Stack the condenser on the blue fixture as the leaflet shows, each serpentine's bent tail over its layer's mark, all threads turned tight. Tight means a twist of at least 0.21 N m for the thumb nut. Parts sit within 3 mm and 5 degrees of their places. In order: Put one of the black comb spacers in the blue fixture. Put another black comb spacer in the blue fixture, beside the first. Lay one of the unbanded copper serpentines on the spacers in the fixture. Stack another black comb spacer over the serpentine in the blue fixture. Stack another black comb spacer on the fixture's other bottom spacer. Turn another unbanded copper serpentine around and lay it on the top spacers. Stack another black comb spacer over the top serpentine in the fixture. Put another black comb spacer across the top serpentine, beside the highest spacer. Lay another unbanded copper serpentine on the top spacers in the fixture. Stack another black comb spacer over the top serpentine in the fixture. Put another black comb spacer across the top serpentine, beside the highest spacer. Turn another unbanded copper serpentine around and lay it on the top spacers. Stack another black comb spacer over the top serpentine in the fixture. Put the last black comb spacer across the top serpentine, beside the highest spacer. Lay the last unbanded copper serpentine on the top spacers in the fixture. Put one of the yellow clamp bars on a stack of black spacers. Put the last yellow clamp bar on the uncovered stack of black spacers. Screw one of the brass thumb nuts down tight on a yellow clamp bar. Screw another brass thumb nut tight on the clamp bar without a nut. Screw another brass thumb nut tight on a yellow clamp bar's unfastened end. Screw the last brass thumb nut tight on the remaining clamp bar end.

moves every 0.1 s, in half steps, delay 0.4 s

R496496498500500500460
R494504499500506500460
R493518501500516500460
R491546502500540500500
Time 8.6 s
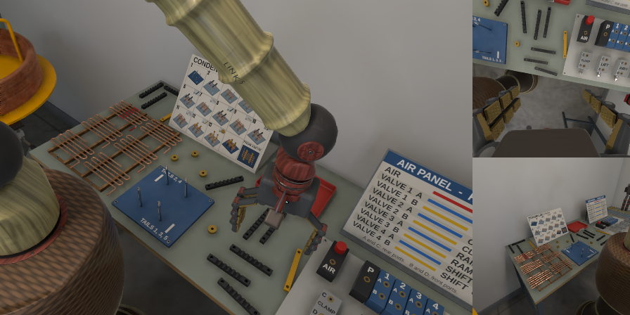C545 R533645341499600500593500462132e452508345

R490578503500568500460
R488600504500590500460
R486608505502598499460
R485610504500602497460
R484612502500602497460
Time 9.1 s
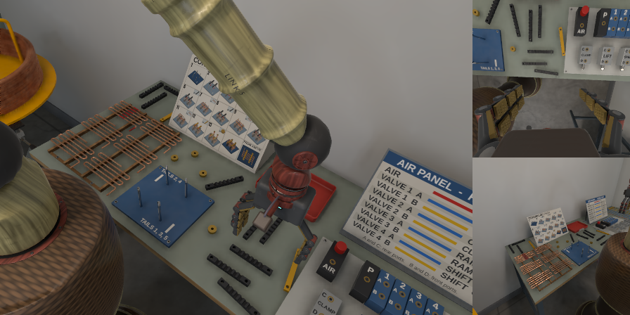C545 R532652341499600500582501443116e455510345

R482614504500602497460
R484618505500602497460
R485616504500596497463
R485612504502588499500
R487592503502564499500
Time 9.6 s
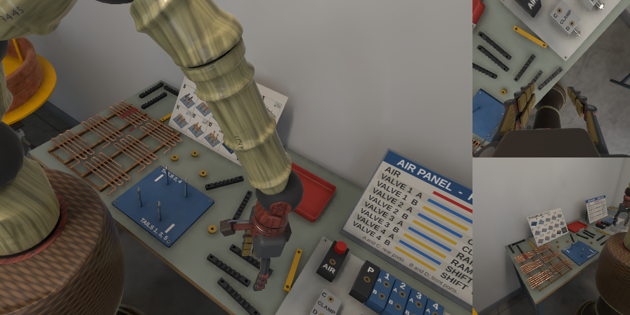C545 R529682342499600500504500400070e471523345

R487564503500534497500
R491532502500514497500
R493510501
hold
hold
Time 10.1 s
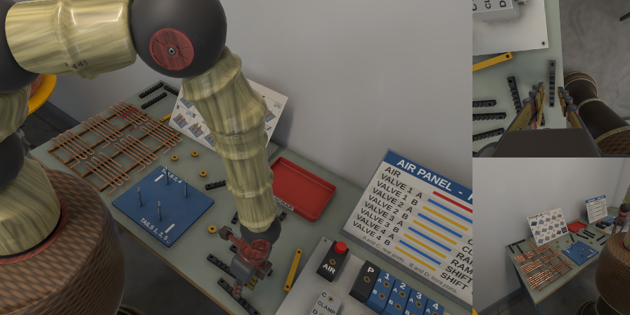C545 R526709344499600500437499422029e487543345

hold
hold
R499496498
R498494497
R496494498
hold
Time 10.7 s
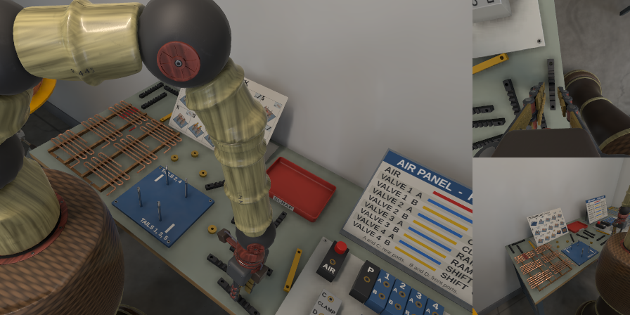C545 R525714344500600500432500426028e489546345

hold
R499498498
R498508497
R496520495
R496526498
R499524498499500498500
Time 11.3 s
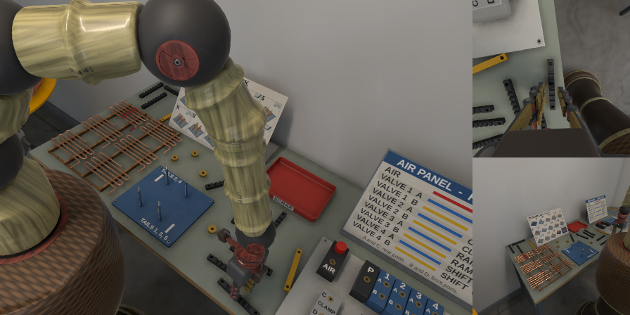C545 R525713344500600500432500426028e488546345

R497522500
R497518500
hold
hold
R499496498
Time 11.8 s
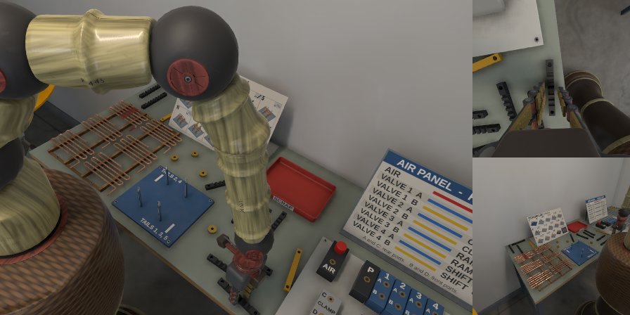C545 R525720344500600500433500426028e491550345

hold
R497498500500500500472
hold
hold
hold
hold
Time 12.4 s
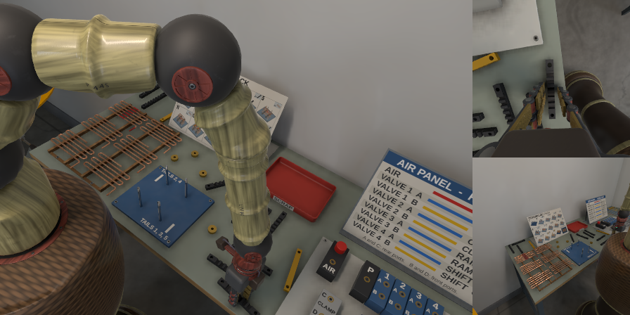C545 R525722344500600500433500426028e492553345

hold
hold
hold
hold
hold
R497492500
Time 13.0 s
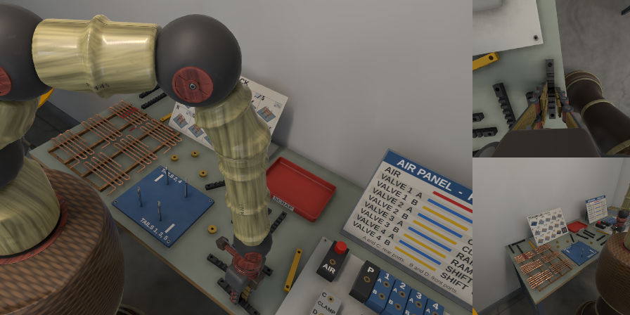C545 R525722344500600500433500426016e492553345

R492478506500498500500
R484460518500492500500
R465442543500472500500
R444432569500450500500
R431432587500432500500
R426438593501422502500
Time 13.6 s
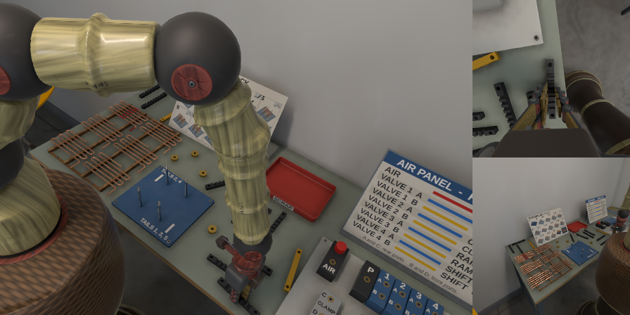C545 R524720344500600500433500426015e491551345

R424442597500416503500
R424446597500412503500
R421452600501412502500
R419456601502414503500
R419460604502416503500
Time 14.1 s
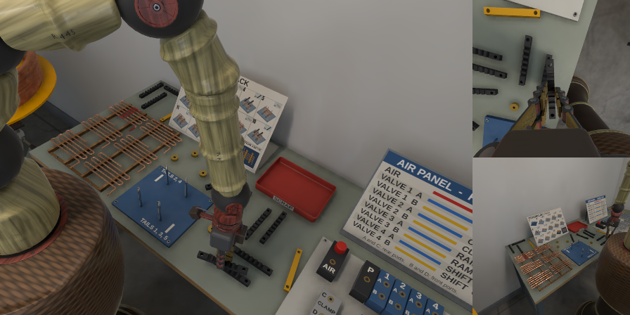C545 R511704363501600499475500403015e478535358

R419466604502420503500
R419476601502432503500
R425484596501448502500
R441498574501470502500
R461506548502488503500
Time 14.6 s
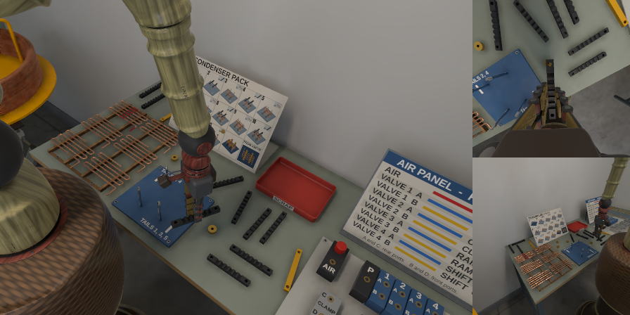C545 R493693387501600499545499411015e459524375

R482506522
hold
hold
hold
R497498500
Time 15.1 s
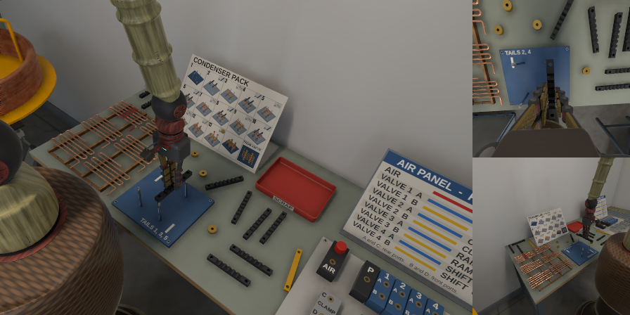C545 R474690412501600499581499441015e448522387

R497502500
R499506498502498499500
R499506498
R499506498
R498506497
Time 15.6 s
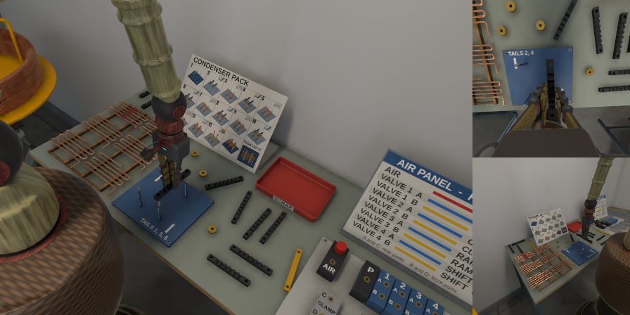C545 R474690413500600500581500441015e448522388

R498508497
R498508497
R499508498
R499506498
R499506498
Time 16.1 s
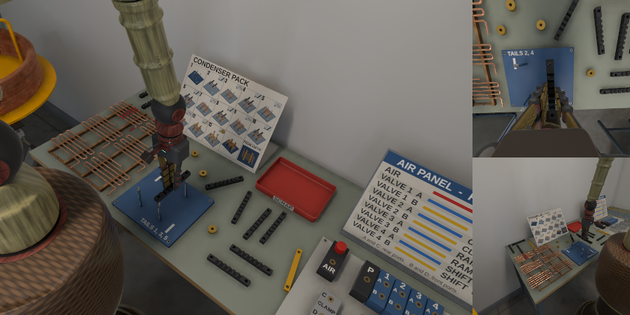C545 R474693413500600501581500442015e449524389

R499506498
R499506498
hold
hold
hold
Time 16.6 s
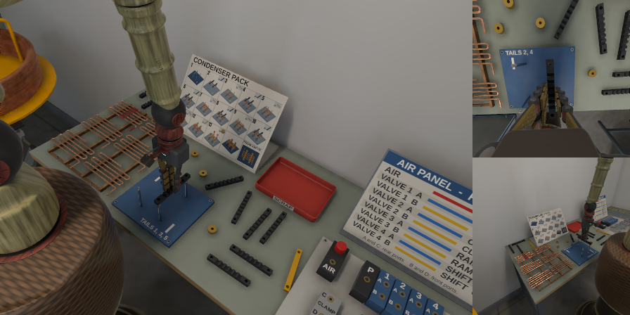C545 R474695413500600501581500442015e451526390

R496514498
R496532498
R499554498
R499566498
R499570498
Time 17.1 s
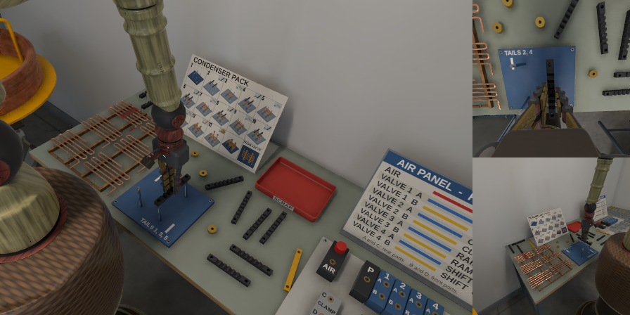C545 R474697413500600501581500442015e452527391

R498564497
R498544497
R498524497
R499508498
hold
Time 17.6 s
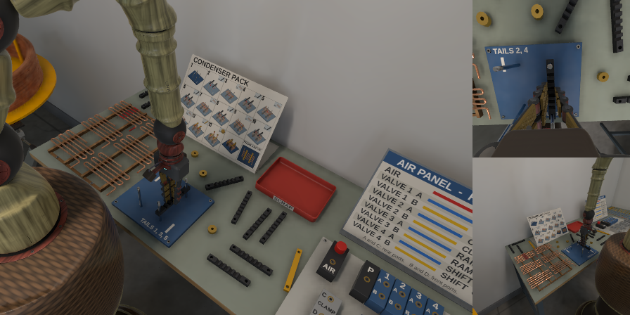C545 R474710413500600500581500442015e459540398

hold
hold
R499498498500500500513
hold
hold
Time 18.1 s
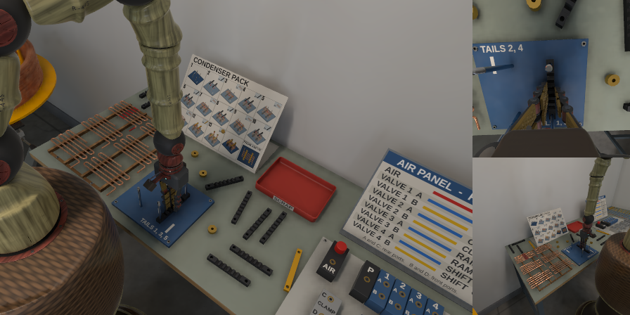C545 R473719412501600501581500442015e461546401

hold
hold
hold
R499494498
R499480498
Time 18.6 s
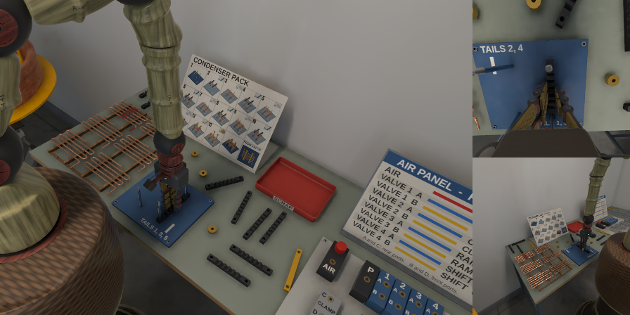C545 R474719413501600501581500442019e462546401

R498460501
R500430510500506500500
R502406526500516500500
R506402551500538500500
R512410574501562502500
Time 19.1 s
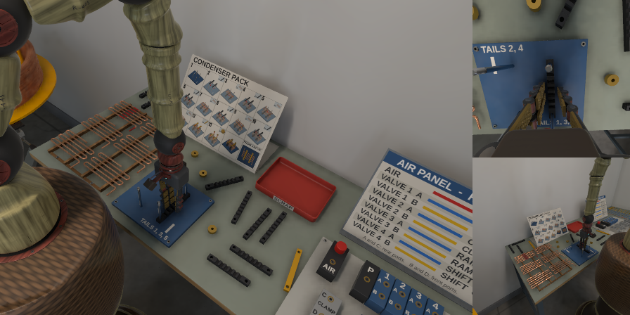C545 R474718413500600500581500442028e461545400

R518426592501582502500
R521442602500596503500
R521460605500600503500
R521470605501600502500
R519480606504600502500
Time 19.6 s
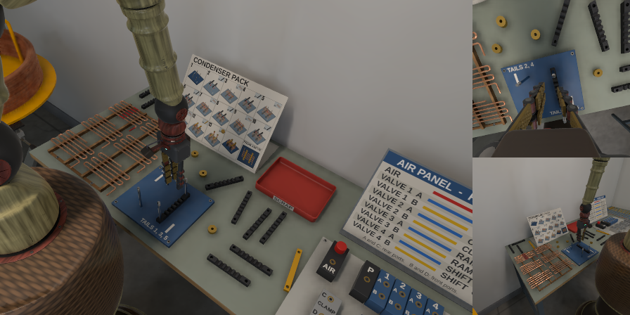C545 R475696423501600501563500422028e450528396

R522488610504598502500
R522502607501584502500
R519512599501564502500
R514518573503538500500
R509516544
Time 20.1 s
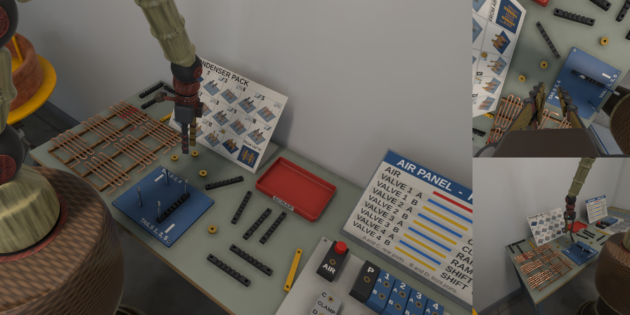C545 R482686451501600500477500403028e447529404

R504506518
R501498502502500499500
R499496496
hold
hold
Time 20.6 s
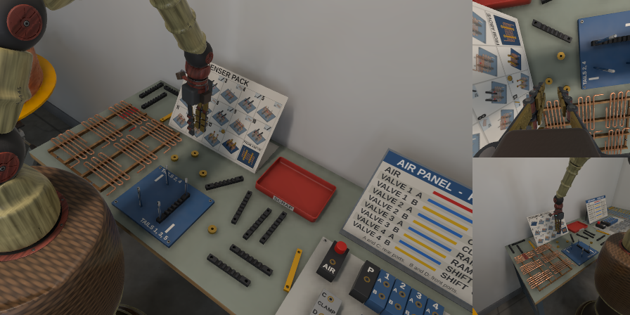C545 R487690474500600499433499425028e450539417

hold
hold
R500496497
hold
hold
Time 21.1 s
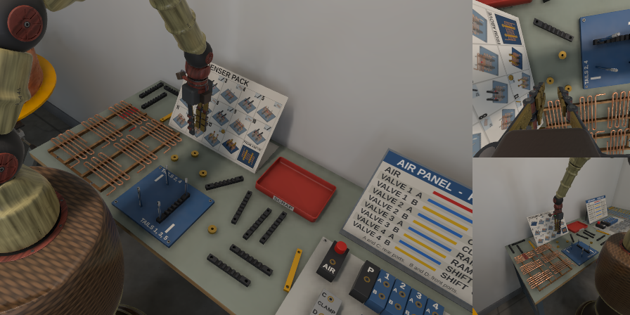C545 R487690474500600500433500425028e450540417

hold
B501503500
B504512500
R497498500 B508525500
B512537500
B516547500
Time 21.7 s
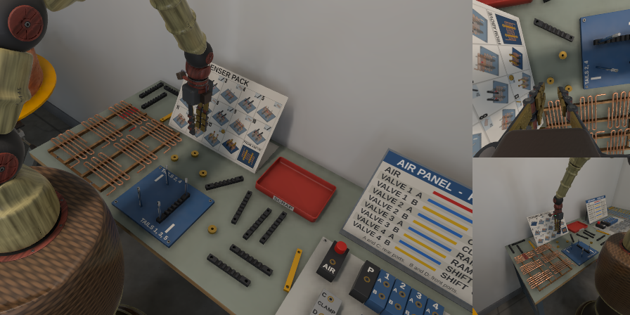C545 R487690475500600500433500425028e450540417

B519555500
B520559500
B520559500
B518556500
B516549500
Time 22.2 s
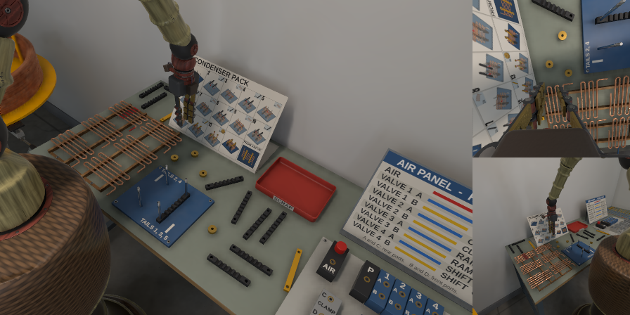C545 R473690487500600500434500425028e438540428

B513540500
B510529500
B505515500
hold
hold
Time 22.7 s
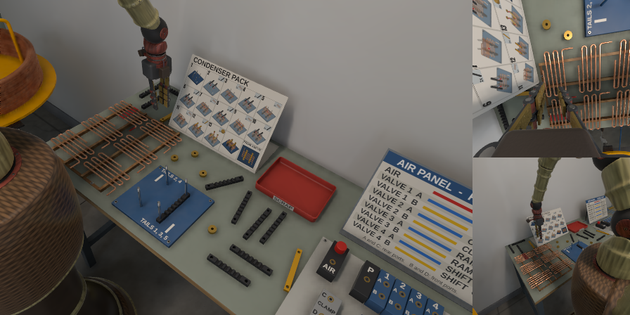C545 R451690506500600500433500425028e415540448

hold
hold
hold
hold
hold
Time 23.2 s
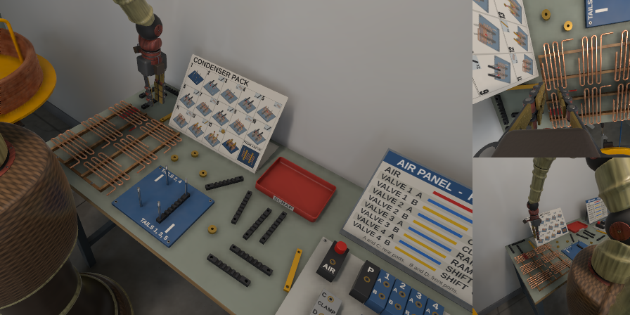C545 R446690510500600500433500425028e409540453

hold
R500496500500500500496
R501492514502500499500
R503492536503498498500
R506504569508496494500
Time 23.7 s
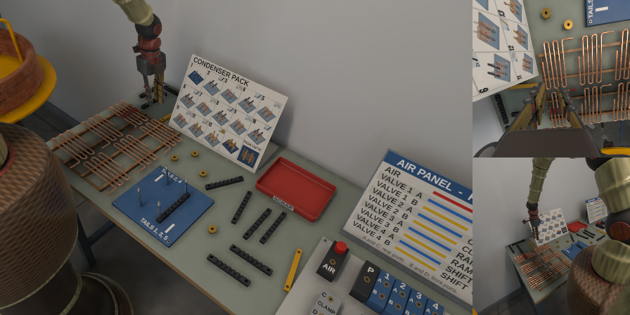C545 R445690511500600500433500425028e409540453

R507518601514494492500
R508530618517492489500
R509534622517492486500
R509538622517492486500
R510536624519494488500
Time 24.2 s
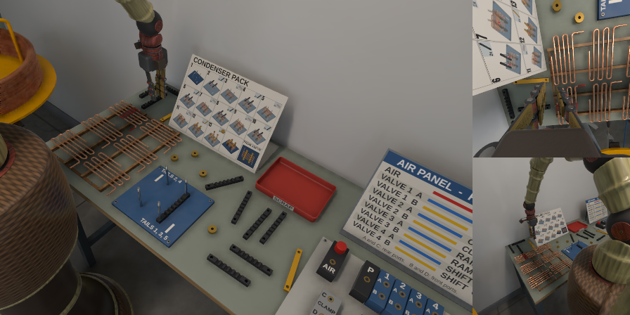C545 R446690519502600502435503424024e408542457

R511536615517494489500
R509532607515494491500
R508524582
R505514555506500495500
R501504524
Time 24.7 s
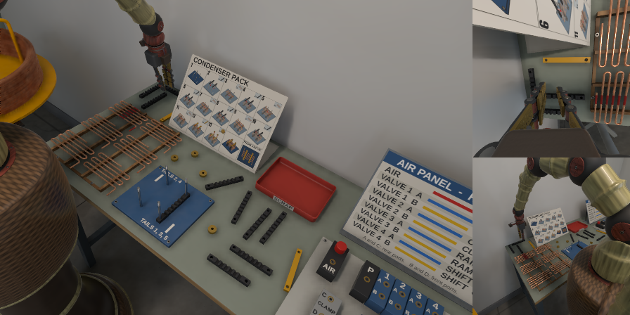C545 R449701552512598516441520422024e407560471

hold
R502494496
hold
hold
hold
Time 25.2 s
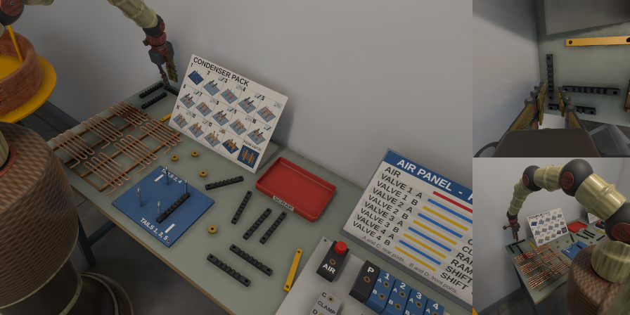C545 R451708571516596522444527422024e406575479

R508508507
R511520514
R511530511
R510526510
R505514504
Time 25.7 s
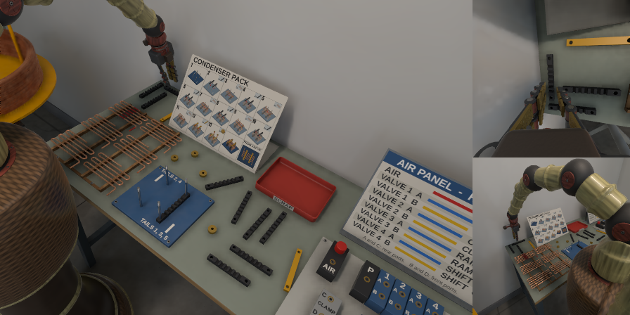C545 R451708571516596523444528422024e406575478

hold
hold
hold
hold
hold
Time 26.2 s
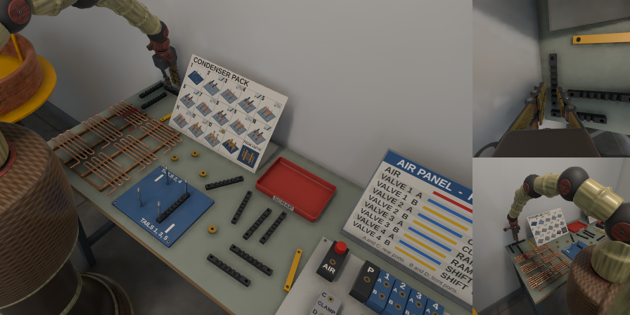C545 R454714575516596522444528422024e407584481

R500500497
R500504497
R500506497
R502508499
R502508499
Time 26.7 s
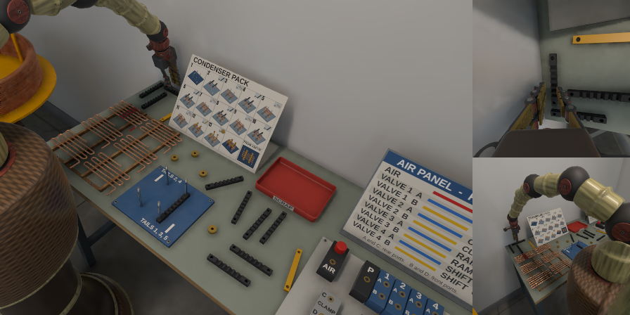C545 R454714574516596523444528422024e407584481

R500508497
R500506497
R499506496
R500508497
R500508497
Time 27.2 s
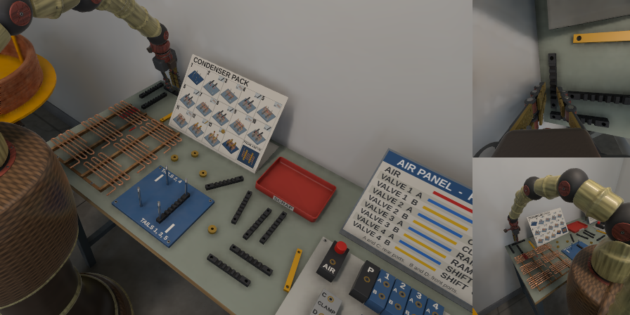C545 R454717575516596523444528422024e408587481

R500508497
R500506497
R500504497
hold
hold
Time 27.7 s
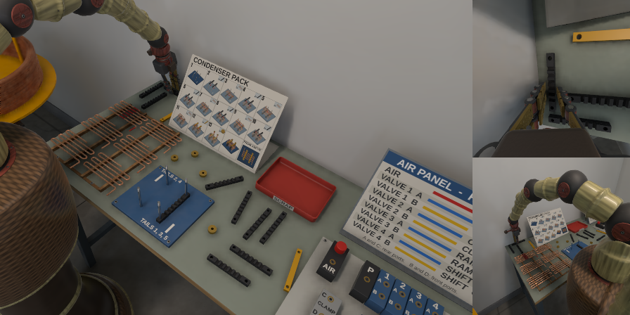C545 R454720575516596523444528422024e408589482

R499496496
hold
hold
hold
R499494496
hold
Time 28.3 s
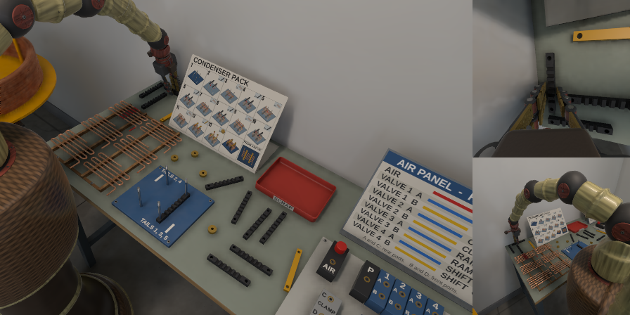C545 R454722575516596523444528422024e408590482

hold
hold
R500496497501500502476
hold
R500496497500500500500
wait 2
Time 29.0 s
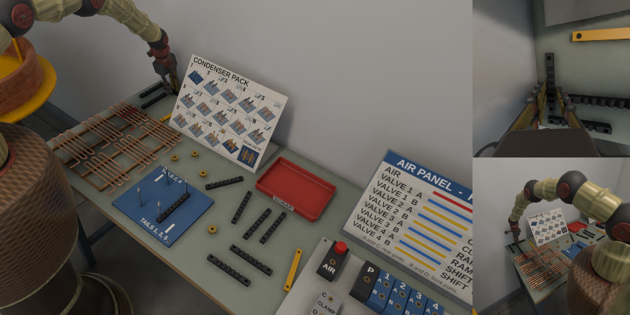C545 R454721575516596523444528422024e408590482

hold
hold
hold
hold
hold
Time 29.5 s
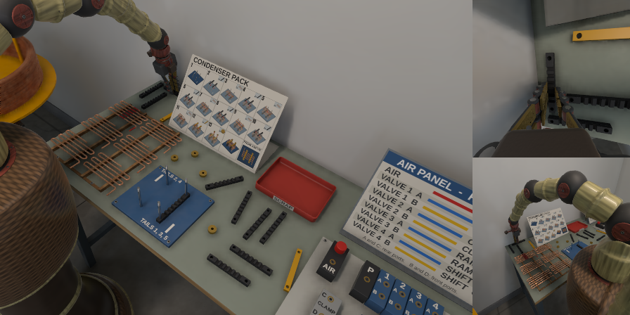C545 R454721575516596523444528422016e408590482

hold
hold
R500496497
hold
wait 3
R498478491500500500540
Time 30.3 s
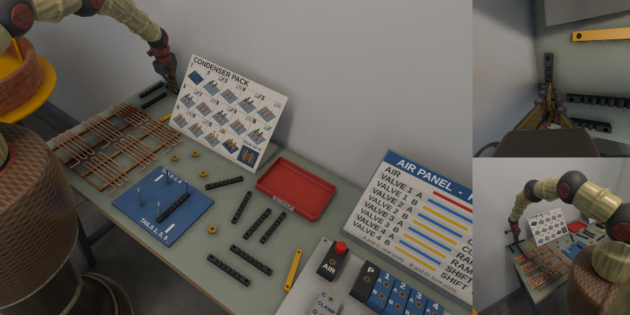C545 R454721575516596523444528422000e408590482

R496454488500500500540
R495416486500500500540
R494392482500500500540
R495374484498500501540
R495370484497500502540
R496368488497500502540
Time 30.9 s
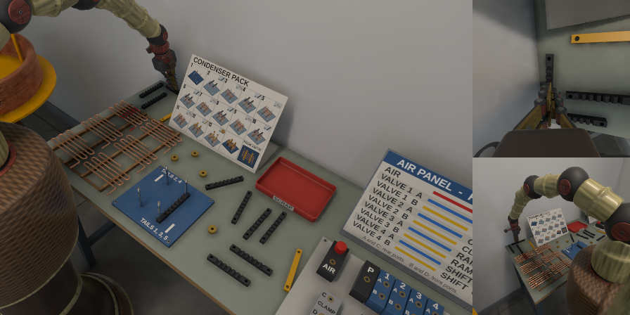C545 R453715573516596523444528422000e407585481

R496368488497500502537
R496368488
R499366488497500502500
R499364488495500504500
R497366490
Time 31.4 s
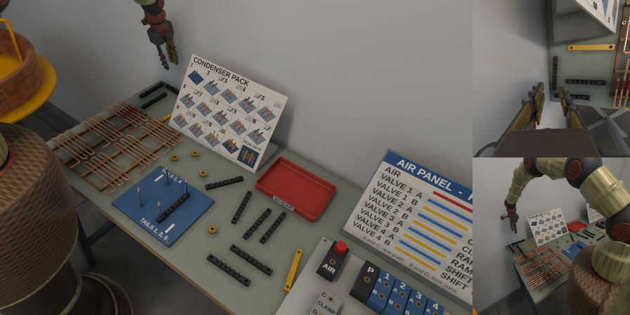C545 R451682570516596523444528422036e404560473

R497366490497500502500
R497366490497500502500
R497364490494500502500
R497364490
R497366492497500502500
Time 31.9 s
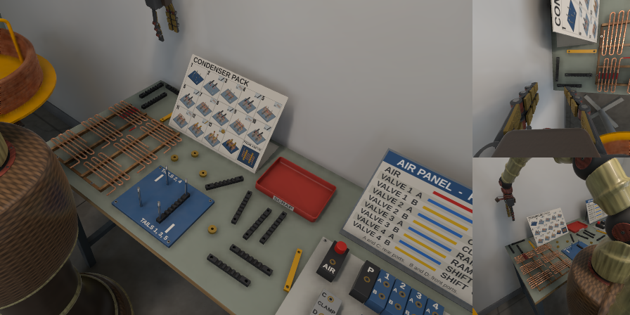C545 R451648568514597521443525422060e401541464

R498366491497500502500
R498366491497500502500
R498366491497500502500
R497366490497500502500
R497372490497500502500
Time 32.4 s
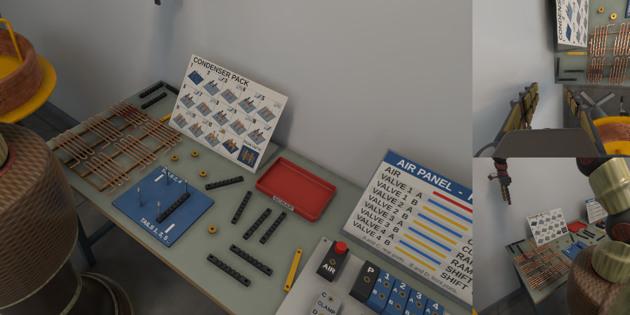C545 R450613566513598518443522421060e398530458

R498394491497500502500
R499420493
R499434493497500502500
R498436494
R498456491e538634587
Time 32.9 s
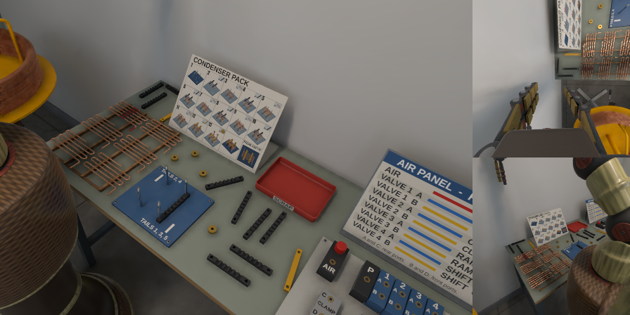C545 R449582565511598516443520421060e398527457

R496484488e530614568
Re513560533
hold
hold
hold
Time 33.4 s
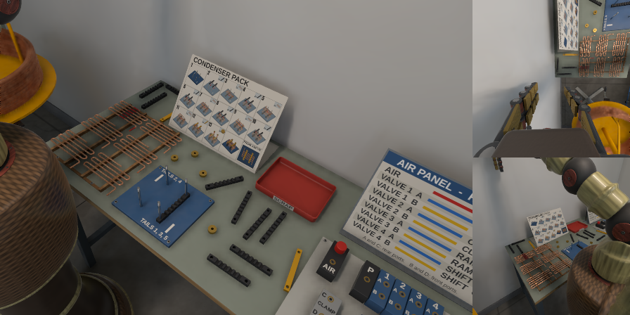C545 R449562565510598515442518420060e403543469

hold
hold
hold
hold
R497502487
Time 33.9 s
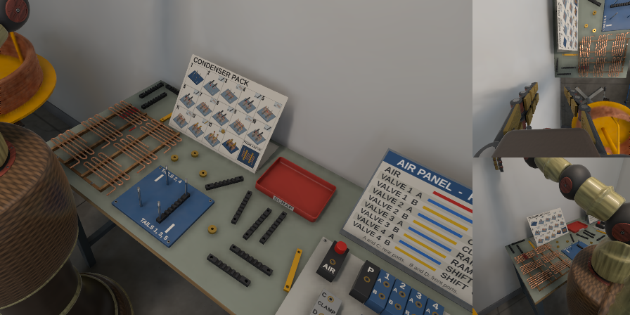C545 R449563564510598515442518420060e405552474

R496500485
R496496485e488448474
Re485438468
hold
hold
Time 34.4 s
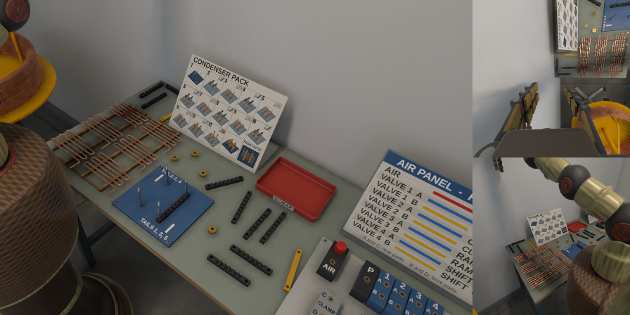C545 R449563565510598514442517420060e405552474

hold
R498504491
hold
hold
hold
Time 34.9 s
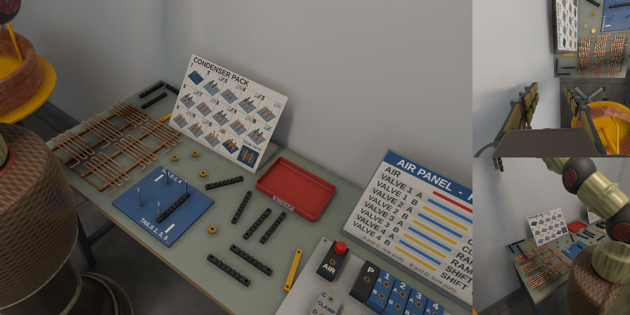C545 R449562564510598514442517420060e403543469

R499518488500500500466
R500540490
R501570492
R504596495
R506620501502502499500
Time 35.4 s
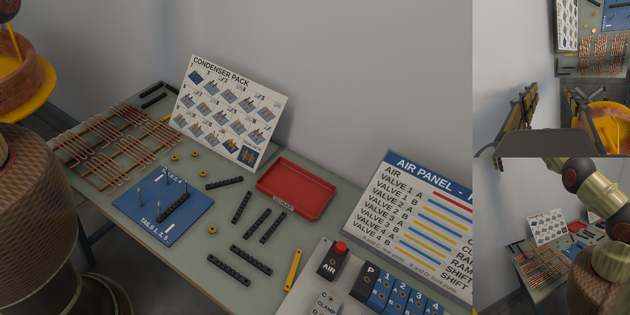C545 R449562564510598514442517420060e403542469

R508628504
R508630504502502499500
R508630501
R507628499503502500500
R507628499503502500500
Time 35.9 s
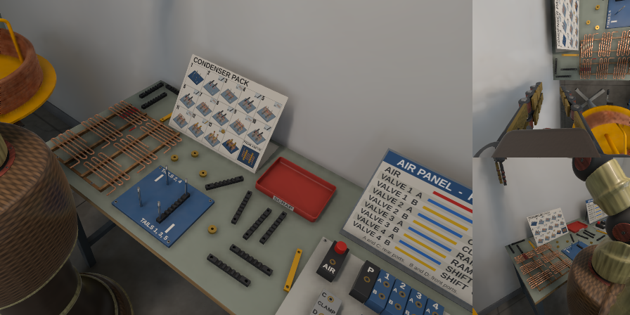C545 R450583564510599514442517420040e399530459

R507628502502504499500
R508630504
R508630504502502499500
R508630501503502498500
R508628501503504498500
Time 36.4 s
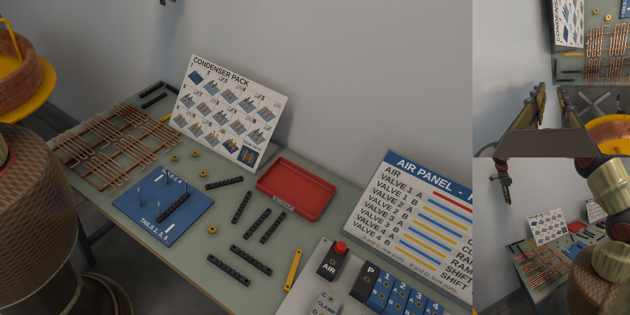C545 R452622566510598514441518422026e400534460

R508628501
R507630502503502500500
R508630504503502500500
R510630503502502499500
R510630503502502499500
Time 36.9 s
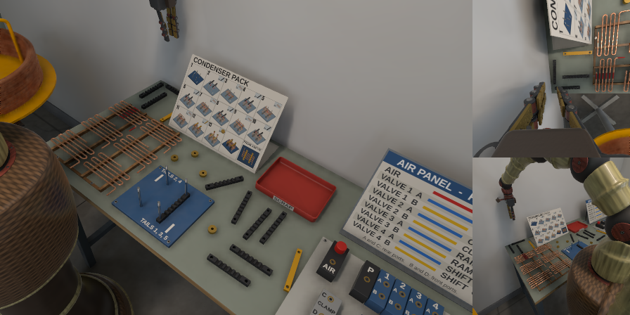C545 R454657568512598515439519423026e403547467

R508624504
R507616502
R506592501
R504562499
R503528498
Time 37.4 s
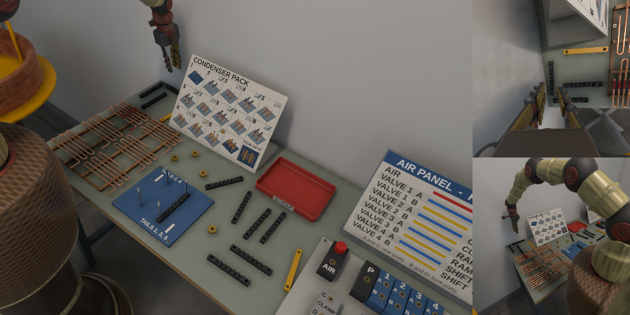C545 R455692569512598514437519424026e408568475

hold
R500496497
hold
hold
hold
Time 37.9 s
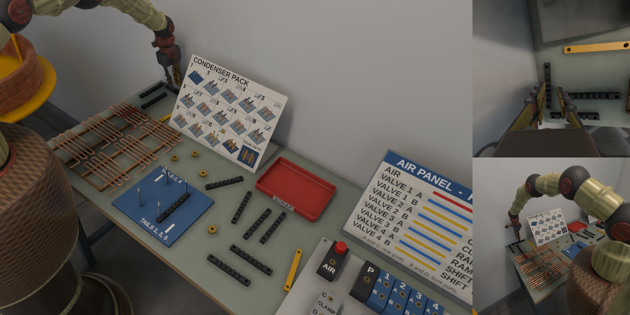C545 R456711570512598515437519424026e410584479

R500498500
R500500500
R502504499
R503506500
R503506500
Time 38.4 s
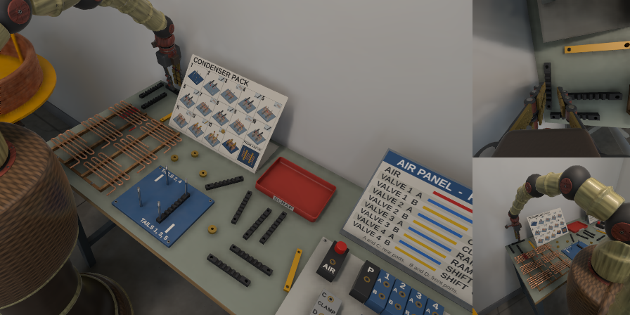C545 R457711570512598515437519425026e410584479

R501506502502502499500
R501506502
R501506502500500500500
R503506500
R503506500
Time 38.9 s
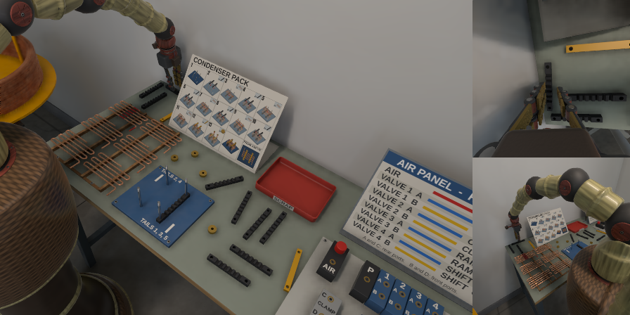C545 R457713571512598515437519425026e410587480

R503506500
R501504502
R501506502
R503506500
R502506499
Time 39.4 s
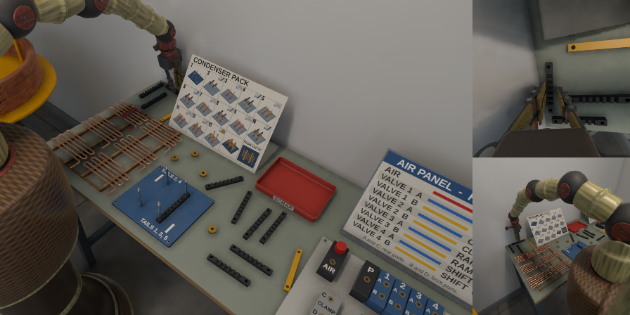C545 R458716572512598515437519425026e410590481

R500506497
R500506497
R500506497
R502506499
R502506499
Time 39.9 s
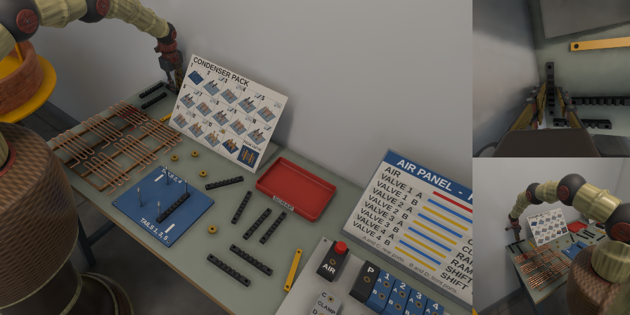C545 R458719573512598515437520425026e411593481

R500506497
hold
hold
hold
hold
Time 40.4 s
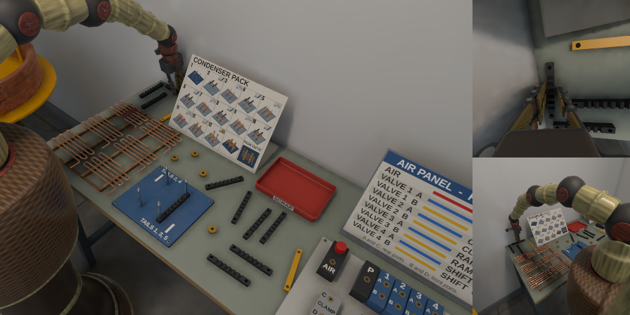C545 R459722573512598515437519425026e411596481

R499496496
R498498494497500502500
R495498491495498504500
R494496489494496505500
R493496488492496506500
R493498485491496507500
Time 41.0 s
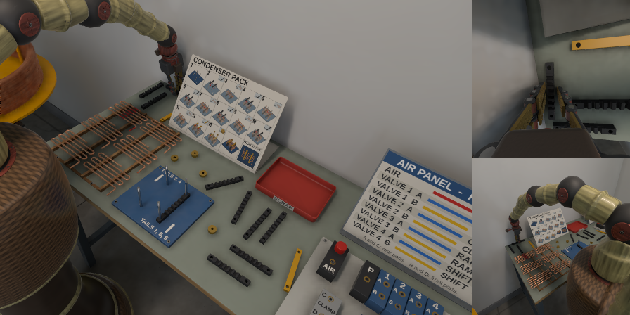C545 R459722573512598515437520425026e411597481

R493498485491496507500
R492496486491496507500
R492496486491496507500
R493496488492496506500
R494498489495498504500
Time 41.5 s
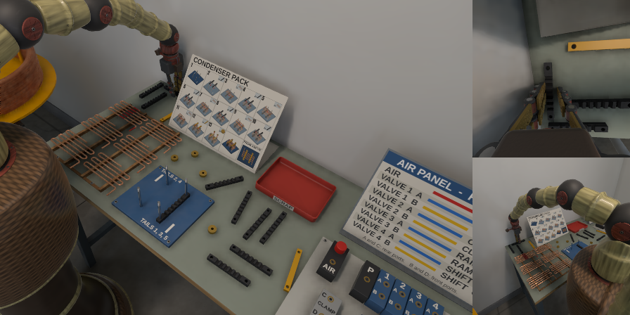C545 R457722571507599509438511422026e412600482

R495498491497498502500
hold
hold
hold
hold
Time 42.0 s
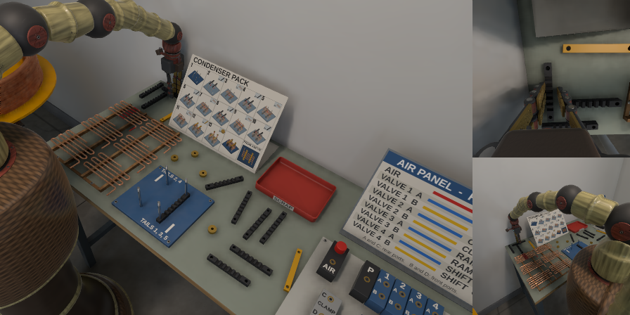C545 R456722569501600501440502420026e413605483

R498494494
hold
R498496494
hold
hold
hold
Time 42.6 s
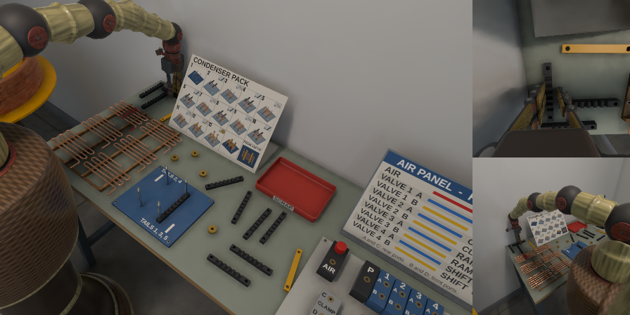C545 R455722569501600501441501419026e413606483

R499494496500500500474
hold
hold
hold
hold
hold
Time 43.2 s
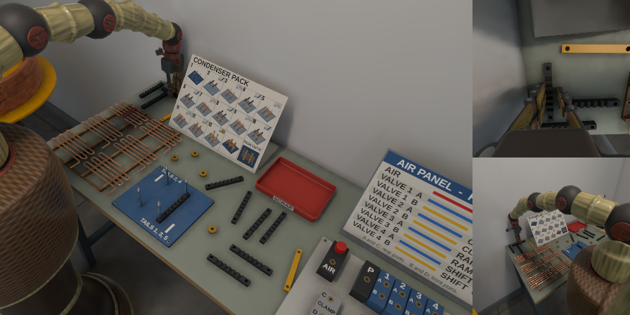C545 R455722569501600501441501419026e413605483

hold
hold
hold
hold
R498494494
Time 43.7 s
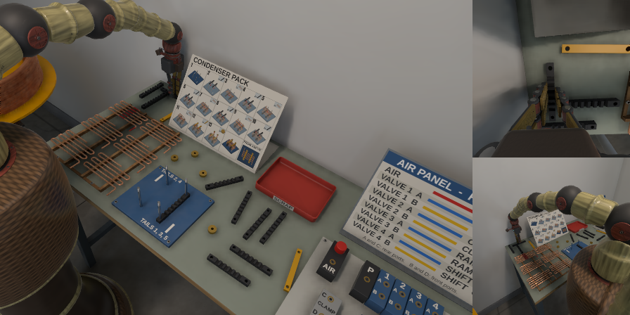C545 R455722569501600501441501419015e413605483

R498480494
R499458496
R499420496
R497392492
R495372486
R489370476
R483386455498498501500
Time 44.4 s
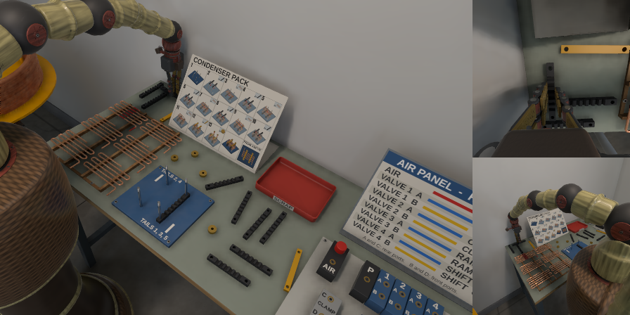C545 R455719569501600501441501419015e413601482

R480408435498494501500
R478426413498488501500
R477434396497480502500
R478446380497472502500
R481460371497468500500
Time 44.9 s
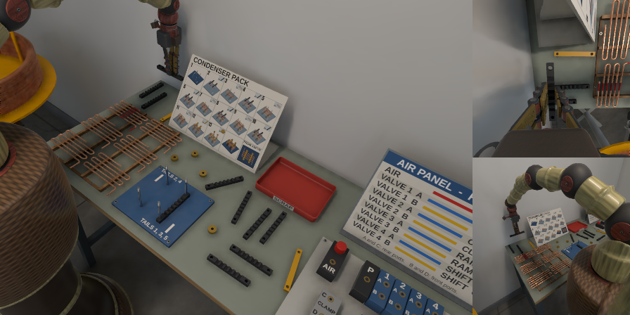C545 R454692565501600502441502419015e410571477

R482472367497464500500
R482480367496460501500
R485488367496458501500
R487496366497456500500
R488502365497454500500
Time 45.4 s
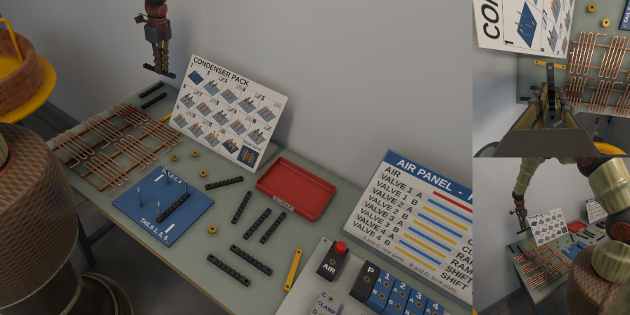C545 R447674536501600502459503409015e405541459

R491504365497454500500
R494508365497454500500
R494512365497452500500
R496516364497452500500
R500520366496452498500
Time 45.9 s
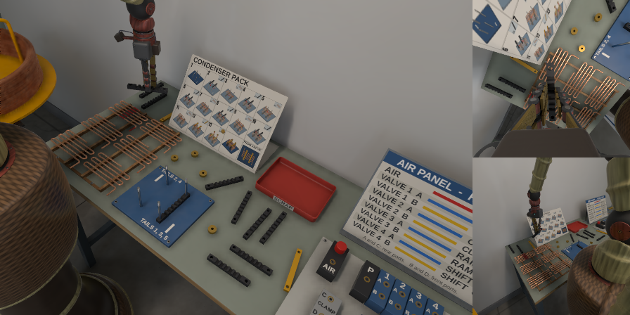C545 R442672501501600502497502400015e402525439

R504524368496452498500
R506526368496452498500
R515530369497452500500e533500461
R523536373497452500500e545510463
R537542385498456497500e553522467
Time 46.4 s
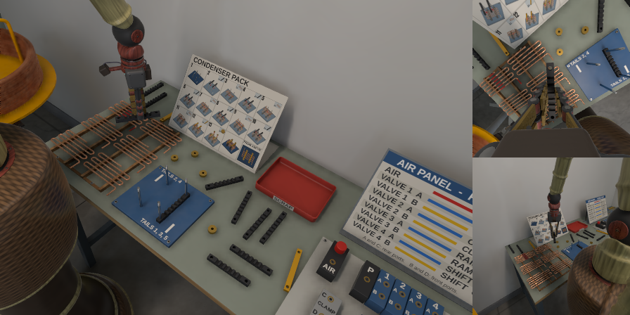C545 R441675466500600502539502408015e401518422

R556548406498466497500e562534475
R566540438496476498500e567536488
R558528477
R540514502
R515504506
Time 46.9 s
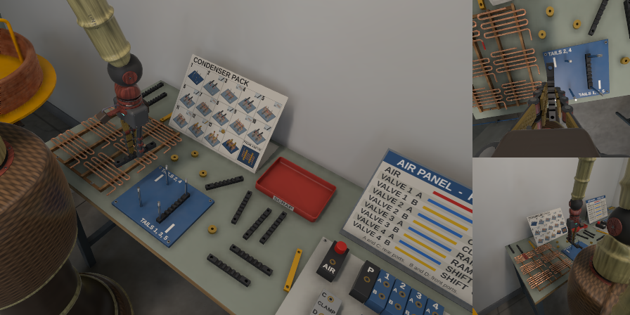C545 R445685433500600502574502433015e410519410

hold
hold
hold
R500500497
R500504500
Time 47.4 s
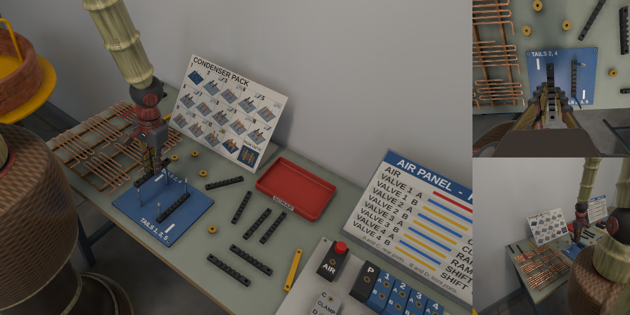C545 R458692426500600500581500441015e421526409

R498508501500498500500
R496508501
R494508499502500499500
R496508498
R496508498
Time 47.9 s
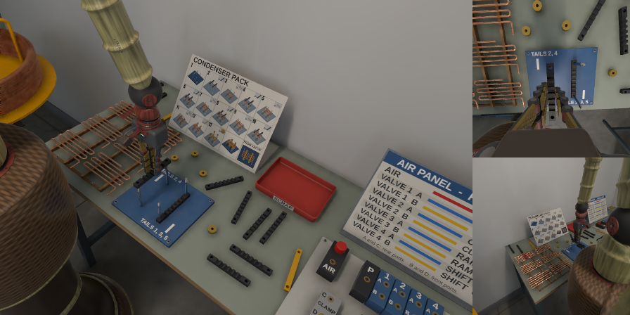C545 R458692426500600500581500441015e421526409

R497508500
R499508498
hold
hold
hold
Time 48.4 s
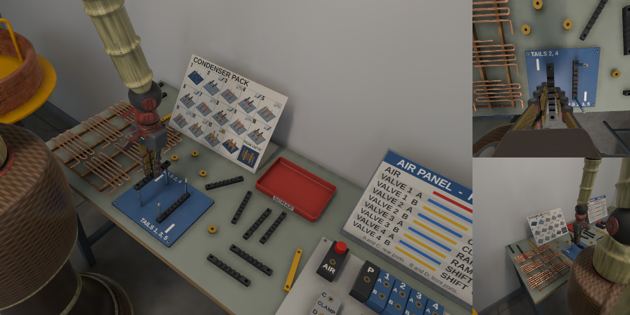C545 R457695426500600501581500441015e423528410

R497512500
R497532500
R497552500
R500564500
R499570498
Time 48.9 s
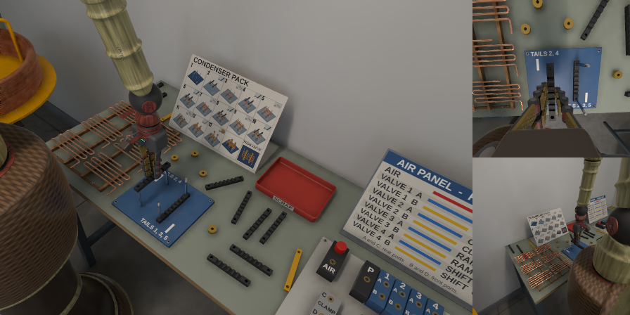C545 R457697426500600501581500442015e424529410

R497564500
R499544498
R499524498
R497508500
hold
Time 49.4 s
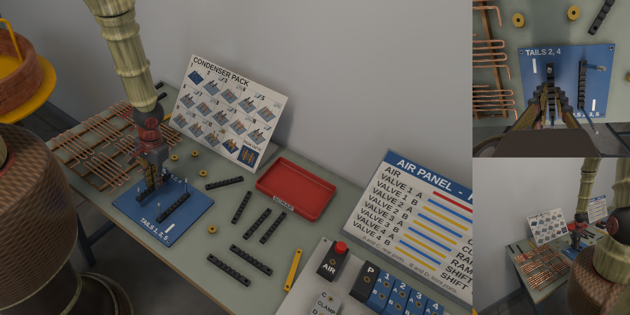C545 R458712427500600501581501442015e432541414

hold
R499496498500500500500
hold
hold
hold
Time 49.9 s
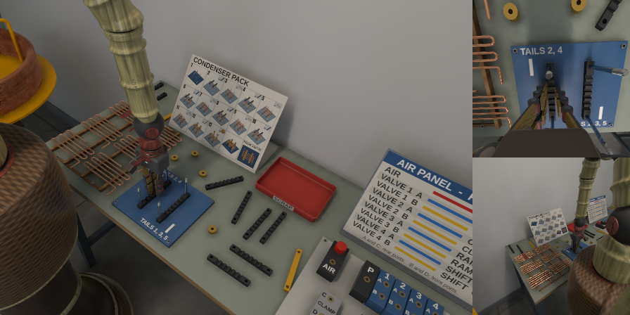C545 R457719427500600500581500441015e436547416

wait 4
R497496500500500500540
R497498500500500500540
R499498498502500499540
R499498498502500499540
R499498498499500498540
R496498498499500498540
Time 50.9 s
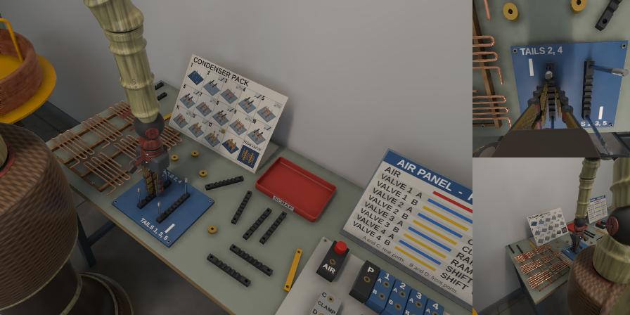C545 R457719427500600501581500441015e436547416

R496498498500500500540
R496498498500500500540
R496496498500500500540
R496496498500500500540
R497498500500500500536
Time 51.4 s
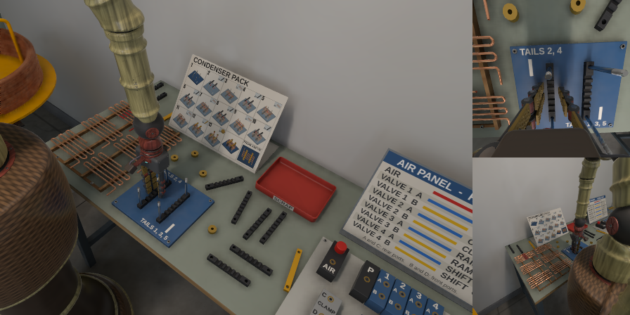C545 R458719427501600500581500441037e436547416

hold
hold
hold
hold
R498496497
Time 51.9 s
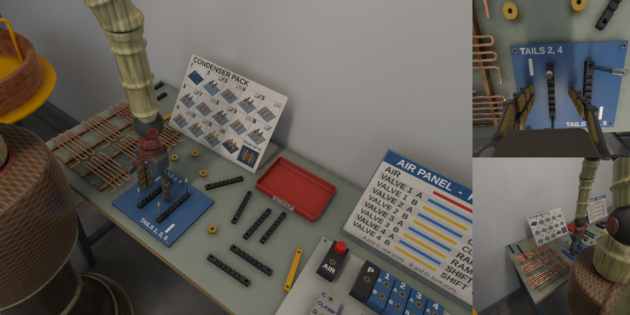C545 R457719427500600500581500441081e436547417

hold
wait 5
R496492501502498499500
R490478503502496499500
R476462508500484500500
R452456522500452500500
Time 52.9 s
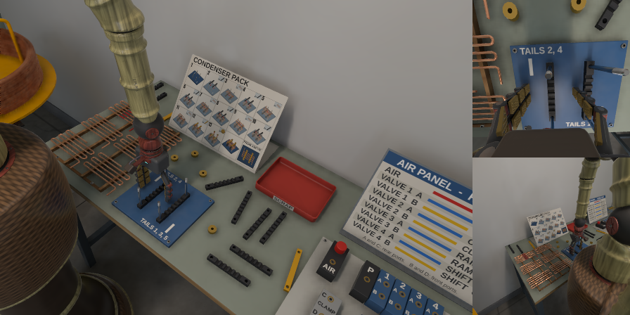C545 R457719426500600500581500441095e436547416

R426462532500420500500
R413472538499402498500
R412484540499394498500
R411494542500392500500
R411500542500394500500
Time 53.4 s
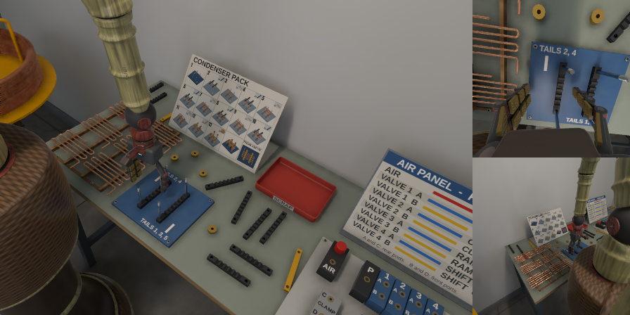C545 R450712430500600501593500463095e430541417

R405510541498402501500
R408518541500416500500
R427522534500448500500
R453522521501480502500
R478514507501496502500
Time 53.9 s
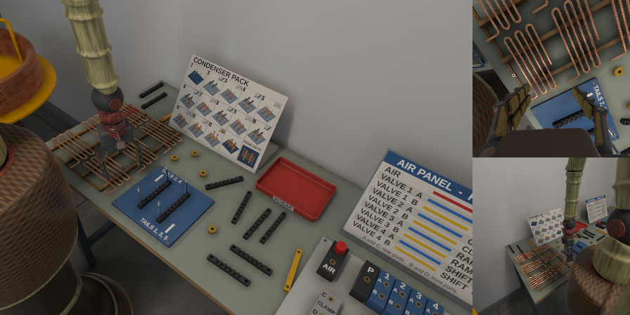C545 R427710441501600501582499557095e415537428

hold
hold
hold
hold
hold
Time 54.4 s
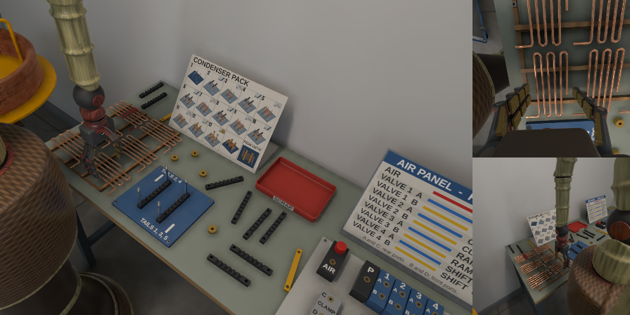C545 R413715448501600500559499581095e406542438

R498498501
hold
R500498500
R502498499e509502511
Re505502509
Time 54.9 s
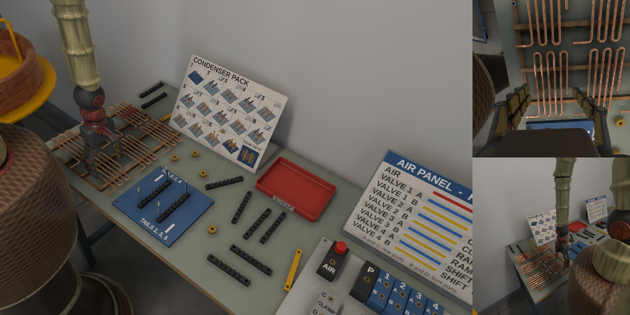C545 R414715448500600501560499580095e407541439

hold
hold
R499498498e499504506
R494510502500498500500
R492522506
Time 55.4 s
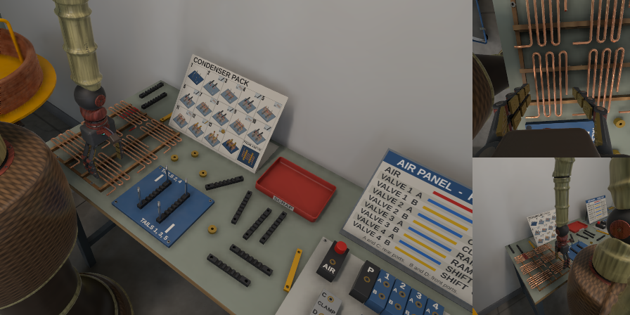C545 R414715448500600501560499580095e409541441

R495526504
R498522501
R499512498
hold
hold
hold
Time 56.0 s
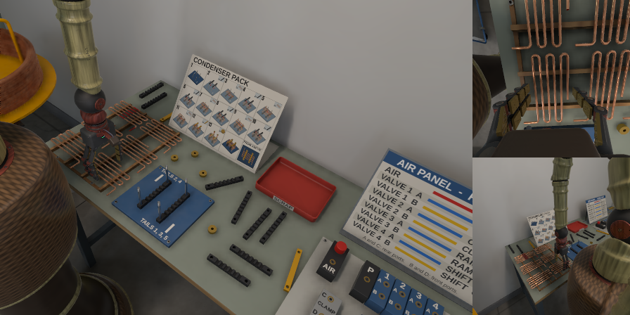C545 R413719449500600500559500581095e409546444

R500498497500500500479
hold
Re512500526
Re512500526
Re508500519
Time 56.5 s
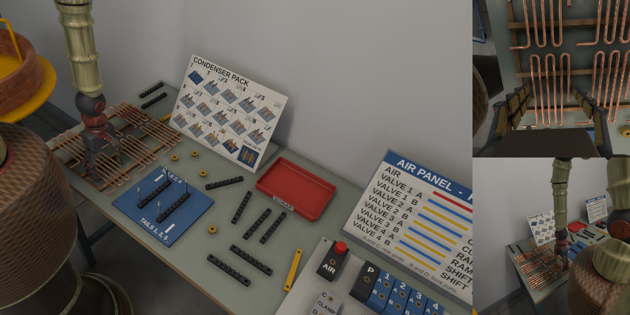C545 R413721449500600501559500581095e410547445

hold
R499496498
hold
hold
R500496500502500499492
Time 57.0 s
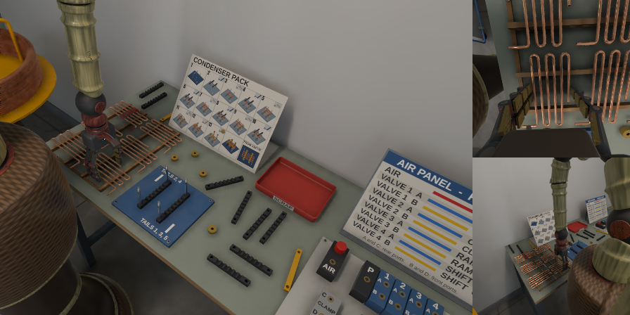C545 R413721449500600500559500581082e411547446

hold
hold
R500494497
R500478497
R504456495
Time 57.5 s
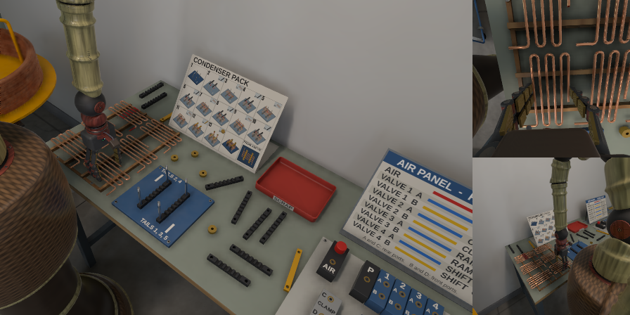C545 R413721449500600501559499581080e411547446

R523430484
R545414473
R557424466498500501500
R561442465
R563454466498500501500
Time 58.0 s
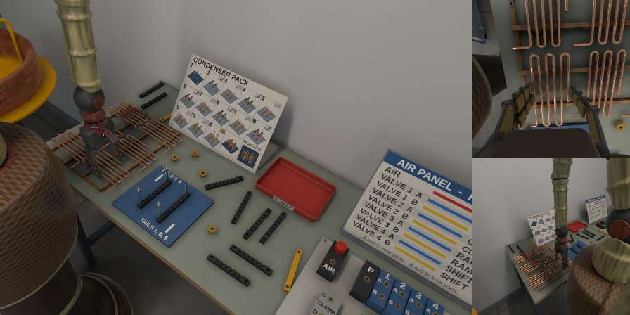C545 R413717449501600501559499581080e410543444

R550464474
R534476479
R526482485
R522484486
R522486486
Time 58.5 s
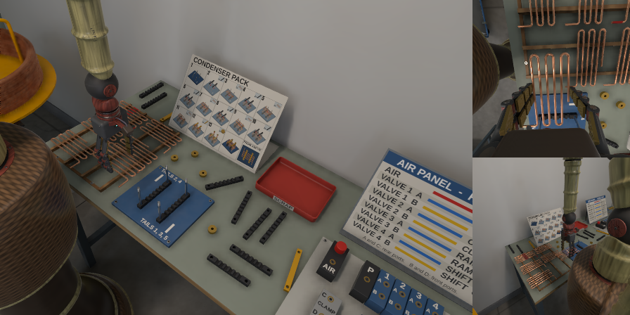C545 R427700441501600501559499581080e417526432

R522488486
R522488486499500498500
R522486486
R528484481500500500500
R559480465
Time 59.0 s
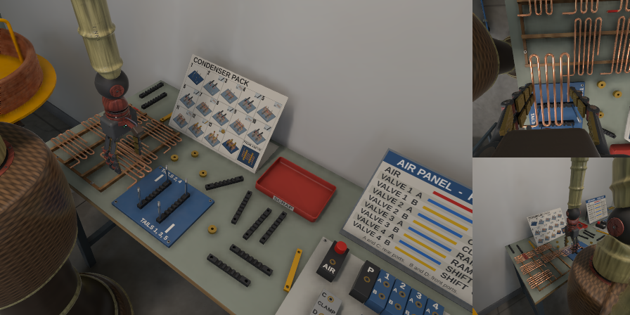C545 R435695436500600501559499581080e419523424

R589478446
R605490439
R597508442
R563528461
R529532482
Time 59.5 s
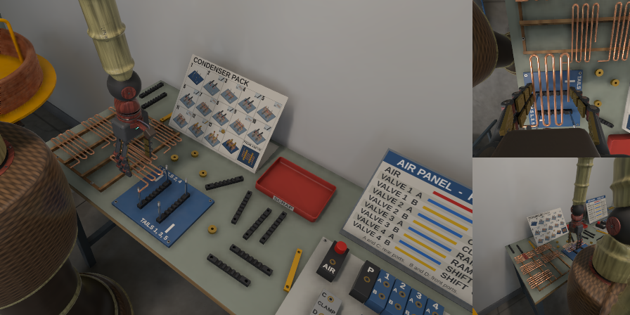C545 R447691430500600501558499581080e422521417

R505520496
R497504500
hold
hold
hold
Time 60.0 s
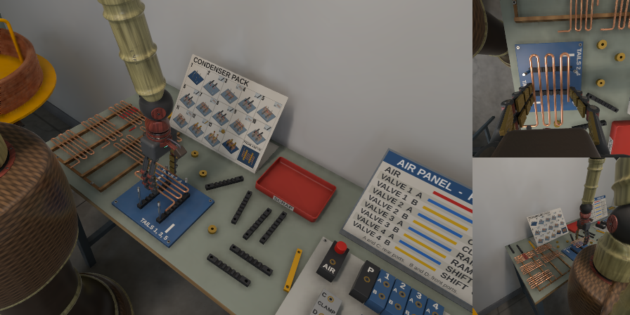C545 R465696420500600501559499581080e434527408

R499498498
R496506498
R493520498
R492538499
R494554499
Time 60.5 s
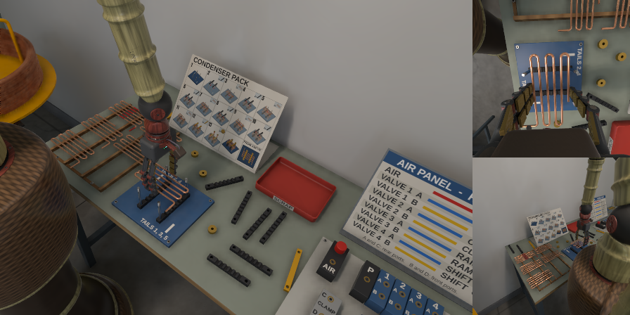C545 R465697419500600501559499581080e434527408

R499562498
R499566498
R499556498
R496538498
R496522498
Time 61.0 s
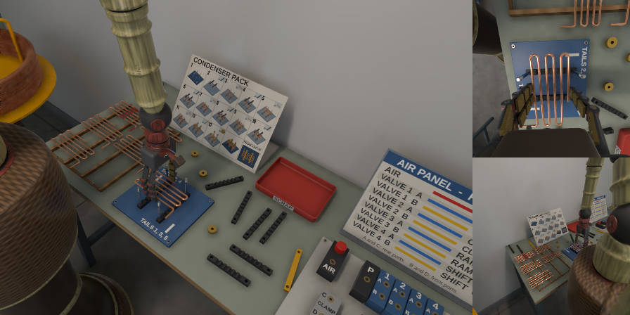C545 R464707419500600500559500581080e440534410

R497514500
R494510499
hold
hold
R499496498
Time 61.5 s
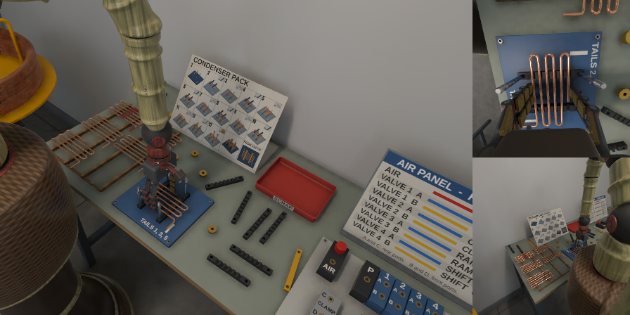C545 R464719419500600501559499581080e447546413

hold
hold
hold
R497498500500500500520
hold
hold
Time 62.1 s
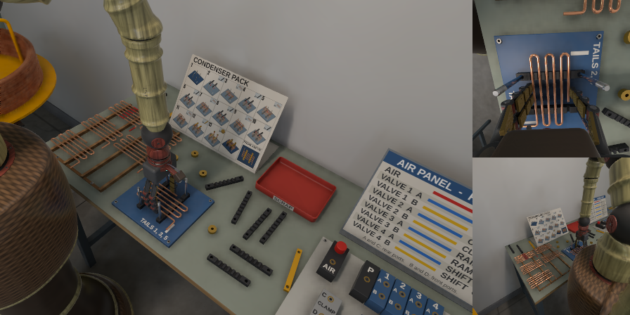C545 R464720419500600501559499581080e447547413

hold
hold
hold
hold
hold
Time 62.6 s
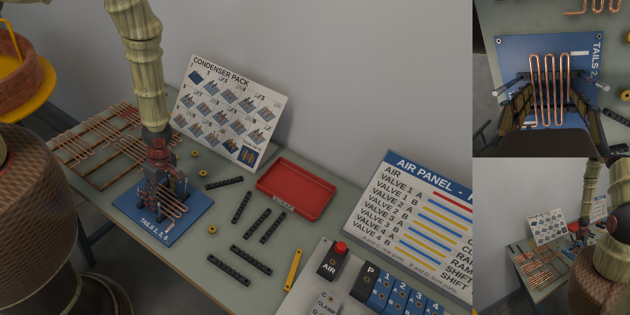C545 R464720419500600500559499581083e447547413

hold
hold
R496496498
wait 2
R496480498500500500460
R497458500500500500460
R502426503500502500460
R511402507500510500500
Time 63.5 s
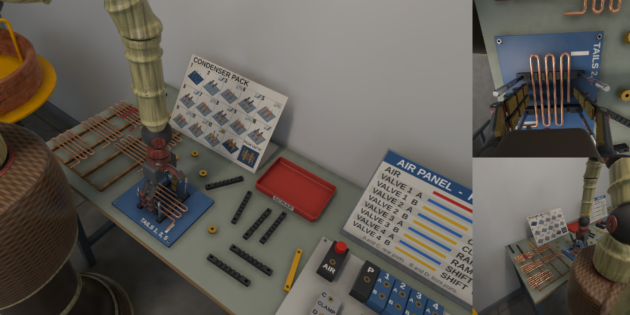C545 R464720419500600500559499581100e447547413

R529392515501536502460
R548404526501564502460
R563436535501586502460
R568468538501598502460
R568494538501602502463
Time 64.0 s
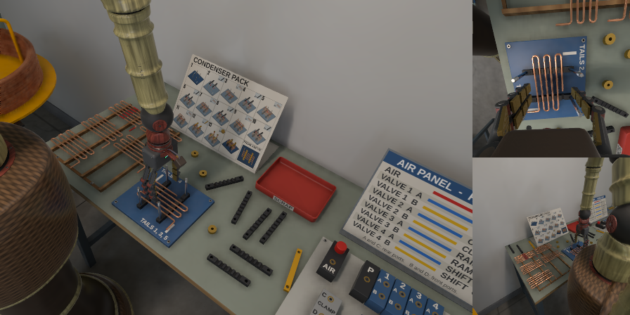C545 R466703421501600501564499577087e440535411

R568508536501602502500
R564520534501602502500
R565528535503602500500
R571536539502602499500
R575546541502600499500
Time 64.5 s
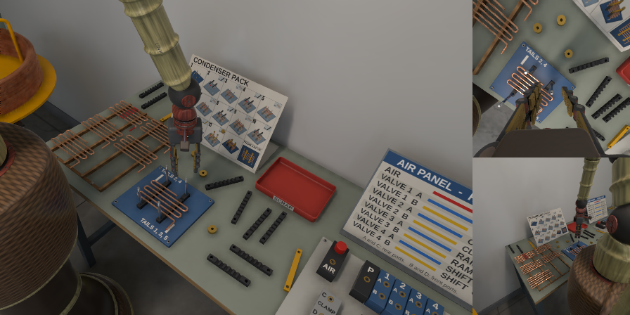C545 R482692429501600501599499513047e437529411

R575556541502590499500
R571558539502572499500
R553548529502544499500
R533532520
R515512509
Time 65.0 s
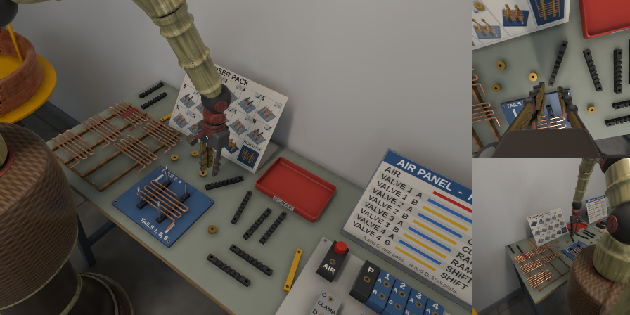C545 R503704440500600500562501422028e448544417

R500500500500500497500
hold
hold
R498508494
R499520488
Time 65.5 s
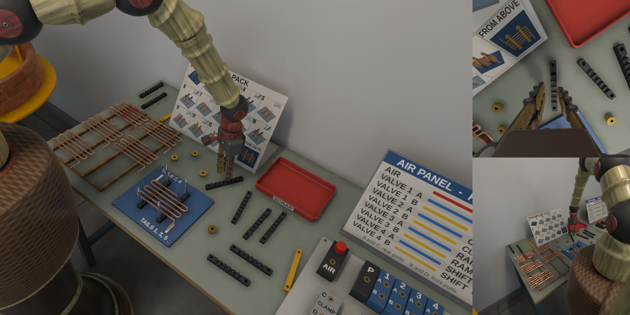C545 R514714446500600501539501408028e456559421

R497526490
R499524496
R499520498
R497518500
R497508500
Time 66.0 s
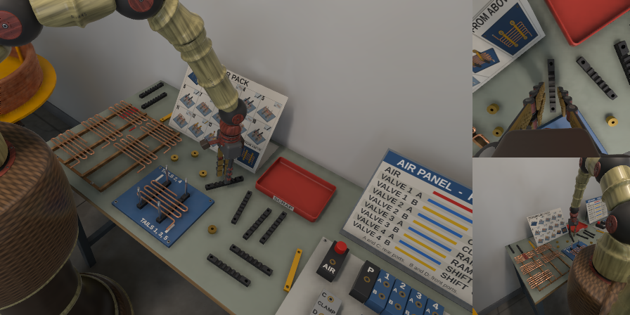C545 R514717444500600500539500408028e457561421

hold
hold
hold
R499496498500500500472
hold
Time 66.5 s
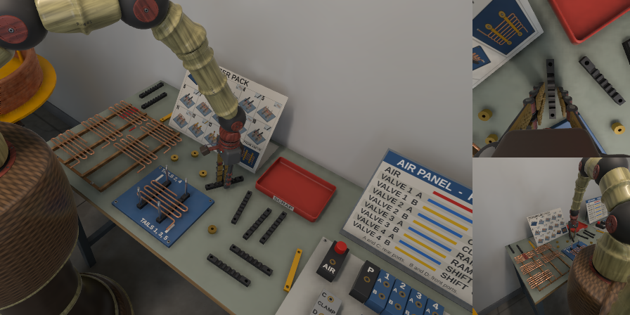C545 R514722444500600500539500408028e459565422

hold
R496496498
hold
hold
hold
hold
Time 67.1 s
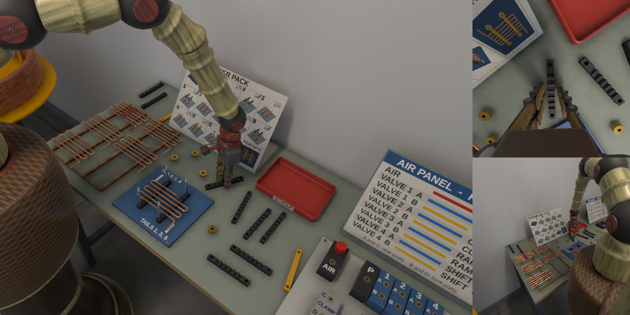C545 R514722444500600500539500408028e459565422

hold
hold
R497494500
R497478500
R496458498
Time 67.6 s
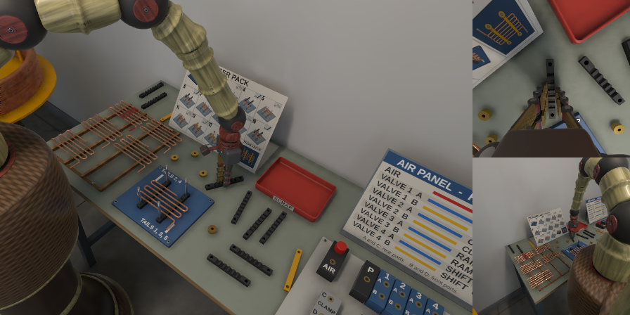C545 R514722444500600500539500408015e459565421

R488426491
R476404483500496500500
R460396468500486500500
R440404453498476501500
R423422441498466501500
R414442432498460501500
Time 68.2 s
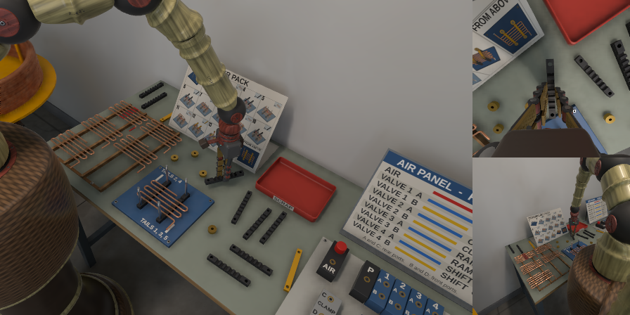C545 R513714444500600500539500408015e456558420

R405464427500458503500
R404480425498458501500
R406498428498462501500
R416510434498470501500
R436520451497482502500
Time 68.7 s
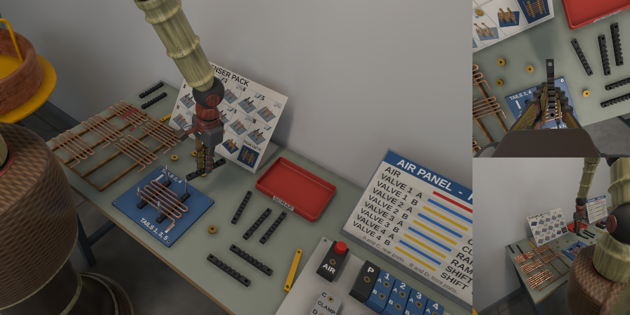C545 R495691429502600501563500422015e442534411

R459520471
R480512488
R491502495500500500500
hold
hold
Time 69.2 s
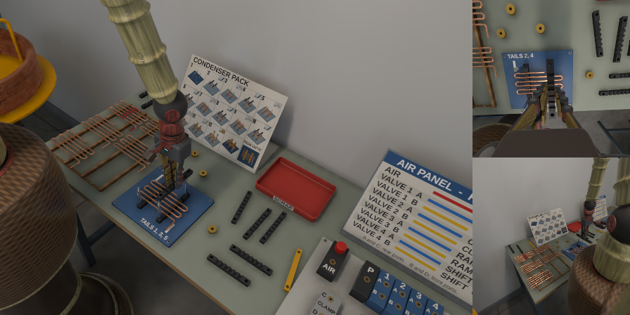C545 R474693414501600501581500442015e435526403

hold
R500500500
R502504499
R500506500
R497506500
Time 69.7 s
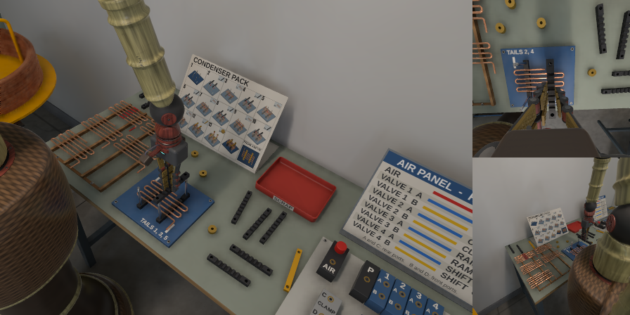C545 R473694413500600501581500442015e435527402

R497506500
R496506498
hold
hold
hold
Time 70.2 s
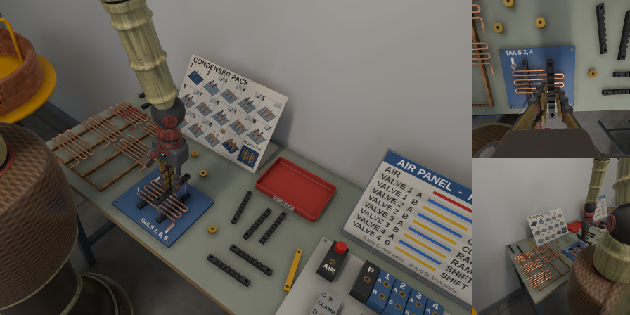C545 R473696413500600501581500442015e436529403

R499510498
R499524498
R499544498
R499558498
R497562500
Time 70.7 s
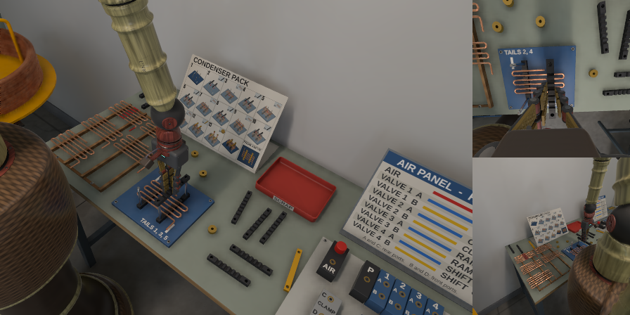C545 R473697413500600501581500442015e437529403

R497552500
R497534500
R496518498
R496506498
hold
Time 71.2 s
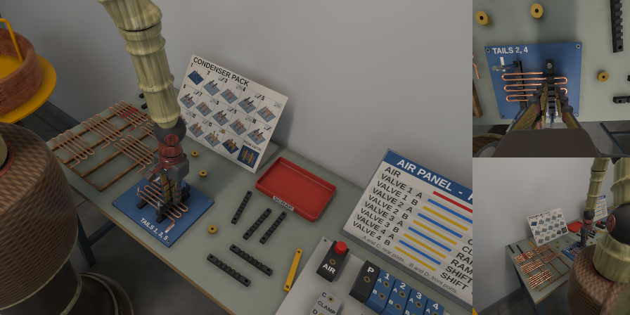C545 R473711413500600500581500442015e445540405

hold
R499496498
hold
hold
hold
R497496500500500500513
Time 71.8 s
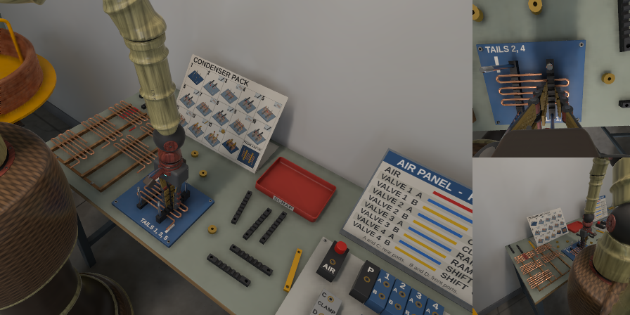C545 R473716413500600500581500442015e448545406

hold
hold
hold
hold
hold
R496490498
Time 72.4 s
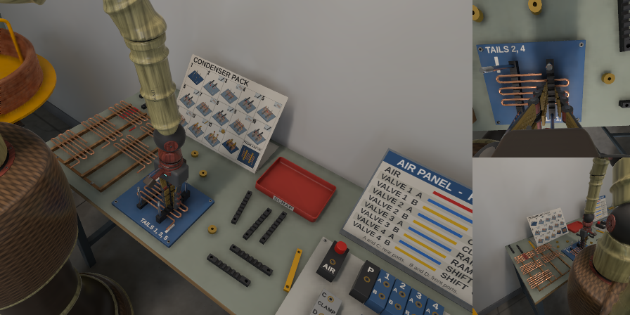C545 R473715413500600501581500442015e448545406

R494474495
R509460495500496500500
R553458499500488500500
R598468505500482500500
R623486511500480500500
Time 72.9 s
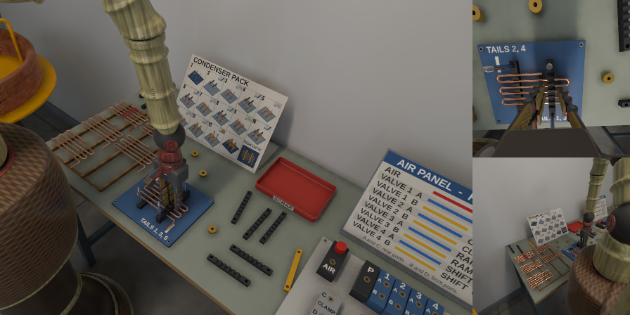C545 R473714413500600500581500442028e447544405

R628500517500482500500
R626510521499486498500
R621512522500490497500
R614516523
R602516520500498497500
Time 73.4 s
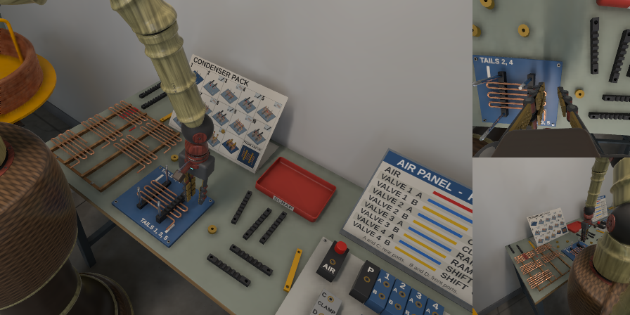C545 R494708414500600501588501453028e449543403

R573514516
R544508511
R516500505
hold
hold
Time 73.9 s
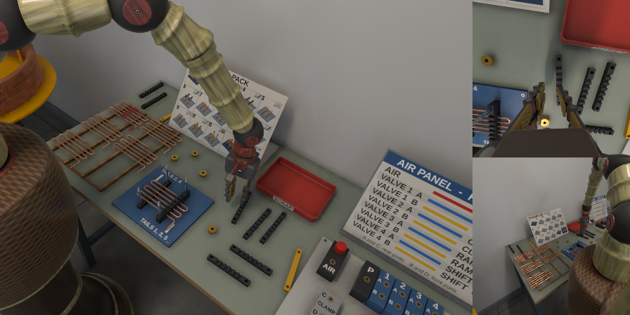C545 R525713420499600500591501459028e461559405

hold
R498508494
R497520490
R495526491
R496522495
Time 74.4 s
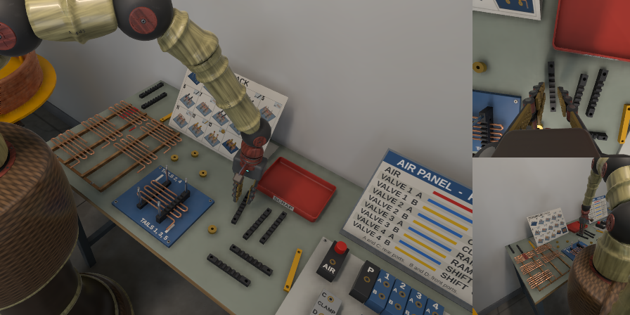C545 R529714421500600500591500459028e463563405

R496520498
R496518498
R497508500
hold
hold
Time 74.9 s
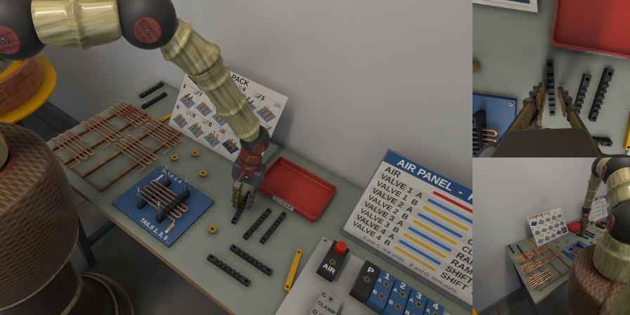C545 R529720419500600500591500459028e464567405

hold
R499496498500500500472
hold
hold
hold
hold
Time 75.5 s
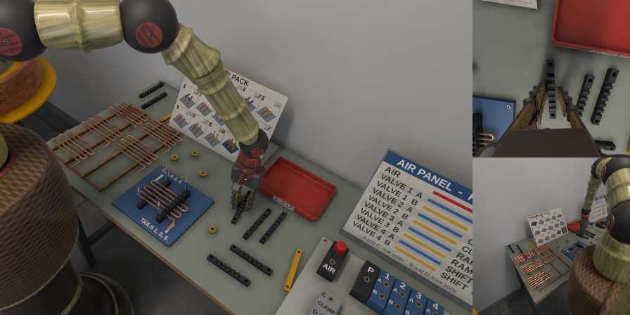C545 R529722419500600500591500459028e465569405

hold
hold
hold
hold
hold
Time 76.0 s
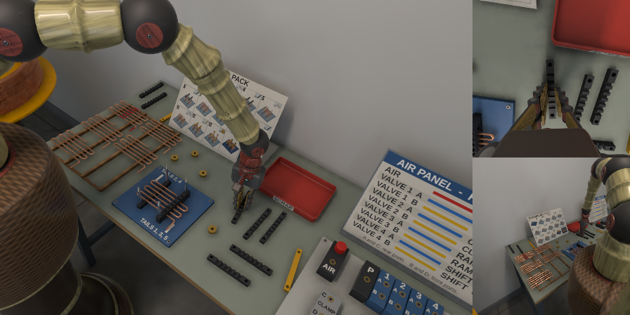C545 R529722419500600500591500459016e465569405

R496494498
R496478498
R492458499
R473432501502502499500
R444418503500504500500
R418416505500506500500
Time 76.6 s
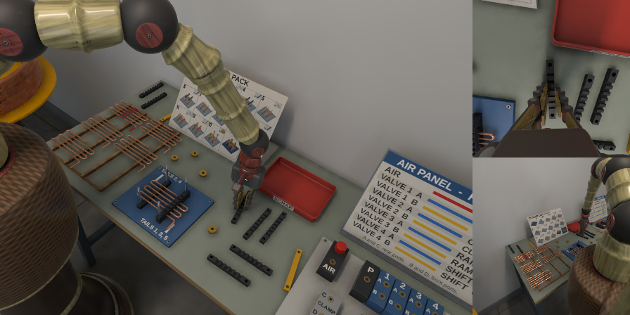C545 R529722419500600500591500459015e465569405

R398426506500508503500
R387442507500510503500
R384452507500512503500
R379460508500512503500
R378466509500510503500
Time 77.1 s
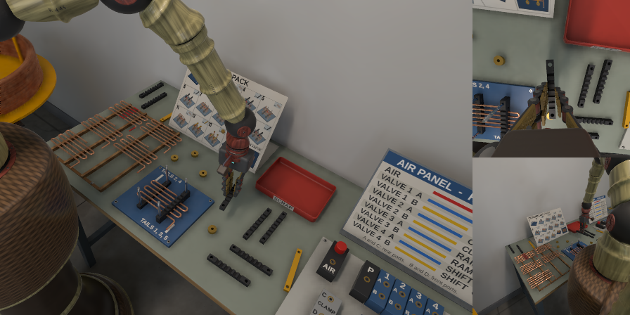C545 R516704420502600501590499456015e456551405

R375474509500510503500
R375482509501510502500
R379492508501510502500
R390500505501508504500
R417508504
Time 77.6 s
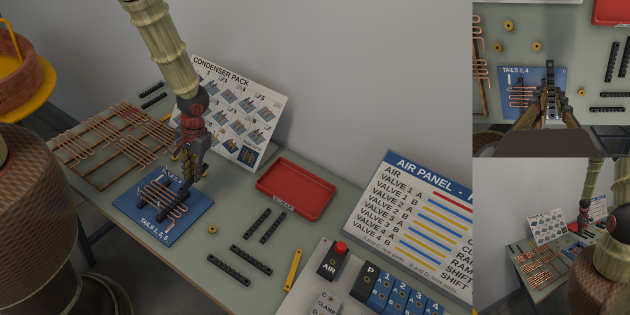C545 R488693423502600500585499448015e439532407

R447512503e498504517
R476508501
hold
hold
hold
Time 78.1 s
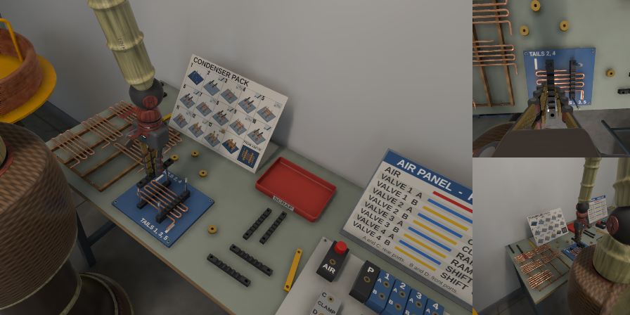C545 R459692425501600501581500442015e426524410

hold
R497502500
R499506498
R499508498
R499506498
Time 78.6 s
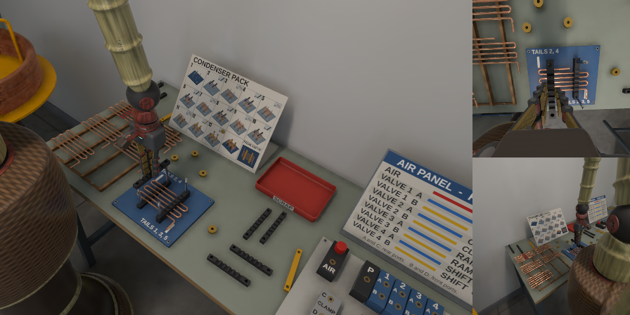C545 R456694425500600501581501442015e427525411

R497506500
R497506500
hold
hold
hold
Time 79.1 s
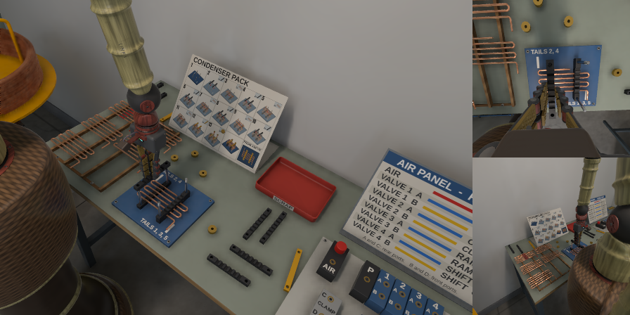C545 R456696425500600501581501442015e428526412

R496510498e502516503
R499526498
R497544500
R499556498
R498562497
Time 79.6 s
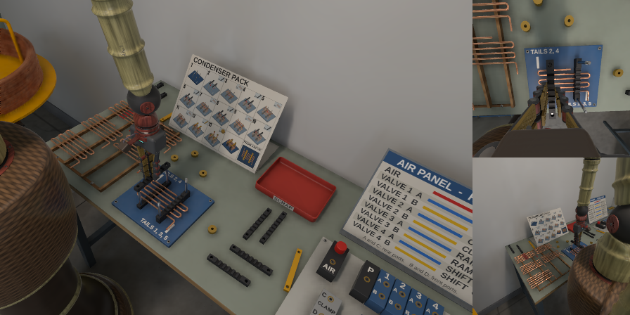C545 R456697425500600501581500442015e429527412

R499554498500502497500
R497536500
R497518500
hold
R498502497
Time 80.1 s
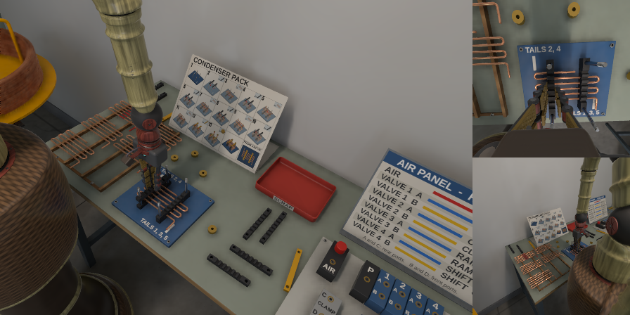C545 R457710425499600501581501442015e436538415

hold
hold
R499498498500500500500
hold
hold
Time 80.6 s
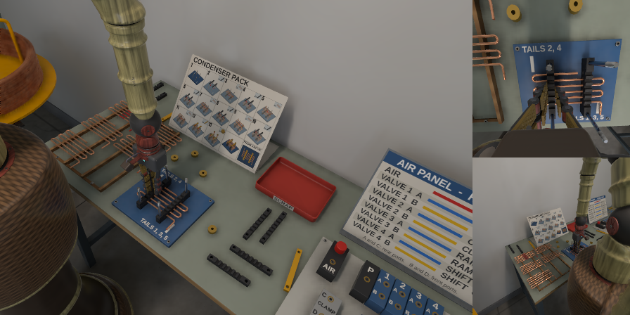C545 R456715425501600501581500441015e438543417

hold
R497496500
hold
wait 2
R499498498500500500540
R499500498500500500540
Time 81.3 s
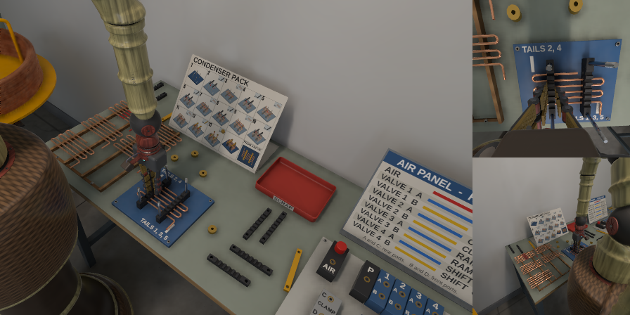C545 R456715425501600501581500441015e438543417

R496502498500500500540
R497502500498500501540
R499500498498500501540
R499496498500500500540
R496496498502500499540
R496496498502500499540
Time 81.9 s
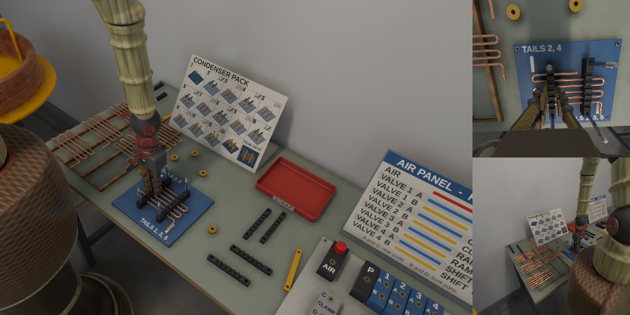C545 R456716425501600501581500441018e438543417

R498496497500500500540
R499496498500500500540
R497498500
hold
hold
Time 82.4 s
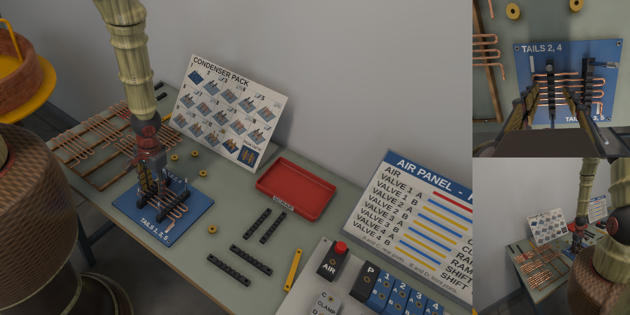C545 R456716425501600501581500441055e439543417

hold
hold
hold
hold
hold
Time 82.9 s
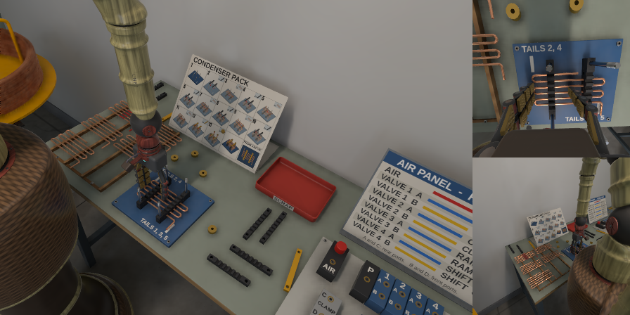C545 R456716425501600500581500441077e439543417

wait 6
R496492498
R489478496
R477462500500492500500
R451452515500464500500
R429452535500436500500
R419472555500414500500
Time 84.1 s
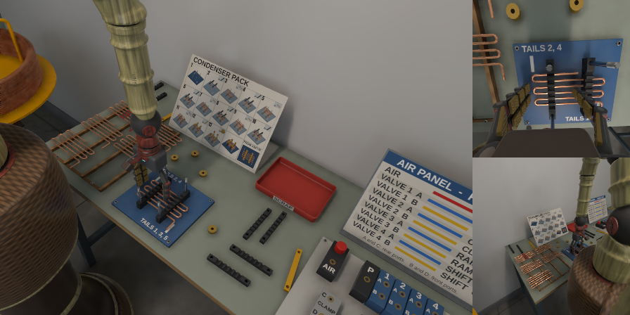C545 R456716425501600500581500441095e439543417

R424494569500400500500
R433510580498394501500
R442516588500394500500
R450522602500398500500
R459526610500408500500
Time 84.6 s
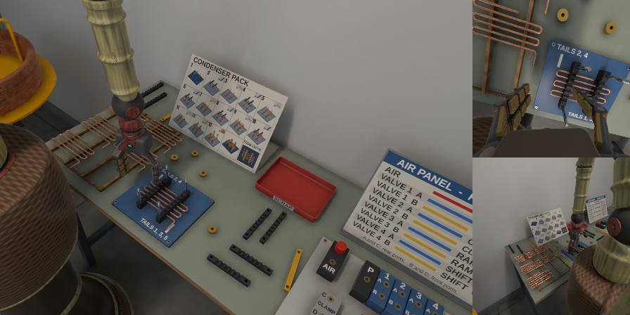C545 R443706432501600501598499480095e426533422

R481524616500430500500
R501522608503456500500
R514514580504480502500
R517508548503494500500
R512500521
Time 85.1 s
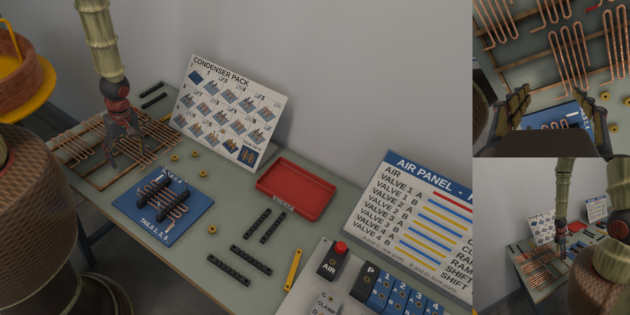C545 R429711457501600500574500567095e415539441

hold
hold
hold
hold
hold
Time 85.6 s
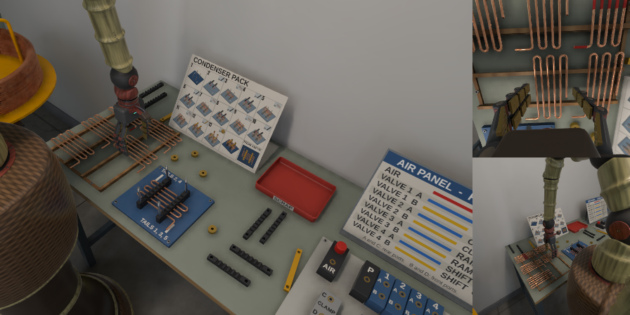C545 R432715476501600500558500581095e413545451

R502498499
R502498499
R502498499
hold
hold
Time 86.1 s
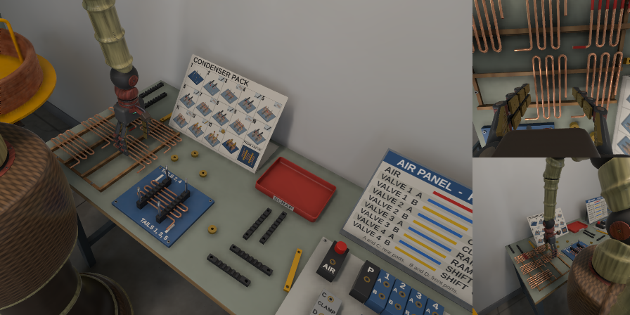C545 R432715476501600501559499581095e413545450

R499500498
R499510496
R498522494
R498526494
R499522496501500502500
R500512497
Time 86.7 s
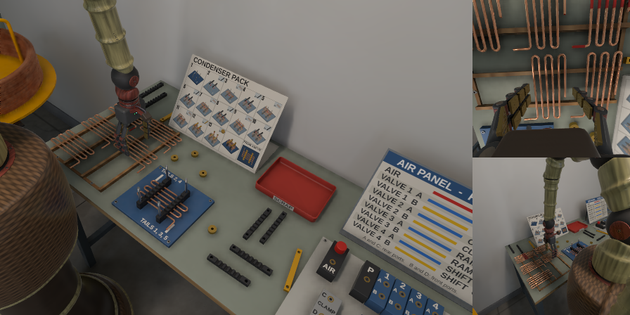C545 R432716476501600501559499581095e413545451

R499502498500500500500
R499496498
hold
R499496498500500500480
hold
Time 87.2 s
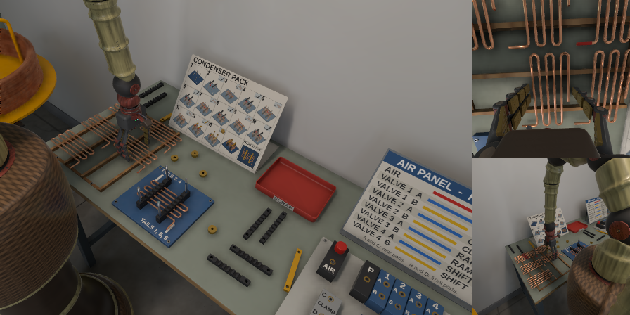C545 R432721475500600501559499581095e416551453

hold
hold
hold
hold
hold
hold
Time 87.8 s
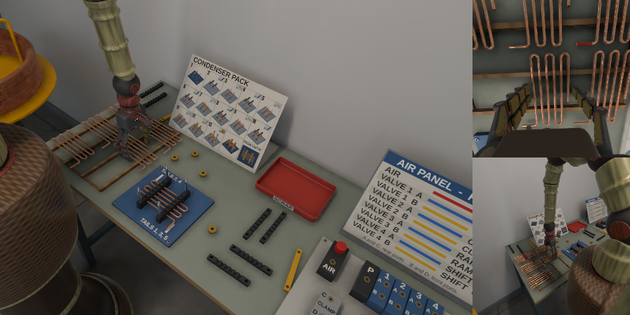C545 R432721475500600500559500581092e415551453

R499498498500500500492
hold
R499494496
R503480490500502500500
R509462483500510500500
R522446463500542500500
R531438443500576500500
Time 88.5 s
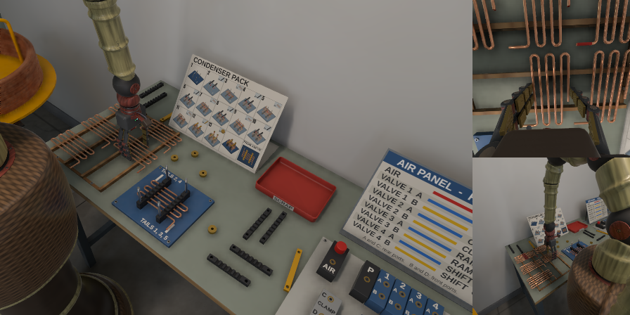C545 R432721475500600500559500581080e415551453

R538442435501596502500
R538450435500602503500
R538458438498604501500
R536462442498606501500
R534466443498606501500
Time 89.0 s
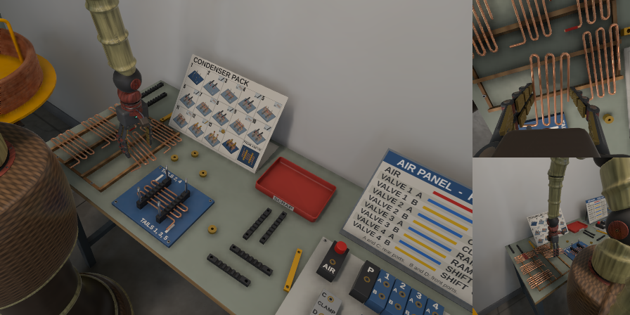C545 R436711468500600501580499560080e416541444

R535466440498606501500
R533468439498606501500
R535470440500604500500
R533474441498604501500
R532476440498606501500
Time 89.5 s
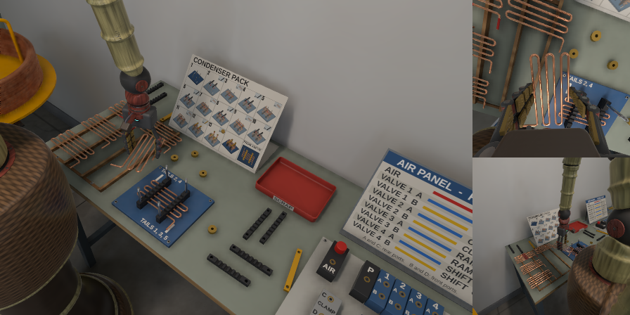C545 R446700452500600501594501466080e420532429

R535480440497606500500
R535484437497604500500
R536494436500600500500
R535504437500592500500
R524520453500560500500
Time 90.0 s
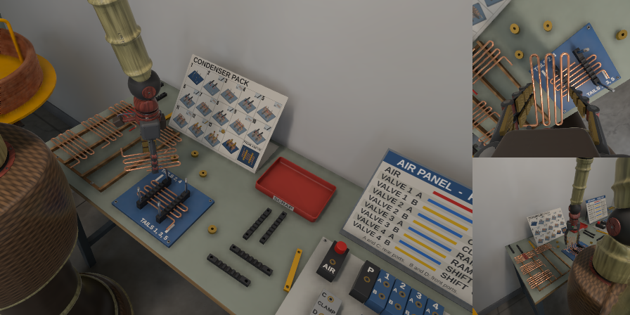C545 R455694437500600501533501406080e423526416

R514528472499526498500
R504520489
hold
R496496501
R496496498500500500500
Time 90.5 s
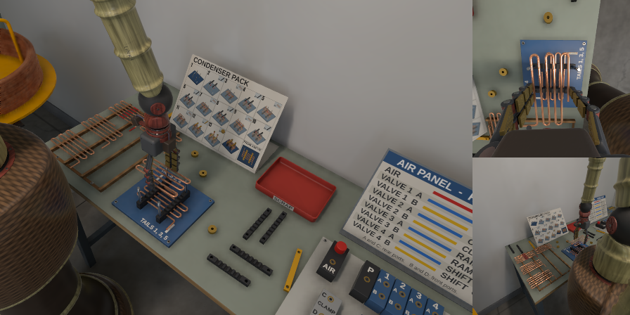C545 R465694420500600501444501417080e429527406

R498498497
R500510497
R498524497
R496542498
R496552498
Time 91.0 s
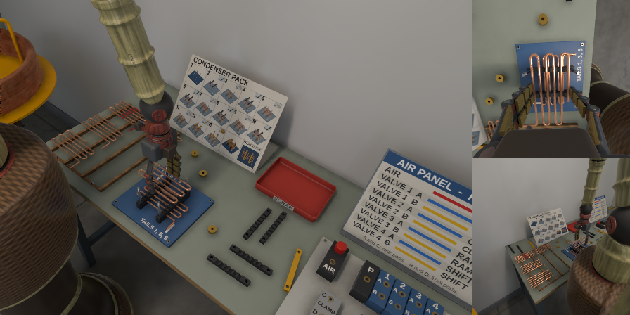C545 R465697419500600500442500419080e431529406

R496554498
R496548498
R497534500
R496520498
R499510498
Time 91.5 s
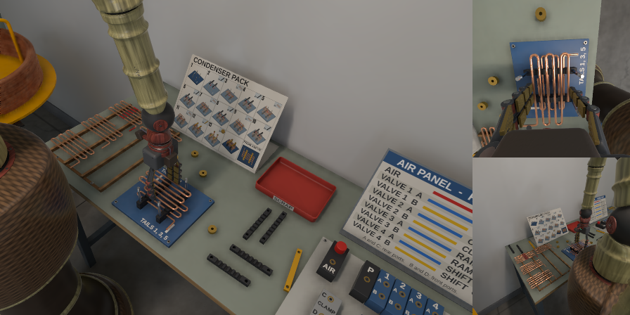C545 R465704418500600500441500419080e437536408

R499508498
R497504500
hold
hold
R497496500
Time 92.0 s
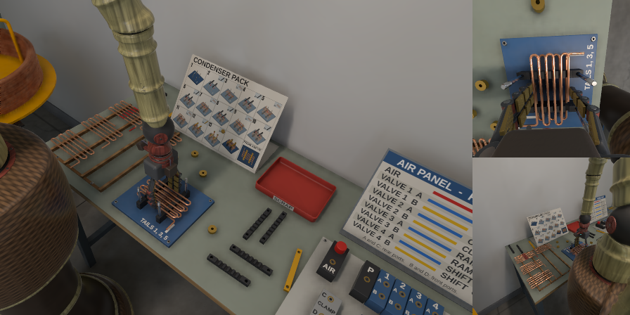C545 R465715418500600500441500419080e442544410

hold
hold
hold
R499498498500500500520
hold
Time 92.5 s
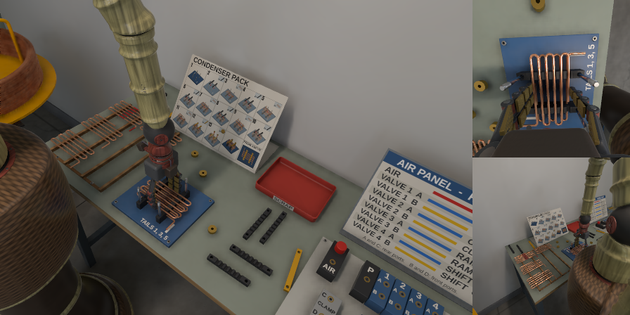C545 R465716418500600500441500419080e442545410

hold
hold
hold
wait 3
R496496498
hold
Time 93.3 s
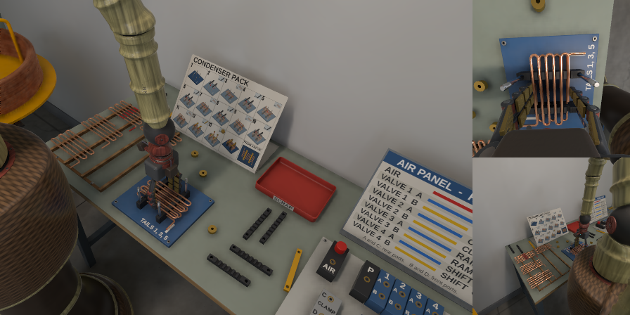C545 R466716418500600500441500419080e442545410

hold
hold
hold
hold
hold
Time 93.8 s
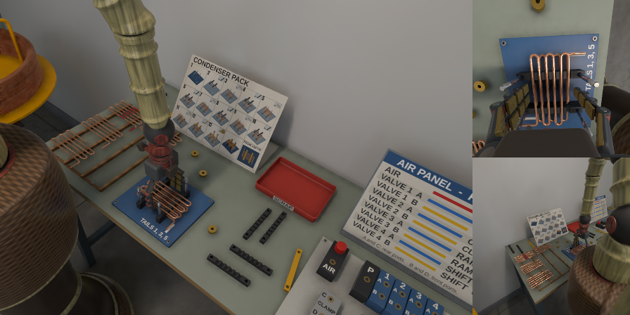C545 R465716418500600500441500419100e442545410

hold
R496496498
hold
R496496498
hold
R497496500
R497496500500500500460
R496482498500500500460
R492464496500500500460
R491434489
R492408476
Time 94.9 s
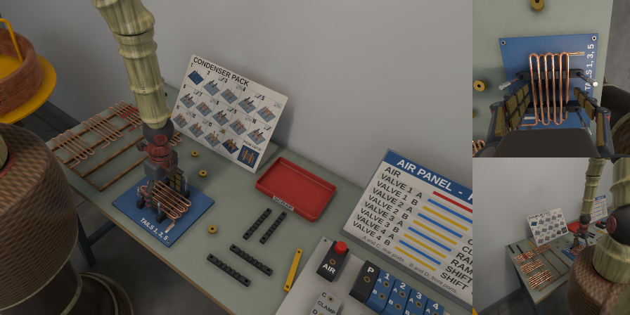C545 R465716418500600500441500419100e442545410

R508402451500500500500
R525418425
R546456406498500501460
R563494395498498501460
R573522398498498501460
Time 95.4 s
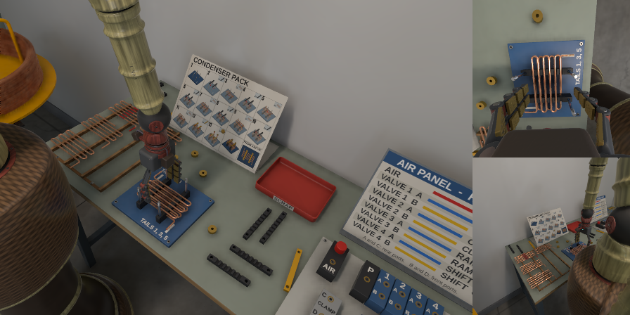C545 R464701415501600501442501419099e434534406

R575536404497498500460
R578542411497498500464
R580544417
R587546422
R590546427
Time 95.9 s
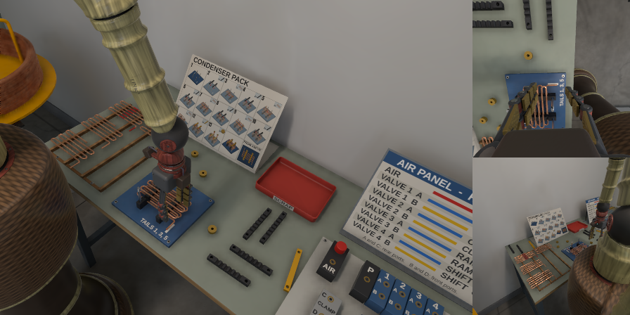C545 R477695393500600502443501418064e436529388

R597540439498498497500
R597534452
R578522467
R554510481
R528500491
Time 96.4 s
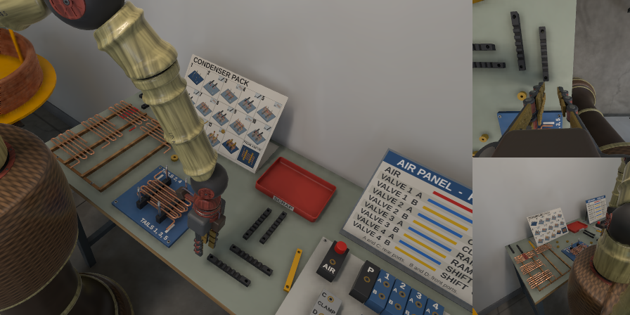C545 R499707371499600501443500418028e450545375

R508498497
hold
hold
R498512497
R499524496
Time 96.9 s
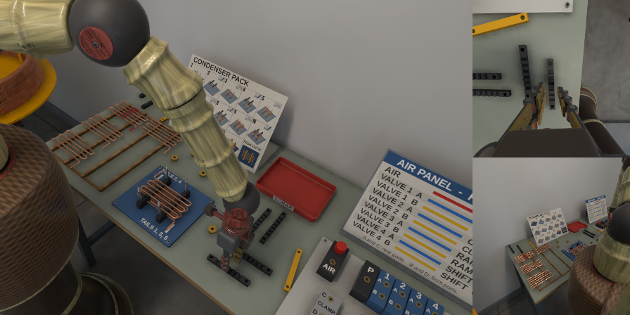C545 R518713363500600500444500417028e458557371

R498528497
R499524498
R497522500
R494518499
R497508500
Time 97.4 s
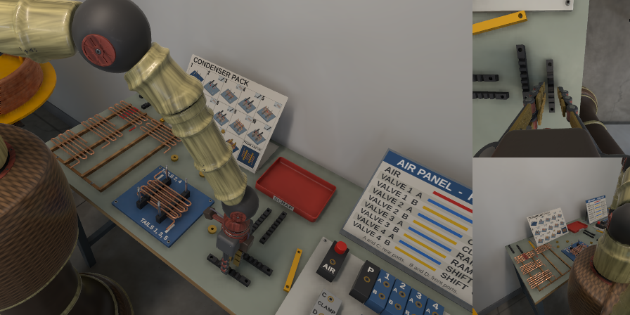C545 R518717363500600500444500417028e459559371

hold
hold
hold
R496498498500500500472
hold
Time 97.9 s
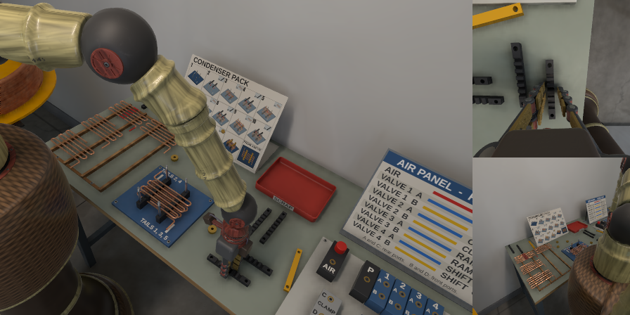C545 R518722363500600500444500417028e461564370

hold
hold
hold
hold
hold
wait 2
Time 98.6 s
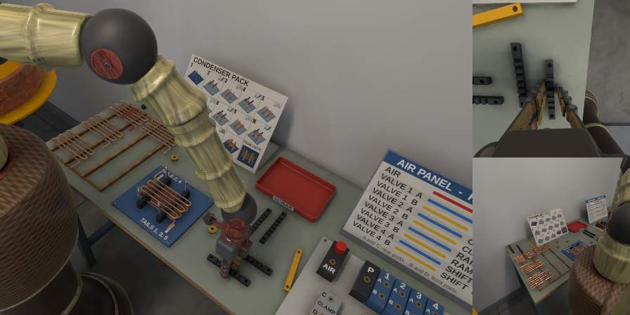C545 R518722363500600500444500417025e461564370

hold
hold
hold
R497486502
R491470507500498500500
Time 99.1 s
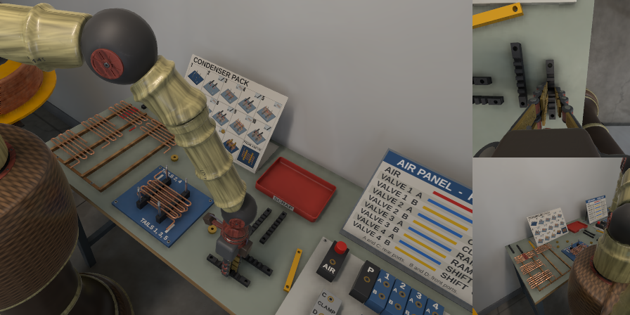C545 R518722363500600500444500417015e461564370

R476448524500484500500
R454432546500460500500
R438426564500436500500
R425430576500418500500
R420438583501408502500
R419442585500404503500
R418448587500404503500
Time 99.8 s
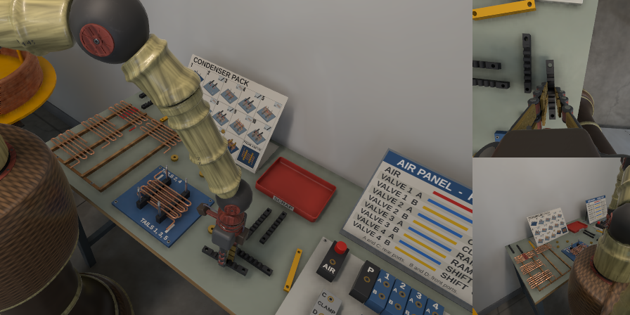C545 R515715367501600500451500413015e457554374

R416454588500406503500
R415466589501414502500
R416476588501426502500
R428490574501448502500
R448504551501474502500
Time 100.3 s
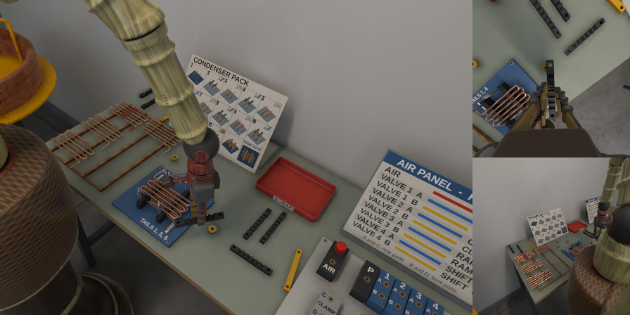C545 R493697391501600500536499407015e442535388

R471508528
R490502510501498502500
hold
hold
hold
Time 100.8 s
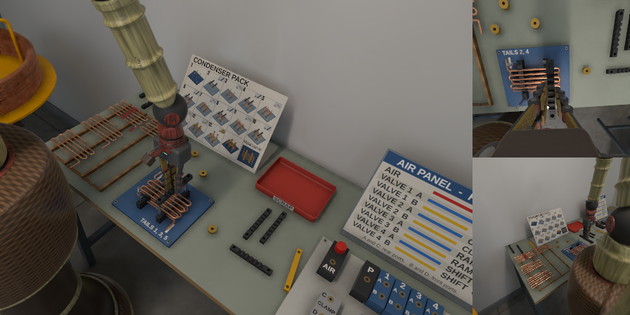C545 R474693411501600500580499441015e431528400

R496500501
R497504502
R498506504
R498508501
R497508500
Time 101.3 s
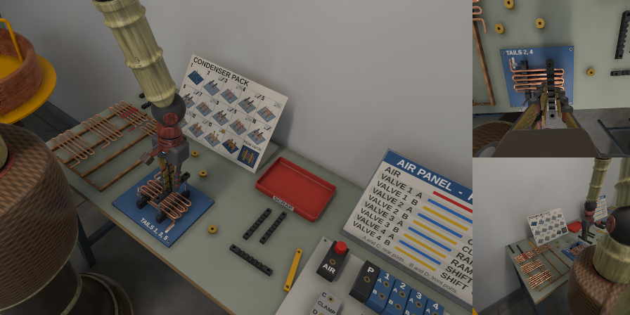C545 R473694412500600500581500441015e431528401

R496508498
R497504500
hold
hold
hold
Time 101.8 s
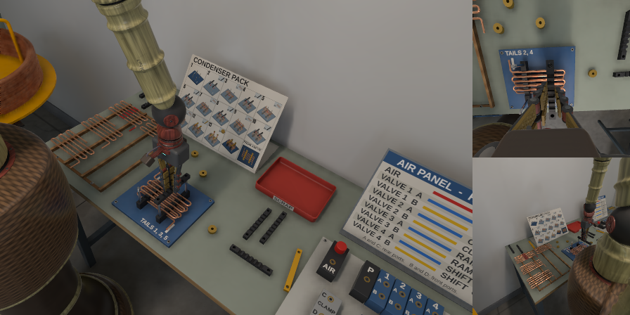C545 R473696413500600500581500441015e433530402

R498508497
R498520497
R497536500
R498546501
R497560500
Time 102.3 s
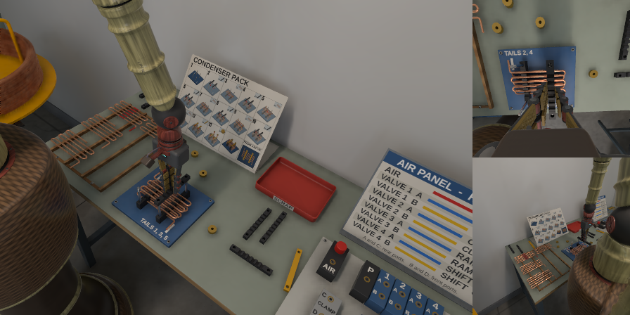C545 R473697413500600500581500441015e434531402

R499546498
R496528498
R496514498
hold
hold
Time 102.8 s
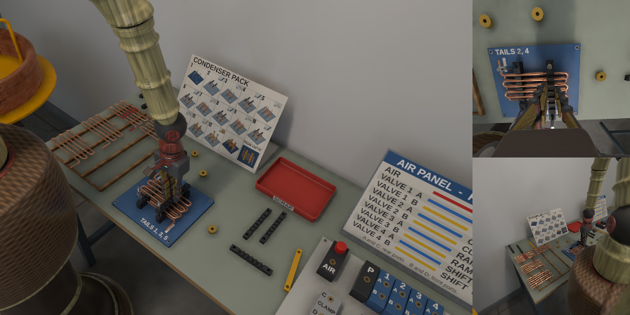C545 R474709413499600500581500441015e440539404

hold
R498498501500500500513
hold
hold
hold
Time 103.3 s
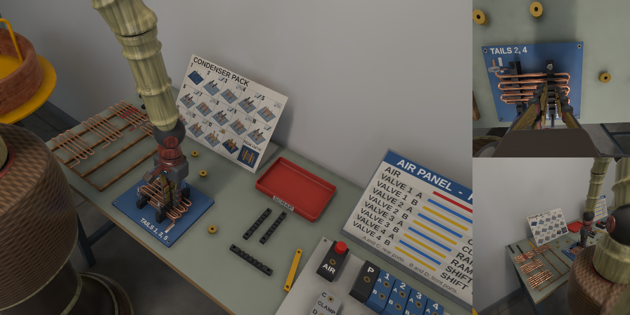C545 R473712413500600500581500441015e442543404

hold
hold
R499494498
R502478496
R512462496
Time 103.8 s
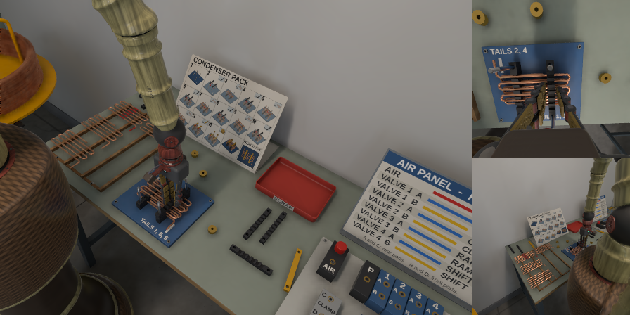C545 R473712413500600501581500441027e442543404

R545452493
R578456490
R609474486500502500500
R620496485
R623510485500502500500
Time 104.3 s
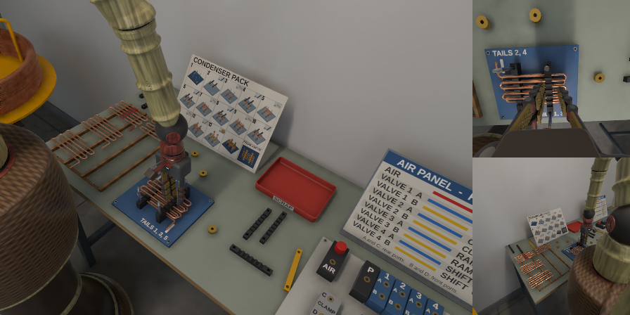C545 R476707413500600500581500441028e441540403

R623514485500502500500
R619520486499504498500
R617524488
R611526487
R603524486
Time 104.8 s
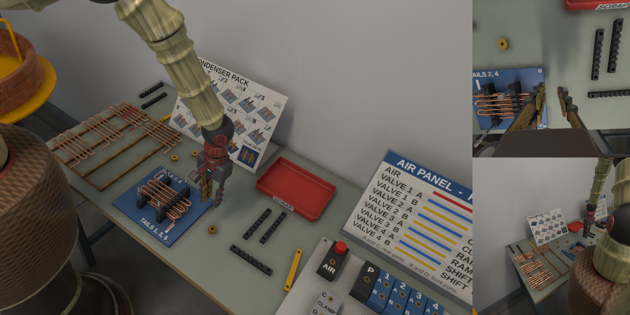C545 R506705409499600501580501440028e449545399

R578520490
R551512494
R520502497502502496500
R503496498
R496496498
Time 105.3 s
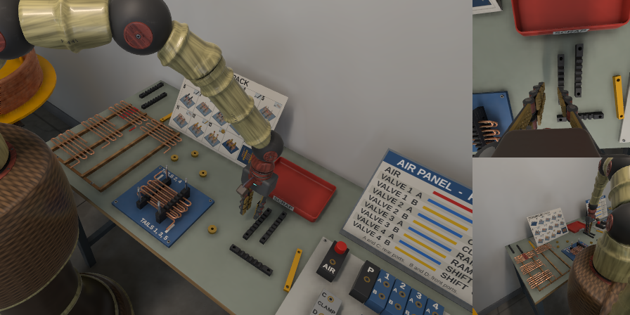C545 R534712406499600500579501439028e463565396

R497498500499500498500
hold
hold
R498508494
R497518492
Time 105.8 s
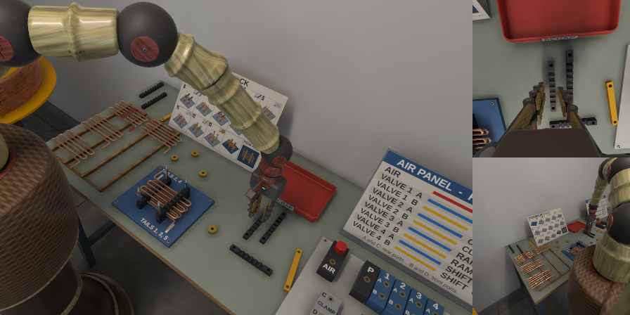C545 R541714405500600501579500438028e466571395

R495524494
R498522497
R499522498
R497518500
R497508500
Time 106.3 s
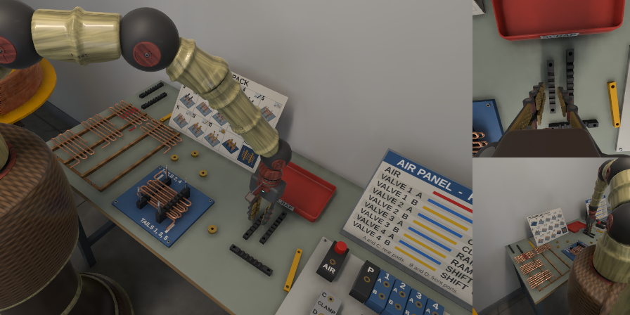C545 R541717404500600500579500438028e467573395

hold
hold
hold
R497496500500500500472
hold
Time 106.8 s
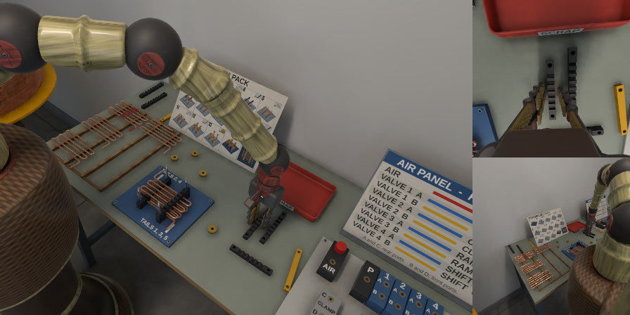C545 R542723404500600500579500438028e468577395

hold
hold
hold
hold
hold
hold
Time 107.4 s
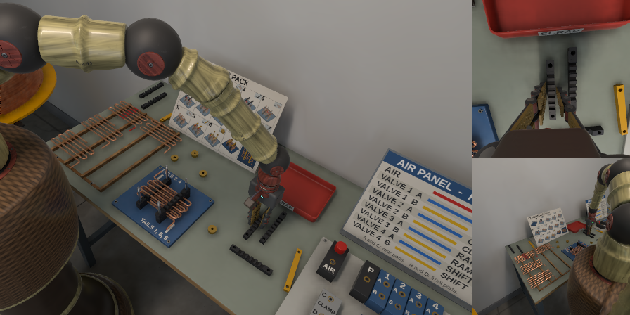C545 R542723404500600500579500438023e468577395

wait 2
R496492498
R494478499
R487460500
R462440507
R434428513500498500500
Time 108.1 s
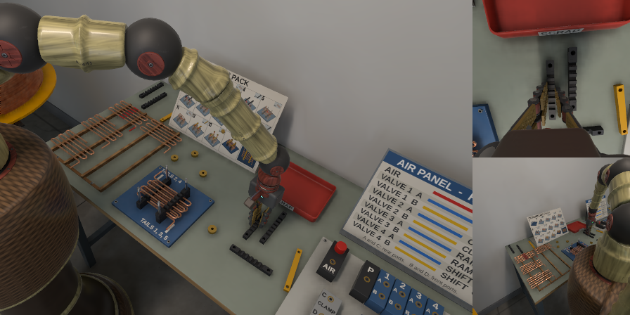C545 R542723404500600500579500438015e468577395

R412426520
R397434524
R388446526500498503500
R386454526
R384460527501498504500
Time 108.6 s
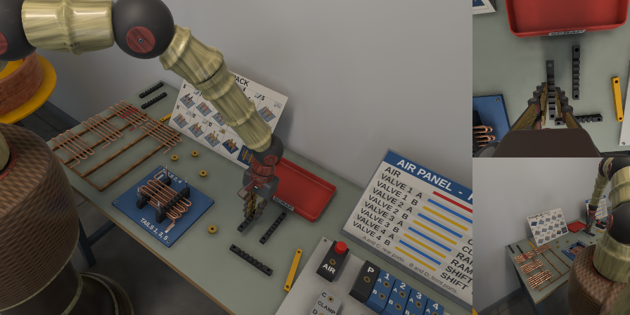C545 R536714405501600500579500438015e462564396

R381464526
R380468528500498503500
R380474528
R378480529501498502500
R380486528
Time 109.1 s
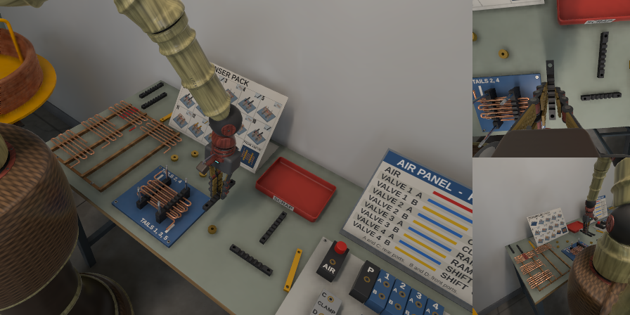C545 R509699412502600500580499440015e446542400

R384494524
R393502522
R421508519
R449510512
R475506504
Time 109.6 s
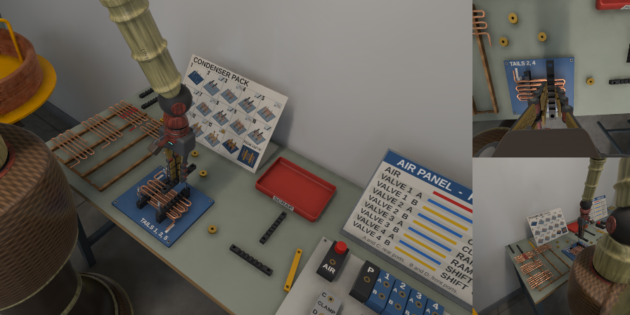C545 R474692421502600500581499441015e429528406

R490500500
hold
R497496500500498500500
R497498500
R497502500
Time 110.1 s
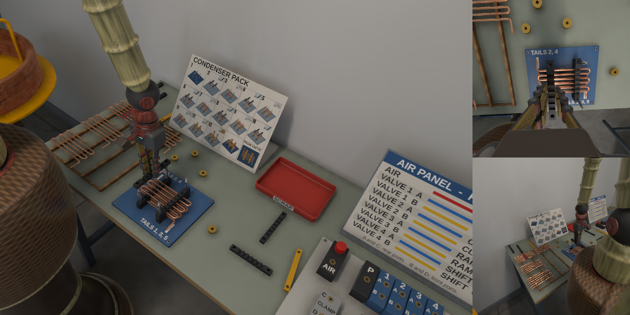C545 R456694425501600500581500441015e423527410

R497506500
R497508500
R499508498500500500500
R499506498
R497506500
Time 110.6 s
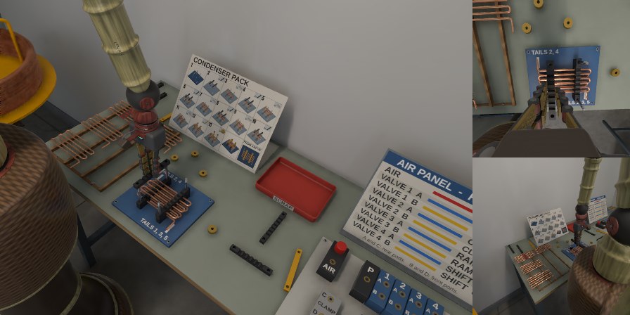C545 R456694425500600500581500442015e423527410

R497502500500500500500
hold
hold
R499506498
R499520498
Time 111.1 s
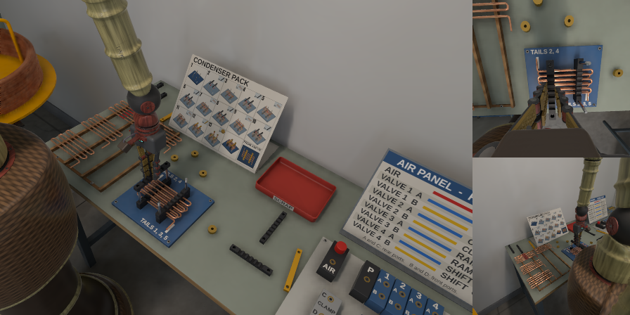C545 R456697425500600500581500442015e425529411

R499536498
R497546500
R497548500
R497542500
R499528498
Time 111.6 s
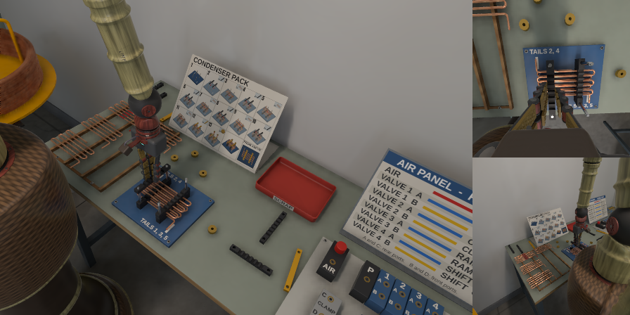C545 R457701425500600500581500442015e427531412

R497514500
hold
R497500500
hold
hold
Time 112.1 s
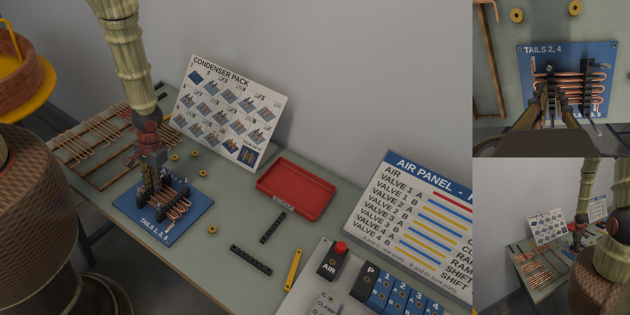C545 R457712426500600500581500442015e434541415

R499496498
hold
hold
hold
hold
hold
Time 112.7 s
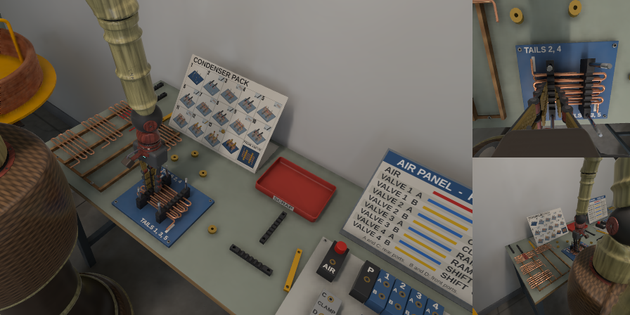C545 R457712426500600500581500442015e434541415

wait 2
R497498500500500500540
R497498500500500500540
R497500500500500500540
R497500500500500500540
R496500498500500500540
R496498498500500500540
R496496498502500499540
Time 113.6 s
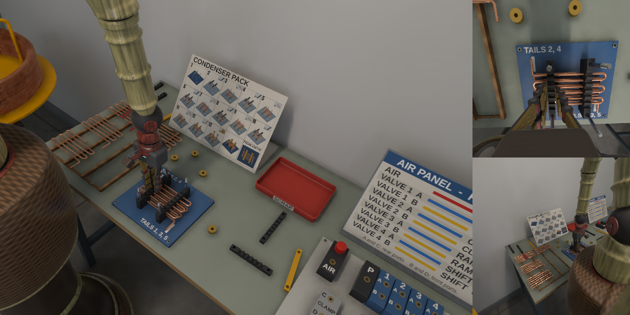C545 R457712426500600500581500442015e434541415

R499496498502500499540
R499496498500500500540
R497496500500500500540
R497498500500500500532
hold
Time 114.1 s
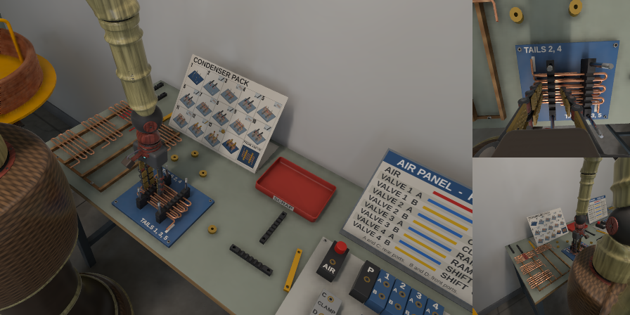C545 R457713426500600500581500442045e434541415

hold
hold
hold
hold
hold
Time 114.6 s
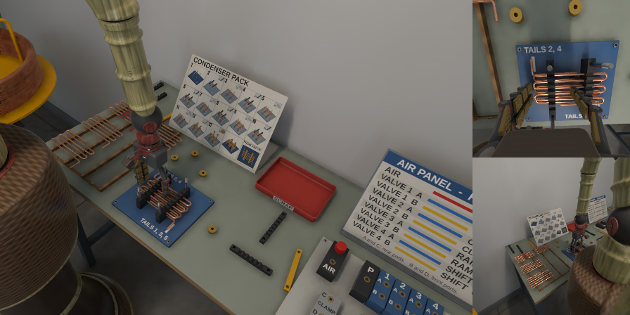C545 R457713426500600500581500441090e434542415

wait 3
R497492500
R497476500
R497456502
R496428511500496500500
R494410528500488500500
R493412559500466500500
R490432589500444500500
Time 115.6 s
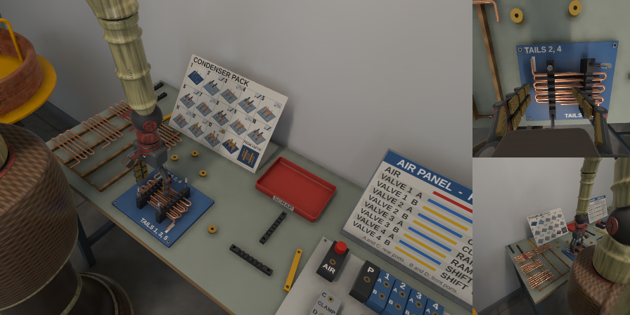C545 R457712426500600500581500441095e433540415

R489466610498426501500
R488498618498416501500
R486522619501414502500
R487534617503416500500
R486542612503420500500
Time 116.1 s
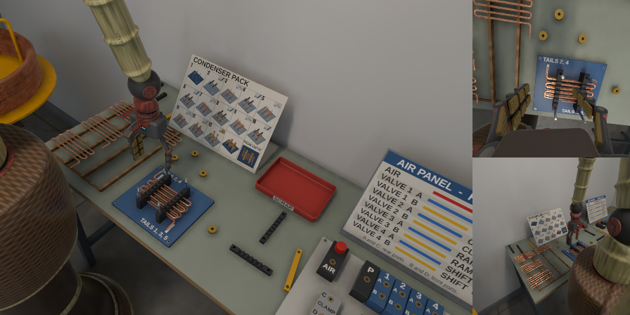C545 R456691437501600501593500462095e420526416

R486548609503424500500
R488552608503430500500
R488556608502436499500
R487554601503448498500
R489546590504462499500
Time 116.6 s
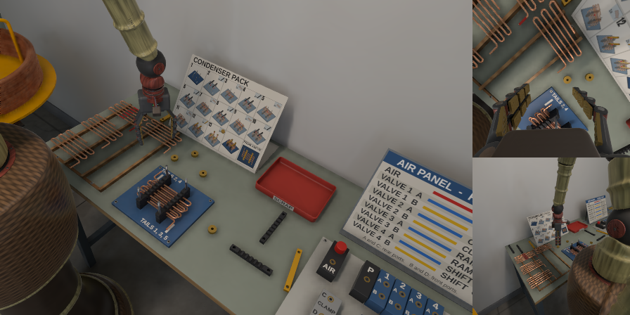C545 R454697469500600499593501537095e418535435

R492532567503480500500
R493518543503492500500
R496506521
hold
hold
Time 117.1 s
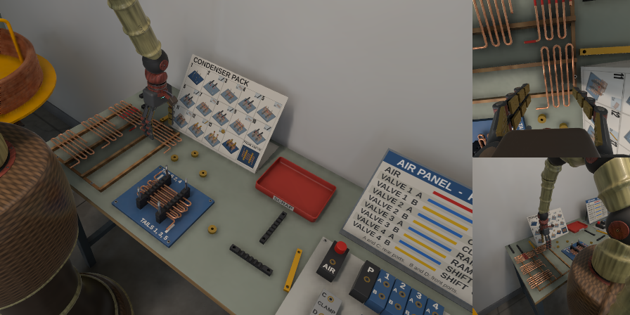C545 R452711494500600499564501577095e418552454

hold
hold
hold
R499498498
R500498497
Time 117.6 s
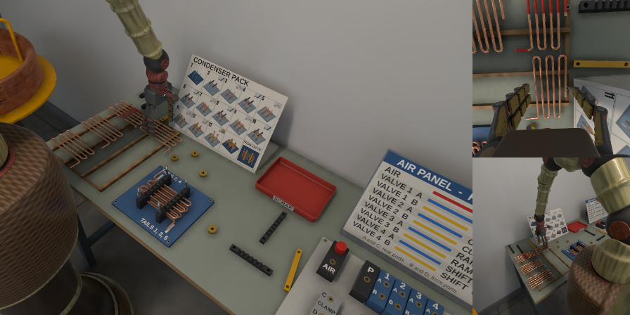C545 R451714502500600500559500581095e418555457

R500498497
hold
hold
R499510496
R498524494
R498530494
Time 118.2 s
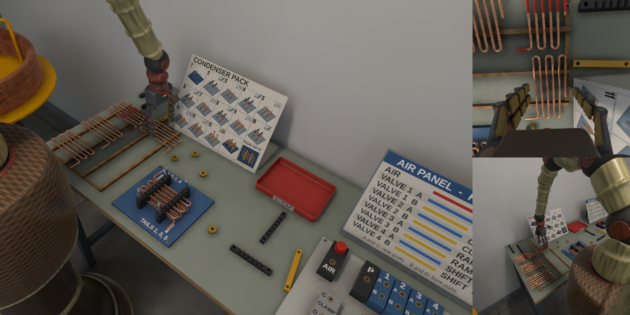C545 R451715502500600500559500581095e418556457

R500522497
R499512498
hold
hold
hold
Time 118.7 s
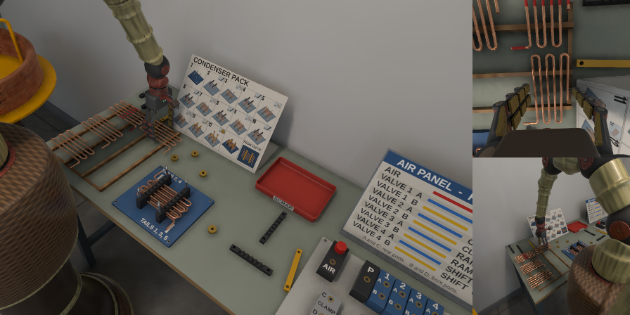C545 R451720502499600500559500581095e419559458

hold
hold
R499496498500500500479
hold
hold
hold
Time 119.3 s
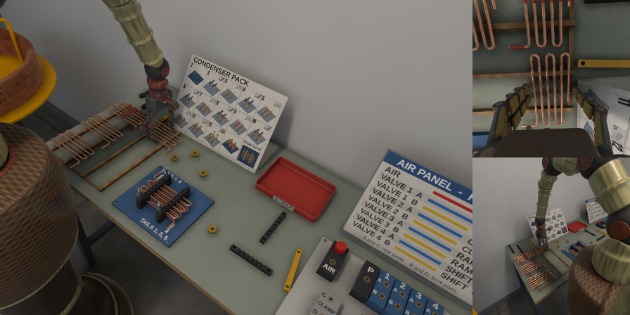C545 R451721502500600500559500581095e420561459

hold
hold
hold
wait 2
R499498498500500500492
hold
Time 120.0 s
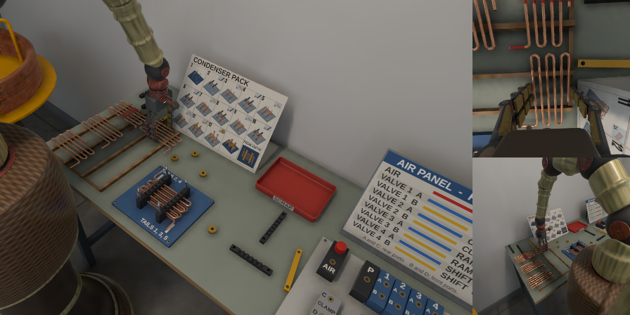C545 R451721502500600500559500581084e420560459

hold
R500488497
R500472497
R502446486
R504420466
R507410441
R512416417
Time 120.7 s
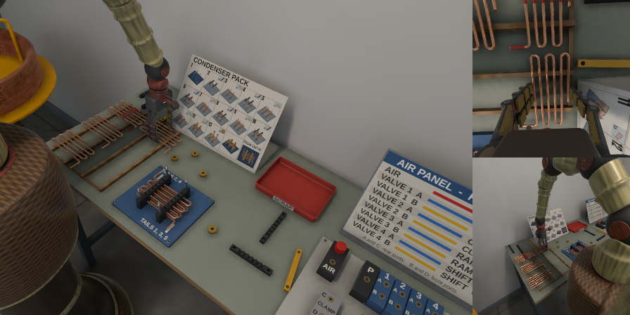C545 R451721501500600500559500581080e420560459

R515434399
R518448390
R520462386
R519470381
R519480378
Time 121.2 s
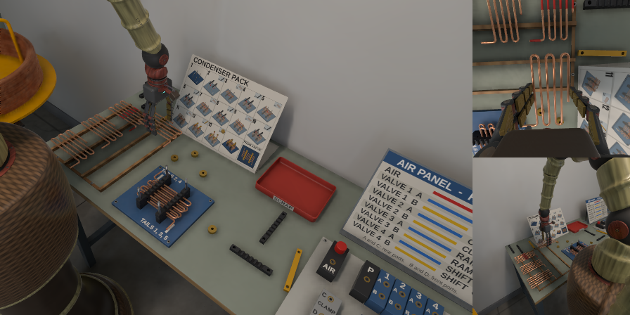C545 R453704493500600501558499581080e417543447

R519486378
R520492376
R518498377
R518506380
R517514388
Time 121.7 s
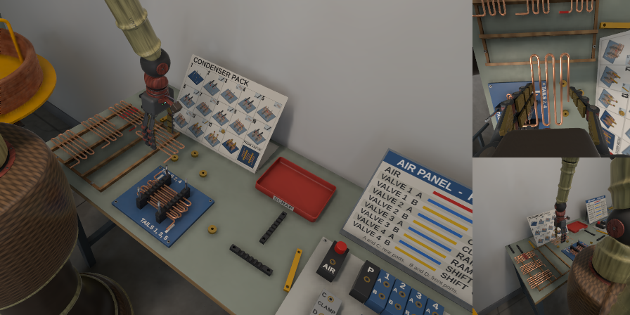C545 R458693460499600501558499581080e419531427

R513518409498500497500
R508518435
R503512465
R499506486
hold
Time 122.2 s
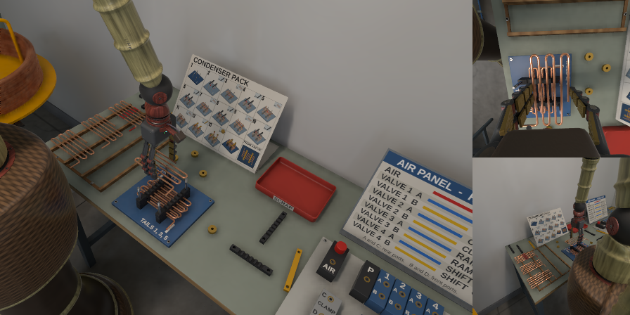C545 R463693431499600502558499581080e425528410

hold
hold
hold
hold
R496496498
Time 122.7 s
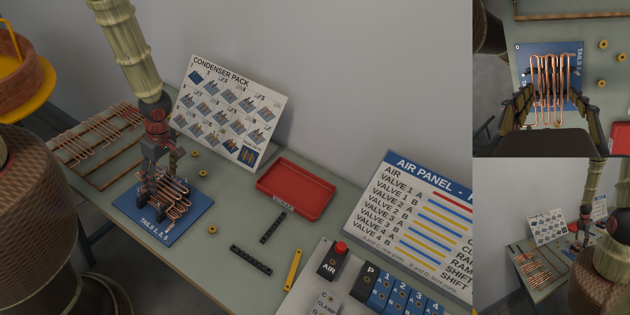C545 R464697420500600501558499581080e428530406

hold
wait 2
R496512498
R494530499
R494548499
R497556500500500500500
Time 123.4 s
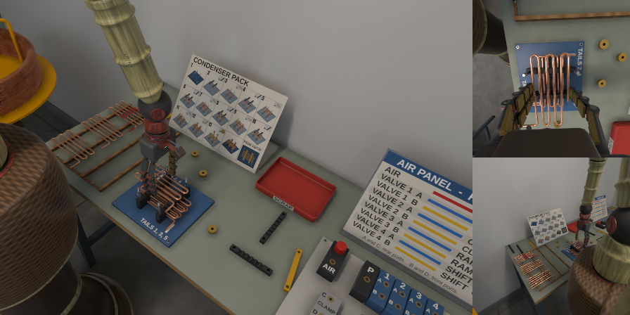C545 R464697419500600501558499581080e428530406

R497546500
R496530498
R497516500
R494512499
hold
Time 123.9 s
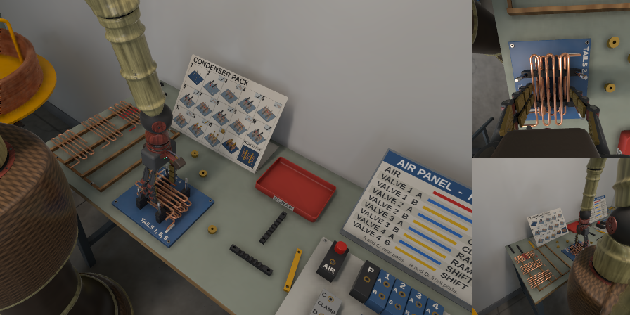C545 R464707420500600500558500581080e434538408

hold
hold
R499498498500500500520
hold
hold
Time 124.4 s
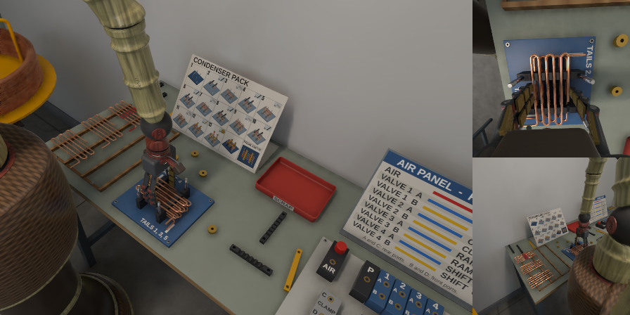C545 R464713420500600500558500581080e437542409

hold
hold
hold
hold
hold
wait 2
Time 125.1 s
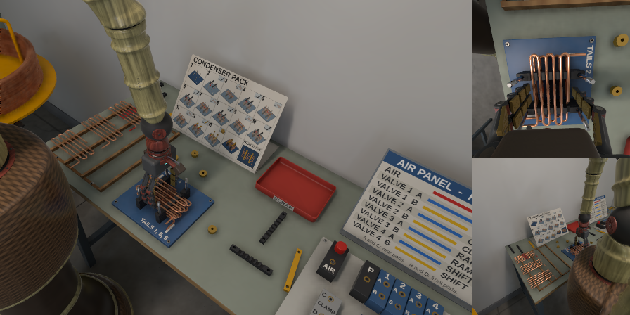C545 R464713420500600500558500581096e437543409

R496478498500500500460
R498454497500500500460
R508422491500500500460
R522406483
R553420461
R584450442500498500460
R604482432500498500460
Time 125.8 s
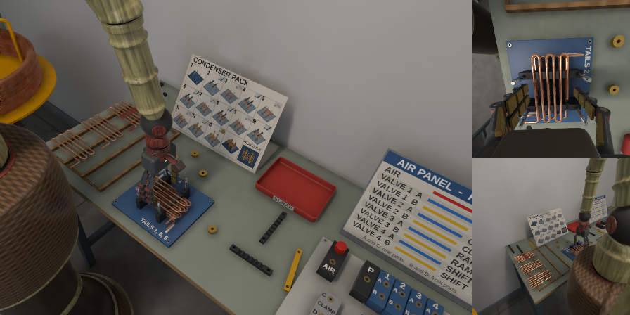C545 R464708419500600500558500581100e434539408

R608506431498500501460
R606522431498500501460
R601530431
R600534430
R598538431498498497500
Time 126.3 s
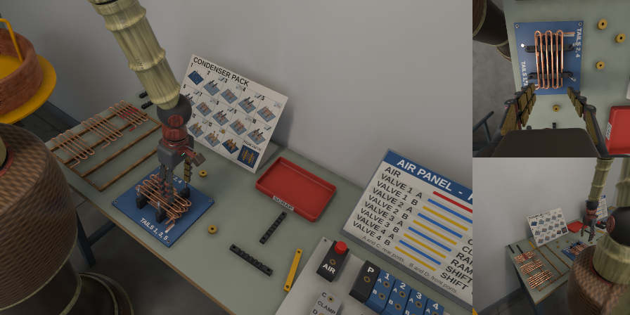C545 R480693408500600501558499582068e433531397

R598542431
R598544434
R596544435
R587540440
R566528454
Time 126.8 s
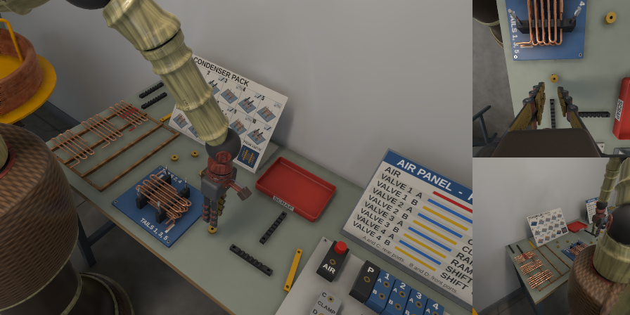C545 R508701390499600501557500582028e449545387

R542516470
R519504485
hold
hold
hold
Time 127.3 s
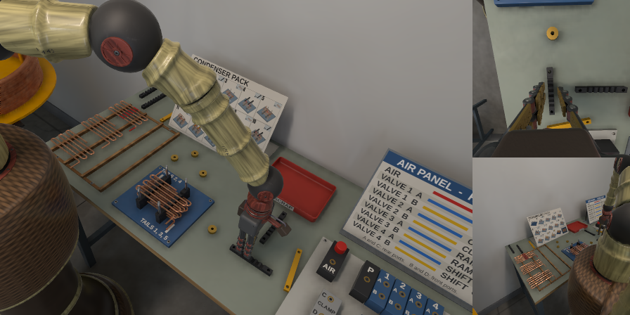C545 R532713374498600501557500582028e462564378

R498510497
R496522495
R496528495
R498524497502498499500
R496520498
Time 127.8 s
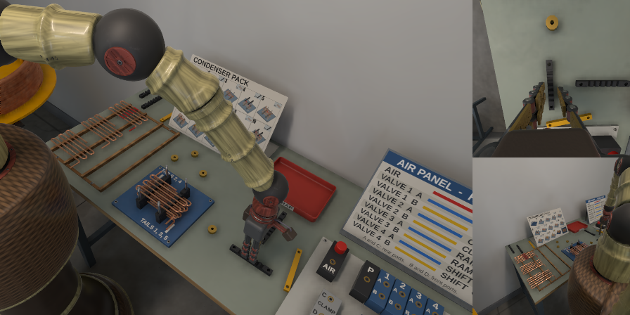C545 R535713372500600500557500582028e463566377

R494518499
R497508500
hold
hold
hold
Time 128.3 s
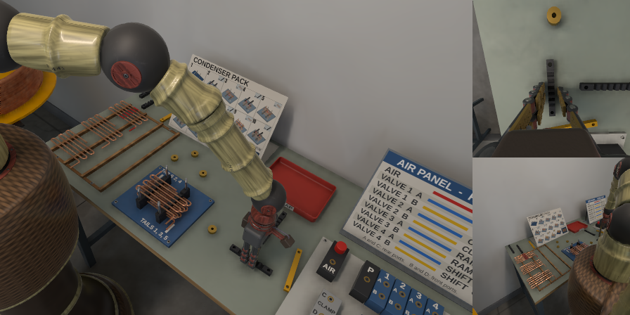C545 R535720372500600501556500583028e465572376

hold
hold
hold
R497496500
hold
hold
R497496500500500500472
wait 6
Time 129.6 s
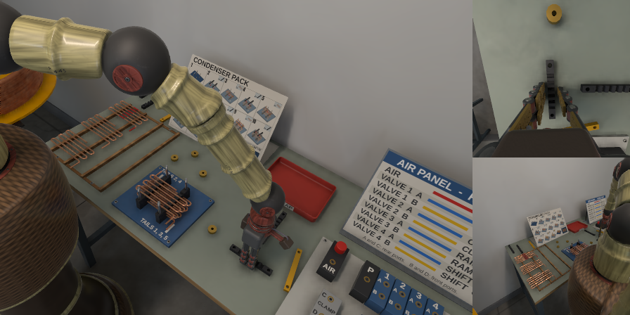C545 R534722372500600501556500583028e465573376

hold
hold
hold
hold
hold
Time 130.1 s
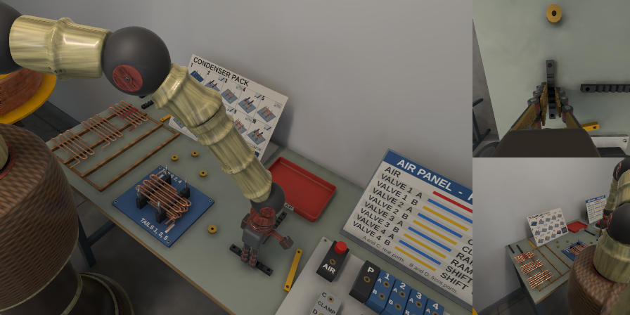C545 R534722372500600501556500583015e465573376

R494488499
R490472503499502498500
R474454515499514498500
R449440532500532500500
R429434545501552502500
R417436552501570502500
R409442556502580503500
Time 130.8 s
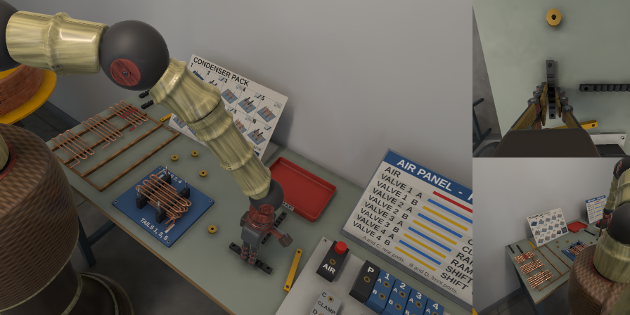C545 R533719373501600500558500582015e464571377

R404448559502584503500
R404452559502586503500
R404456562502586503500
R401460565502584503500
R398466564502580503500
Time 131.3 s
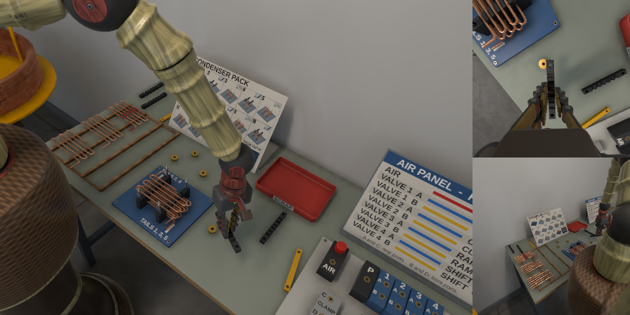C545 R513703386501600500593499537015e453550384

R401476562502570503500
R406486558502558503500
R421496549502540503500
R446504535501518502500
R469508519
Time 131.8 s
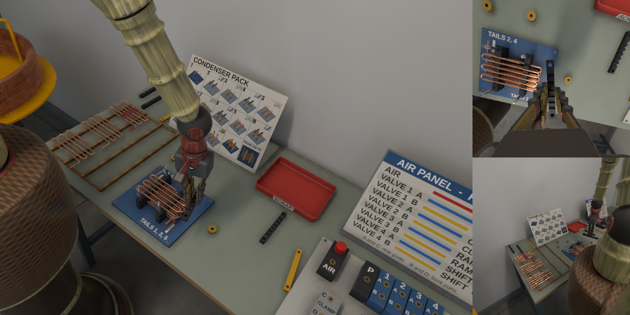C545 R488693403501600500593499462015e437534394

hold
R496498501
hold
hold
hold
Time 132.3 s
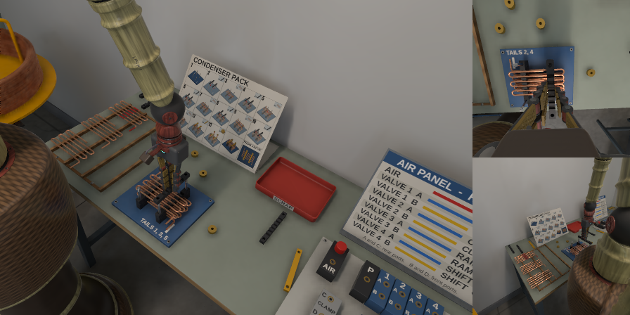C545 R473694413500600500581500442015e429530401

hold
R500500500
R503504500500502500500
R500506500
R499506498
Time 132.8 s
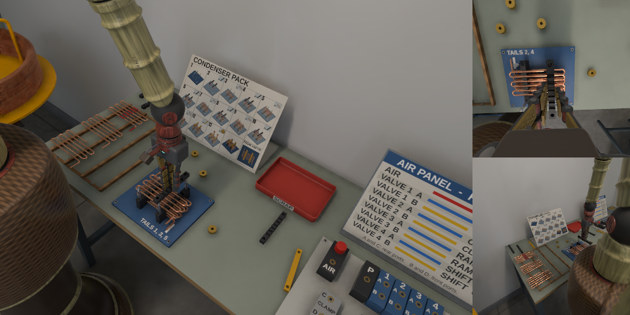C545 R473694413500600500581500442015e429530401

R497506500
R497506500
hold
hold
hold
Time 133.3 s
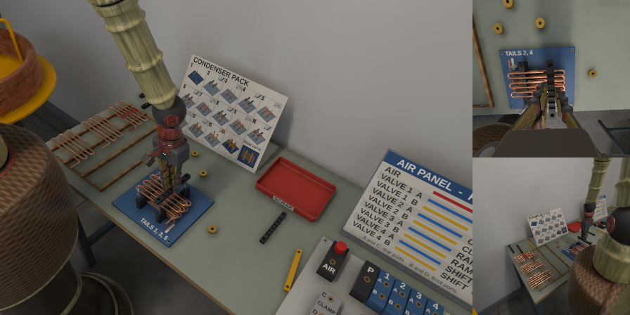C545 R474696413500600500581500441015e431531401

R496510498
R498526497
R498542497
R499548498e536538510
R497536500e527530509
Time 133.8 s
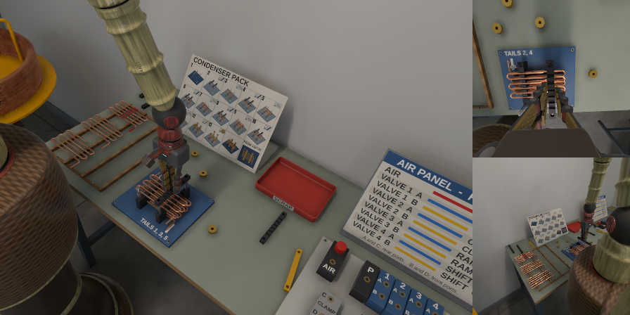C545 R474697413500600500581500441015e432532402

R497520500e515518506
Re507510502
hold
hold
hold
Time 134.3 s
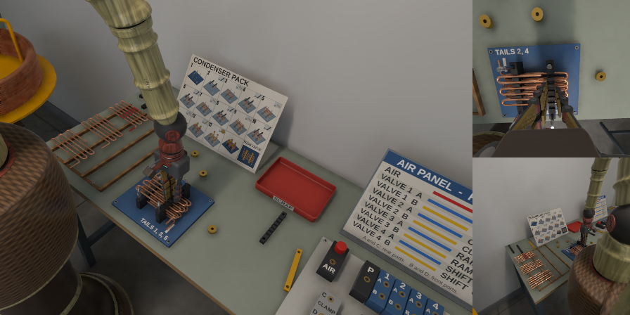C545 R474708413500600500581500441015e438540403

R499500498500500500512
hold
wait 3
R497496500
R497494500502500499500
hold
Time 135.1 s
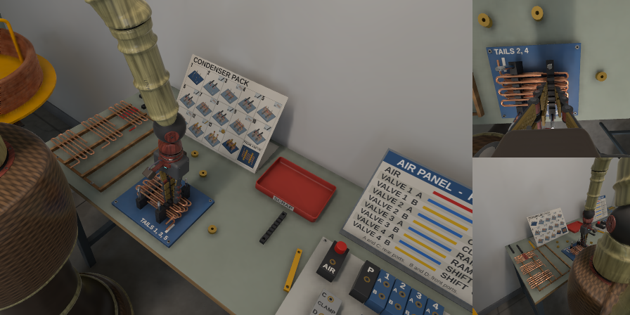C545 R473708413500600500581500441015e439540404

R499486498
R506470498
R529458495
R564458491
R599468487
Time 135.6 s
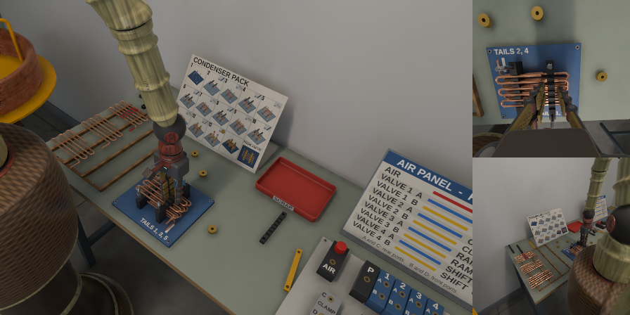C545 R473709413500600501581500441027e439541403

R616488483
R622504484
R622512484500502500500
R619516484
R616520483
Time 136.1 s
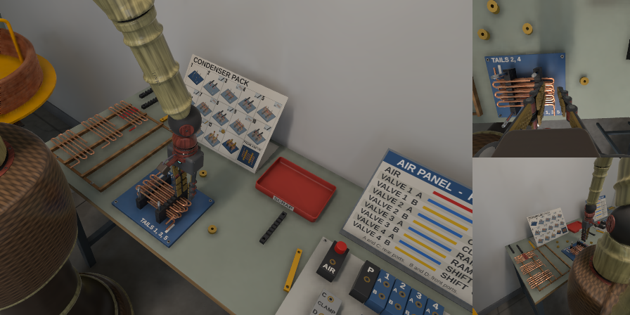C545 R486700411500600501581500441027e440538400

R617522485499502496500
R619526484
R615528484
R607528485
R591522487
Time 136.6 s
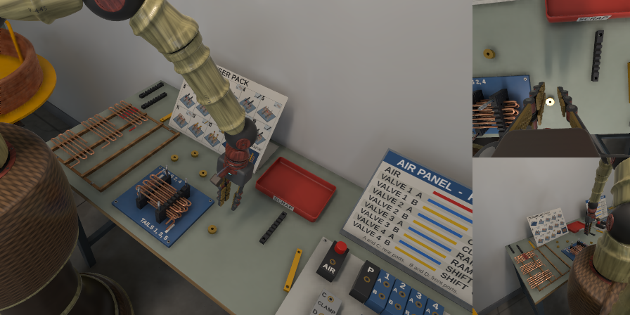C545 R520705407499600501580502441027e455553397

R564514491
R535506496
hold
hold
hold
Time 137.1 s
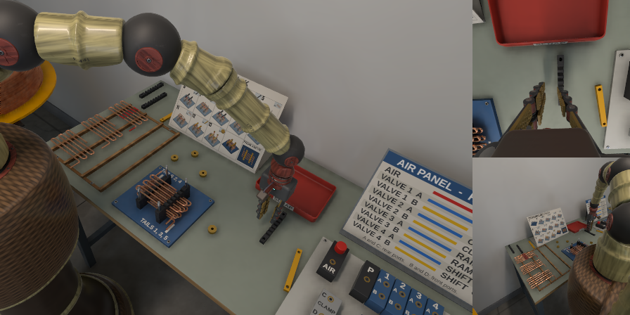C545 R550713403499600500580501440027e468577394

hold
R498508494
R495520491
R494524492
R498522497
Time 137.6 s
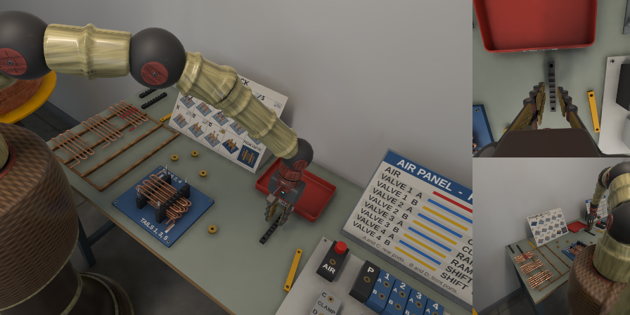C545 R554714402500600500580500440027e470581394

R497520500
R494518499
R497506500
hold
hold
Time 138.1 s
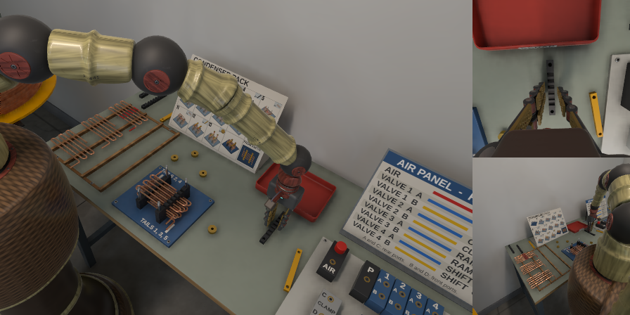C545 R554719401500600500580500440027e471585393

hold
R496496498500500500472
hold
R499496498
hold
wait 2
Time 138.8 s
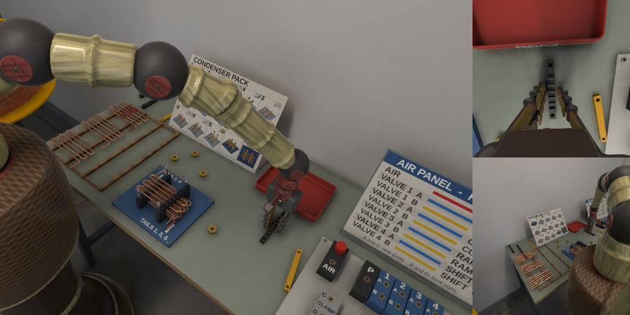C545 R554722401500600500580500440027e471587393

hold
hold
hold
hold
hold
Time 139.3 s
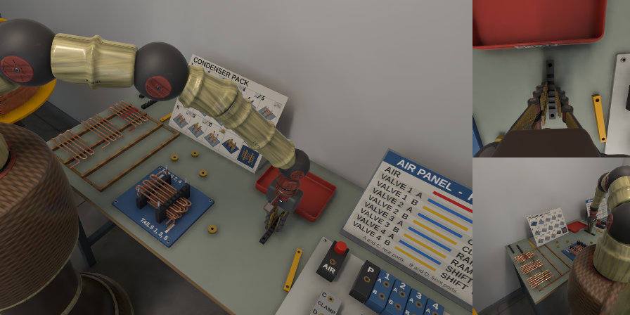C545 R554722401500600500580500440016e471587393

hold
R494492499
R493478501
R486462501
R462440507
R433430514
R409428520
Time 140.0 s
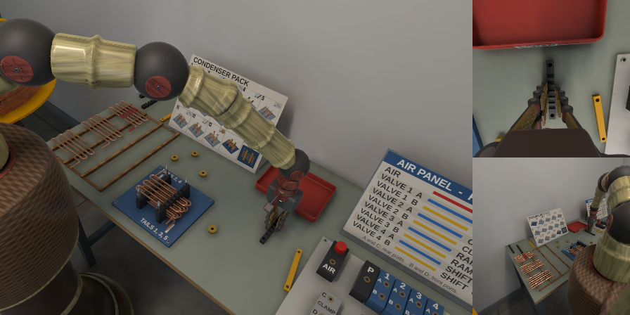C545 R554722401500600500580500440015e471587393

R394438524
R388450526
R386456526
R384462527
R384464527501498504500
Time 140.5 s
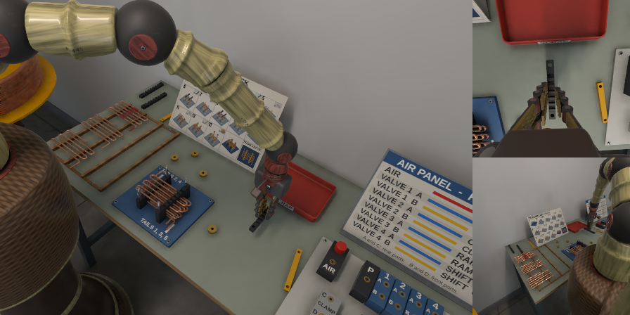C545 R542708404502600500580499440015e464566395

R381470526
R381472526
R380476528
R380480528
R378486526
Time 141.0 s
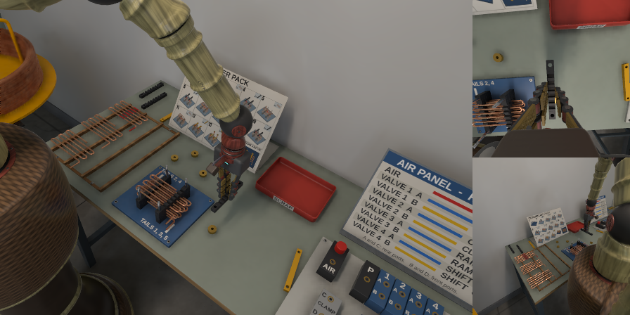C545 R512697412501600500580499440015e448544399

R381490526
R386496526501498502500
R394504524
R421508519
R449510512
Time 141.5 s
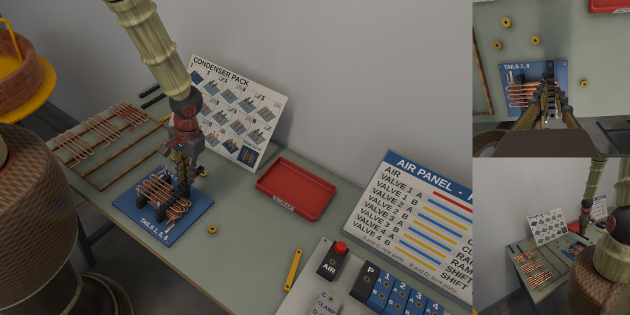C545 R484692419501600500581499441015e431530404

R475506504
hold
hold
hold
hold
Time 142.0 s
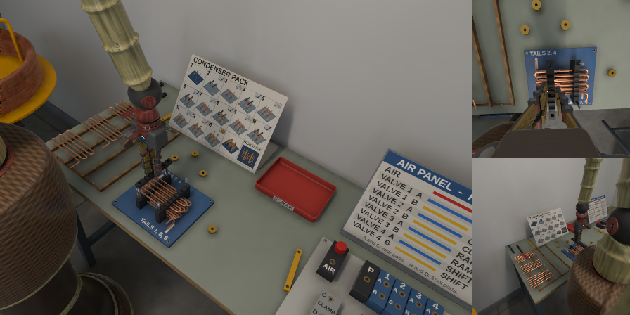C545 R457693425501600500581500441015e422527409

R497500500
R497506500
R499508498
R499508498
R499508498
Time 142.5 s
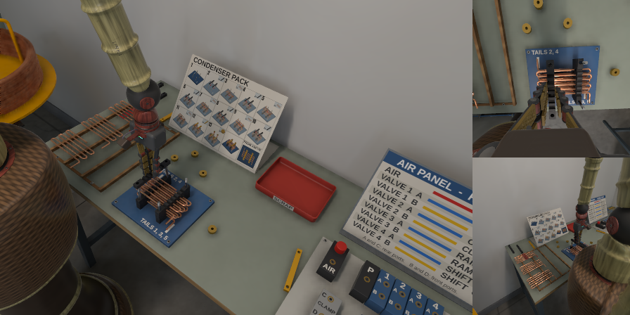C545 R456694425500600501581500441015e421527409

R496506498
R497502500
R497498500
hold
hold
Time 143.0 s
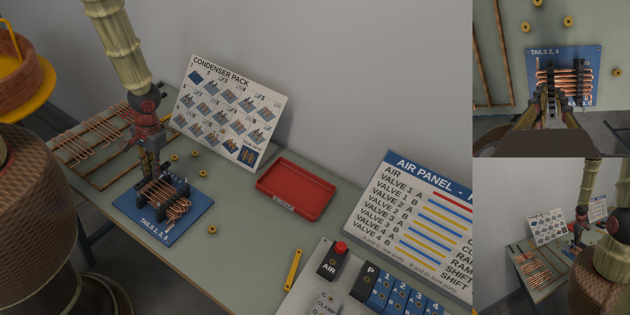C545 R457696425500600501581500441015e423529410

R499510498
R499526498
R497542500
R497546500
R499536498
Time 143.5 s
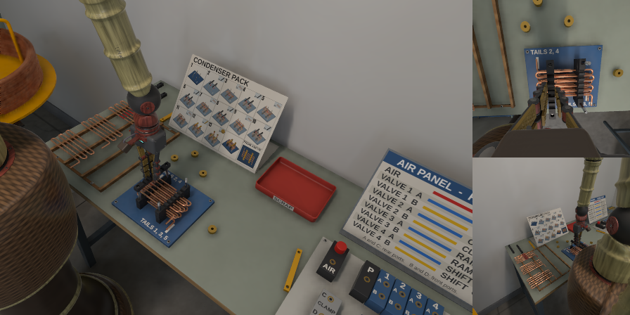C545 R457697425500600501581500441015e424529410

R499520498
R497506500
hold
hold
R499496498500500500500
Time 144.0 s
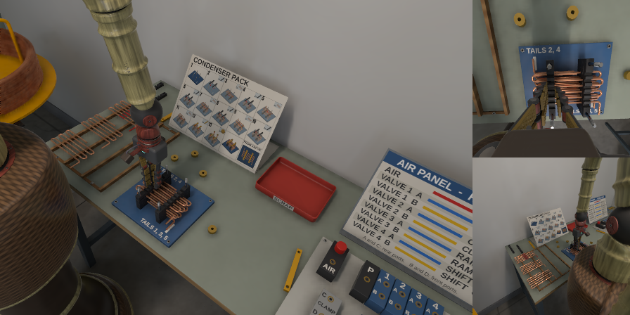C545 R457708425500600500581501441015e430538413

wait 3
R497498500500500500540
R497498500500500500540
R496500498500500500540
R496500498500500500540
R496500498500500500540
R499496498502500499540
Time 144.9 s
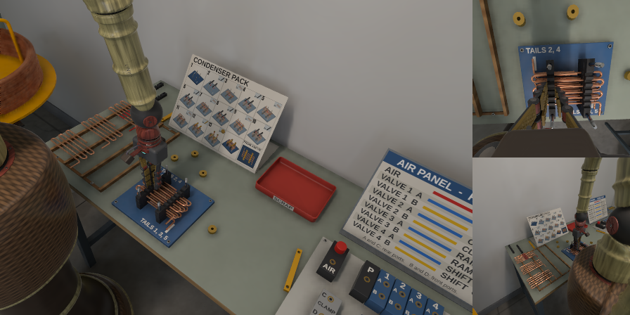C545 R457708425500600500581500441015e431538413

R497496500502500499540
R496496498500500500540
R496498498500500500540
R499498498500500500540
hold
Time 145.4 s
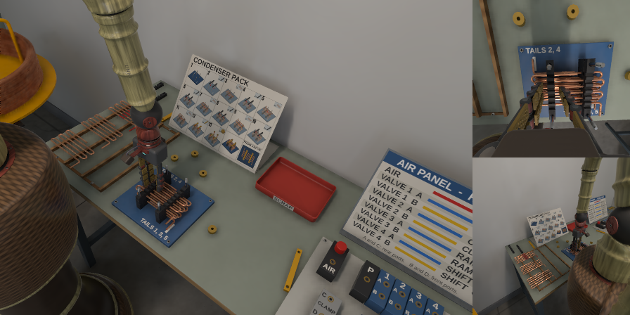C545 R457709425500600501581500441041e431539413

hold
hold
hold
hold
R497496500
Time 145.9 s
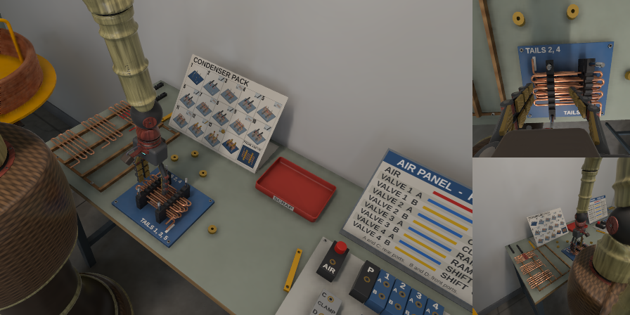C545 R457709425500600500581501441086e431539413

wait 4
R494490499
R491474502
R476462511500492500500
R445458533500474500500
R414466549500454500500
R397482560500440500500
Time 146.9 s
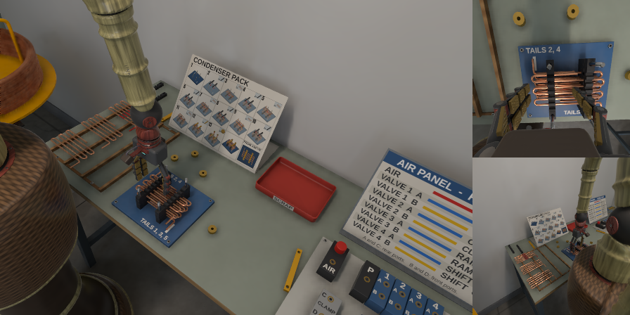C545 R456708425500600500581501441094e430538413

R391500565500430500500
R389510566500426500500
R391514565501426502500
R389518563501428502500
R389522563501430502500
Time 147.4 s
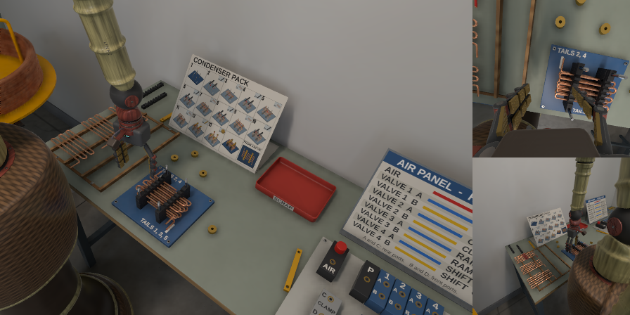C545 R441700435500600500595500468094e417530419

R389522563501432502500
R391524565501434502500
R392526564501438502500
R394528562501446502500
R397526557501456502500
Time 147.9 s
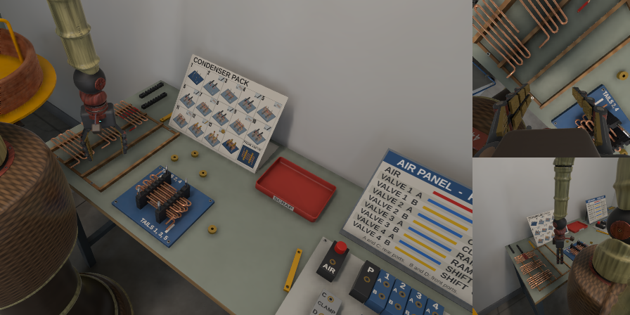C545 R415704451501600500596499528094e401533437

R411522552502470503500
R435516538502484503500
R462508522
R485502509
hold
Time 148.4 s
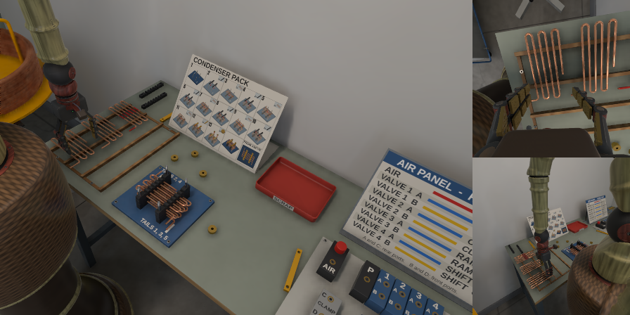C545 R384712470501600499564500577094e380540452

hold
hold
hold
hold
R502498499
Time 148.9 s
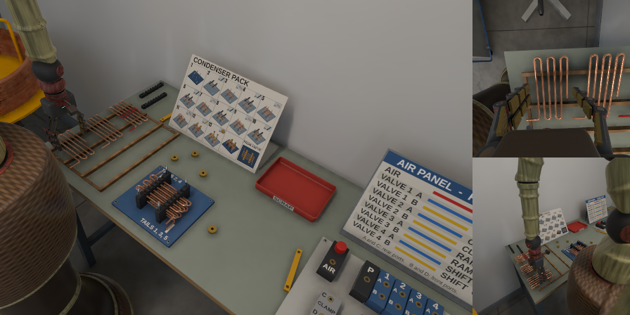C545 R375715476500600500559500581094e373543456

R504498499
hold
hold
R500496497
hold
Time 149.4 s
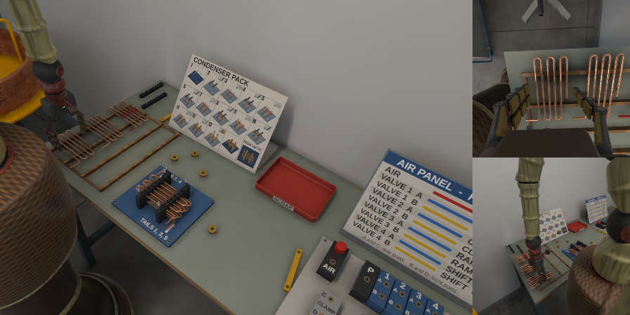C545 R375715476500600500559500581094e373543456

R504506495
R507520492
R505526494
R504524495
R502514496
hold
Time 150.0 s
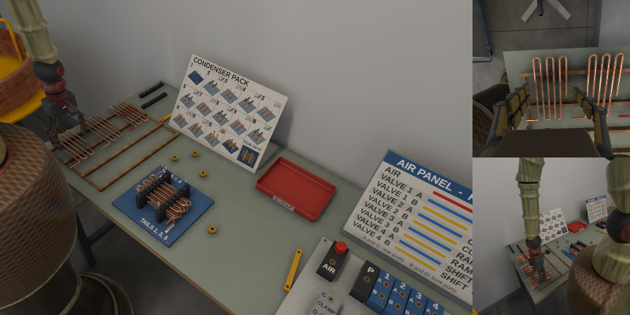C545 R375716476500600500559500581094e373543457

hold
hold
hold
hold
hold
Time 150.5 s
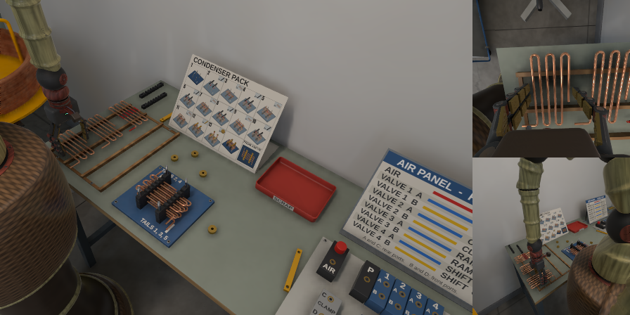C545 R376721476500600500559500581094e374548459

hold
R502496496500500500480
hold
hold
hold
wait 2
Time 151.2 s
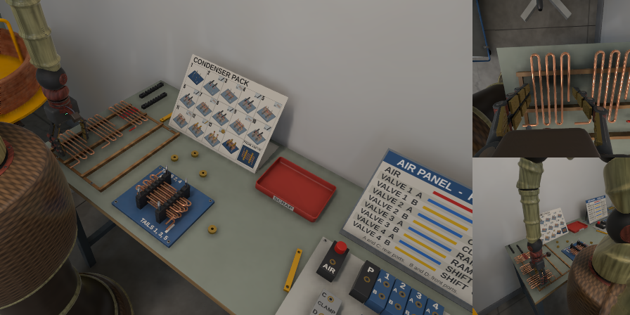C545 R376721476500600500559500581094e374548459

hold
hold
hold
R502498499500500500492
hold
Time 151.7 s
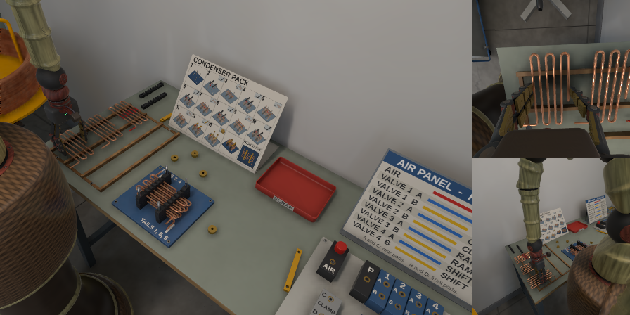C545 R376721476500600500559500581080e374548459

hold
R502492496
R505478494
R519462485500510500500
R550452466500534500500
R578452450500558500500
R593454440500580500500
R596458438498594501500
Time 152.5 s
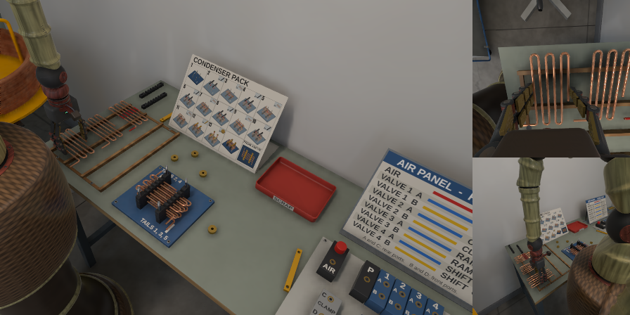C545 R377718475500600500559500581080e374547458

R595462439498600501500
R592466439497602500500
R592468439499602498500e570470463
R593470440499600498500e563476454
R591470442499600498500e558480447
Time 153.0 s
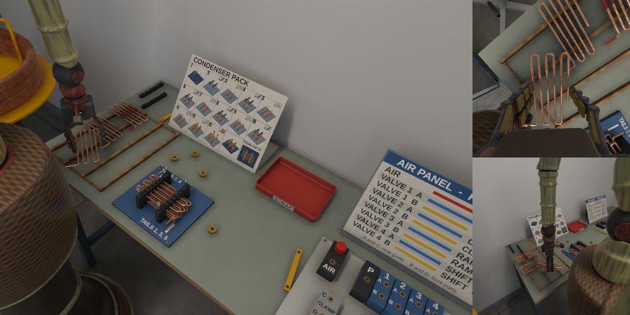C545 R398707462499600501596501527080e389535445

R590470440498600501500
R590472440498602501500
R591474442499602498500
R589476441497600500500
R591478442497600500500
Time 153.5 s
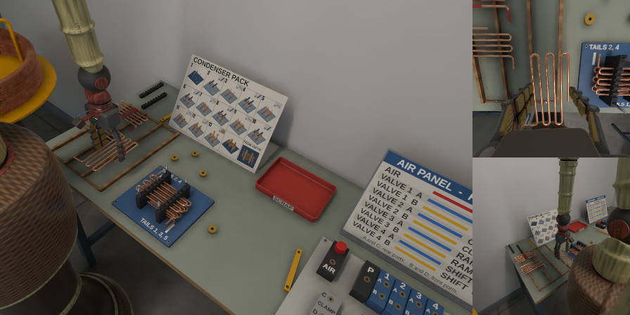C545 R419699448500600501584501446080e406527431

R593482440497600500500
R595488439497596500500
R593498440499588498500
R579510449499568498500
R550520466498538497500
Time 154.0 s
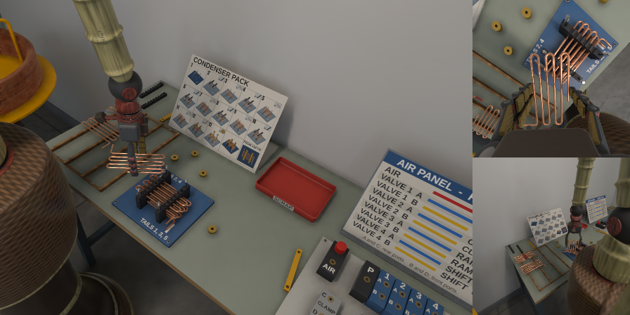C545 R446693431499600501497501400080e418524416

R525522483
R506512495
hold
hold
hold
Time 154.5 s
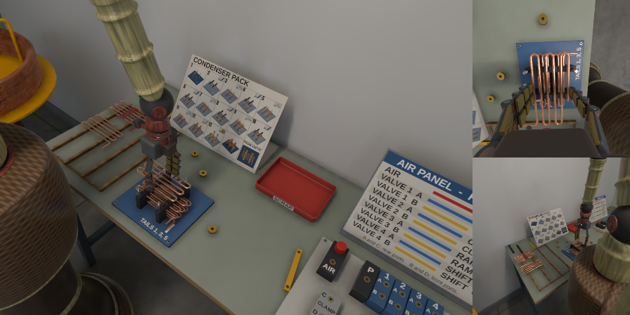C545 R465695419499600501442500419080e429528406

hold
hold
R497498500
hold
hold
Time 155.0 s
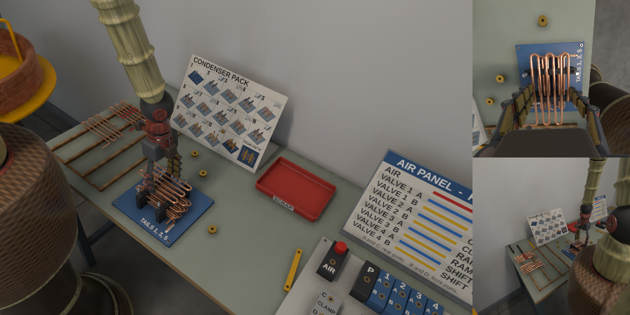C545 R466696418500600500442500419080e430529406

hold
R494508499
R494524499500502500500
R496540498
R496544498
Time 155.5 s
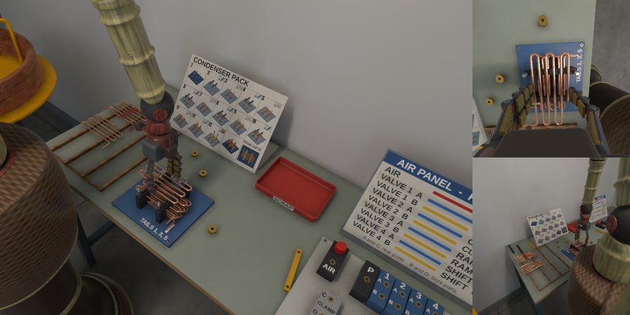C545 R466697419500600500442500419080e431529406

R496534498
R497520500
R496512498
R496508498
hold
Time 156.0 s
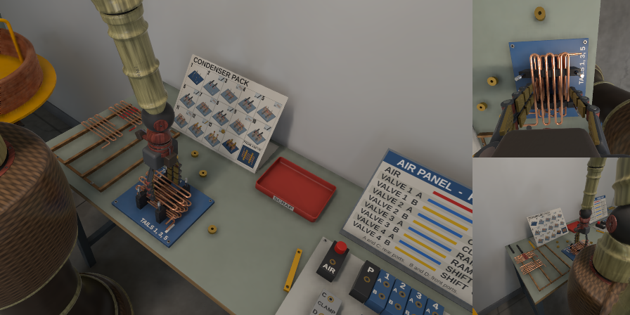C545 R465706418499600500441500419080e435536408

hold
hold
R498500497500500500520
hold
hold
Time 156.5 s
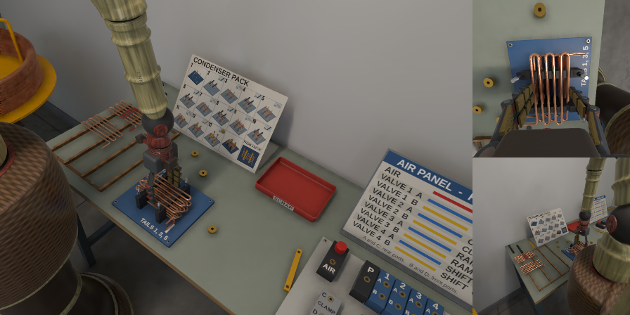C545 R465709419500600500441500419080e438539409

hold
hold
hold
hold
hold
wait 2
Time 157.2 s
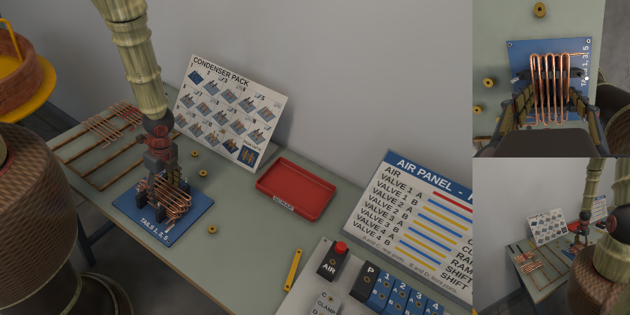C545 R465709419500600500441500419080e438539409

hold
hold
R497496500
hold
R496496501
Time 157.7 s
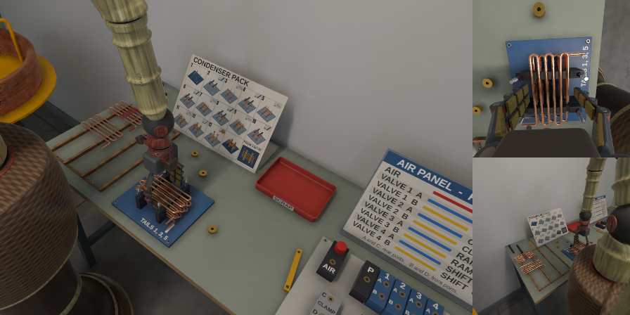C545 R465709418500600500441500419100e438539409

hold
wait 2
R498476497502500499460
R497452500502500499460
R494424515500498500460
R487410538498496501500
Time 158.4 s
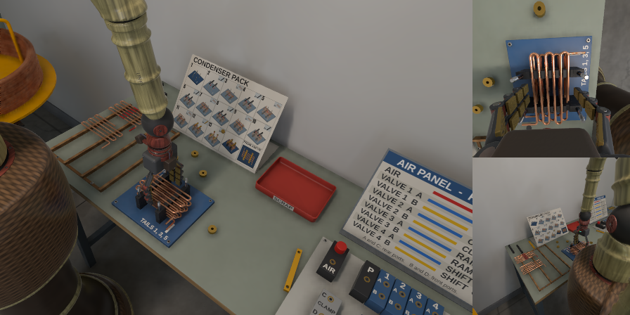C545 R465709419500600500441500419100e438539409

R481418573498484501500
R473442605501472502460
R471464622501462502460
R470478627500458503460
R470488627501456502460
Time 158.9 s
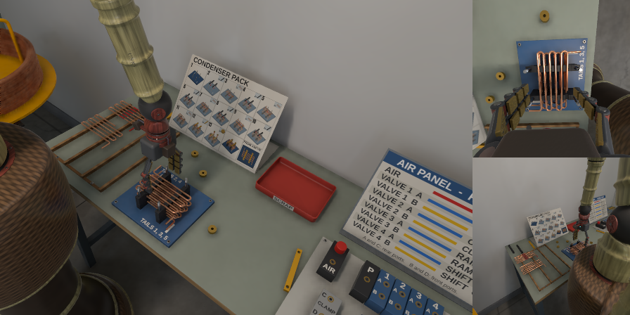C545 R464695422501600500442501418096e428528408

R467496627501454502465
R467500627503452500500
R467504627503452500500
R467510627503452500500
R467514627501452502500
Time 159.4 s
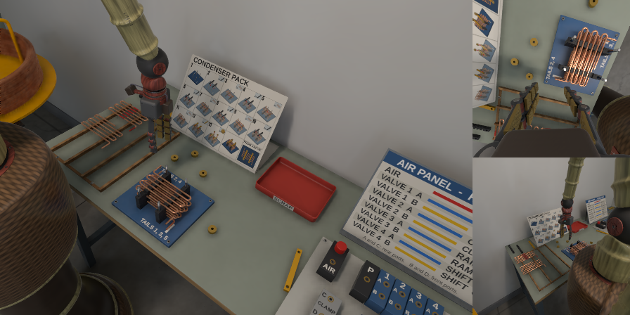C545 R458686453500600499472499404054e418524424

R467516627503452500500
R469518626503452500500
R469520626503454500500
R467524624503454500500
R469528623503454500500
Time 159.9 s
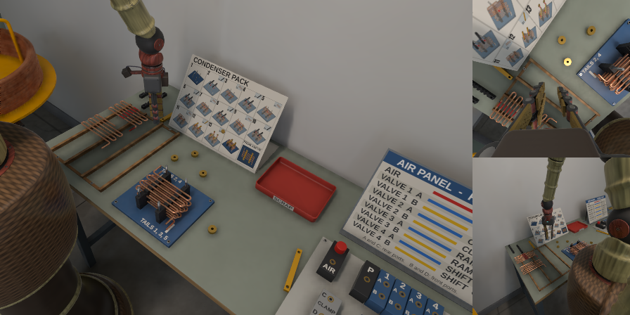C545 R451688484500600499511499401028e413532442

R471532622503454500500
R471536622503458500500
R471542619503460500500
R474548609503466500500
R475554595503474500500
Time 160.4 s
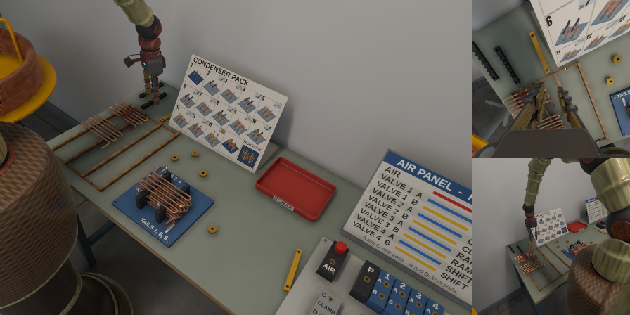C545 R443695521500600499555499417028e408546461

R482550565504484499500
R491540535
R497520510
R500504500
hold
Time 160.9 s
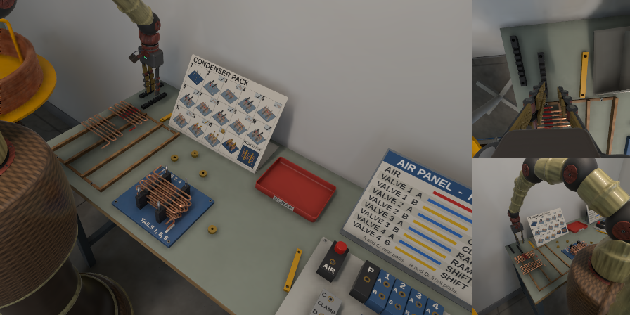C545 R436708551500600499579499439028e405569478

hold
hold
hold
R502498496
R504498495
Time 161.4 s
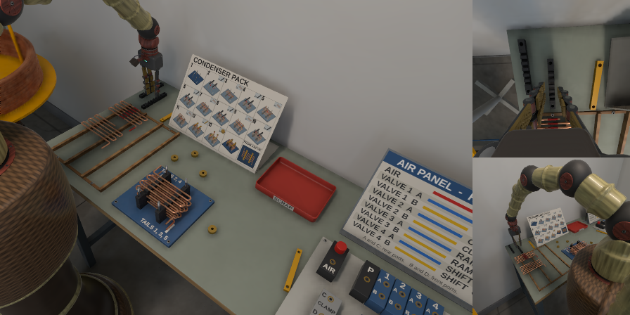C545 R435713556500600500581500441028e404575480

hold
hold
hold
R502508499
R503520500
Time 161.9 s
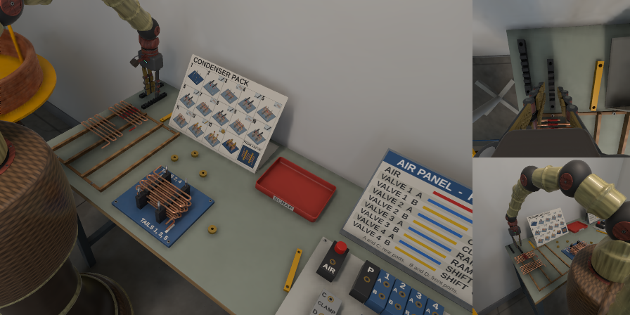C545 R435714556500600500581500441028e404576480

R502526499
R502522499
R500522497
R500518497
R500508497
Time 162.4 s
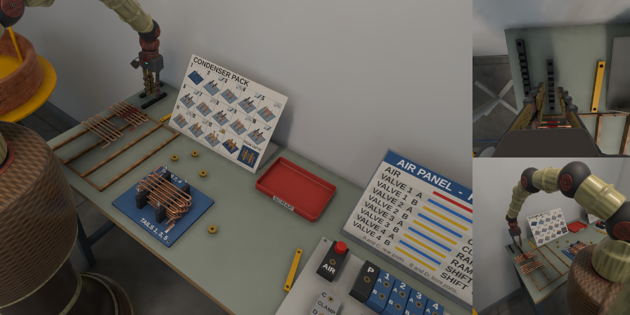C545 R436715556500600500581500441028e404578481

hold
hold
hold
hold
hold
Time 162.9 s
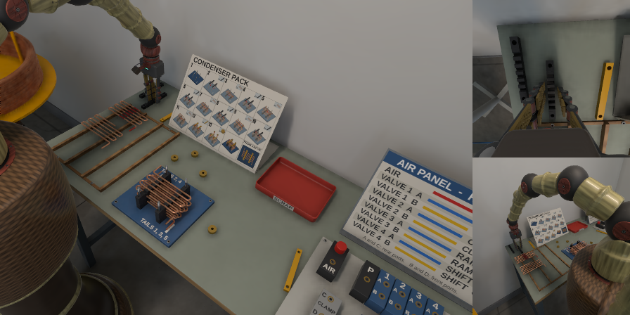C545 R436722557500600500581500441028e405583482

R501494494
hold
hold
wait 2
R499496498498500501472
hold
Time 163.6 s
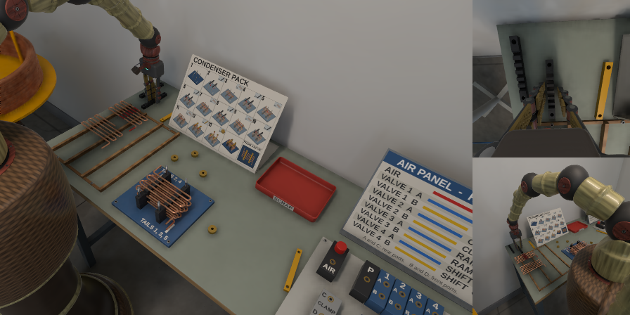C545 R436722556500600501581500441028e405582482

R500498497
hold
hold
hold
hold
hold
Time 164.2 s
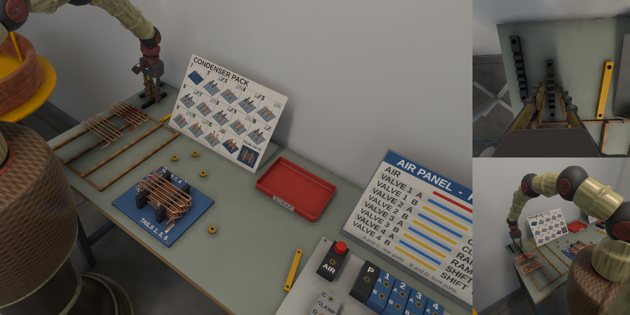C545 R436722556500600500581500441028e405583482

hold
hold
hold
hold
R502486496
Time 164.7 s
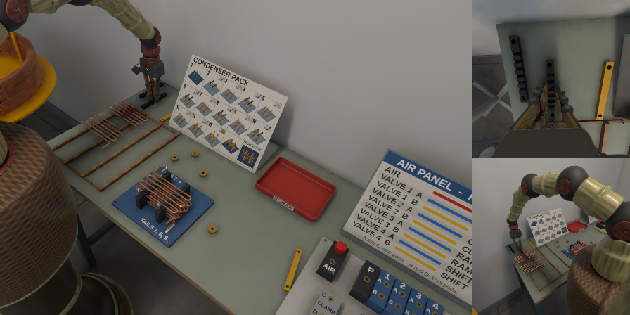C545 R436722556500600500581500441015e405583482

R502466493
R504442476
R508422451
R513416422
R518424400
R522440384498500501500
R522452379
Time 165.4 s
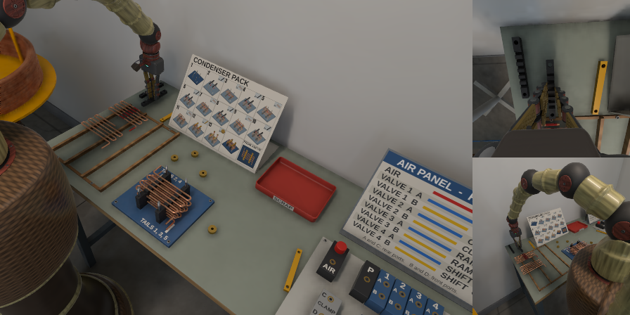C545 R436718556500600500581500441015e405577480

R521460377
R521468374
R522472372
R522476372
R522480372
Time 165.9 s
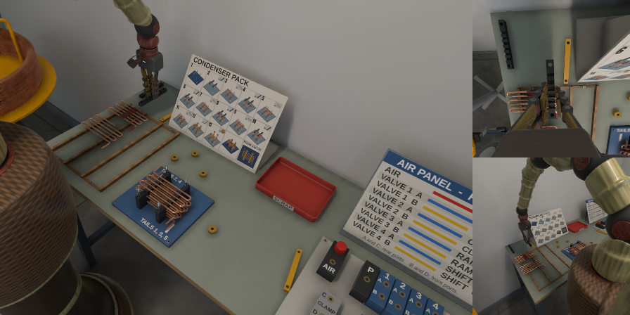C545 R439699532500600502581501441015e407550465

R523484370
R523486370
R521490370
R521492370
R521496370
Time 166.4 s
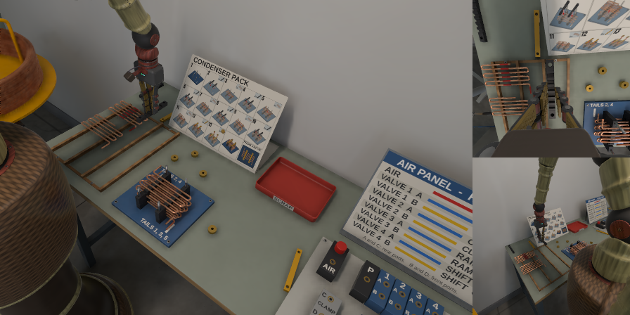C545 R445691495499600501581501442015e411535447

R522498372
R521504370
R520506373
R519512378
R515514399
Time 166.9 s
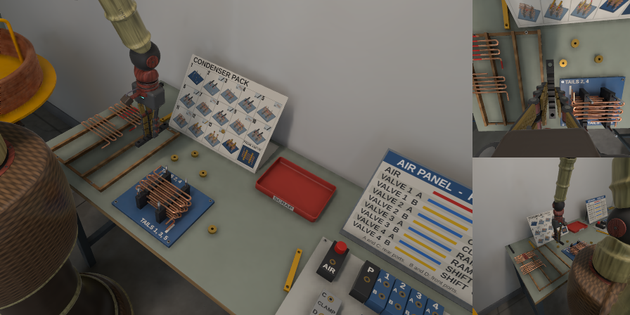C545 R451689461499600502581502442015e415527428

R510514429
R504508459498500497500
R502502483
hold
hold
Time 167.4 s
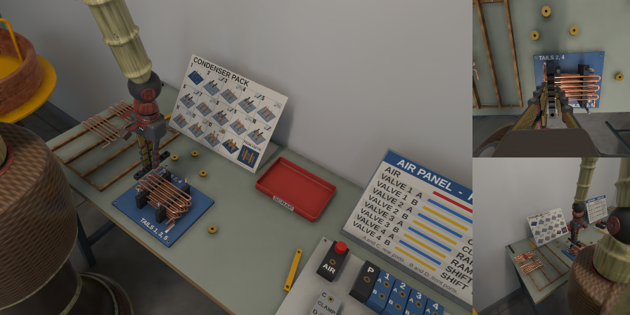C545 R455691432499600502581502441015e422525411

hold
hold
hold
R494498499
hold
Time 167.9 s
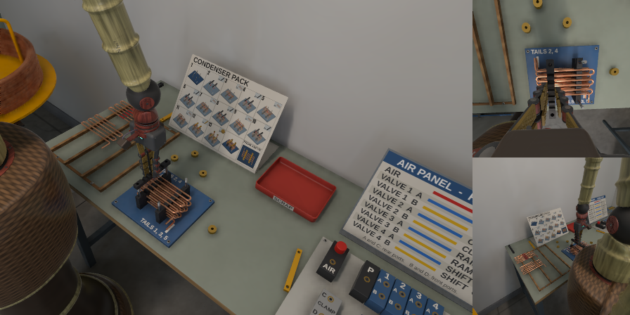C545 R457693425500600501581500442015e423526409

hold
hold
R498498501
R498502501
R497506502
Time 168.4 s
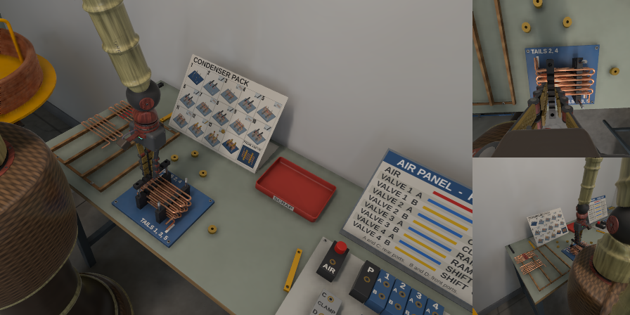C545 R456694425500600501581500441015e423526409

R497508502
R498508501
R497508500
R497506500
hold
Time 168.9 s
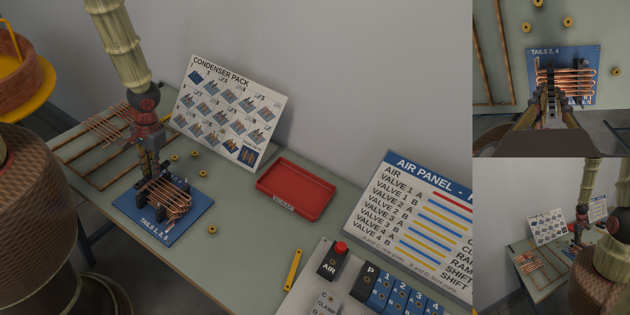C545 R456695425500600501581500441015e424527410

hold
hold
hold
hold
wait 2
R497506500
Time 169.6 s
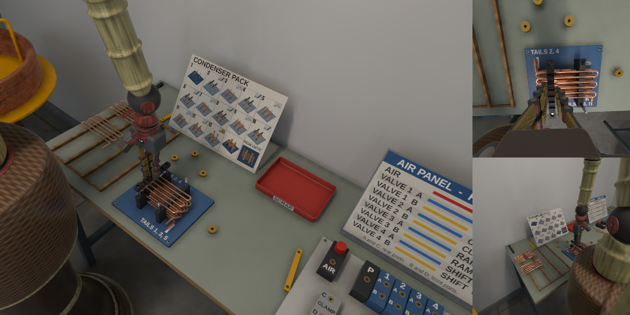C545 R456697425500600501581500441015e425529411

R497518500
R499528498
R499532498
R498538497
R497526500
R497504500
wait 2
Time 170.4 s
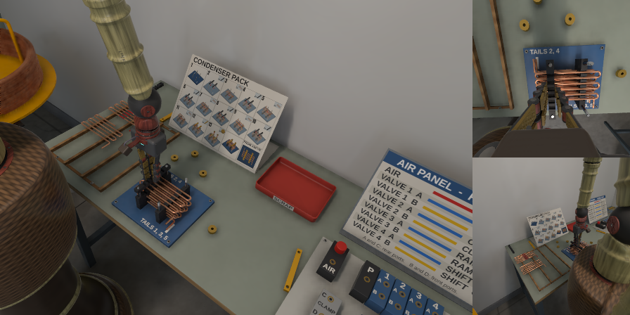C545 R456700425500600501581501441015e428532412

R497496500500500500512
hold
hold
hold
hold
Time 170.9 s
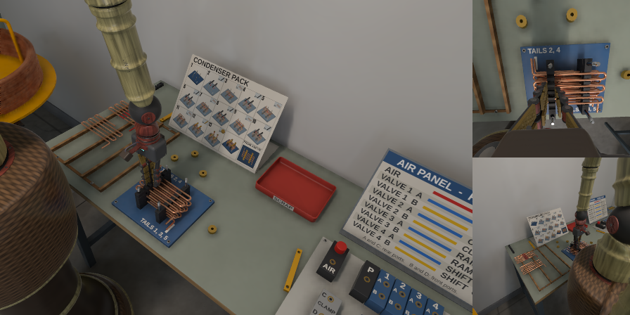C545 R456705425500600501581500441015e430535413

hold
hold
R499498498
R497488502
R495472509
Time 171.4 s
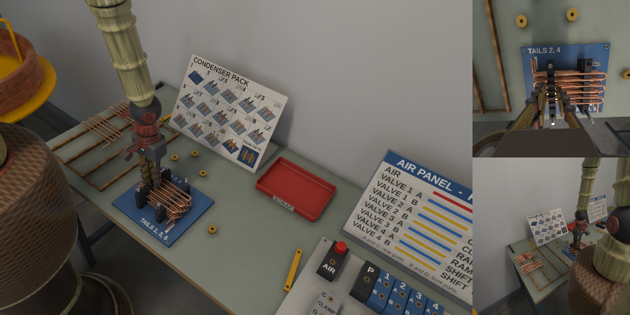C545 R456705426500600500581501441026e430535413

R491460535
R482460572
R477468604
R474478619
R475488624
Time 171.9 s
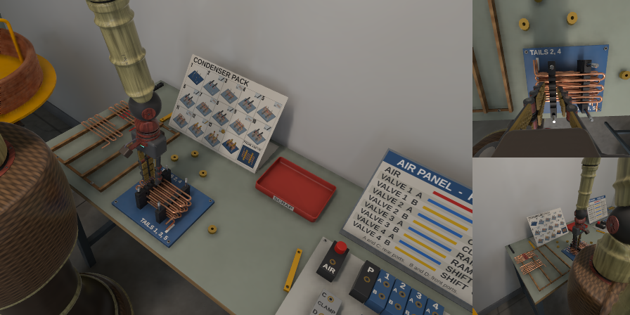C545 R456702427500600501581500441027e428533413

R475496624
R472500623
R472502623501498502500
R473504625
R474506626
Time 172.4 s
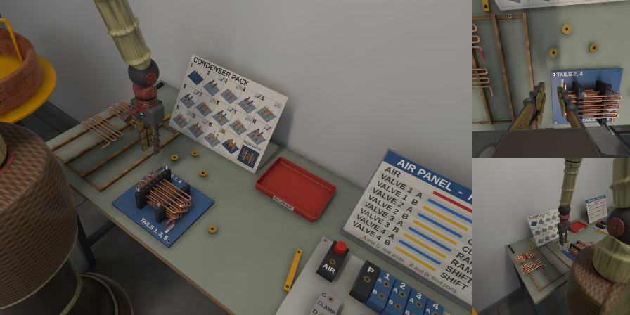C545 R451696456500600499581499441027e419530427

R473508625504500502500
R475510624
R473512622
R475514624503498500500
R475514624
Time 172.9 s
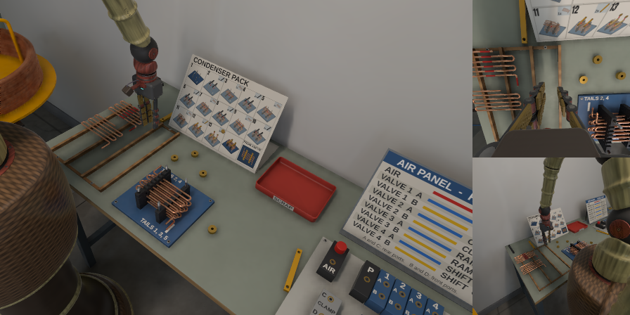C545 R445698490500600499582499442027e413537446

R475516624
R476516622
R475518621
R475520621
R477522620
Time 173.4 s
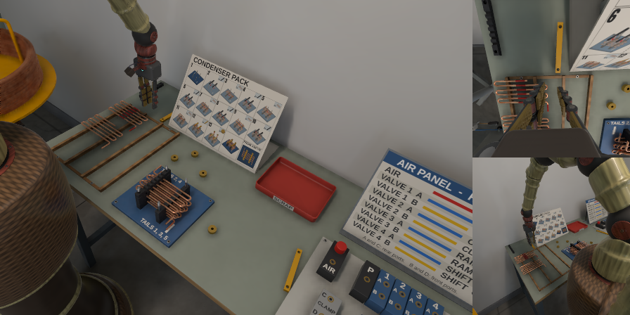C545 R439702520500600499582500443027e407550463

R480522617
R479524613
R483522592
R488518563
R495508532
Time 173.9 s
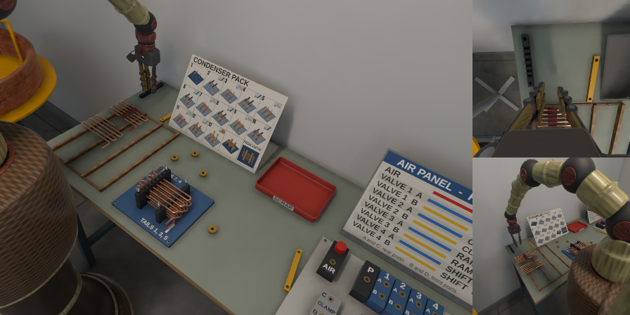C545 R433708554500600499582499443027e402570479

R499500508
hold
hold
hold
R500498497
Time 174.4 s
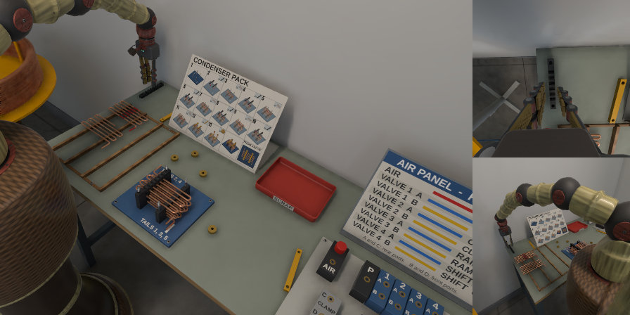C545 R429714576500600499582500443027e399593487

R500498497
R502498496
R504496495
hold
hold
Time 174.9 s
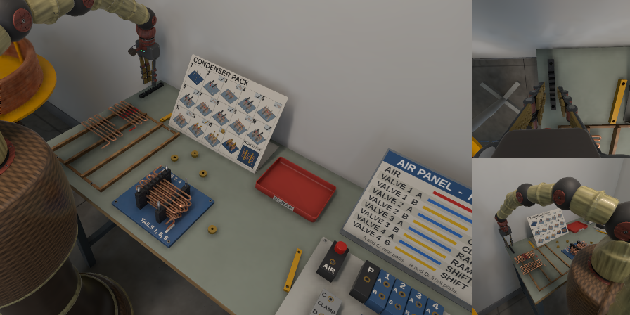C545 R429714576500600500582500443027e399593487

hold
R502508496500498500500
R502522496
R501528494
R502524496
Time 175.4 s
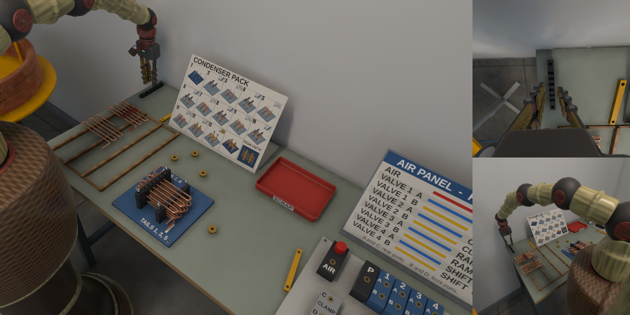C545 R429714576500600500582500443027e399593487

R502520496
R501518494
R499508496
hold
hold
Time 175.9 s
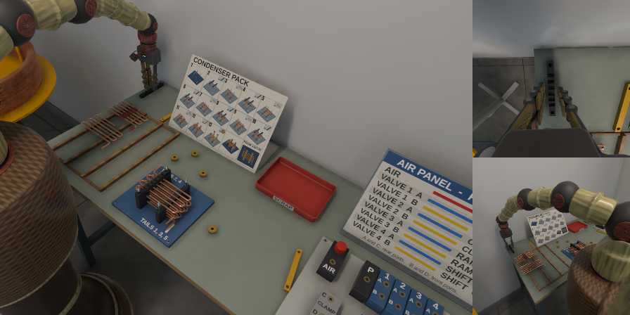C545 R430719576500600500583500444027e400598488

hold
hold
hold
R501496494
R499494493
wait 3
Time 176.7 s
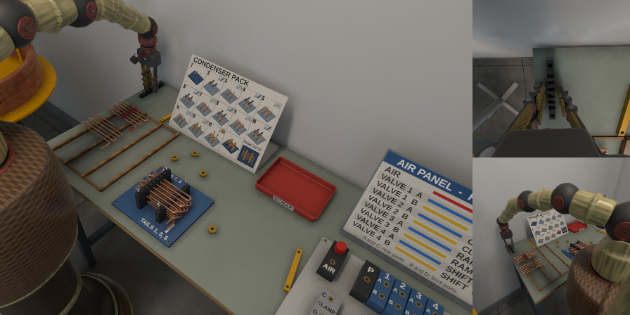C545 R430722576500600500583500444027e400601488

R502496496500500500473
hold
hold
hold
hold
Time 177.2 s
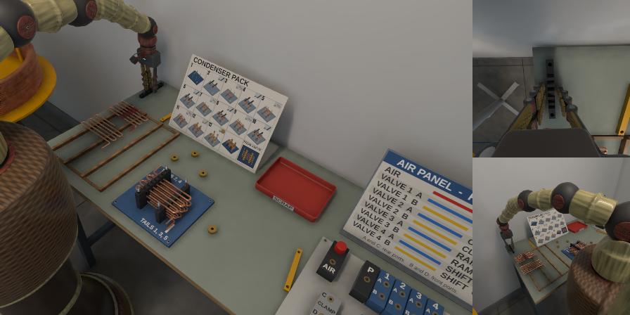C545 R430722576500600500583500444027e400600488

hold
hold
hold
hold
hold
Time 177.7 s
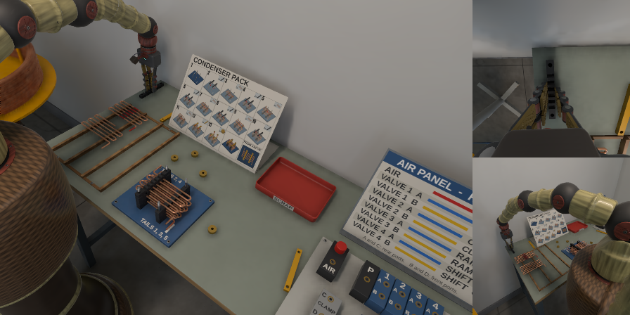C545 R430722576500600500583500444016e400601488

R499492496
R498476491
R496458482
R498446456
R502444428
R509446404
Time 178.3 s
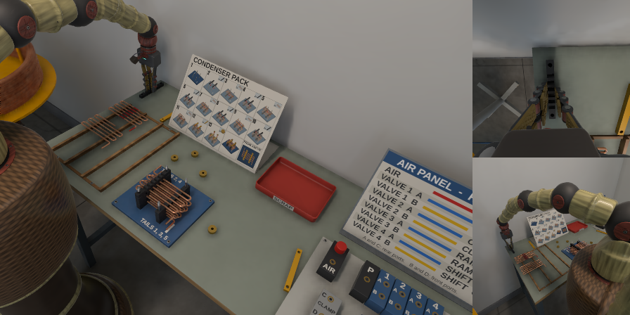C545 R430722576500600500583500444015e400600488

R516450387
R519458374
R521464370
R524468368
R525470369498502501500
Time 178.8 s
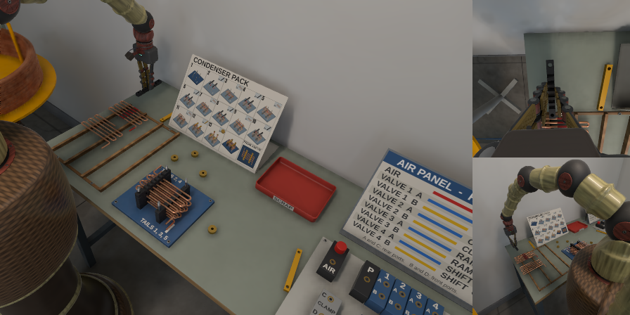C545 R430709559500600501583500444015e400576482

R526472368
R528476367
R529478368
R531480370
R531482370
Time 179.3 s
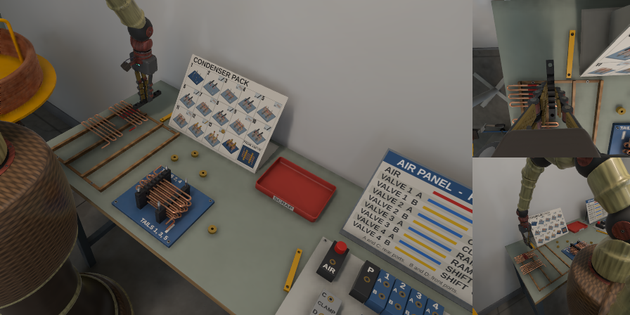C545 R435700525500600502582501443015e404551465

R531482367497502500500
R534482367
R535484369
R536488371
R538490369
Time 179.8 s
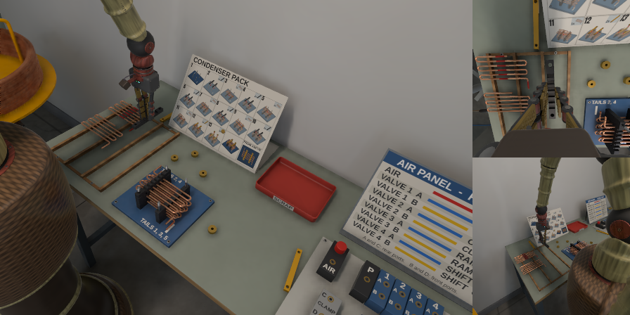C545 R442695494499600502582502443015e409537447

R541490370496502498500
R541490370
R545492372
R550494375
R556500380
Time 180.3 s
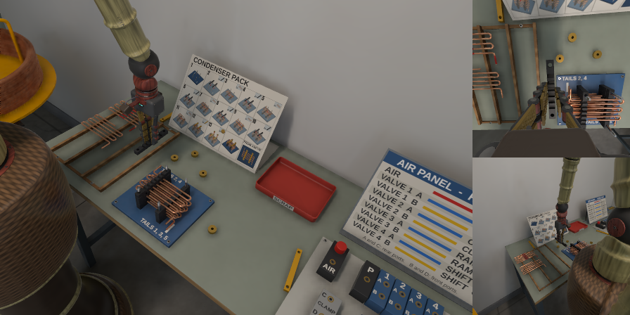C545 R451692456499600502581502442015e416528427

R561504389
R558508412
R550510444
R535508473
hold
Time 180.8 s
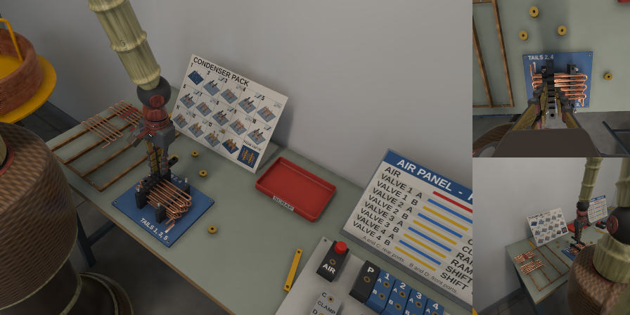C545 R464691423499600502581502442015e423526408

hold
hold
hold
hold
hold
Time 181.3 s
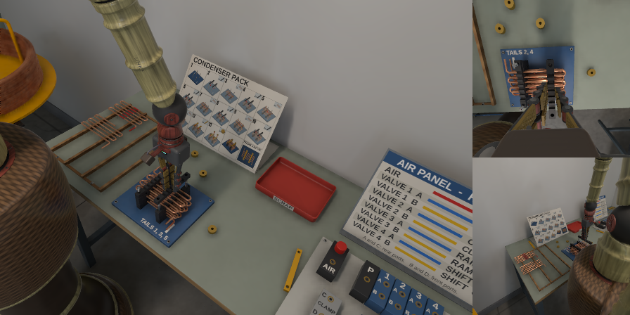C545 R473694412499600501581501441015e430529401

R498498501
hold
hold
hold
hold
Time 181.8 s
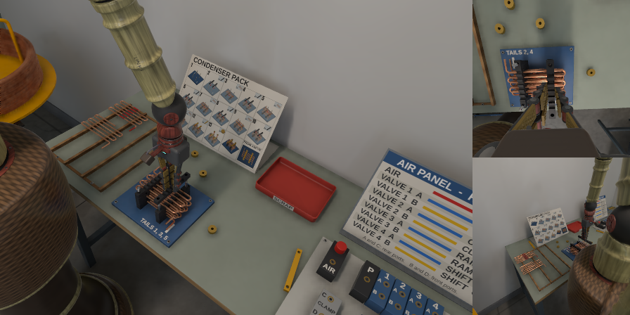C545 R474694412500600500581501441015e430529401

R497498500
R498502501
R498506501
R497506500
R496506498
R496506498
R496504498
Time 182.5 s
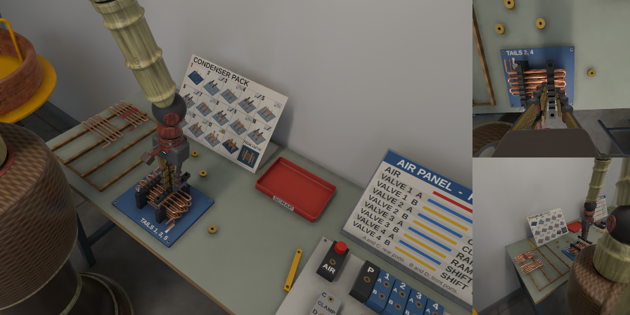C545 R473694413500600500581500441015e431530401

hold
R497498500
hold
hold
hold
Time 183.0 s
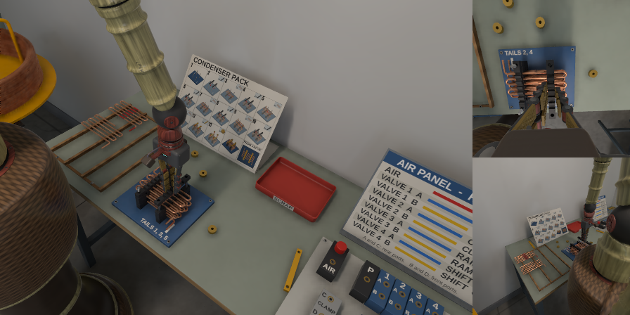C545 R473697413500600500581500441015e432532401

hold
R494496499
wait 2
R496496498
hold
R496498498
R497506500
R499516498
R499526498
R499532498
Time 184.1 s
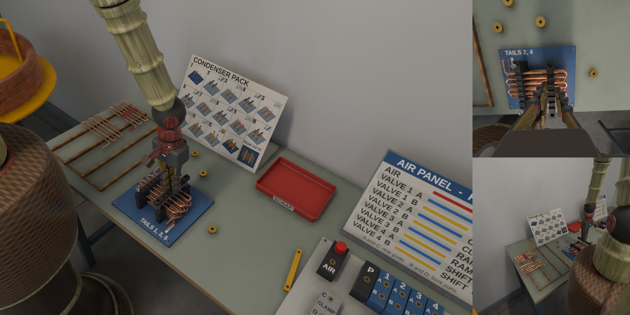C545 R473697413500600500581500442015e432531402

R496528498
R496514498
hold
hold
R497498500
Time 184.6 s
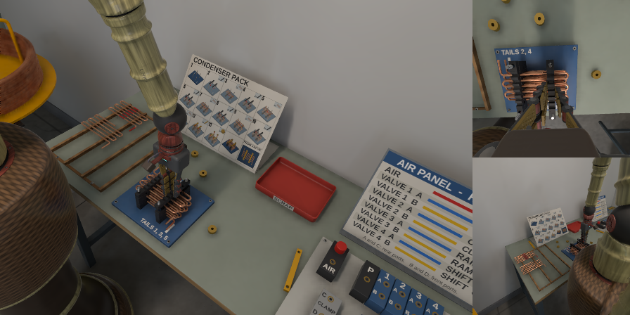C545 R473703413499600500581501442015e436536403

hold
R497498500500500500540
R497498500500500500540
R497498500498500501540
R497498500498500501540
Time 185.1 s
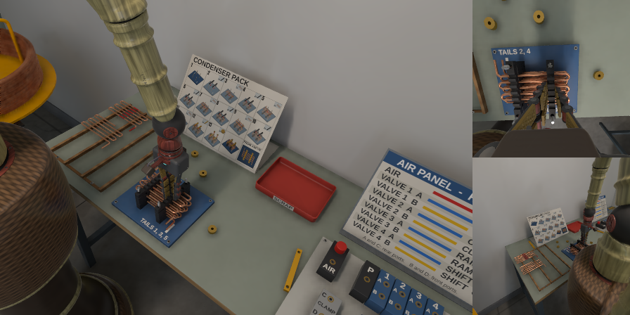C545 R473705413500600501581500441015e436537403

R497498500500500500540
R499498498500500500540
R498496497500500500540
R499496498500500500540
R499496498500500500540
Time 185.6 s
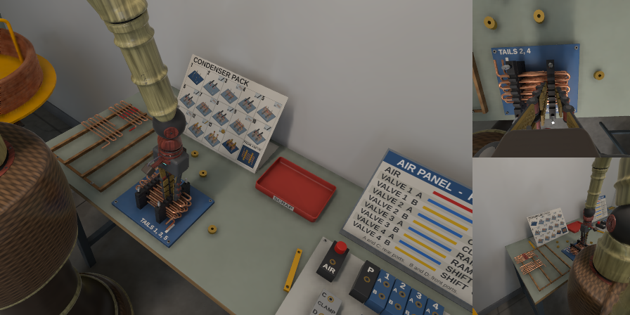C545 R473705413500600500581501441021e437538403

R497496500500500500540
R497496500499500498535
Re516496505
hold
hold
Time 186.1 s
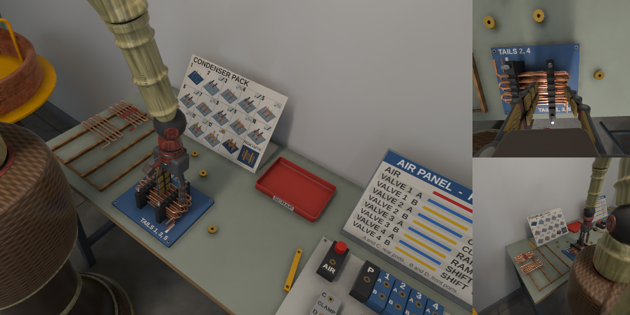C545 R473705413499600500581501442064e437538403

hold
hold
hold
hold
hold
hold
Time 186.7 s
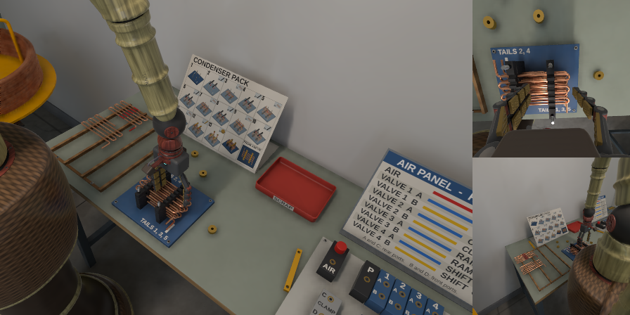C545 R473705413500600500581500442095e438537403

R497494500
R492480503
R484464512502498499500
R463456537502488499500
R439458562500476500500
R424468582498464501500
R416480591501454502500
R414490592501450502500
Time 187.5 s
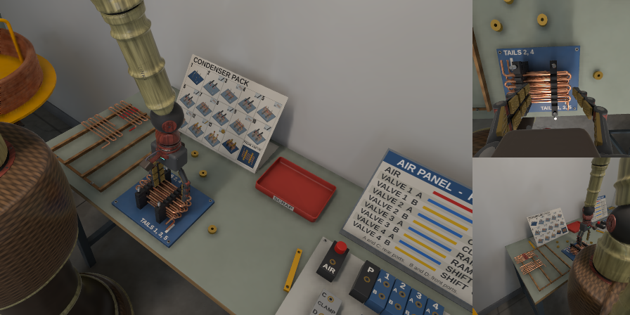C545 R472701414500600500581500442095e435534404

R413494590501448502500
R413498590501446502500
R412504592501446502500
R413508593502446503500
R413510593502446503500
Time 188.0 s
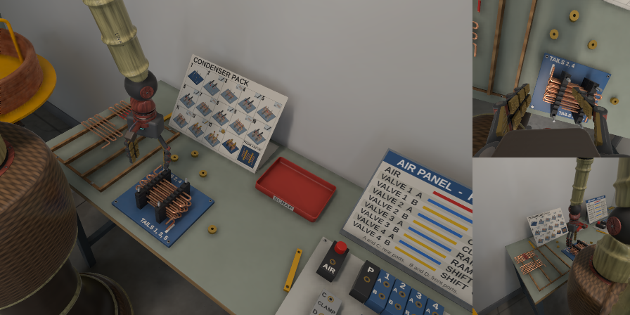C545 R451694438501600499597499477095e421527417

R412514592501446502500
R412518592501446502500
R413520590502446503500
R415524589502448503500
R418528589504450502500
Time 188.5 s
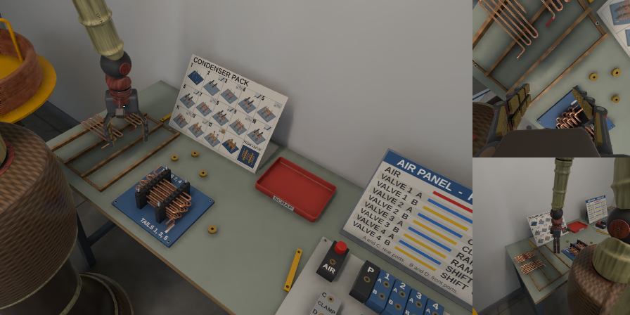C545 R429697463501600499596500527095e407528434

R419534588504454502500
R424542582502460503500
R436546570501468502500
R458544548503482500500
R478536524504494502500
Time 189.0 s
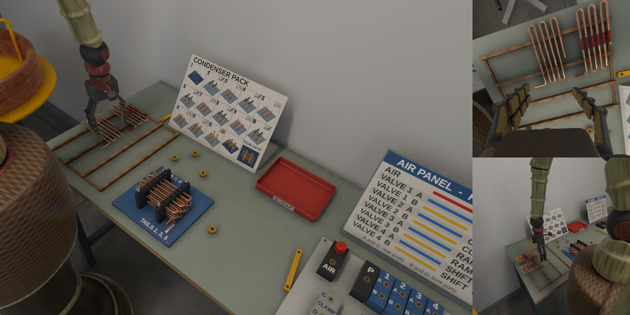C545 R407704488501600499573500568095e393535451

R494520505
R500506500
hold
R500498497
hold
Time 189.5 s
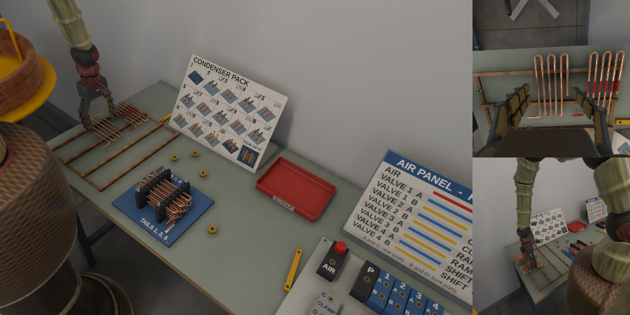C545 R394715502500600500559500581095e385547464

hold
R503498498
R505498496
hold
hold
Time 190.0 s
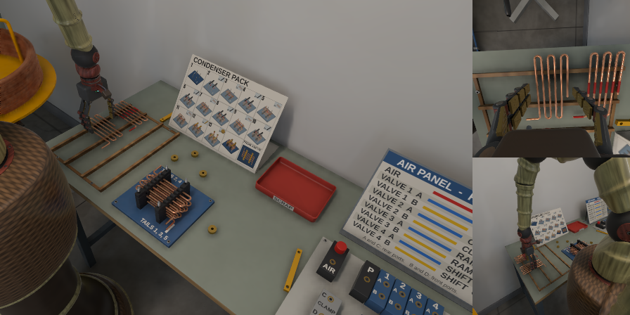C545 R394715502500600500559500581095e385548464

hold
R502508499
R503520500
R503526500
R503520500
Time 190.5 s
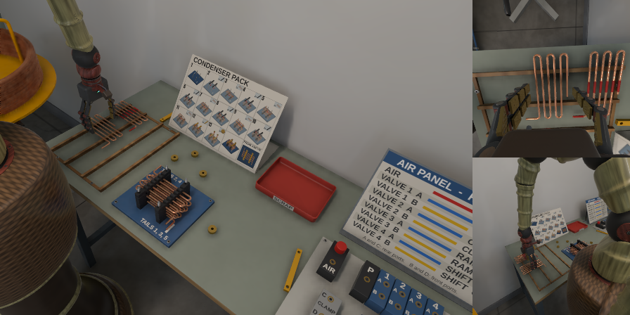C545 R395715502500600501559500581095e385548464

R502512496
hold
R500496497
hold
hold
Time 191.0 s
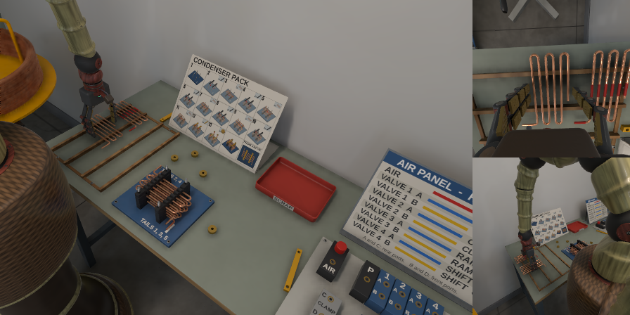C545 R395721502500600500559500581095e386552467

hold
R500496497500500500480
R500496497
hold
hold
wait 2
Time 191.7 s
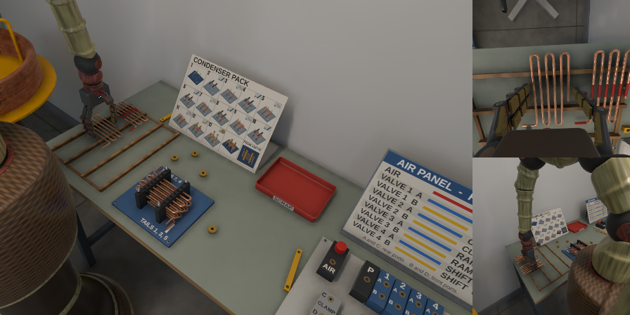C545 R395721502500600500559500581095e386553467

hold
hold
R500498497500500500491
hold
R504488495
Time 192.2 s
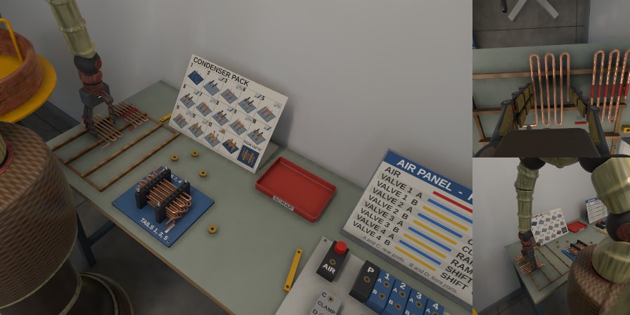C545 R395721502500600500559500581080e386553467

R507472492
R523458474
R547452443
R567450420
R578452409
R580456405
R580458405
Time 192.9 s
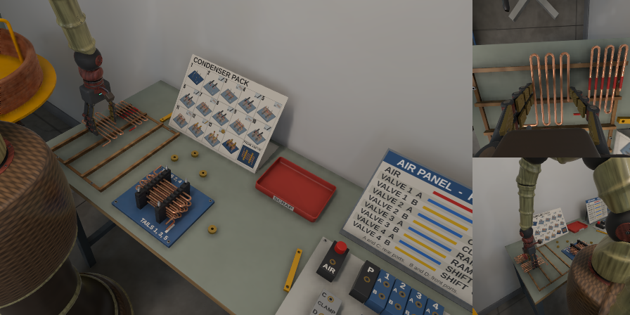C545 R398715499500600501559500581080e387548464

R580460405
R582462403
R582464403
R582466403
R582468401
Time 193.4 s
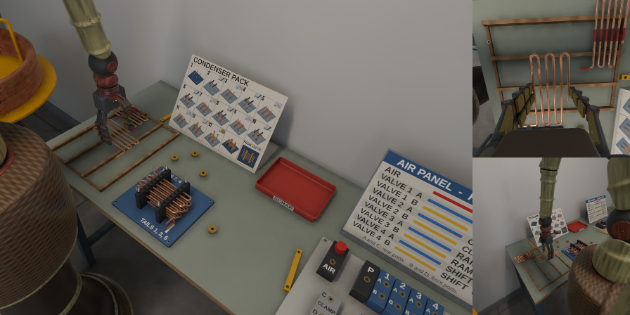C545 R419704474499600501559499581080e400536447

R583470402
R583474402
R582478401496500498500
R581486402
R577498407
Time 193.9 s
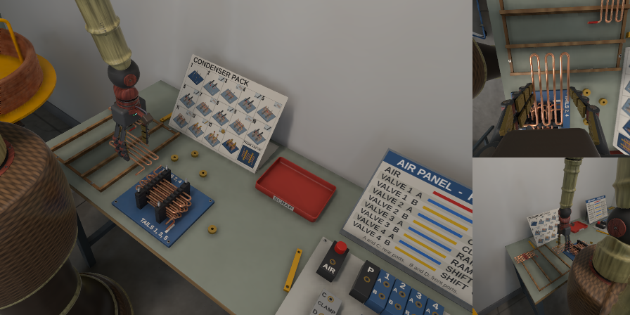C545 R440695448499600502559499581080e412528426

R562512426
R538522455
R517522479498500497500
R502510493
hold
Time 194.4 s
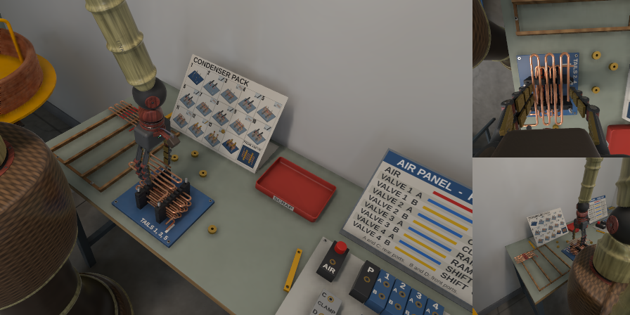C545 R461693423499600501559500581080e423526408

hold
hold
R500498497
R499500498
R496514501
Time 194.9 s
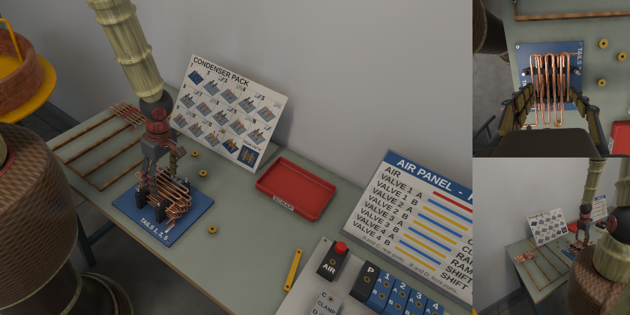C545 R465696419500600500559500581080e428530406

R493528501
R494532499
R497526500
R496520498
R496514498
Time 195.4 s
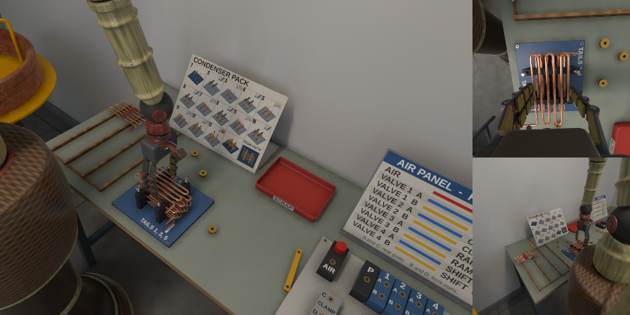C545 R465699419500600500559500581080e429531406

hold
hold
R499498498
hold
R499498498500500500520
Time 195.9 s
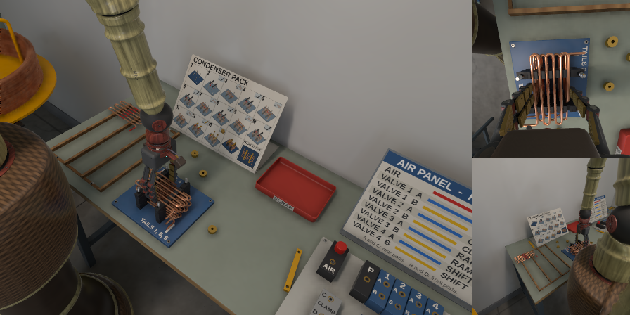C545 R464706419500600500559500581080e433537408

hold
hold
hold
hold
hold
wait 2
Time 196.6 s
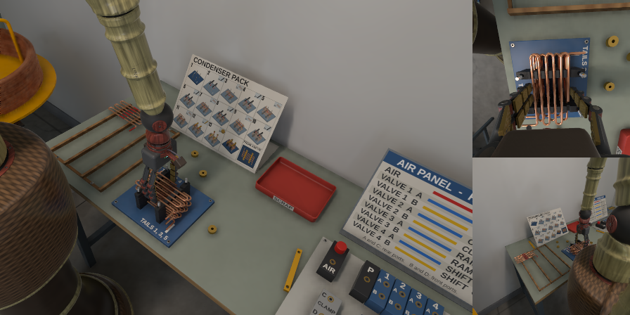C545 R464706419500600500559500581089e433537408

hold
hold
R494496499
R493496501
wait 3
R499480498500500500460
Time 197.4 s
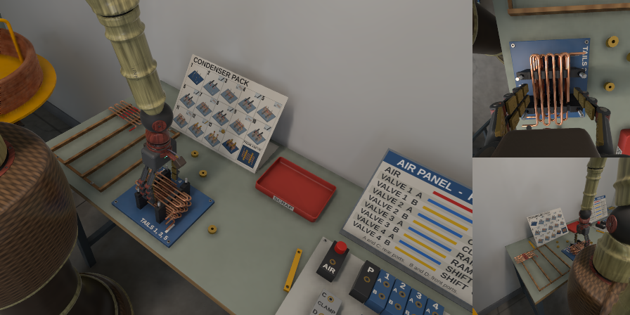C545 R464706419500600500559500581100e433537408

R502460496500500500460
R523446487500506500460
R549448475500514500500
R582470462500528500460
R604494455500542500460
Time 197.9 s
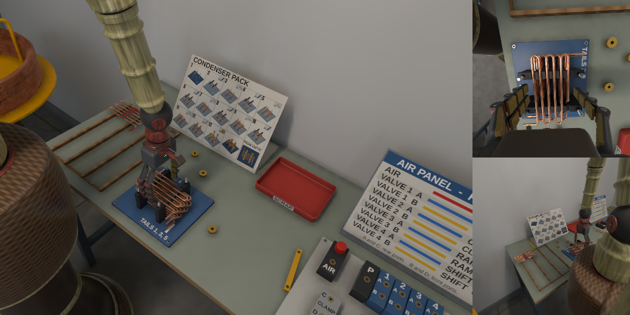C545 R464703419500600500559500581100e432536408

R612510451500550500460
R612512451500552500460
R609514451499552498467
R606516451499550498500
R607518452499550498500
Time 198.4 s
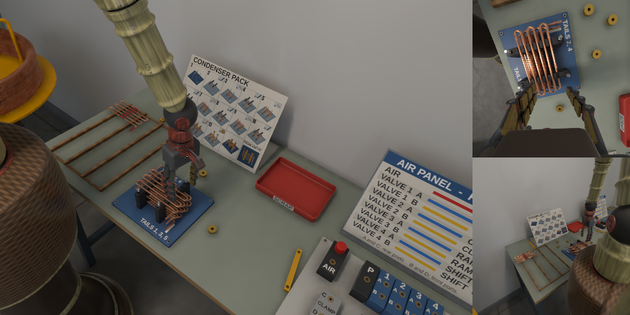C545 R483696411500600501577500564065e435533400

R609518451499550498500
R609520451498550497500
R607522452499548496500
R607522452500546497500
R607520452500544497500
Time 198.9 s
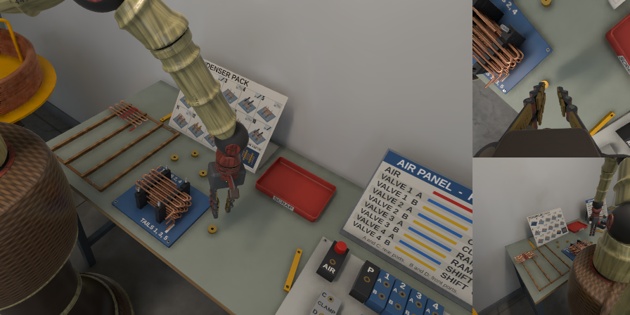C545 R513702398498600501598501522027e450546392

R607520452499542498500
R606522453499538498500
R600522455499528496500
R591518460499520496500
R568512470
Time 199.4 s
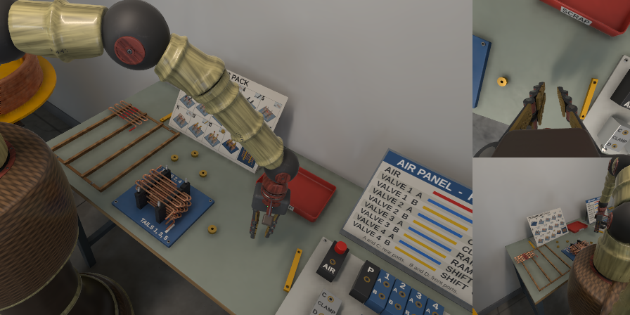C545 R543708384499600501598502478027e464566384

R545506480499504496500
R521500491
hold
R497496500
hold
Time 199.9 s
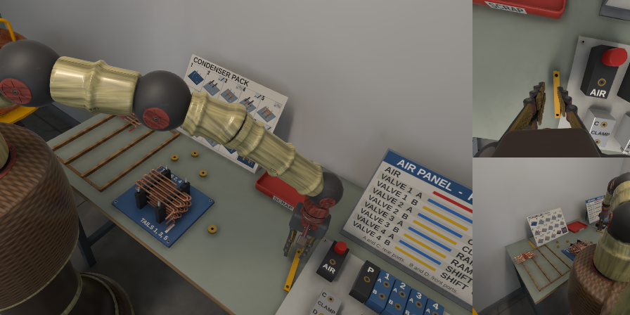C545 R566714374498600501591502460027e474593378

R497498500
R501504507
R501512514500498500500
R500522513
R501526507
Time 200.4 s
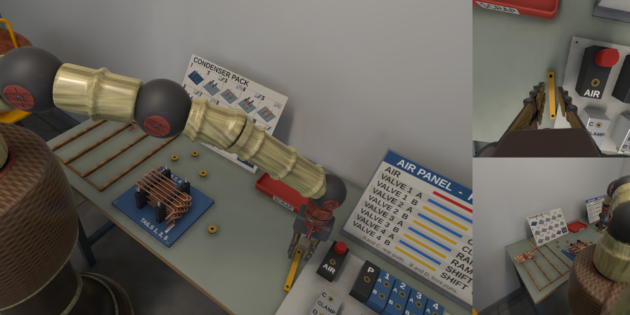C545 R569714373500600500591500459027e474597378

R497524502
R494520499
hold
R496500498
hold
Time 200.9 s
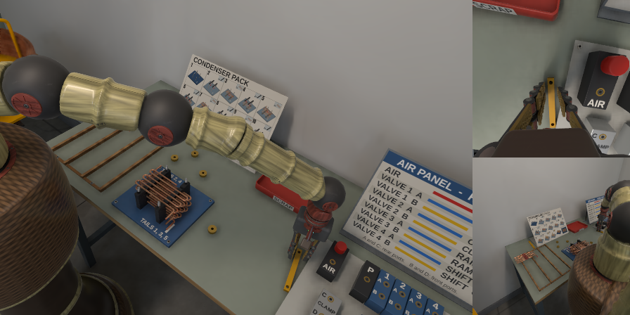C545 R570720376500600500592500460027e475604379

hold
hold
hold
R494494499
R492492499
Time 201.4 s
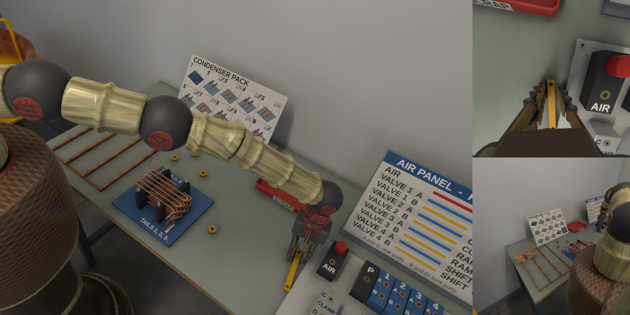C545 R570723376500600500592500460027e475607379

hold
hold
hold
R496496498500500500473
hold
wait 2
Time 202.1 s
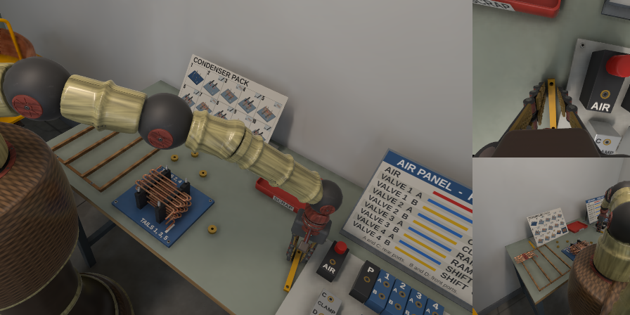C545 R570722376500600500592500460027e475605379

hold
hold
hold
hold
hold
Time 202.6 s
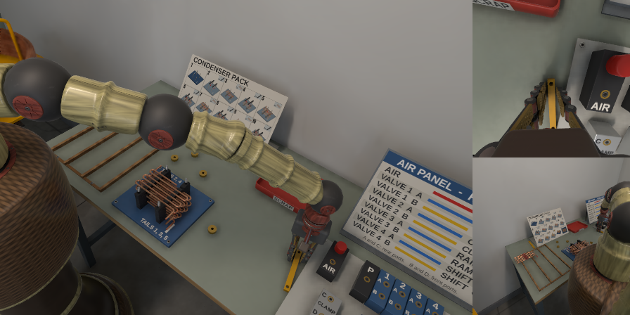C545 R570723375500600500592500460021e475606379

hold
R493488501
R490472503
R479452509
R456436519500502500500
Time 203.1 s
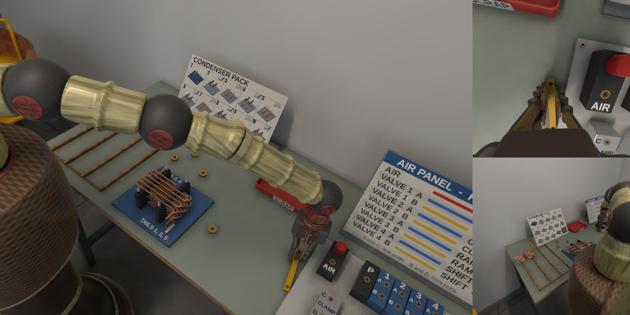C545 R570723375500600500592500460015e475606379

R432430530500504500500
R414434539501506502500
R405442544500508503500
R398452549500508503500
R395456551501508504500
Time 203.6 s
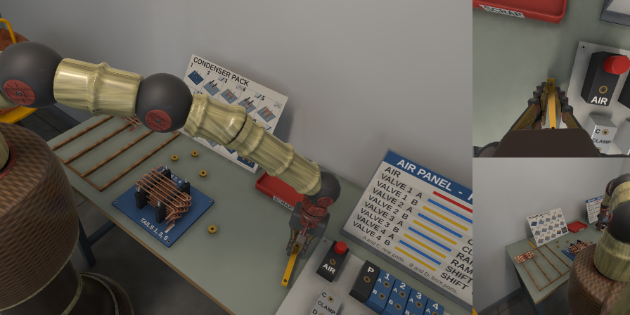C545 R566715378501600500591499459015e473591380

R392462551501508504500
R392464551501508504500
R388470552500508503500
R388472552501510502500
R388476554501510502500
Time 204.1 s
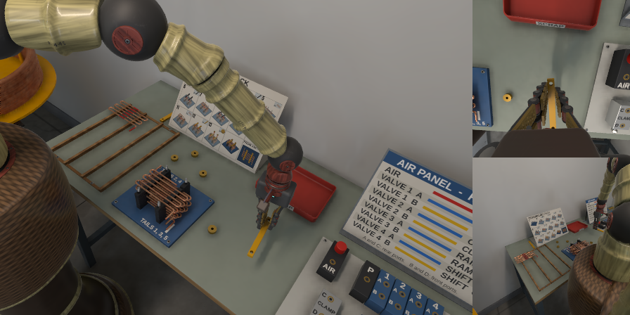C545 R541701390501600500588499453015e461560387

R389480553501508504500
R388486554501506504500
R389490553501506502500
R394496549501506502500
R405504544
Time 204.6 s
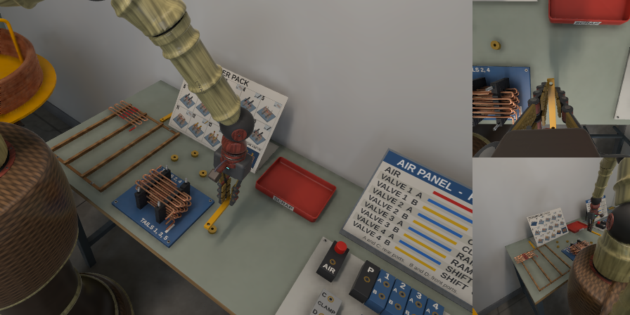C545 R512693404502600500584499446015e446541395

R429510532500502503500
R458510520
R479504509
R494498502
hold
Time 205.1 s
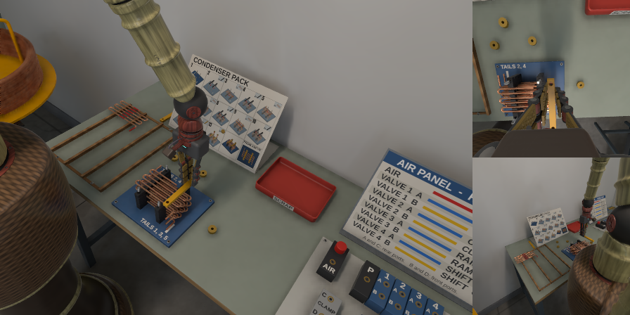C545 R487692417501600500581499442015e433532403

hold
hold
hold
hold
R500498500
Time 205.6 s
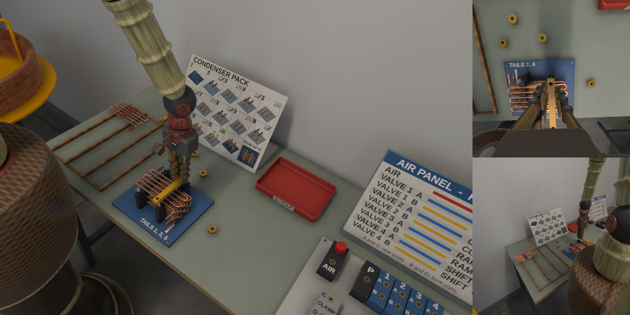C545 R479694421500600500581500442015e432532406

hold
hold
hold
R497498500
R499502498
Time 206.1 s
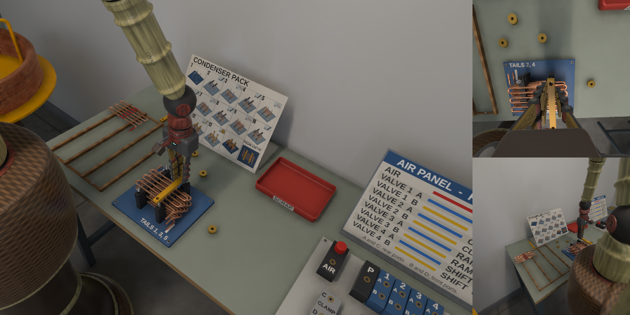C545 R479694422500600500581500442015e432532406

R500506497
R500508497
R499508498
R497506500
R497504500
hold
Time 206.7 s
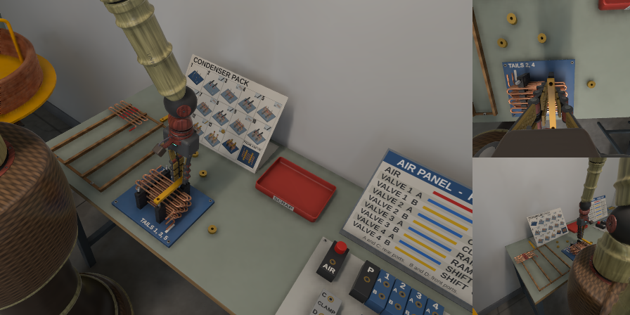C545 R479695421500600500581500442015e433533406

hold
hold
R496506498
R496518498
R496520498
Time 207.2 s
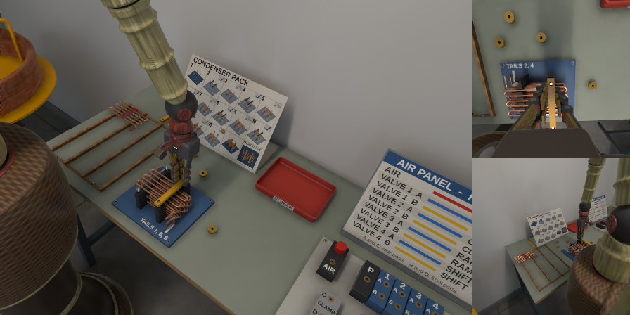C545 R480698422500600500581500442015e434535406

R499514498
hold
hold
R496498498500500500511
hold
hold
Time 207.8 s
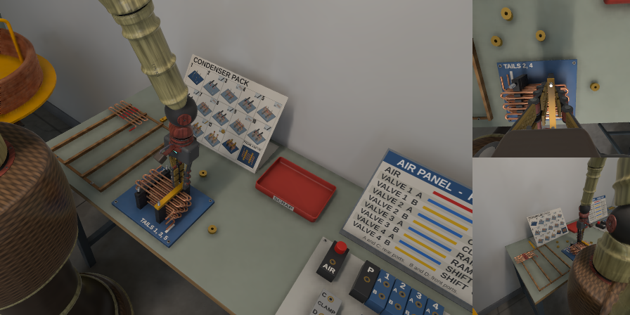C545 R480702421500600500581500442015e436538407

R497498500
hold
hold
R497494500
R496478498
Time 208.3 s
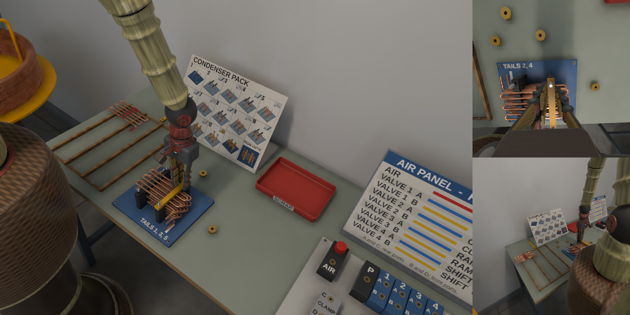C545 R479702421500600500581500442017e436538407

R495460504
R489454534
R477462568500502500500
R469478600
R464496617501502502500
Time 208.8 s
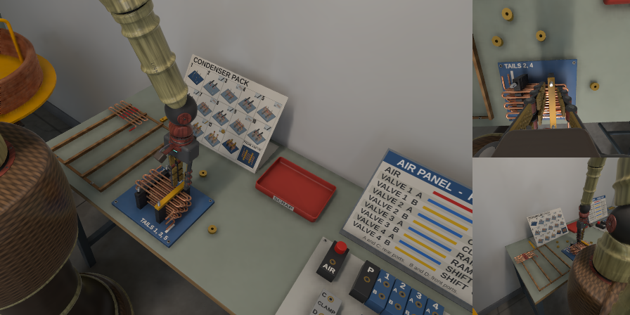C545 R479699421500600500581500442026e436537407

R463506622501502502500
R463508622503502500500
R462506621503502500500
R461506619503502500500
R462508621503502500500
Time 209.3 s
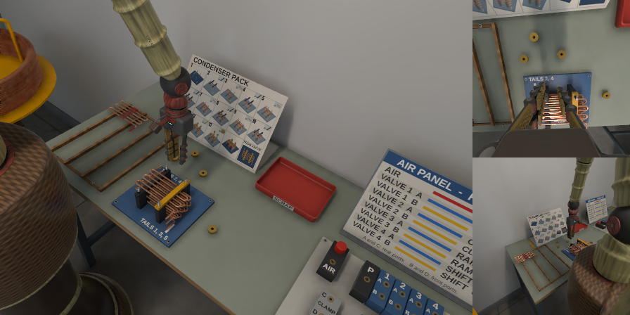C545 R473694445500600499580500440026e428533417

R462510623503502500500
R462512623503502500500
R463512622503502500500
R464512619
R465510621503502500500
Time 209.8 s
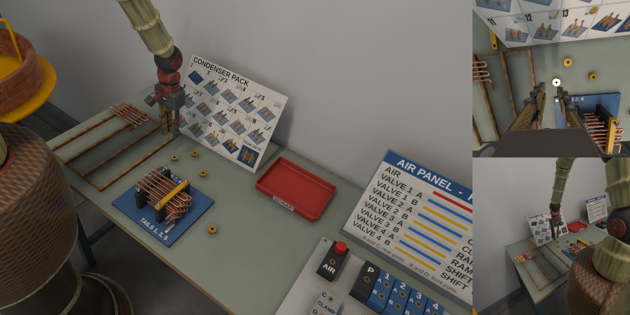C545 R465696474500600499579499439026e423538436

R464512617
R467512607503502500500
R476510580
R484506551
R493500523
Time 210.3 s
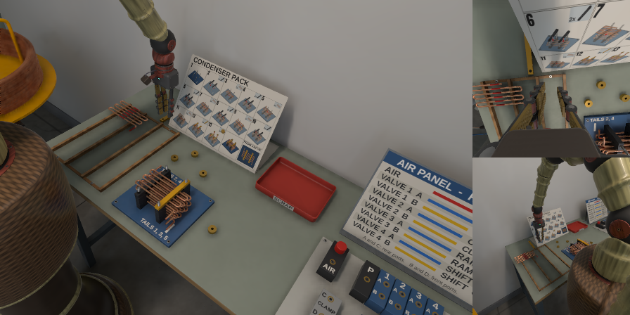C545 R455701511500600499578499437026e417549454

hold
hold
hold
hold
R502500499
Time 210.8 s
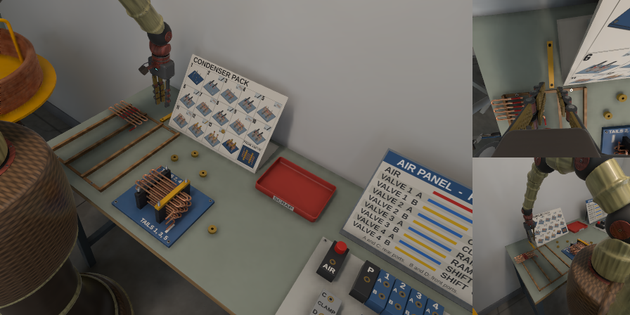C545 R450703527500600499578500437026e413557464

R503498498
R502498496
hold
hold
hold
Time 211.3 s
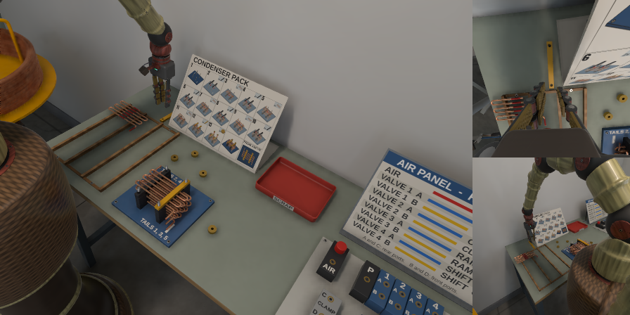C545 R451704527500600500577500437026e413557464

R499498498
R499502498
R499506498
R498508497
R498508497
R499508498
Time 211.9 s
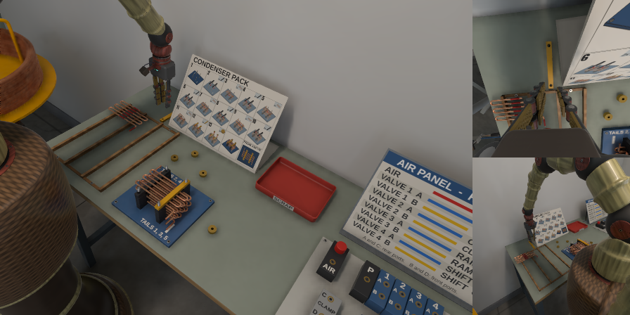C545 R451704526500600500577500437026e413557464

R499508498
R500510497
R499510496
R498508497
R499506498
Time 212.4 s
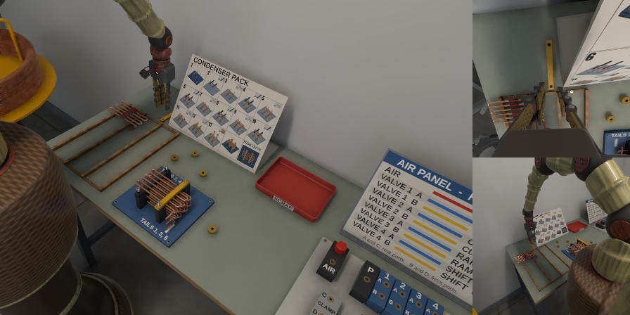C545 R451707526500600500577500437026e414559465

R499506498
R500508497
R498508497
R498510497
R499508498
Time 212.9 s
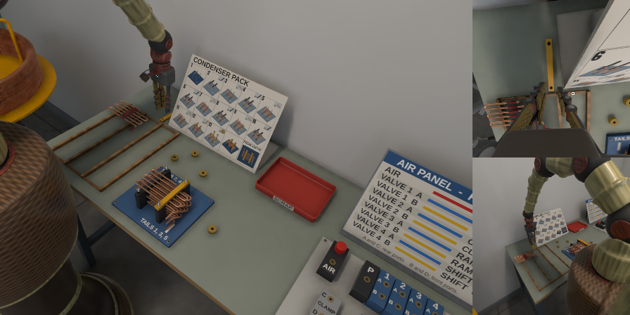C545 R451710526500600500577500437026e414561466

R500508497
R502506499
R499508498
R499508498
R499508498
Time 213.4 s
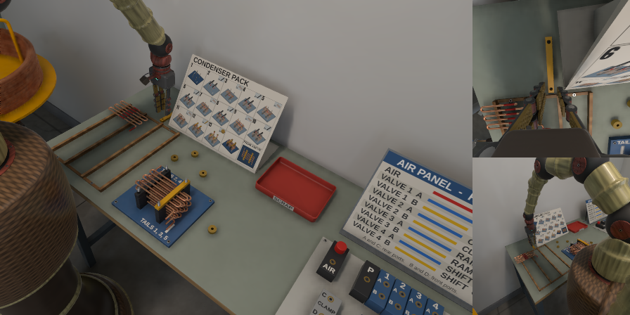C545 R451713526500600500578500437026e415564466

R499508498
R499508498
R498508497
R500508497
R500508497
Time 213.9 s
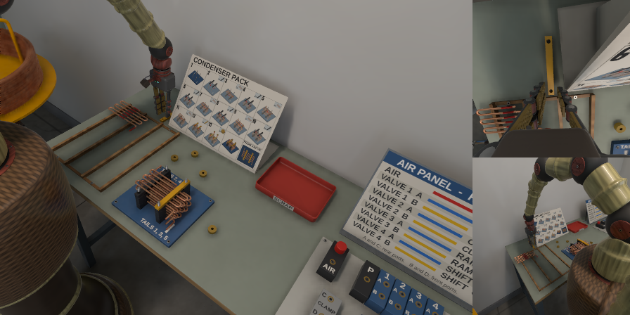C545 R451716526500600500577500437026e415566467

R499508498
R499508498
R499508498
R500508497
R499504498
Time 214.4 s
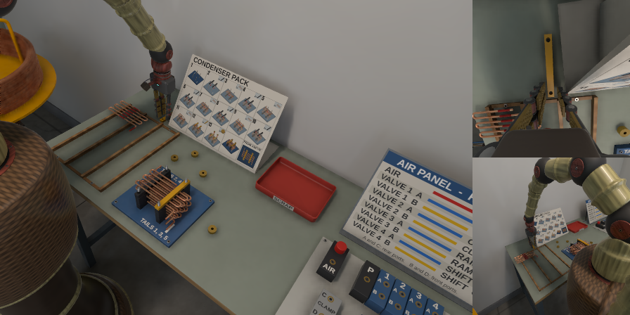C545 R451720526500600500577500437026e416569468

R499500498
hold
hold
hold
hold
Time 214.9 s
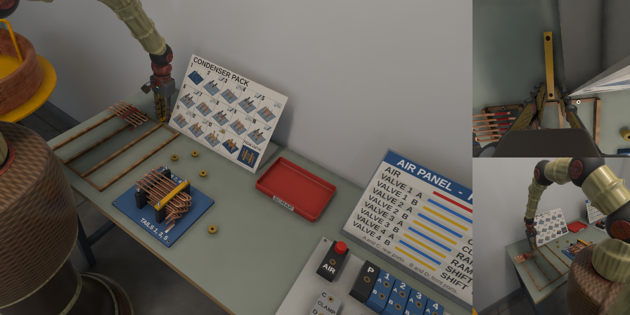C545 R451722526500600500577500437026e416571469

hold
R499494498
hold
hold
hold
R499498498500500500474
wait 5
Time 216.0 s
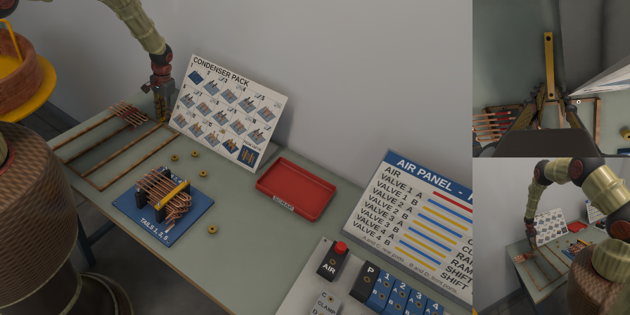C545 R451722526500600500577500437026e416571469

hold
hold
hold
hold
R500488497
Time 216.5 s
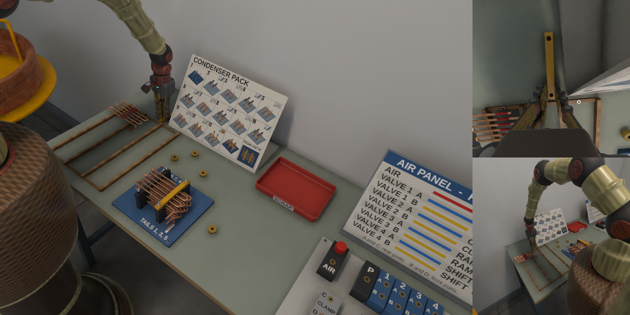C545 R451722526500600500578500437015e416571469

R499470496
R499442498
R499412498
R496390495
R494378489
R486380475
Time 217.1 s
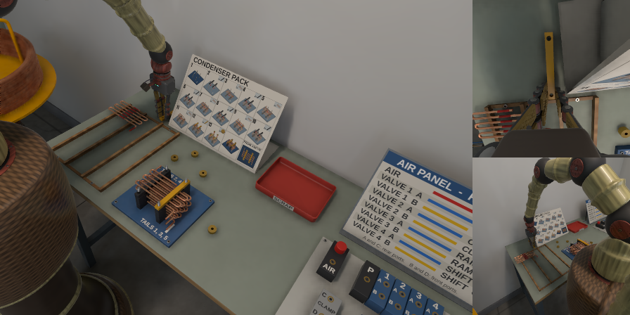C545 R451719526500600500577500437015e415569468

R478390452
R469406425
R468422406
R466440392498498501500
R469458385
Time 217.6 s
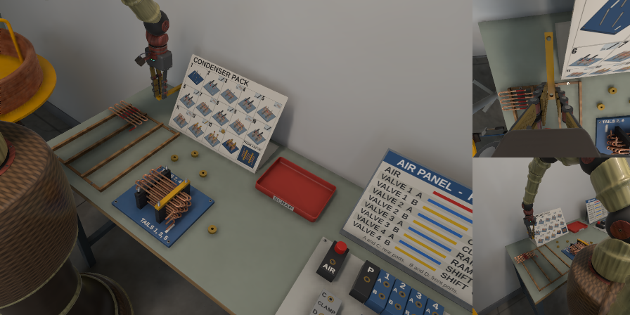C545 R449693524501600501578500437015e410548459

R472472380497498502500
R474482376
R476492374
R477500373497498500500
R480506374
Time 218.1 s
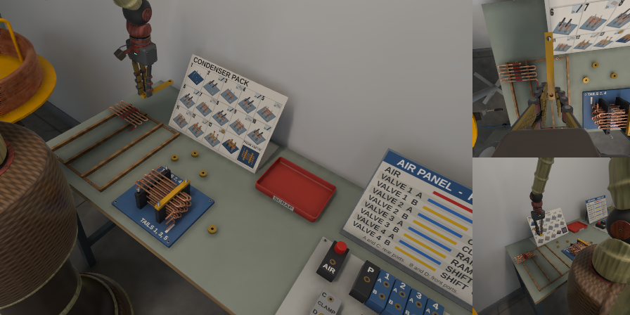C545 R440673497501600502578501438015e402525440

R485512373498498501500
R487518373498498501500
R490522373497498500500
R494526375
R500534376497498500500
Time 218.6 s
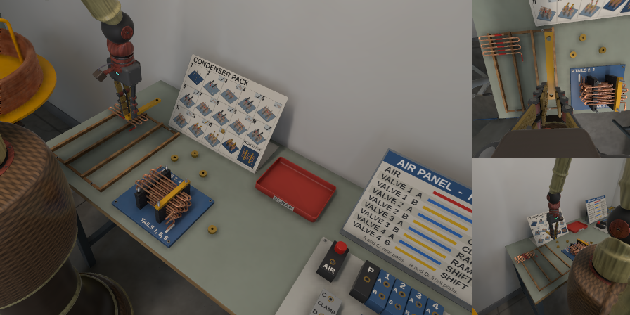C545 R434673464500600501579501439015e397515422

R509540379
R522546384496498498500
R539550401496498498500
R562550434
R570542466
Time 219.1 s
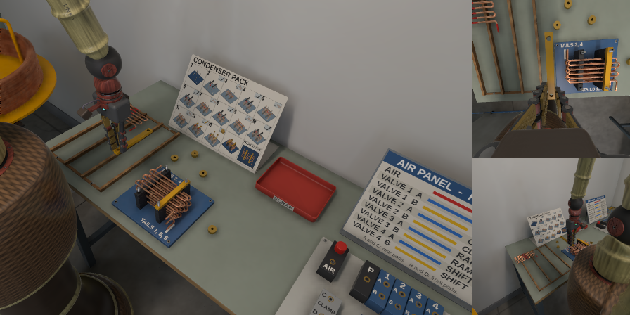C545 R432680431499600502580502440015e399514408

R556528494
R533514507
R511502507
hold
hold
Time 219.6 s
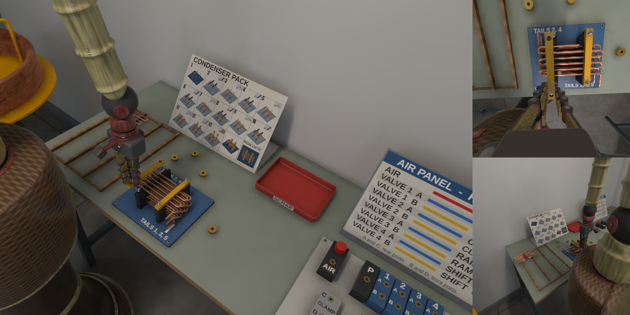C545 R446693414499600501581501441015e415523402

R500498497
R502500499
R500502500500498500500
R497504500
R494506499
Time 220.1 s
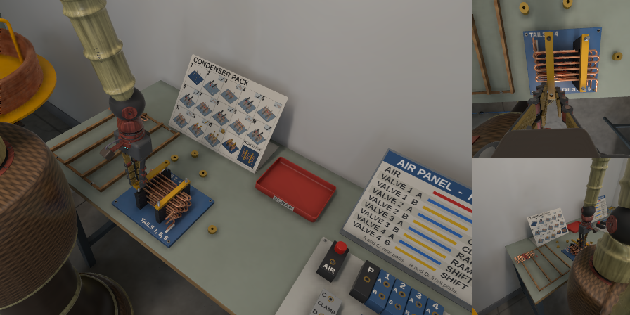C545 R449694415500600500581500441015e418525403

R496506498502500499500
R496506498
R499504498
hold
hold
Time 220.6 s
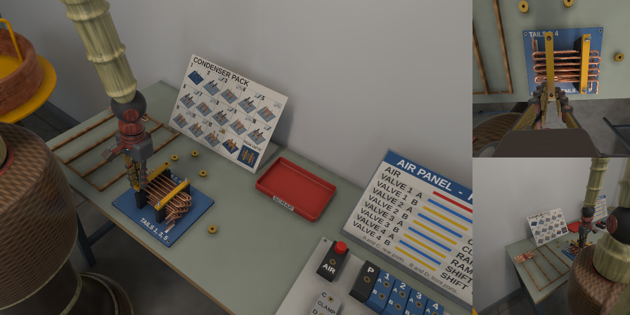C545 R449696415500600500581500442015e419526404

hold
R497506500
R497518500
R497520500
R497514500
hold
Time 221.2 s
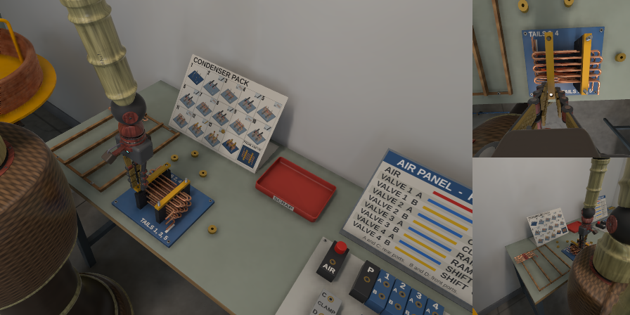C545 R449697415500600501581501442015e420528404

hold
R497498500
hold
R499498498500500500526
hold
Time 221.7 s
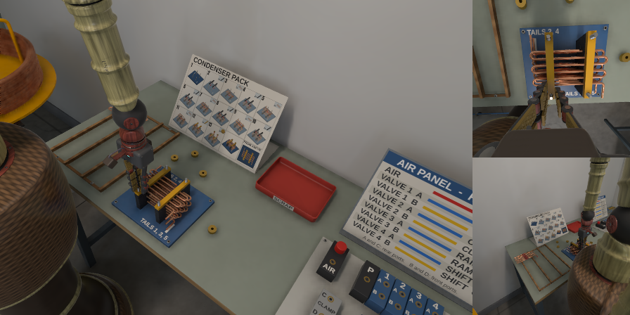C545 R449701415500600501581500442015e423531405

hold
hold
hold
hold
hold
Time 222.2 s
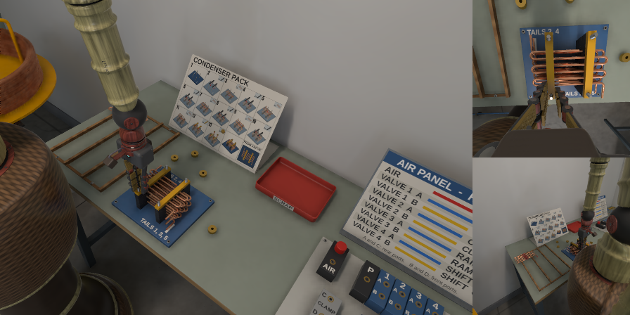C545 R449701415500600501581500442016e423531405

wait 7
R497494500
R496476498
R501456502500498500500
R527446522500482500500
R557448547500462500500
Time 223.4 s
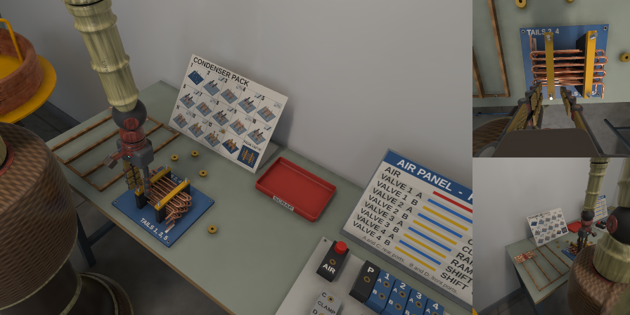C545 R449702415500600501581500442041e423531405

R584466566500438500500
R600484577500420500500
R604502581500410500500
R603512580500408497500
R595526576500412497500
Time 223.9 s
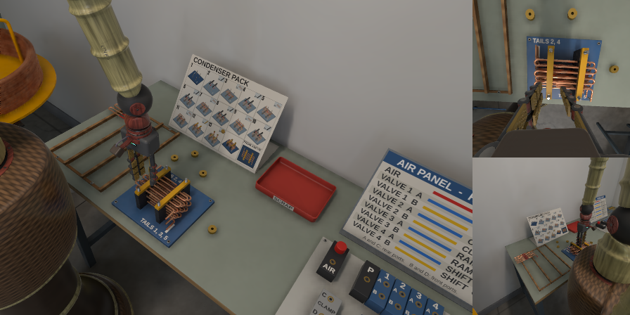C545 R453693418500600501586500449041e419525405

R588542571502420499500
R574566559503440498500
R557580544503460498500
R531572524502480496500
R512552509502494496500
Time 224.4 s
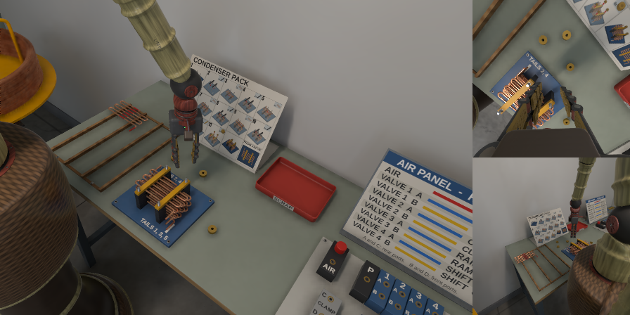C545 R480693439499600500597501524041e432536416

R497524500
R495504496
hold
hold
hold
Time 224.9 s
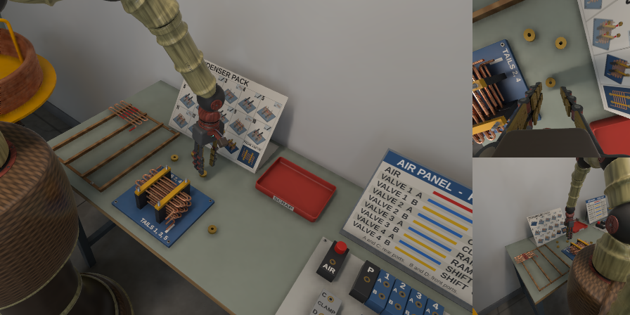C545 R497711451499600500579501561041e444555424

hold
hold
R497496500
hold
hold
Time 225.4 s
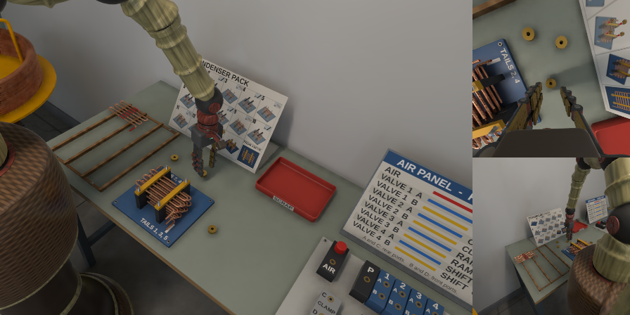C545 R496713451500600500580500561041e444556424

R491508505
R486520508
R488528507
R494526502
R497522500
R496518498
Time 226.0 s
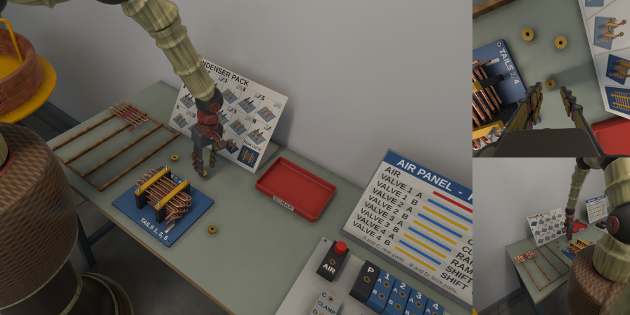C545 R496714452500600501580500560041e444556425

R497508500
R497500500
hold
hold
hold
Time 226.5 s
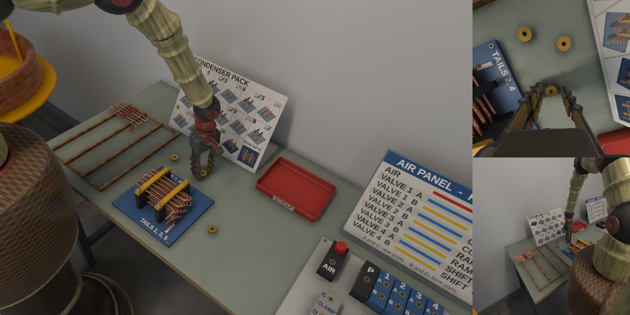C545 R495721453500600500580500560041e446562426

R499496498500500500477
hold
hold
hold
hold
hold
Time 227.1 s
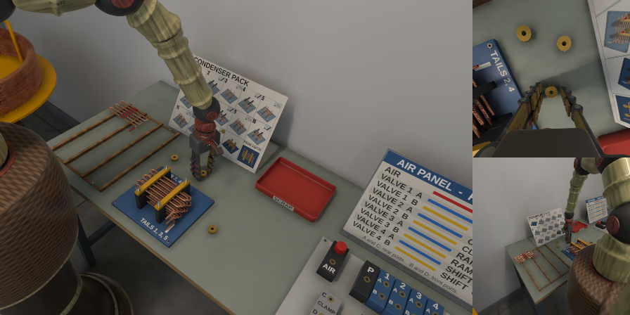C545 R495722453500600500580500560041e446562427

hold
hold
hold
R497496500500500500490
R497494500
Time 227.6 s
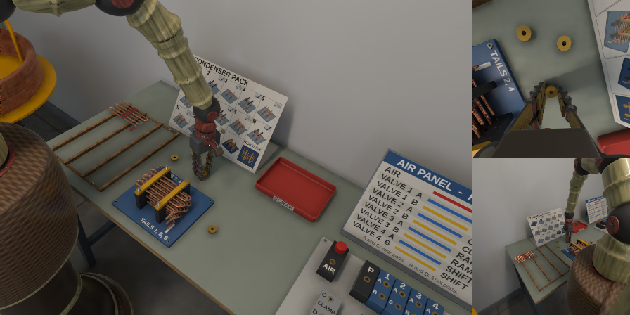C545 R495722453500600500580500560025e446562427

R496478498
R495454494502496499500
R489424476502476499500
R477406454500452500500
R470402435497426500500
R464410421497408500500
R459428415498402501500
R461448417498408501500
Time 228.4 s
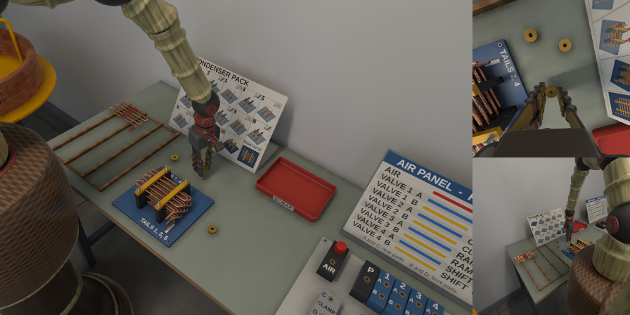C545 R494714451500600501575499566025e443555424

R468480433498436501500
R478502456497468502500
R487508477
R495502491499498498500
hold
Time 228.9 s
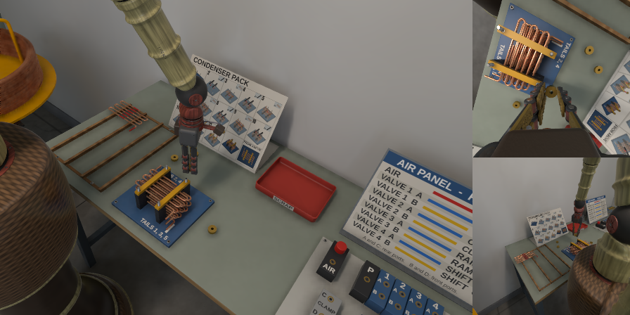C545 R485693431501600502506498600025e432534410

R496494498
R496494498500500500500
R499496498
R499500498
R499502498
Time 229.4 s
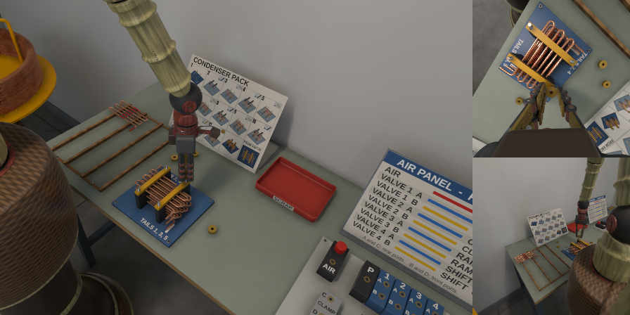C545 R482694425500600501492499600025e432534407

R498504497
R498504497
R496506498
R496506498
R496506498
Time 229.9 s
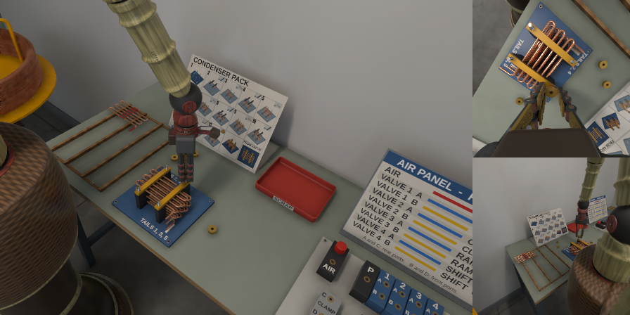C545 R482694425500600500492500600025e432534407

R496506498
R496504498
R496500498498500501500
R496496498500500500500
hold
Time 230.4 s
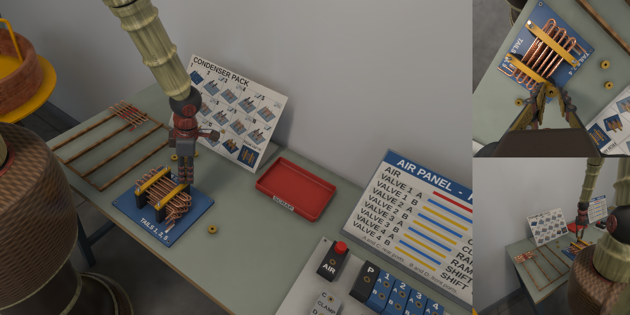C545 R482697425500600500492500600025e433536407

hold
hold
hold
hold
R496496498498548501500
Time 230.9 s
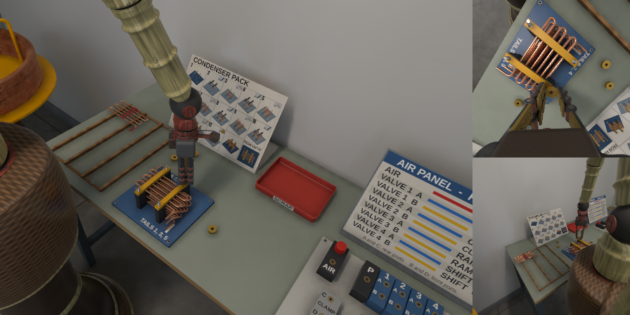C545 R482698425500600500492500600025e434536408

R496496498498598501500
R496496498500618500500
R496496498500620500500
R496496498501620502500
R496496498501620502500
R496496498500620500500
R496496498500620500500
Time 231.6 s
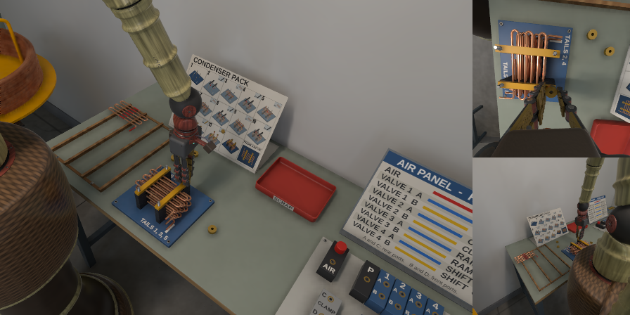C545 R482698425500600500556500583025e434536408

R496496498501620502500
R496496498501622502500
R496496498500622500500
R496496498500620500500
R496496498501620502500
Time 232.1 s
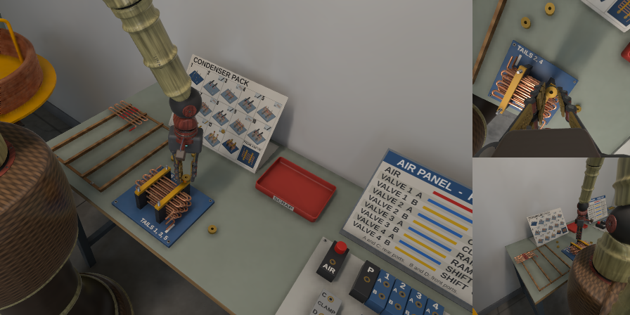C545 R482698425500600500599500486025e434536408

R496496498501620502500
R496496498502620499500
R496496498502620499500
R496496498501620502500
R496496498501620502500
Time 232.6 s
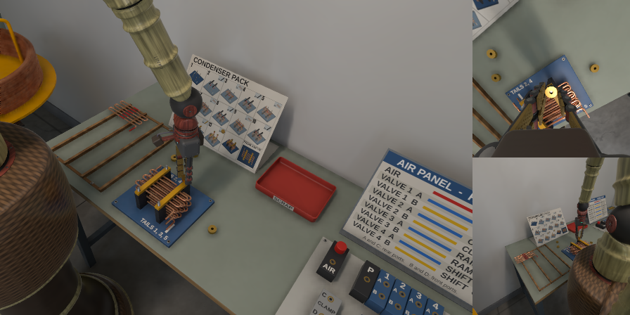C545 R482698425500600500530500405025e434536408

R496496498502620499500
R496496498500620500500
R496496498500620500500
R496496498502620499500
R496496498502620499500
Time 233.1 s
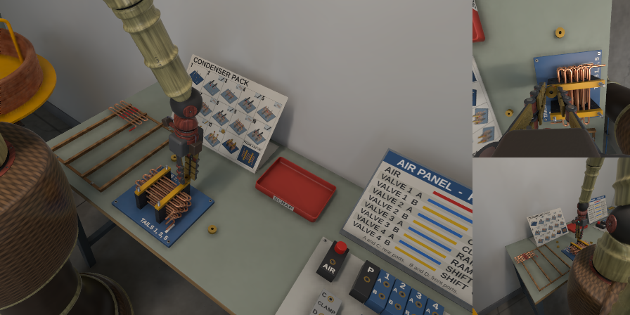C545 R482698425500600500428500431025e434536408

R496496498500620500500
R496496498500620500500
R496496498500612500500
R496496498500572500500
hold
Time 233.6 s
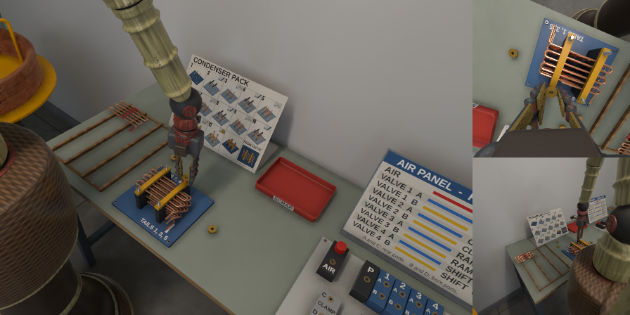C545 R482698425500600500406500534025e434536408

R496496498500504500500
hold
R496496498500500500510
R496496498500498500509
R496496498500496500500
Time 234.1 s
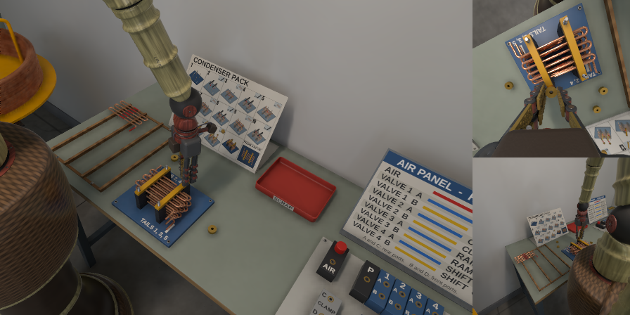C545 R482698425500600500446500584025e434536408

R496496498500490500500
R499496498500476500500
R500496500500438500500
R500496500500402500500
R497496500500386500500
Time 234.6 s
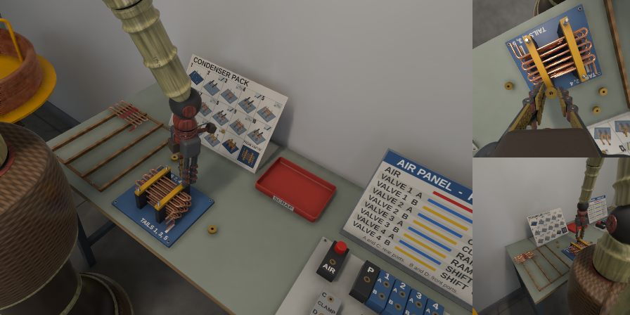C545 R482698425500600500446500584029e434536408

R496496498500382500500
R496496498500382500500
R499496498500382500500
R499496498500382500500
R497496500500380500500
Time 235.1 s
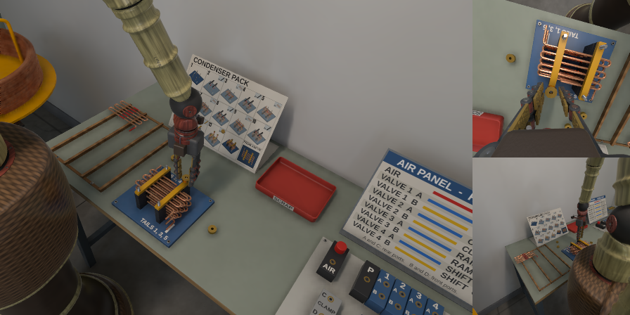C545 R482698425500600500403500524034e434536408

R497496500500380500500
R497496500500382500500
R498496497500382500500
R498498497500382500500
R497496500500382500500
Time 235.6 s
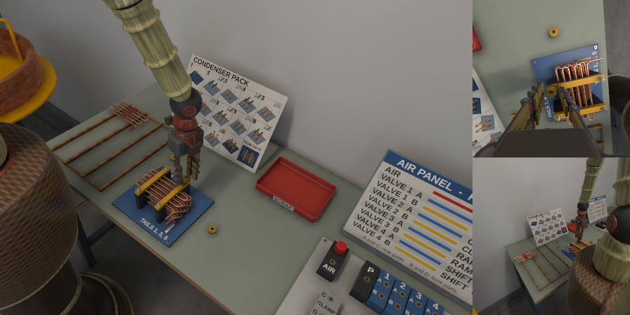C545 R482698425500600500435500424034e434536408

R497496500500382500500
R497496500499380498500
R497498500500380497500
R497496500500382500500
R498496497500382500500
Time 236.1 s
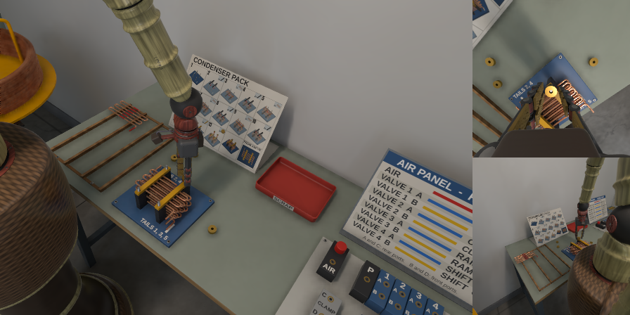C545 R482698425499600500528500404034e434536408

R499496498500382500500
R497496500500382500500
R497496500500380500500
R496496498499380498500
R498496497500382497500
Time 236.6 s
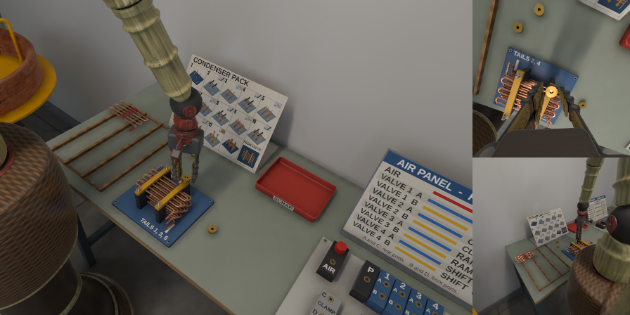C545 R482698425500600500598500482034e434536408

R497496500500382500500
R497496500500382500500
R497496500500390500500
R498496497500430500500
hold
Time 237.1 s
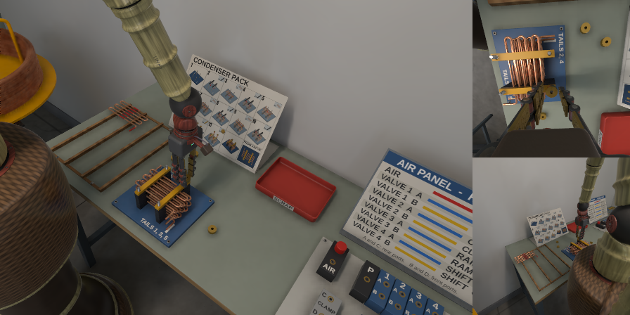C545 R482697425500600500551500586034e434536408

R497498500
hold
R497496500
hold
hold
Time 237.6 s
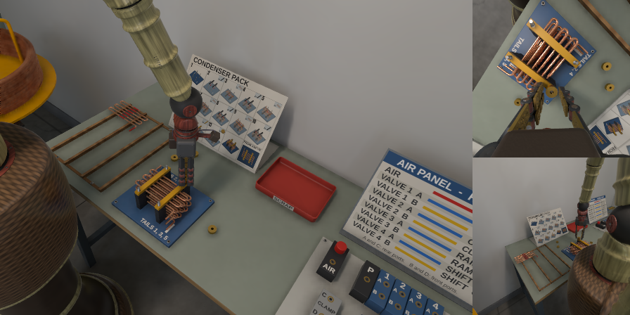C545 R482697425500600500489500599034e434536408

R496494498
hold
hold
hold
R497498500500500500484
R497498500500502500500
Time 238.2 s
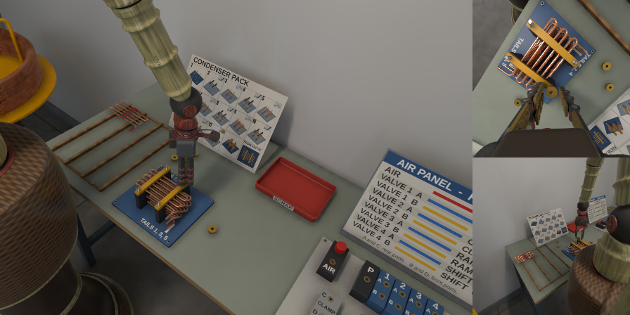C545 R482697425500600500490500599034e434536408

R498496497500508500500
R498496497502522499500
R497496500502560499500
R498496497500598500500
R498496497500614500500
R498496497500618500500
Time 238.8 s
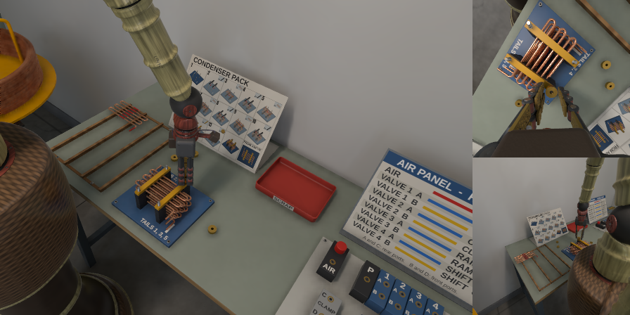C545 R482697425499600500494500600029e434536408

R495496496500618500490
R495496496500618500500
R495496496501618502500
R495496496501620502500
R495496496500620503500
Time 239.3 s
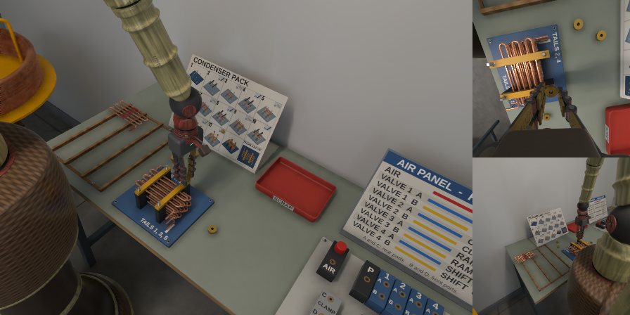C545 R482697425500600500577500564026e434536408

R495496496500618503500
R493496498500618500500
R493496498500618500500
R493496498501620502500
R493496498501620502500
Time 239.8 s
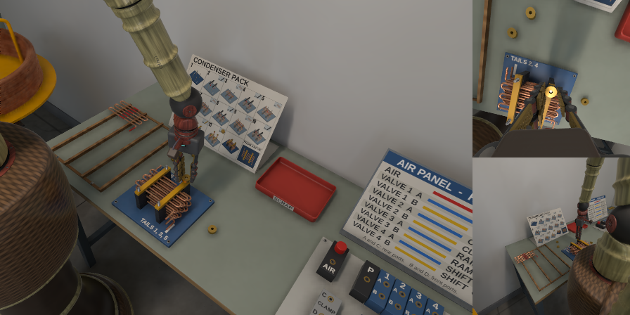C545 R482697425500600500592500461025e434536408

R493496498501618502500
R494496499501618502500
R494496499501618502500
R494496499501618502500
R496496498500620500500
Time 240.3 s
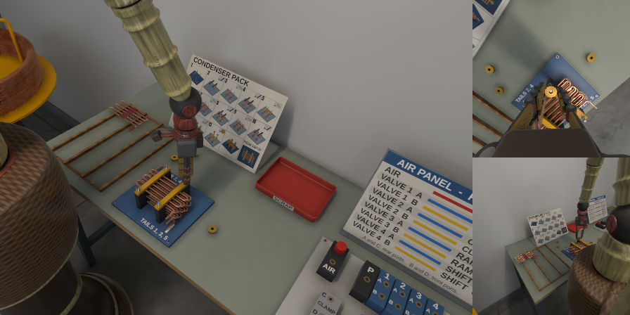C545 R482697425500600500506500400025e434536408

R496496498500620500500
R496496498502618499500
R496496498502618499500
R496496498500618500500
R496496498500618500500
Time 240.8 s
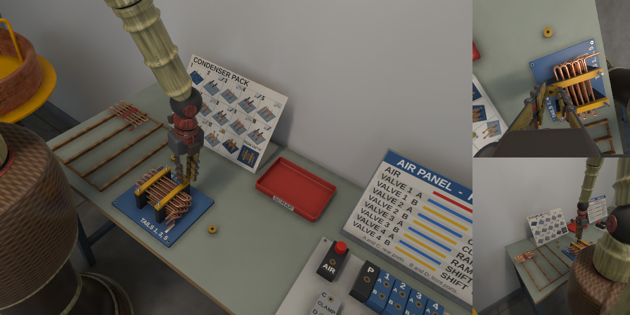C545 R482697425500600499414499449025e434536408

R496496498500618500500
R496496498500612500500
R495496496500570500500
R495496496500526500500
hold
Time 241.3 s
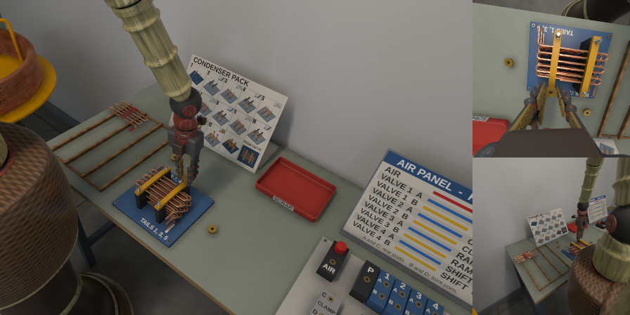C545 R482697425500600500416500553025e434536408

hold
R496496498500500500500
hold
hold
hold
R497496500500500500500
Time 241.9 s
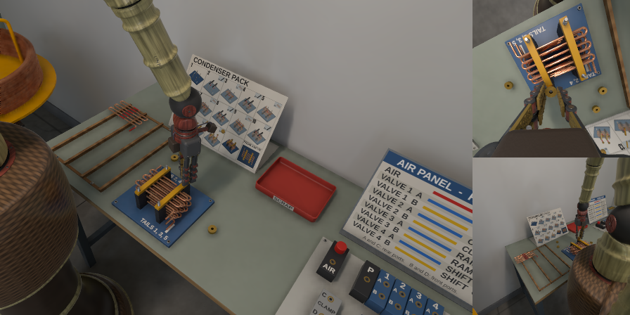C545 R482697425500600500446500584025e434536408

hold
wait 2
R497496500500498500510
R496496498500496500509
R496496495500494500500
R496496495500490500500
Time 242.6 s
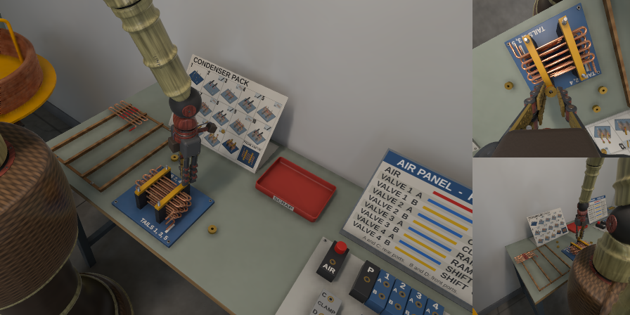C545 R482697425500600500446500584025e434536408

R496496498500478500500
R497496500500440500500
R500498500500402500500
R499498498500386500500
R497496500500382500500
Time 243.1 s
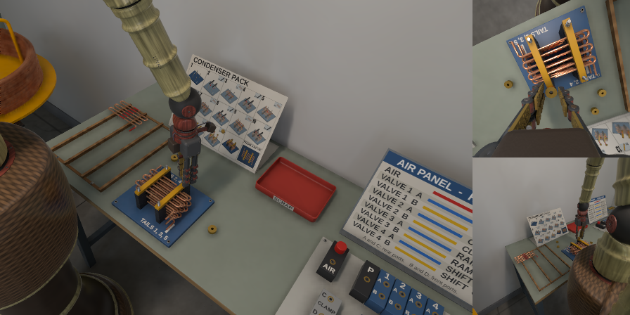C545 R482697425500600500441500581035e434536408

R496496498499380498500
R496496498499380498500
R496496498500382500500
R499496498500382500500
R499496498500382500500
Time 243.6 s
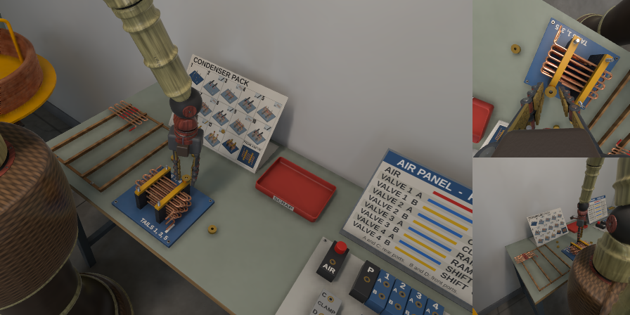C545 R482697425500600500400500501034e434536408

R497498500500382500500
R497496500500382500500
R497496500499382498500
R499496498499382498500
R496498498500380500500
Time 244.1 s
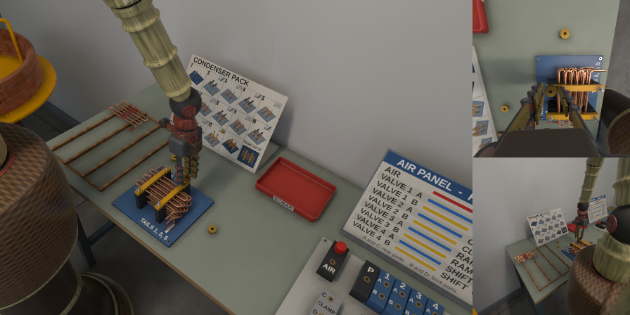C545 R482697425500600500454500411034e434536408

R499496498500380500500
R499496498500382500500
R497496500500382500500
R496498498500382500500
R496496498499382498500
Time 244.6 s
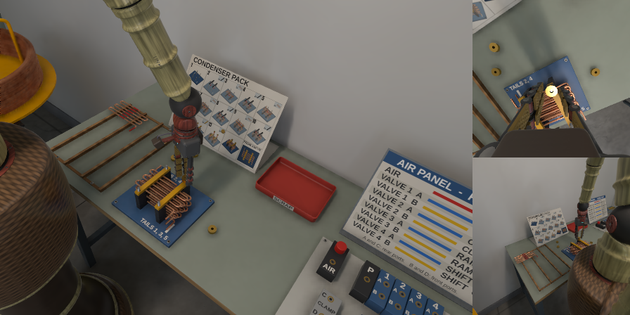C545 R482698425500600500550500413034e434536408

R496496498499382498500
R497496500500382500500
R497498500500382500500
R499496498500380500500
R497496500500380500500
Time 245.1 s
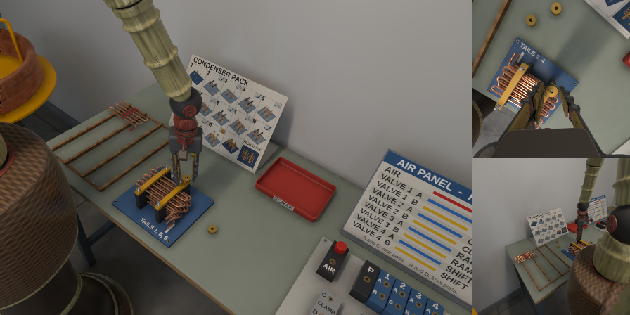C545 R482698425500600500600500505034e434536408

R497496500502382499500
R496498498502390499500
R498496497500430500500
R499496498
hold
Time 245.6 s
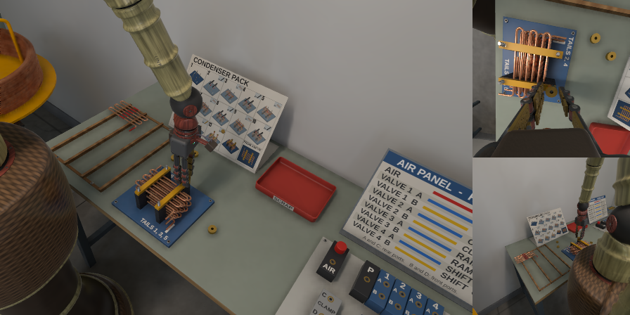C545 R482697425499600500530500595034e434536408

hold
hold
hold
hold
R496498498
hold
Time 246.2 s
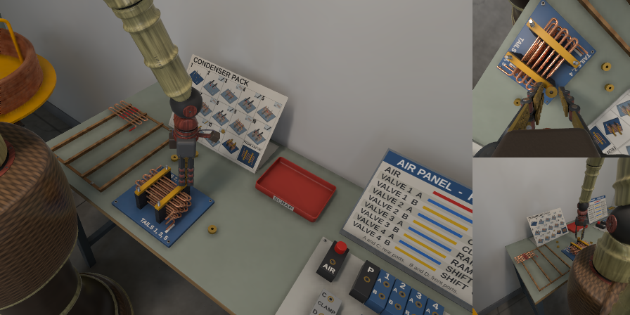C545 R482698425499600500489500599034e434536408

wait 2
R497496500500500500484
R497496500500502500500
R497496500500508500500
R499496498500522500500
R499496498502560499500
R496498498502598499500
R495498496500616500500
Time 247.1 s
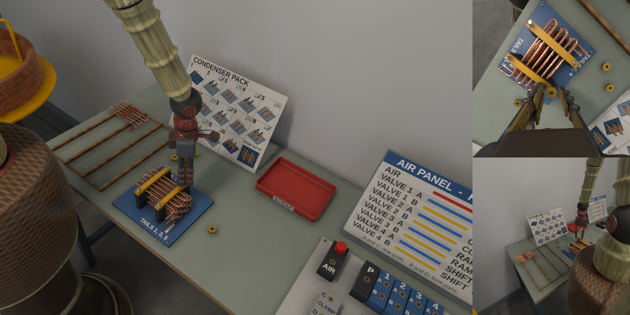C545 R482698425499600500490500599034e434536408

R495498496498618501500
R495498496498618501500
R495498496500620500490
R495498496501620502500
R494498495501618502500
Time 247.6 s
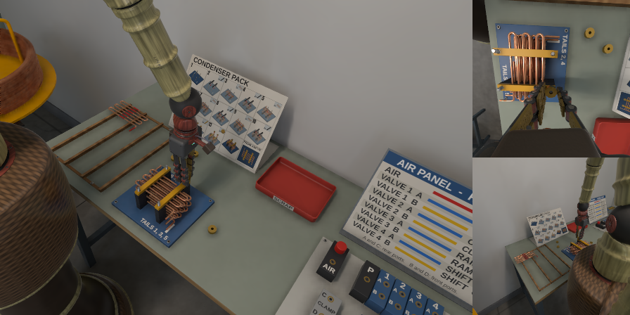C545 R482698425500600500560500580025e434536408

R494498495500618500500
R492498496498620501500
R492498496500620503500
R492498496501620502500
R492498496501620502500
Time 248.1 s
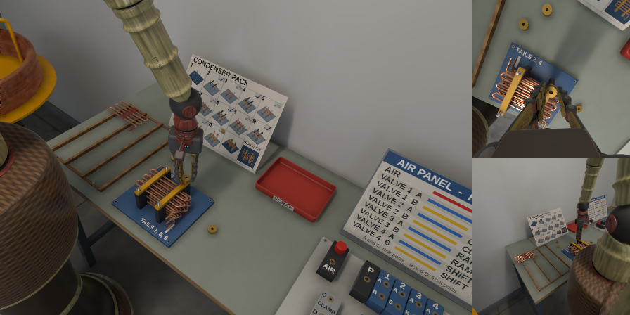C545 R482698425500600501598500483025e434536408

R493498498501618502500
R493498498501618502500
R493498498501620502500
R492498499501620502500
R493498501501618502500
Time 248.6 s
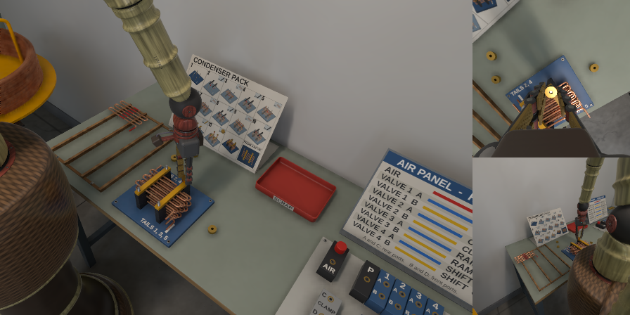C545 R482698425501600500528500404025e434536408

R494498499503618500500
R494498499503620500500
R494498499500620500500
R494498499500620500500
R494498499500618500500
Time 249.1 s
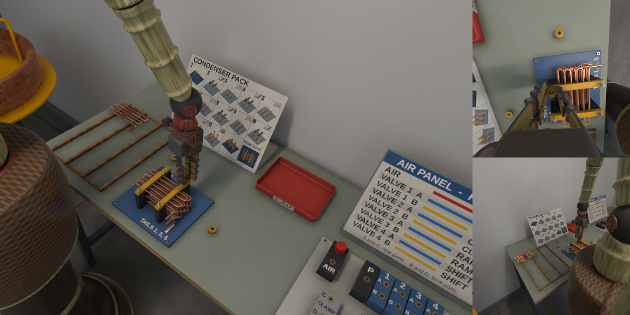C545 R482698425500600499435499424025e434536408

R494498499503618500500
R496498498502618499500
R496498498500612500500
R496498498498570501500
R496498498500526500500
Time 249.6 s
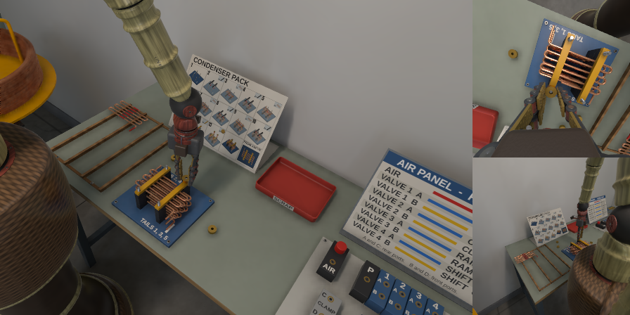C545 R482698425500600499406500534025e434536408

hold
hold
R496498498500498500510
R496498498500496500509
R496498498500490500500
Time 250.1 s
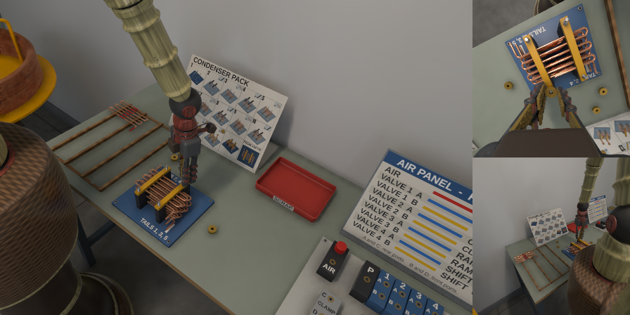C545 R482698425500600500446500584025e434536408

R496498498498476501500
R499496498500440500500
R500496500500402500500
R497496500500386500500
R497496500500382500500
R499496498500382500500
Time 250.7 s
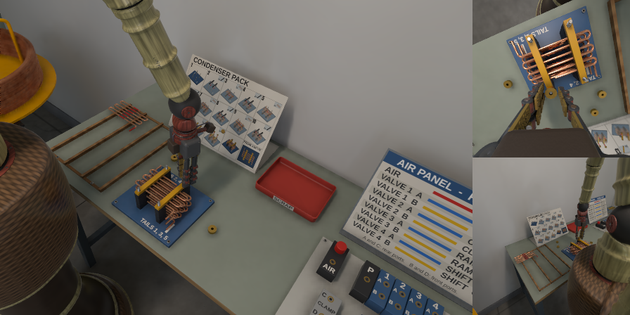C545 R482698425500600500439500579034e434536408

R499496498500382500500
R497496500500382500500
R497496500500380500500
R496496498500380500500
R498496497500382500500
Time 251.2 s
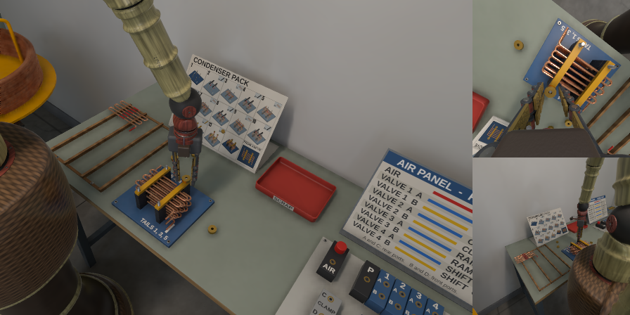C545 R482698425500600500400500501034e435536408

R498498497500382500500
R499498498500382500500
R497496500500382500500
R497496500500382500500
R497496500499380498500
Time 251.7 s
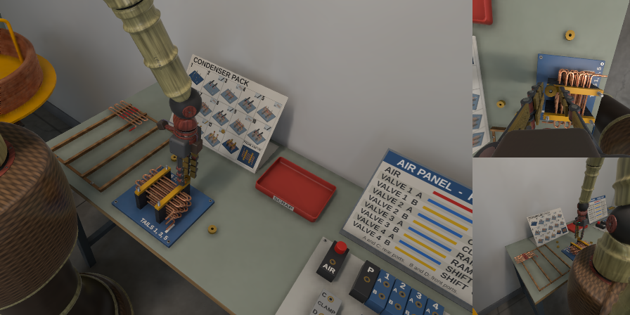C545 R482698425500600500454500411034e434536408

R497496500500380497500
R497496500500382500500
R498496497500382500500
R499498498500382500500
R497498500500382500500
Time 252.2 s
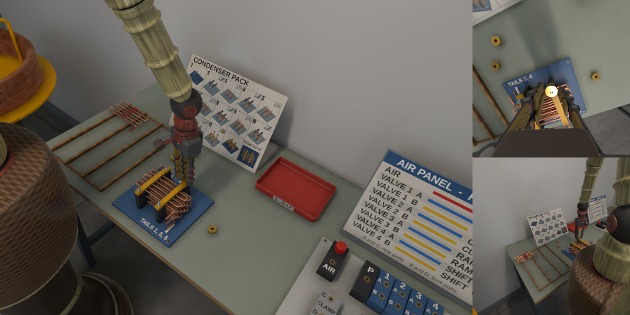C545 R482698425500600499567500426034e435536408

R497496500500382500500
R496496498500382500500
R496496498500382497500
R496496498502382499500
R497496500500380500500
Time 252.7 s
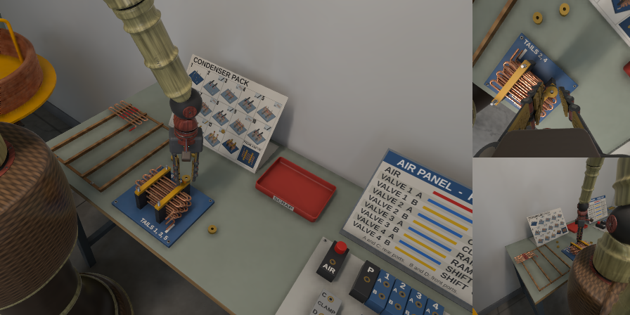C545 R482698425499600500597501526034e435537408

R500496500499388498500
R499498498499430498500
R496496498500476500500
R496496498
hold
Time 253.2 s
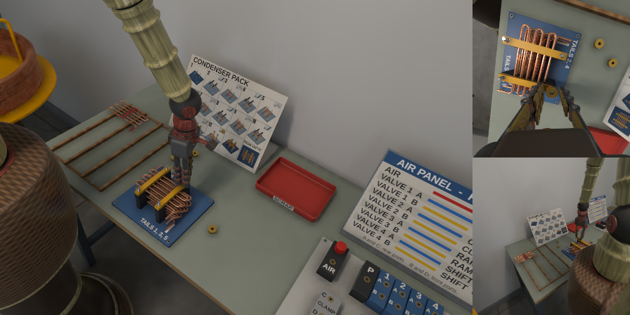C545 R482698425500600500520500598034e434536408

R497498500500500500484
hold
R497496500500504500500
R499496498500510500500
R499496498500522500500
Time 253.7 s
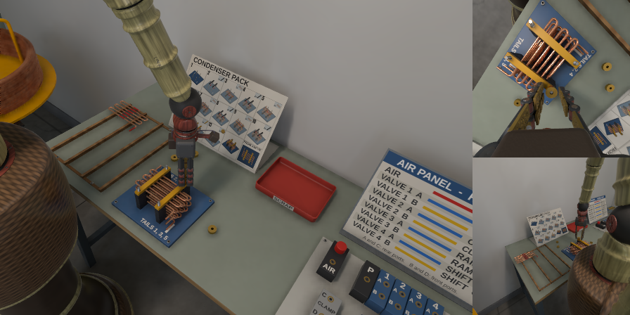C545 R482698425500600500489500599034e434536408

R496496498502560499500
R496496498502598499500
R496496498500614500500
R496496498500618500500
R496496498501620502490
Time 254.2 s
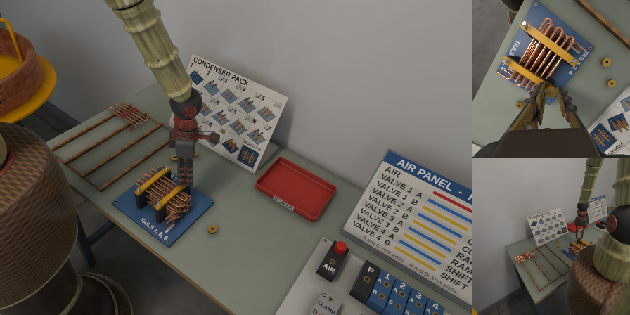C545 R482698425500600500503500600026e435536408

R496496498501620502500
R495496496500618500500
R495496496500618500500
R495496496500618500500
R495496496500620500500
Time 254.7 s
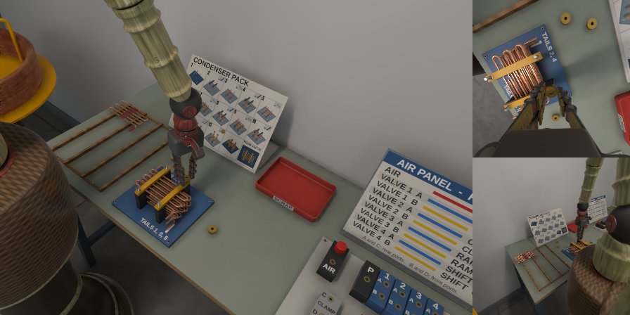C545 R482698425500600500589500546025e434536408

R495496496501620502500
R495496496501618502500
R492496496501618502500
R493498498501618502500
R493498498501620502500
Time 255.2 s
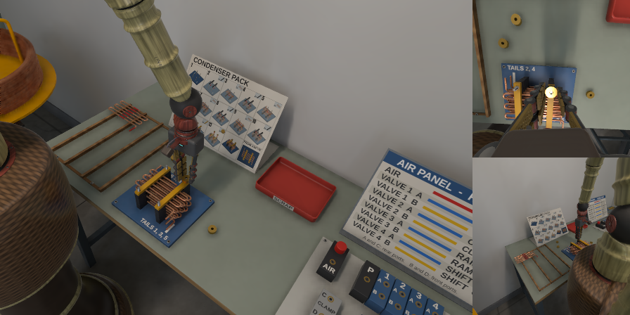C545 R482698425500600500587500451025e434536408

R493498498501620502500
R493498498501618502500
R493498498501618502500
R492498499501618502500
R492498499501618502500
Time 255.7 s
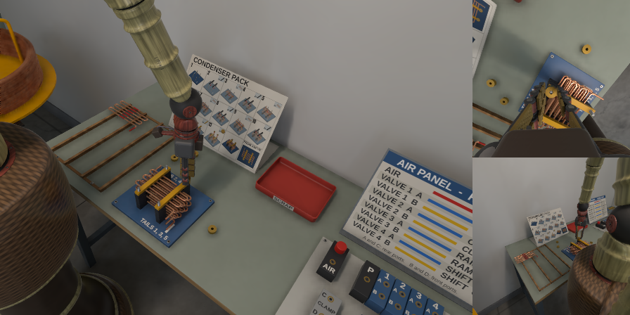C545 R483698425500600500495500400025e435536408

R493498501501620502500
R494498499500620500500
R494498499500618500500
R494498499500618500500
R494498499502618499500
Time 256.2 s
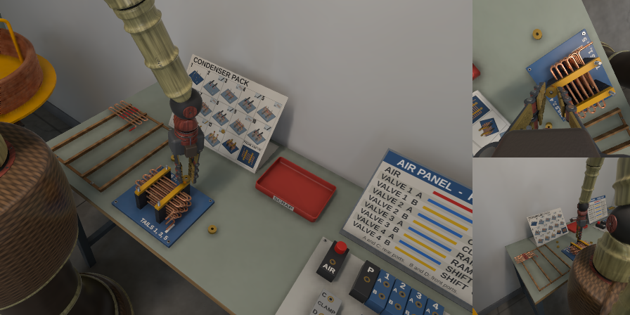C545 R482698425500600500405500469025e435536408

R494498499502610499500
R496498501501570502500
R497496500501526502500
hold
hold
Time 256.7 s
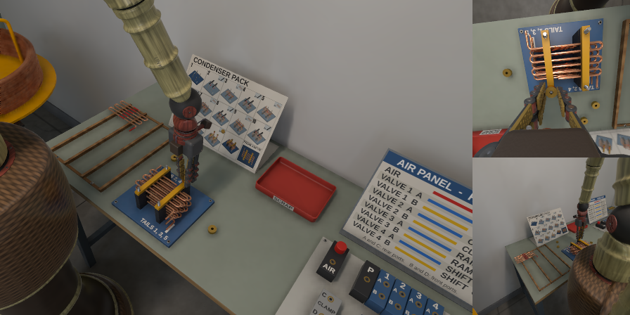C545 R482698425500600500429500571025e435536408

R497496500500500500510
R497496500500498500509
R497496500500490500500
R497496500500478500500
R497496500500442500500
R496498498500406500500
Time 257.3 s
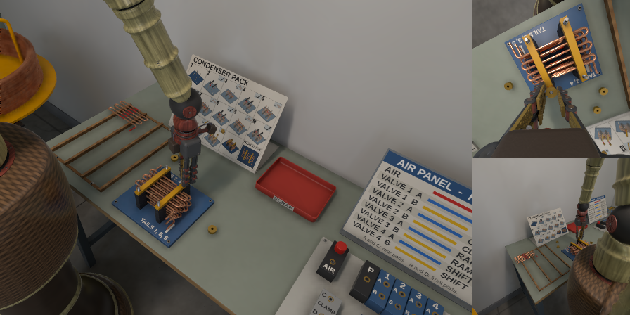C545 R482698425500600500446500584025e435536408

R498498497500390500500
R499496498500386500500
R499496498500386500500
R497496500500386500500
R496496498500386500500
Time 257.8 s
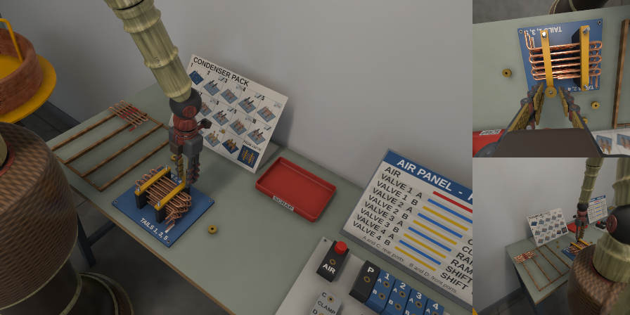C545 R482698425500600499423500563034e435537408

R497496500500386500500
R497496500500386500500
R499496498500388500500
R499496498500388500500
R497498500500386500500
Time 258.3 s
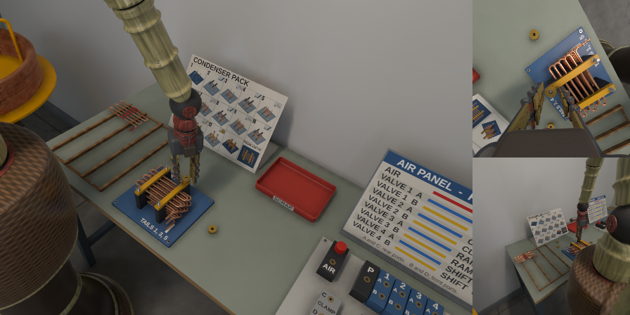C545 R482698425500600500411500454034e435536408

R497498500500386500500
R496496498500386500500
R498496497500386500500
R499496498500386500500
R497496500500386500500
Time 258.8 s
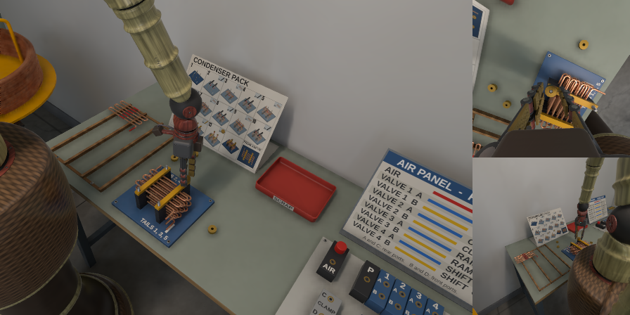C545 R482698425500600500496500400034e435537408

R497496500500386497500
R496496498500388497500
R496496498500388500500
R499498498500386500500
R499498498500394500500
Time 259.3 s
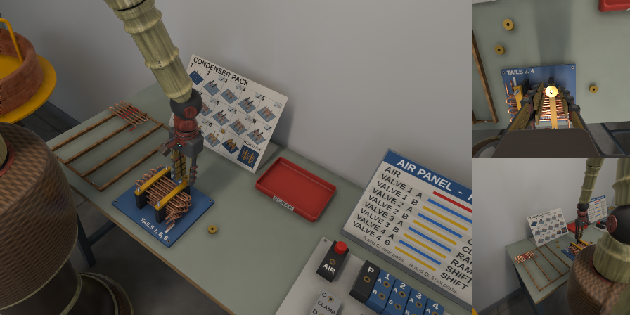C545 R482698425499600500579501439034e435537408

R497496500499434498500
R497496500499476498500
R497496500500496500500
hold
hold
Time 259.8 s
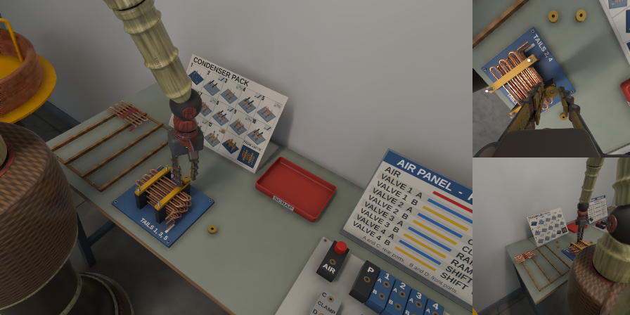C545 R482698425499600500589501546034e435537408

R496498498500502500482
R496496498500504500500
R497496500500508500500
R499496498502522499500
R497498500500558500500
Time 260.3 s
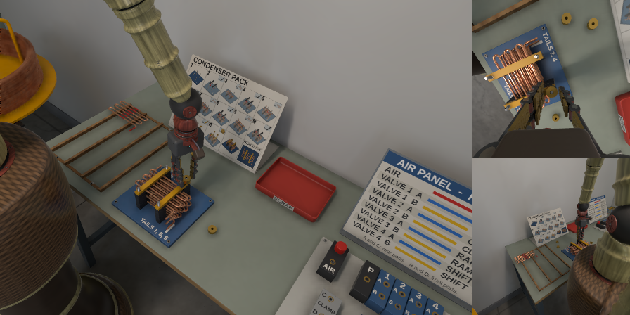C545 R482698425500600500583501556034e435537408

R496496498500592500500
R495496496500610500500
R495496496500614500500
R493496498500614500500
R493496498500614500500
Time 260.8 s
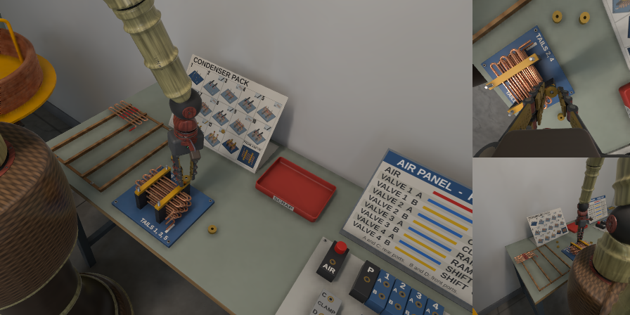C545 R482698425500600500593500536026e435537408

R493496498501614502500
R493496498501614502500
R493496498501616502500
R493496498501616502500
R493496498501614502500
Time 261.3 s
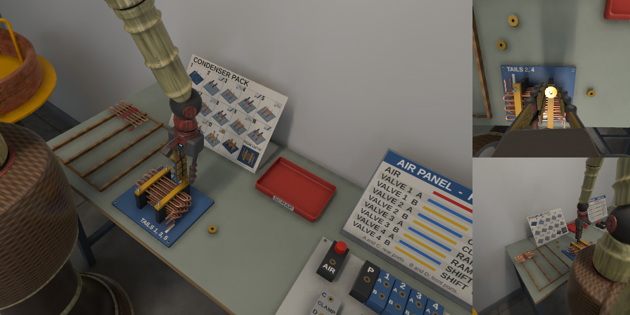C545 R482698425500600500585500447025e435536408

R493496498501614502500
R494496499501614502500
R494496499502614499500
R494496499502614499500
R494498499500608500500
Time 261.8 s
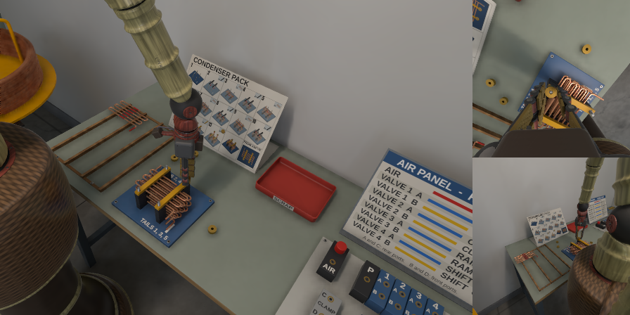C545 R482698425500600499485499401025e435536408

R496498498500568503500
R496498498500526500500
hold
hold
R496498495500526500500
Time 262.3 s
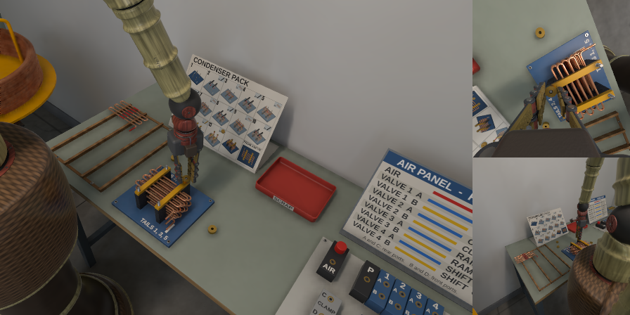C545 R482698425500600500407500462026e435537408

R496498495500554500500
R496498495500568500500
R495498496500568500500
R496498498500566500500
R496498498500566500500
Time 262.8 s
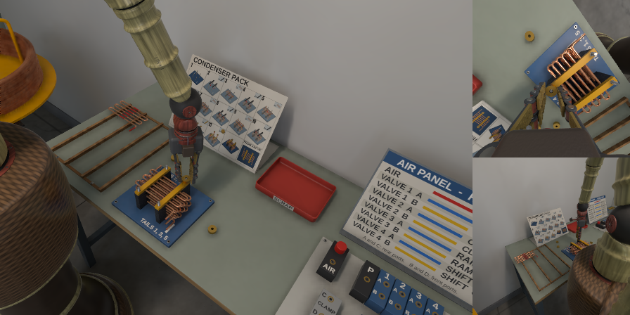C545 R482698426500600500403500475025e435536408

R496496498500566500500
R495496496500566500500
R494496495500566500500
R493498498500564500500
R496496498501540502500
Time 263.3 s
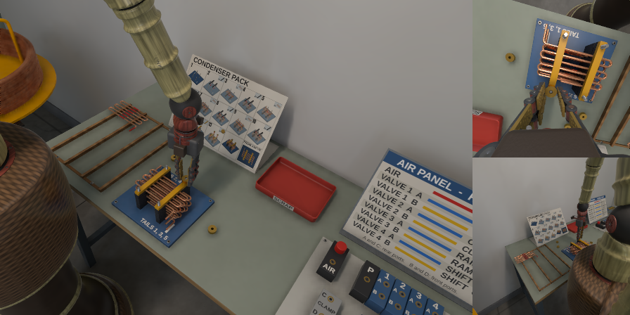C545 R482698425500600500406500533026e435537408

hold
R496498498500504500500
hold
hold
R496498498498500501516
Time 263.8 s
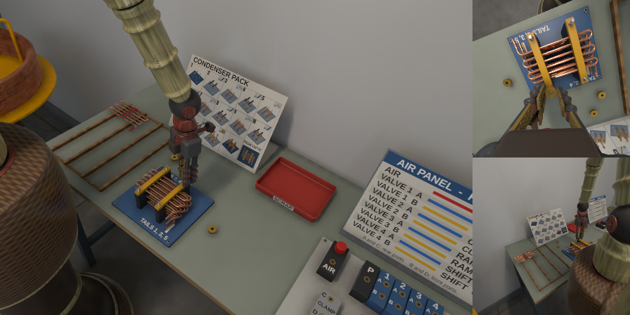C545 R482698425500600500440500580025e435537408

hold
hold
hold
hold
hold
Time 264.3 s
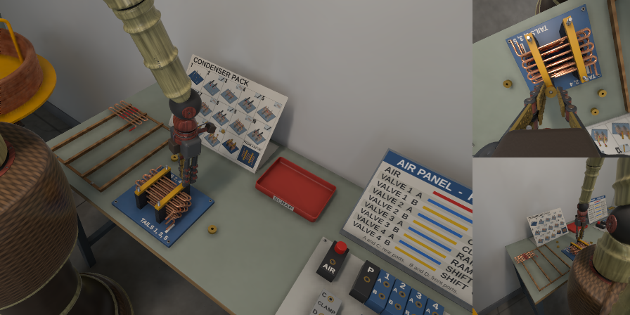C545 R482698425500600500442500581025e435537408

hold
hold
R499492498
R499476498
R499460496502494499500
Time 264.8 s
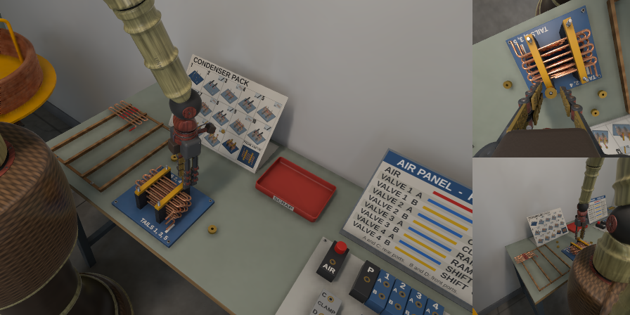C545 R482699425499600500442500581040e435537408

R508454484500468500500
R518458471500440500500
R524480466500416500500
R526502465500402500500
R525516468499398498500
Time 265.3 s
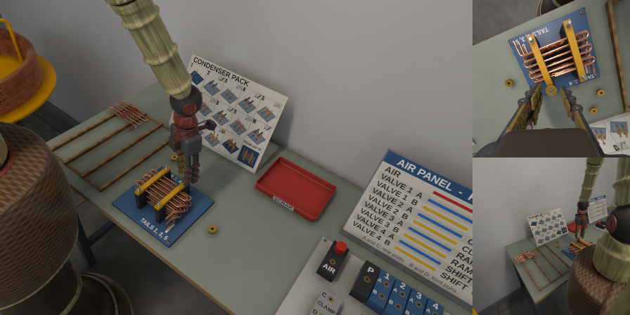C545 R482695425500600500440500580041e433534407

R525520468499398498500
R523524467499396498500
R521526466499396498500
R521528466499396498500
R523532464499396498500
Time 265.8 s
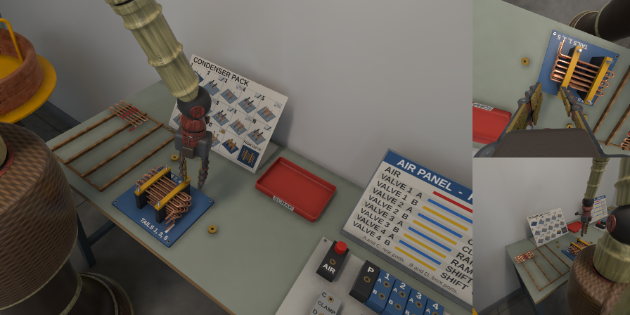C545 R489692417500600500401500517041e435533402

R526534465499398498500
R526536462499398498500
R529540459499402498500
R531540458499410498500
R526534465500438500500
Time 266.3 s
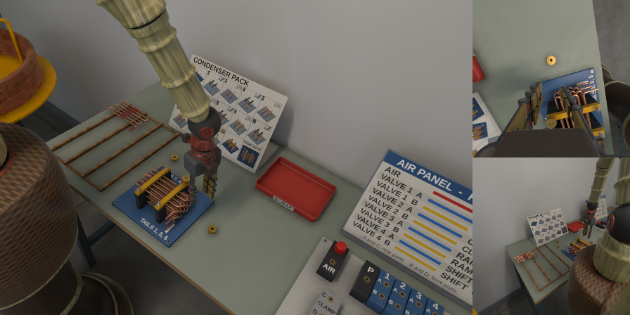C545 R495699409500600500423500436041e442541398

R521524471500468500500
R509512483500488497500
hold
hold
hold
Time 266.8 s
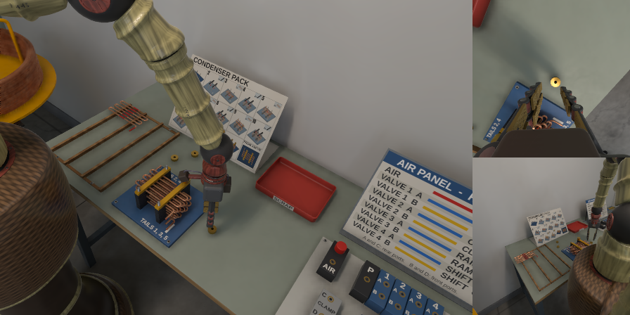C545 R504711398499600500504500400041e451551392

hold
hold
R502496499
hold
hold
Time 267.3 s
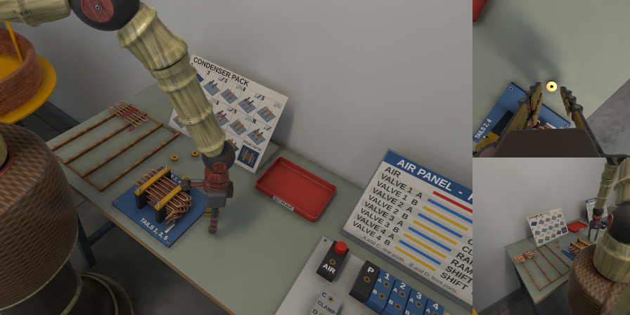C545 R505713396500600501509501400041e452553391

hold
R496508498
R498520497
R498526497
R497524500
R497522500
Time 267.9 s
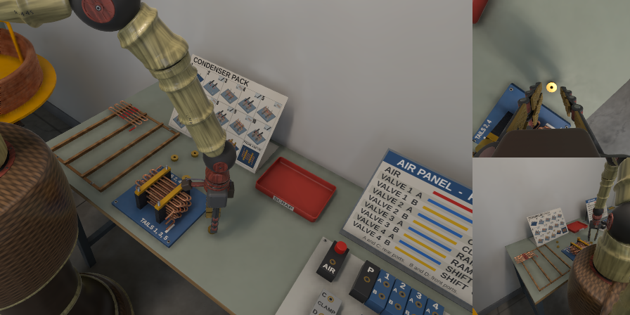C545 R505713396500600500509500400041e452553391

R496518498
R496508498
hold
R497496500
hold
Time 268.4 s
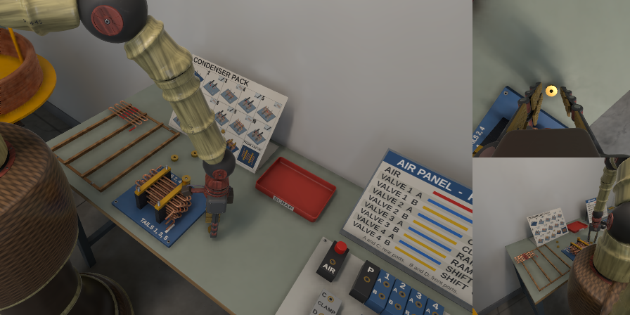C545 R505720395500600500509500400041e455558391

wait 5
R496496498500500500477
hold
R497496500
hold
hold
hold
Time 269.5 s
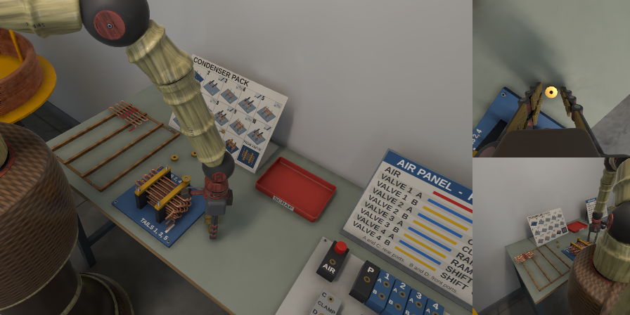C545 R505722395500600500509500400041e455560391

hold
hold
hold
R497496500500500500490
R497488500
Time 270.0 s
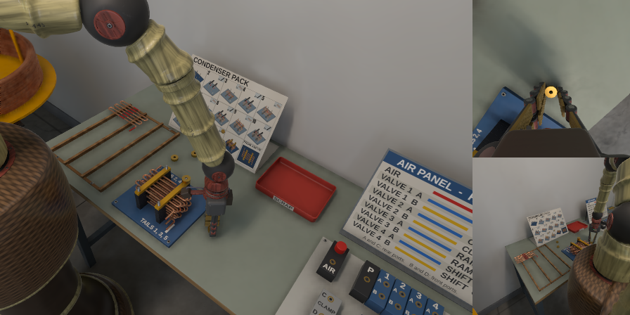C545 R505721395500600500509500400025e455559391

R496470498
R486444501500490500500
R472418506500472500500
R457412510500448500500
R447424513498422501500
R443444514498406501500
R445458515498400501500
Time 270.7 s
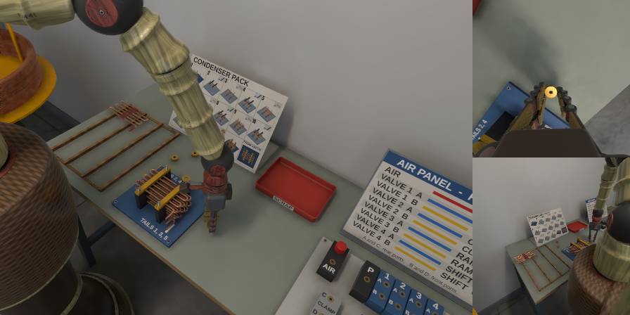C545 R504714396500600500515500401025e452555391

R445468515498398501500
R445474515500400503500
R445478515501400502500
R445480515500400500500
R444482513500400500500
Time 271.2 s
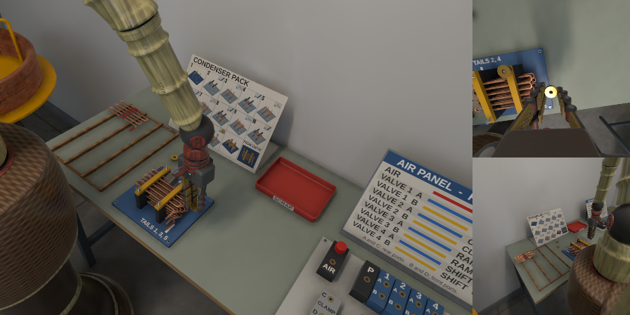C545 R490698400501600500580499440025e440538393

R444486513500400500500
R444490513500400500500
R443490514498400501500
R441490515500400500500
R437494516500400500500
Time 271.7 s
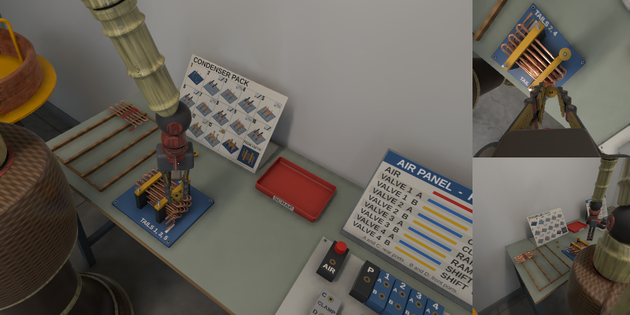C545 R478693404500600500598500519025e431530395

R431498518500404500500
R426500519500408500500
R432502517501428502500
R444504513501462502500
R466502509501488502500
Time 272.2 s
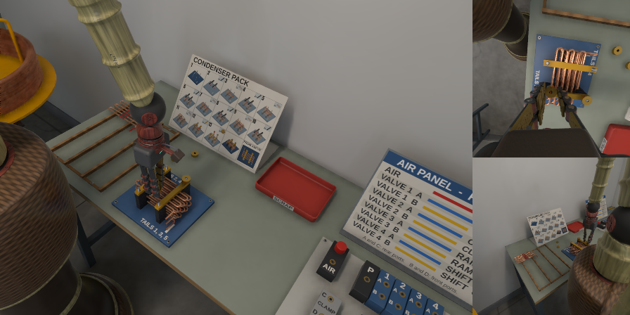C545 R461692409501600500534500594025e423526398

R484500502
hold
R499498498500500500500
hold
hold
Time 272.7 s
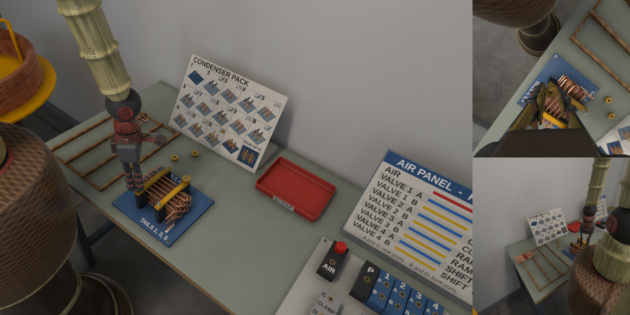C545 R447693413500600500492500600025e417524402

hold
R497502500
R496506501
R496508501
R498506501
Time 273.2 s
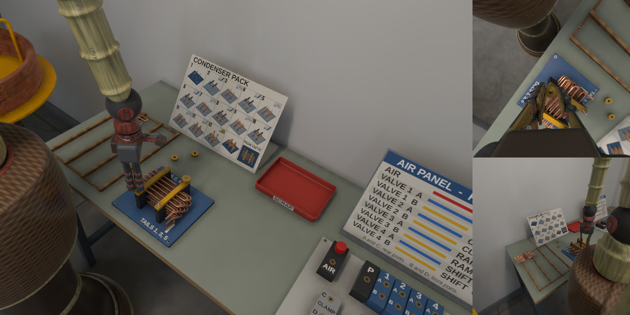C545 R447693413500600500492500600025e417524402

R497506500
R497496500
hold
hold
hold
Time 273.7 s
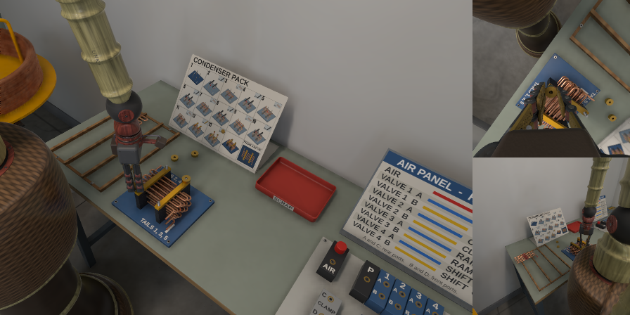C545 R447695413500600500492500600025e418525403

hold
hold
hold
hold
R499498498
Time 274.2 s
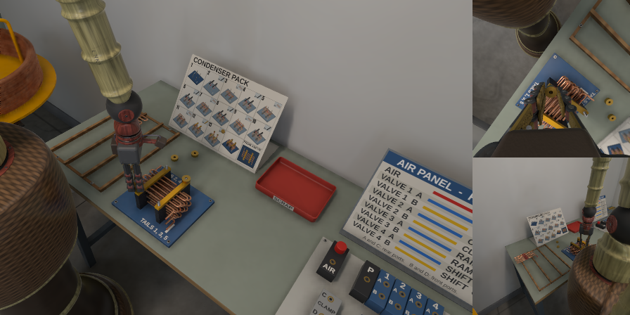C545 R447695413500600500492500600025e418525403

R499502498
R496506498
R497496500
hold
R499498498
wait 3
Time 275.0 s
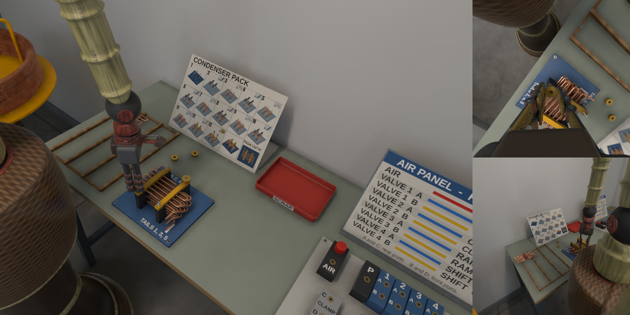C545 R447695413500600500492500600025e418525403

hold
hold
R496500498
R496502498
hold
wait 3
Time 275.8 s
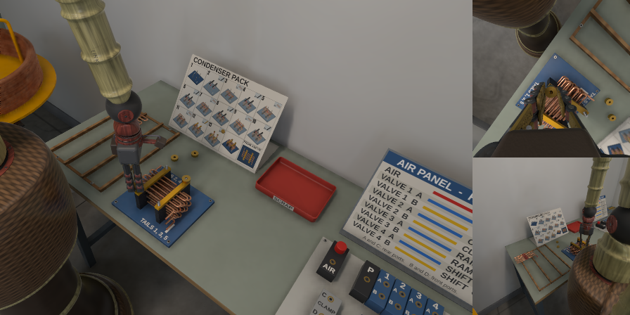C545 R447695413500600500492500600025e418525402

hold
R494502499
R496502501
R497502500
hold
R499502498
hold
R498502497
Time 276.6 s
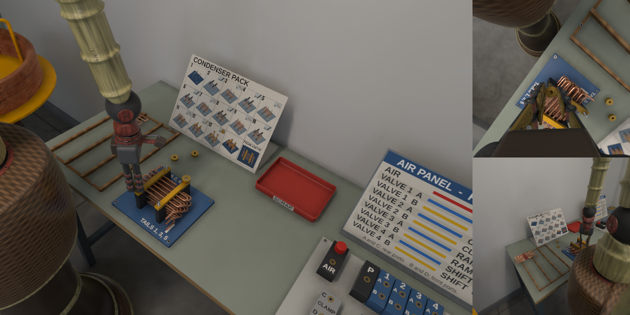C545 R447695413500600500492500600025e418526403

R498502494
R496502495
hold
R493502498
R492502496
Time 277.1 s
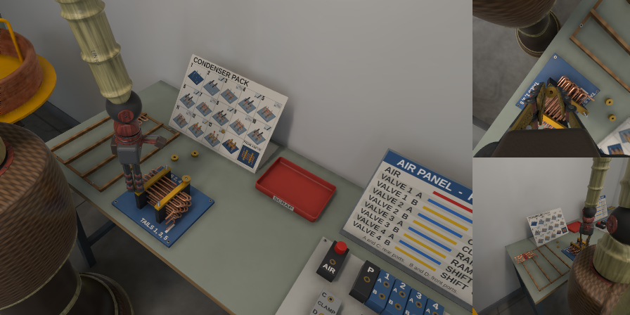C545 R447695413500600500492500600025e418526402

R492502499
R491502502
R491502502
R492504503
R497502502
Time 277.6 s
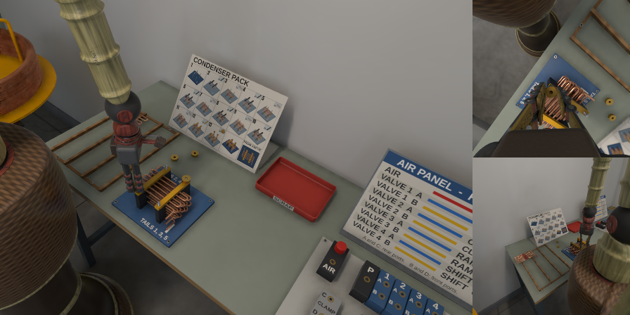C545 R447695413500600500492500600025e418525402

R500502503
R501502504
R504502502
R504502499
R507502499
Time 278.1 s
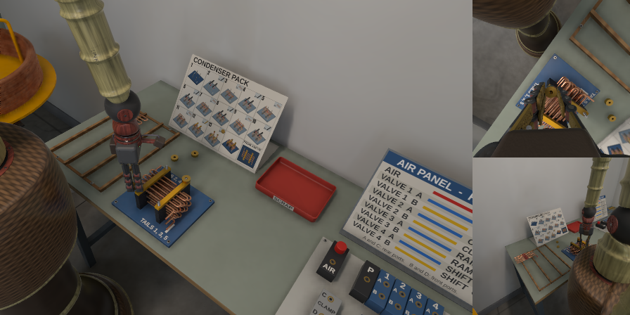C545 R446695413500600500492500600025e418525403

R503502498
R502502493
hold
R499498498
R497500500
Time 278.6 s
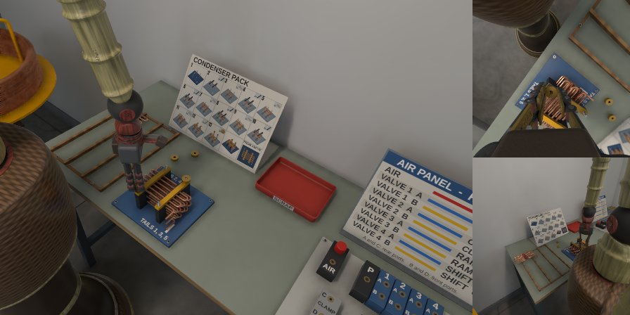C545 R447695414499600500492500600025e419526403

R497500500500500500500
R497500500
R499502498
R497502500
R497502500
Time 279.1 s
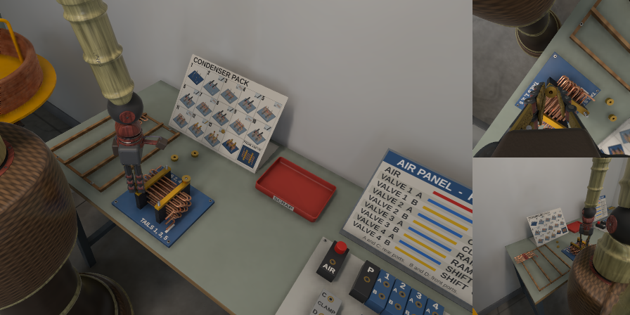C545 R447696413500600500492500600025e419526403

R499502498
R499502498501500502500
R499504498
R497506500
R497504500
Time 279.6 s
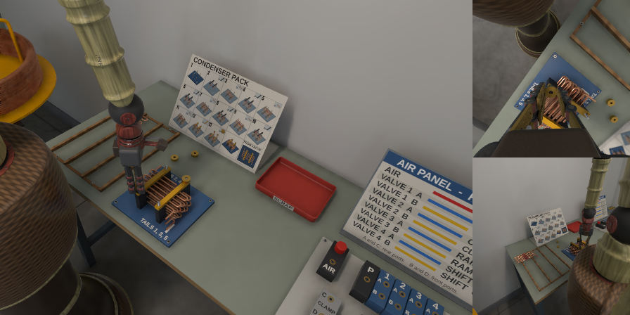C545 R447697413499600500492500600025e420527403

hold
R497502500
R496502498498500501500
R497496500500500500500
hold
hold
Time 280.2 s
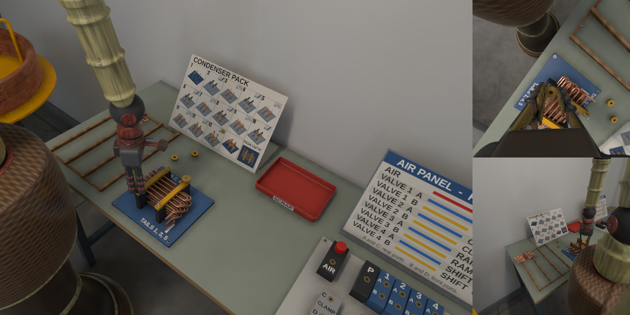C545 R448697413498600500492499600025e421528403

hold
hold
R497496500500550500500
R497498500500598500500
R497498500500618500500
R497498500498620501500
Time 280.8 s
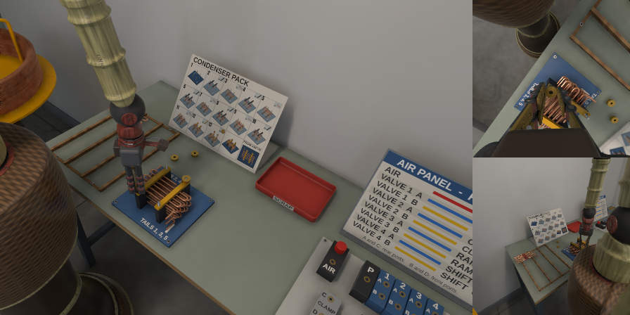C545 R448697413498600500492500600025e421528403

R497498500498620501500
R496498498498620501500
R496498498498620501500
R496498498498620501500
R496498498500620503500
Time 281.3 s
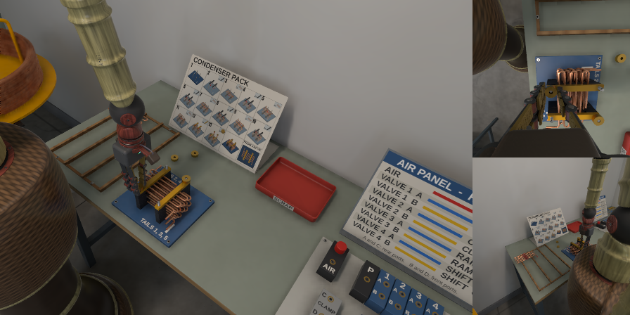C545 R448697413499600501566500575025e422527403

R496498498500620503500
R494498499500620503500
R494498499500620503500
R496498501500620503500
R496498501500620503500
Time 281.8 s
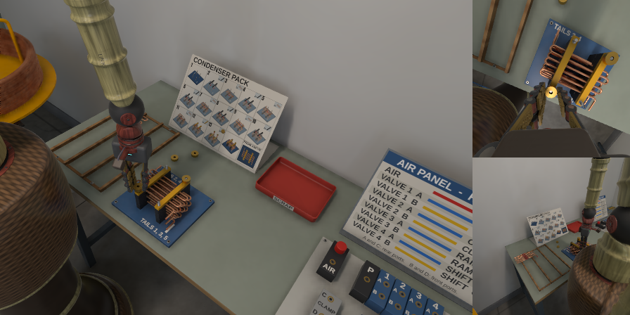C545 R448697413499600500597501474025e424527404

R496498501498620501500
R496498501498620501500
R496498501498620501500
R496498501500620500500
R496498501500620500500
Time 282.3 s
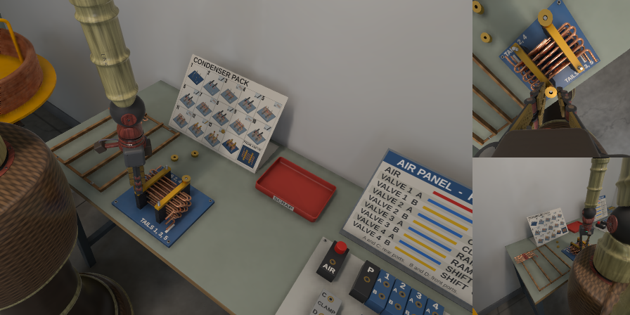C545 R448697413498600500520501402025e426526405

R497500502500620503500
R497500502500620503500e512502503
R497500502498620501500
R498500501498620501500
R498500501498618501500
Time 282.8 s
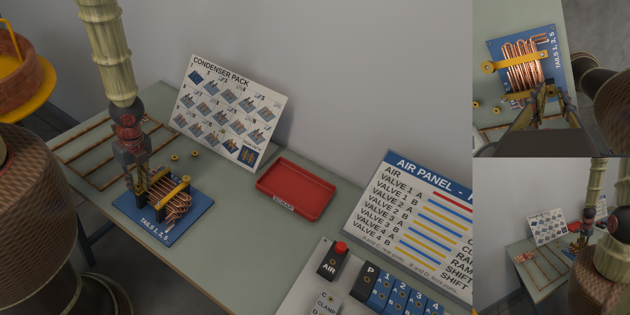C545 R448697413499600500421499439025e429525406

R498500501500620500500
R498500501500612500500
R498500501500570500500
R497500500500526500500
hold
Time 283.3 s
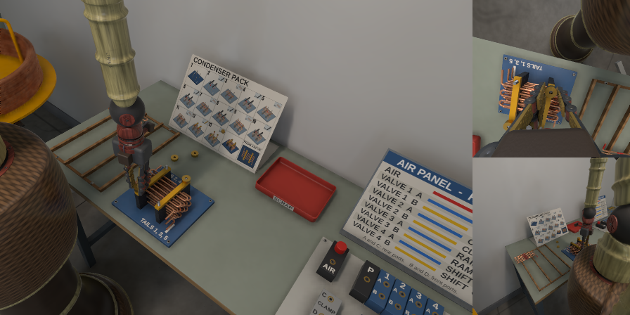C545 R447697413498600500406498534025e434525408

hold
R496498498
hold
hold
hold
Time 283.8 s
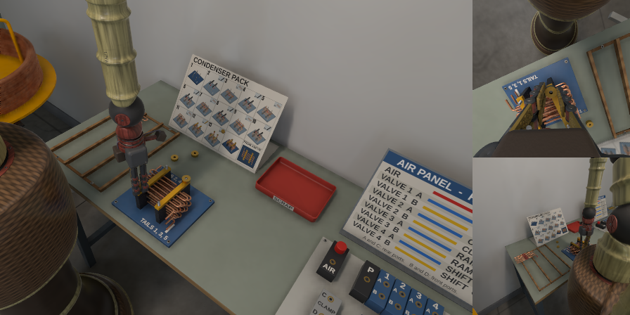C545 R447697413499600501446499584025e436524408

R497498500500498500510
R497500500500496500509
R497500500500490500500
R499500498500478500500
R499500498500440500500
R497498500502404499500
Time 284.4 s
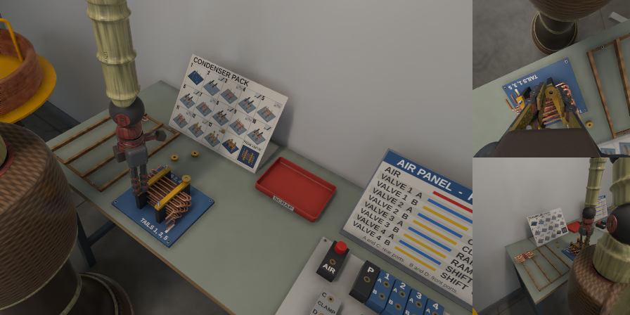C545 R447697413499600501445499583025e436524408

R497498500502386499500
R496498498502382499500
R496496498503382500500
R499496498503382500500
R499498498503382500500
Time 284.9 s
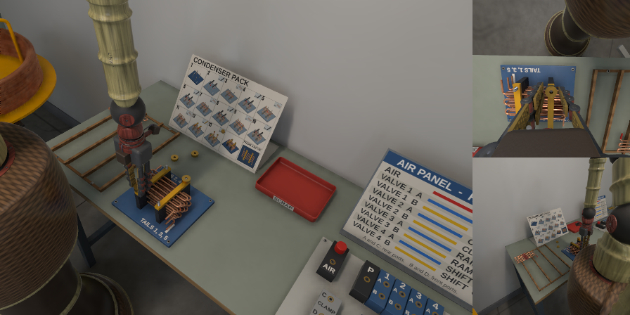C545 R448698413498600500416499554034e436525409

R496498498502382499500
R496498498502382499500
R497498500502382499500
R499498498503382500500
R499496498503382500500
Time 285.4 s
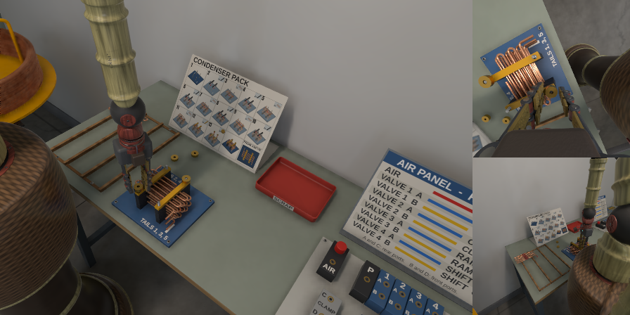C545 R448698413498600500420499440034e433525407

R496496498502382499500
R496498498502380499500
R497498500502380499500
R500496500502382499500
R499498498502382499500
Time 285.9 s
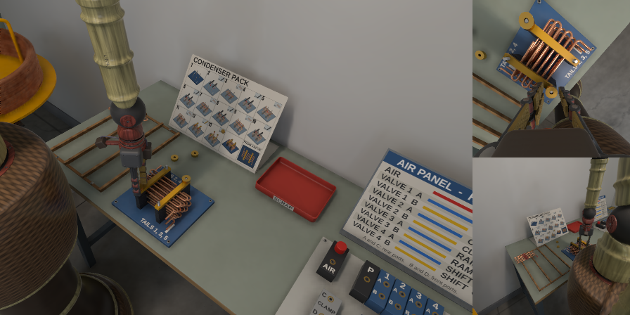C545 R448698413498600501517501401034e430526406

R496498498502382499500
R496498498502382499500
R497496500502382499500
R497498500502382499500
R499498498502382499500
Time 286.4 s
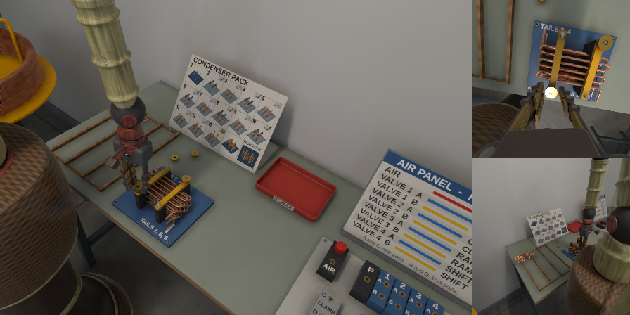C545 R448698413498600500592502461034e427527405

R499496498502382499500
R496496498502382499500
R497498500502382499500
R497498500502390499500
R499496498502430499500
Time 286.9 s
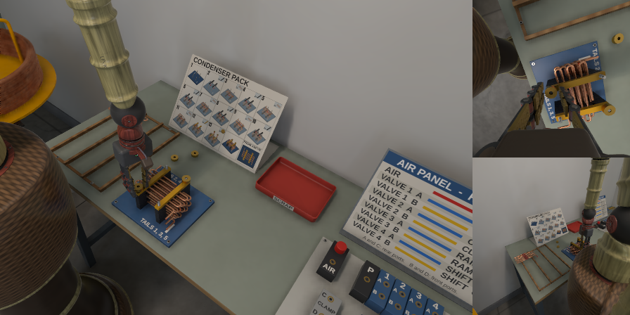C545 R448698413498600500576501564034e425528404

hold
R496498498500496500500
hold
hold
R497496500500502500484
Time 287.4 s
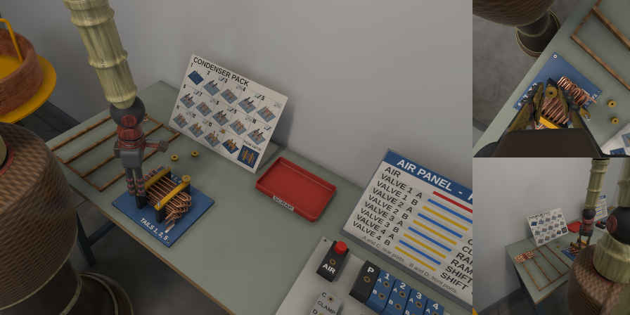C545 R448698413498600500492500600034e423528404

R497496500500504500500
R499496498500510500500
R498498497500522500500
R498498497500558500500
R497498500500596500500
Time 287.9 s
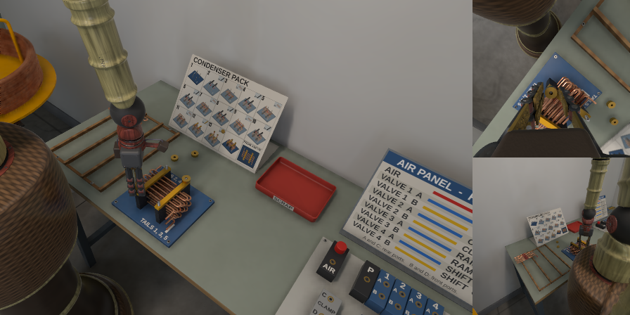C545 R448698413498600500490500600034e423528404

R497498500500616500500
R497496500498618501500
R497496500498618501500
R497496500498620501490
R497496500498620501500
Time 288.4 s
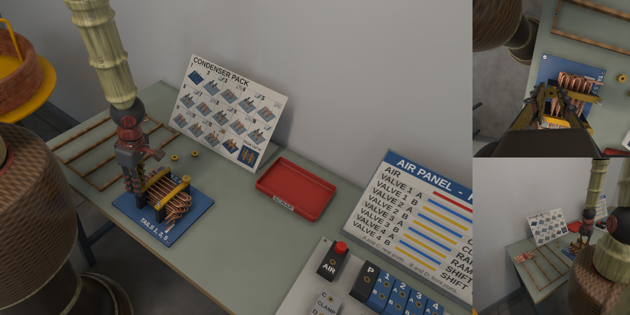C545 R448698413498600501542500591025e424528404

R497496500498618501500
R497496500498618501500
R497496500498620501500
R496496498500620503500
R496496498500618500500
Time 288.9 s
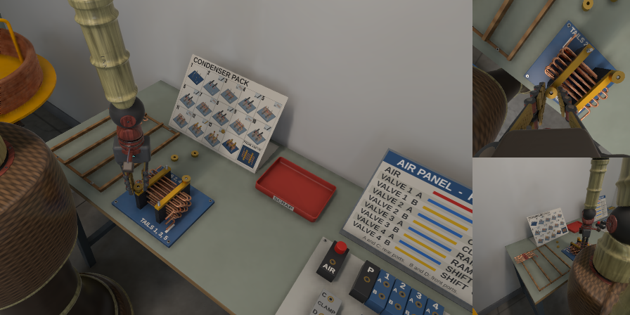C545 R448699413499600500599501514025e426527405

R496496498498618501500
R496496498500618503500
R496496498498618501500
R496496498498618501500
R497496500498618501500
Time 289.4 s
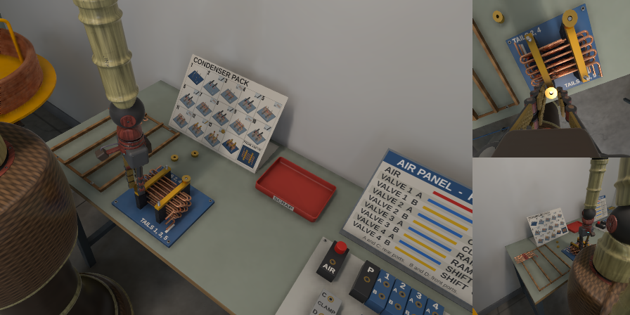C545 R448699413499600500548501412025e429527406

R497496500498618501500
R497496500498618501500
R497496500498618501500
R497496500498618501500
R497496500500618503500
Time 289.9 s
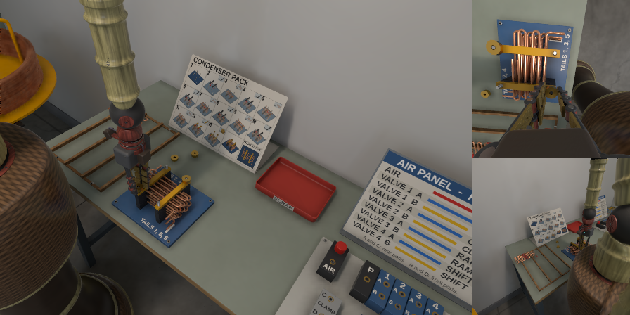C545 R448699413499600501443500418025e433526407

R497498500500618503500
R497498500500618500500
R497498500500618500500e500502500
R497498500500610500500e501502502
R497498500498570501500
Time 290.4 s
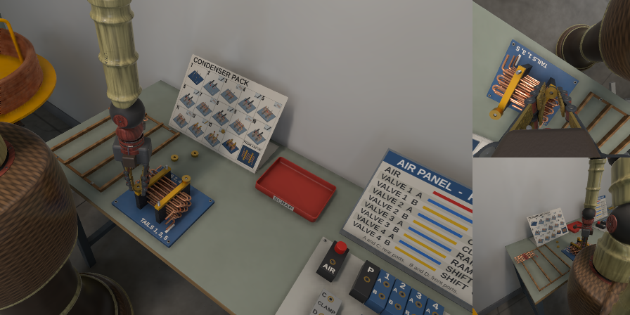C545 R448699413499600500401499514025e437525409

Re508502504
R497496500500504500500
hold
R497496500502498499510
R497496500502496499509
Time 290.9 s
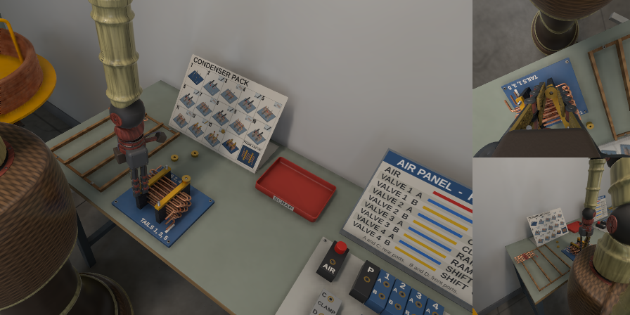C545 R448699413498600500446499584025e438525409

hold
R497496500500490500500
R497498500500476500500
R496500498502440499500
R498498497502404499500
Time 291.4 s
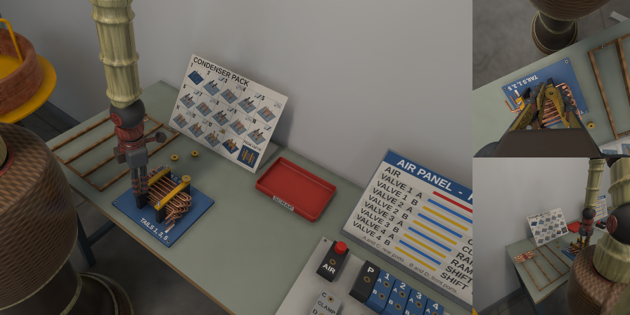C545 R448699413498600500446499584027e438525409

R495496496502384499500
R496498498503382500500
R497498500503382500500
R496498498502382499500
R496498498502382499500
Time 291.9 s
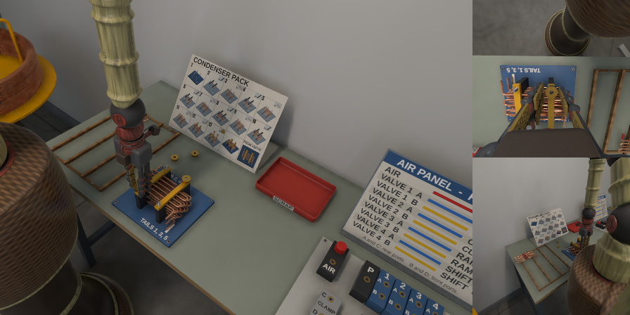C545 R448699413499600500416499554034e438525409

R496498498502382499500
R496498498502382499500
R496496498502384499500
R497496500502384499500
R499498498502382499500
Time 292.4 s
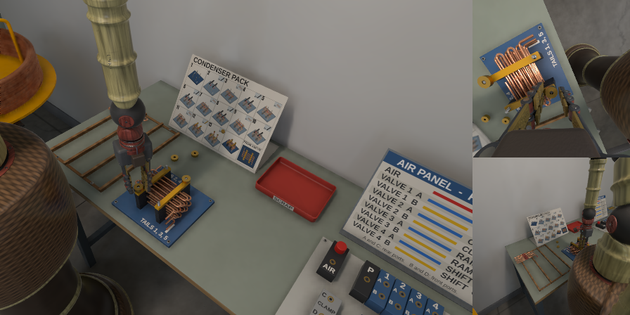C545 R448699413498600500414499449034e435526408

R499498498502380499500
R499496498502382499500
R497496500502382499500
R496496498500382500500
R496498498502382499500
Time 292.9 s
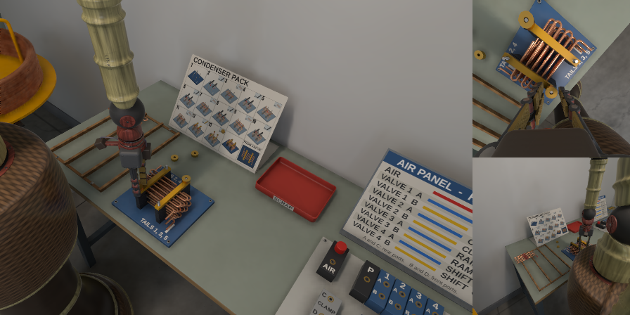C545 R448699413499600500518501402034e431526407

R497498500502382499500
R499496498502382499500
R497496500502380499500
R496498498502380499500
R497496500502382499500
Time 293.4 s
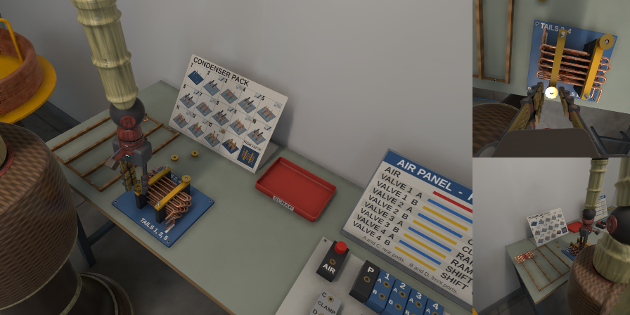C545 R447699413498600501596502471034e428527406

R499496498502382499500
R499496498502382499500
R496498498502382499500
R497496500502390499500
R497496500502430499500
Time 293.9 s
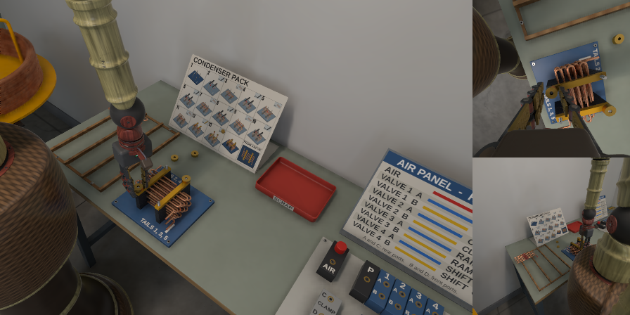C545 R447699413498600501576501565034e425528404

R497498500500474500500
R499498498
hold
R499496498502502499485
hold
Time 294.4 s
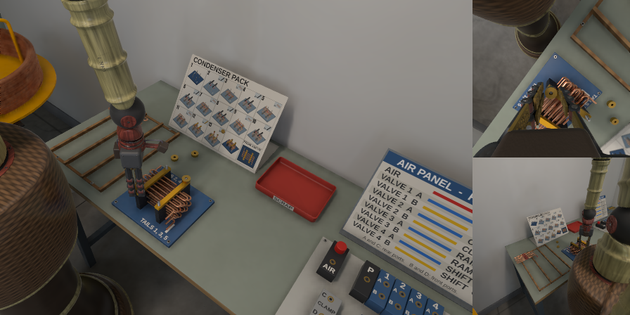C545 R447699413498600501490499599034e423528404

R496496498500502500500
R496496498500510500500
R497498500500522500500
R497498500500560500500
R499498498498598501500
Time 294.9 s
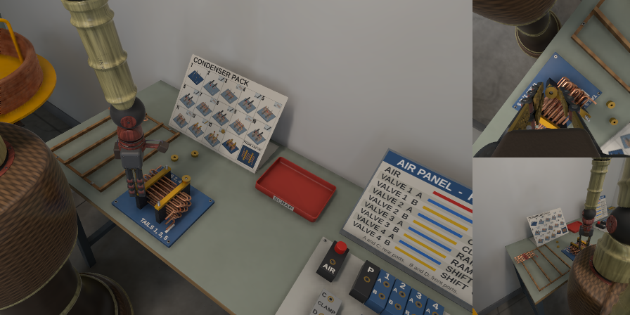C545 R448699413498600501490499599034e423529403

R497498500498614501500
R496498498498618501500
R496498498498620501490
R496498498498620501500e509502505
R496498498498618501500
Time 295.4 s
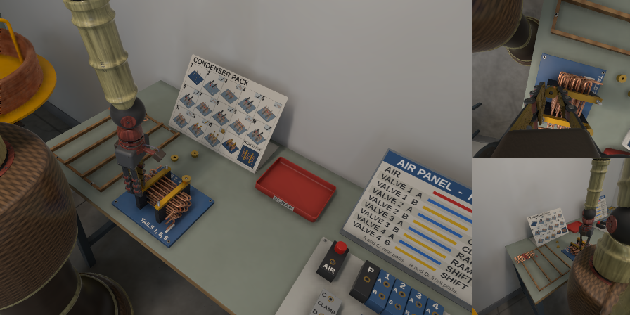C545 R448699413498600501542500591025e424528404

R496498498498618501500
R496498498498618501500
R497498500498618501500
R497498500498620501500
R497498500500620503500
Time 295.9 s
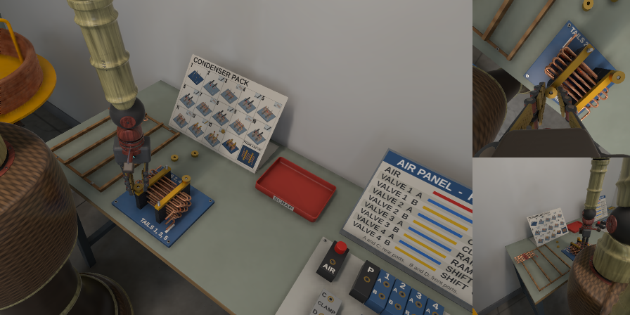C545 R448699413499600501599501514025e426528405

R497498500500618503500
R497496500498618501500
R497496500498620501500
R497496500500620500500
R497496500500618500500e509500505
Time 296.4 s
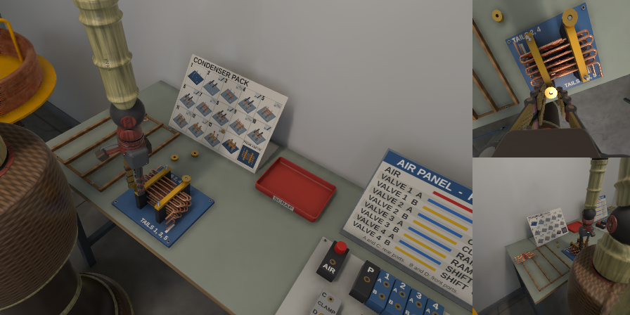C545 R448699413498600500548501412025e429527406

R497498500498618501500
R497498500498618501500
R497498500498618501500
R497498500498618501500
R497498500498618501500
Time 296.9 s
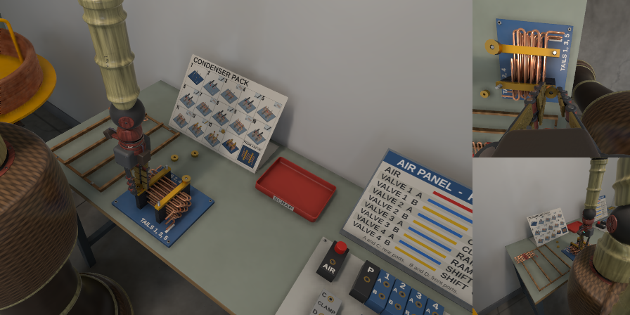C545 R448699413498600501452500412025e432526407

R497498500498618501500
R497498500498618501500
R496498498498618501500
R496498498498610501500
R496498498500570500500
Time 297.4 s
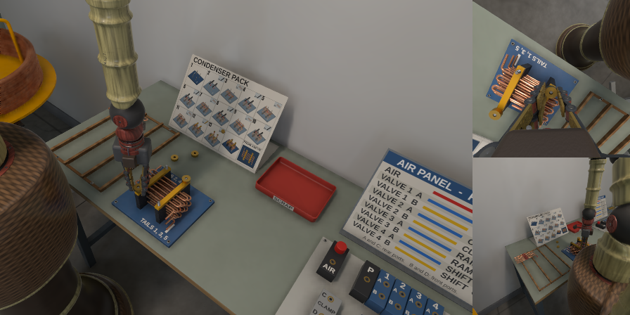C545 R448699413499600501400499503025e436526409

hold
hold
hold
hold
hold
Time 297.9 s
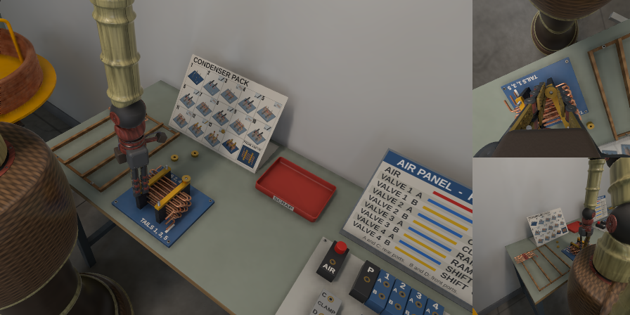C545 R448699413498600500445499584025e438526409

R493498498
hold
hold
R493498498500500500510
R493498498500498500509
R493498498500490500500
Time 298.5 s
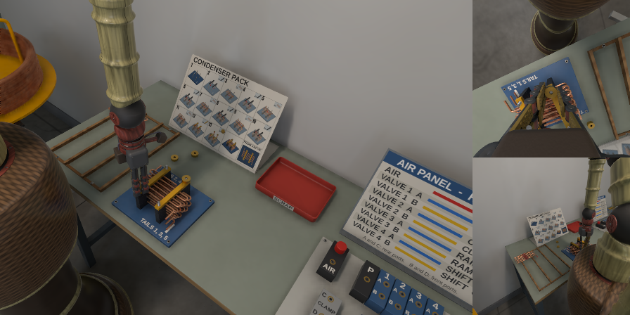C545 R448699413499600500446499584025e438526409

R493498498500478500500
R495498496502440499500
R496500498503402500500
R499498498502386499500
R496498498502382499500
R496498498502382499500
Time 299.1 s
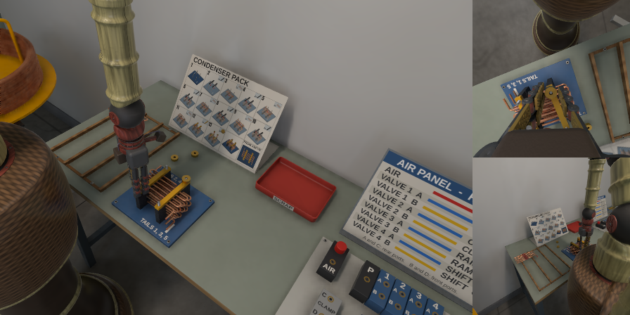C545 R447699413499600500440499580034e438525409

R496498498502382499500
R496498498500382500500
R497498500502384499500
R497500500502384499500
R499496498502382499500
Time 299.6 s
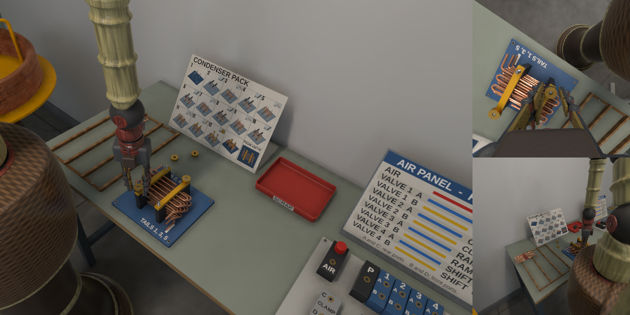C545 R447699413499600501400499491034e436526408

R496496498502382499500
R496496498503382500500
R496498498503382500500
R499498498502382499500
R497498500502382499500
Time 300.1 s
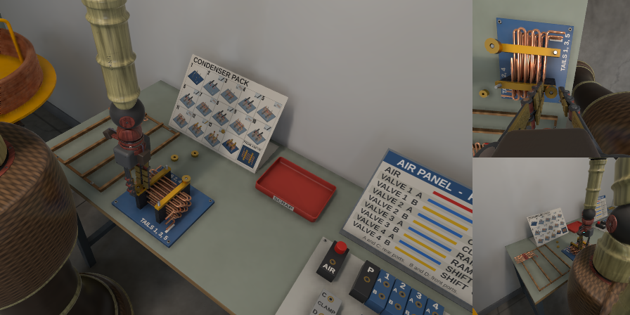C545 R447699413499600500463499407034e434526408

R497496500502382499500
R499496498502382499500
R499496498502382499500
R496496498502382499500
R496498498502380499500
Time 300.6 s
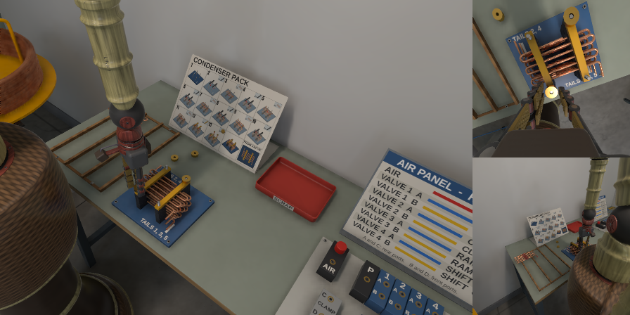C545 R447699413498600500566502425034e430527406

R497498500502380499500
R497498500502382499500
R499496498502382499500
R499496498502382499500
R497496500502382499500
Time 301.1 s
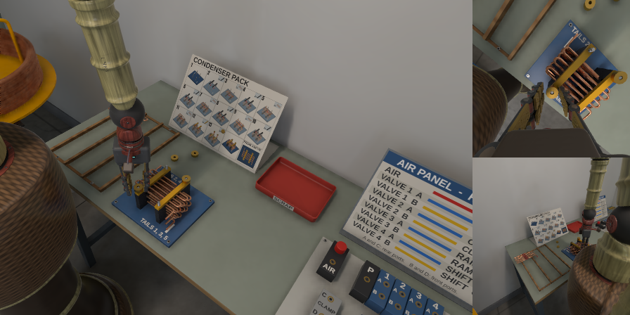C545 R447699413498600500597502526034e426528405

R497496500502390499500
R496496498502430499500
hold
R499498498500496500500
hold
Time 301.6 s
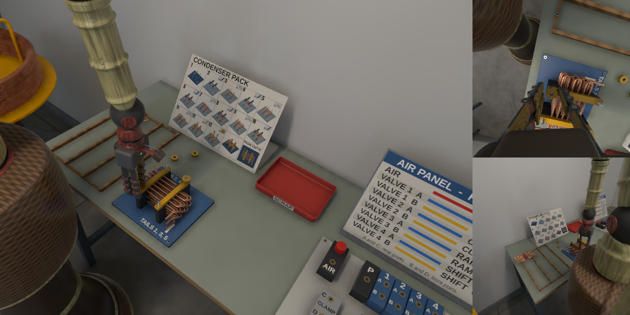C545 R447699413498600500521500598034e424529404

hold
R497496500
hold
hold
R499496498
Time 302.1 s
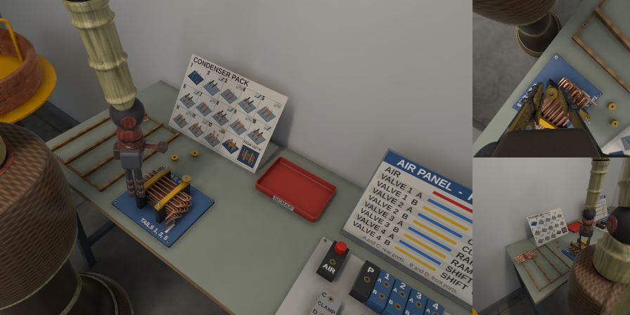C545 R447699413498600500489500599034e423529404

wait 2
R497496500
hold
R497496500500502500485
hold
R499498498500506500500
R499498498500512500500
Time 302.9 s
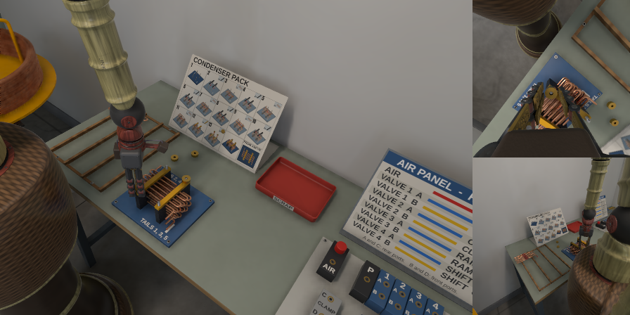C545 R447699413498600500490500599034e423529404

R497496500500538500500
R497496500500580500500
R496498498500608500500
R496498498498618501500e505500504
R496498498498620501500
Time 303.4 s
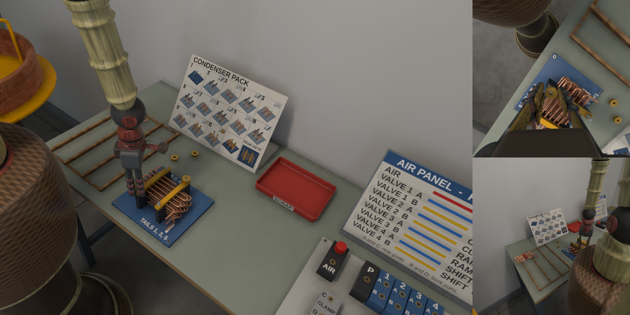C545 R448699413498600500498500600029e423529404

R496498498498618501490
R496498498498618501500
R494498499498618501500
R494496499498620501500
R494496499500620503500
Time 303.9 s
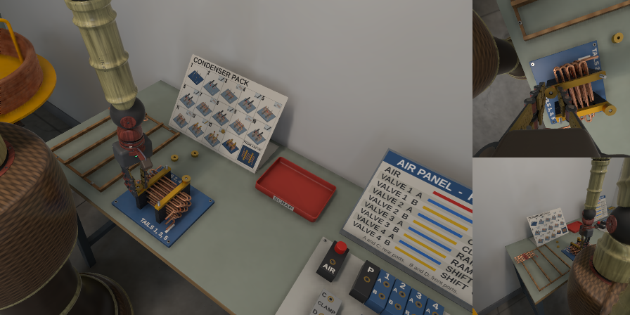C545 R448699413499600501584501555025e424528404

R494496499500618503500
R494496499500618503500e511502504
R494496499500618503500
R494496499500618503500
R494496499500618503500e512500506
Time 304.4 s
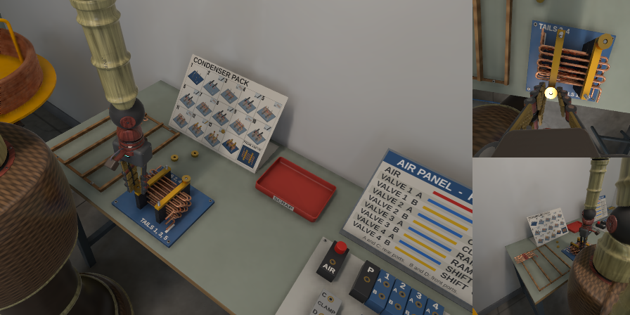C545 R448699413499600501591501460025e427527405

R494496499500620503500
R496496501498620501500
R496496501498618501500
R496496501500618503500
R496498501500618503500
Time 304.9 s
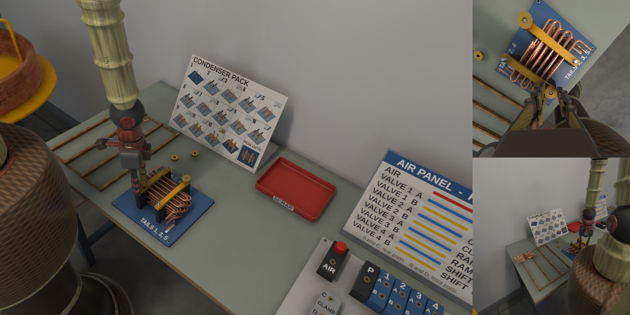C545 R448699413499600501495500400025e430527406

R496498501498618501500
R496498501498618501500
R497498500498620501500
R497498500500620500500
R497498500500618500500
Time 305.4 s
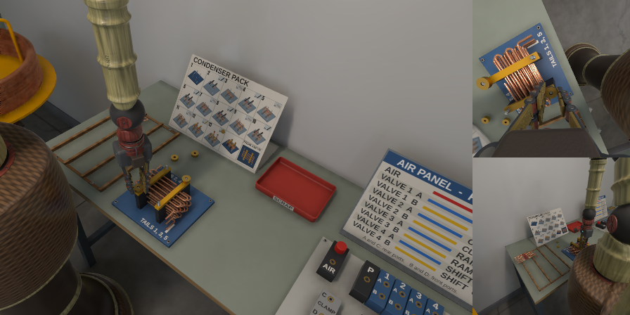C545 R448699413498600501413499450025e435526408

R497498500500618500500
R497496500500592500500
R497496500501544502500
hold
R496496498500500500500
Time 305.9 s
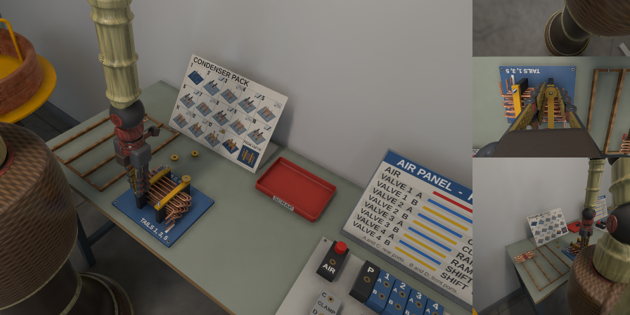C545 R447699413499600500423499564025e438526409

hold
hold
hold
R496496498500498500510
R496496498500496500509
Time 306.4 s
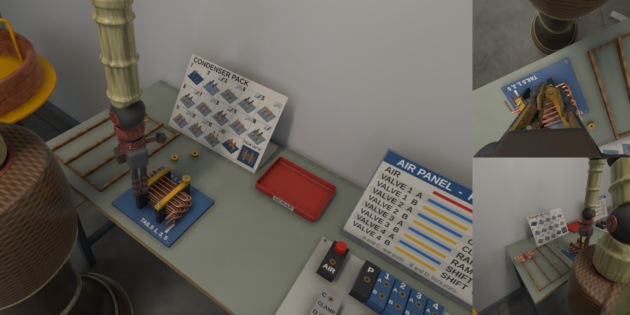C545 R448699413498600500446499584025e438526409

R496496498502490499500
R496496498502478499500
R496496498502442499500
R496496498502408499500
R496496498502390499500
R496498498500386500500
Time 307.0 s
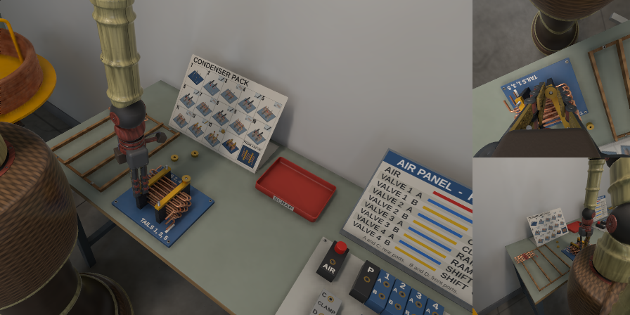C545 R448699413498600500444499583025e438526409

R496498498500388500500
R496500498503388500500
R497498500503388500500
R493496498502388499500
R496498498502388499500
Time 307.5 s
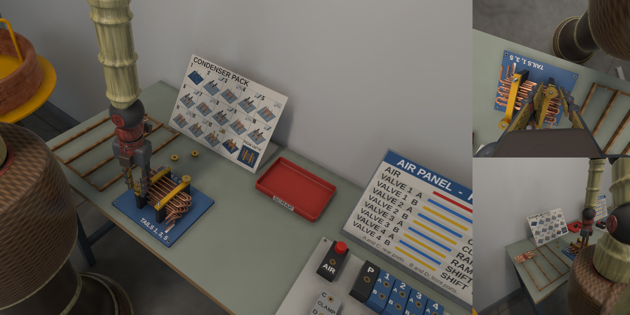C545 R448699413499600500401499516034e438526409

R497498500502388499500
R499498498502388499500
R496498498502388499500
R496498498503388500500
R497496500503388500500
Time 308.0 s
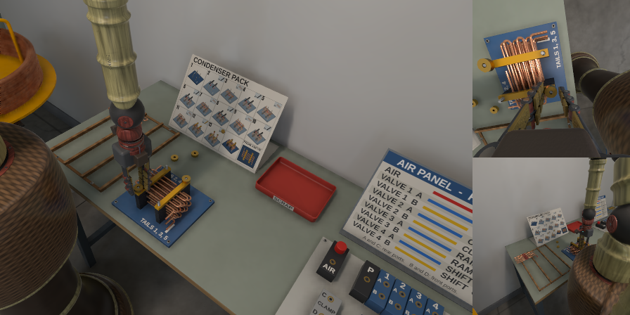C545 R447699413498600500430499429034e435526408

R496496498502386499500
R496496498502386499500
R497498500502386499500
R499496498502388499500
R498496497502388499500
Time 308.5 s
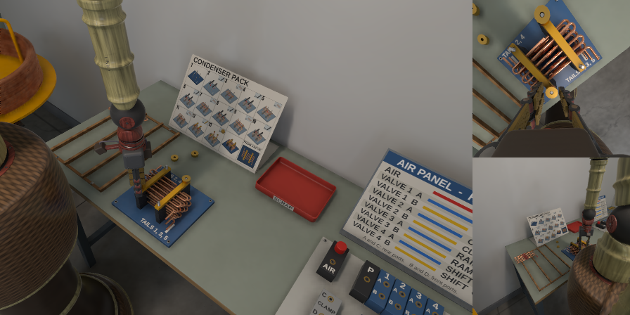C545 R447699413498600501536501407034e431527406

R499496498502386499500
R497498500502386499500
R497498500502394499500
R497496500502434499500
R497496500
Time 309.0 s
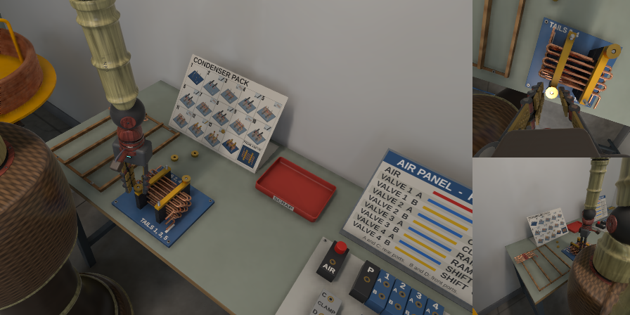C545 R447699413498600501599502486034e427528405

hold
R499498498499500498500
hold
R497496500500500500500
R496496498
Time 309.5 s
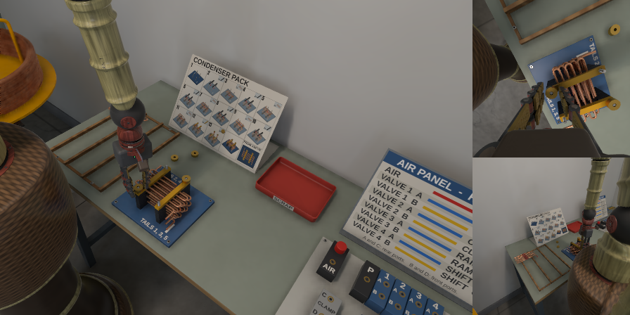C545 R447699413498600501584501555034e425529404

hold
R496498498500500500482
hold
R497498500500504500500
R499496498500510500500
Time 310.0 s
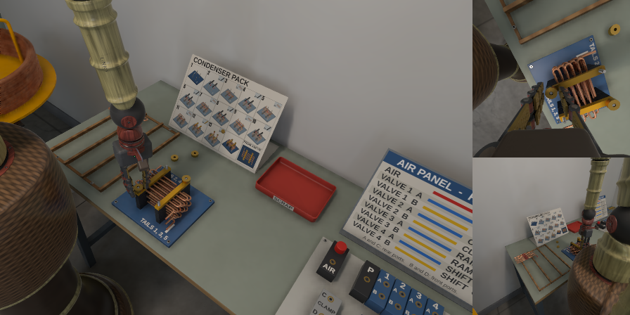C545 R447699413498600500584501555034e425528405

R499496498500522500500
R496498498500556500500
R496498498500592500500
R496498498498610501500
R496498498498614501500
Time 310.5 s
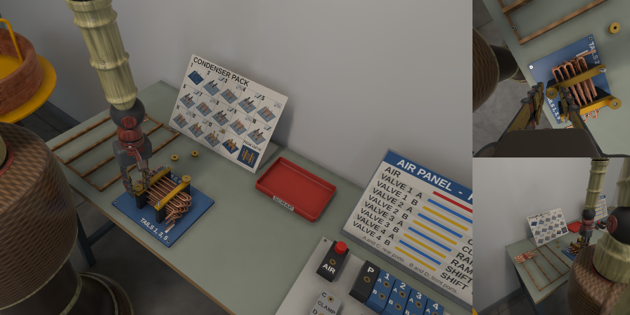C545 R447699413498600500586501552032e425528405

R496498498498614501500
R493498498498614501500
R493498498498614501500
R493498498500614503500
R494498499500612503500
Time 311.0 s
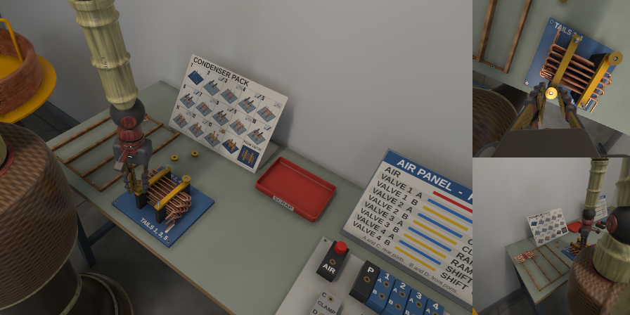C545 R448699413499600500597501475025e427528405

R494498499498612501500
R494498499498614501500
R494498499498614501500
R493498501500612503500
R493498501500612503500
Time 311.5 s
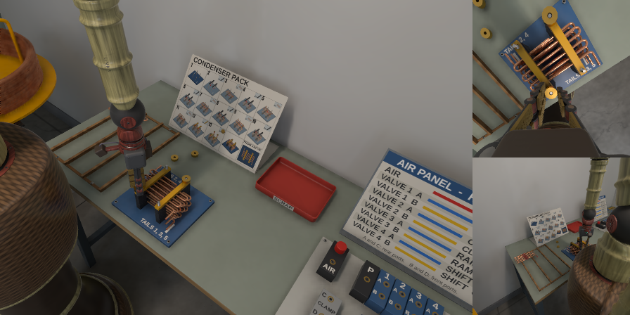C545 R448699413499600500526501403025e429527406

R494498502498614501500
R494498502498606501500
R496498501500566503500
R496498501501524502500
hold
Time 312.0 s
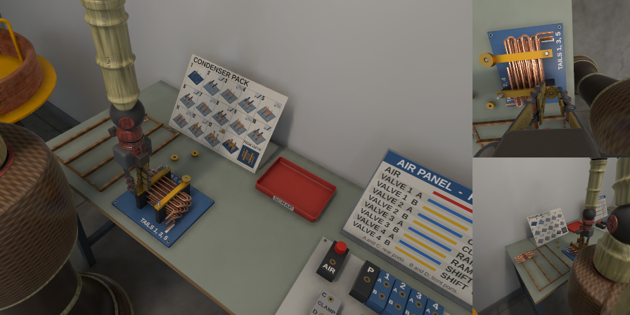C545 R448699413499600501429500430025e434527408

hold
R496496501500526500500
R496496501500554500500
R497496500501566502500
R497498500501566502500
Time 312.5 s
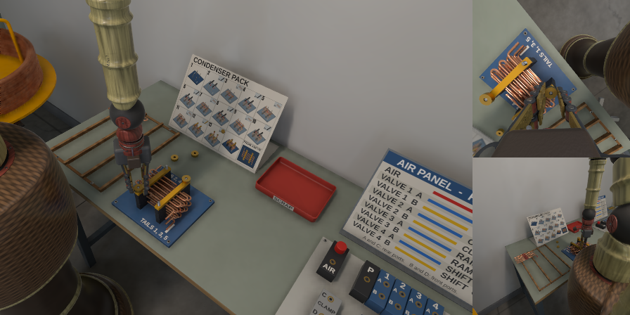C545 R447700413499600500404499473025e436526409

R496498498500566500500
R496498498497566500500
R495498496498566501500
R495498496500568500500
R493498498500568500500
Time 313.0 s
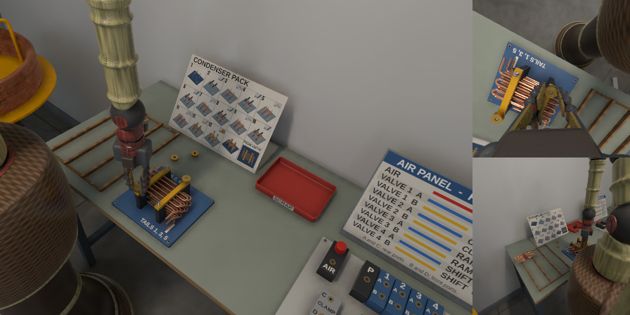C545 R448699414498600501401498516025e437526408

R497498500500560500500
R496498498500538500500
hold
R495498496500502500500
hold
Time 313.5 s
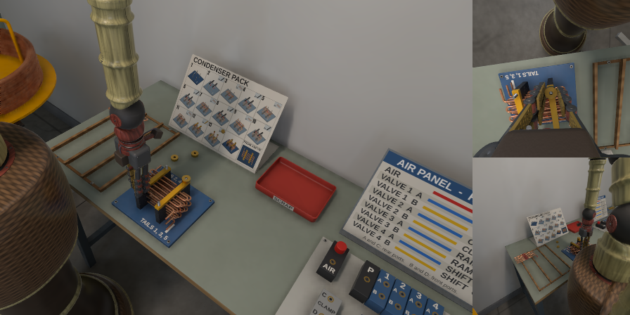C545 R447699413499600500429499570026e437526409

hold
R493498498500500500510
R493498498500498500509
R495498496500490500500
R495498496500478500500
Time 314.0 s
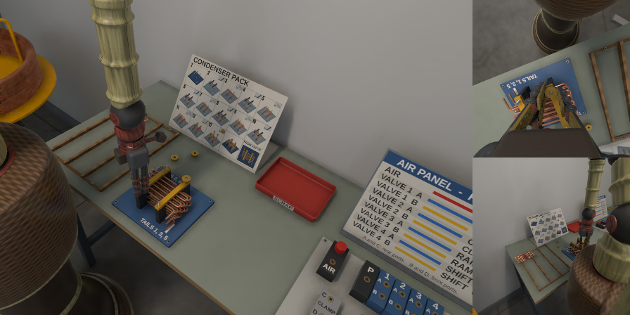C545 R448699413499600500442499581025e438526409

R496498498500446500500
R497498500500412500500
R497498500502396499500
R497498500503394500500
R496496498502396499500
R496498498502396499500
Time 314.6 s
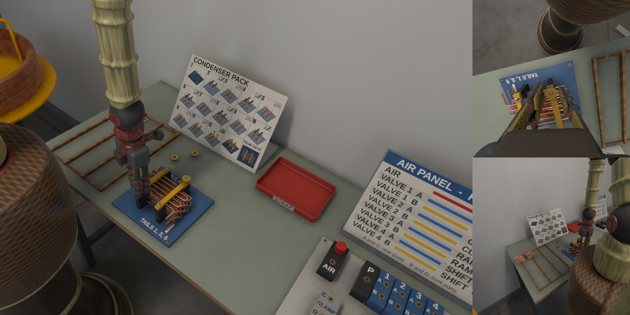C545 R447699413499600500426499568034e438526409

R496500498502396499500
R496498498502396499500
R496496498502396499500
R497496500502394499500
R496498498500394500500
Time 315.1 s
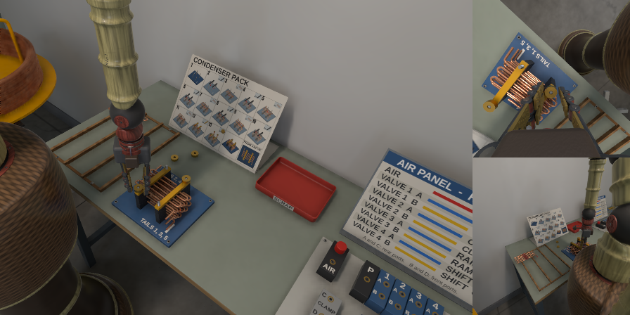C545 R448699413499600500403499477034e437526409

R496498498500402500500
R499498498500440500500
R499496498502478499500
hold
R496496498500502500500
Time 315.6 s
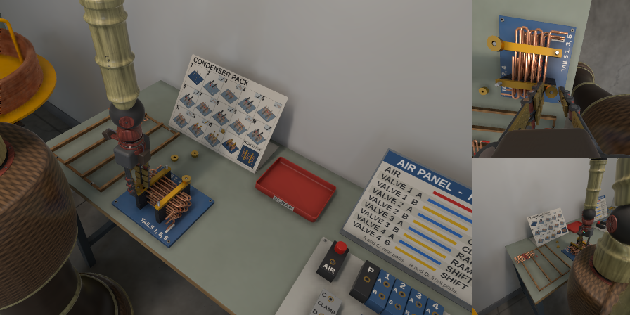C545 R447699413499600500466500406034e433527407

hold
hold
R500498500500500500482
R497498500500502500500
R497496500502510499500
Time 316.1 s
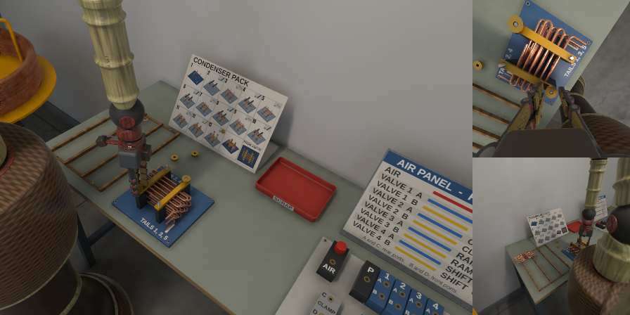C545 R447699413499600500493500400034e432527407

R496496498502520499500
R498496497500536500500e496502498
R496498498498550501500
R497498500500558500500
R499498498500562500500
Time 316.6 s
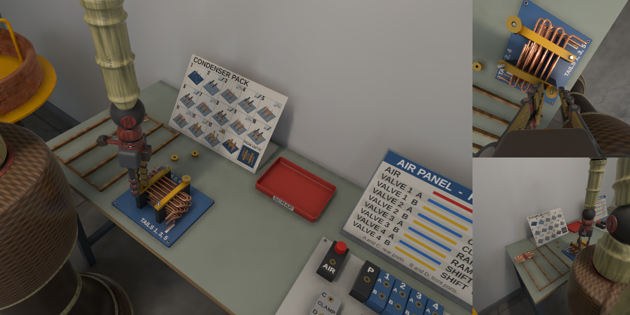C545 R447699413498600500491500400034e432527407

R499498498500562500500
R497496500500560500500
R496496501500560500500
R497496500498562501500
R499496498498562501500
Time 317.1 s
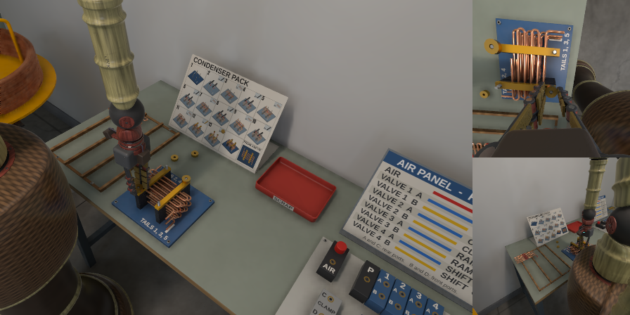C545 R447699413499600500452500412027e432527407

R499496498500560500500
R498496497500562500500
R498496497499560498500
R496496498500538500500
hold
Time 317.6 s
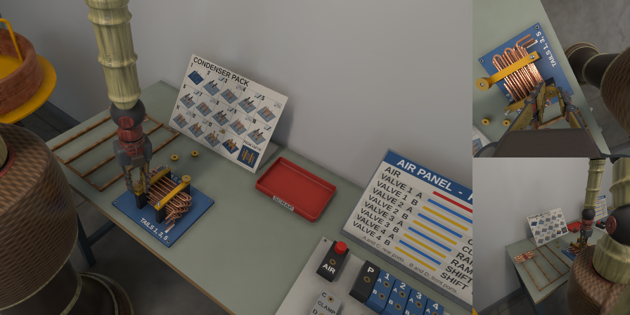C545 R447699414498600500412498452025e436526408

hold
hold
R497498500500500500500
hold
hold
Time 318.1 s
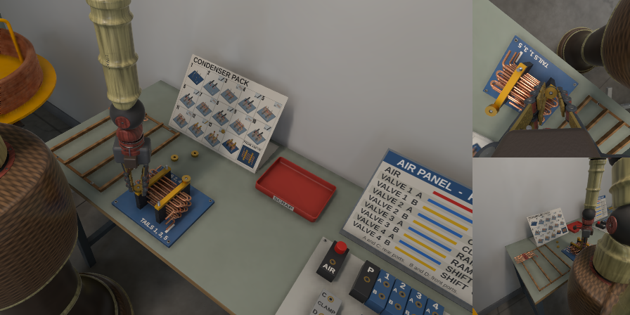C545 R447699413498600500400498494025e437526409

hold
R496498498500500500500
hold
hold
hold
R497498500500498500510
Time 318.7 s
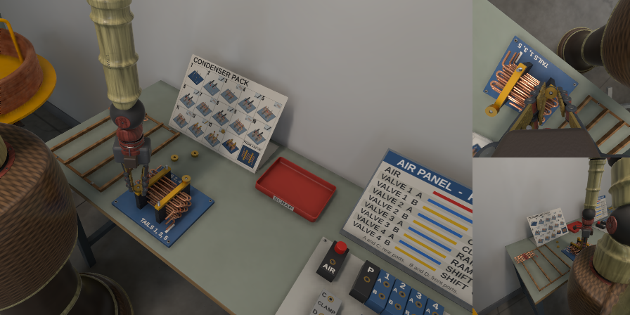C545 R447699413498600500400498494025e437526409

R497496500500496500509
R497496500502490499500
R497496500502478499500
R496496501503450500500
R494498499501422502500
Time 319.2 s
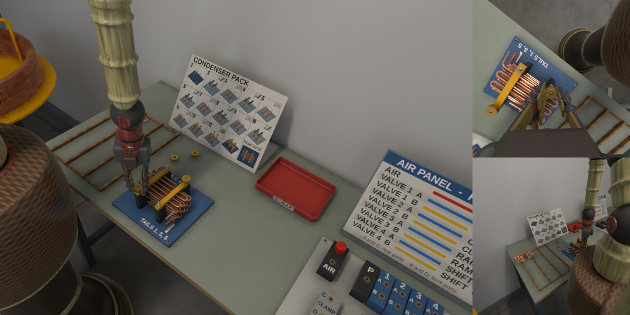C545 R447699413498600500400498494025e438526409

R496498498502408499500
R498498497502404499500
R496498498502406499500
R496496498502406499500
R496496498502406499500
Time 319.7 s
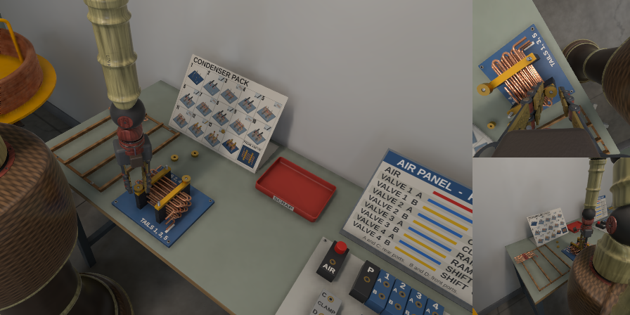C545 R447699413498600500413498452034e435526408

R499496498500412500500
R499498498500446500500
R497498500500480500500
hold
hold
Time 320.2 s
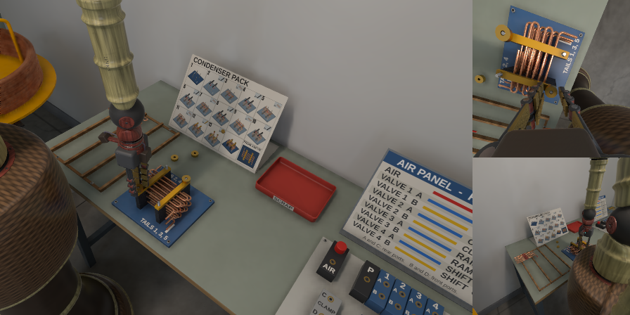C545 R447699413499600501481500402034e431527407

R496498498500502500482
R499498498500504500500
R499496498500510500500
R499496498500518500500
R496498498500536500500
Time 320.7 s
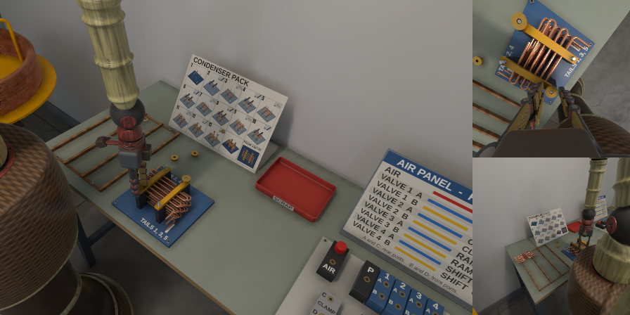C545 R447699413498600500498500400034e431527407

R496498501500552500500
R496498501500560500500
R497498500500560500500
R499496498500562500500
R499496498500564500500
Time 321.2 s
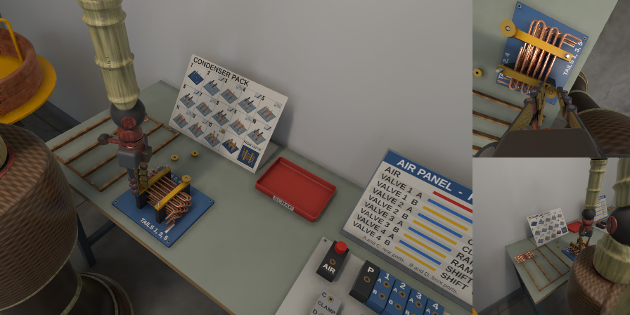C545 R447699413498600500478500403026e431527407

R498496497500562500500
R496496501500560500500
R496496501497560500500
R497496500498560501500
R498496497500562500500
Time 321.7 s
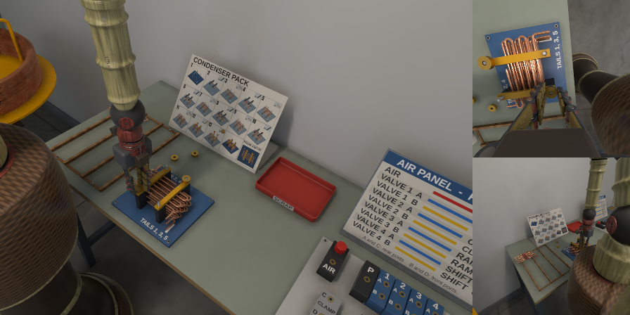C545 R448699413498600501429499430025e433527407

R496496495500558500500
R496496498500538500500
hold
hold
R497498500500500500500
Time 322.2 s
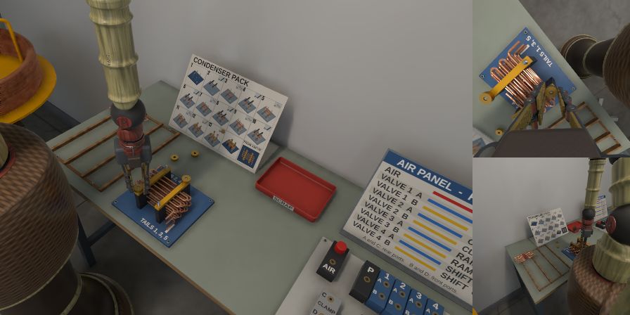C545 R448699414498600500404498472026e436526408

hold
hold
hold
R496498498
hold
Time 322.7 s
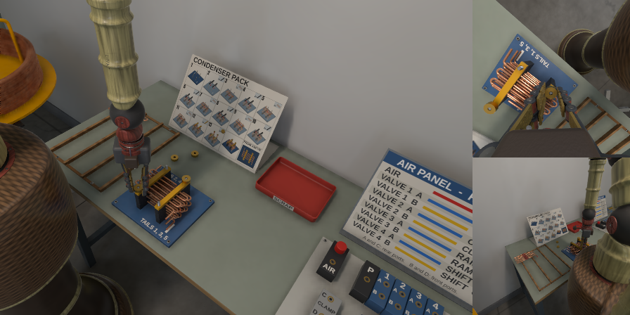C545 R447699413499600500401499489025e437526409

hold
hold
R496498498500500500516
hold
hold
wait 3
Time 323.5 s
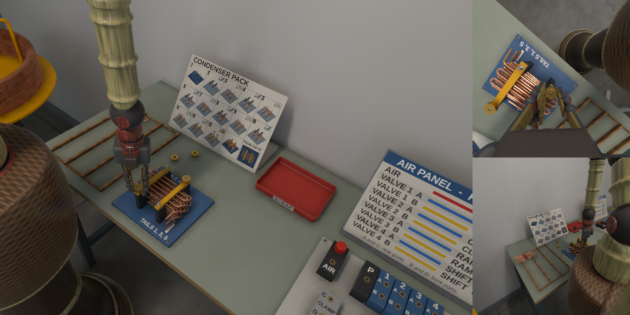C545 R447699413499600500401499489025e437526409

hold
R497484500
R498464504
R503450520500480500500
R510450545500452500500
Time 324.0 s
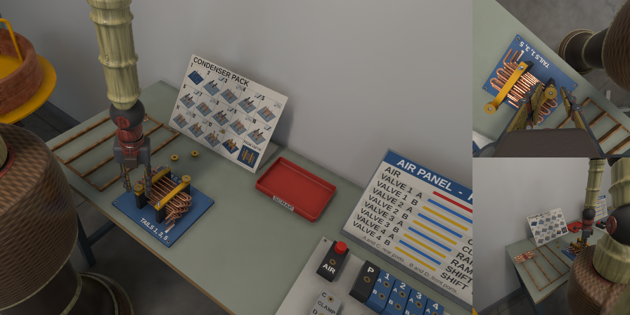C545 R447699413498600500401498489041e437526409

R519460564500426500500
R522476574500406500500
R523494576500394500500
R524504573500392500500
R524510570500392500500
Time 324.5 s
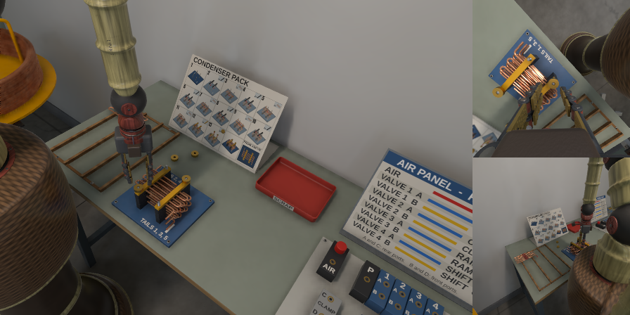C545 R449692416499600500402499479041e432519410

R521514570503390500500
R520520571503390500500
R522524571502392499500
R522528571502392499500
R521534572504390499500
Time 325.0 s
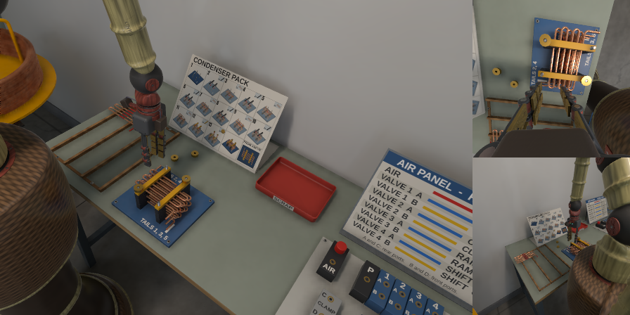C545 R456690438499600498466498406041e429521422

R521546572504394499500
R522560574503402498500
R518562562503424498500
R509554538502460499500
R502536516502488499500
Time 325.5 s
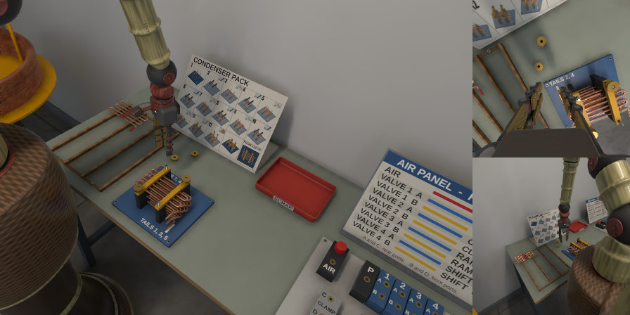C545 R463698457499600499562500422041e432531434

R500516503
hold
hold
hold
R498510497
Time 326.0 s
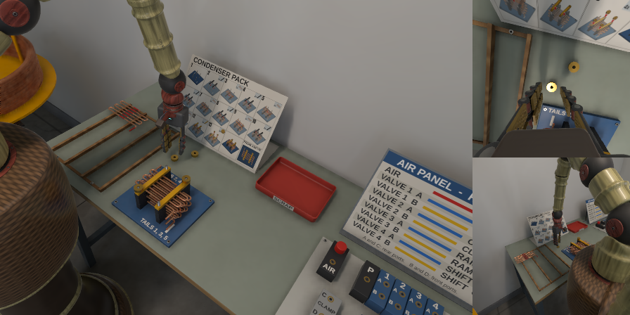C545 R467713471499600499594500467041e437546445

R495522494
R495526494
R498524497502500499500
R498522497
R499518498
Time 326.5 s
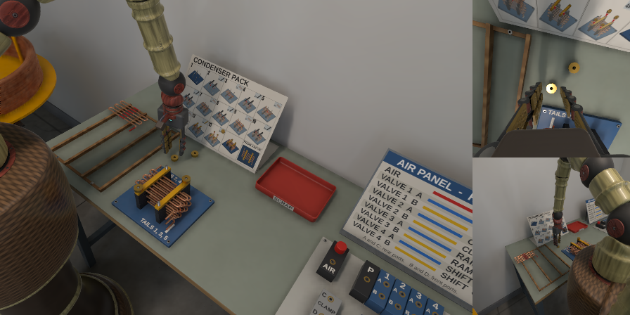C545 R468714470500600500594500466041e438547445

R497508500
hold
hold
hold
R499498498500500500478
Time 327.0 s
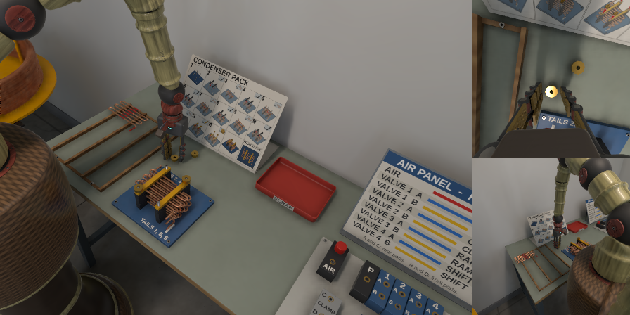C545 R467721470500600501594500466041e441553447

hold
hold
hold
hold
hold
hold
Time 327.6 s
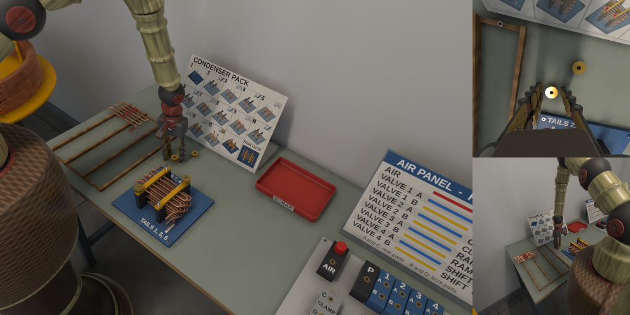C545 R467722470500600501594500466041e441553447

R497496500
hold
hold
R499496498500500500490
hold
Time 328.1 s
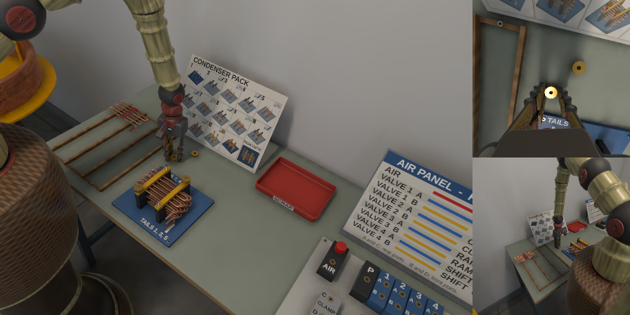C545 R467722470500600501594500466026e441553447

R498486497
R498470494500498500500
R496452485500478500500
R495436471500448500500
R496434460499424498500
R497440457499410498500
R494448456499404498500
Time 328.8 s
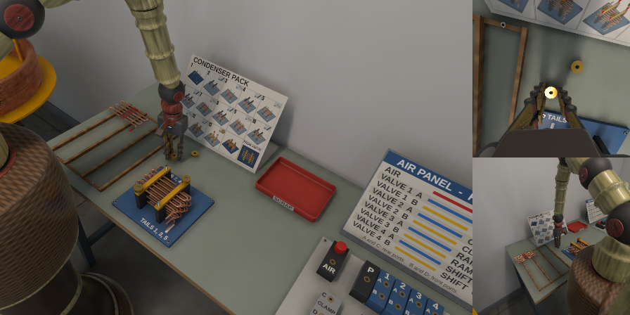C545 R467719469500600500595500468025e440551446

R495454458499402498500
R495458458497402500500
R494462456497402500500
R494464454497402500500
R494466454499402498500
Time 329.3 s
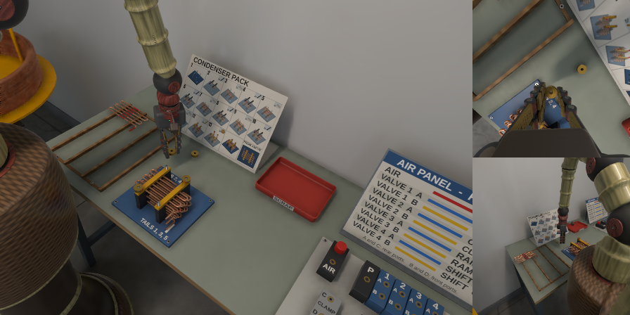C545 R466703459501600501590499543025e436537437

R495470451500406500500
R494478449499410498500
R494488454499430498500
R495502461497458500500
R495508474498480501500
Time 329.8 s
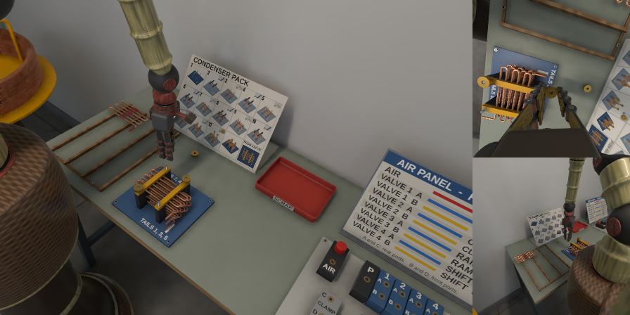C545 R466694447501600501522499598025e433528427

hold
R498498497
hold
hold
R497498500
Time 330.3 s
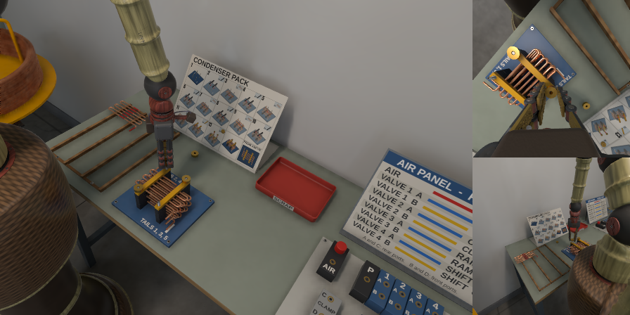C545 R465694437500600501477499597025e434526420

R500502500498500501500
R501504502
R501506502
R497506500
R496506498
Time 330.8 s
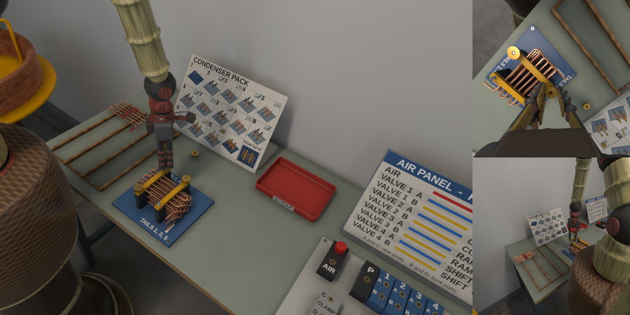C545 R465694437500600500477499597025e434526420

R496506498
R497506500
R497504500
hold
R497496500
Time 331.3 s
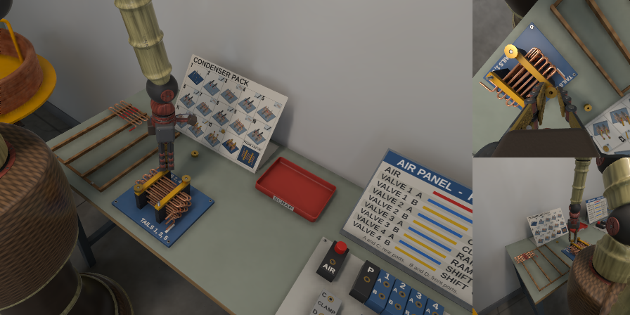C545 R465697438499600500477500597025e436528422

hold
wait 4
R497496500500550500500
R497496500499598498500
R496496498499618498500
R496496498500620500500
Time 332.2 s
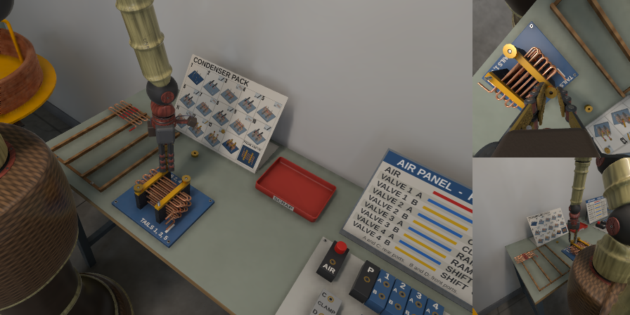C545 R465698438499600500477500597025e437529422

R496496498500622500500
R496496498500620500500
R496496498500620500500
R494496499500620500500
R494496499500620500500
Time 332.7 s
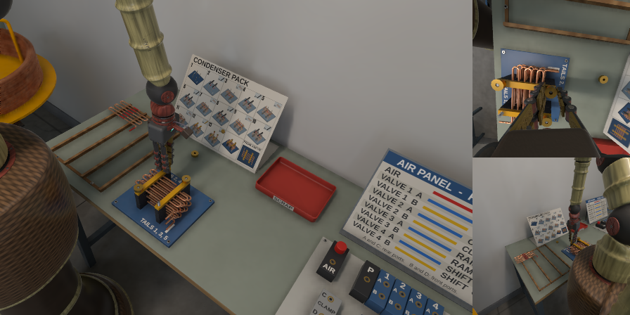C545 R465698438500600499553501585025e436529422

R494496499502620499500
R494496499502620499500
R494496499500620500500
R494496499500620500500
R496496501500620500500
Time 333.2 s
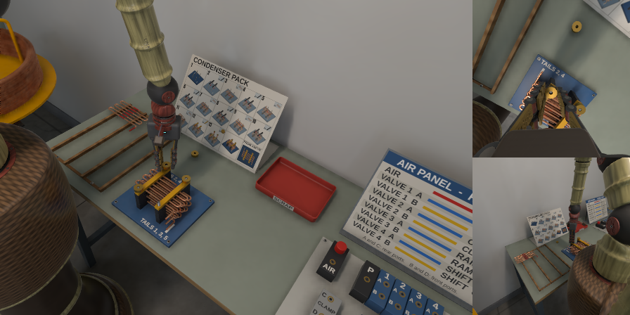C545 R465698437499600499599501489025e436529422

R496496501500620500500
R496496501500620500500
R496496501500620500500
R496496501500620500500
R496496501500620500500
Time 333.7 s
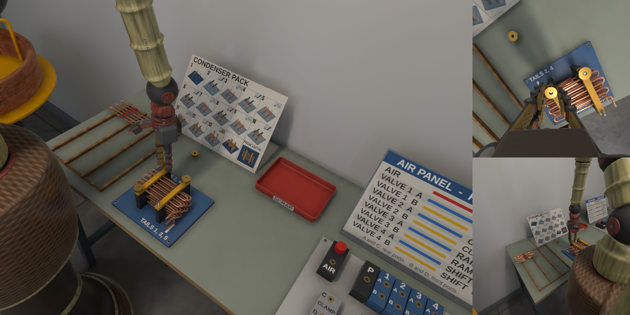C545 R465698437499600499534500406025e436529422

R496496501500620500500
R496496501500620500500
R496496501500620500500
R496496501500620500500
R496496501500620500500
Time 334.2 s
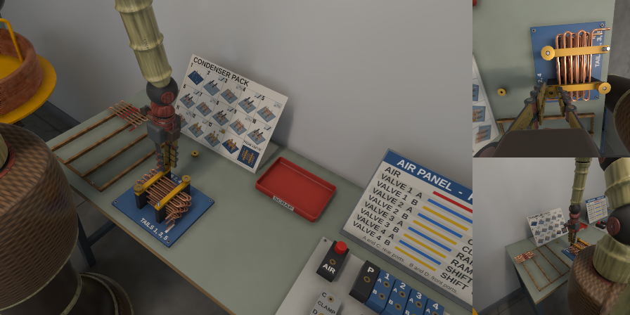C545 R465698437499600499439499421025e436530422

R497496500500620500500
R497496500499612498500
R497496500499570498500
hold
R497496500500504500500
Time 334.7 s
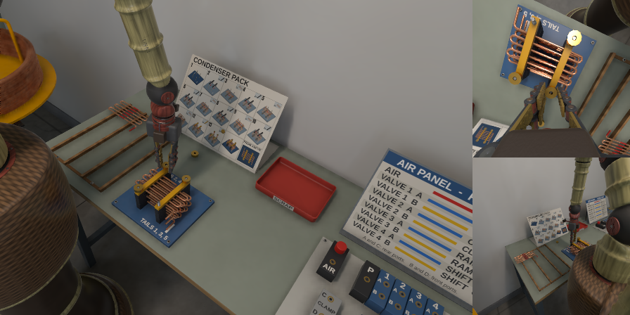C545 R465698437499600499405499530025e435530422

hold
R497496500500500500510
R497496500500498500509
R497496500500496500500
R497496500500490500500
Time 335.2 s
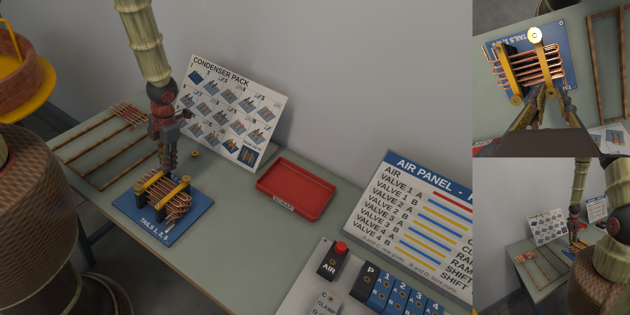C545 R465698437500600499433500575025e435530422

R497496500500478500500
R497496500501442502500
R499496498501404502500
R499496498500384500500
R499496498500380500500
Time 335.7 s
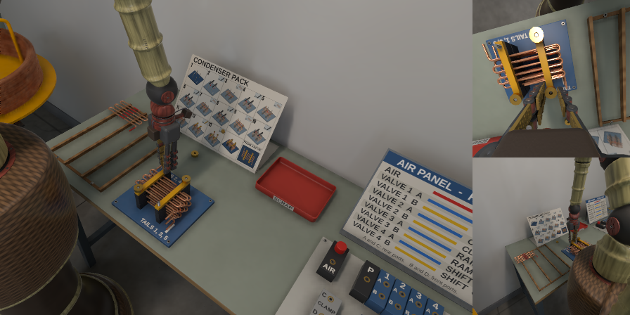C545 R465698438499600499430500571031e435530422

R496496498500380500500
R498496497501382502500
R499498498501382502500
R499498498500382500500
R496496498500382500500
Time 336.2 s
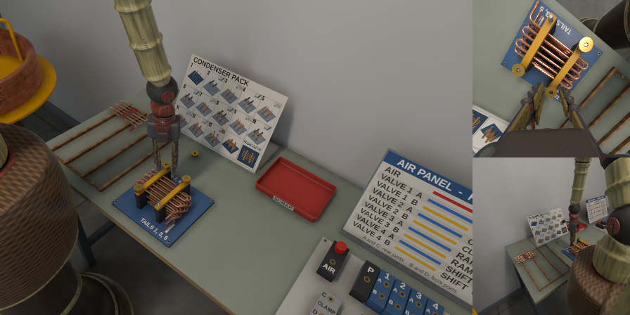C545 R465698438499600499400499497034e435530422

R496496498500382500500
R497496500500382500500
R497496500500380500500
R497496500501380502500
R499498498501382502500
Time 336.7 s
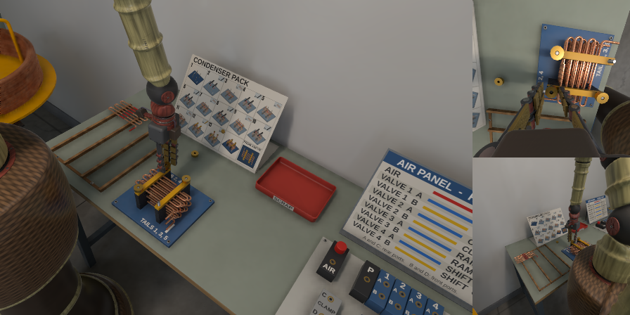C545 R465698437499600499467499406034e435530421

R499496498500382500500
R496496498500382500500
R496496498500382500500
R497496500500382500500
R497496500500380500500
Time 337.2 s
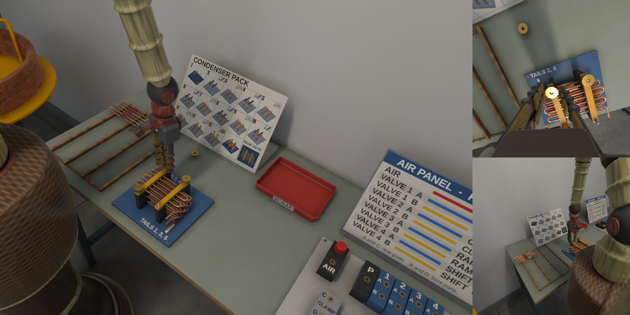C545 R465698438499600500570500428034e435530421

R497496500500380500500
R499496498500382500500
R499496498500382500500
R499496498500382500500
R497496500501382502500
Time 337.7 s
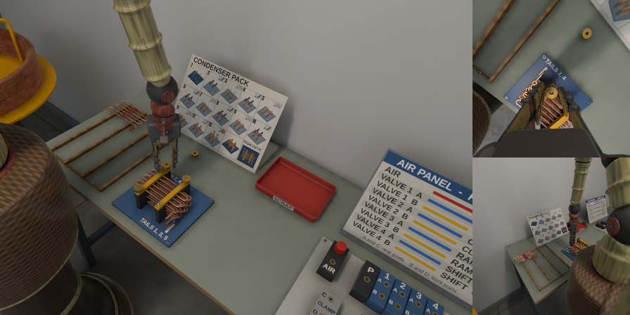C545 R465698438499600499595501530034e434530421

R497498500501382502500
R496498498500390500500
R496496498502430499500
R496496498500474500500
R498496497500496500500
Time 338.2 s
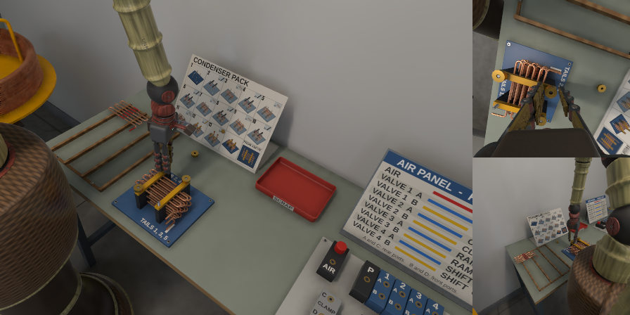C545 R465698438499600499527501596034e434530421

hold
hold
R497498500500502500485
R497498500500504500500
R497498500500510500500
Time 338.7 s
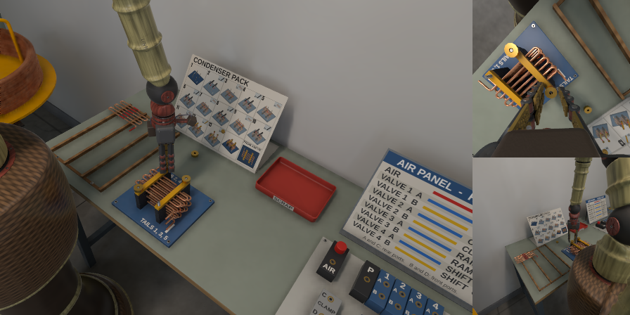C545 R465698437499600499474501597034e434530421

R497496500500522500500
R496496498500558500500
R497496500502596499500
R497496500499616498500
R497496500499620498500
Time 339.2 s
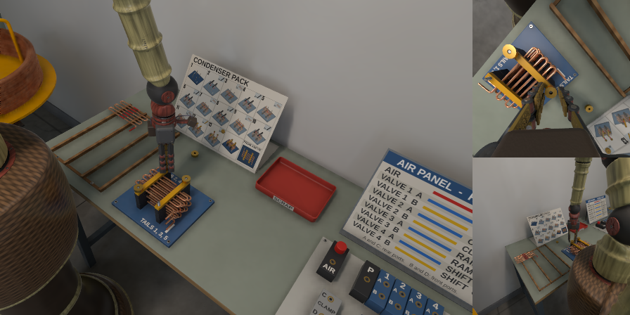C545 R465698438499600499480501598029e434530421

R497496500500618500500
R497496500502618499490
R497496500502620499500
R497496500500620500500
R497496500500618500500
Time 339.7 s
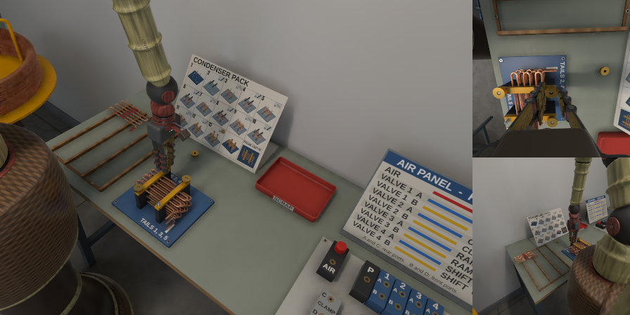C545 R465698437500600499566501575025e434530421

R497496500502618499500
R497496500500620500500
R497496500499620498500
R496496498499618498500
R496496498500618497500
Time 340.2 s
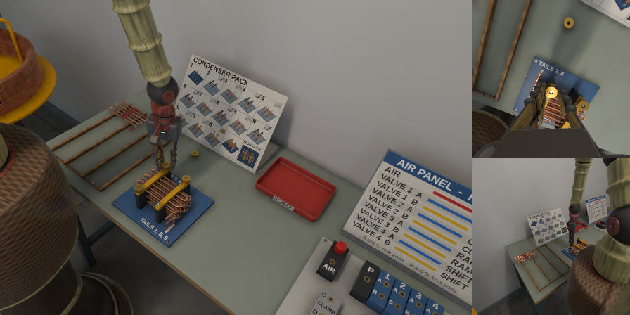C545 R465698437499600499599501486025e434530421

R496496498500618497500
R496496501500618500500
R496496501500620500500
R496496501500620500500
R496496501500618500500
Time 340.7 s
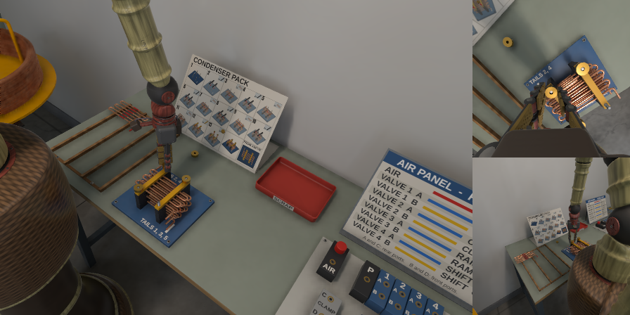C545 R465698437500600499521499402025e433530420

R496496501500618500500
R496496501499618498500
R496496501499620498500
R496496501502620499500
R497496500502618499500
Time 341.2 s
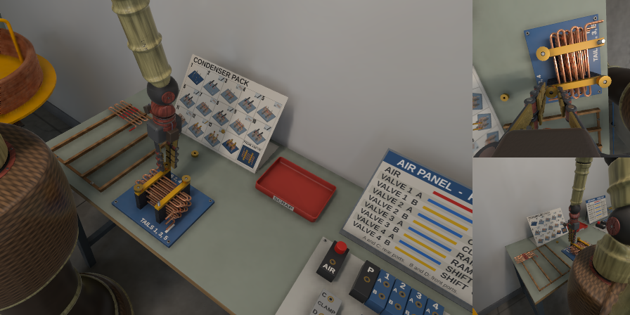C545 R465698437499600499422499437025e433531420

R497496500502618499500
R496496501502610499500
R496496501500570500500
R496496501500526500500
hold
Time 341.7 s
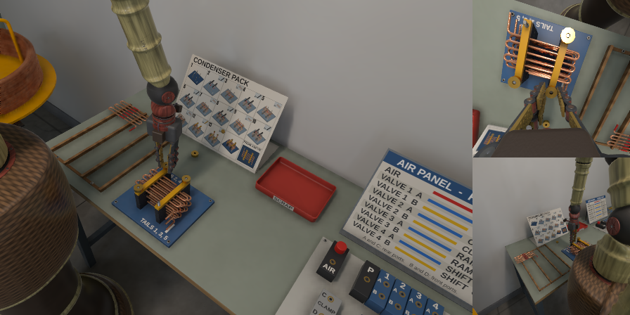C545 R465698437499600499409500541025e433531420

hold
R497496500500500500500
hold
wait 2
R497496500500500500500
hold
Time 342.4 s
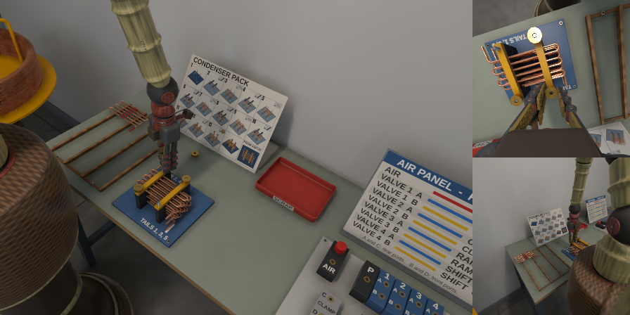C545 R465698437499600499434500575025e433531420

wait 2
R497496500500498500510
R497496500500498500509
R497496500500496500500
R497496500500490500500
R497496500500476500500
R497498500500440500500
R498498497500404500500
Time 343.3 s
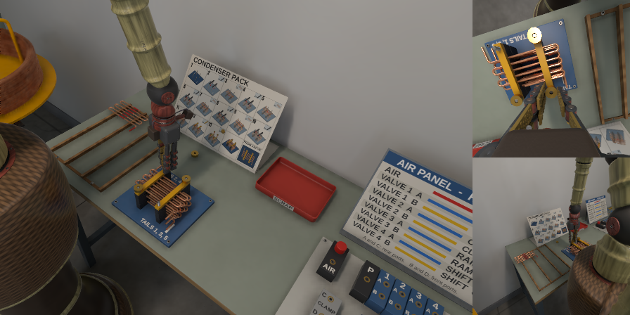C545 R465698437499600499434500575025e433531420

R498496497500386500500
R499496498500382500500
R497496500500380500500
R496496498501380502500
R496496498501382502500
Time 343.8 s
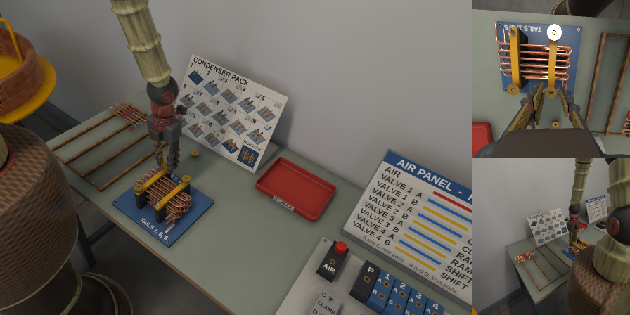C545 R465699438499600499409500541034e433531420

R499498498500382500500
R499498498500382500500
R497496500500380500500
R497496500500380500500
R499496498500382500500
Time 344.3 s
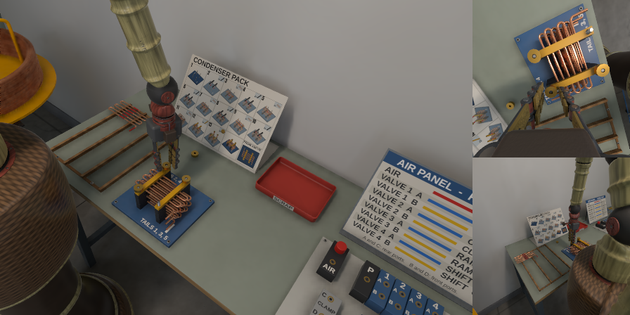C545 R465698437499600499423499437034e432531420

R499496498500382500500
R499496498501382502500
R497496500501382502500
R497496500500382500500
R497496500500380500500
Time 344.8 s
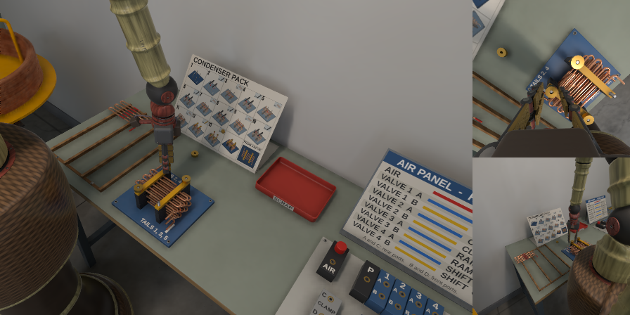C545 R465698437500600499522499402034e432531420

R497496500500380500500
R499498498500382500500
R498498497500382500500
R498496497500382500500
R497496500500382500500
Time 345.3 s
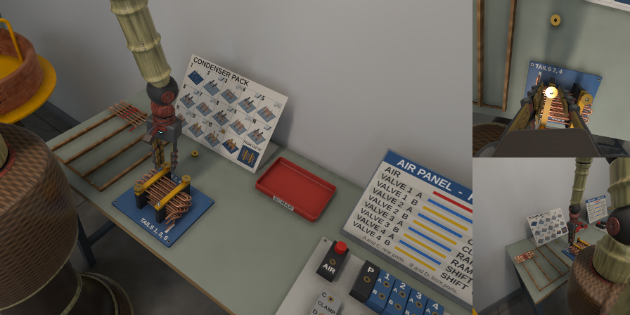C545 R465698438499600499597501476034e432531420

R497496500500382500500
R497498500501380502500
R496496498501380502500
R498496497500390500500
R497496500500432500500
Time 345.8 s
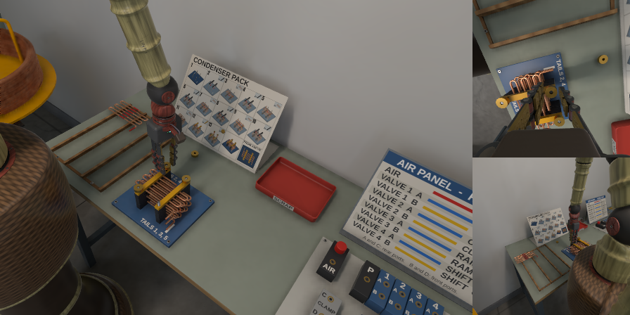C545 R465698437499600499566501575034e432531420

R497498500500474500500
hold
hold
hold
hold
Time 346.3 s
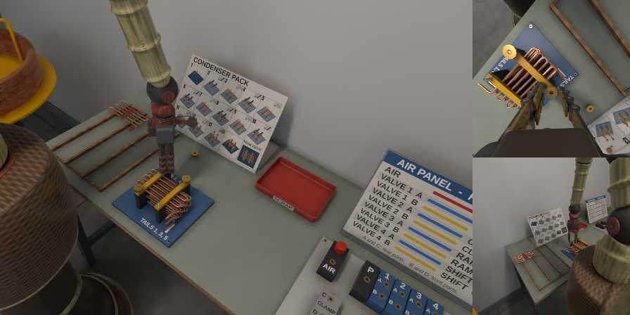C545 R465698437499600499476501597034e432531420

R496496498502502499484
R497496500502504499500
R497496500500510500500
R497496500500522500500
R499498498500558500500
R498498497500596500500
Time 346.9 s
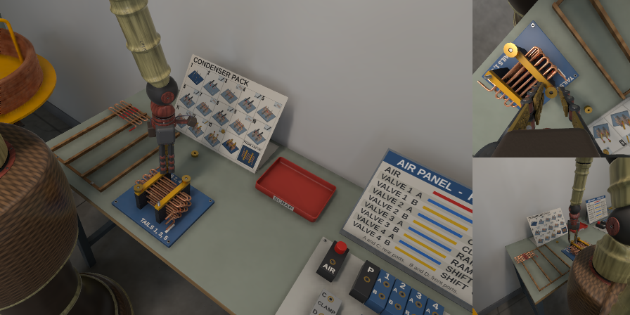C545 R465698437500600499475501597034e432531420

R498498497500616500500
R496498498499620498500
R496498498499620498490
R496498498500618500500
R496498498500618500500
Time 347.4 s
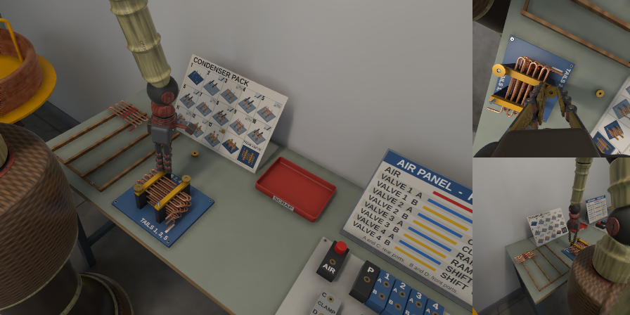C545 R465698438499600499527501596025e432531420

R496498498500618500500
R496498498500618500500
R496498498500620500500
R496498498500620500500
R497498500499618498500
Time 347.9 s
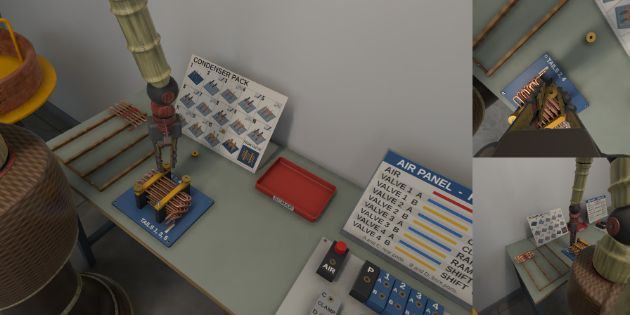C545 R465698437499600499596501529025e432531420

R496498501499618498500
R497498500500618497500
R497498500502620499500
R497498500500620500500
R497498500500618500500
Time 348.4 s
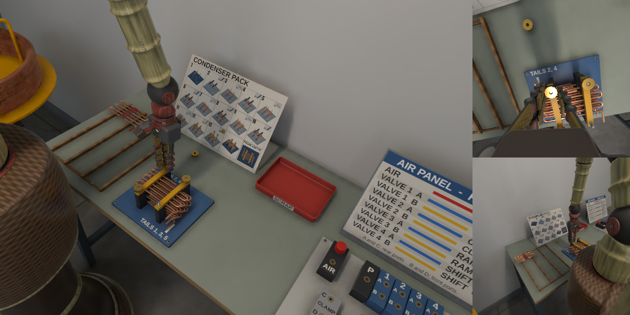C545 R465699437499600499561500421025e431532419

R497498500500618500500
R497498500499620498500
R497498500499620498500
R497498500499618498500
R497498500502618499500
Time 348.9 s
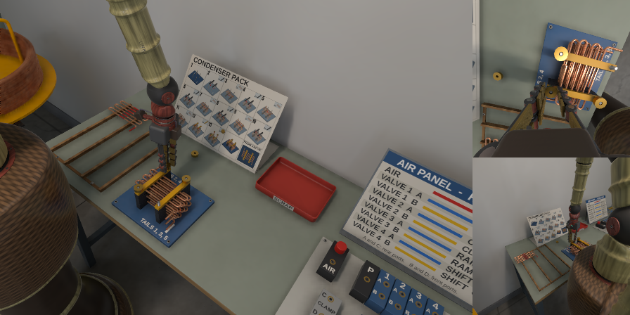C545 R465699437499600499457499410025e431532419

R499498498502618499500
R499498498499618498500
R499498498499620498500
R499498498499612498500
R498498497502570499500
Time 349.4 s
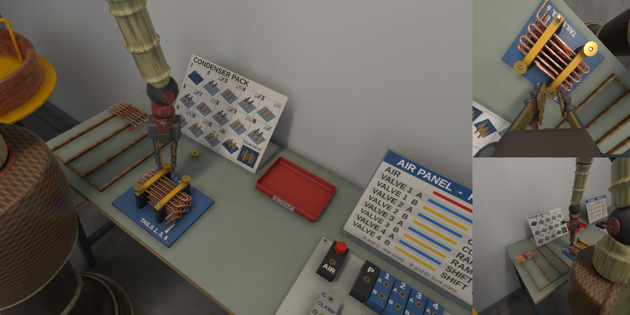C545 R465699437499600499400499498025e431532419

hold
R496496498499504498500
hold
Re521498514
hold
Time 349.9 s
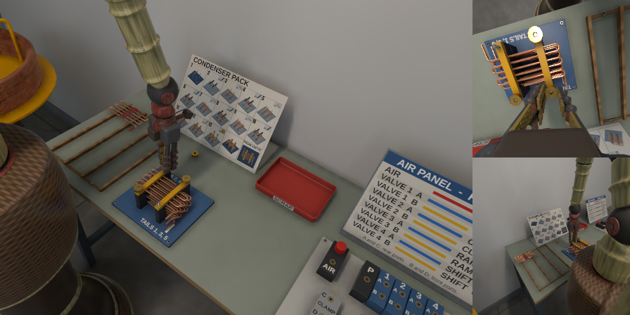C545 R465699438499600500434500575025e431532419

hold
hold
R498496497500498500510
R498496497500496500509
R498496497500490500500
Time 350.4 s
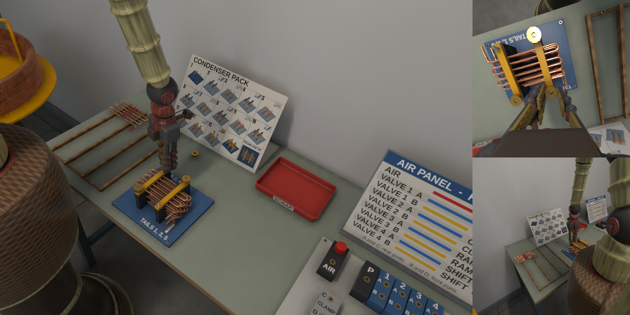C545 R465699438500600499434500575025e432531419

R498496497500478500500
R498496497500440500500
R499496498500402500500
R498498501500384500500
R497498502500382500500
R497498500500382500500
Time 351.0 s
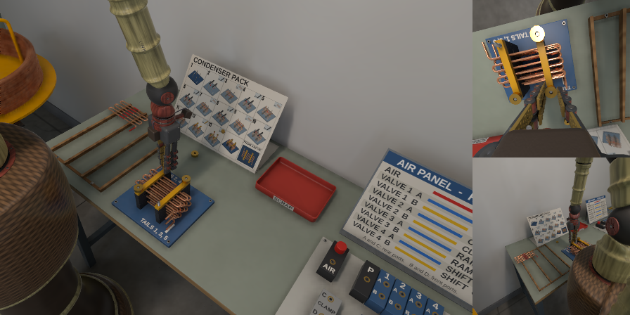C545 R465699438500600499430500571025e432532419

R499496498500382500500
R498496497500380500500
R496496498500380500500
R496496498500382500500
R499496498500382500500
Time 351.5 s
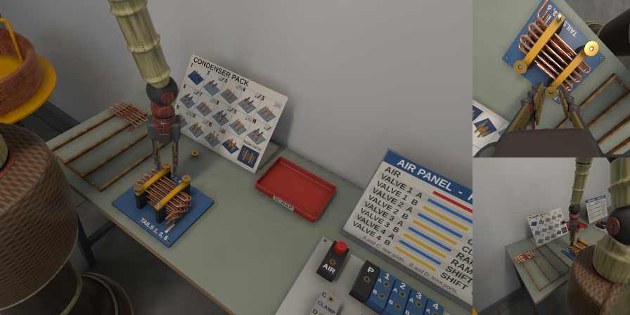C545 R465699438500600499403499476034e432532420

R499496498498382501500
R497498500498382501500
R497498500501380502500
R497496500501380502500
R499496498500382500500
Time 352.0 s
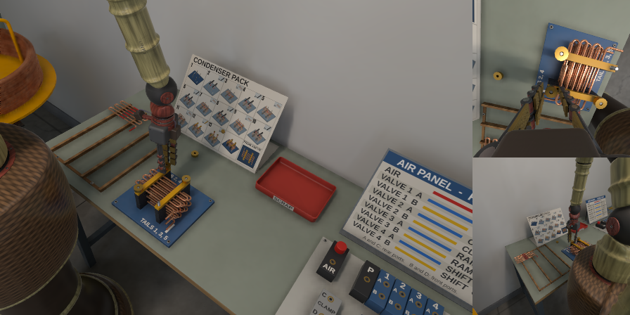C545 R465699437500600499478499402034e431532419

R499496498500382500500
R497496500500382500500
R497496500500382500500
R496498498500382500500
R498498497500380500500
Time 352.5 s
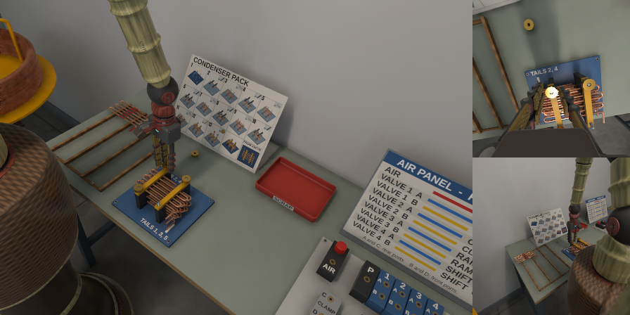C545 R465699438499600499577500437034e431532419

R499496498501380502500
R497496500501382502500
R497496500500382500500
R496498498502382499500
R497496500502382499500
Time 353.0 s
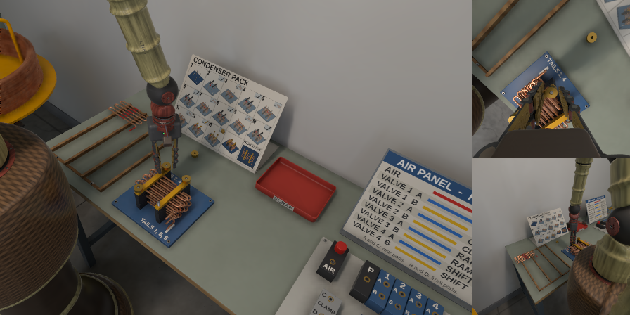C545 R465699437499600499591501541034e431532420

R499496498500390500500
R499496498500430500500
R497496500500474500500
hold
R497496500500500500500
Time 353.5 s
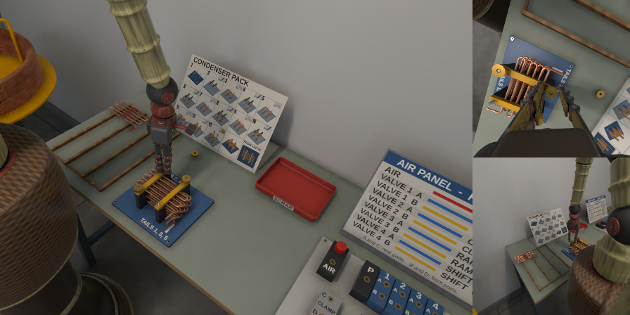C545 R465699437500600499505501600034e431532419

hold
hold
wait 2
R498496497500502500484
R498496497500504500500
R497498500500508500500
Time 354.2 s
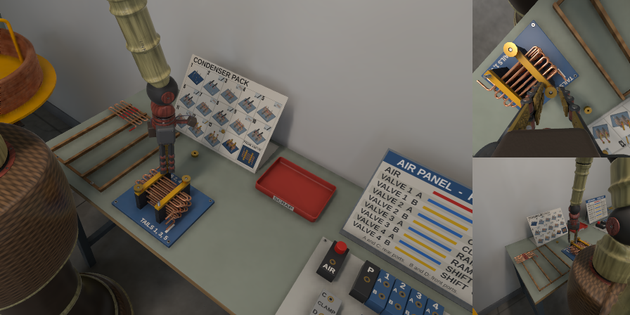C545 R465699438499600499474501597034e431532419

R497498500500522500500
R497496500500560500500
R497496500500596497500
R498496497500614497500
R498496497500618500500
R498496497500620500500
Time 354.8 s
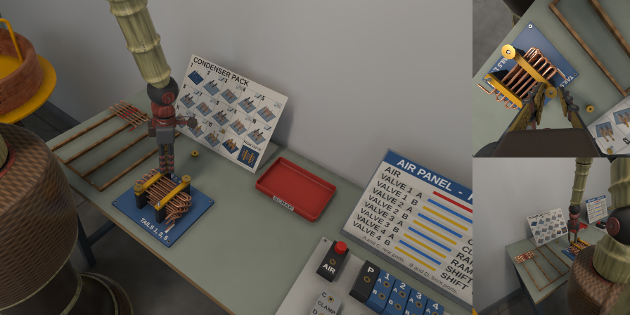C545 R465699437499600499479501598031e431532419

R496496498500620500490
R496496498500620500500
R496496498500618500500
R496496498500618500500
R496496498500620500500
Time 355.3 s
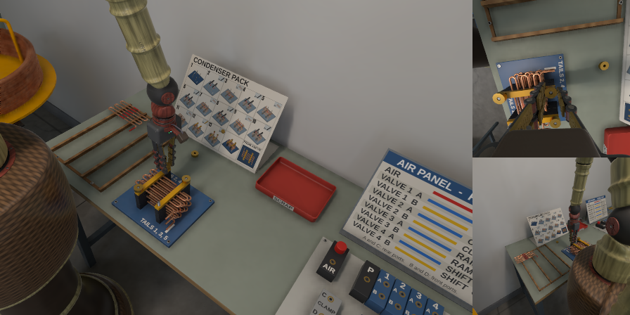C545 R465699438499600499574501568025e431532419

R496496498500620500500
R494496499499618498500
R496496501499618498500
R496496501500618500500
R496496501500620500500
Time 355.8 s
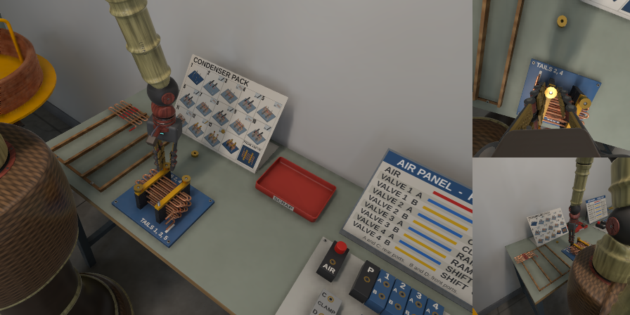C545 R466699437499600499594501465025e431532419

R497496500500620500500
R497496500500618500500
R497496500500618500500
R497496500499618498500
R498496501499620498500
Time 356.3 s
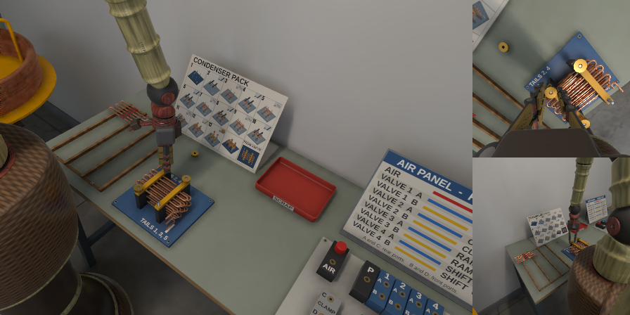C545 R465699437499600499510499401025e431532419

R498496501500620497500
R498496501502618499500
R498496501502618499500
R497496500500618497500
R499496498499620498500
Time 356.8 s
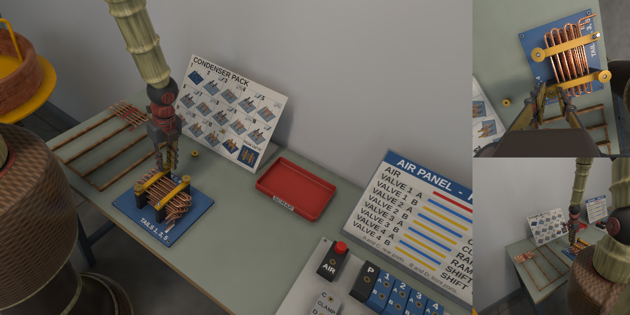C545 R465699437499600499423499437025e430533419

R499496498499612498500
R499496498500570500500
hold
hold
R499496498500498497510
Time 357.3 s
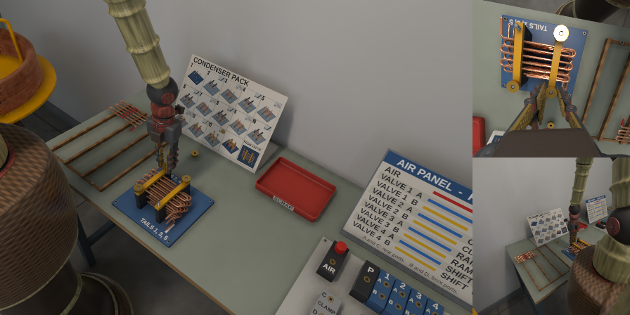C545 R465699437499600499414500551025e430533419

R499496498500496497509
R499496498500490500500
R499496498500478500500
R499496498500442500500
R496496498500406500500
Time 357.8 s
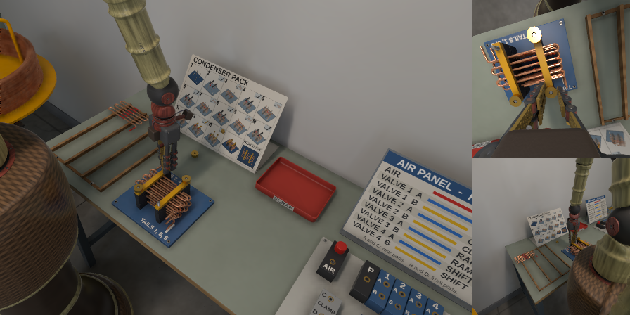C545 R465699438499600499433500575025e430533419

R494496499500390500500
R494498499500388500500
R497498500500386500500
R499498498500386500500
R499496498500388500500
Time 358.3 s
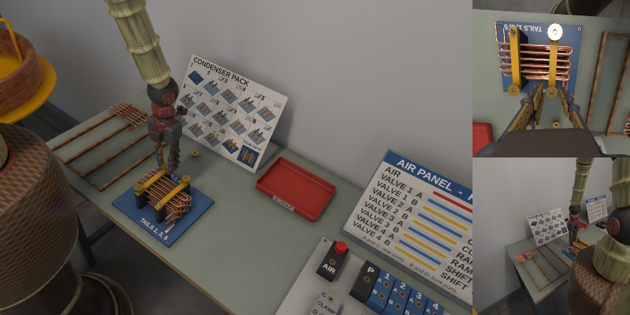C545 R466699437499600499409500541034e430533419

R498496497500388500500
R496496498500386500500
R496498498498386501500
R497498500498386501500
R497496500501386502500
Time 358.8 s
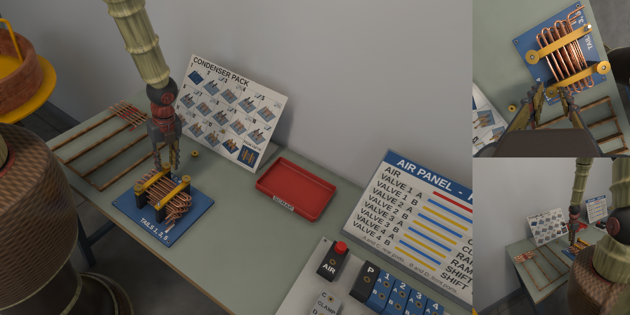C545 R465699438500600499413499450034e430533419

R499496498501388502500
R499496498500388500500
R497496500500386500500
R497496500500386500500
R499496498500386500500
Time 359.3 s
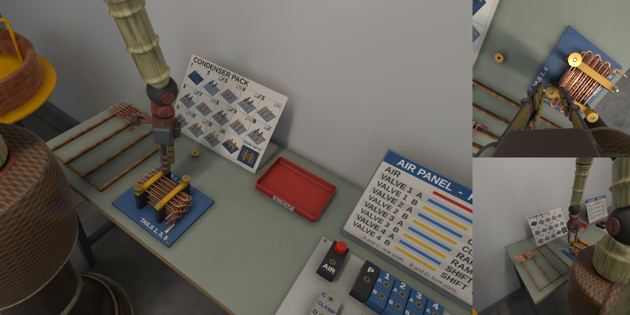C545 R465699438499600499511499401034e430533419

R499498498500386500500
R497498500500388500500
R496496498500388500500
R496496498500386500500
R499496498501394502500
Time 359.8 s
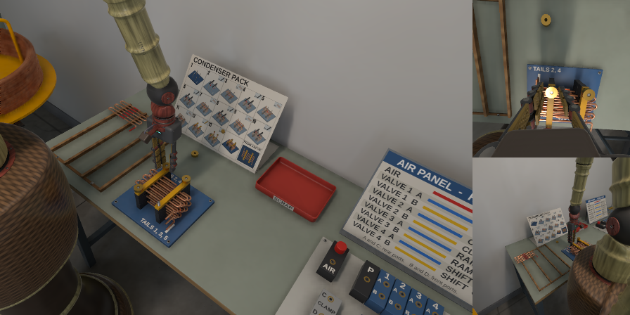C545 R465699438499600499592500461034e430533419

R497496500501434502500
R499496498500476500500
hold
hold
R497496500502502499482
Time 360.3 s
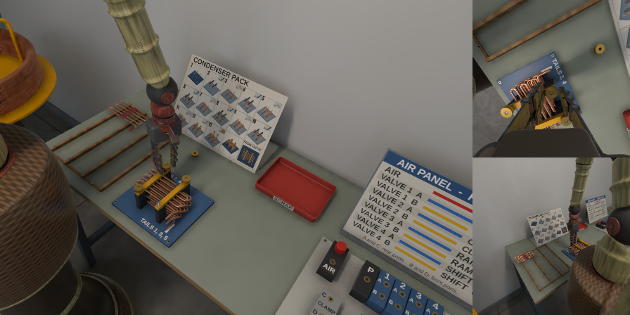C545 R465699437499600499581501559034e430533419

R497496500502504499500
R496498498500510500500
R496498498500522500500
R497498500500556500500
R496496498500592500500
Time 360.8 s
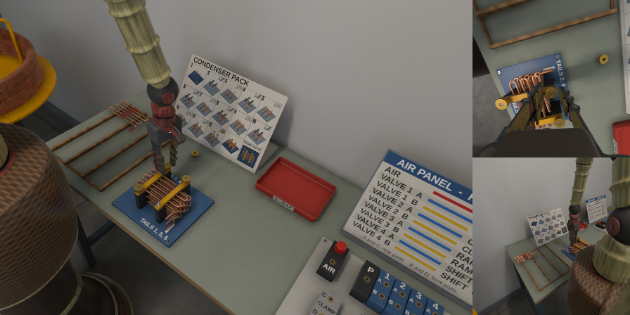C545 R465699438499600499574501567034e430533419

R496496498500610500500
R496496498500614500500
R496496498500614500500
R496496498500612500500
R496496498500612500500
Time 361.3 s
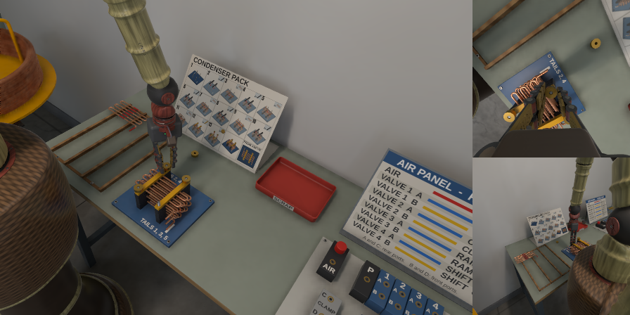C545 R465699438499600499591501541026e430533419

R494496499500614500500
R494496499500614500500
R494496499500614500500
R496496501500614500500
R496496501500612500500
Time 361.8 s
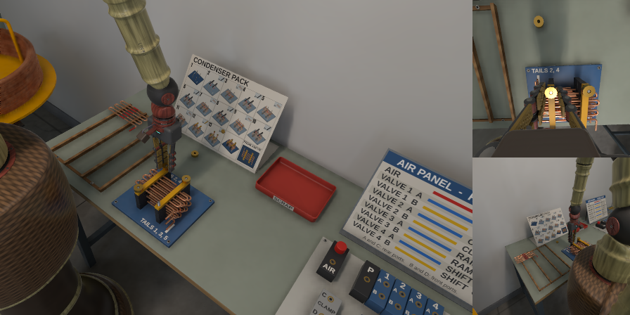C545 R466699437499600500575500434025e430533418

R496496501500612500500
R497498500500614500500
R498498501500614500500
R499498498500606500500
R500496497500568500500
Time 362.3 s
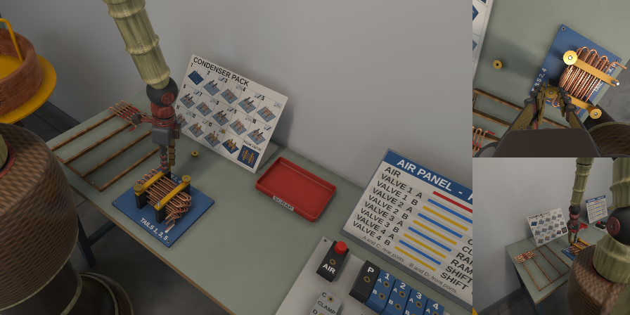C545 R465699437500600499479499402025e430533419

R498496497
hold
R498496497499502498500
hold
hold
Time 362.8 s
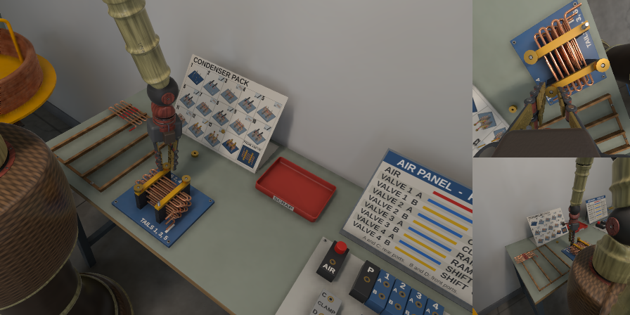C545 R465699438499600499412499453025e430533418

R498496497500530500500
R498496497500556500500
R498496497500566500500
R497496500499566498500
R498496501499566498500
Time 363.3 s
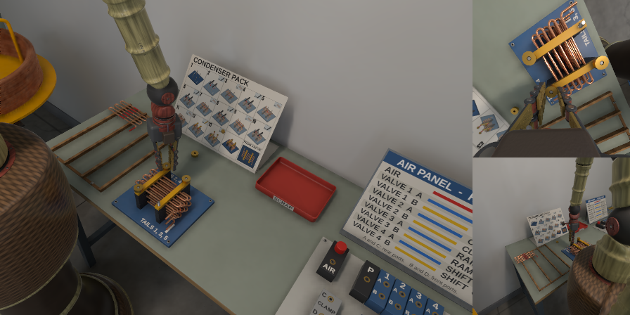C545 R465699438499600499409499458025e430533419

R499496498500566500500
R498496497502568499500
R498496497499568498500
R496498498499566498500
R497498500500562500500
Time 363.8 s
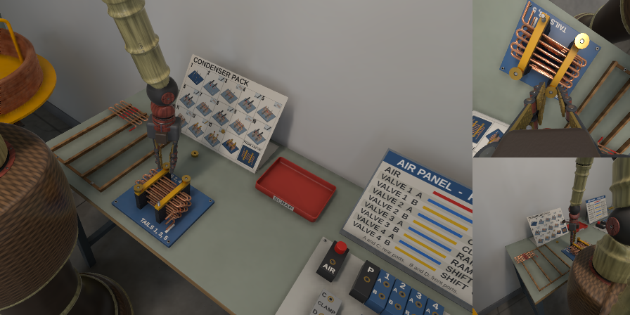C545 R465699438499600499401499512026e430533419

R499498498500540500500
R499498498500516500500
hold
hold
R498496497500500500516
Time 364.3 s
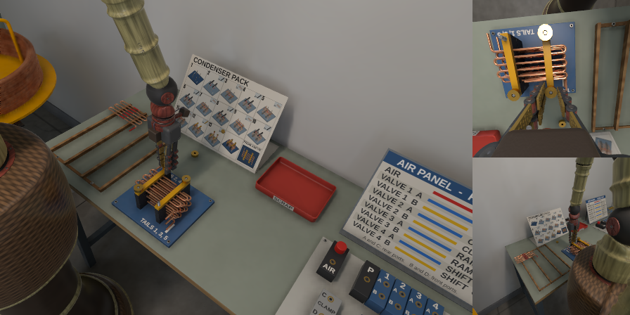C545 R465699438499600499425500566026e430533418

hold
hold
hold
hold
hold
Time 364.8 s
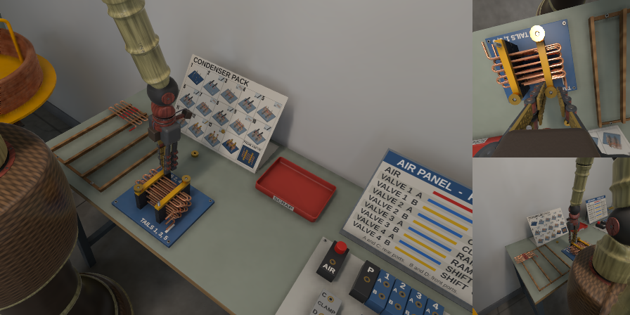C545 R465699438499600499430500571025e430533418

hold
hold
hold
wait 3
R497494500
R498478501
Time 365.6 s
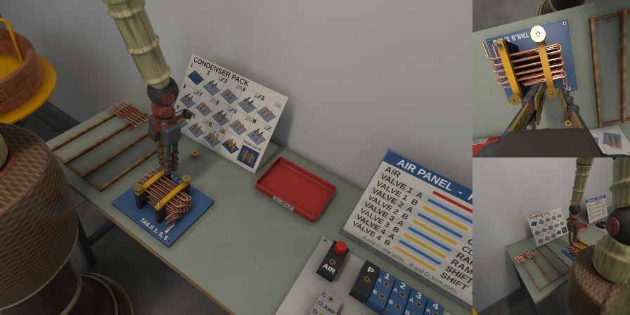C545 R465699437499600499430500571036e430533418

R501464504502494499500
R509466518502464499500
R515478532500430500500
R521490540498408501500
R521502540498400501500
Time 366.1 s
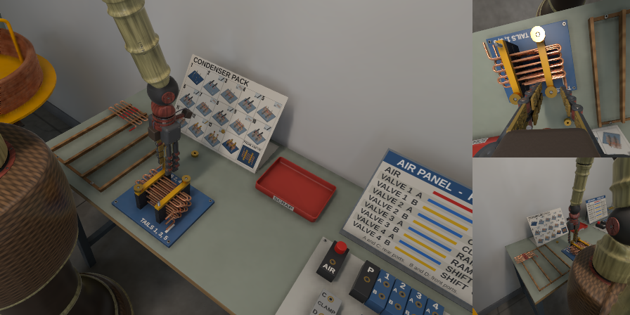C545 R465698438499600499430500571041e429532418

R518508536500398500500
R517510535502396499500
R514510535502396499500
R515512536500398500500
R518514536500398500500
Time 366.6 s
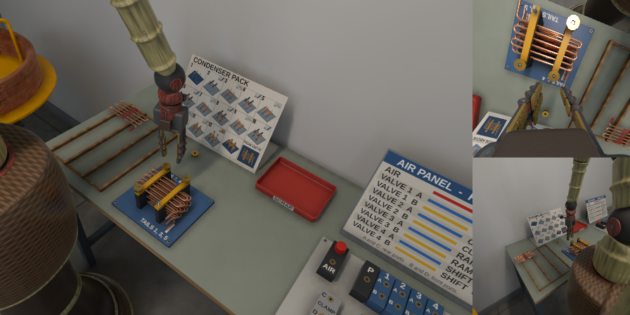C545 R470694446499600498401499516041e428532421

R518518536500398500500
R518520536502398499500
R518520536502396499500
R519522538500396500500
R520526542500398500500
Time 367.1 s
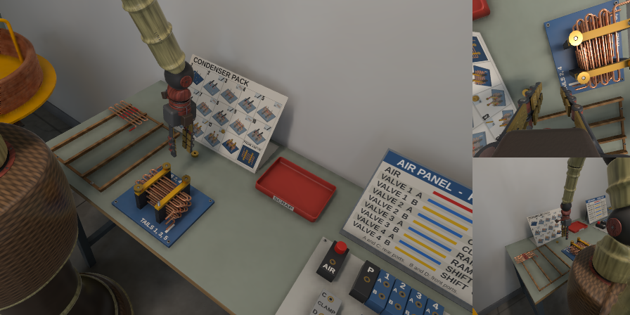C545 R475698456500600498431499428041e431538427

R522532548503402500500
R522536548503412500500
R521534540502442499500
R515528529502474499500
R505514516
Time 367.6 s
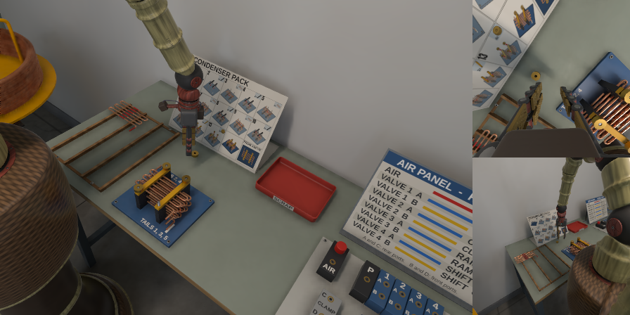C545 R481705466500600499519499402041e435547434

hold
hold
hold
hold
hold
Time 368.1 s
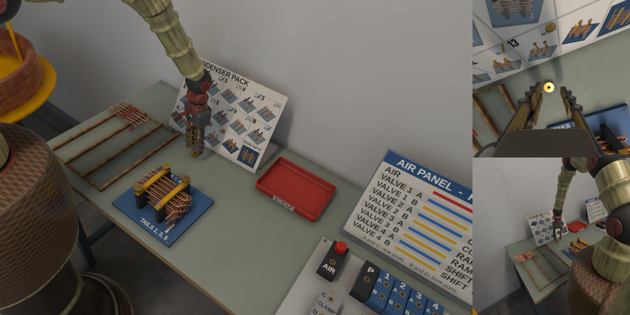C545 R487714476499600500560500420041e439557440

R500498500
hold
R499496498
hold
hold
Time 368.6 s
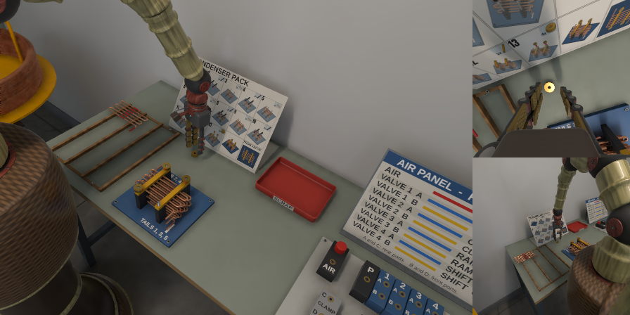C545 R487714476500600500560500420041e439557440

R494508502
R491520505
R490526503
R496522501
R496522498
R499518498
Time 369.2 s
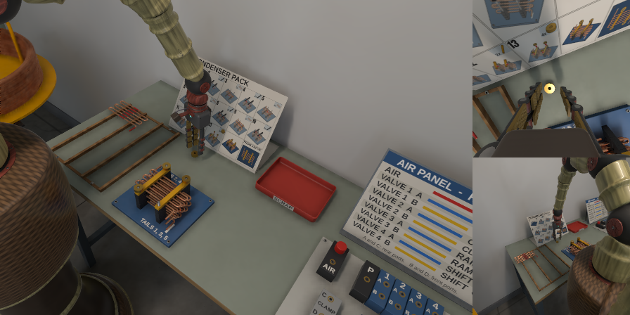C545 R486715476500600500560500420041e440558440

Re511516514
R496500498
hold
hold
R499496498
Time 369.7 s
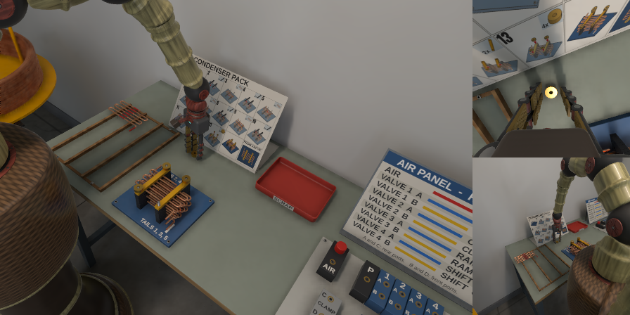C545 R486722477500600500560500420041e441563442

hold
R499496498500498500477
hold
hold
hold
hold
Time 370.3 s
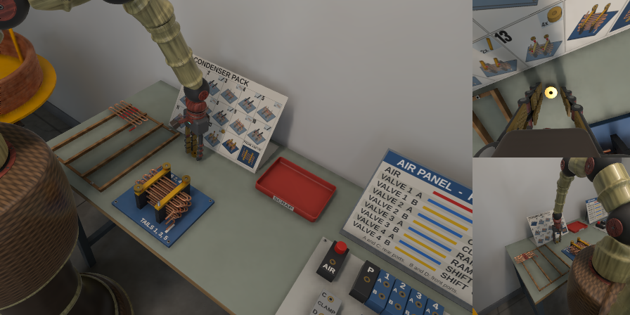C545 R486722477500600500560500420041e442563443

hold
hold
hold
hold
hold
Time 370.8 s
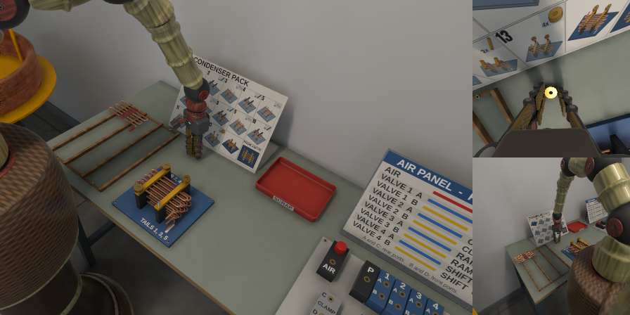C545 R486722477500600500561500421028e442563443

R497496500499500498490
hold
R496486498
R496466495
R495438484500492500500
R489414463500478500500
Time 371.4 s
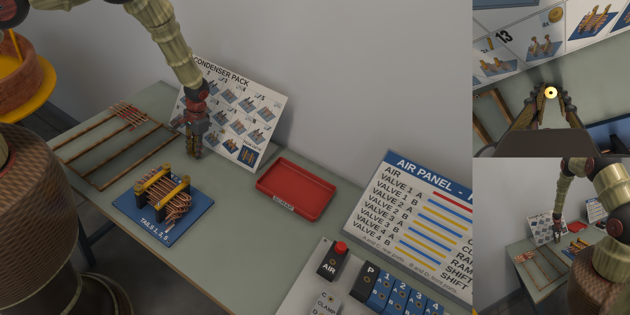C545 R486722477500600500561500421025e441563443

R482404438500452500500
R475412416498422501500
R474430404497402502500
R472450402497394502500
R472462402498392501500
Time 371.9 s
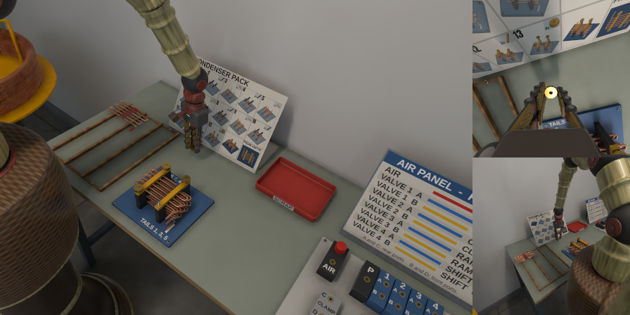C545 R485708472501600500570499428025e438553438

R472470402497392500500
R471476401497392500500
R470482399497392500500
R470486397497394500500
R468492393497396500500
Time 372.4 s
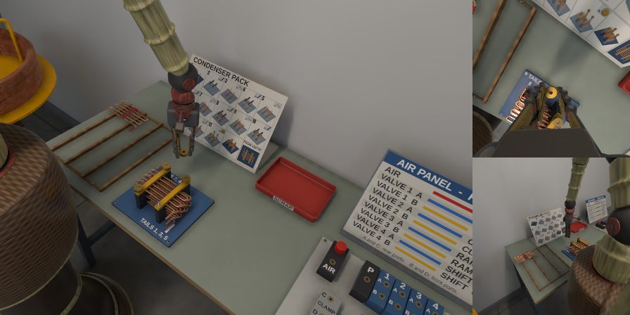C545 R478693447500600501599500512025e432534422

R468500391497402500500
R466508387497414500500
R470514399497436500500
R478516426497466500500
R486514455
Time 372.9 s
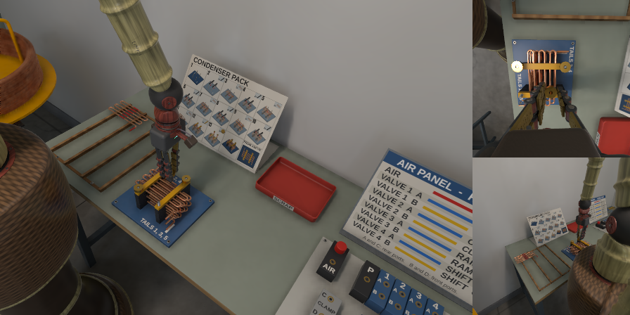C545 R470690420500600501546499589025e428526406

R494506482498498501500
hold
hold
hold
hold
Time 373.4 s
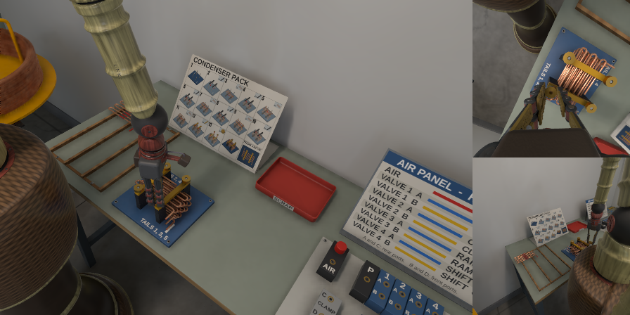C545 R464694400500600500510500600025e429526394

hold
R496498498
R496498498
R496496498
hold
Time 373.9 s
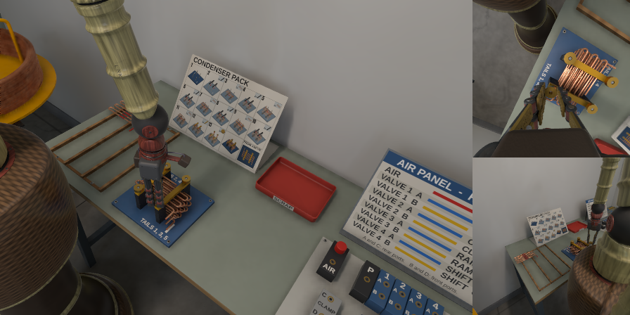C545 R464694400500600500509500600025e429526394

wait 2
R498500501
R500504503
R498506504
R498506501
R497506500
R497496500
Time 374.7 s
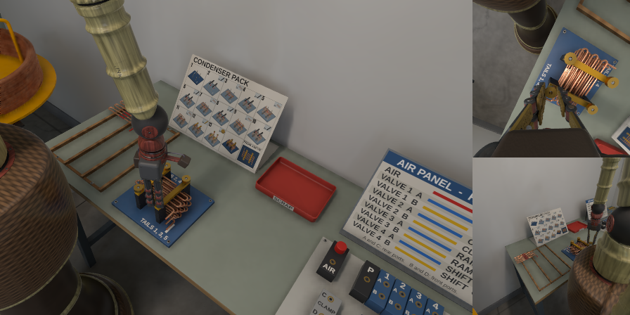C545 R464695400499600500509500600025e429526394

hold
hold
hold
hold
hold
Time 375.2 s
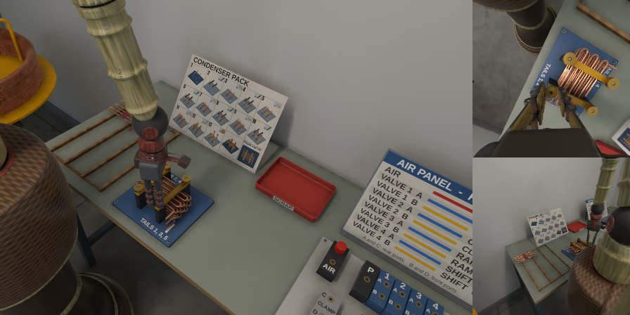C545 R464695401500600500509500600025e430527395

hold
R499498498
R499500498
R497504500
R496508498
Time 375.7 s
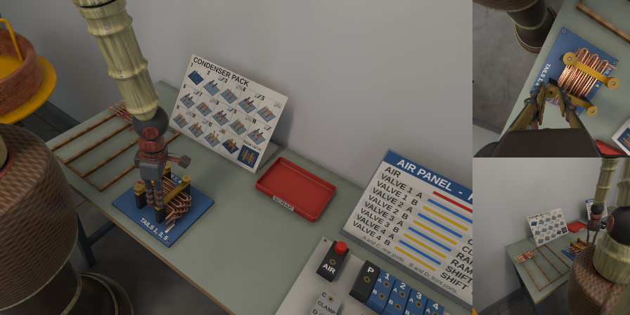C545 R464695401500600500509500600025e430527395

R496510498
R496506498
R496502498
R496496498
hold
hold
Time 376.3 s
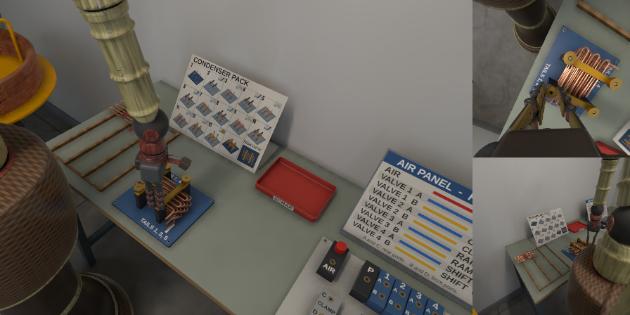C545 R464698401500600500509500600025e432529395

hold
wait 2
R495496496500550500500
R495496496500598500500
R495496496500618500500
R495496496500620500500
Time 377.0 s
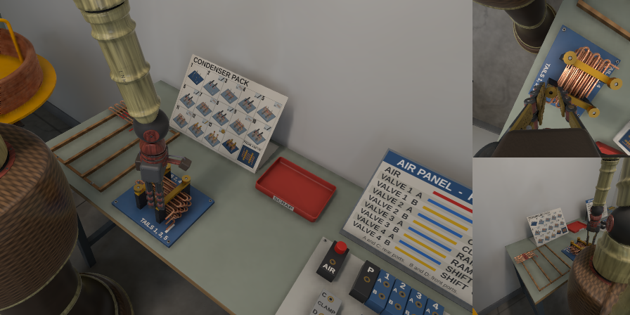C545 R465698401500600500509500600025e432529395

R495496496501622502500
R495496496501622502500
R493496498500622500500
R493496498498620501500
R493496498500620500500
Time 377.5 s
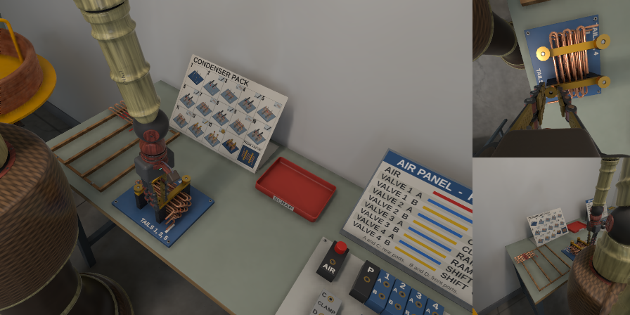C545 R465698401500600500577500564025e432529395

R493496498501622502500
R493496498501622502500
R493496498501620502500
R494496499501620502500
R494496499501622502500
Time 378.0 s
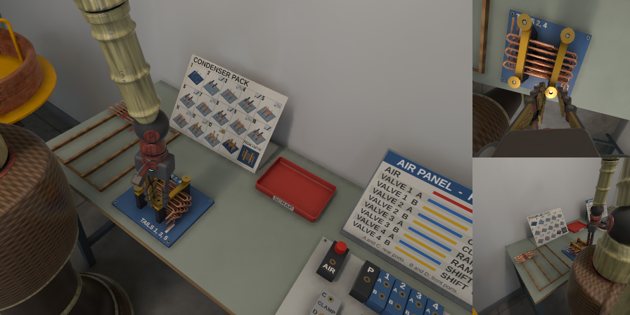C545 R465698401500600500595500469025e431529395

R494496499501622502500
R494496499501620502500
R494496499501620502500
R494496499500622500500
R494496499500622500500
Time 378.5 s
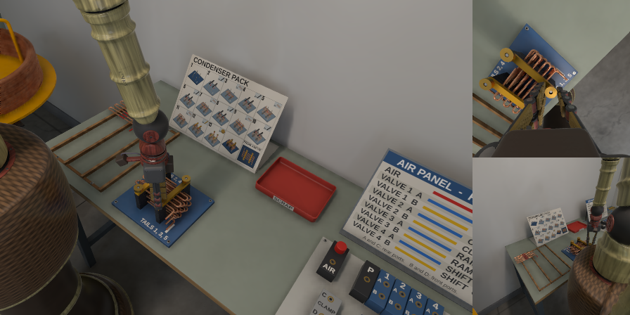C545 R465698401500600500503500400025e432529395

R496496498500622500500
R496496498500620500500
R496496498500620500500
R496496498502620499500
R496496498500620500500
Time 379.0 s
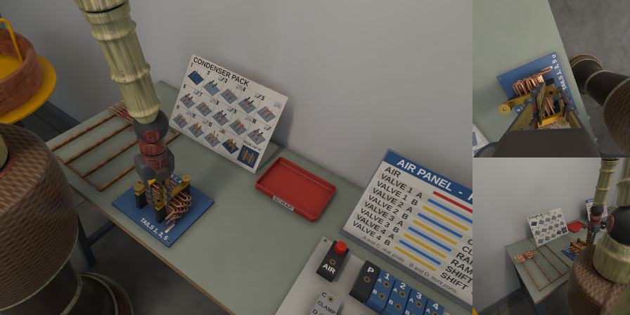C545 R464698401500600500412500453025e432529395

R496496498500620500500
R496496498500612500500
R496496498500572500500
hold
R495496496500504500500
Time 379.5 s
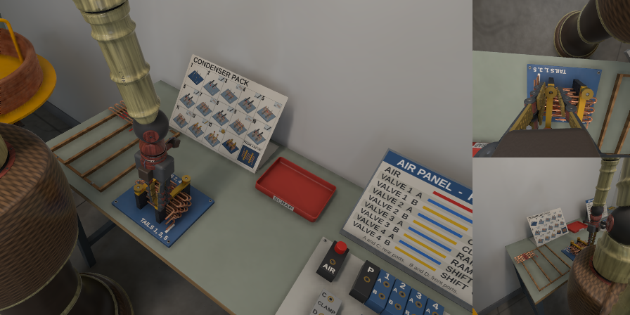C545 R464698401500600500419500558025e432529395

hold
R497496500
hold
hold
hold
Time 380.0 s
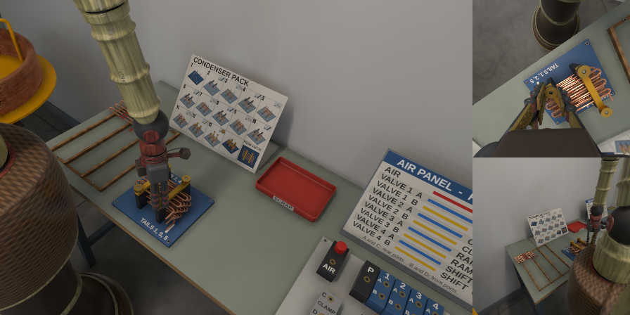C545 R464698401500600500460500592025e432529395

R497496500500500500500
hold
hold
hold
R497496500500500500510
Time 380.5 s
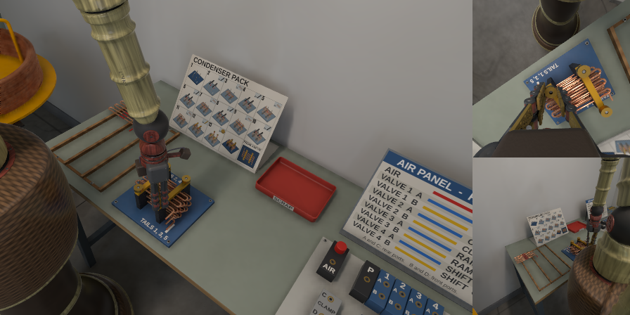C545 R464698401500600500460500592025e432529395

R496496498500498500509
R495496496500496500500
R495496496500490500500
R495496496500478500500
R499496498500442500500
R500498500500404500500
R498498501500384500500
R497498500500382500500
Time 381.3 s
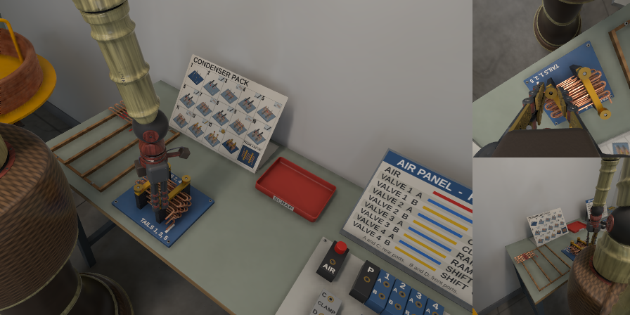C545 R464698401500600500455500589033e432529395

R499496498500382500500
R499496498500382500500
R497496500500380500500
R496496498500380500500
R498496497500382500500
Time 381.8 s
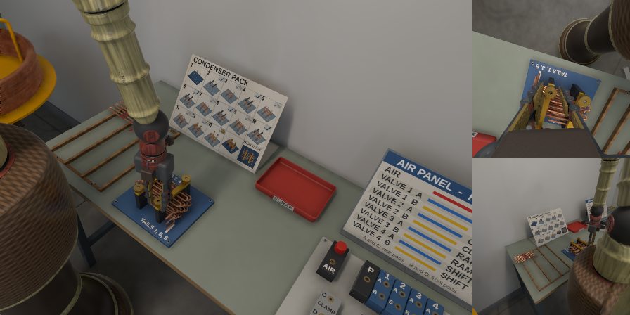C545 R464698401499600500402500518034e432529395

R499498498500382500500
R497498500500382500500
R497498500500382500500
R497496500500382500500
R499496498500382500500
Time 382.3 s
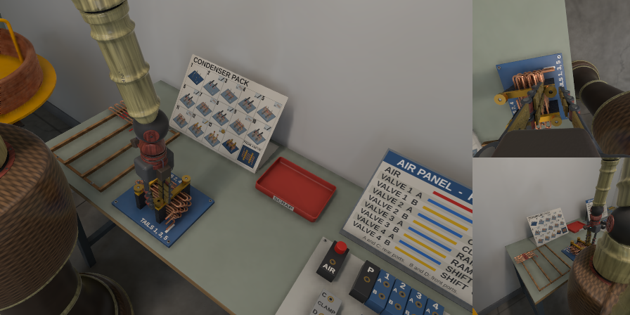C545 R464698401499600500440499420034e431529395

R498496497500382500500
R496498498500382500500
R497498500500380500500
R497496500500380500500
R499496498502382499500
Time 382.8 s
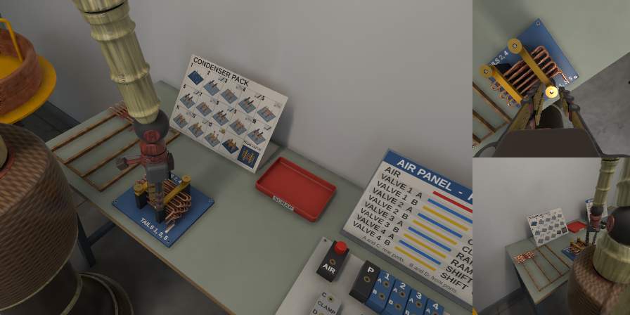C545 R464698401499600500534500406034e431529395

R497496500502382499500
R497496500500382500500
R497496500500382500500
R499498498500382500500
R499498498499380498500
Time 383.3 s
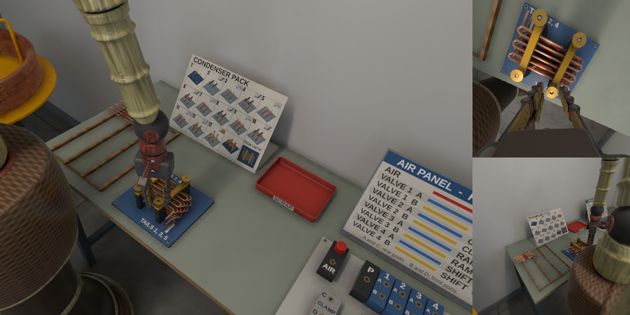C545 R464698401499600500600501498034e432529395

R496498498500380500500
R496496498500390500500
R497496500502432499500
R497496500502474499500
R496498498500496500500
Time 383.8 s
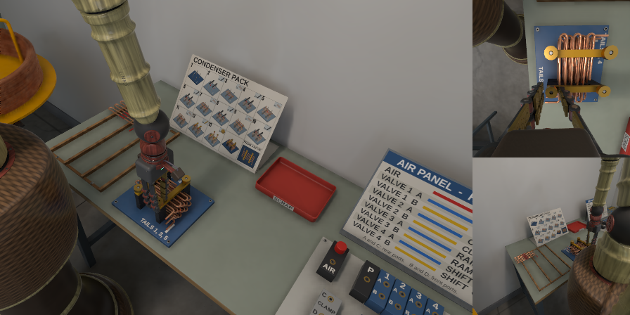C545 R464698401499600499546501589034e431530395

hold
hold
hold
hold
R499496498500502500484
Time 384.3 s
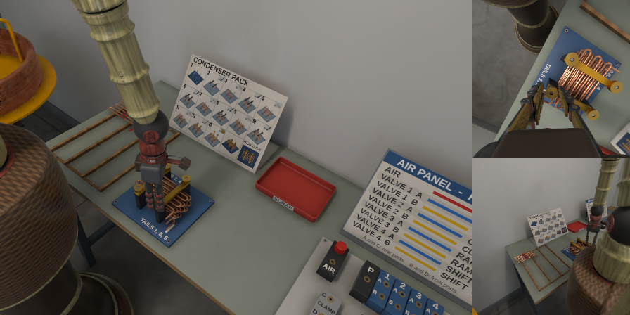C545 R464698401499600500506500600034e431530395

R499496498500504500500
R497496500500510500500
R497496500500522500500
R497496500500558500500
R499498498500596500500
R498498497500616500500
R498498497500618500500
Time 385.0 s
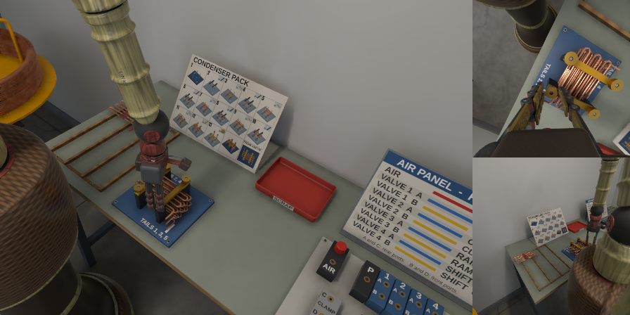C545 R464698401499600500509500600033e431530395

R495498496500618500490
R495498496500620500500
R495498496500620500500
R495498496498618501500
R493498498498618501500
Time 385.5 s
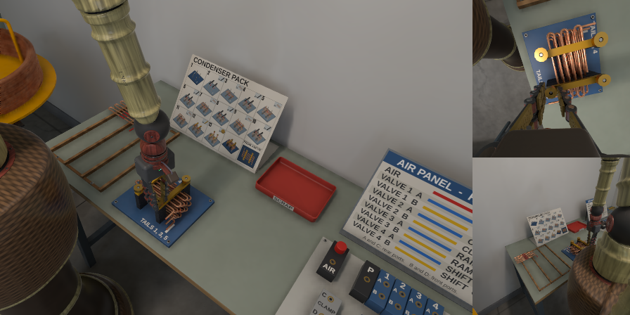C545 R465698401499600500580501560025e431530395

R493498498500618500500
R493498498501620502500
R493498498501620502500
R492498499501618502500
R492498499501618502500
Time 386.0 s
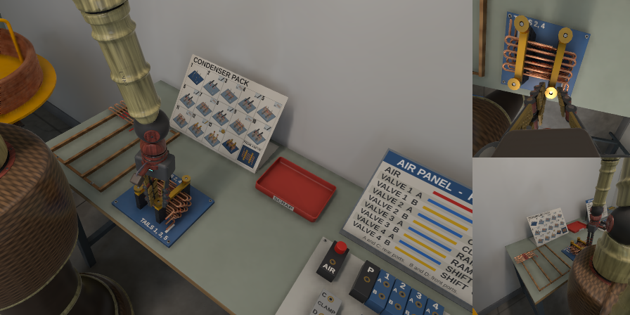C545 R465698401500600500590500456025e431530395

R493498501501618502500
R493498501501618502500
R493498501501620502500
R493498501501620502500
R494498502500618500500
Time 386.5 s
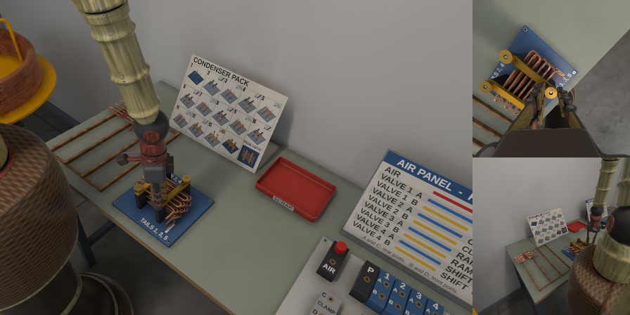C545 R465698401500600500512500401025e431530395

R494498502500618500500
R496498501503618500500
R496498501503620500500
R496498501500620500500
R496498501500618500500
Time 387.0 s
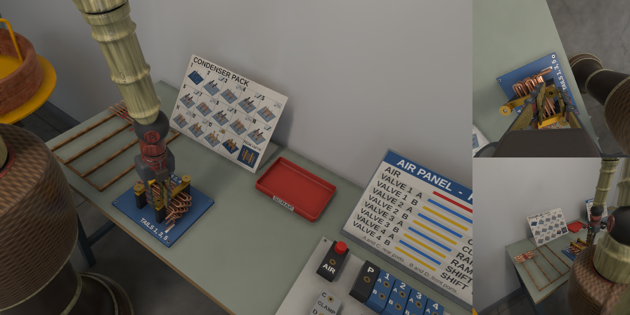C545 R465698401500600499411499454025e432530395

R497498500500618500500
R497498500500610500500
R497498500500570500500
hold
hold
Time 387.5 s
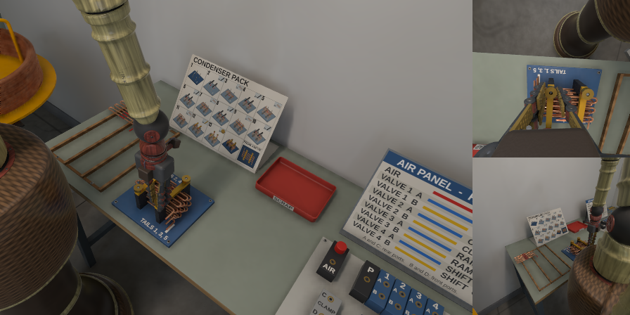C545 R464698401499600500419500559025e432530395

hold
R497498500500500500510
R497498500500498500509
R497498500502490499500
R497498500502476499500
R497498500500440500500
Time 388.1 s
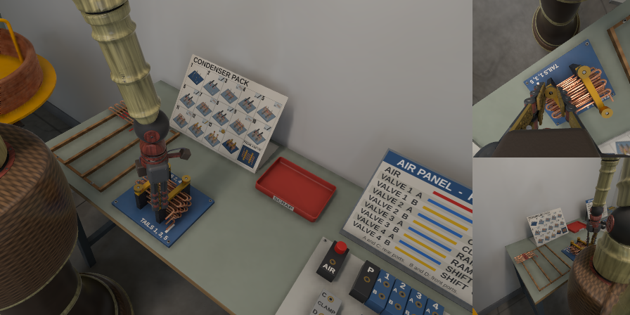C545 R464698401499600500460500592025e432530395

R497498500500404500500
R497498500500384500500
R497498500500380500500
R497496500500380500500
R498496497500382500500
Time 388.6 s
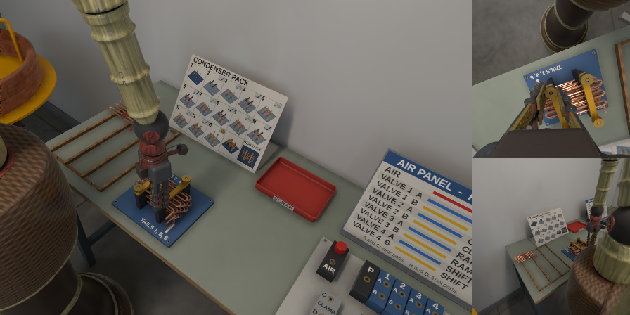C545 R464698401499600500433500575025e432530395

R498496497500382500500
R498496497500382500500
R497496500500382500500
R497498500500380500500
R497498500500380500500
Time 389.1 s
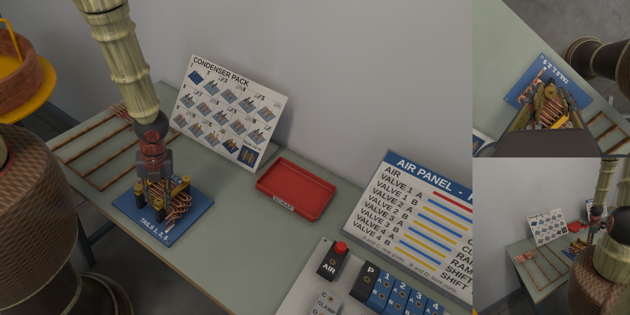C545 R464698401499600499401499485034e432530395

R499496498500382500500
R499496498500382500500
R496496498500382500500
R496498498500382500500
R499498498500382500500
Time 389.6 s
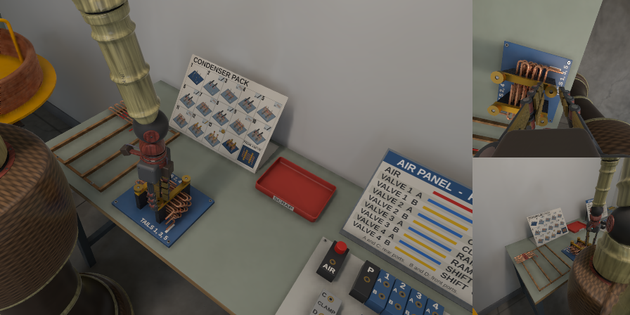C545 R464698401500600500480499402034e432530395

R499496498500380500500
R497496500500380500500
R497496500500382500500
R497498500500382500500
R497498500500382500500
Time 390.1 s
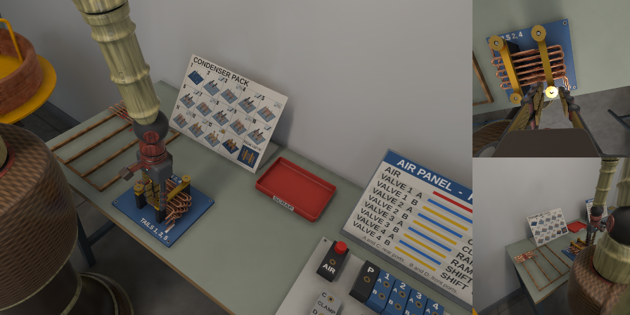C545 R464699401500600500571500429034e432530395

R497496500500382500500
R499496498502382499500
R499496498502382499500
R496498498500380500500
R497496500500388500500
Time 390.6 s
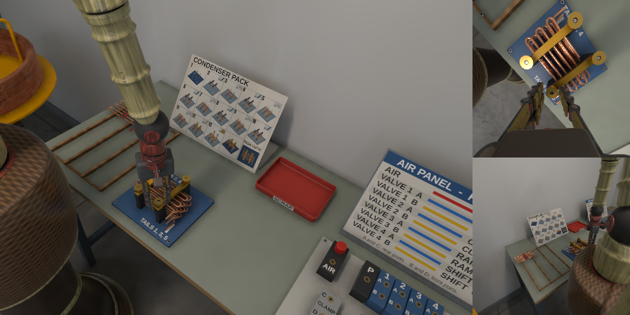C545 R464699401499600500591501542034e432530395

R497496500500430500500
hold
hold
hold
R496498498502500499484
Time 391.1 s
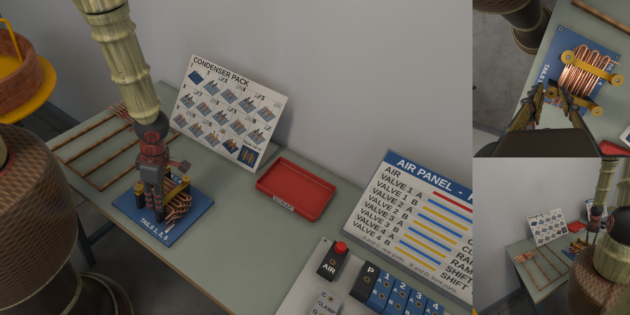C545 R464698401499600500510500599034e432530395

R497498500502502499500
R499496498500510500500
R499496498500522500500
R497498500500560500500
R496498498500598500500
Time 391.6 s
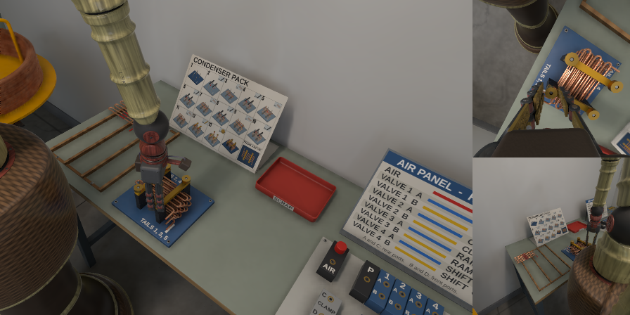C545 R464698401499600500506500600034e432530395

R497496500500614500500
R496496498500618500500
R496496498500618500500
R496496498500618500500
R496496498500618500490
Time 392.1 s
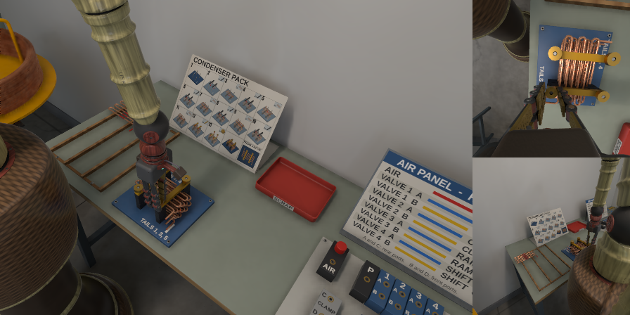C545 R464698401499600500556500583026e432530395

R496496498500620500500
R495496496500620500500
R495496496500618500500
R495496496501618502500
R493496498501620502500
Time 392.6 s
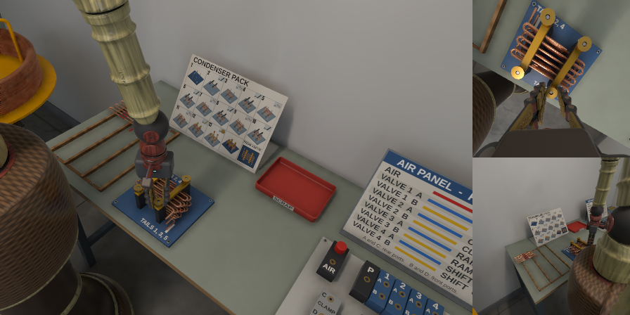C545 R465699401500600500599500487025e432530395

R493496498500620500500
R493496498500618500500
R493496498501618502500
R493496498501618502500
R493496501501618502500
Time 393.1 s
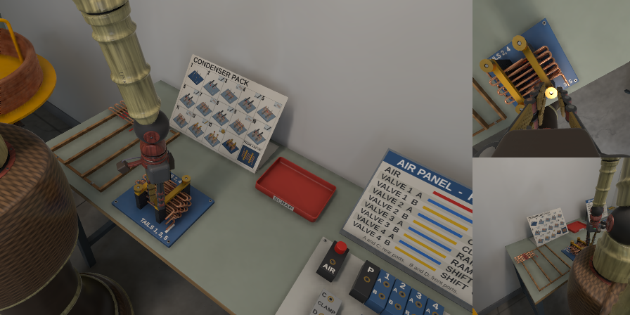C545 R465699401500600500543500410025e432530395

R493496501500620500500
R493498501500620500500
R493498501501618502500
R493498501501618502500
R496498501500618500500
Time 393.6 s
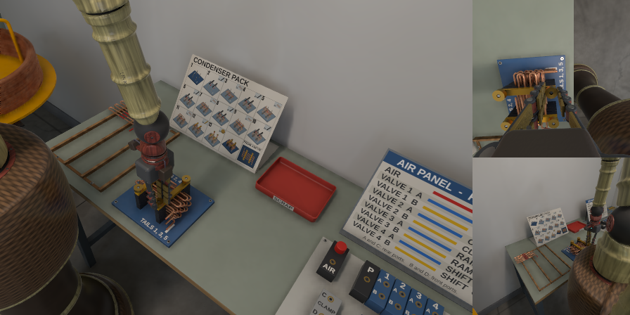C545 R465699401500600500439500420025e432530395

R496498501500618500500
R496498501502620499500
R496498501502620499500
R496498501500610500500
R496496501500570500500
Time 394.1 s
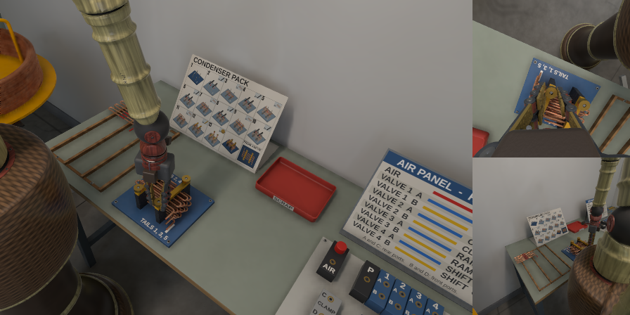C545 R465699401499600499402500518025e432530395

hold
hold
hold
R497496500500500500500
hold
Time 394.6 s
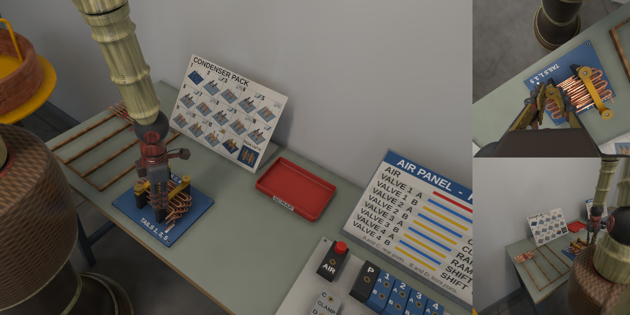C545 R464699401499600500460500592025e432530395

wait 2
R497496500500498500510
R497496500500496500509
R497496500500490500500
R497496500500476500500
R497496500500438500500
R499498498500402500500
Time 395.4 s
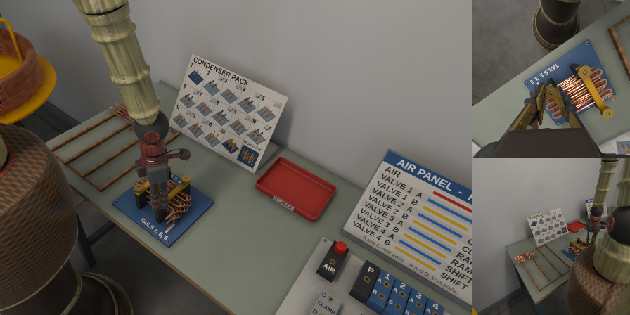C545 R464699401499600500460500592025e432530395

R498498497500386500500
R498496497500382500500
R496496498501380502500
R497496500501380502500
R497498500500382500500
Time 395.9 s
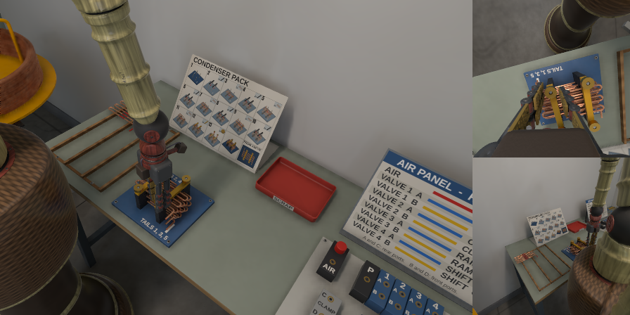C545 R464699401500600499433500574034e432530395

R499498498502382499500
R497498500500382500500
R499496498500382500500
R497496500500382500500
R496496498500382500500
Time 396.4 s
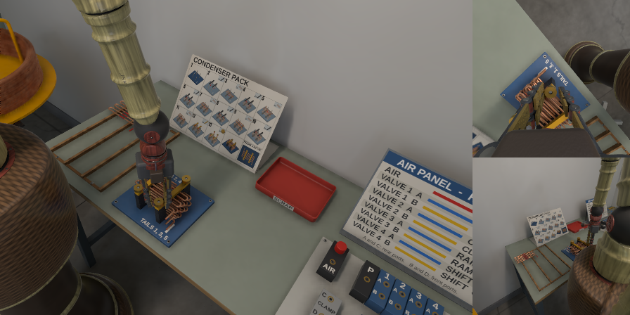C545 R464699401499600500407499463034e432530395

R496498498500380500500
R499498498500380500500
R499496498500382500500
R497496500500382500500
R497496500500382500500
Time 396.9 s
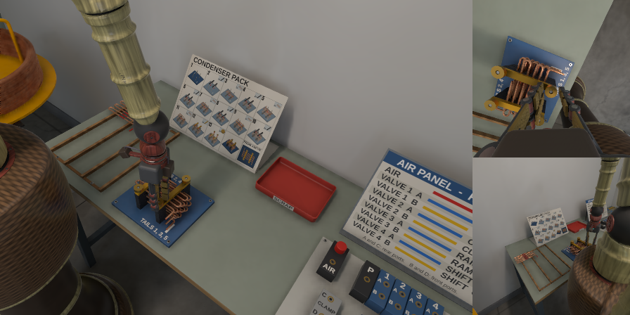C545 R464699401499600500479500402034e432530395

R497498500502382499500
R499498498502380499500
R498496497500380500500
R497496500500382500500
R497496500500382500500
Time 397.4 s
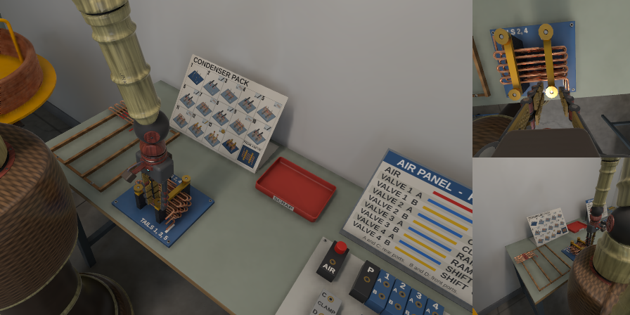C545 R464699401499600500578500438034e432530395

R497498500499382498500
R497496500500382497500
R496496498500382500500
R498496497500390500500
R499498498500430500500
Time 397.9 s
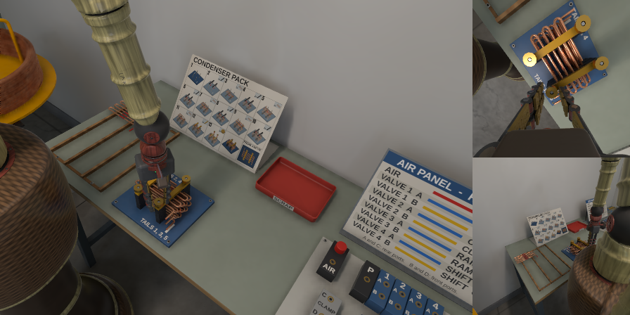C545 R464699401499600500586501551034e432530395

R497498500500474500500
R497496500
hold
hold
hold
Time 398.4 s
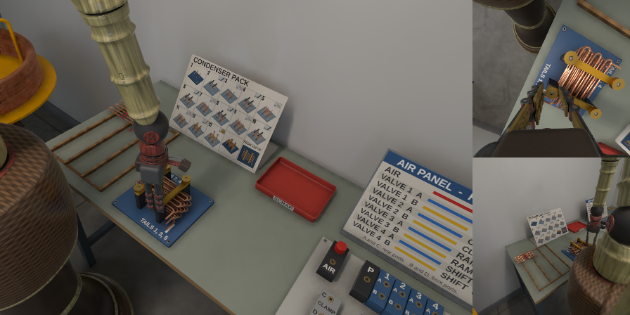C545 R464699401500600500507500600034e432530395

R497498500500502500484
hold
R499496498500508500500
R499496498502522499500
R497496500502560499500
R496498498500598500500
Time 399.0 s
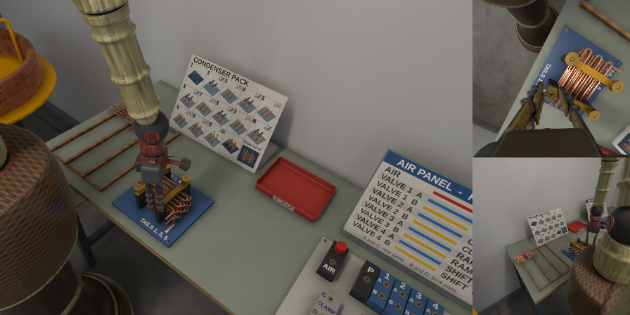C545 R464699401499600500506500600034e432530395

R496498498500616500500
R495498496500618500500
R495498496500618500490
R495498496501618502500
R495498496501618502500
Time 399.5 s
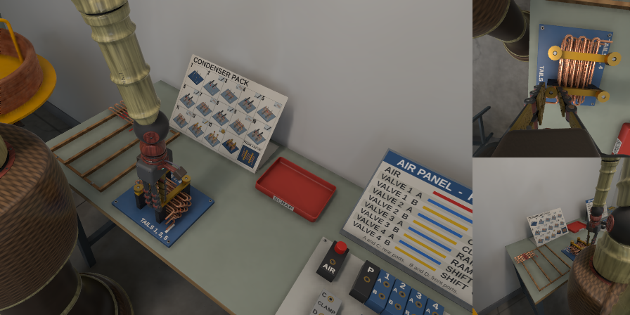C545 R465699401500600500556500583026e432530395

R494498499500620500500
R494498499498620501500
R494498499501618502500
R494498499501618502500
R494498499501620502500
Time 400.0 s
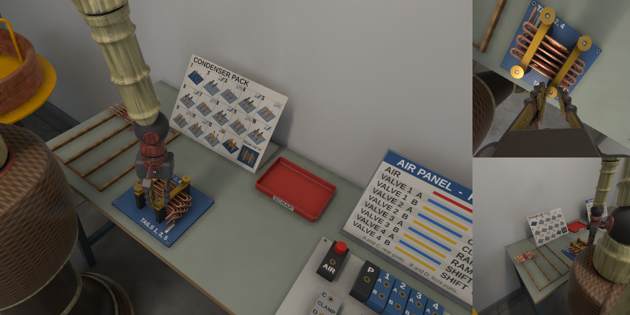C545 R465699401500600500600500499025e432530395

R494498499500620500500
R497498500500618500500
R497498500501618502500
R497498500501618502500
R496498498500620500500
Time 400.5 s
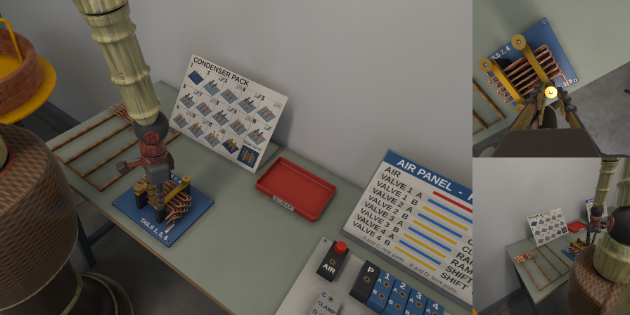C545 R464699401500600500533500406025e432530395

R496498498500620500500
R496498498500618500500
R496498498500618500500
R496498498500618500500
R496498498500618500500
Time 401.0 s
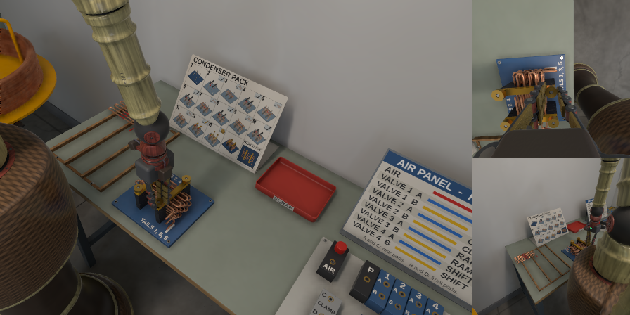C545 R464699401499600500431499428025e432530395

R496498498500618500500
R496498498500620500500
R495498496500620500500
R495498496500610500500
R495498496500570500500
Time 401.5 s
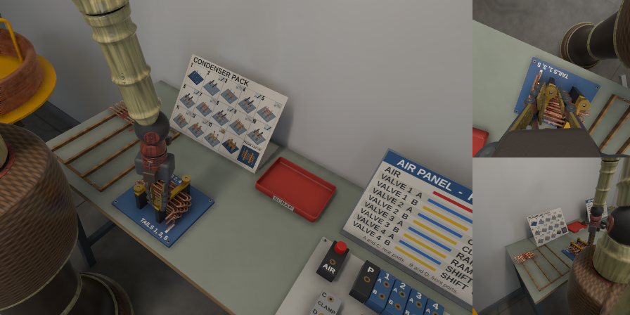C545 R465699401499600500404499529025e432530395

hold
R495498496498504501500
hold
hold
R497496500500500500500
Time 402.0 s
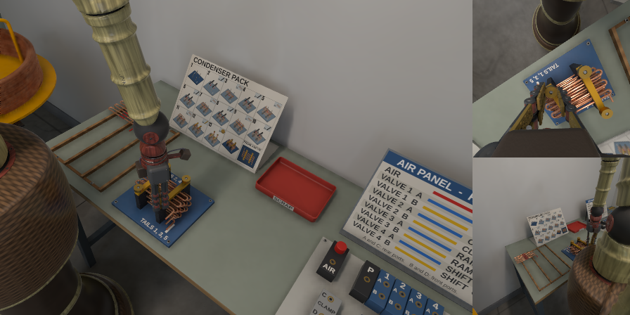C545 R465699401500600500460500592025e432530395

hold
hold
hold
R496496498500498500510
R495498496500494500509
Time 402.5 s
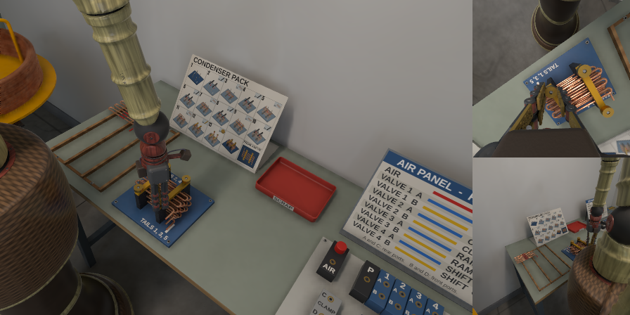C545 R465699401500600500461500592025e432530395

R495498496500488500500
R495498496500478500500
R496496498500442500500
R499496498500406500500
R500496500500390500500
R498498501500386500500
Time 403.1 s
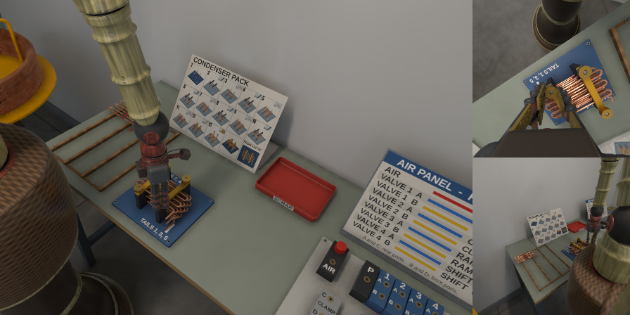C545 R464699401500600500457500590028e432530395

R497496500500386500500
R496496498500386500500
R498496497500386500500
R497498500500386500500
R497496500502386499500
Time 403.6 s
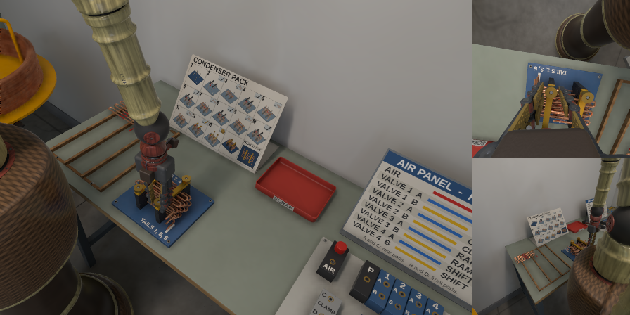C545 R464699401499600500409499542034e432530395

R497496500502386499500
R499496498500388500500
R499498498500386500500
R499498498500386500500
R496496498500386500500
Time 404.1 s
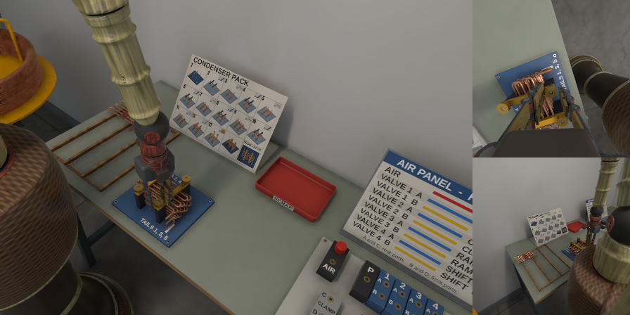C545 R464699401499600500420499441034e432530395

R497496500500386500500
R497496500500386500500
R499498498502386499500
R499498498502386499500e508500501
R498496497499386498500
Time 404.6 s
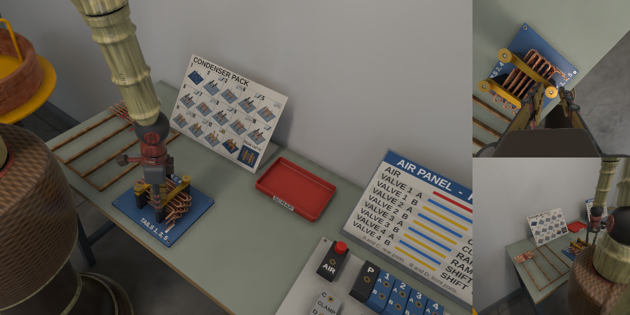C545 R464699401499600500523500403034e432530395

R497496500499386498500
R496498501500386500500
R497496500500394500500
R498496497500434500500
hold
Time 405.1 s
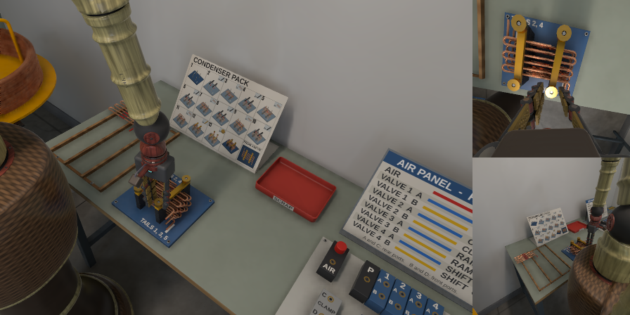C545 R465699401499600500596501472034e432530395

hold
hold
hold
hold
R498496501
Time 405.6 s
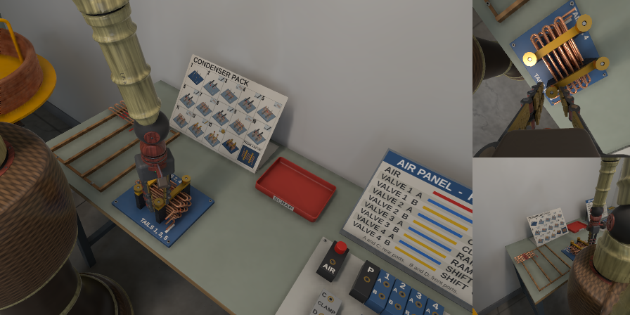C545 R464699401499600500591501542034e432530395

hold
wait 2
R497498500502500499482
R497498500502502499500
R496496498500508500500
R496496498500522500500
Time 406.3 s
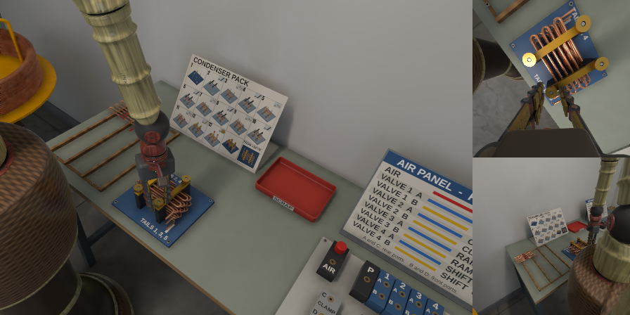C545 R464699401499600500591501542034e432530395

R497496500500558500500
R497498500500592500500
R496498498500610500500
R496498498500614500500
R496498498500614500500
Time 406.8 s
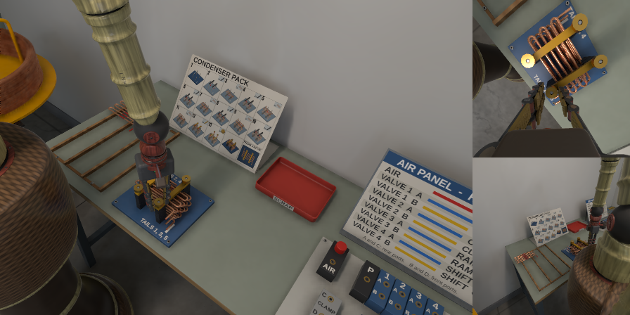C545 R464699401500600500594500535028e432530395

R496498498500614500500
R494498499500614500500
R494498499500614500500
R494498499500614500500
R494498499500614500500
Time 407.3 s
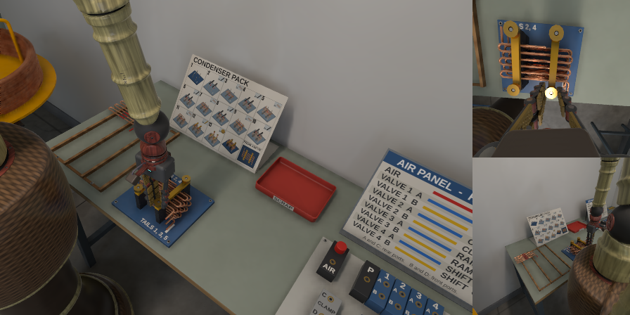C545 R465699401500600500582500443025e432530395

R493498501500614500500
R493498501500614500500
R493498501502614499500
R493498501502614499500
R494498502503614500500
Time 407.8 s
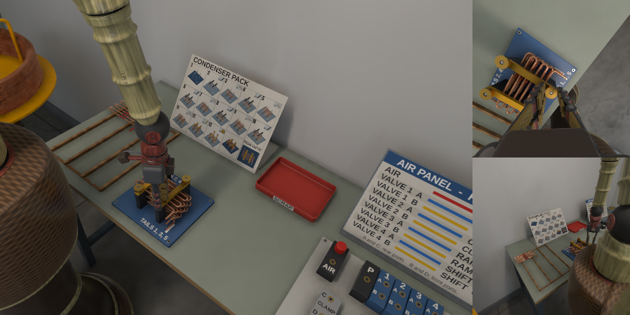C545 R465699401500600499490499400025e432530395

R494498502503606500500
R494498502500568500500
R495498504500526500500
hold
hold
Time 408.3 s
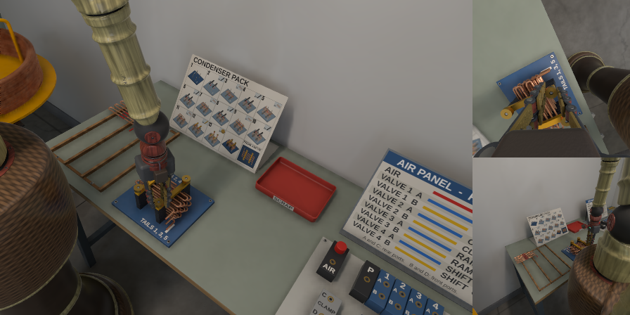C545 R465699401500600499409499460025e432530395

R495498504503526500500
R495498504503554500500
R497498502503564500500
R497498502500566500500
R497498502500566500500
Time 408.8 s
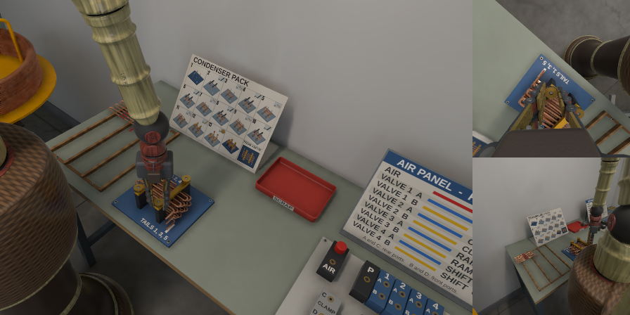C545 R465699401500600499401500489025e432530396

R498498501502566499500
R497498500502568499500
R496496498502568499500
R496496498500566500500
R494496499501562502500
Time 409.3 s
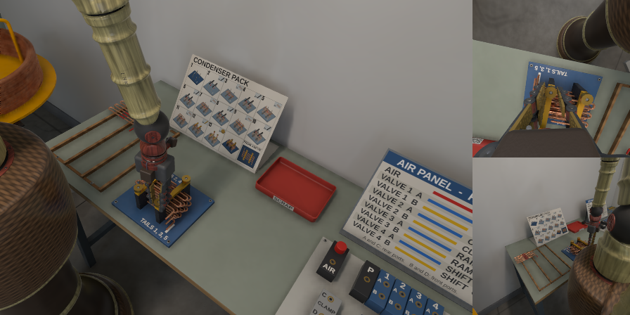C545 R464699401499600499409500542026e432531396

R494496499501540502500
hold
hold
R497496500500500500500
hold
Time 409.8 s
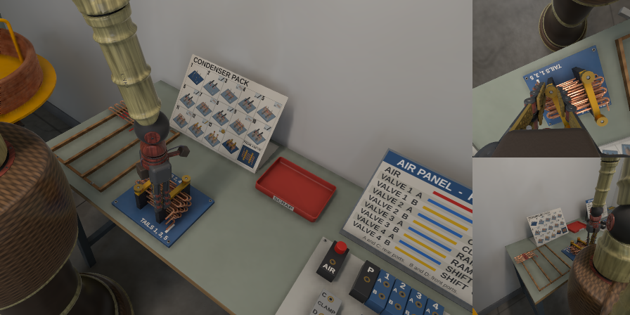C545 R465699401500600500449500586025e432531395

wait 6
R497496500500500500540
R496496498500500500540
R494496499500502500540
R492496499500502500540
R496494498500502500540
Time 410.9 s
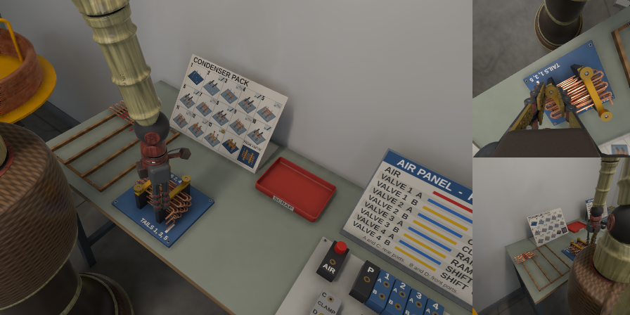C545 R465699401500600500454500589025e432531395

R499496498500500500534
hold
hold
hold
hold
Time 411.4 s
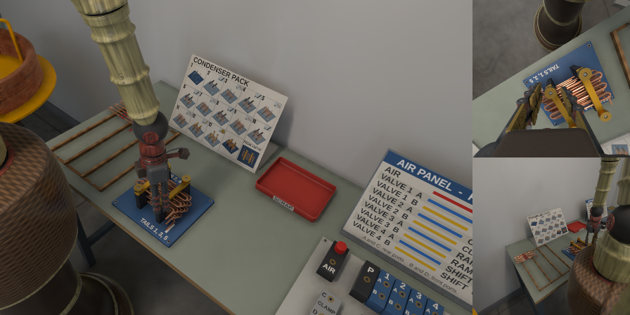C545 R464699401500600500455500590044e432530395

hold
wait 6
R497486500
R497470500
R497444500
R496418498
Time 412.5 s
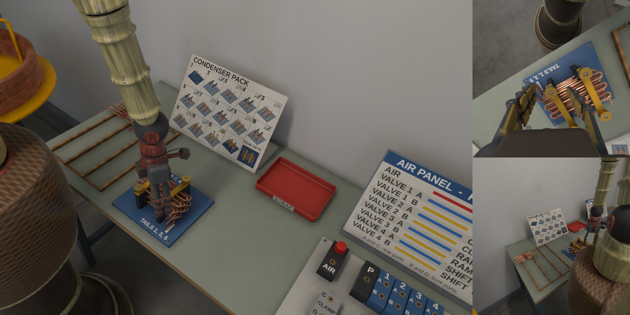C545 R464699401500600500455500589070e432530395

R498400497
R498396497
R499412498
R500438500
R500466500500500503500
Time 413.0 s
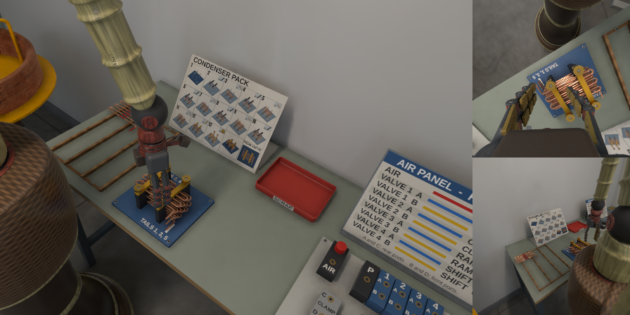C545 R464686401500600500455500589070e424522394

hold
hold
R496498498
hold
hold
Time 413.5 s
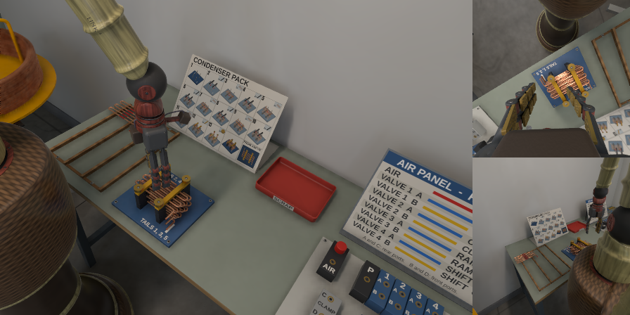C545 R465669401500600500455500589070e410511391

hold
R496496498
hold
hold
hold
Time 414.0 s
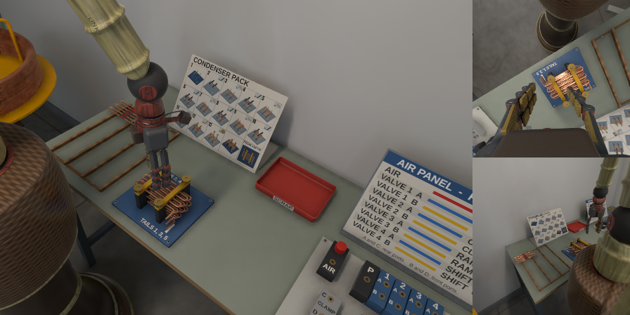C545 R465669401499600500455500589070e410511391

hold
hold
hold
hold
hold
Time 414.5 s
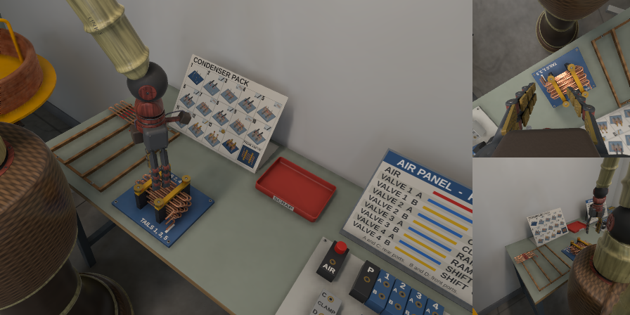C545 R465669401499600500455500589070e410511391

hold
hold
hold
hold
hold
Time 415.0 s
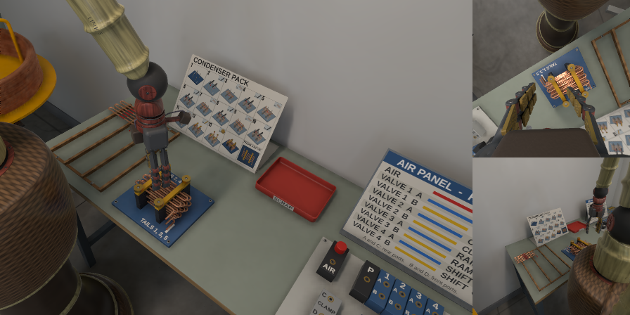C545 R465669401499600500455500589070e410511391

done
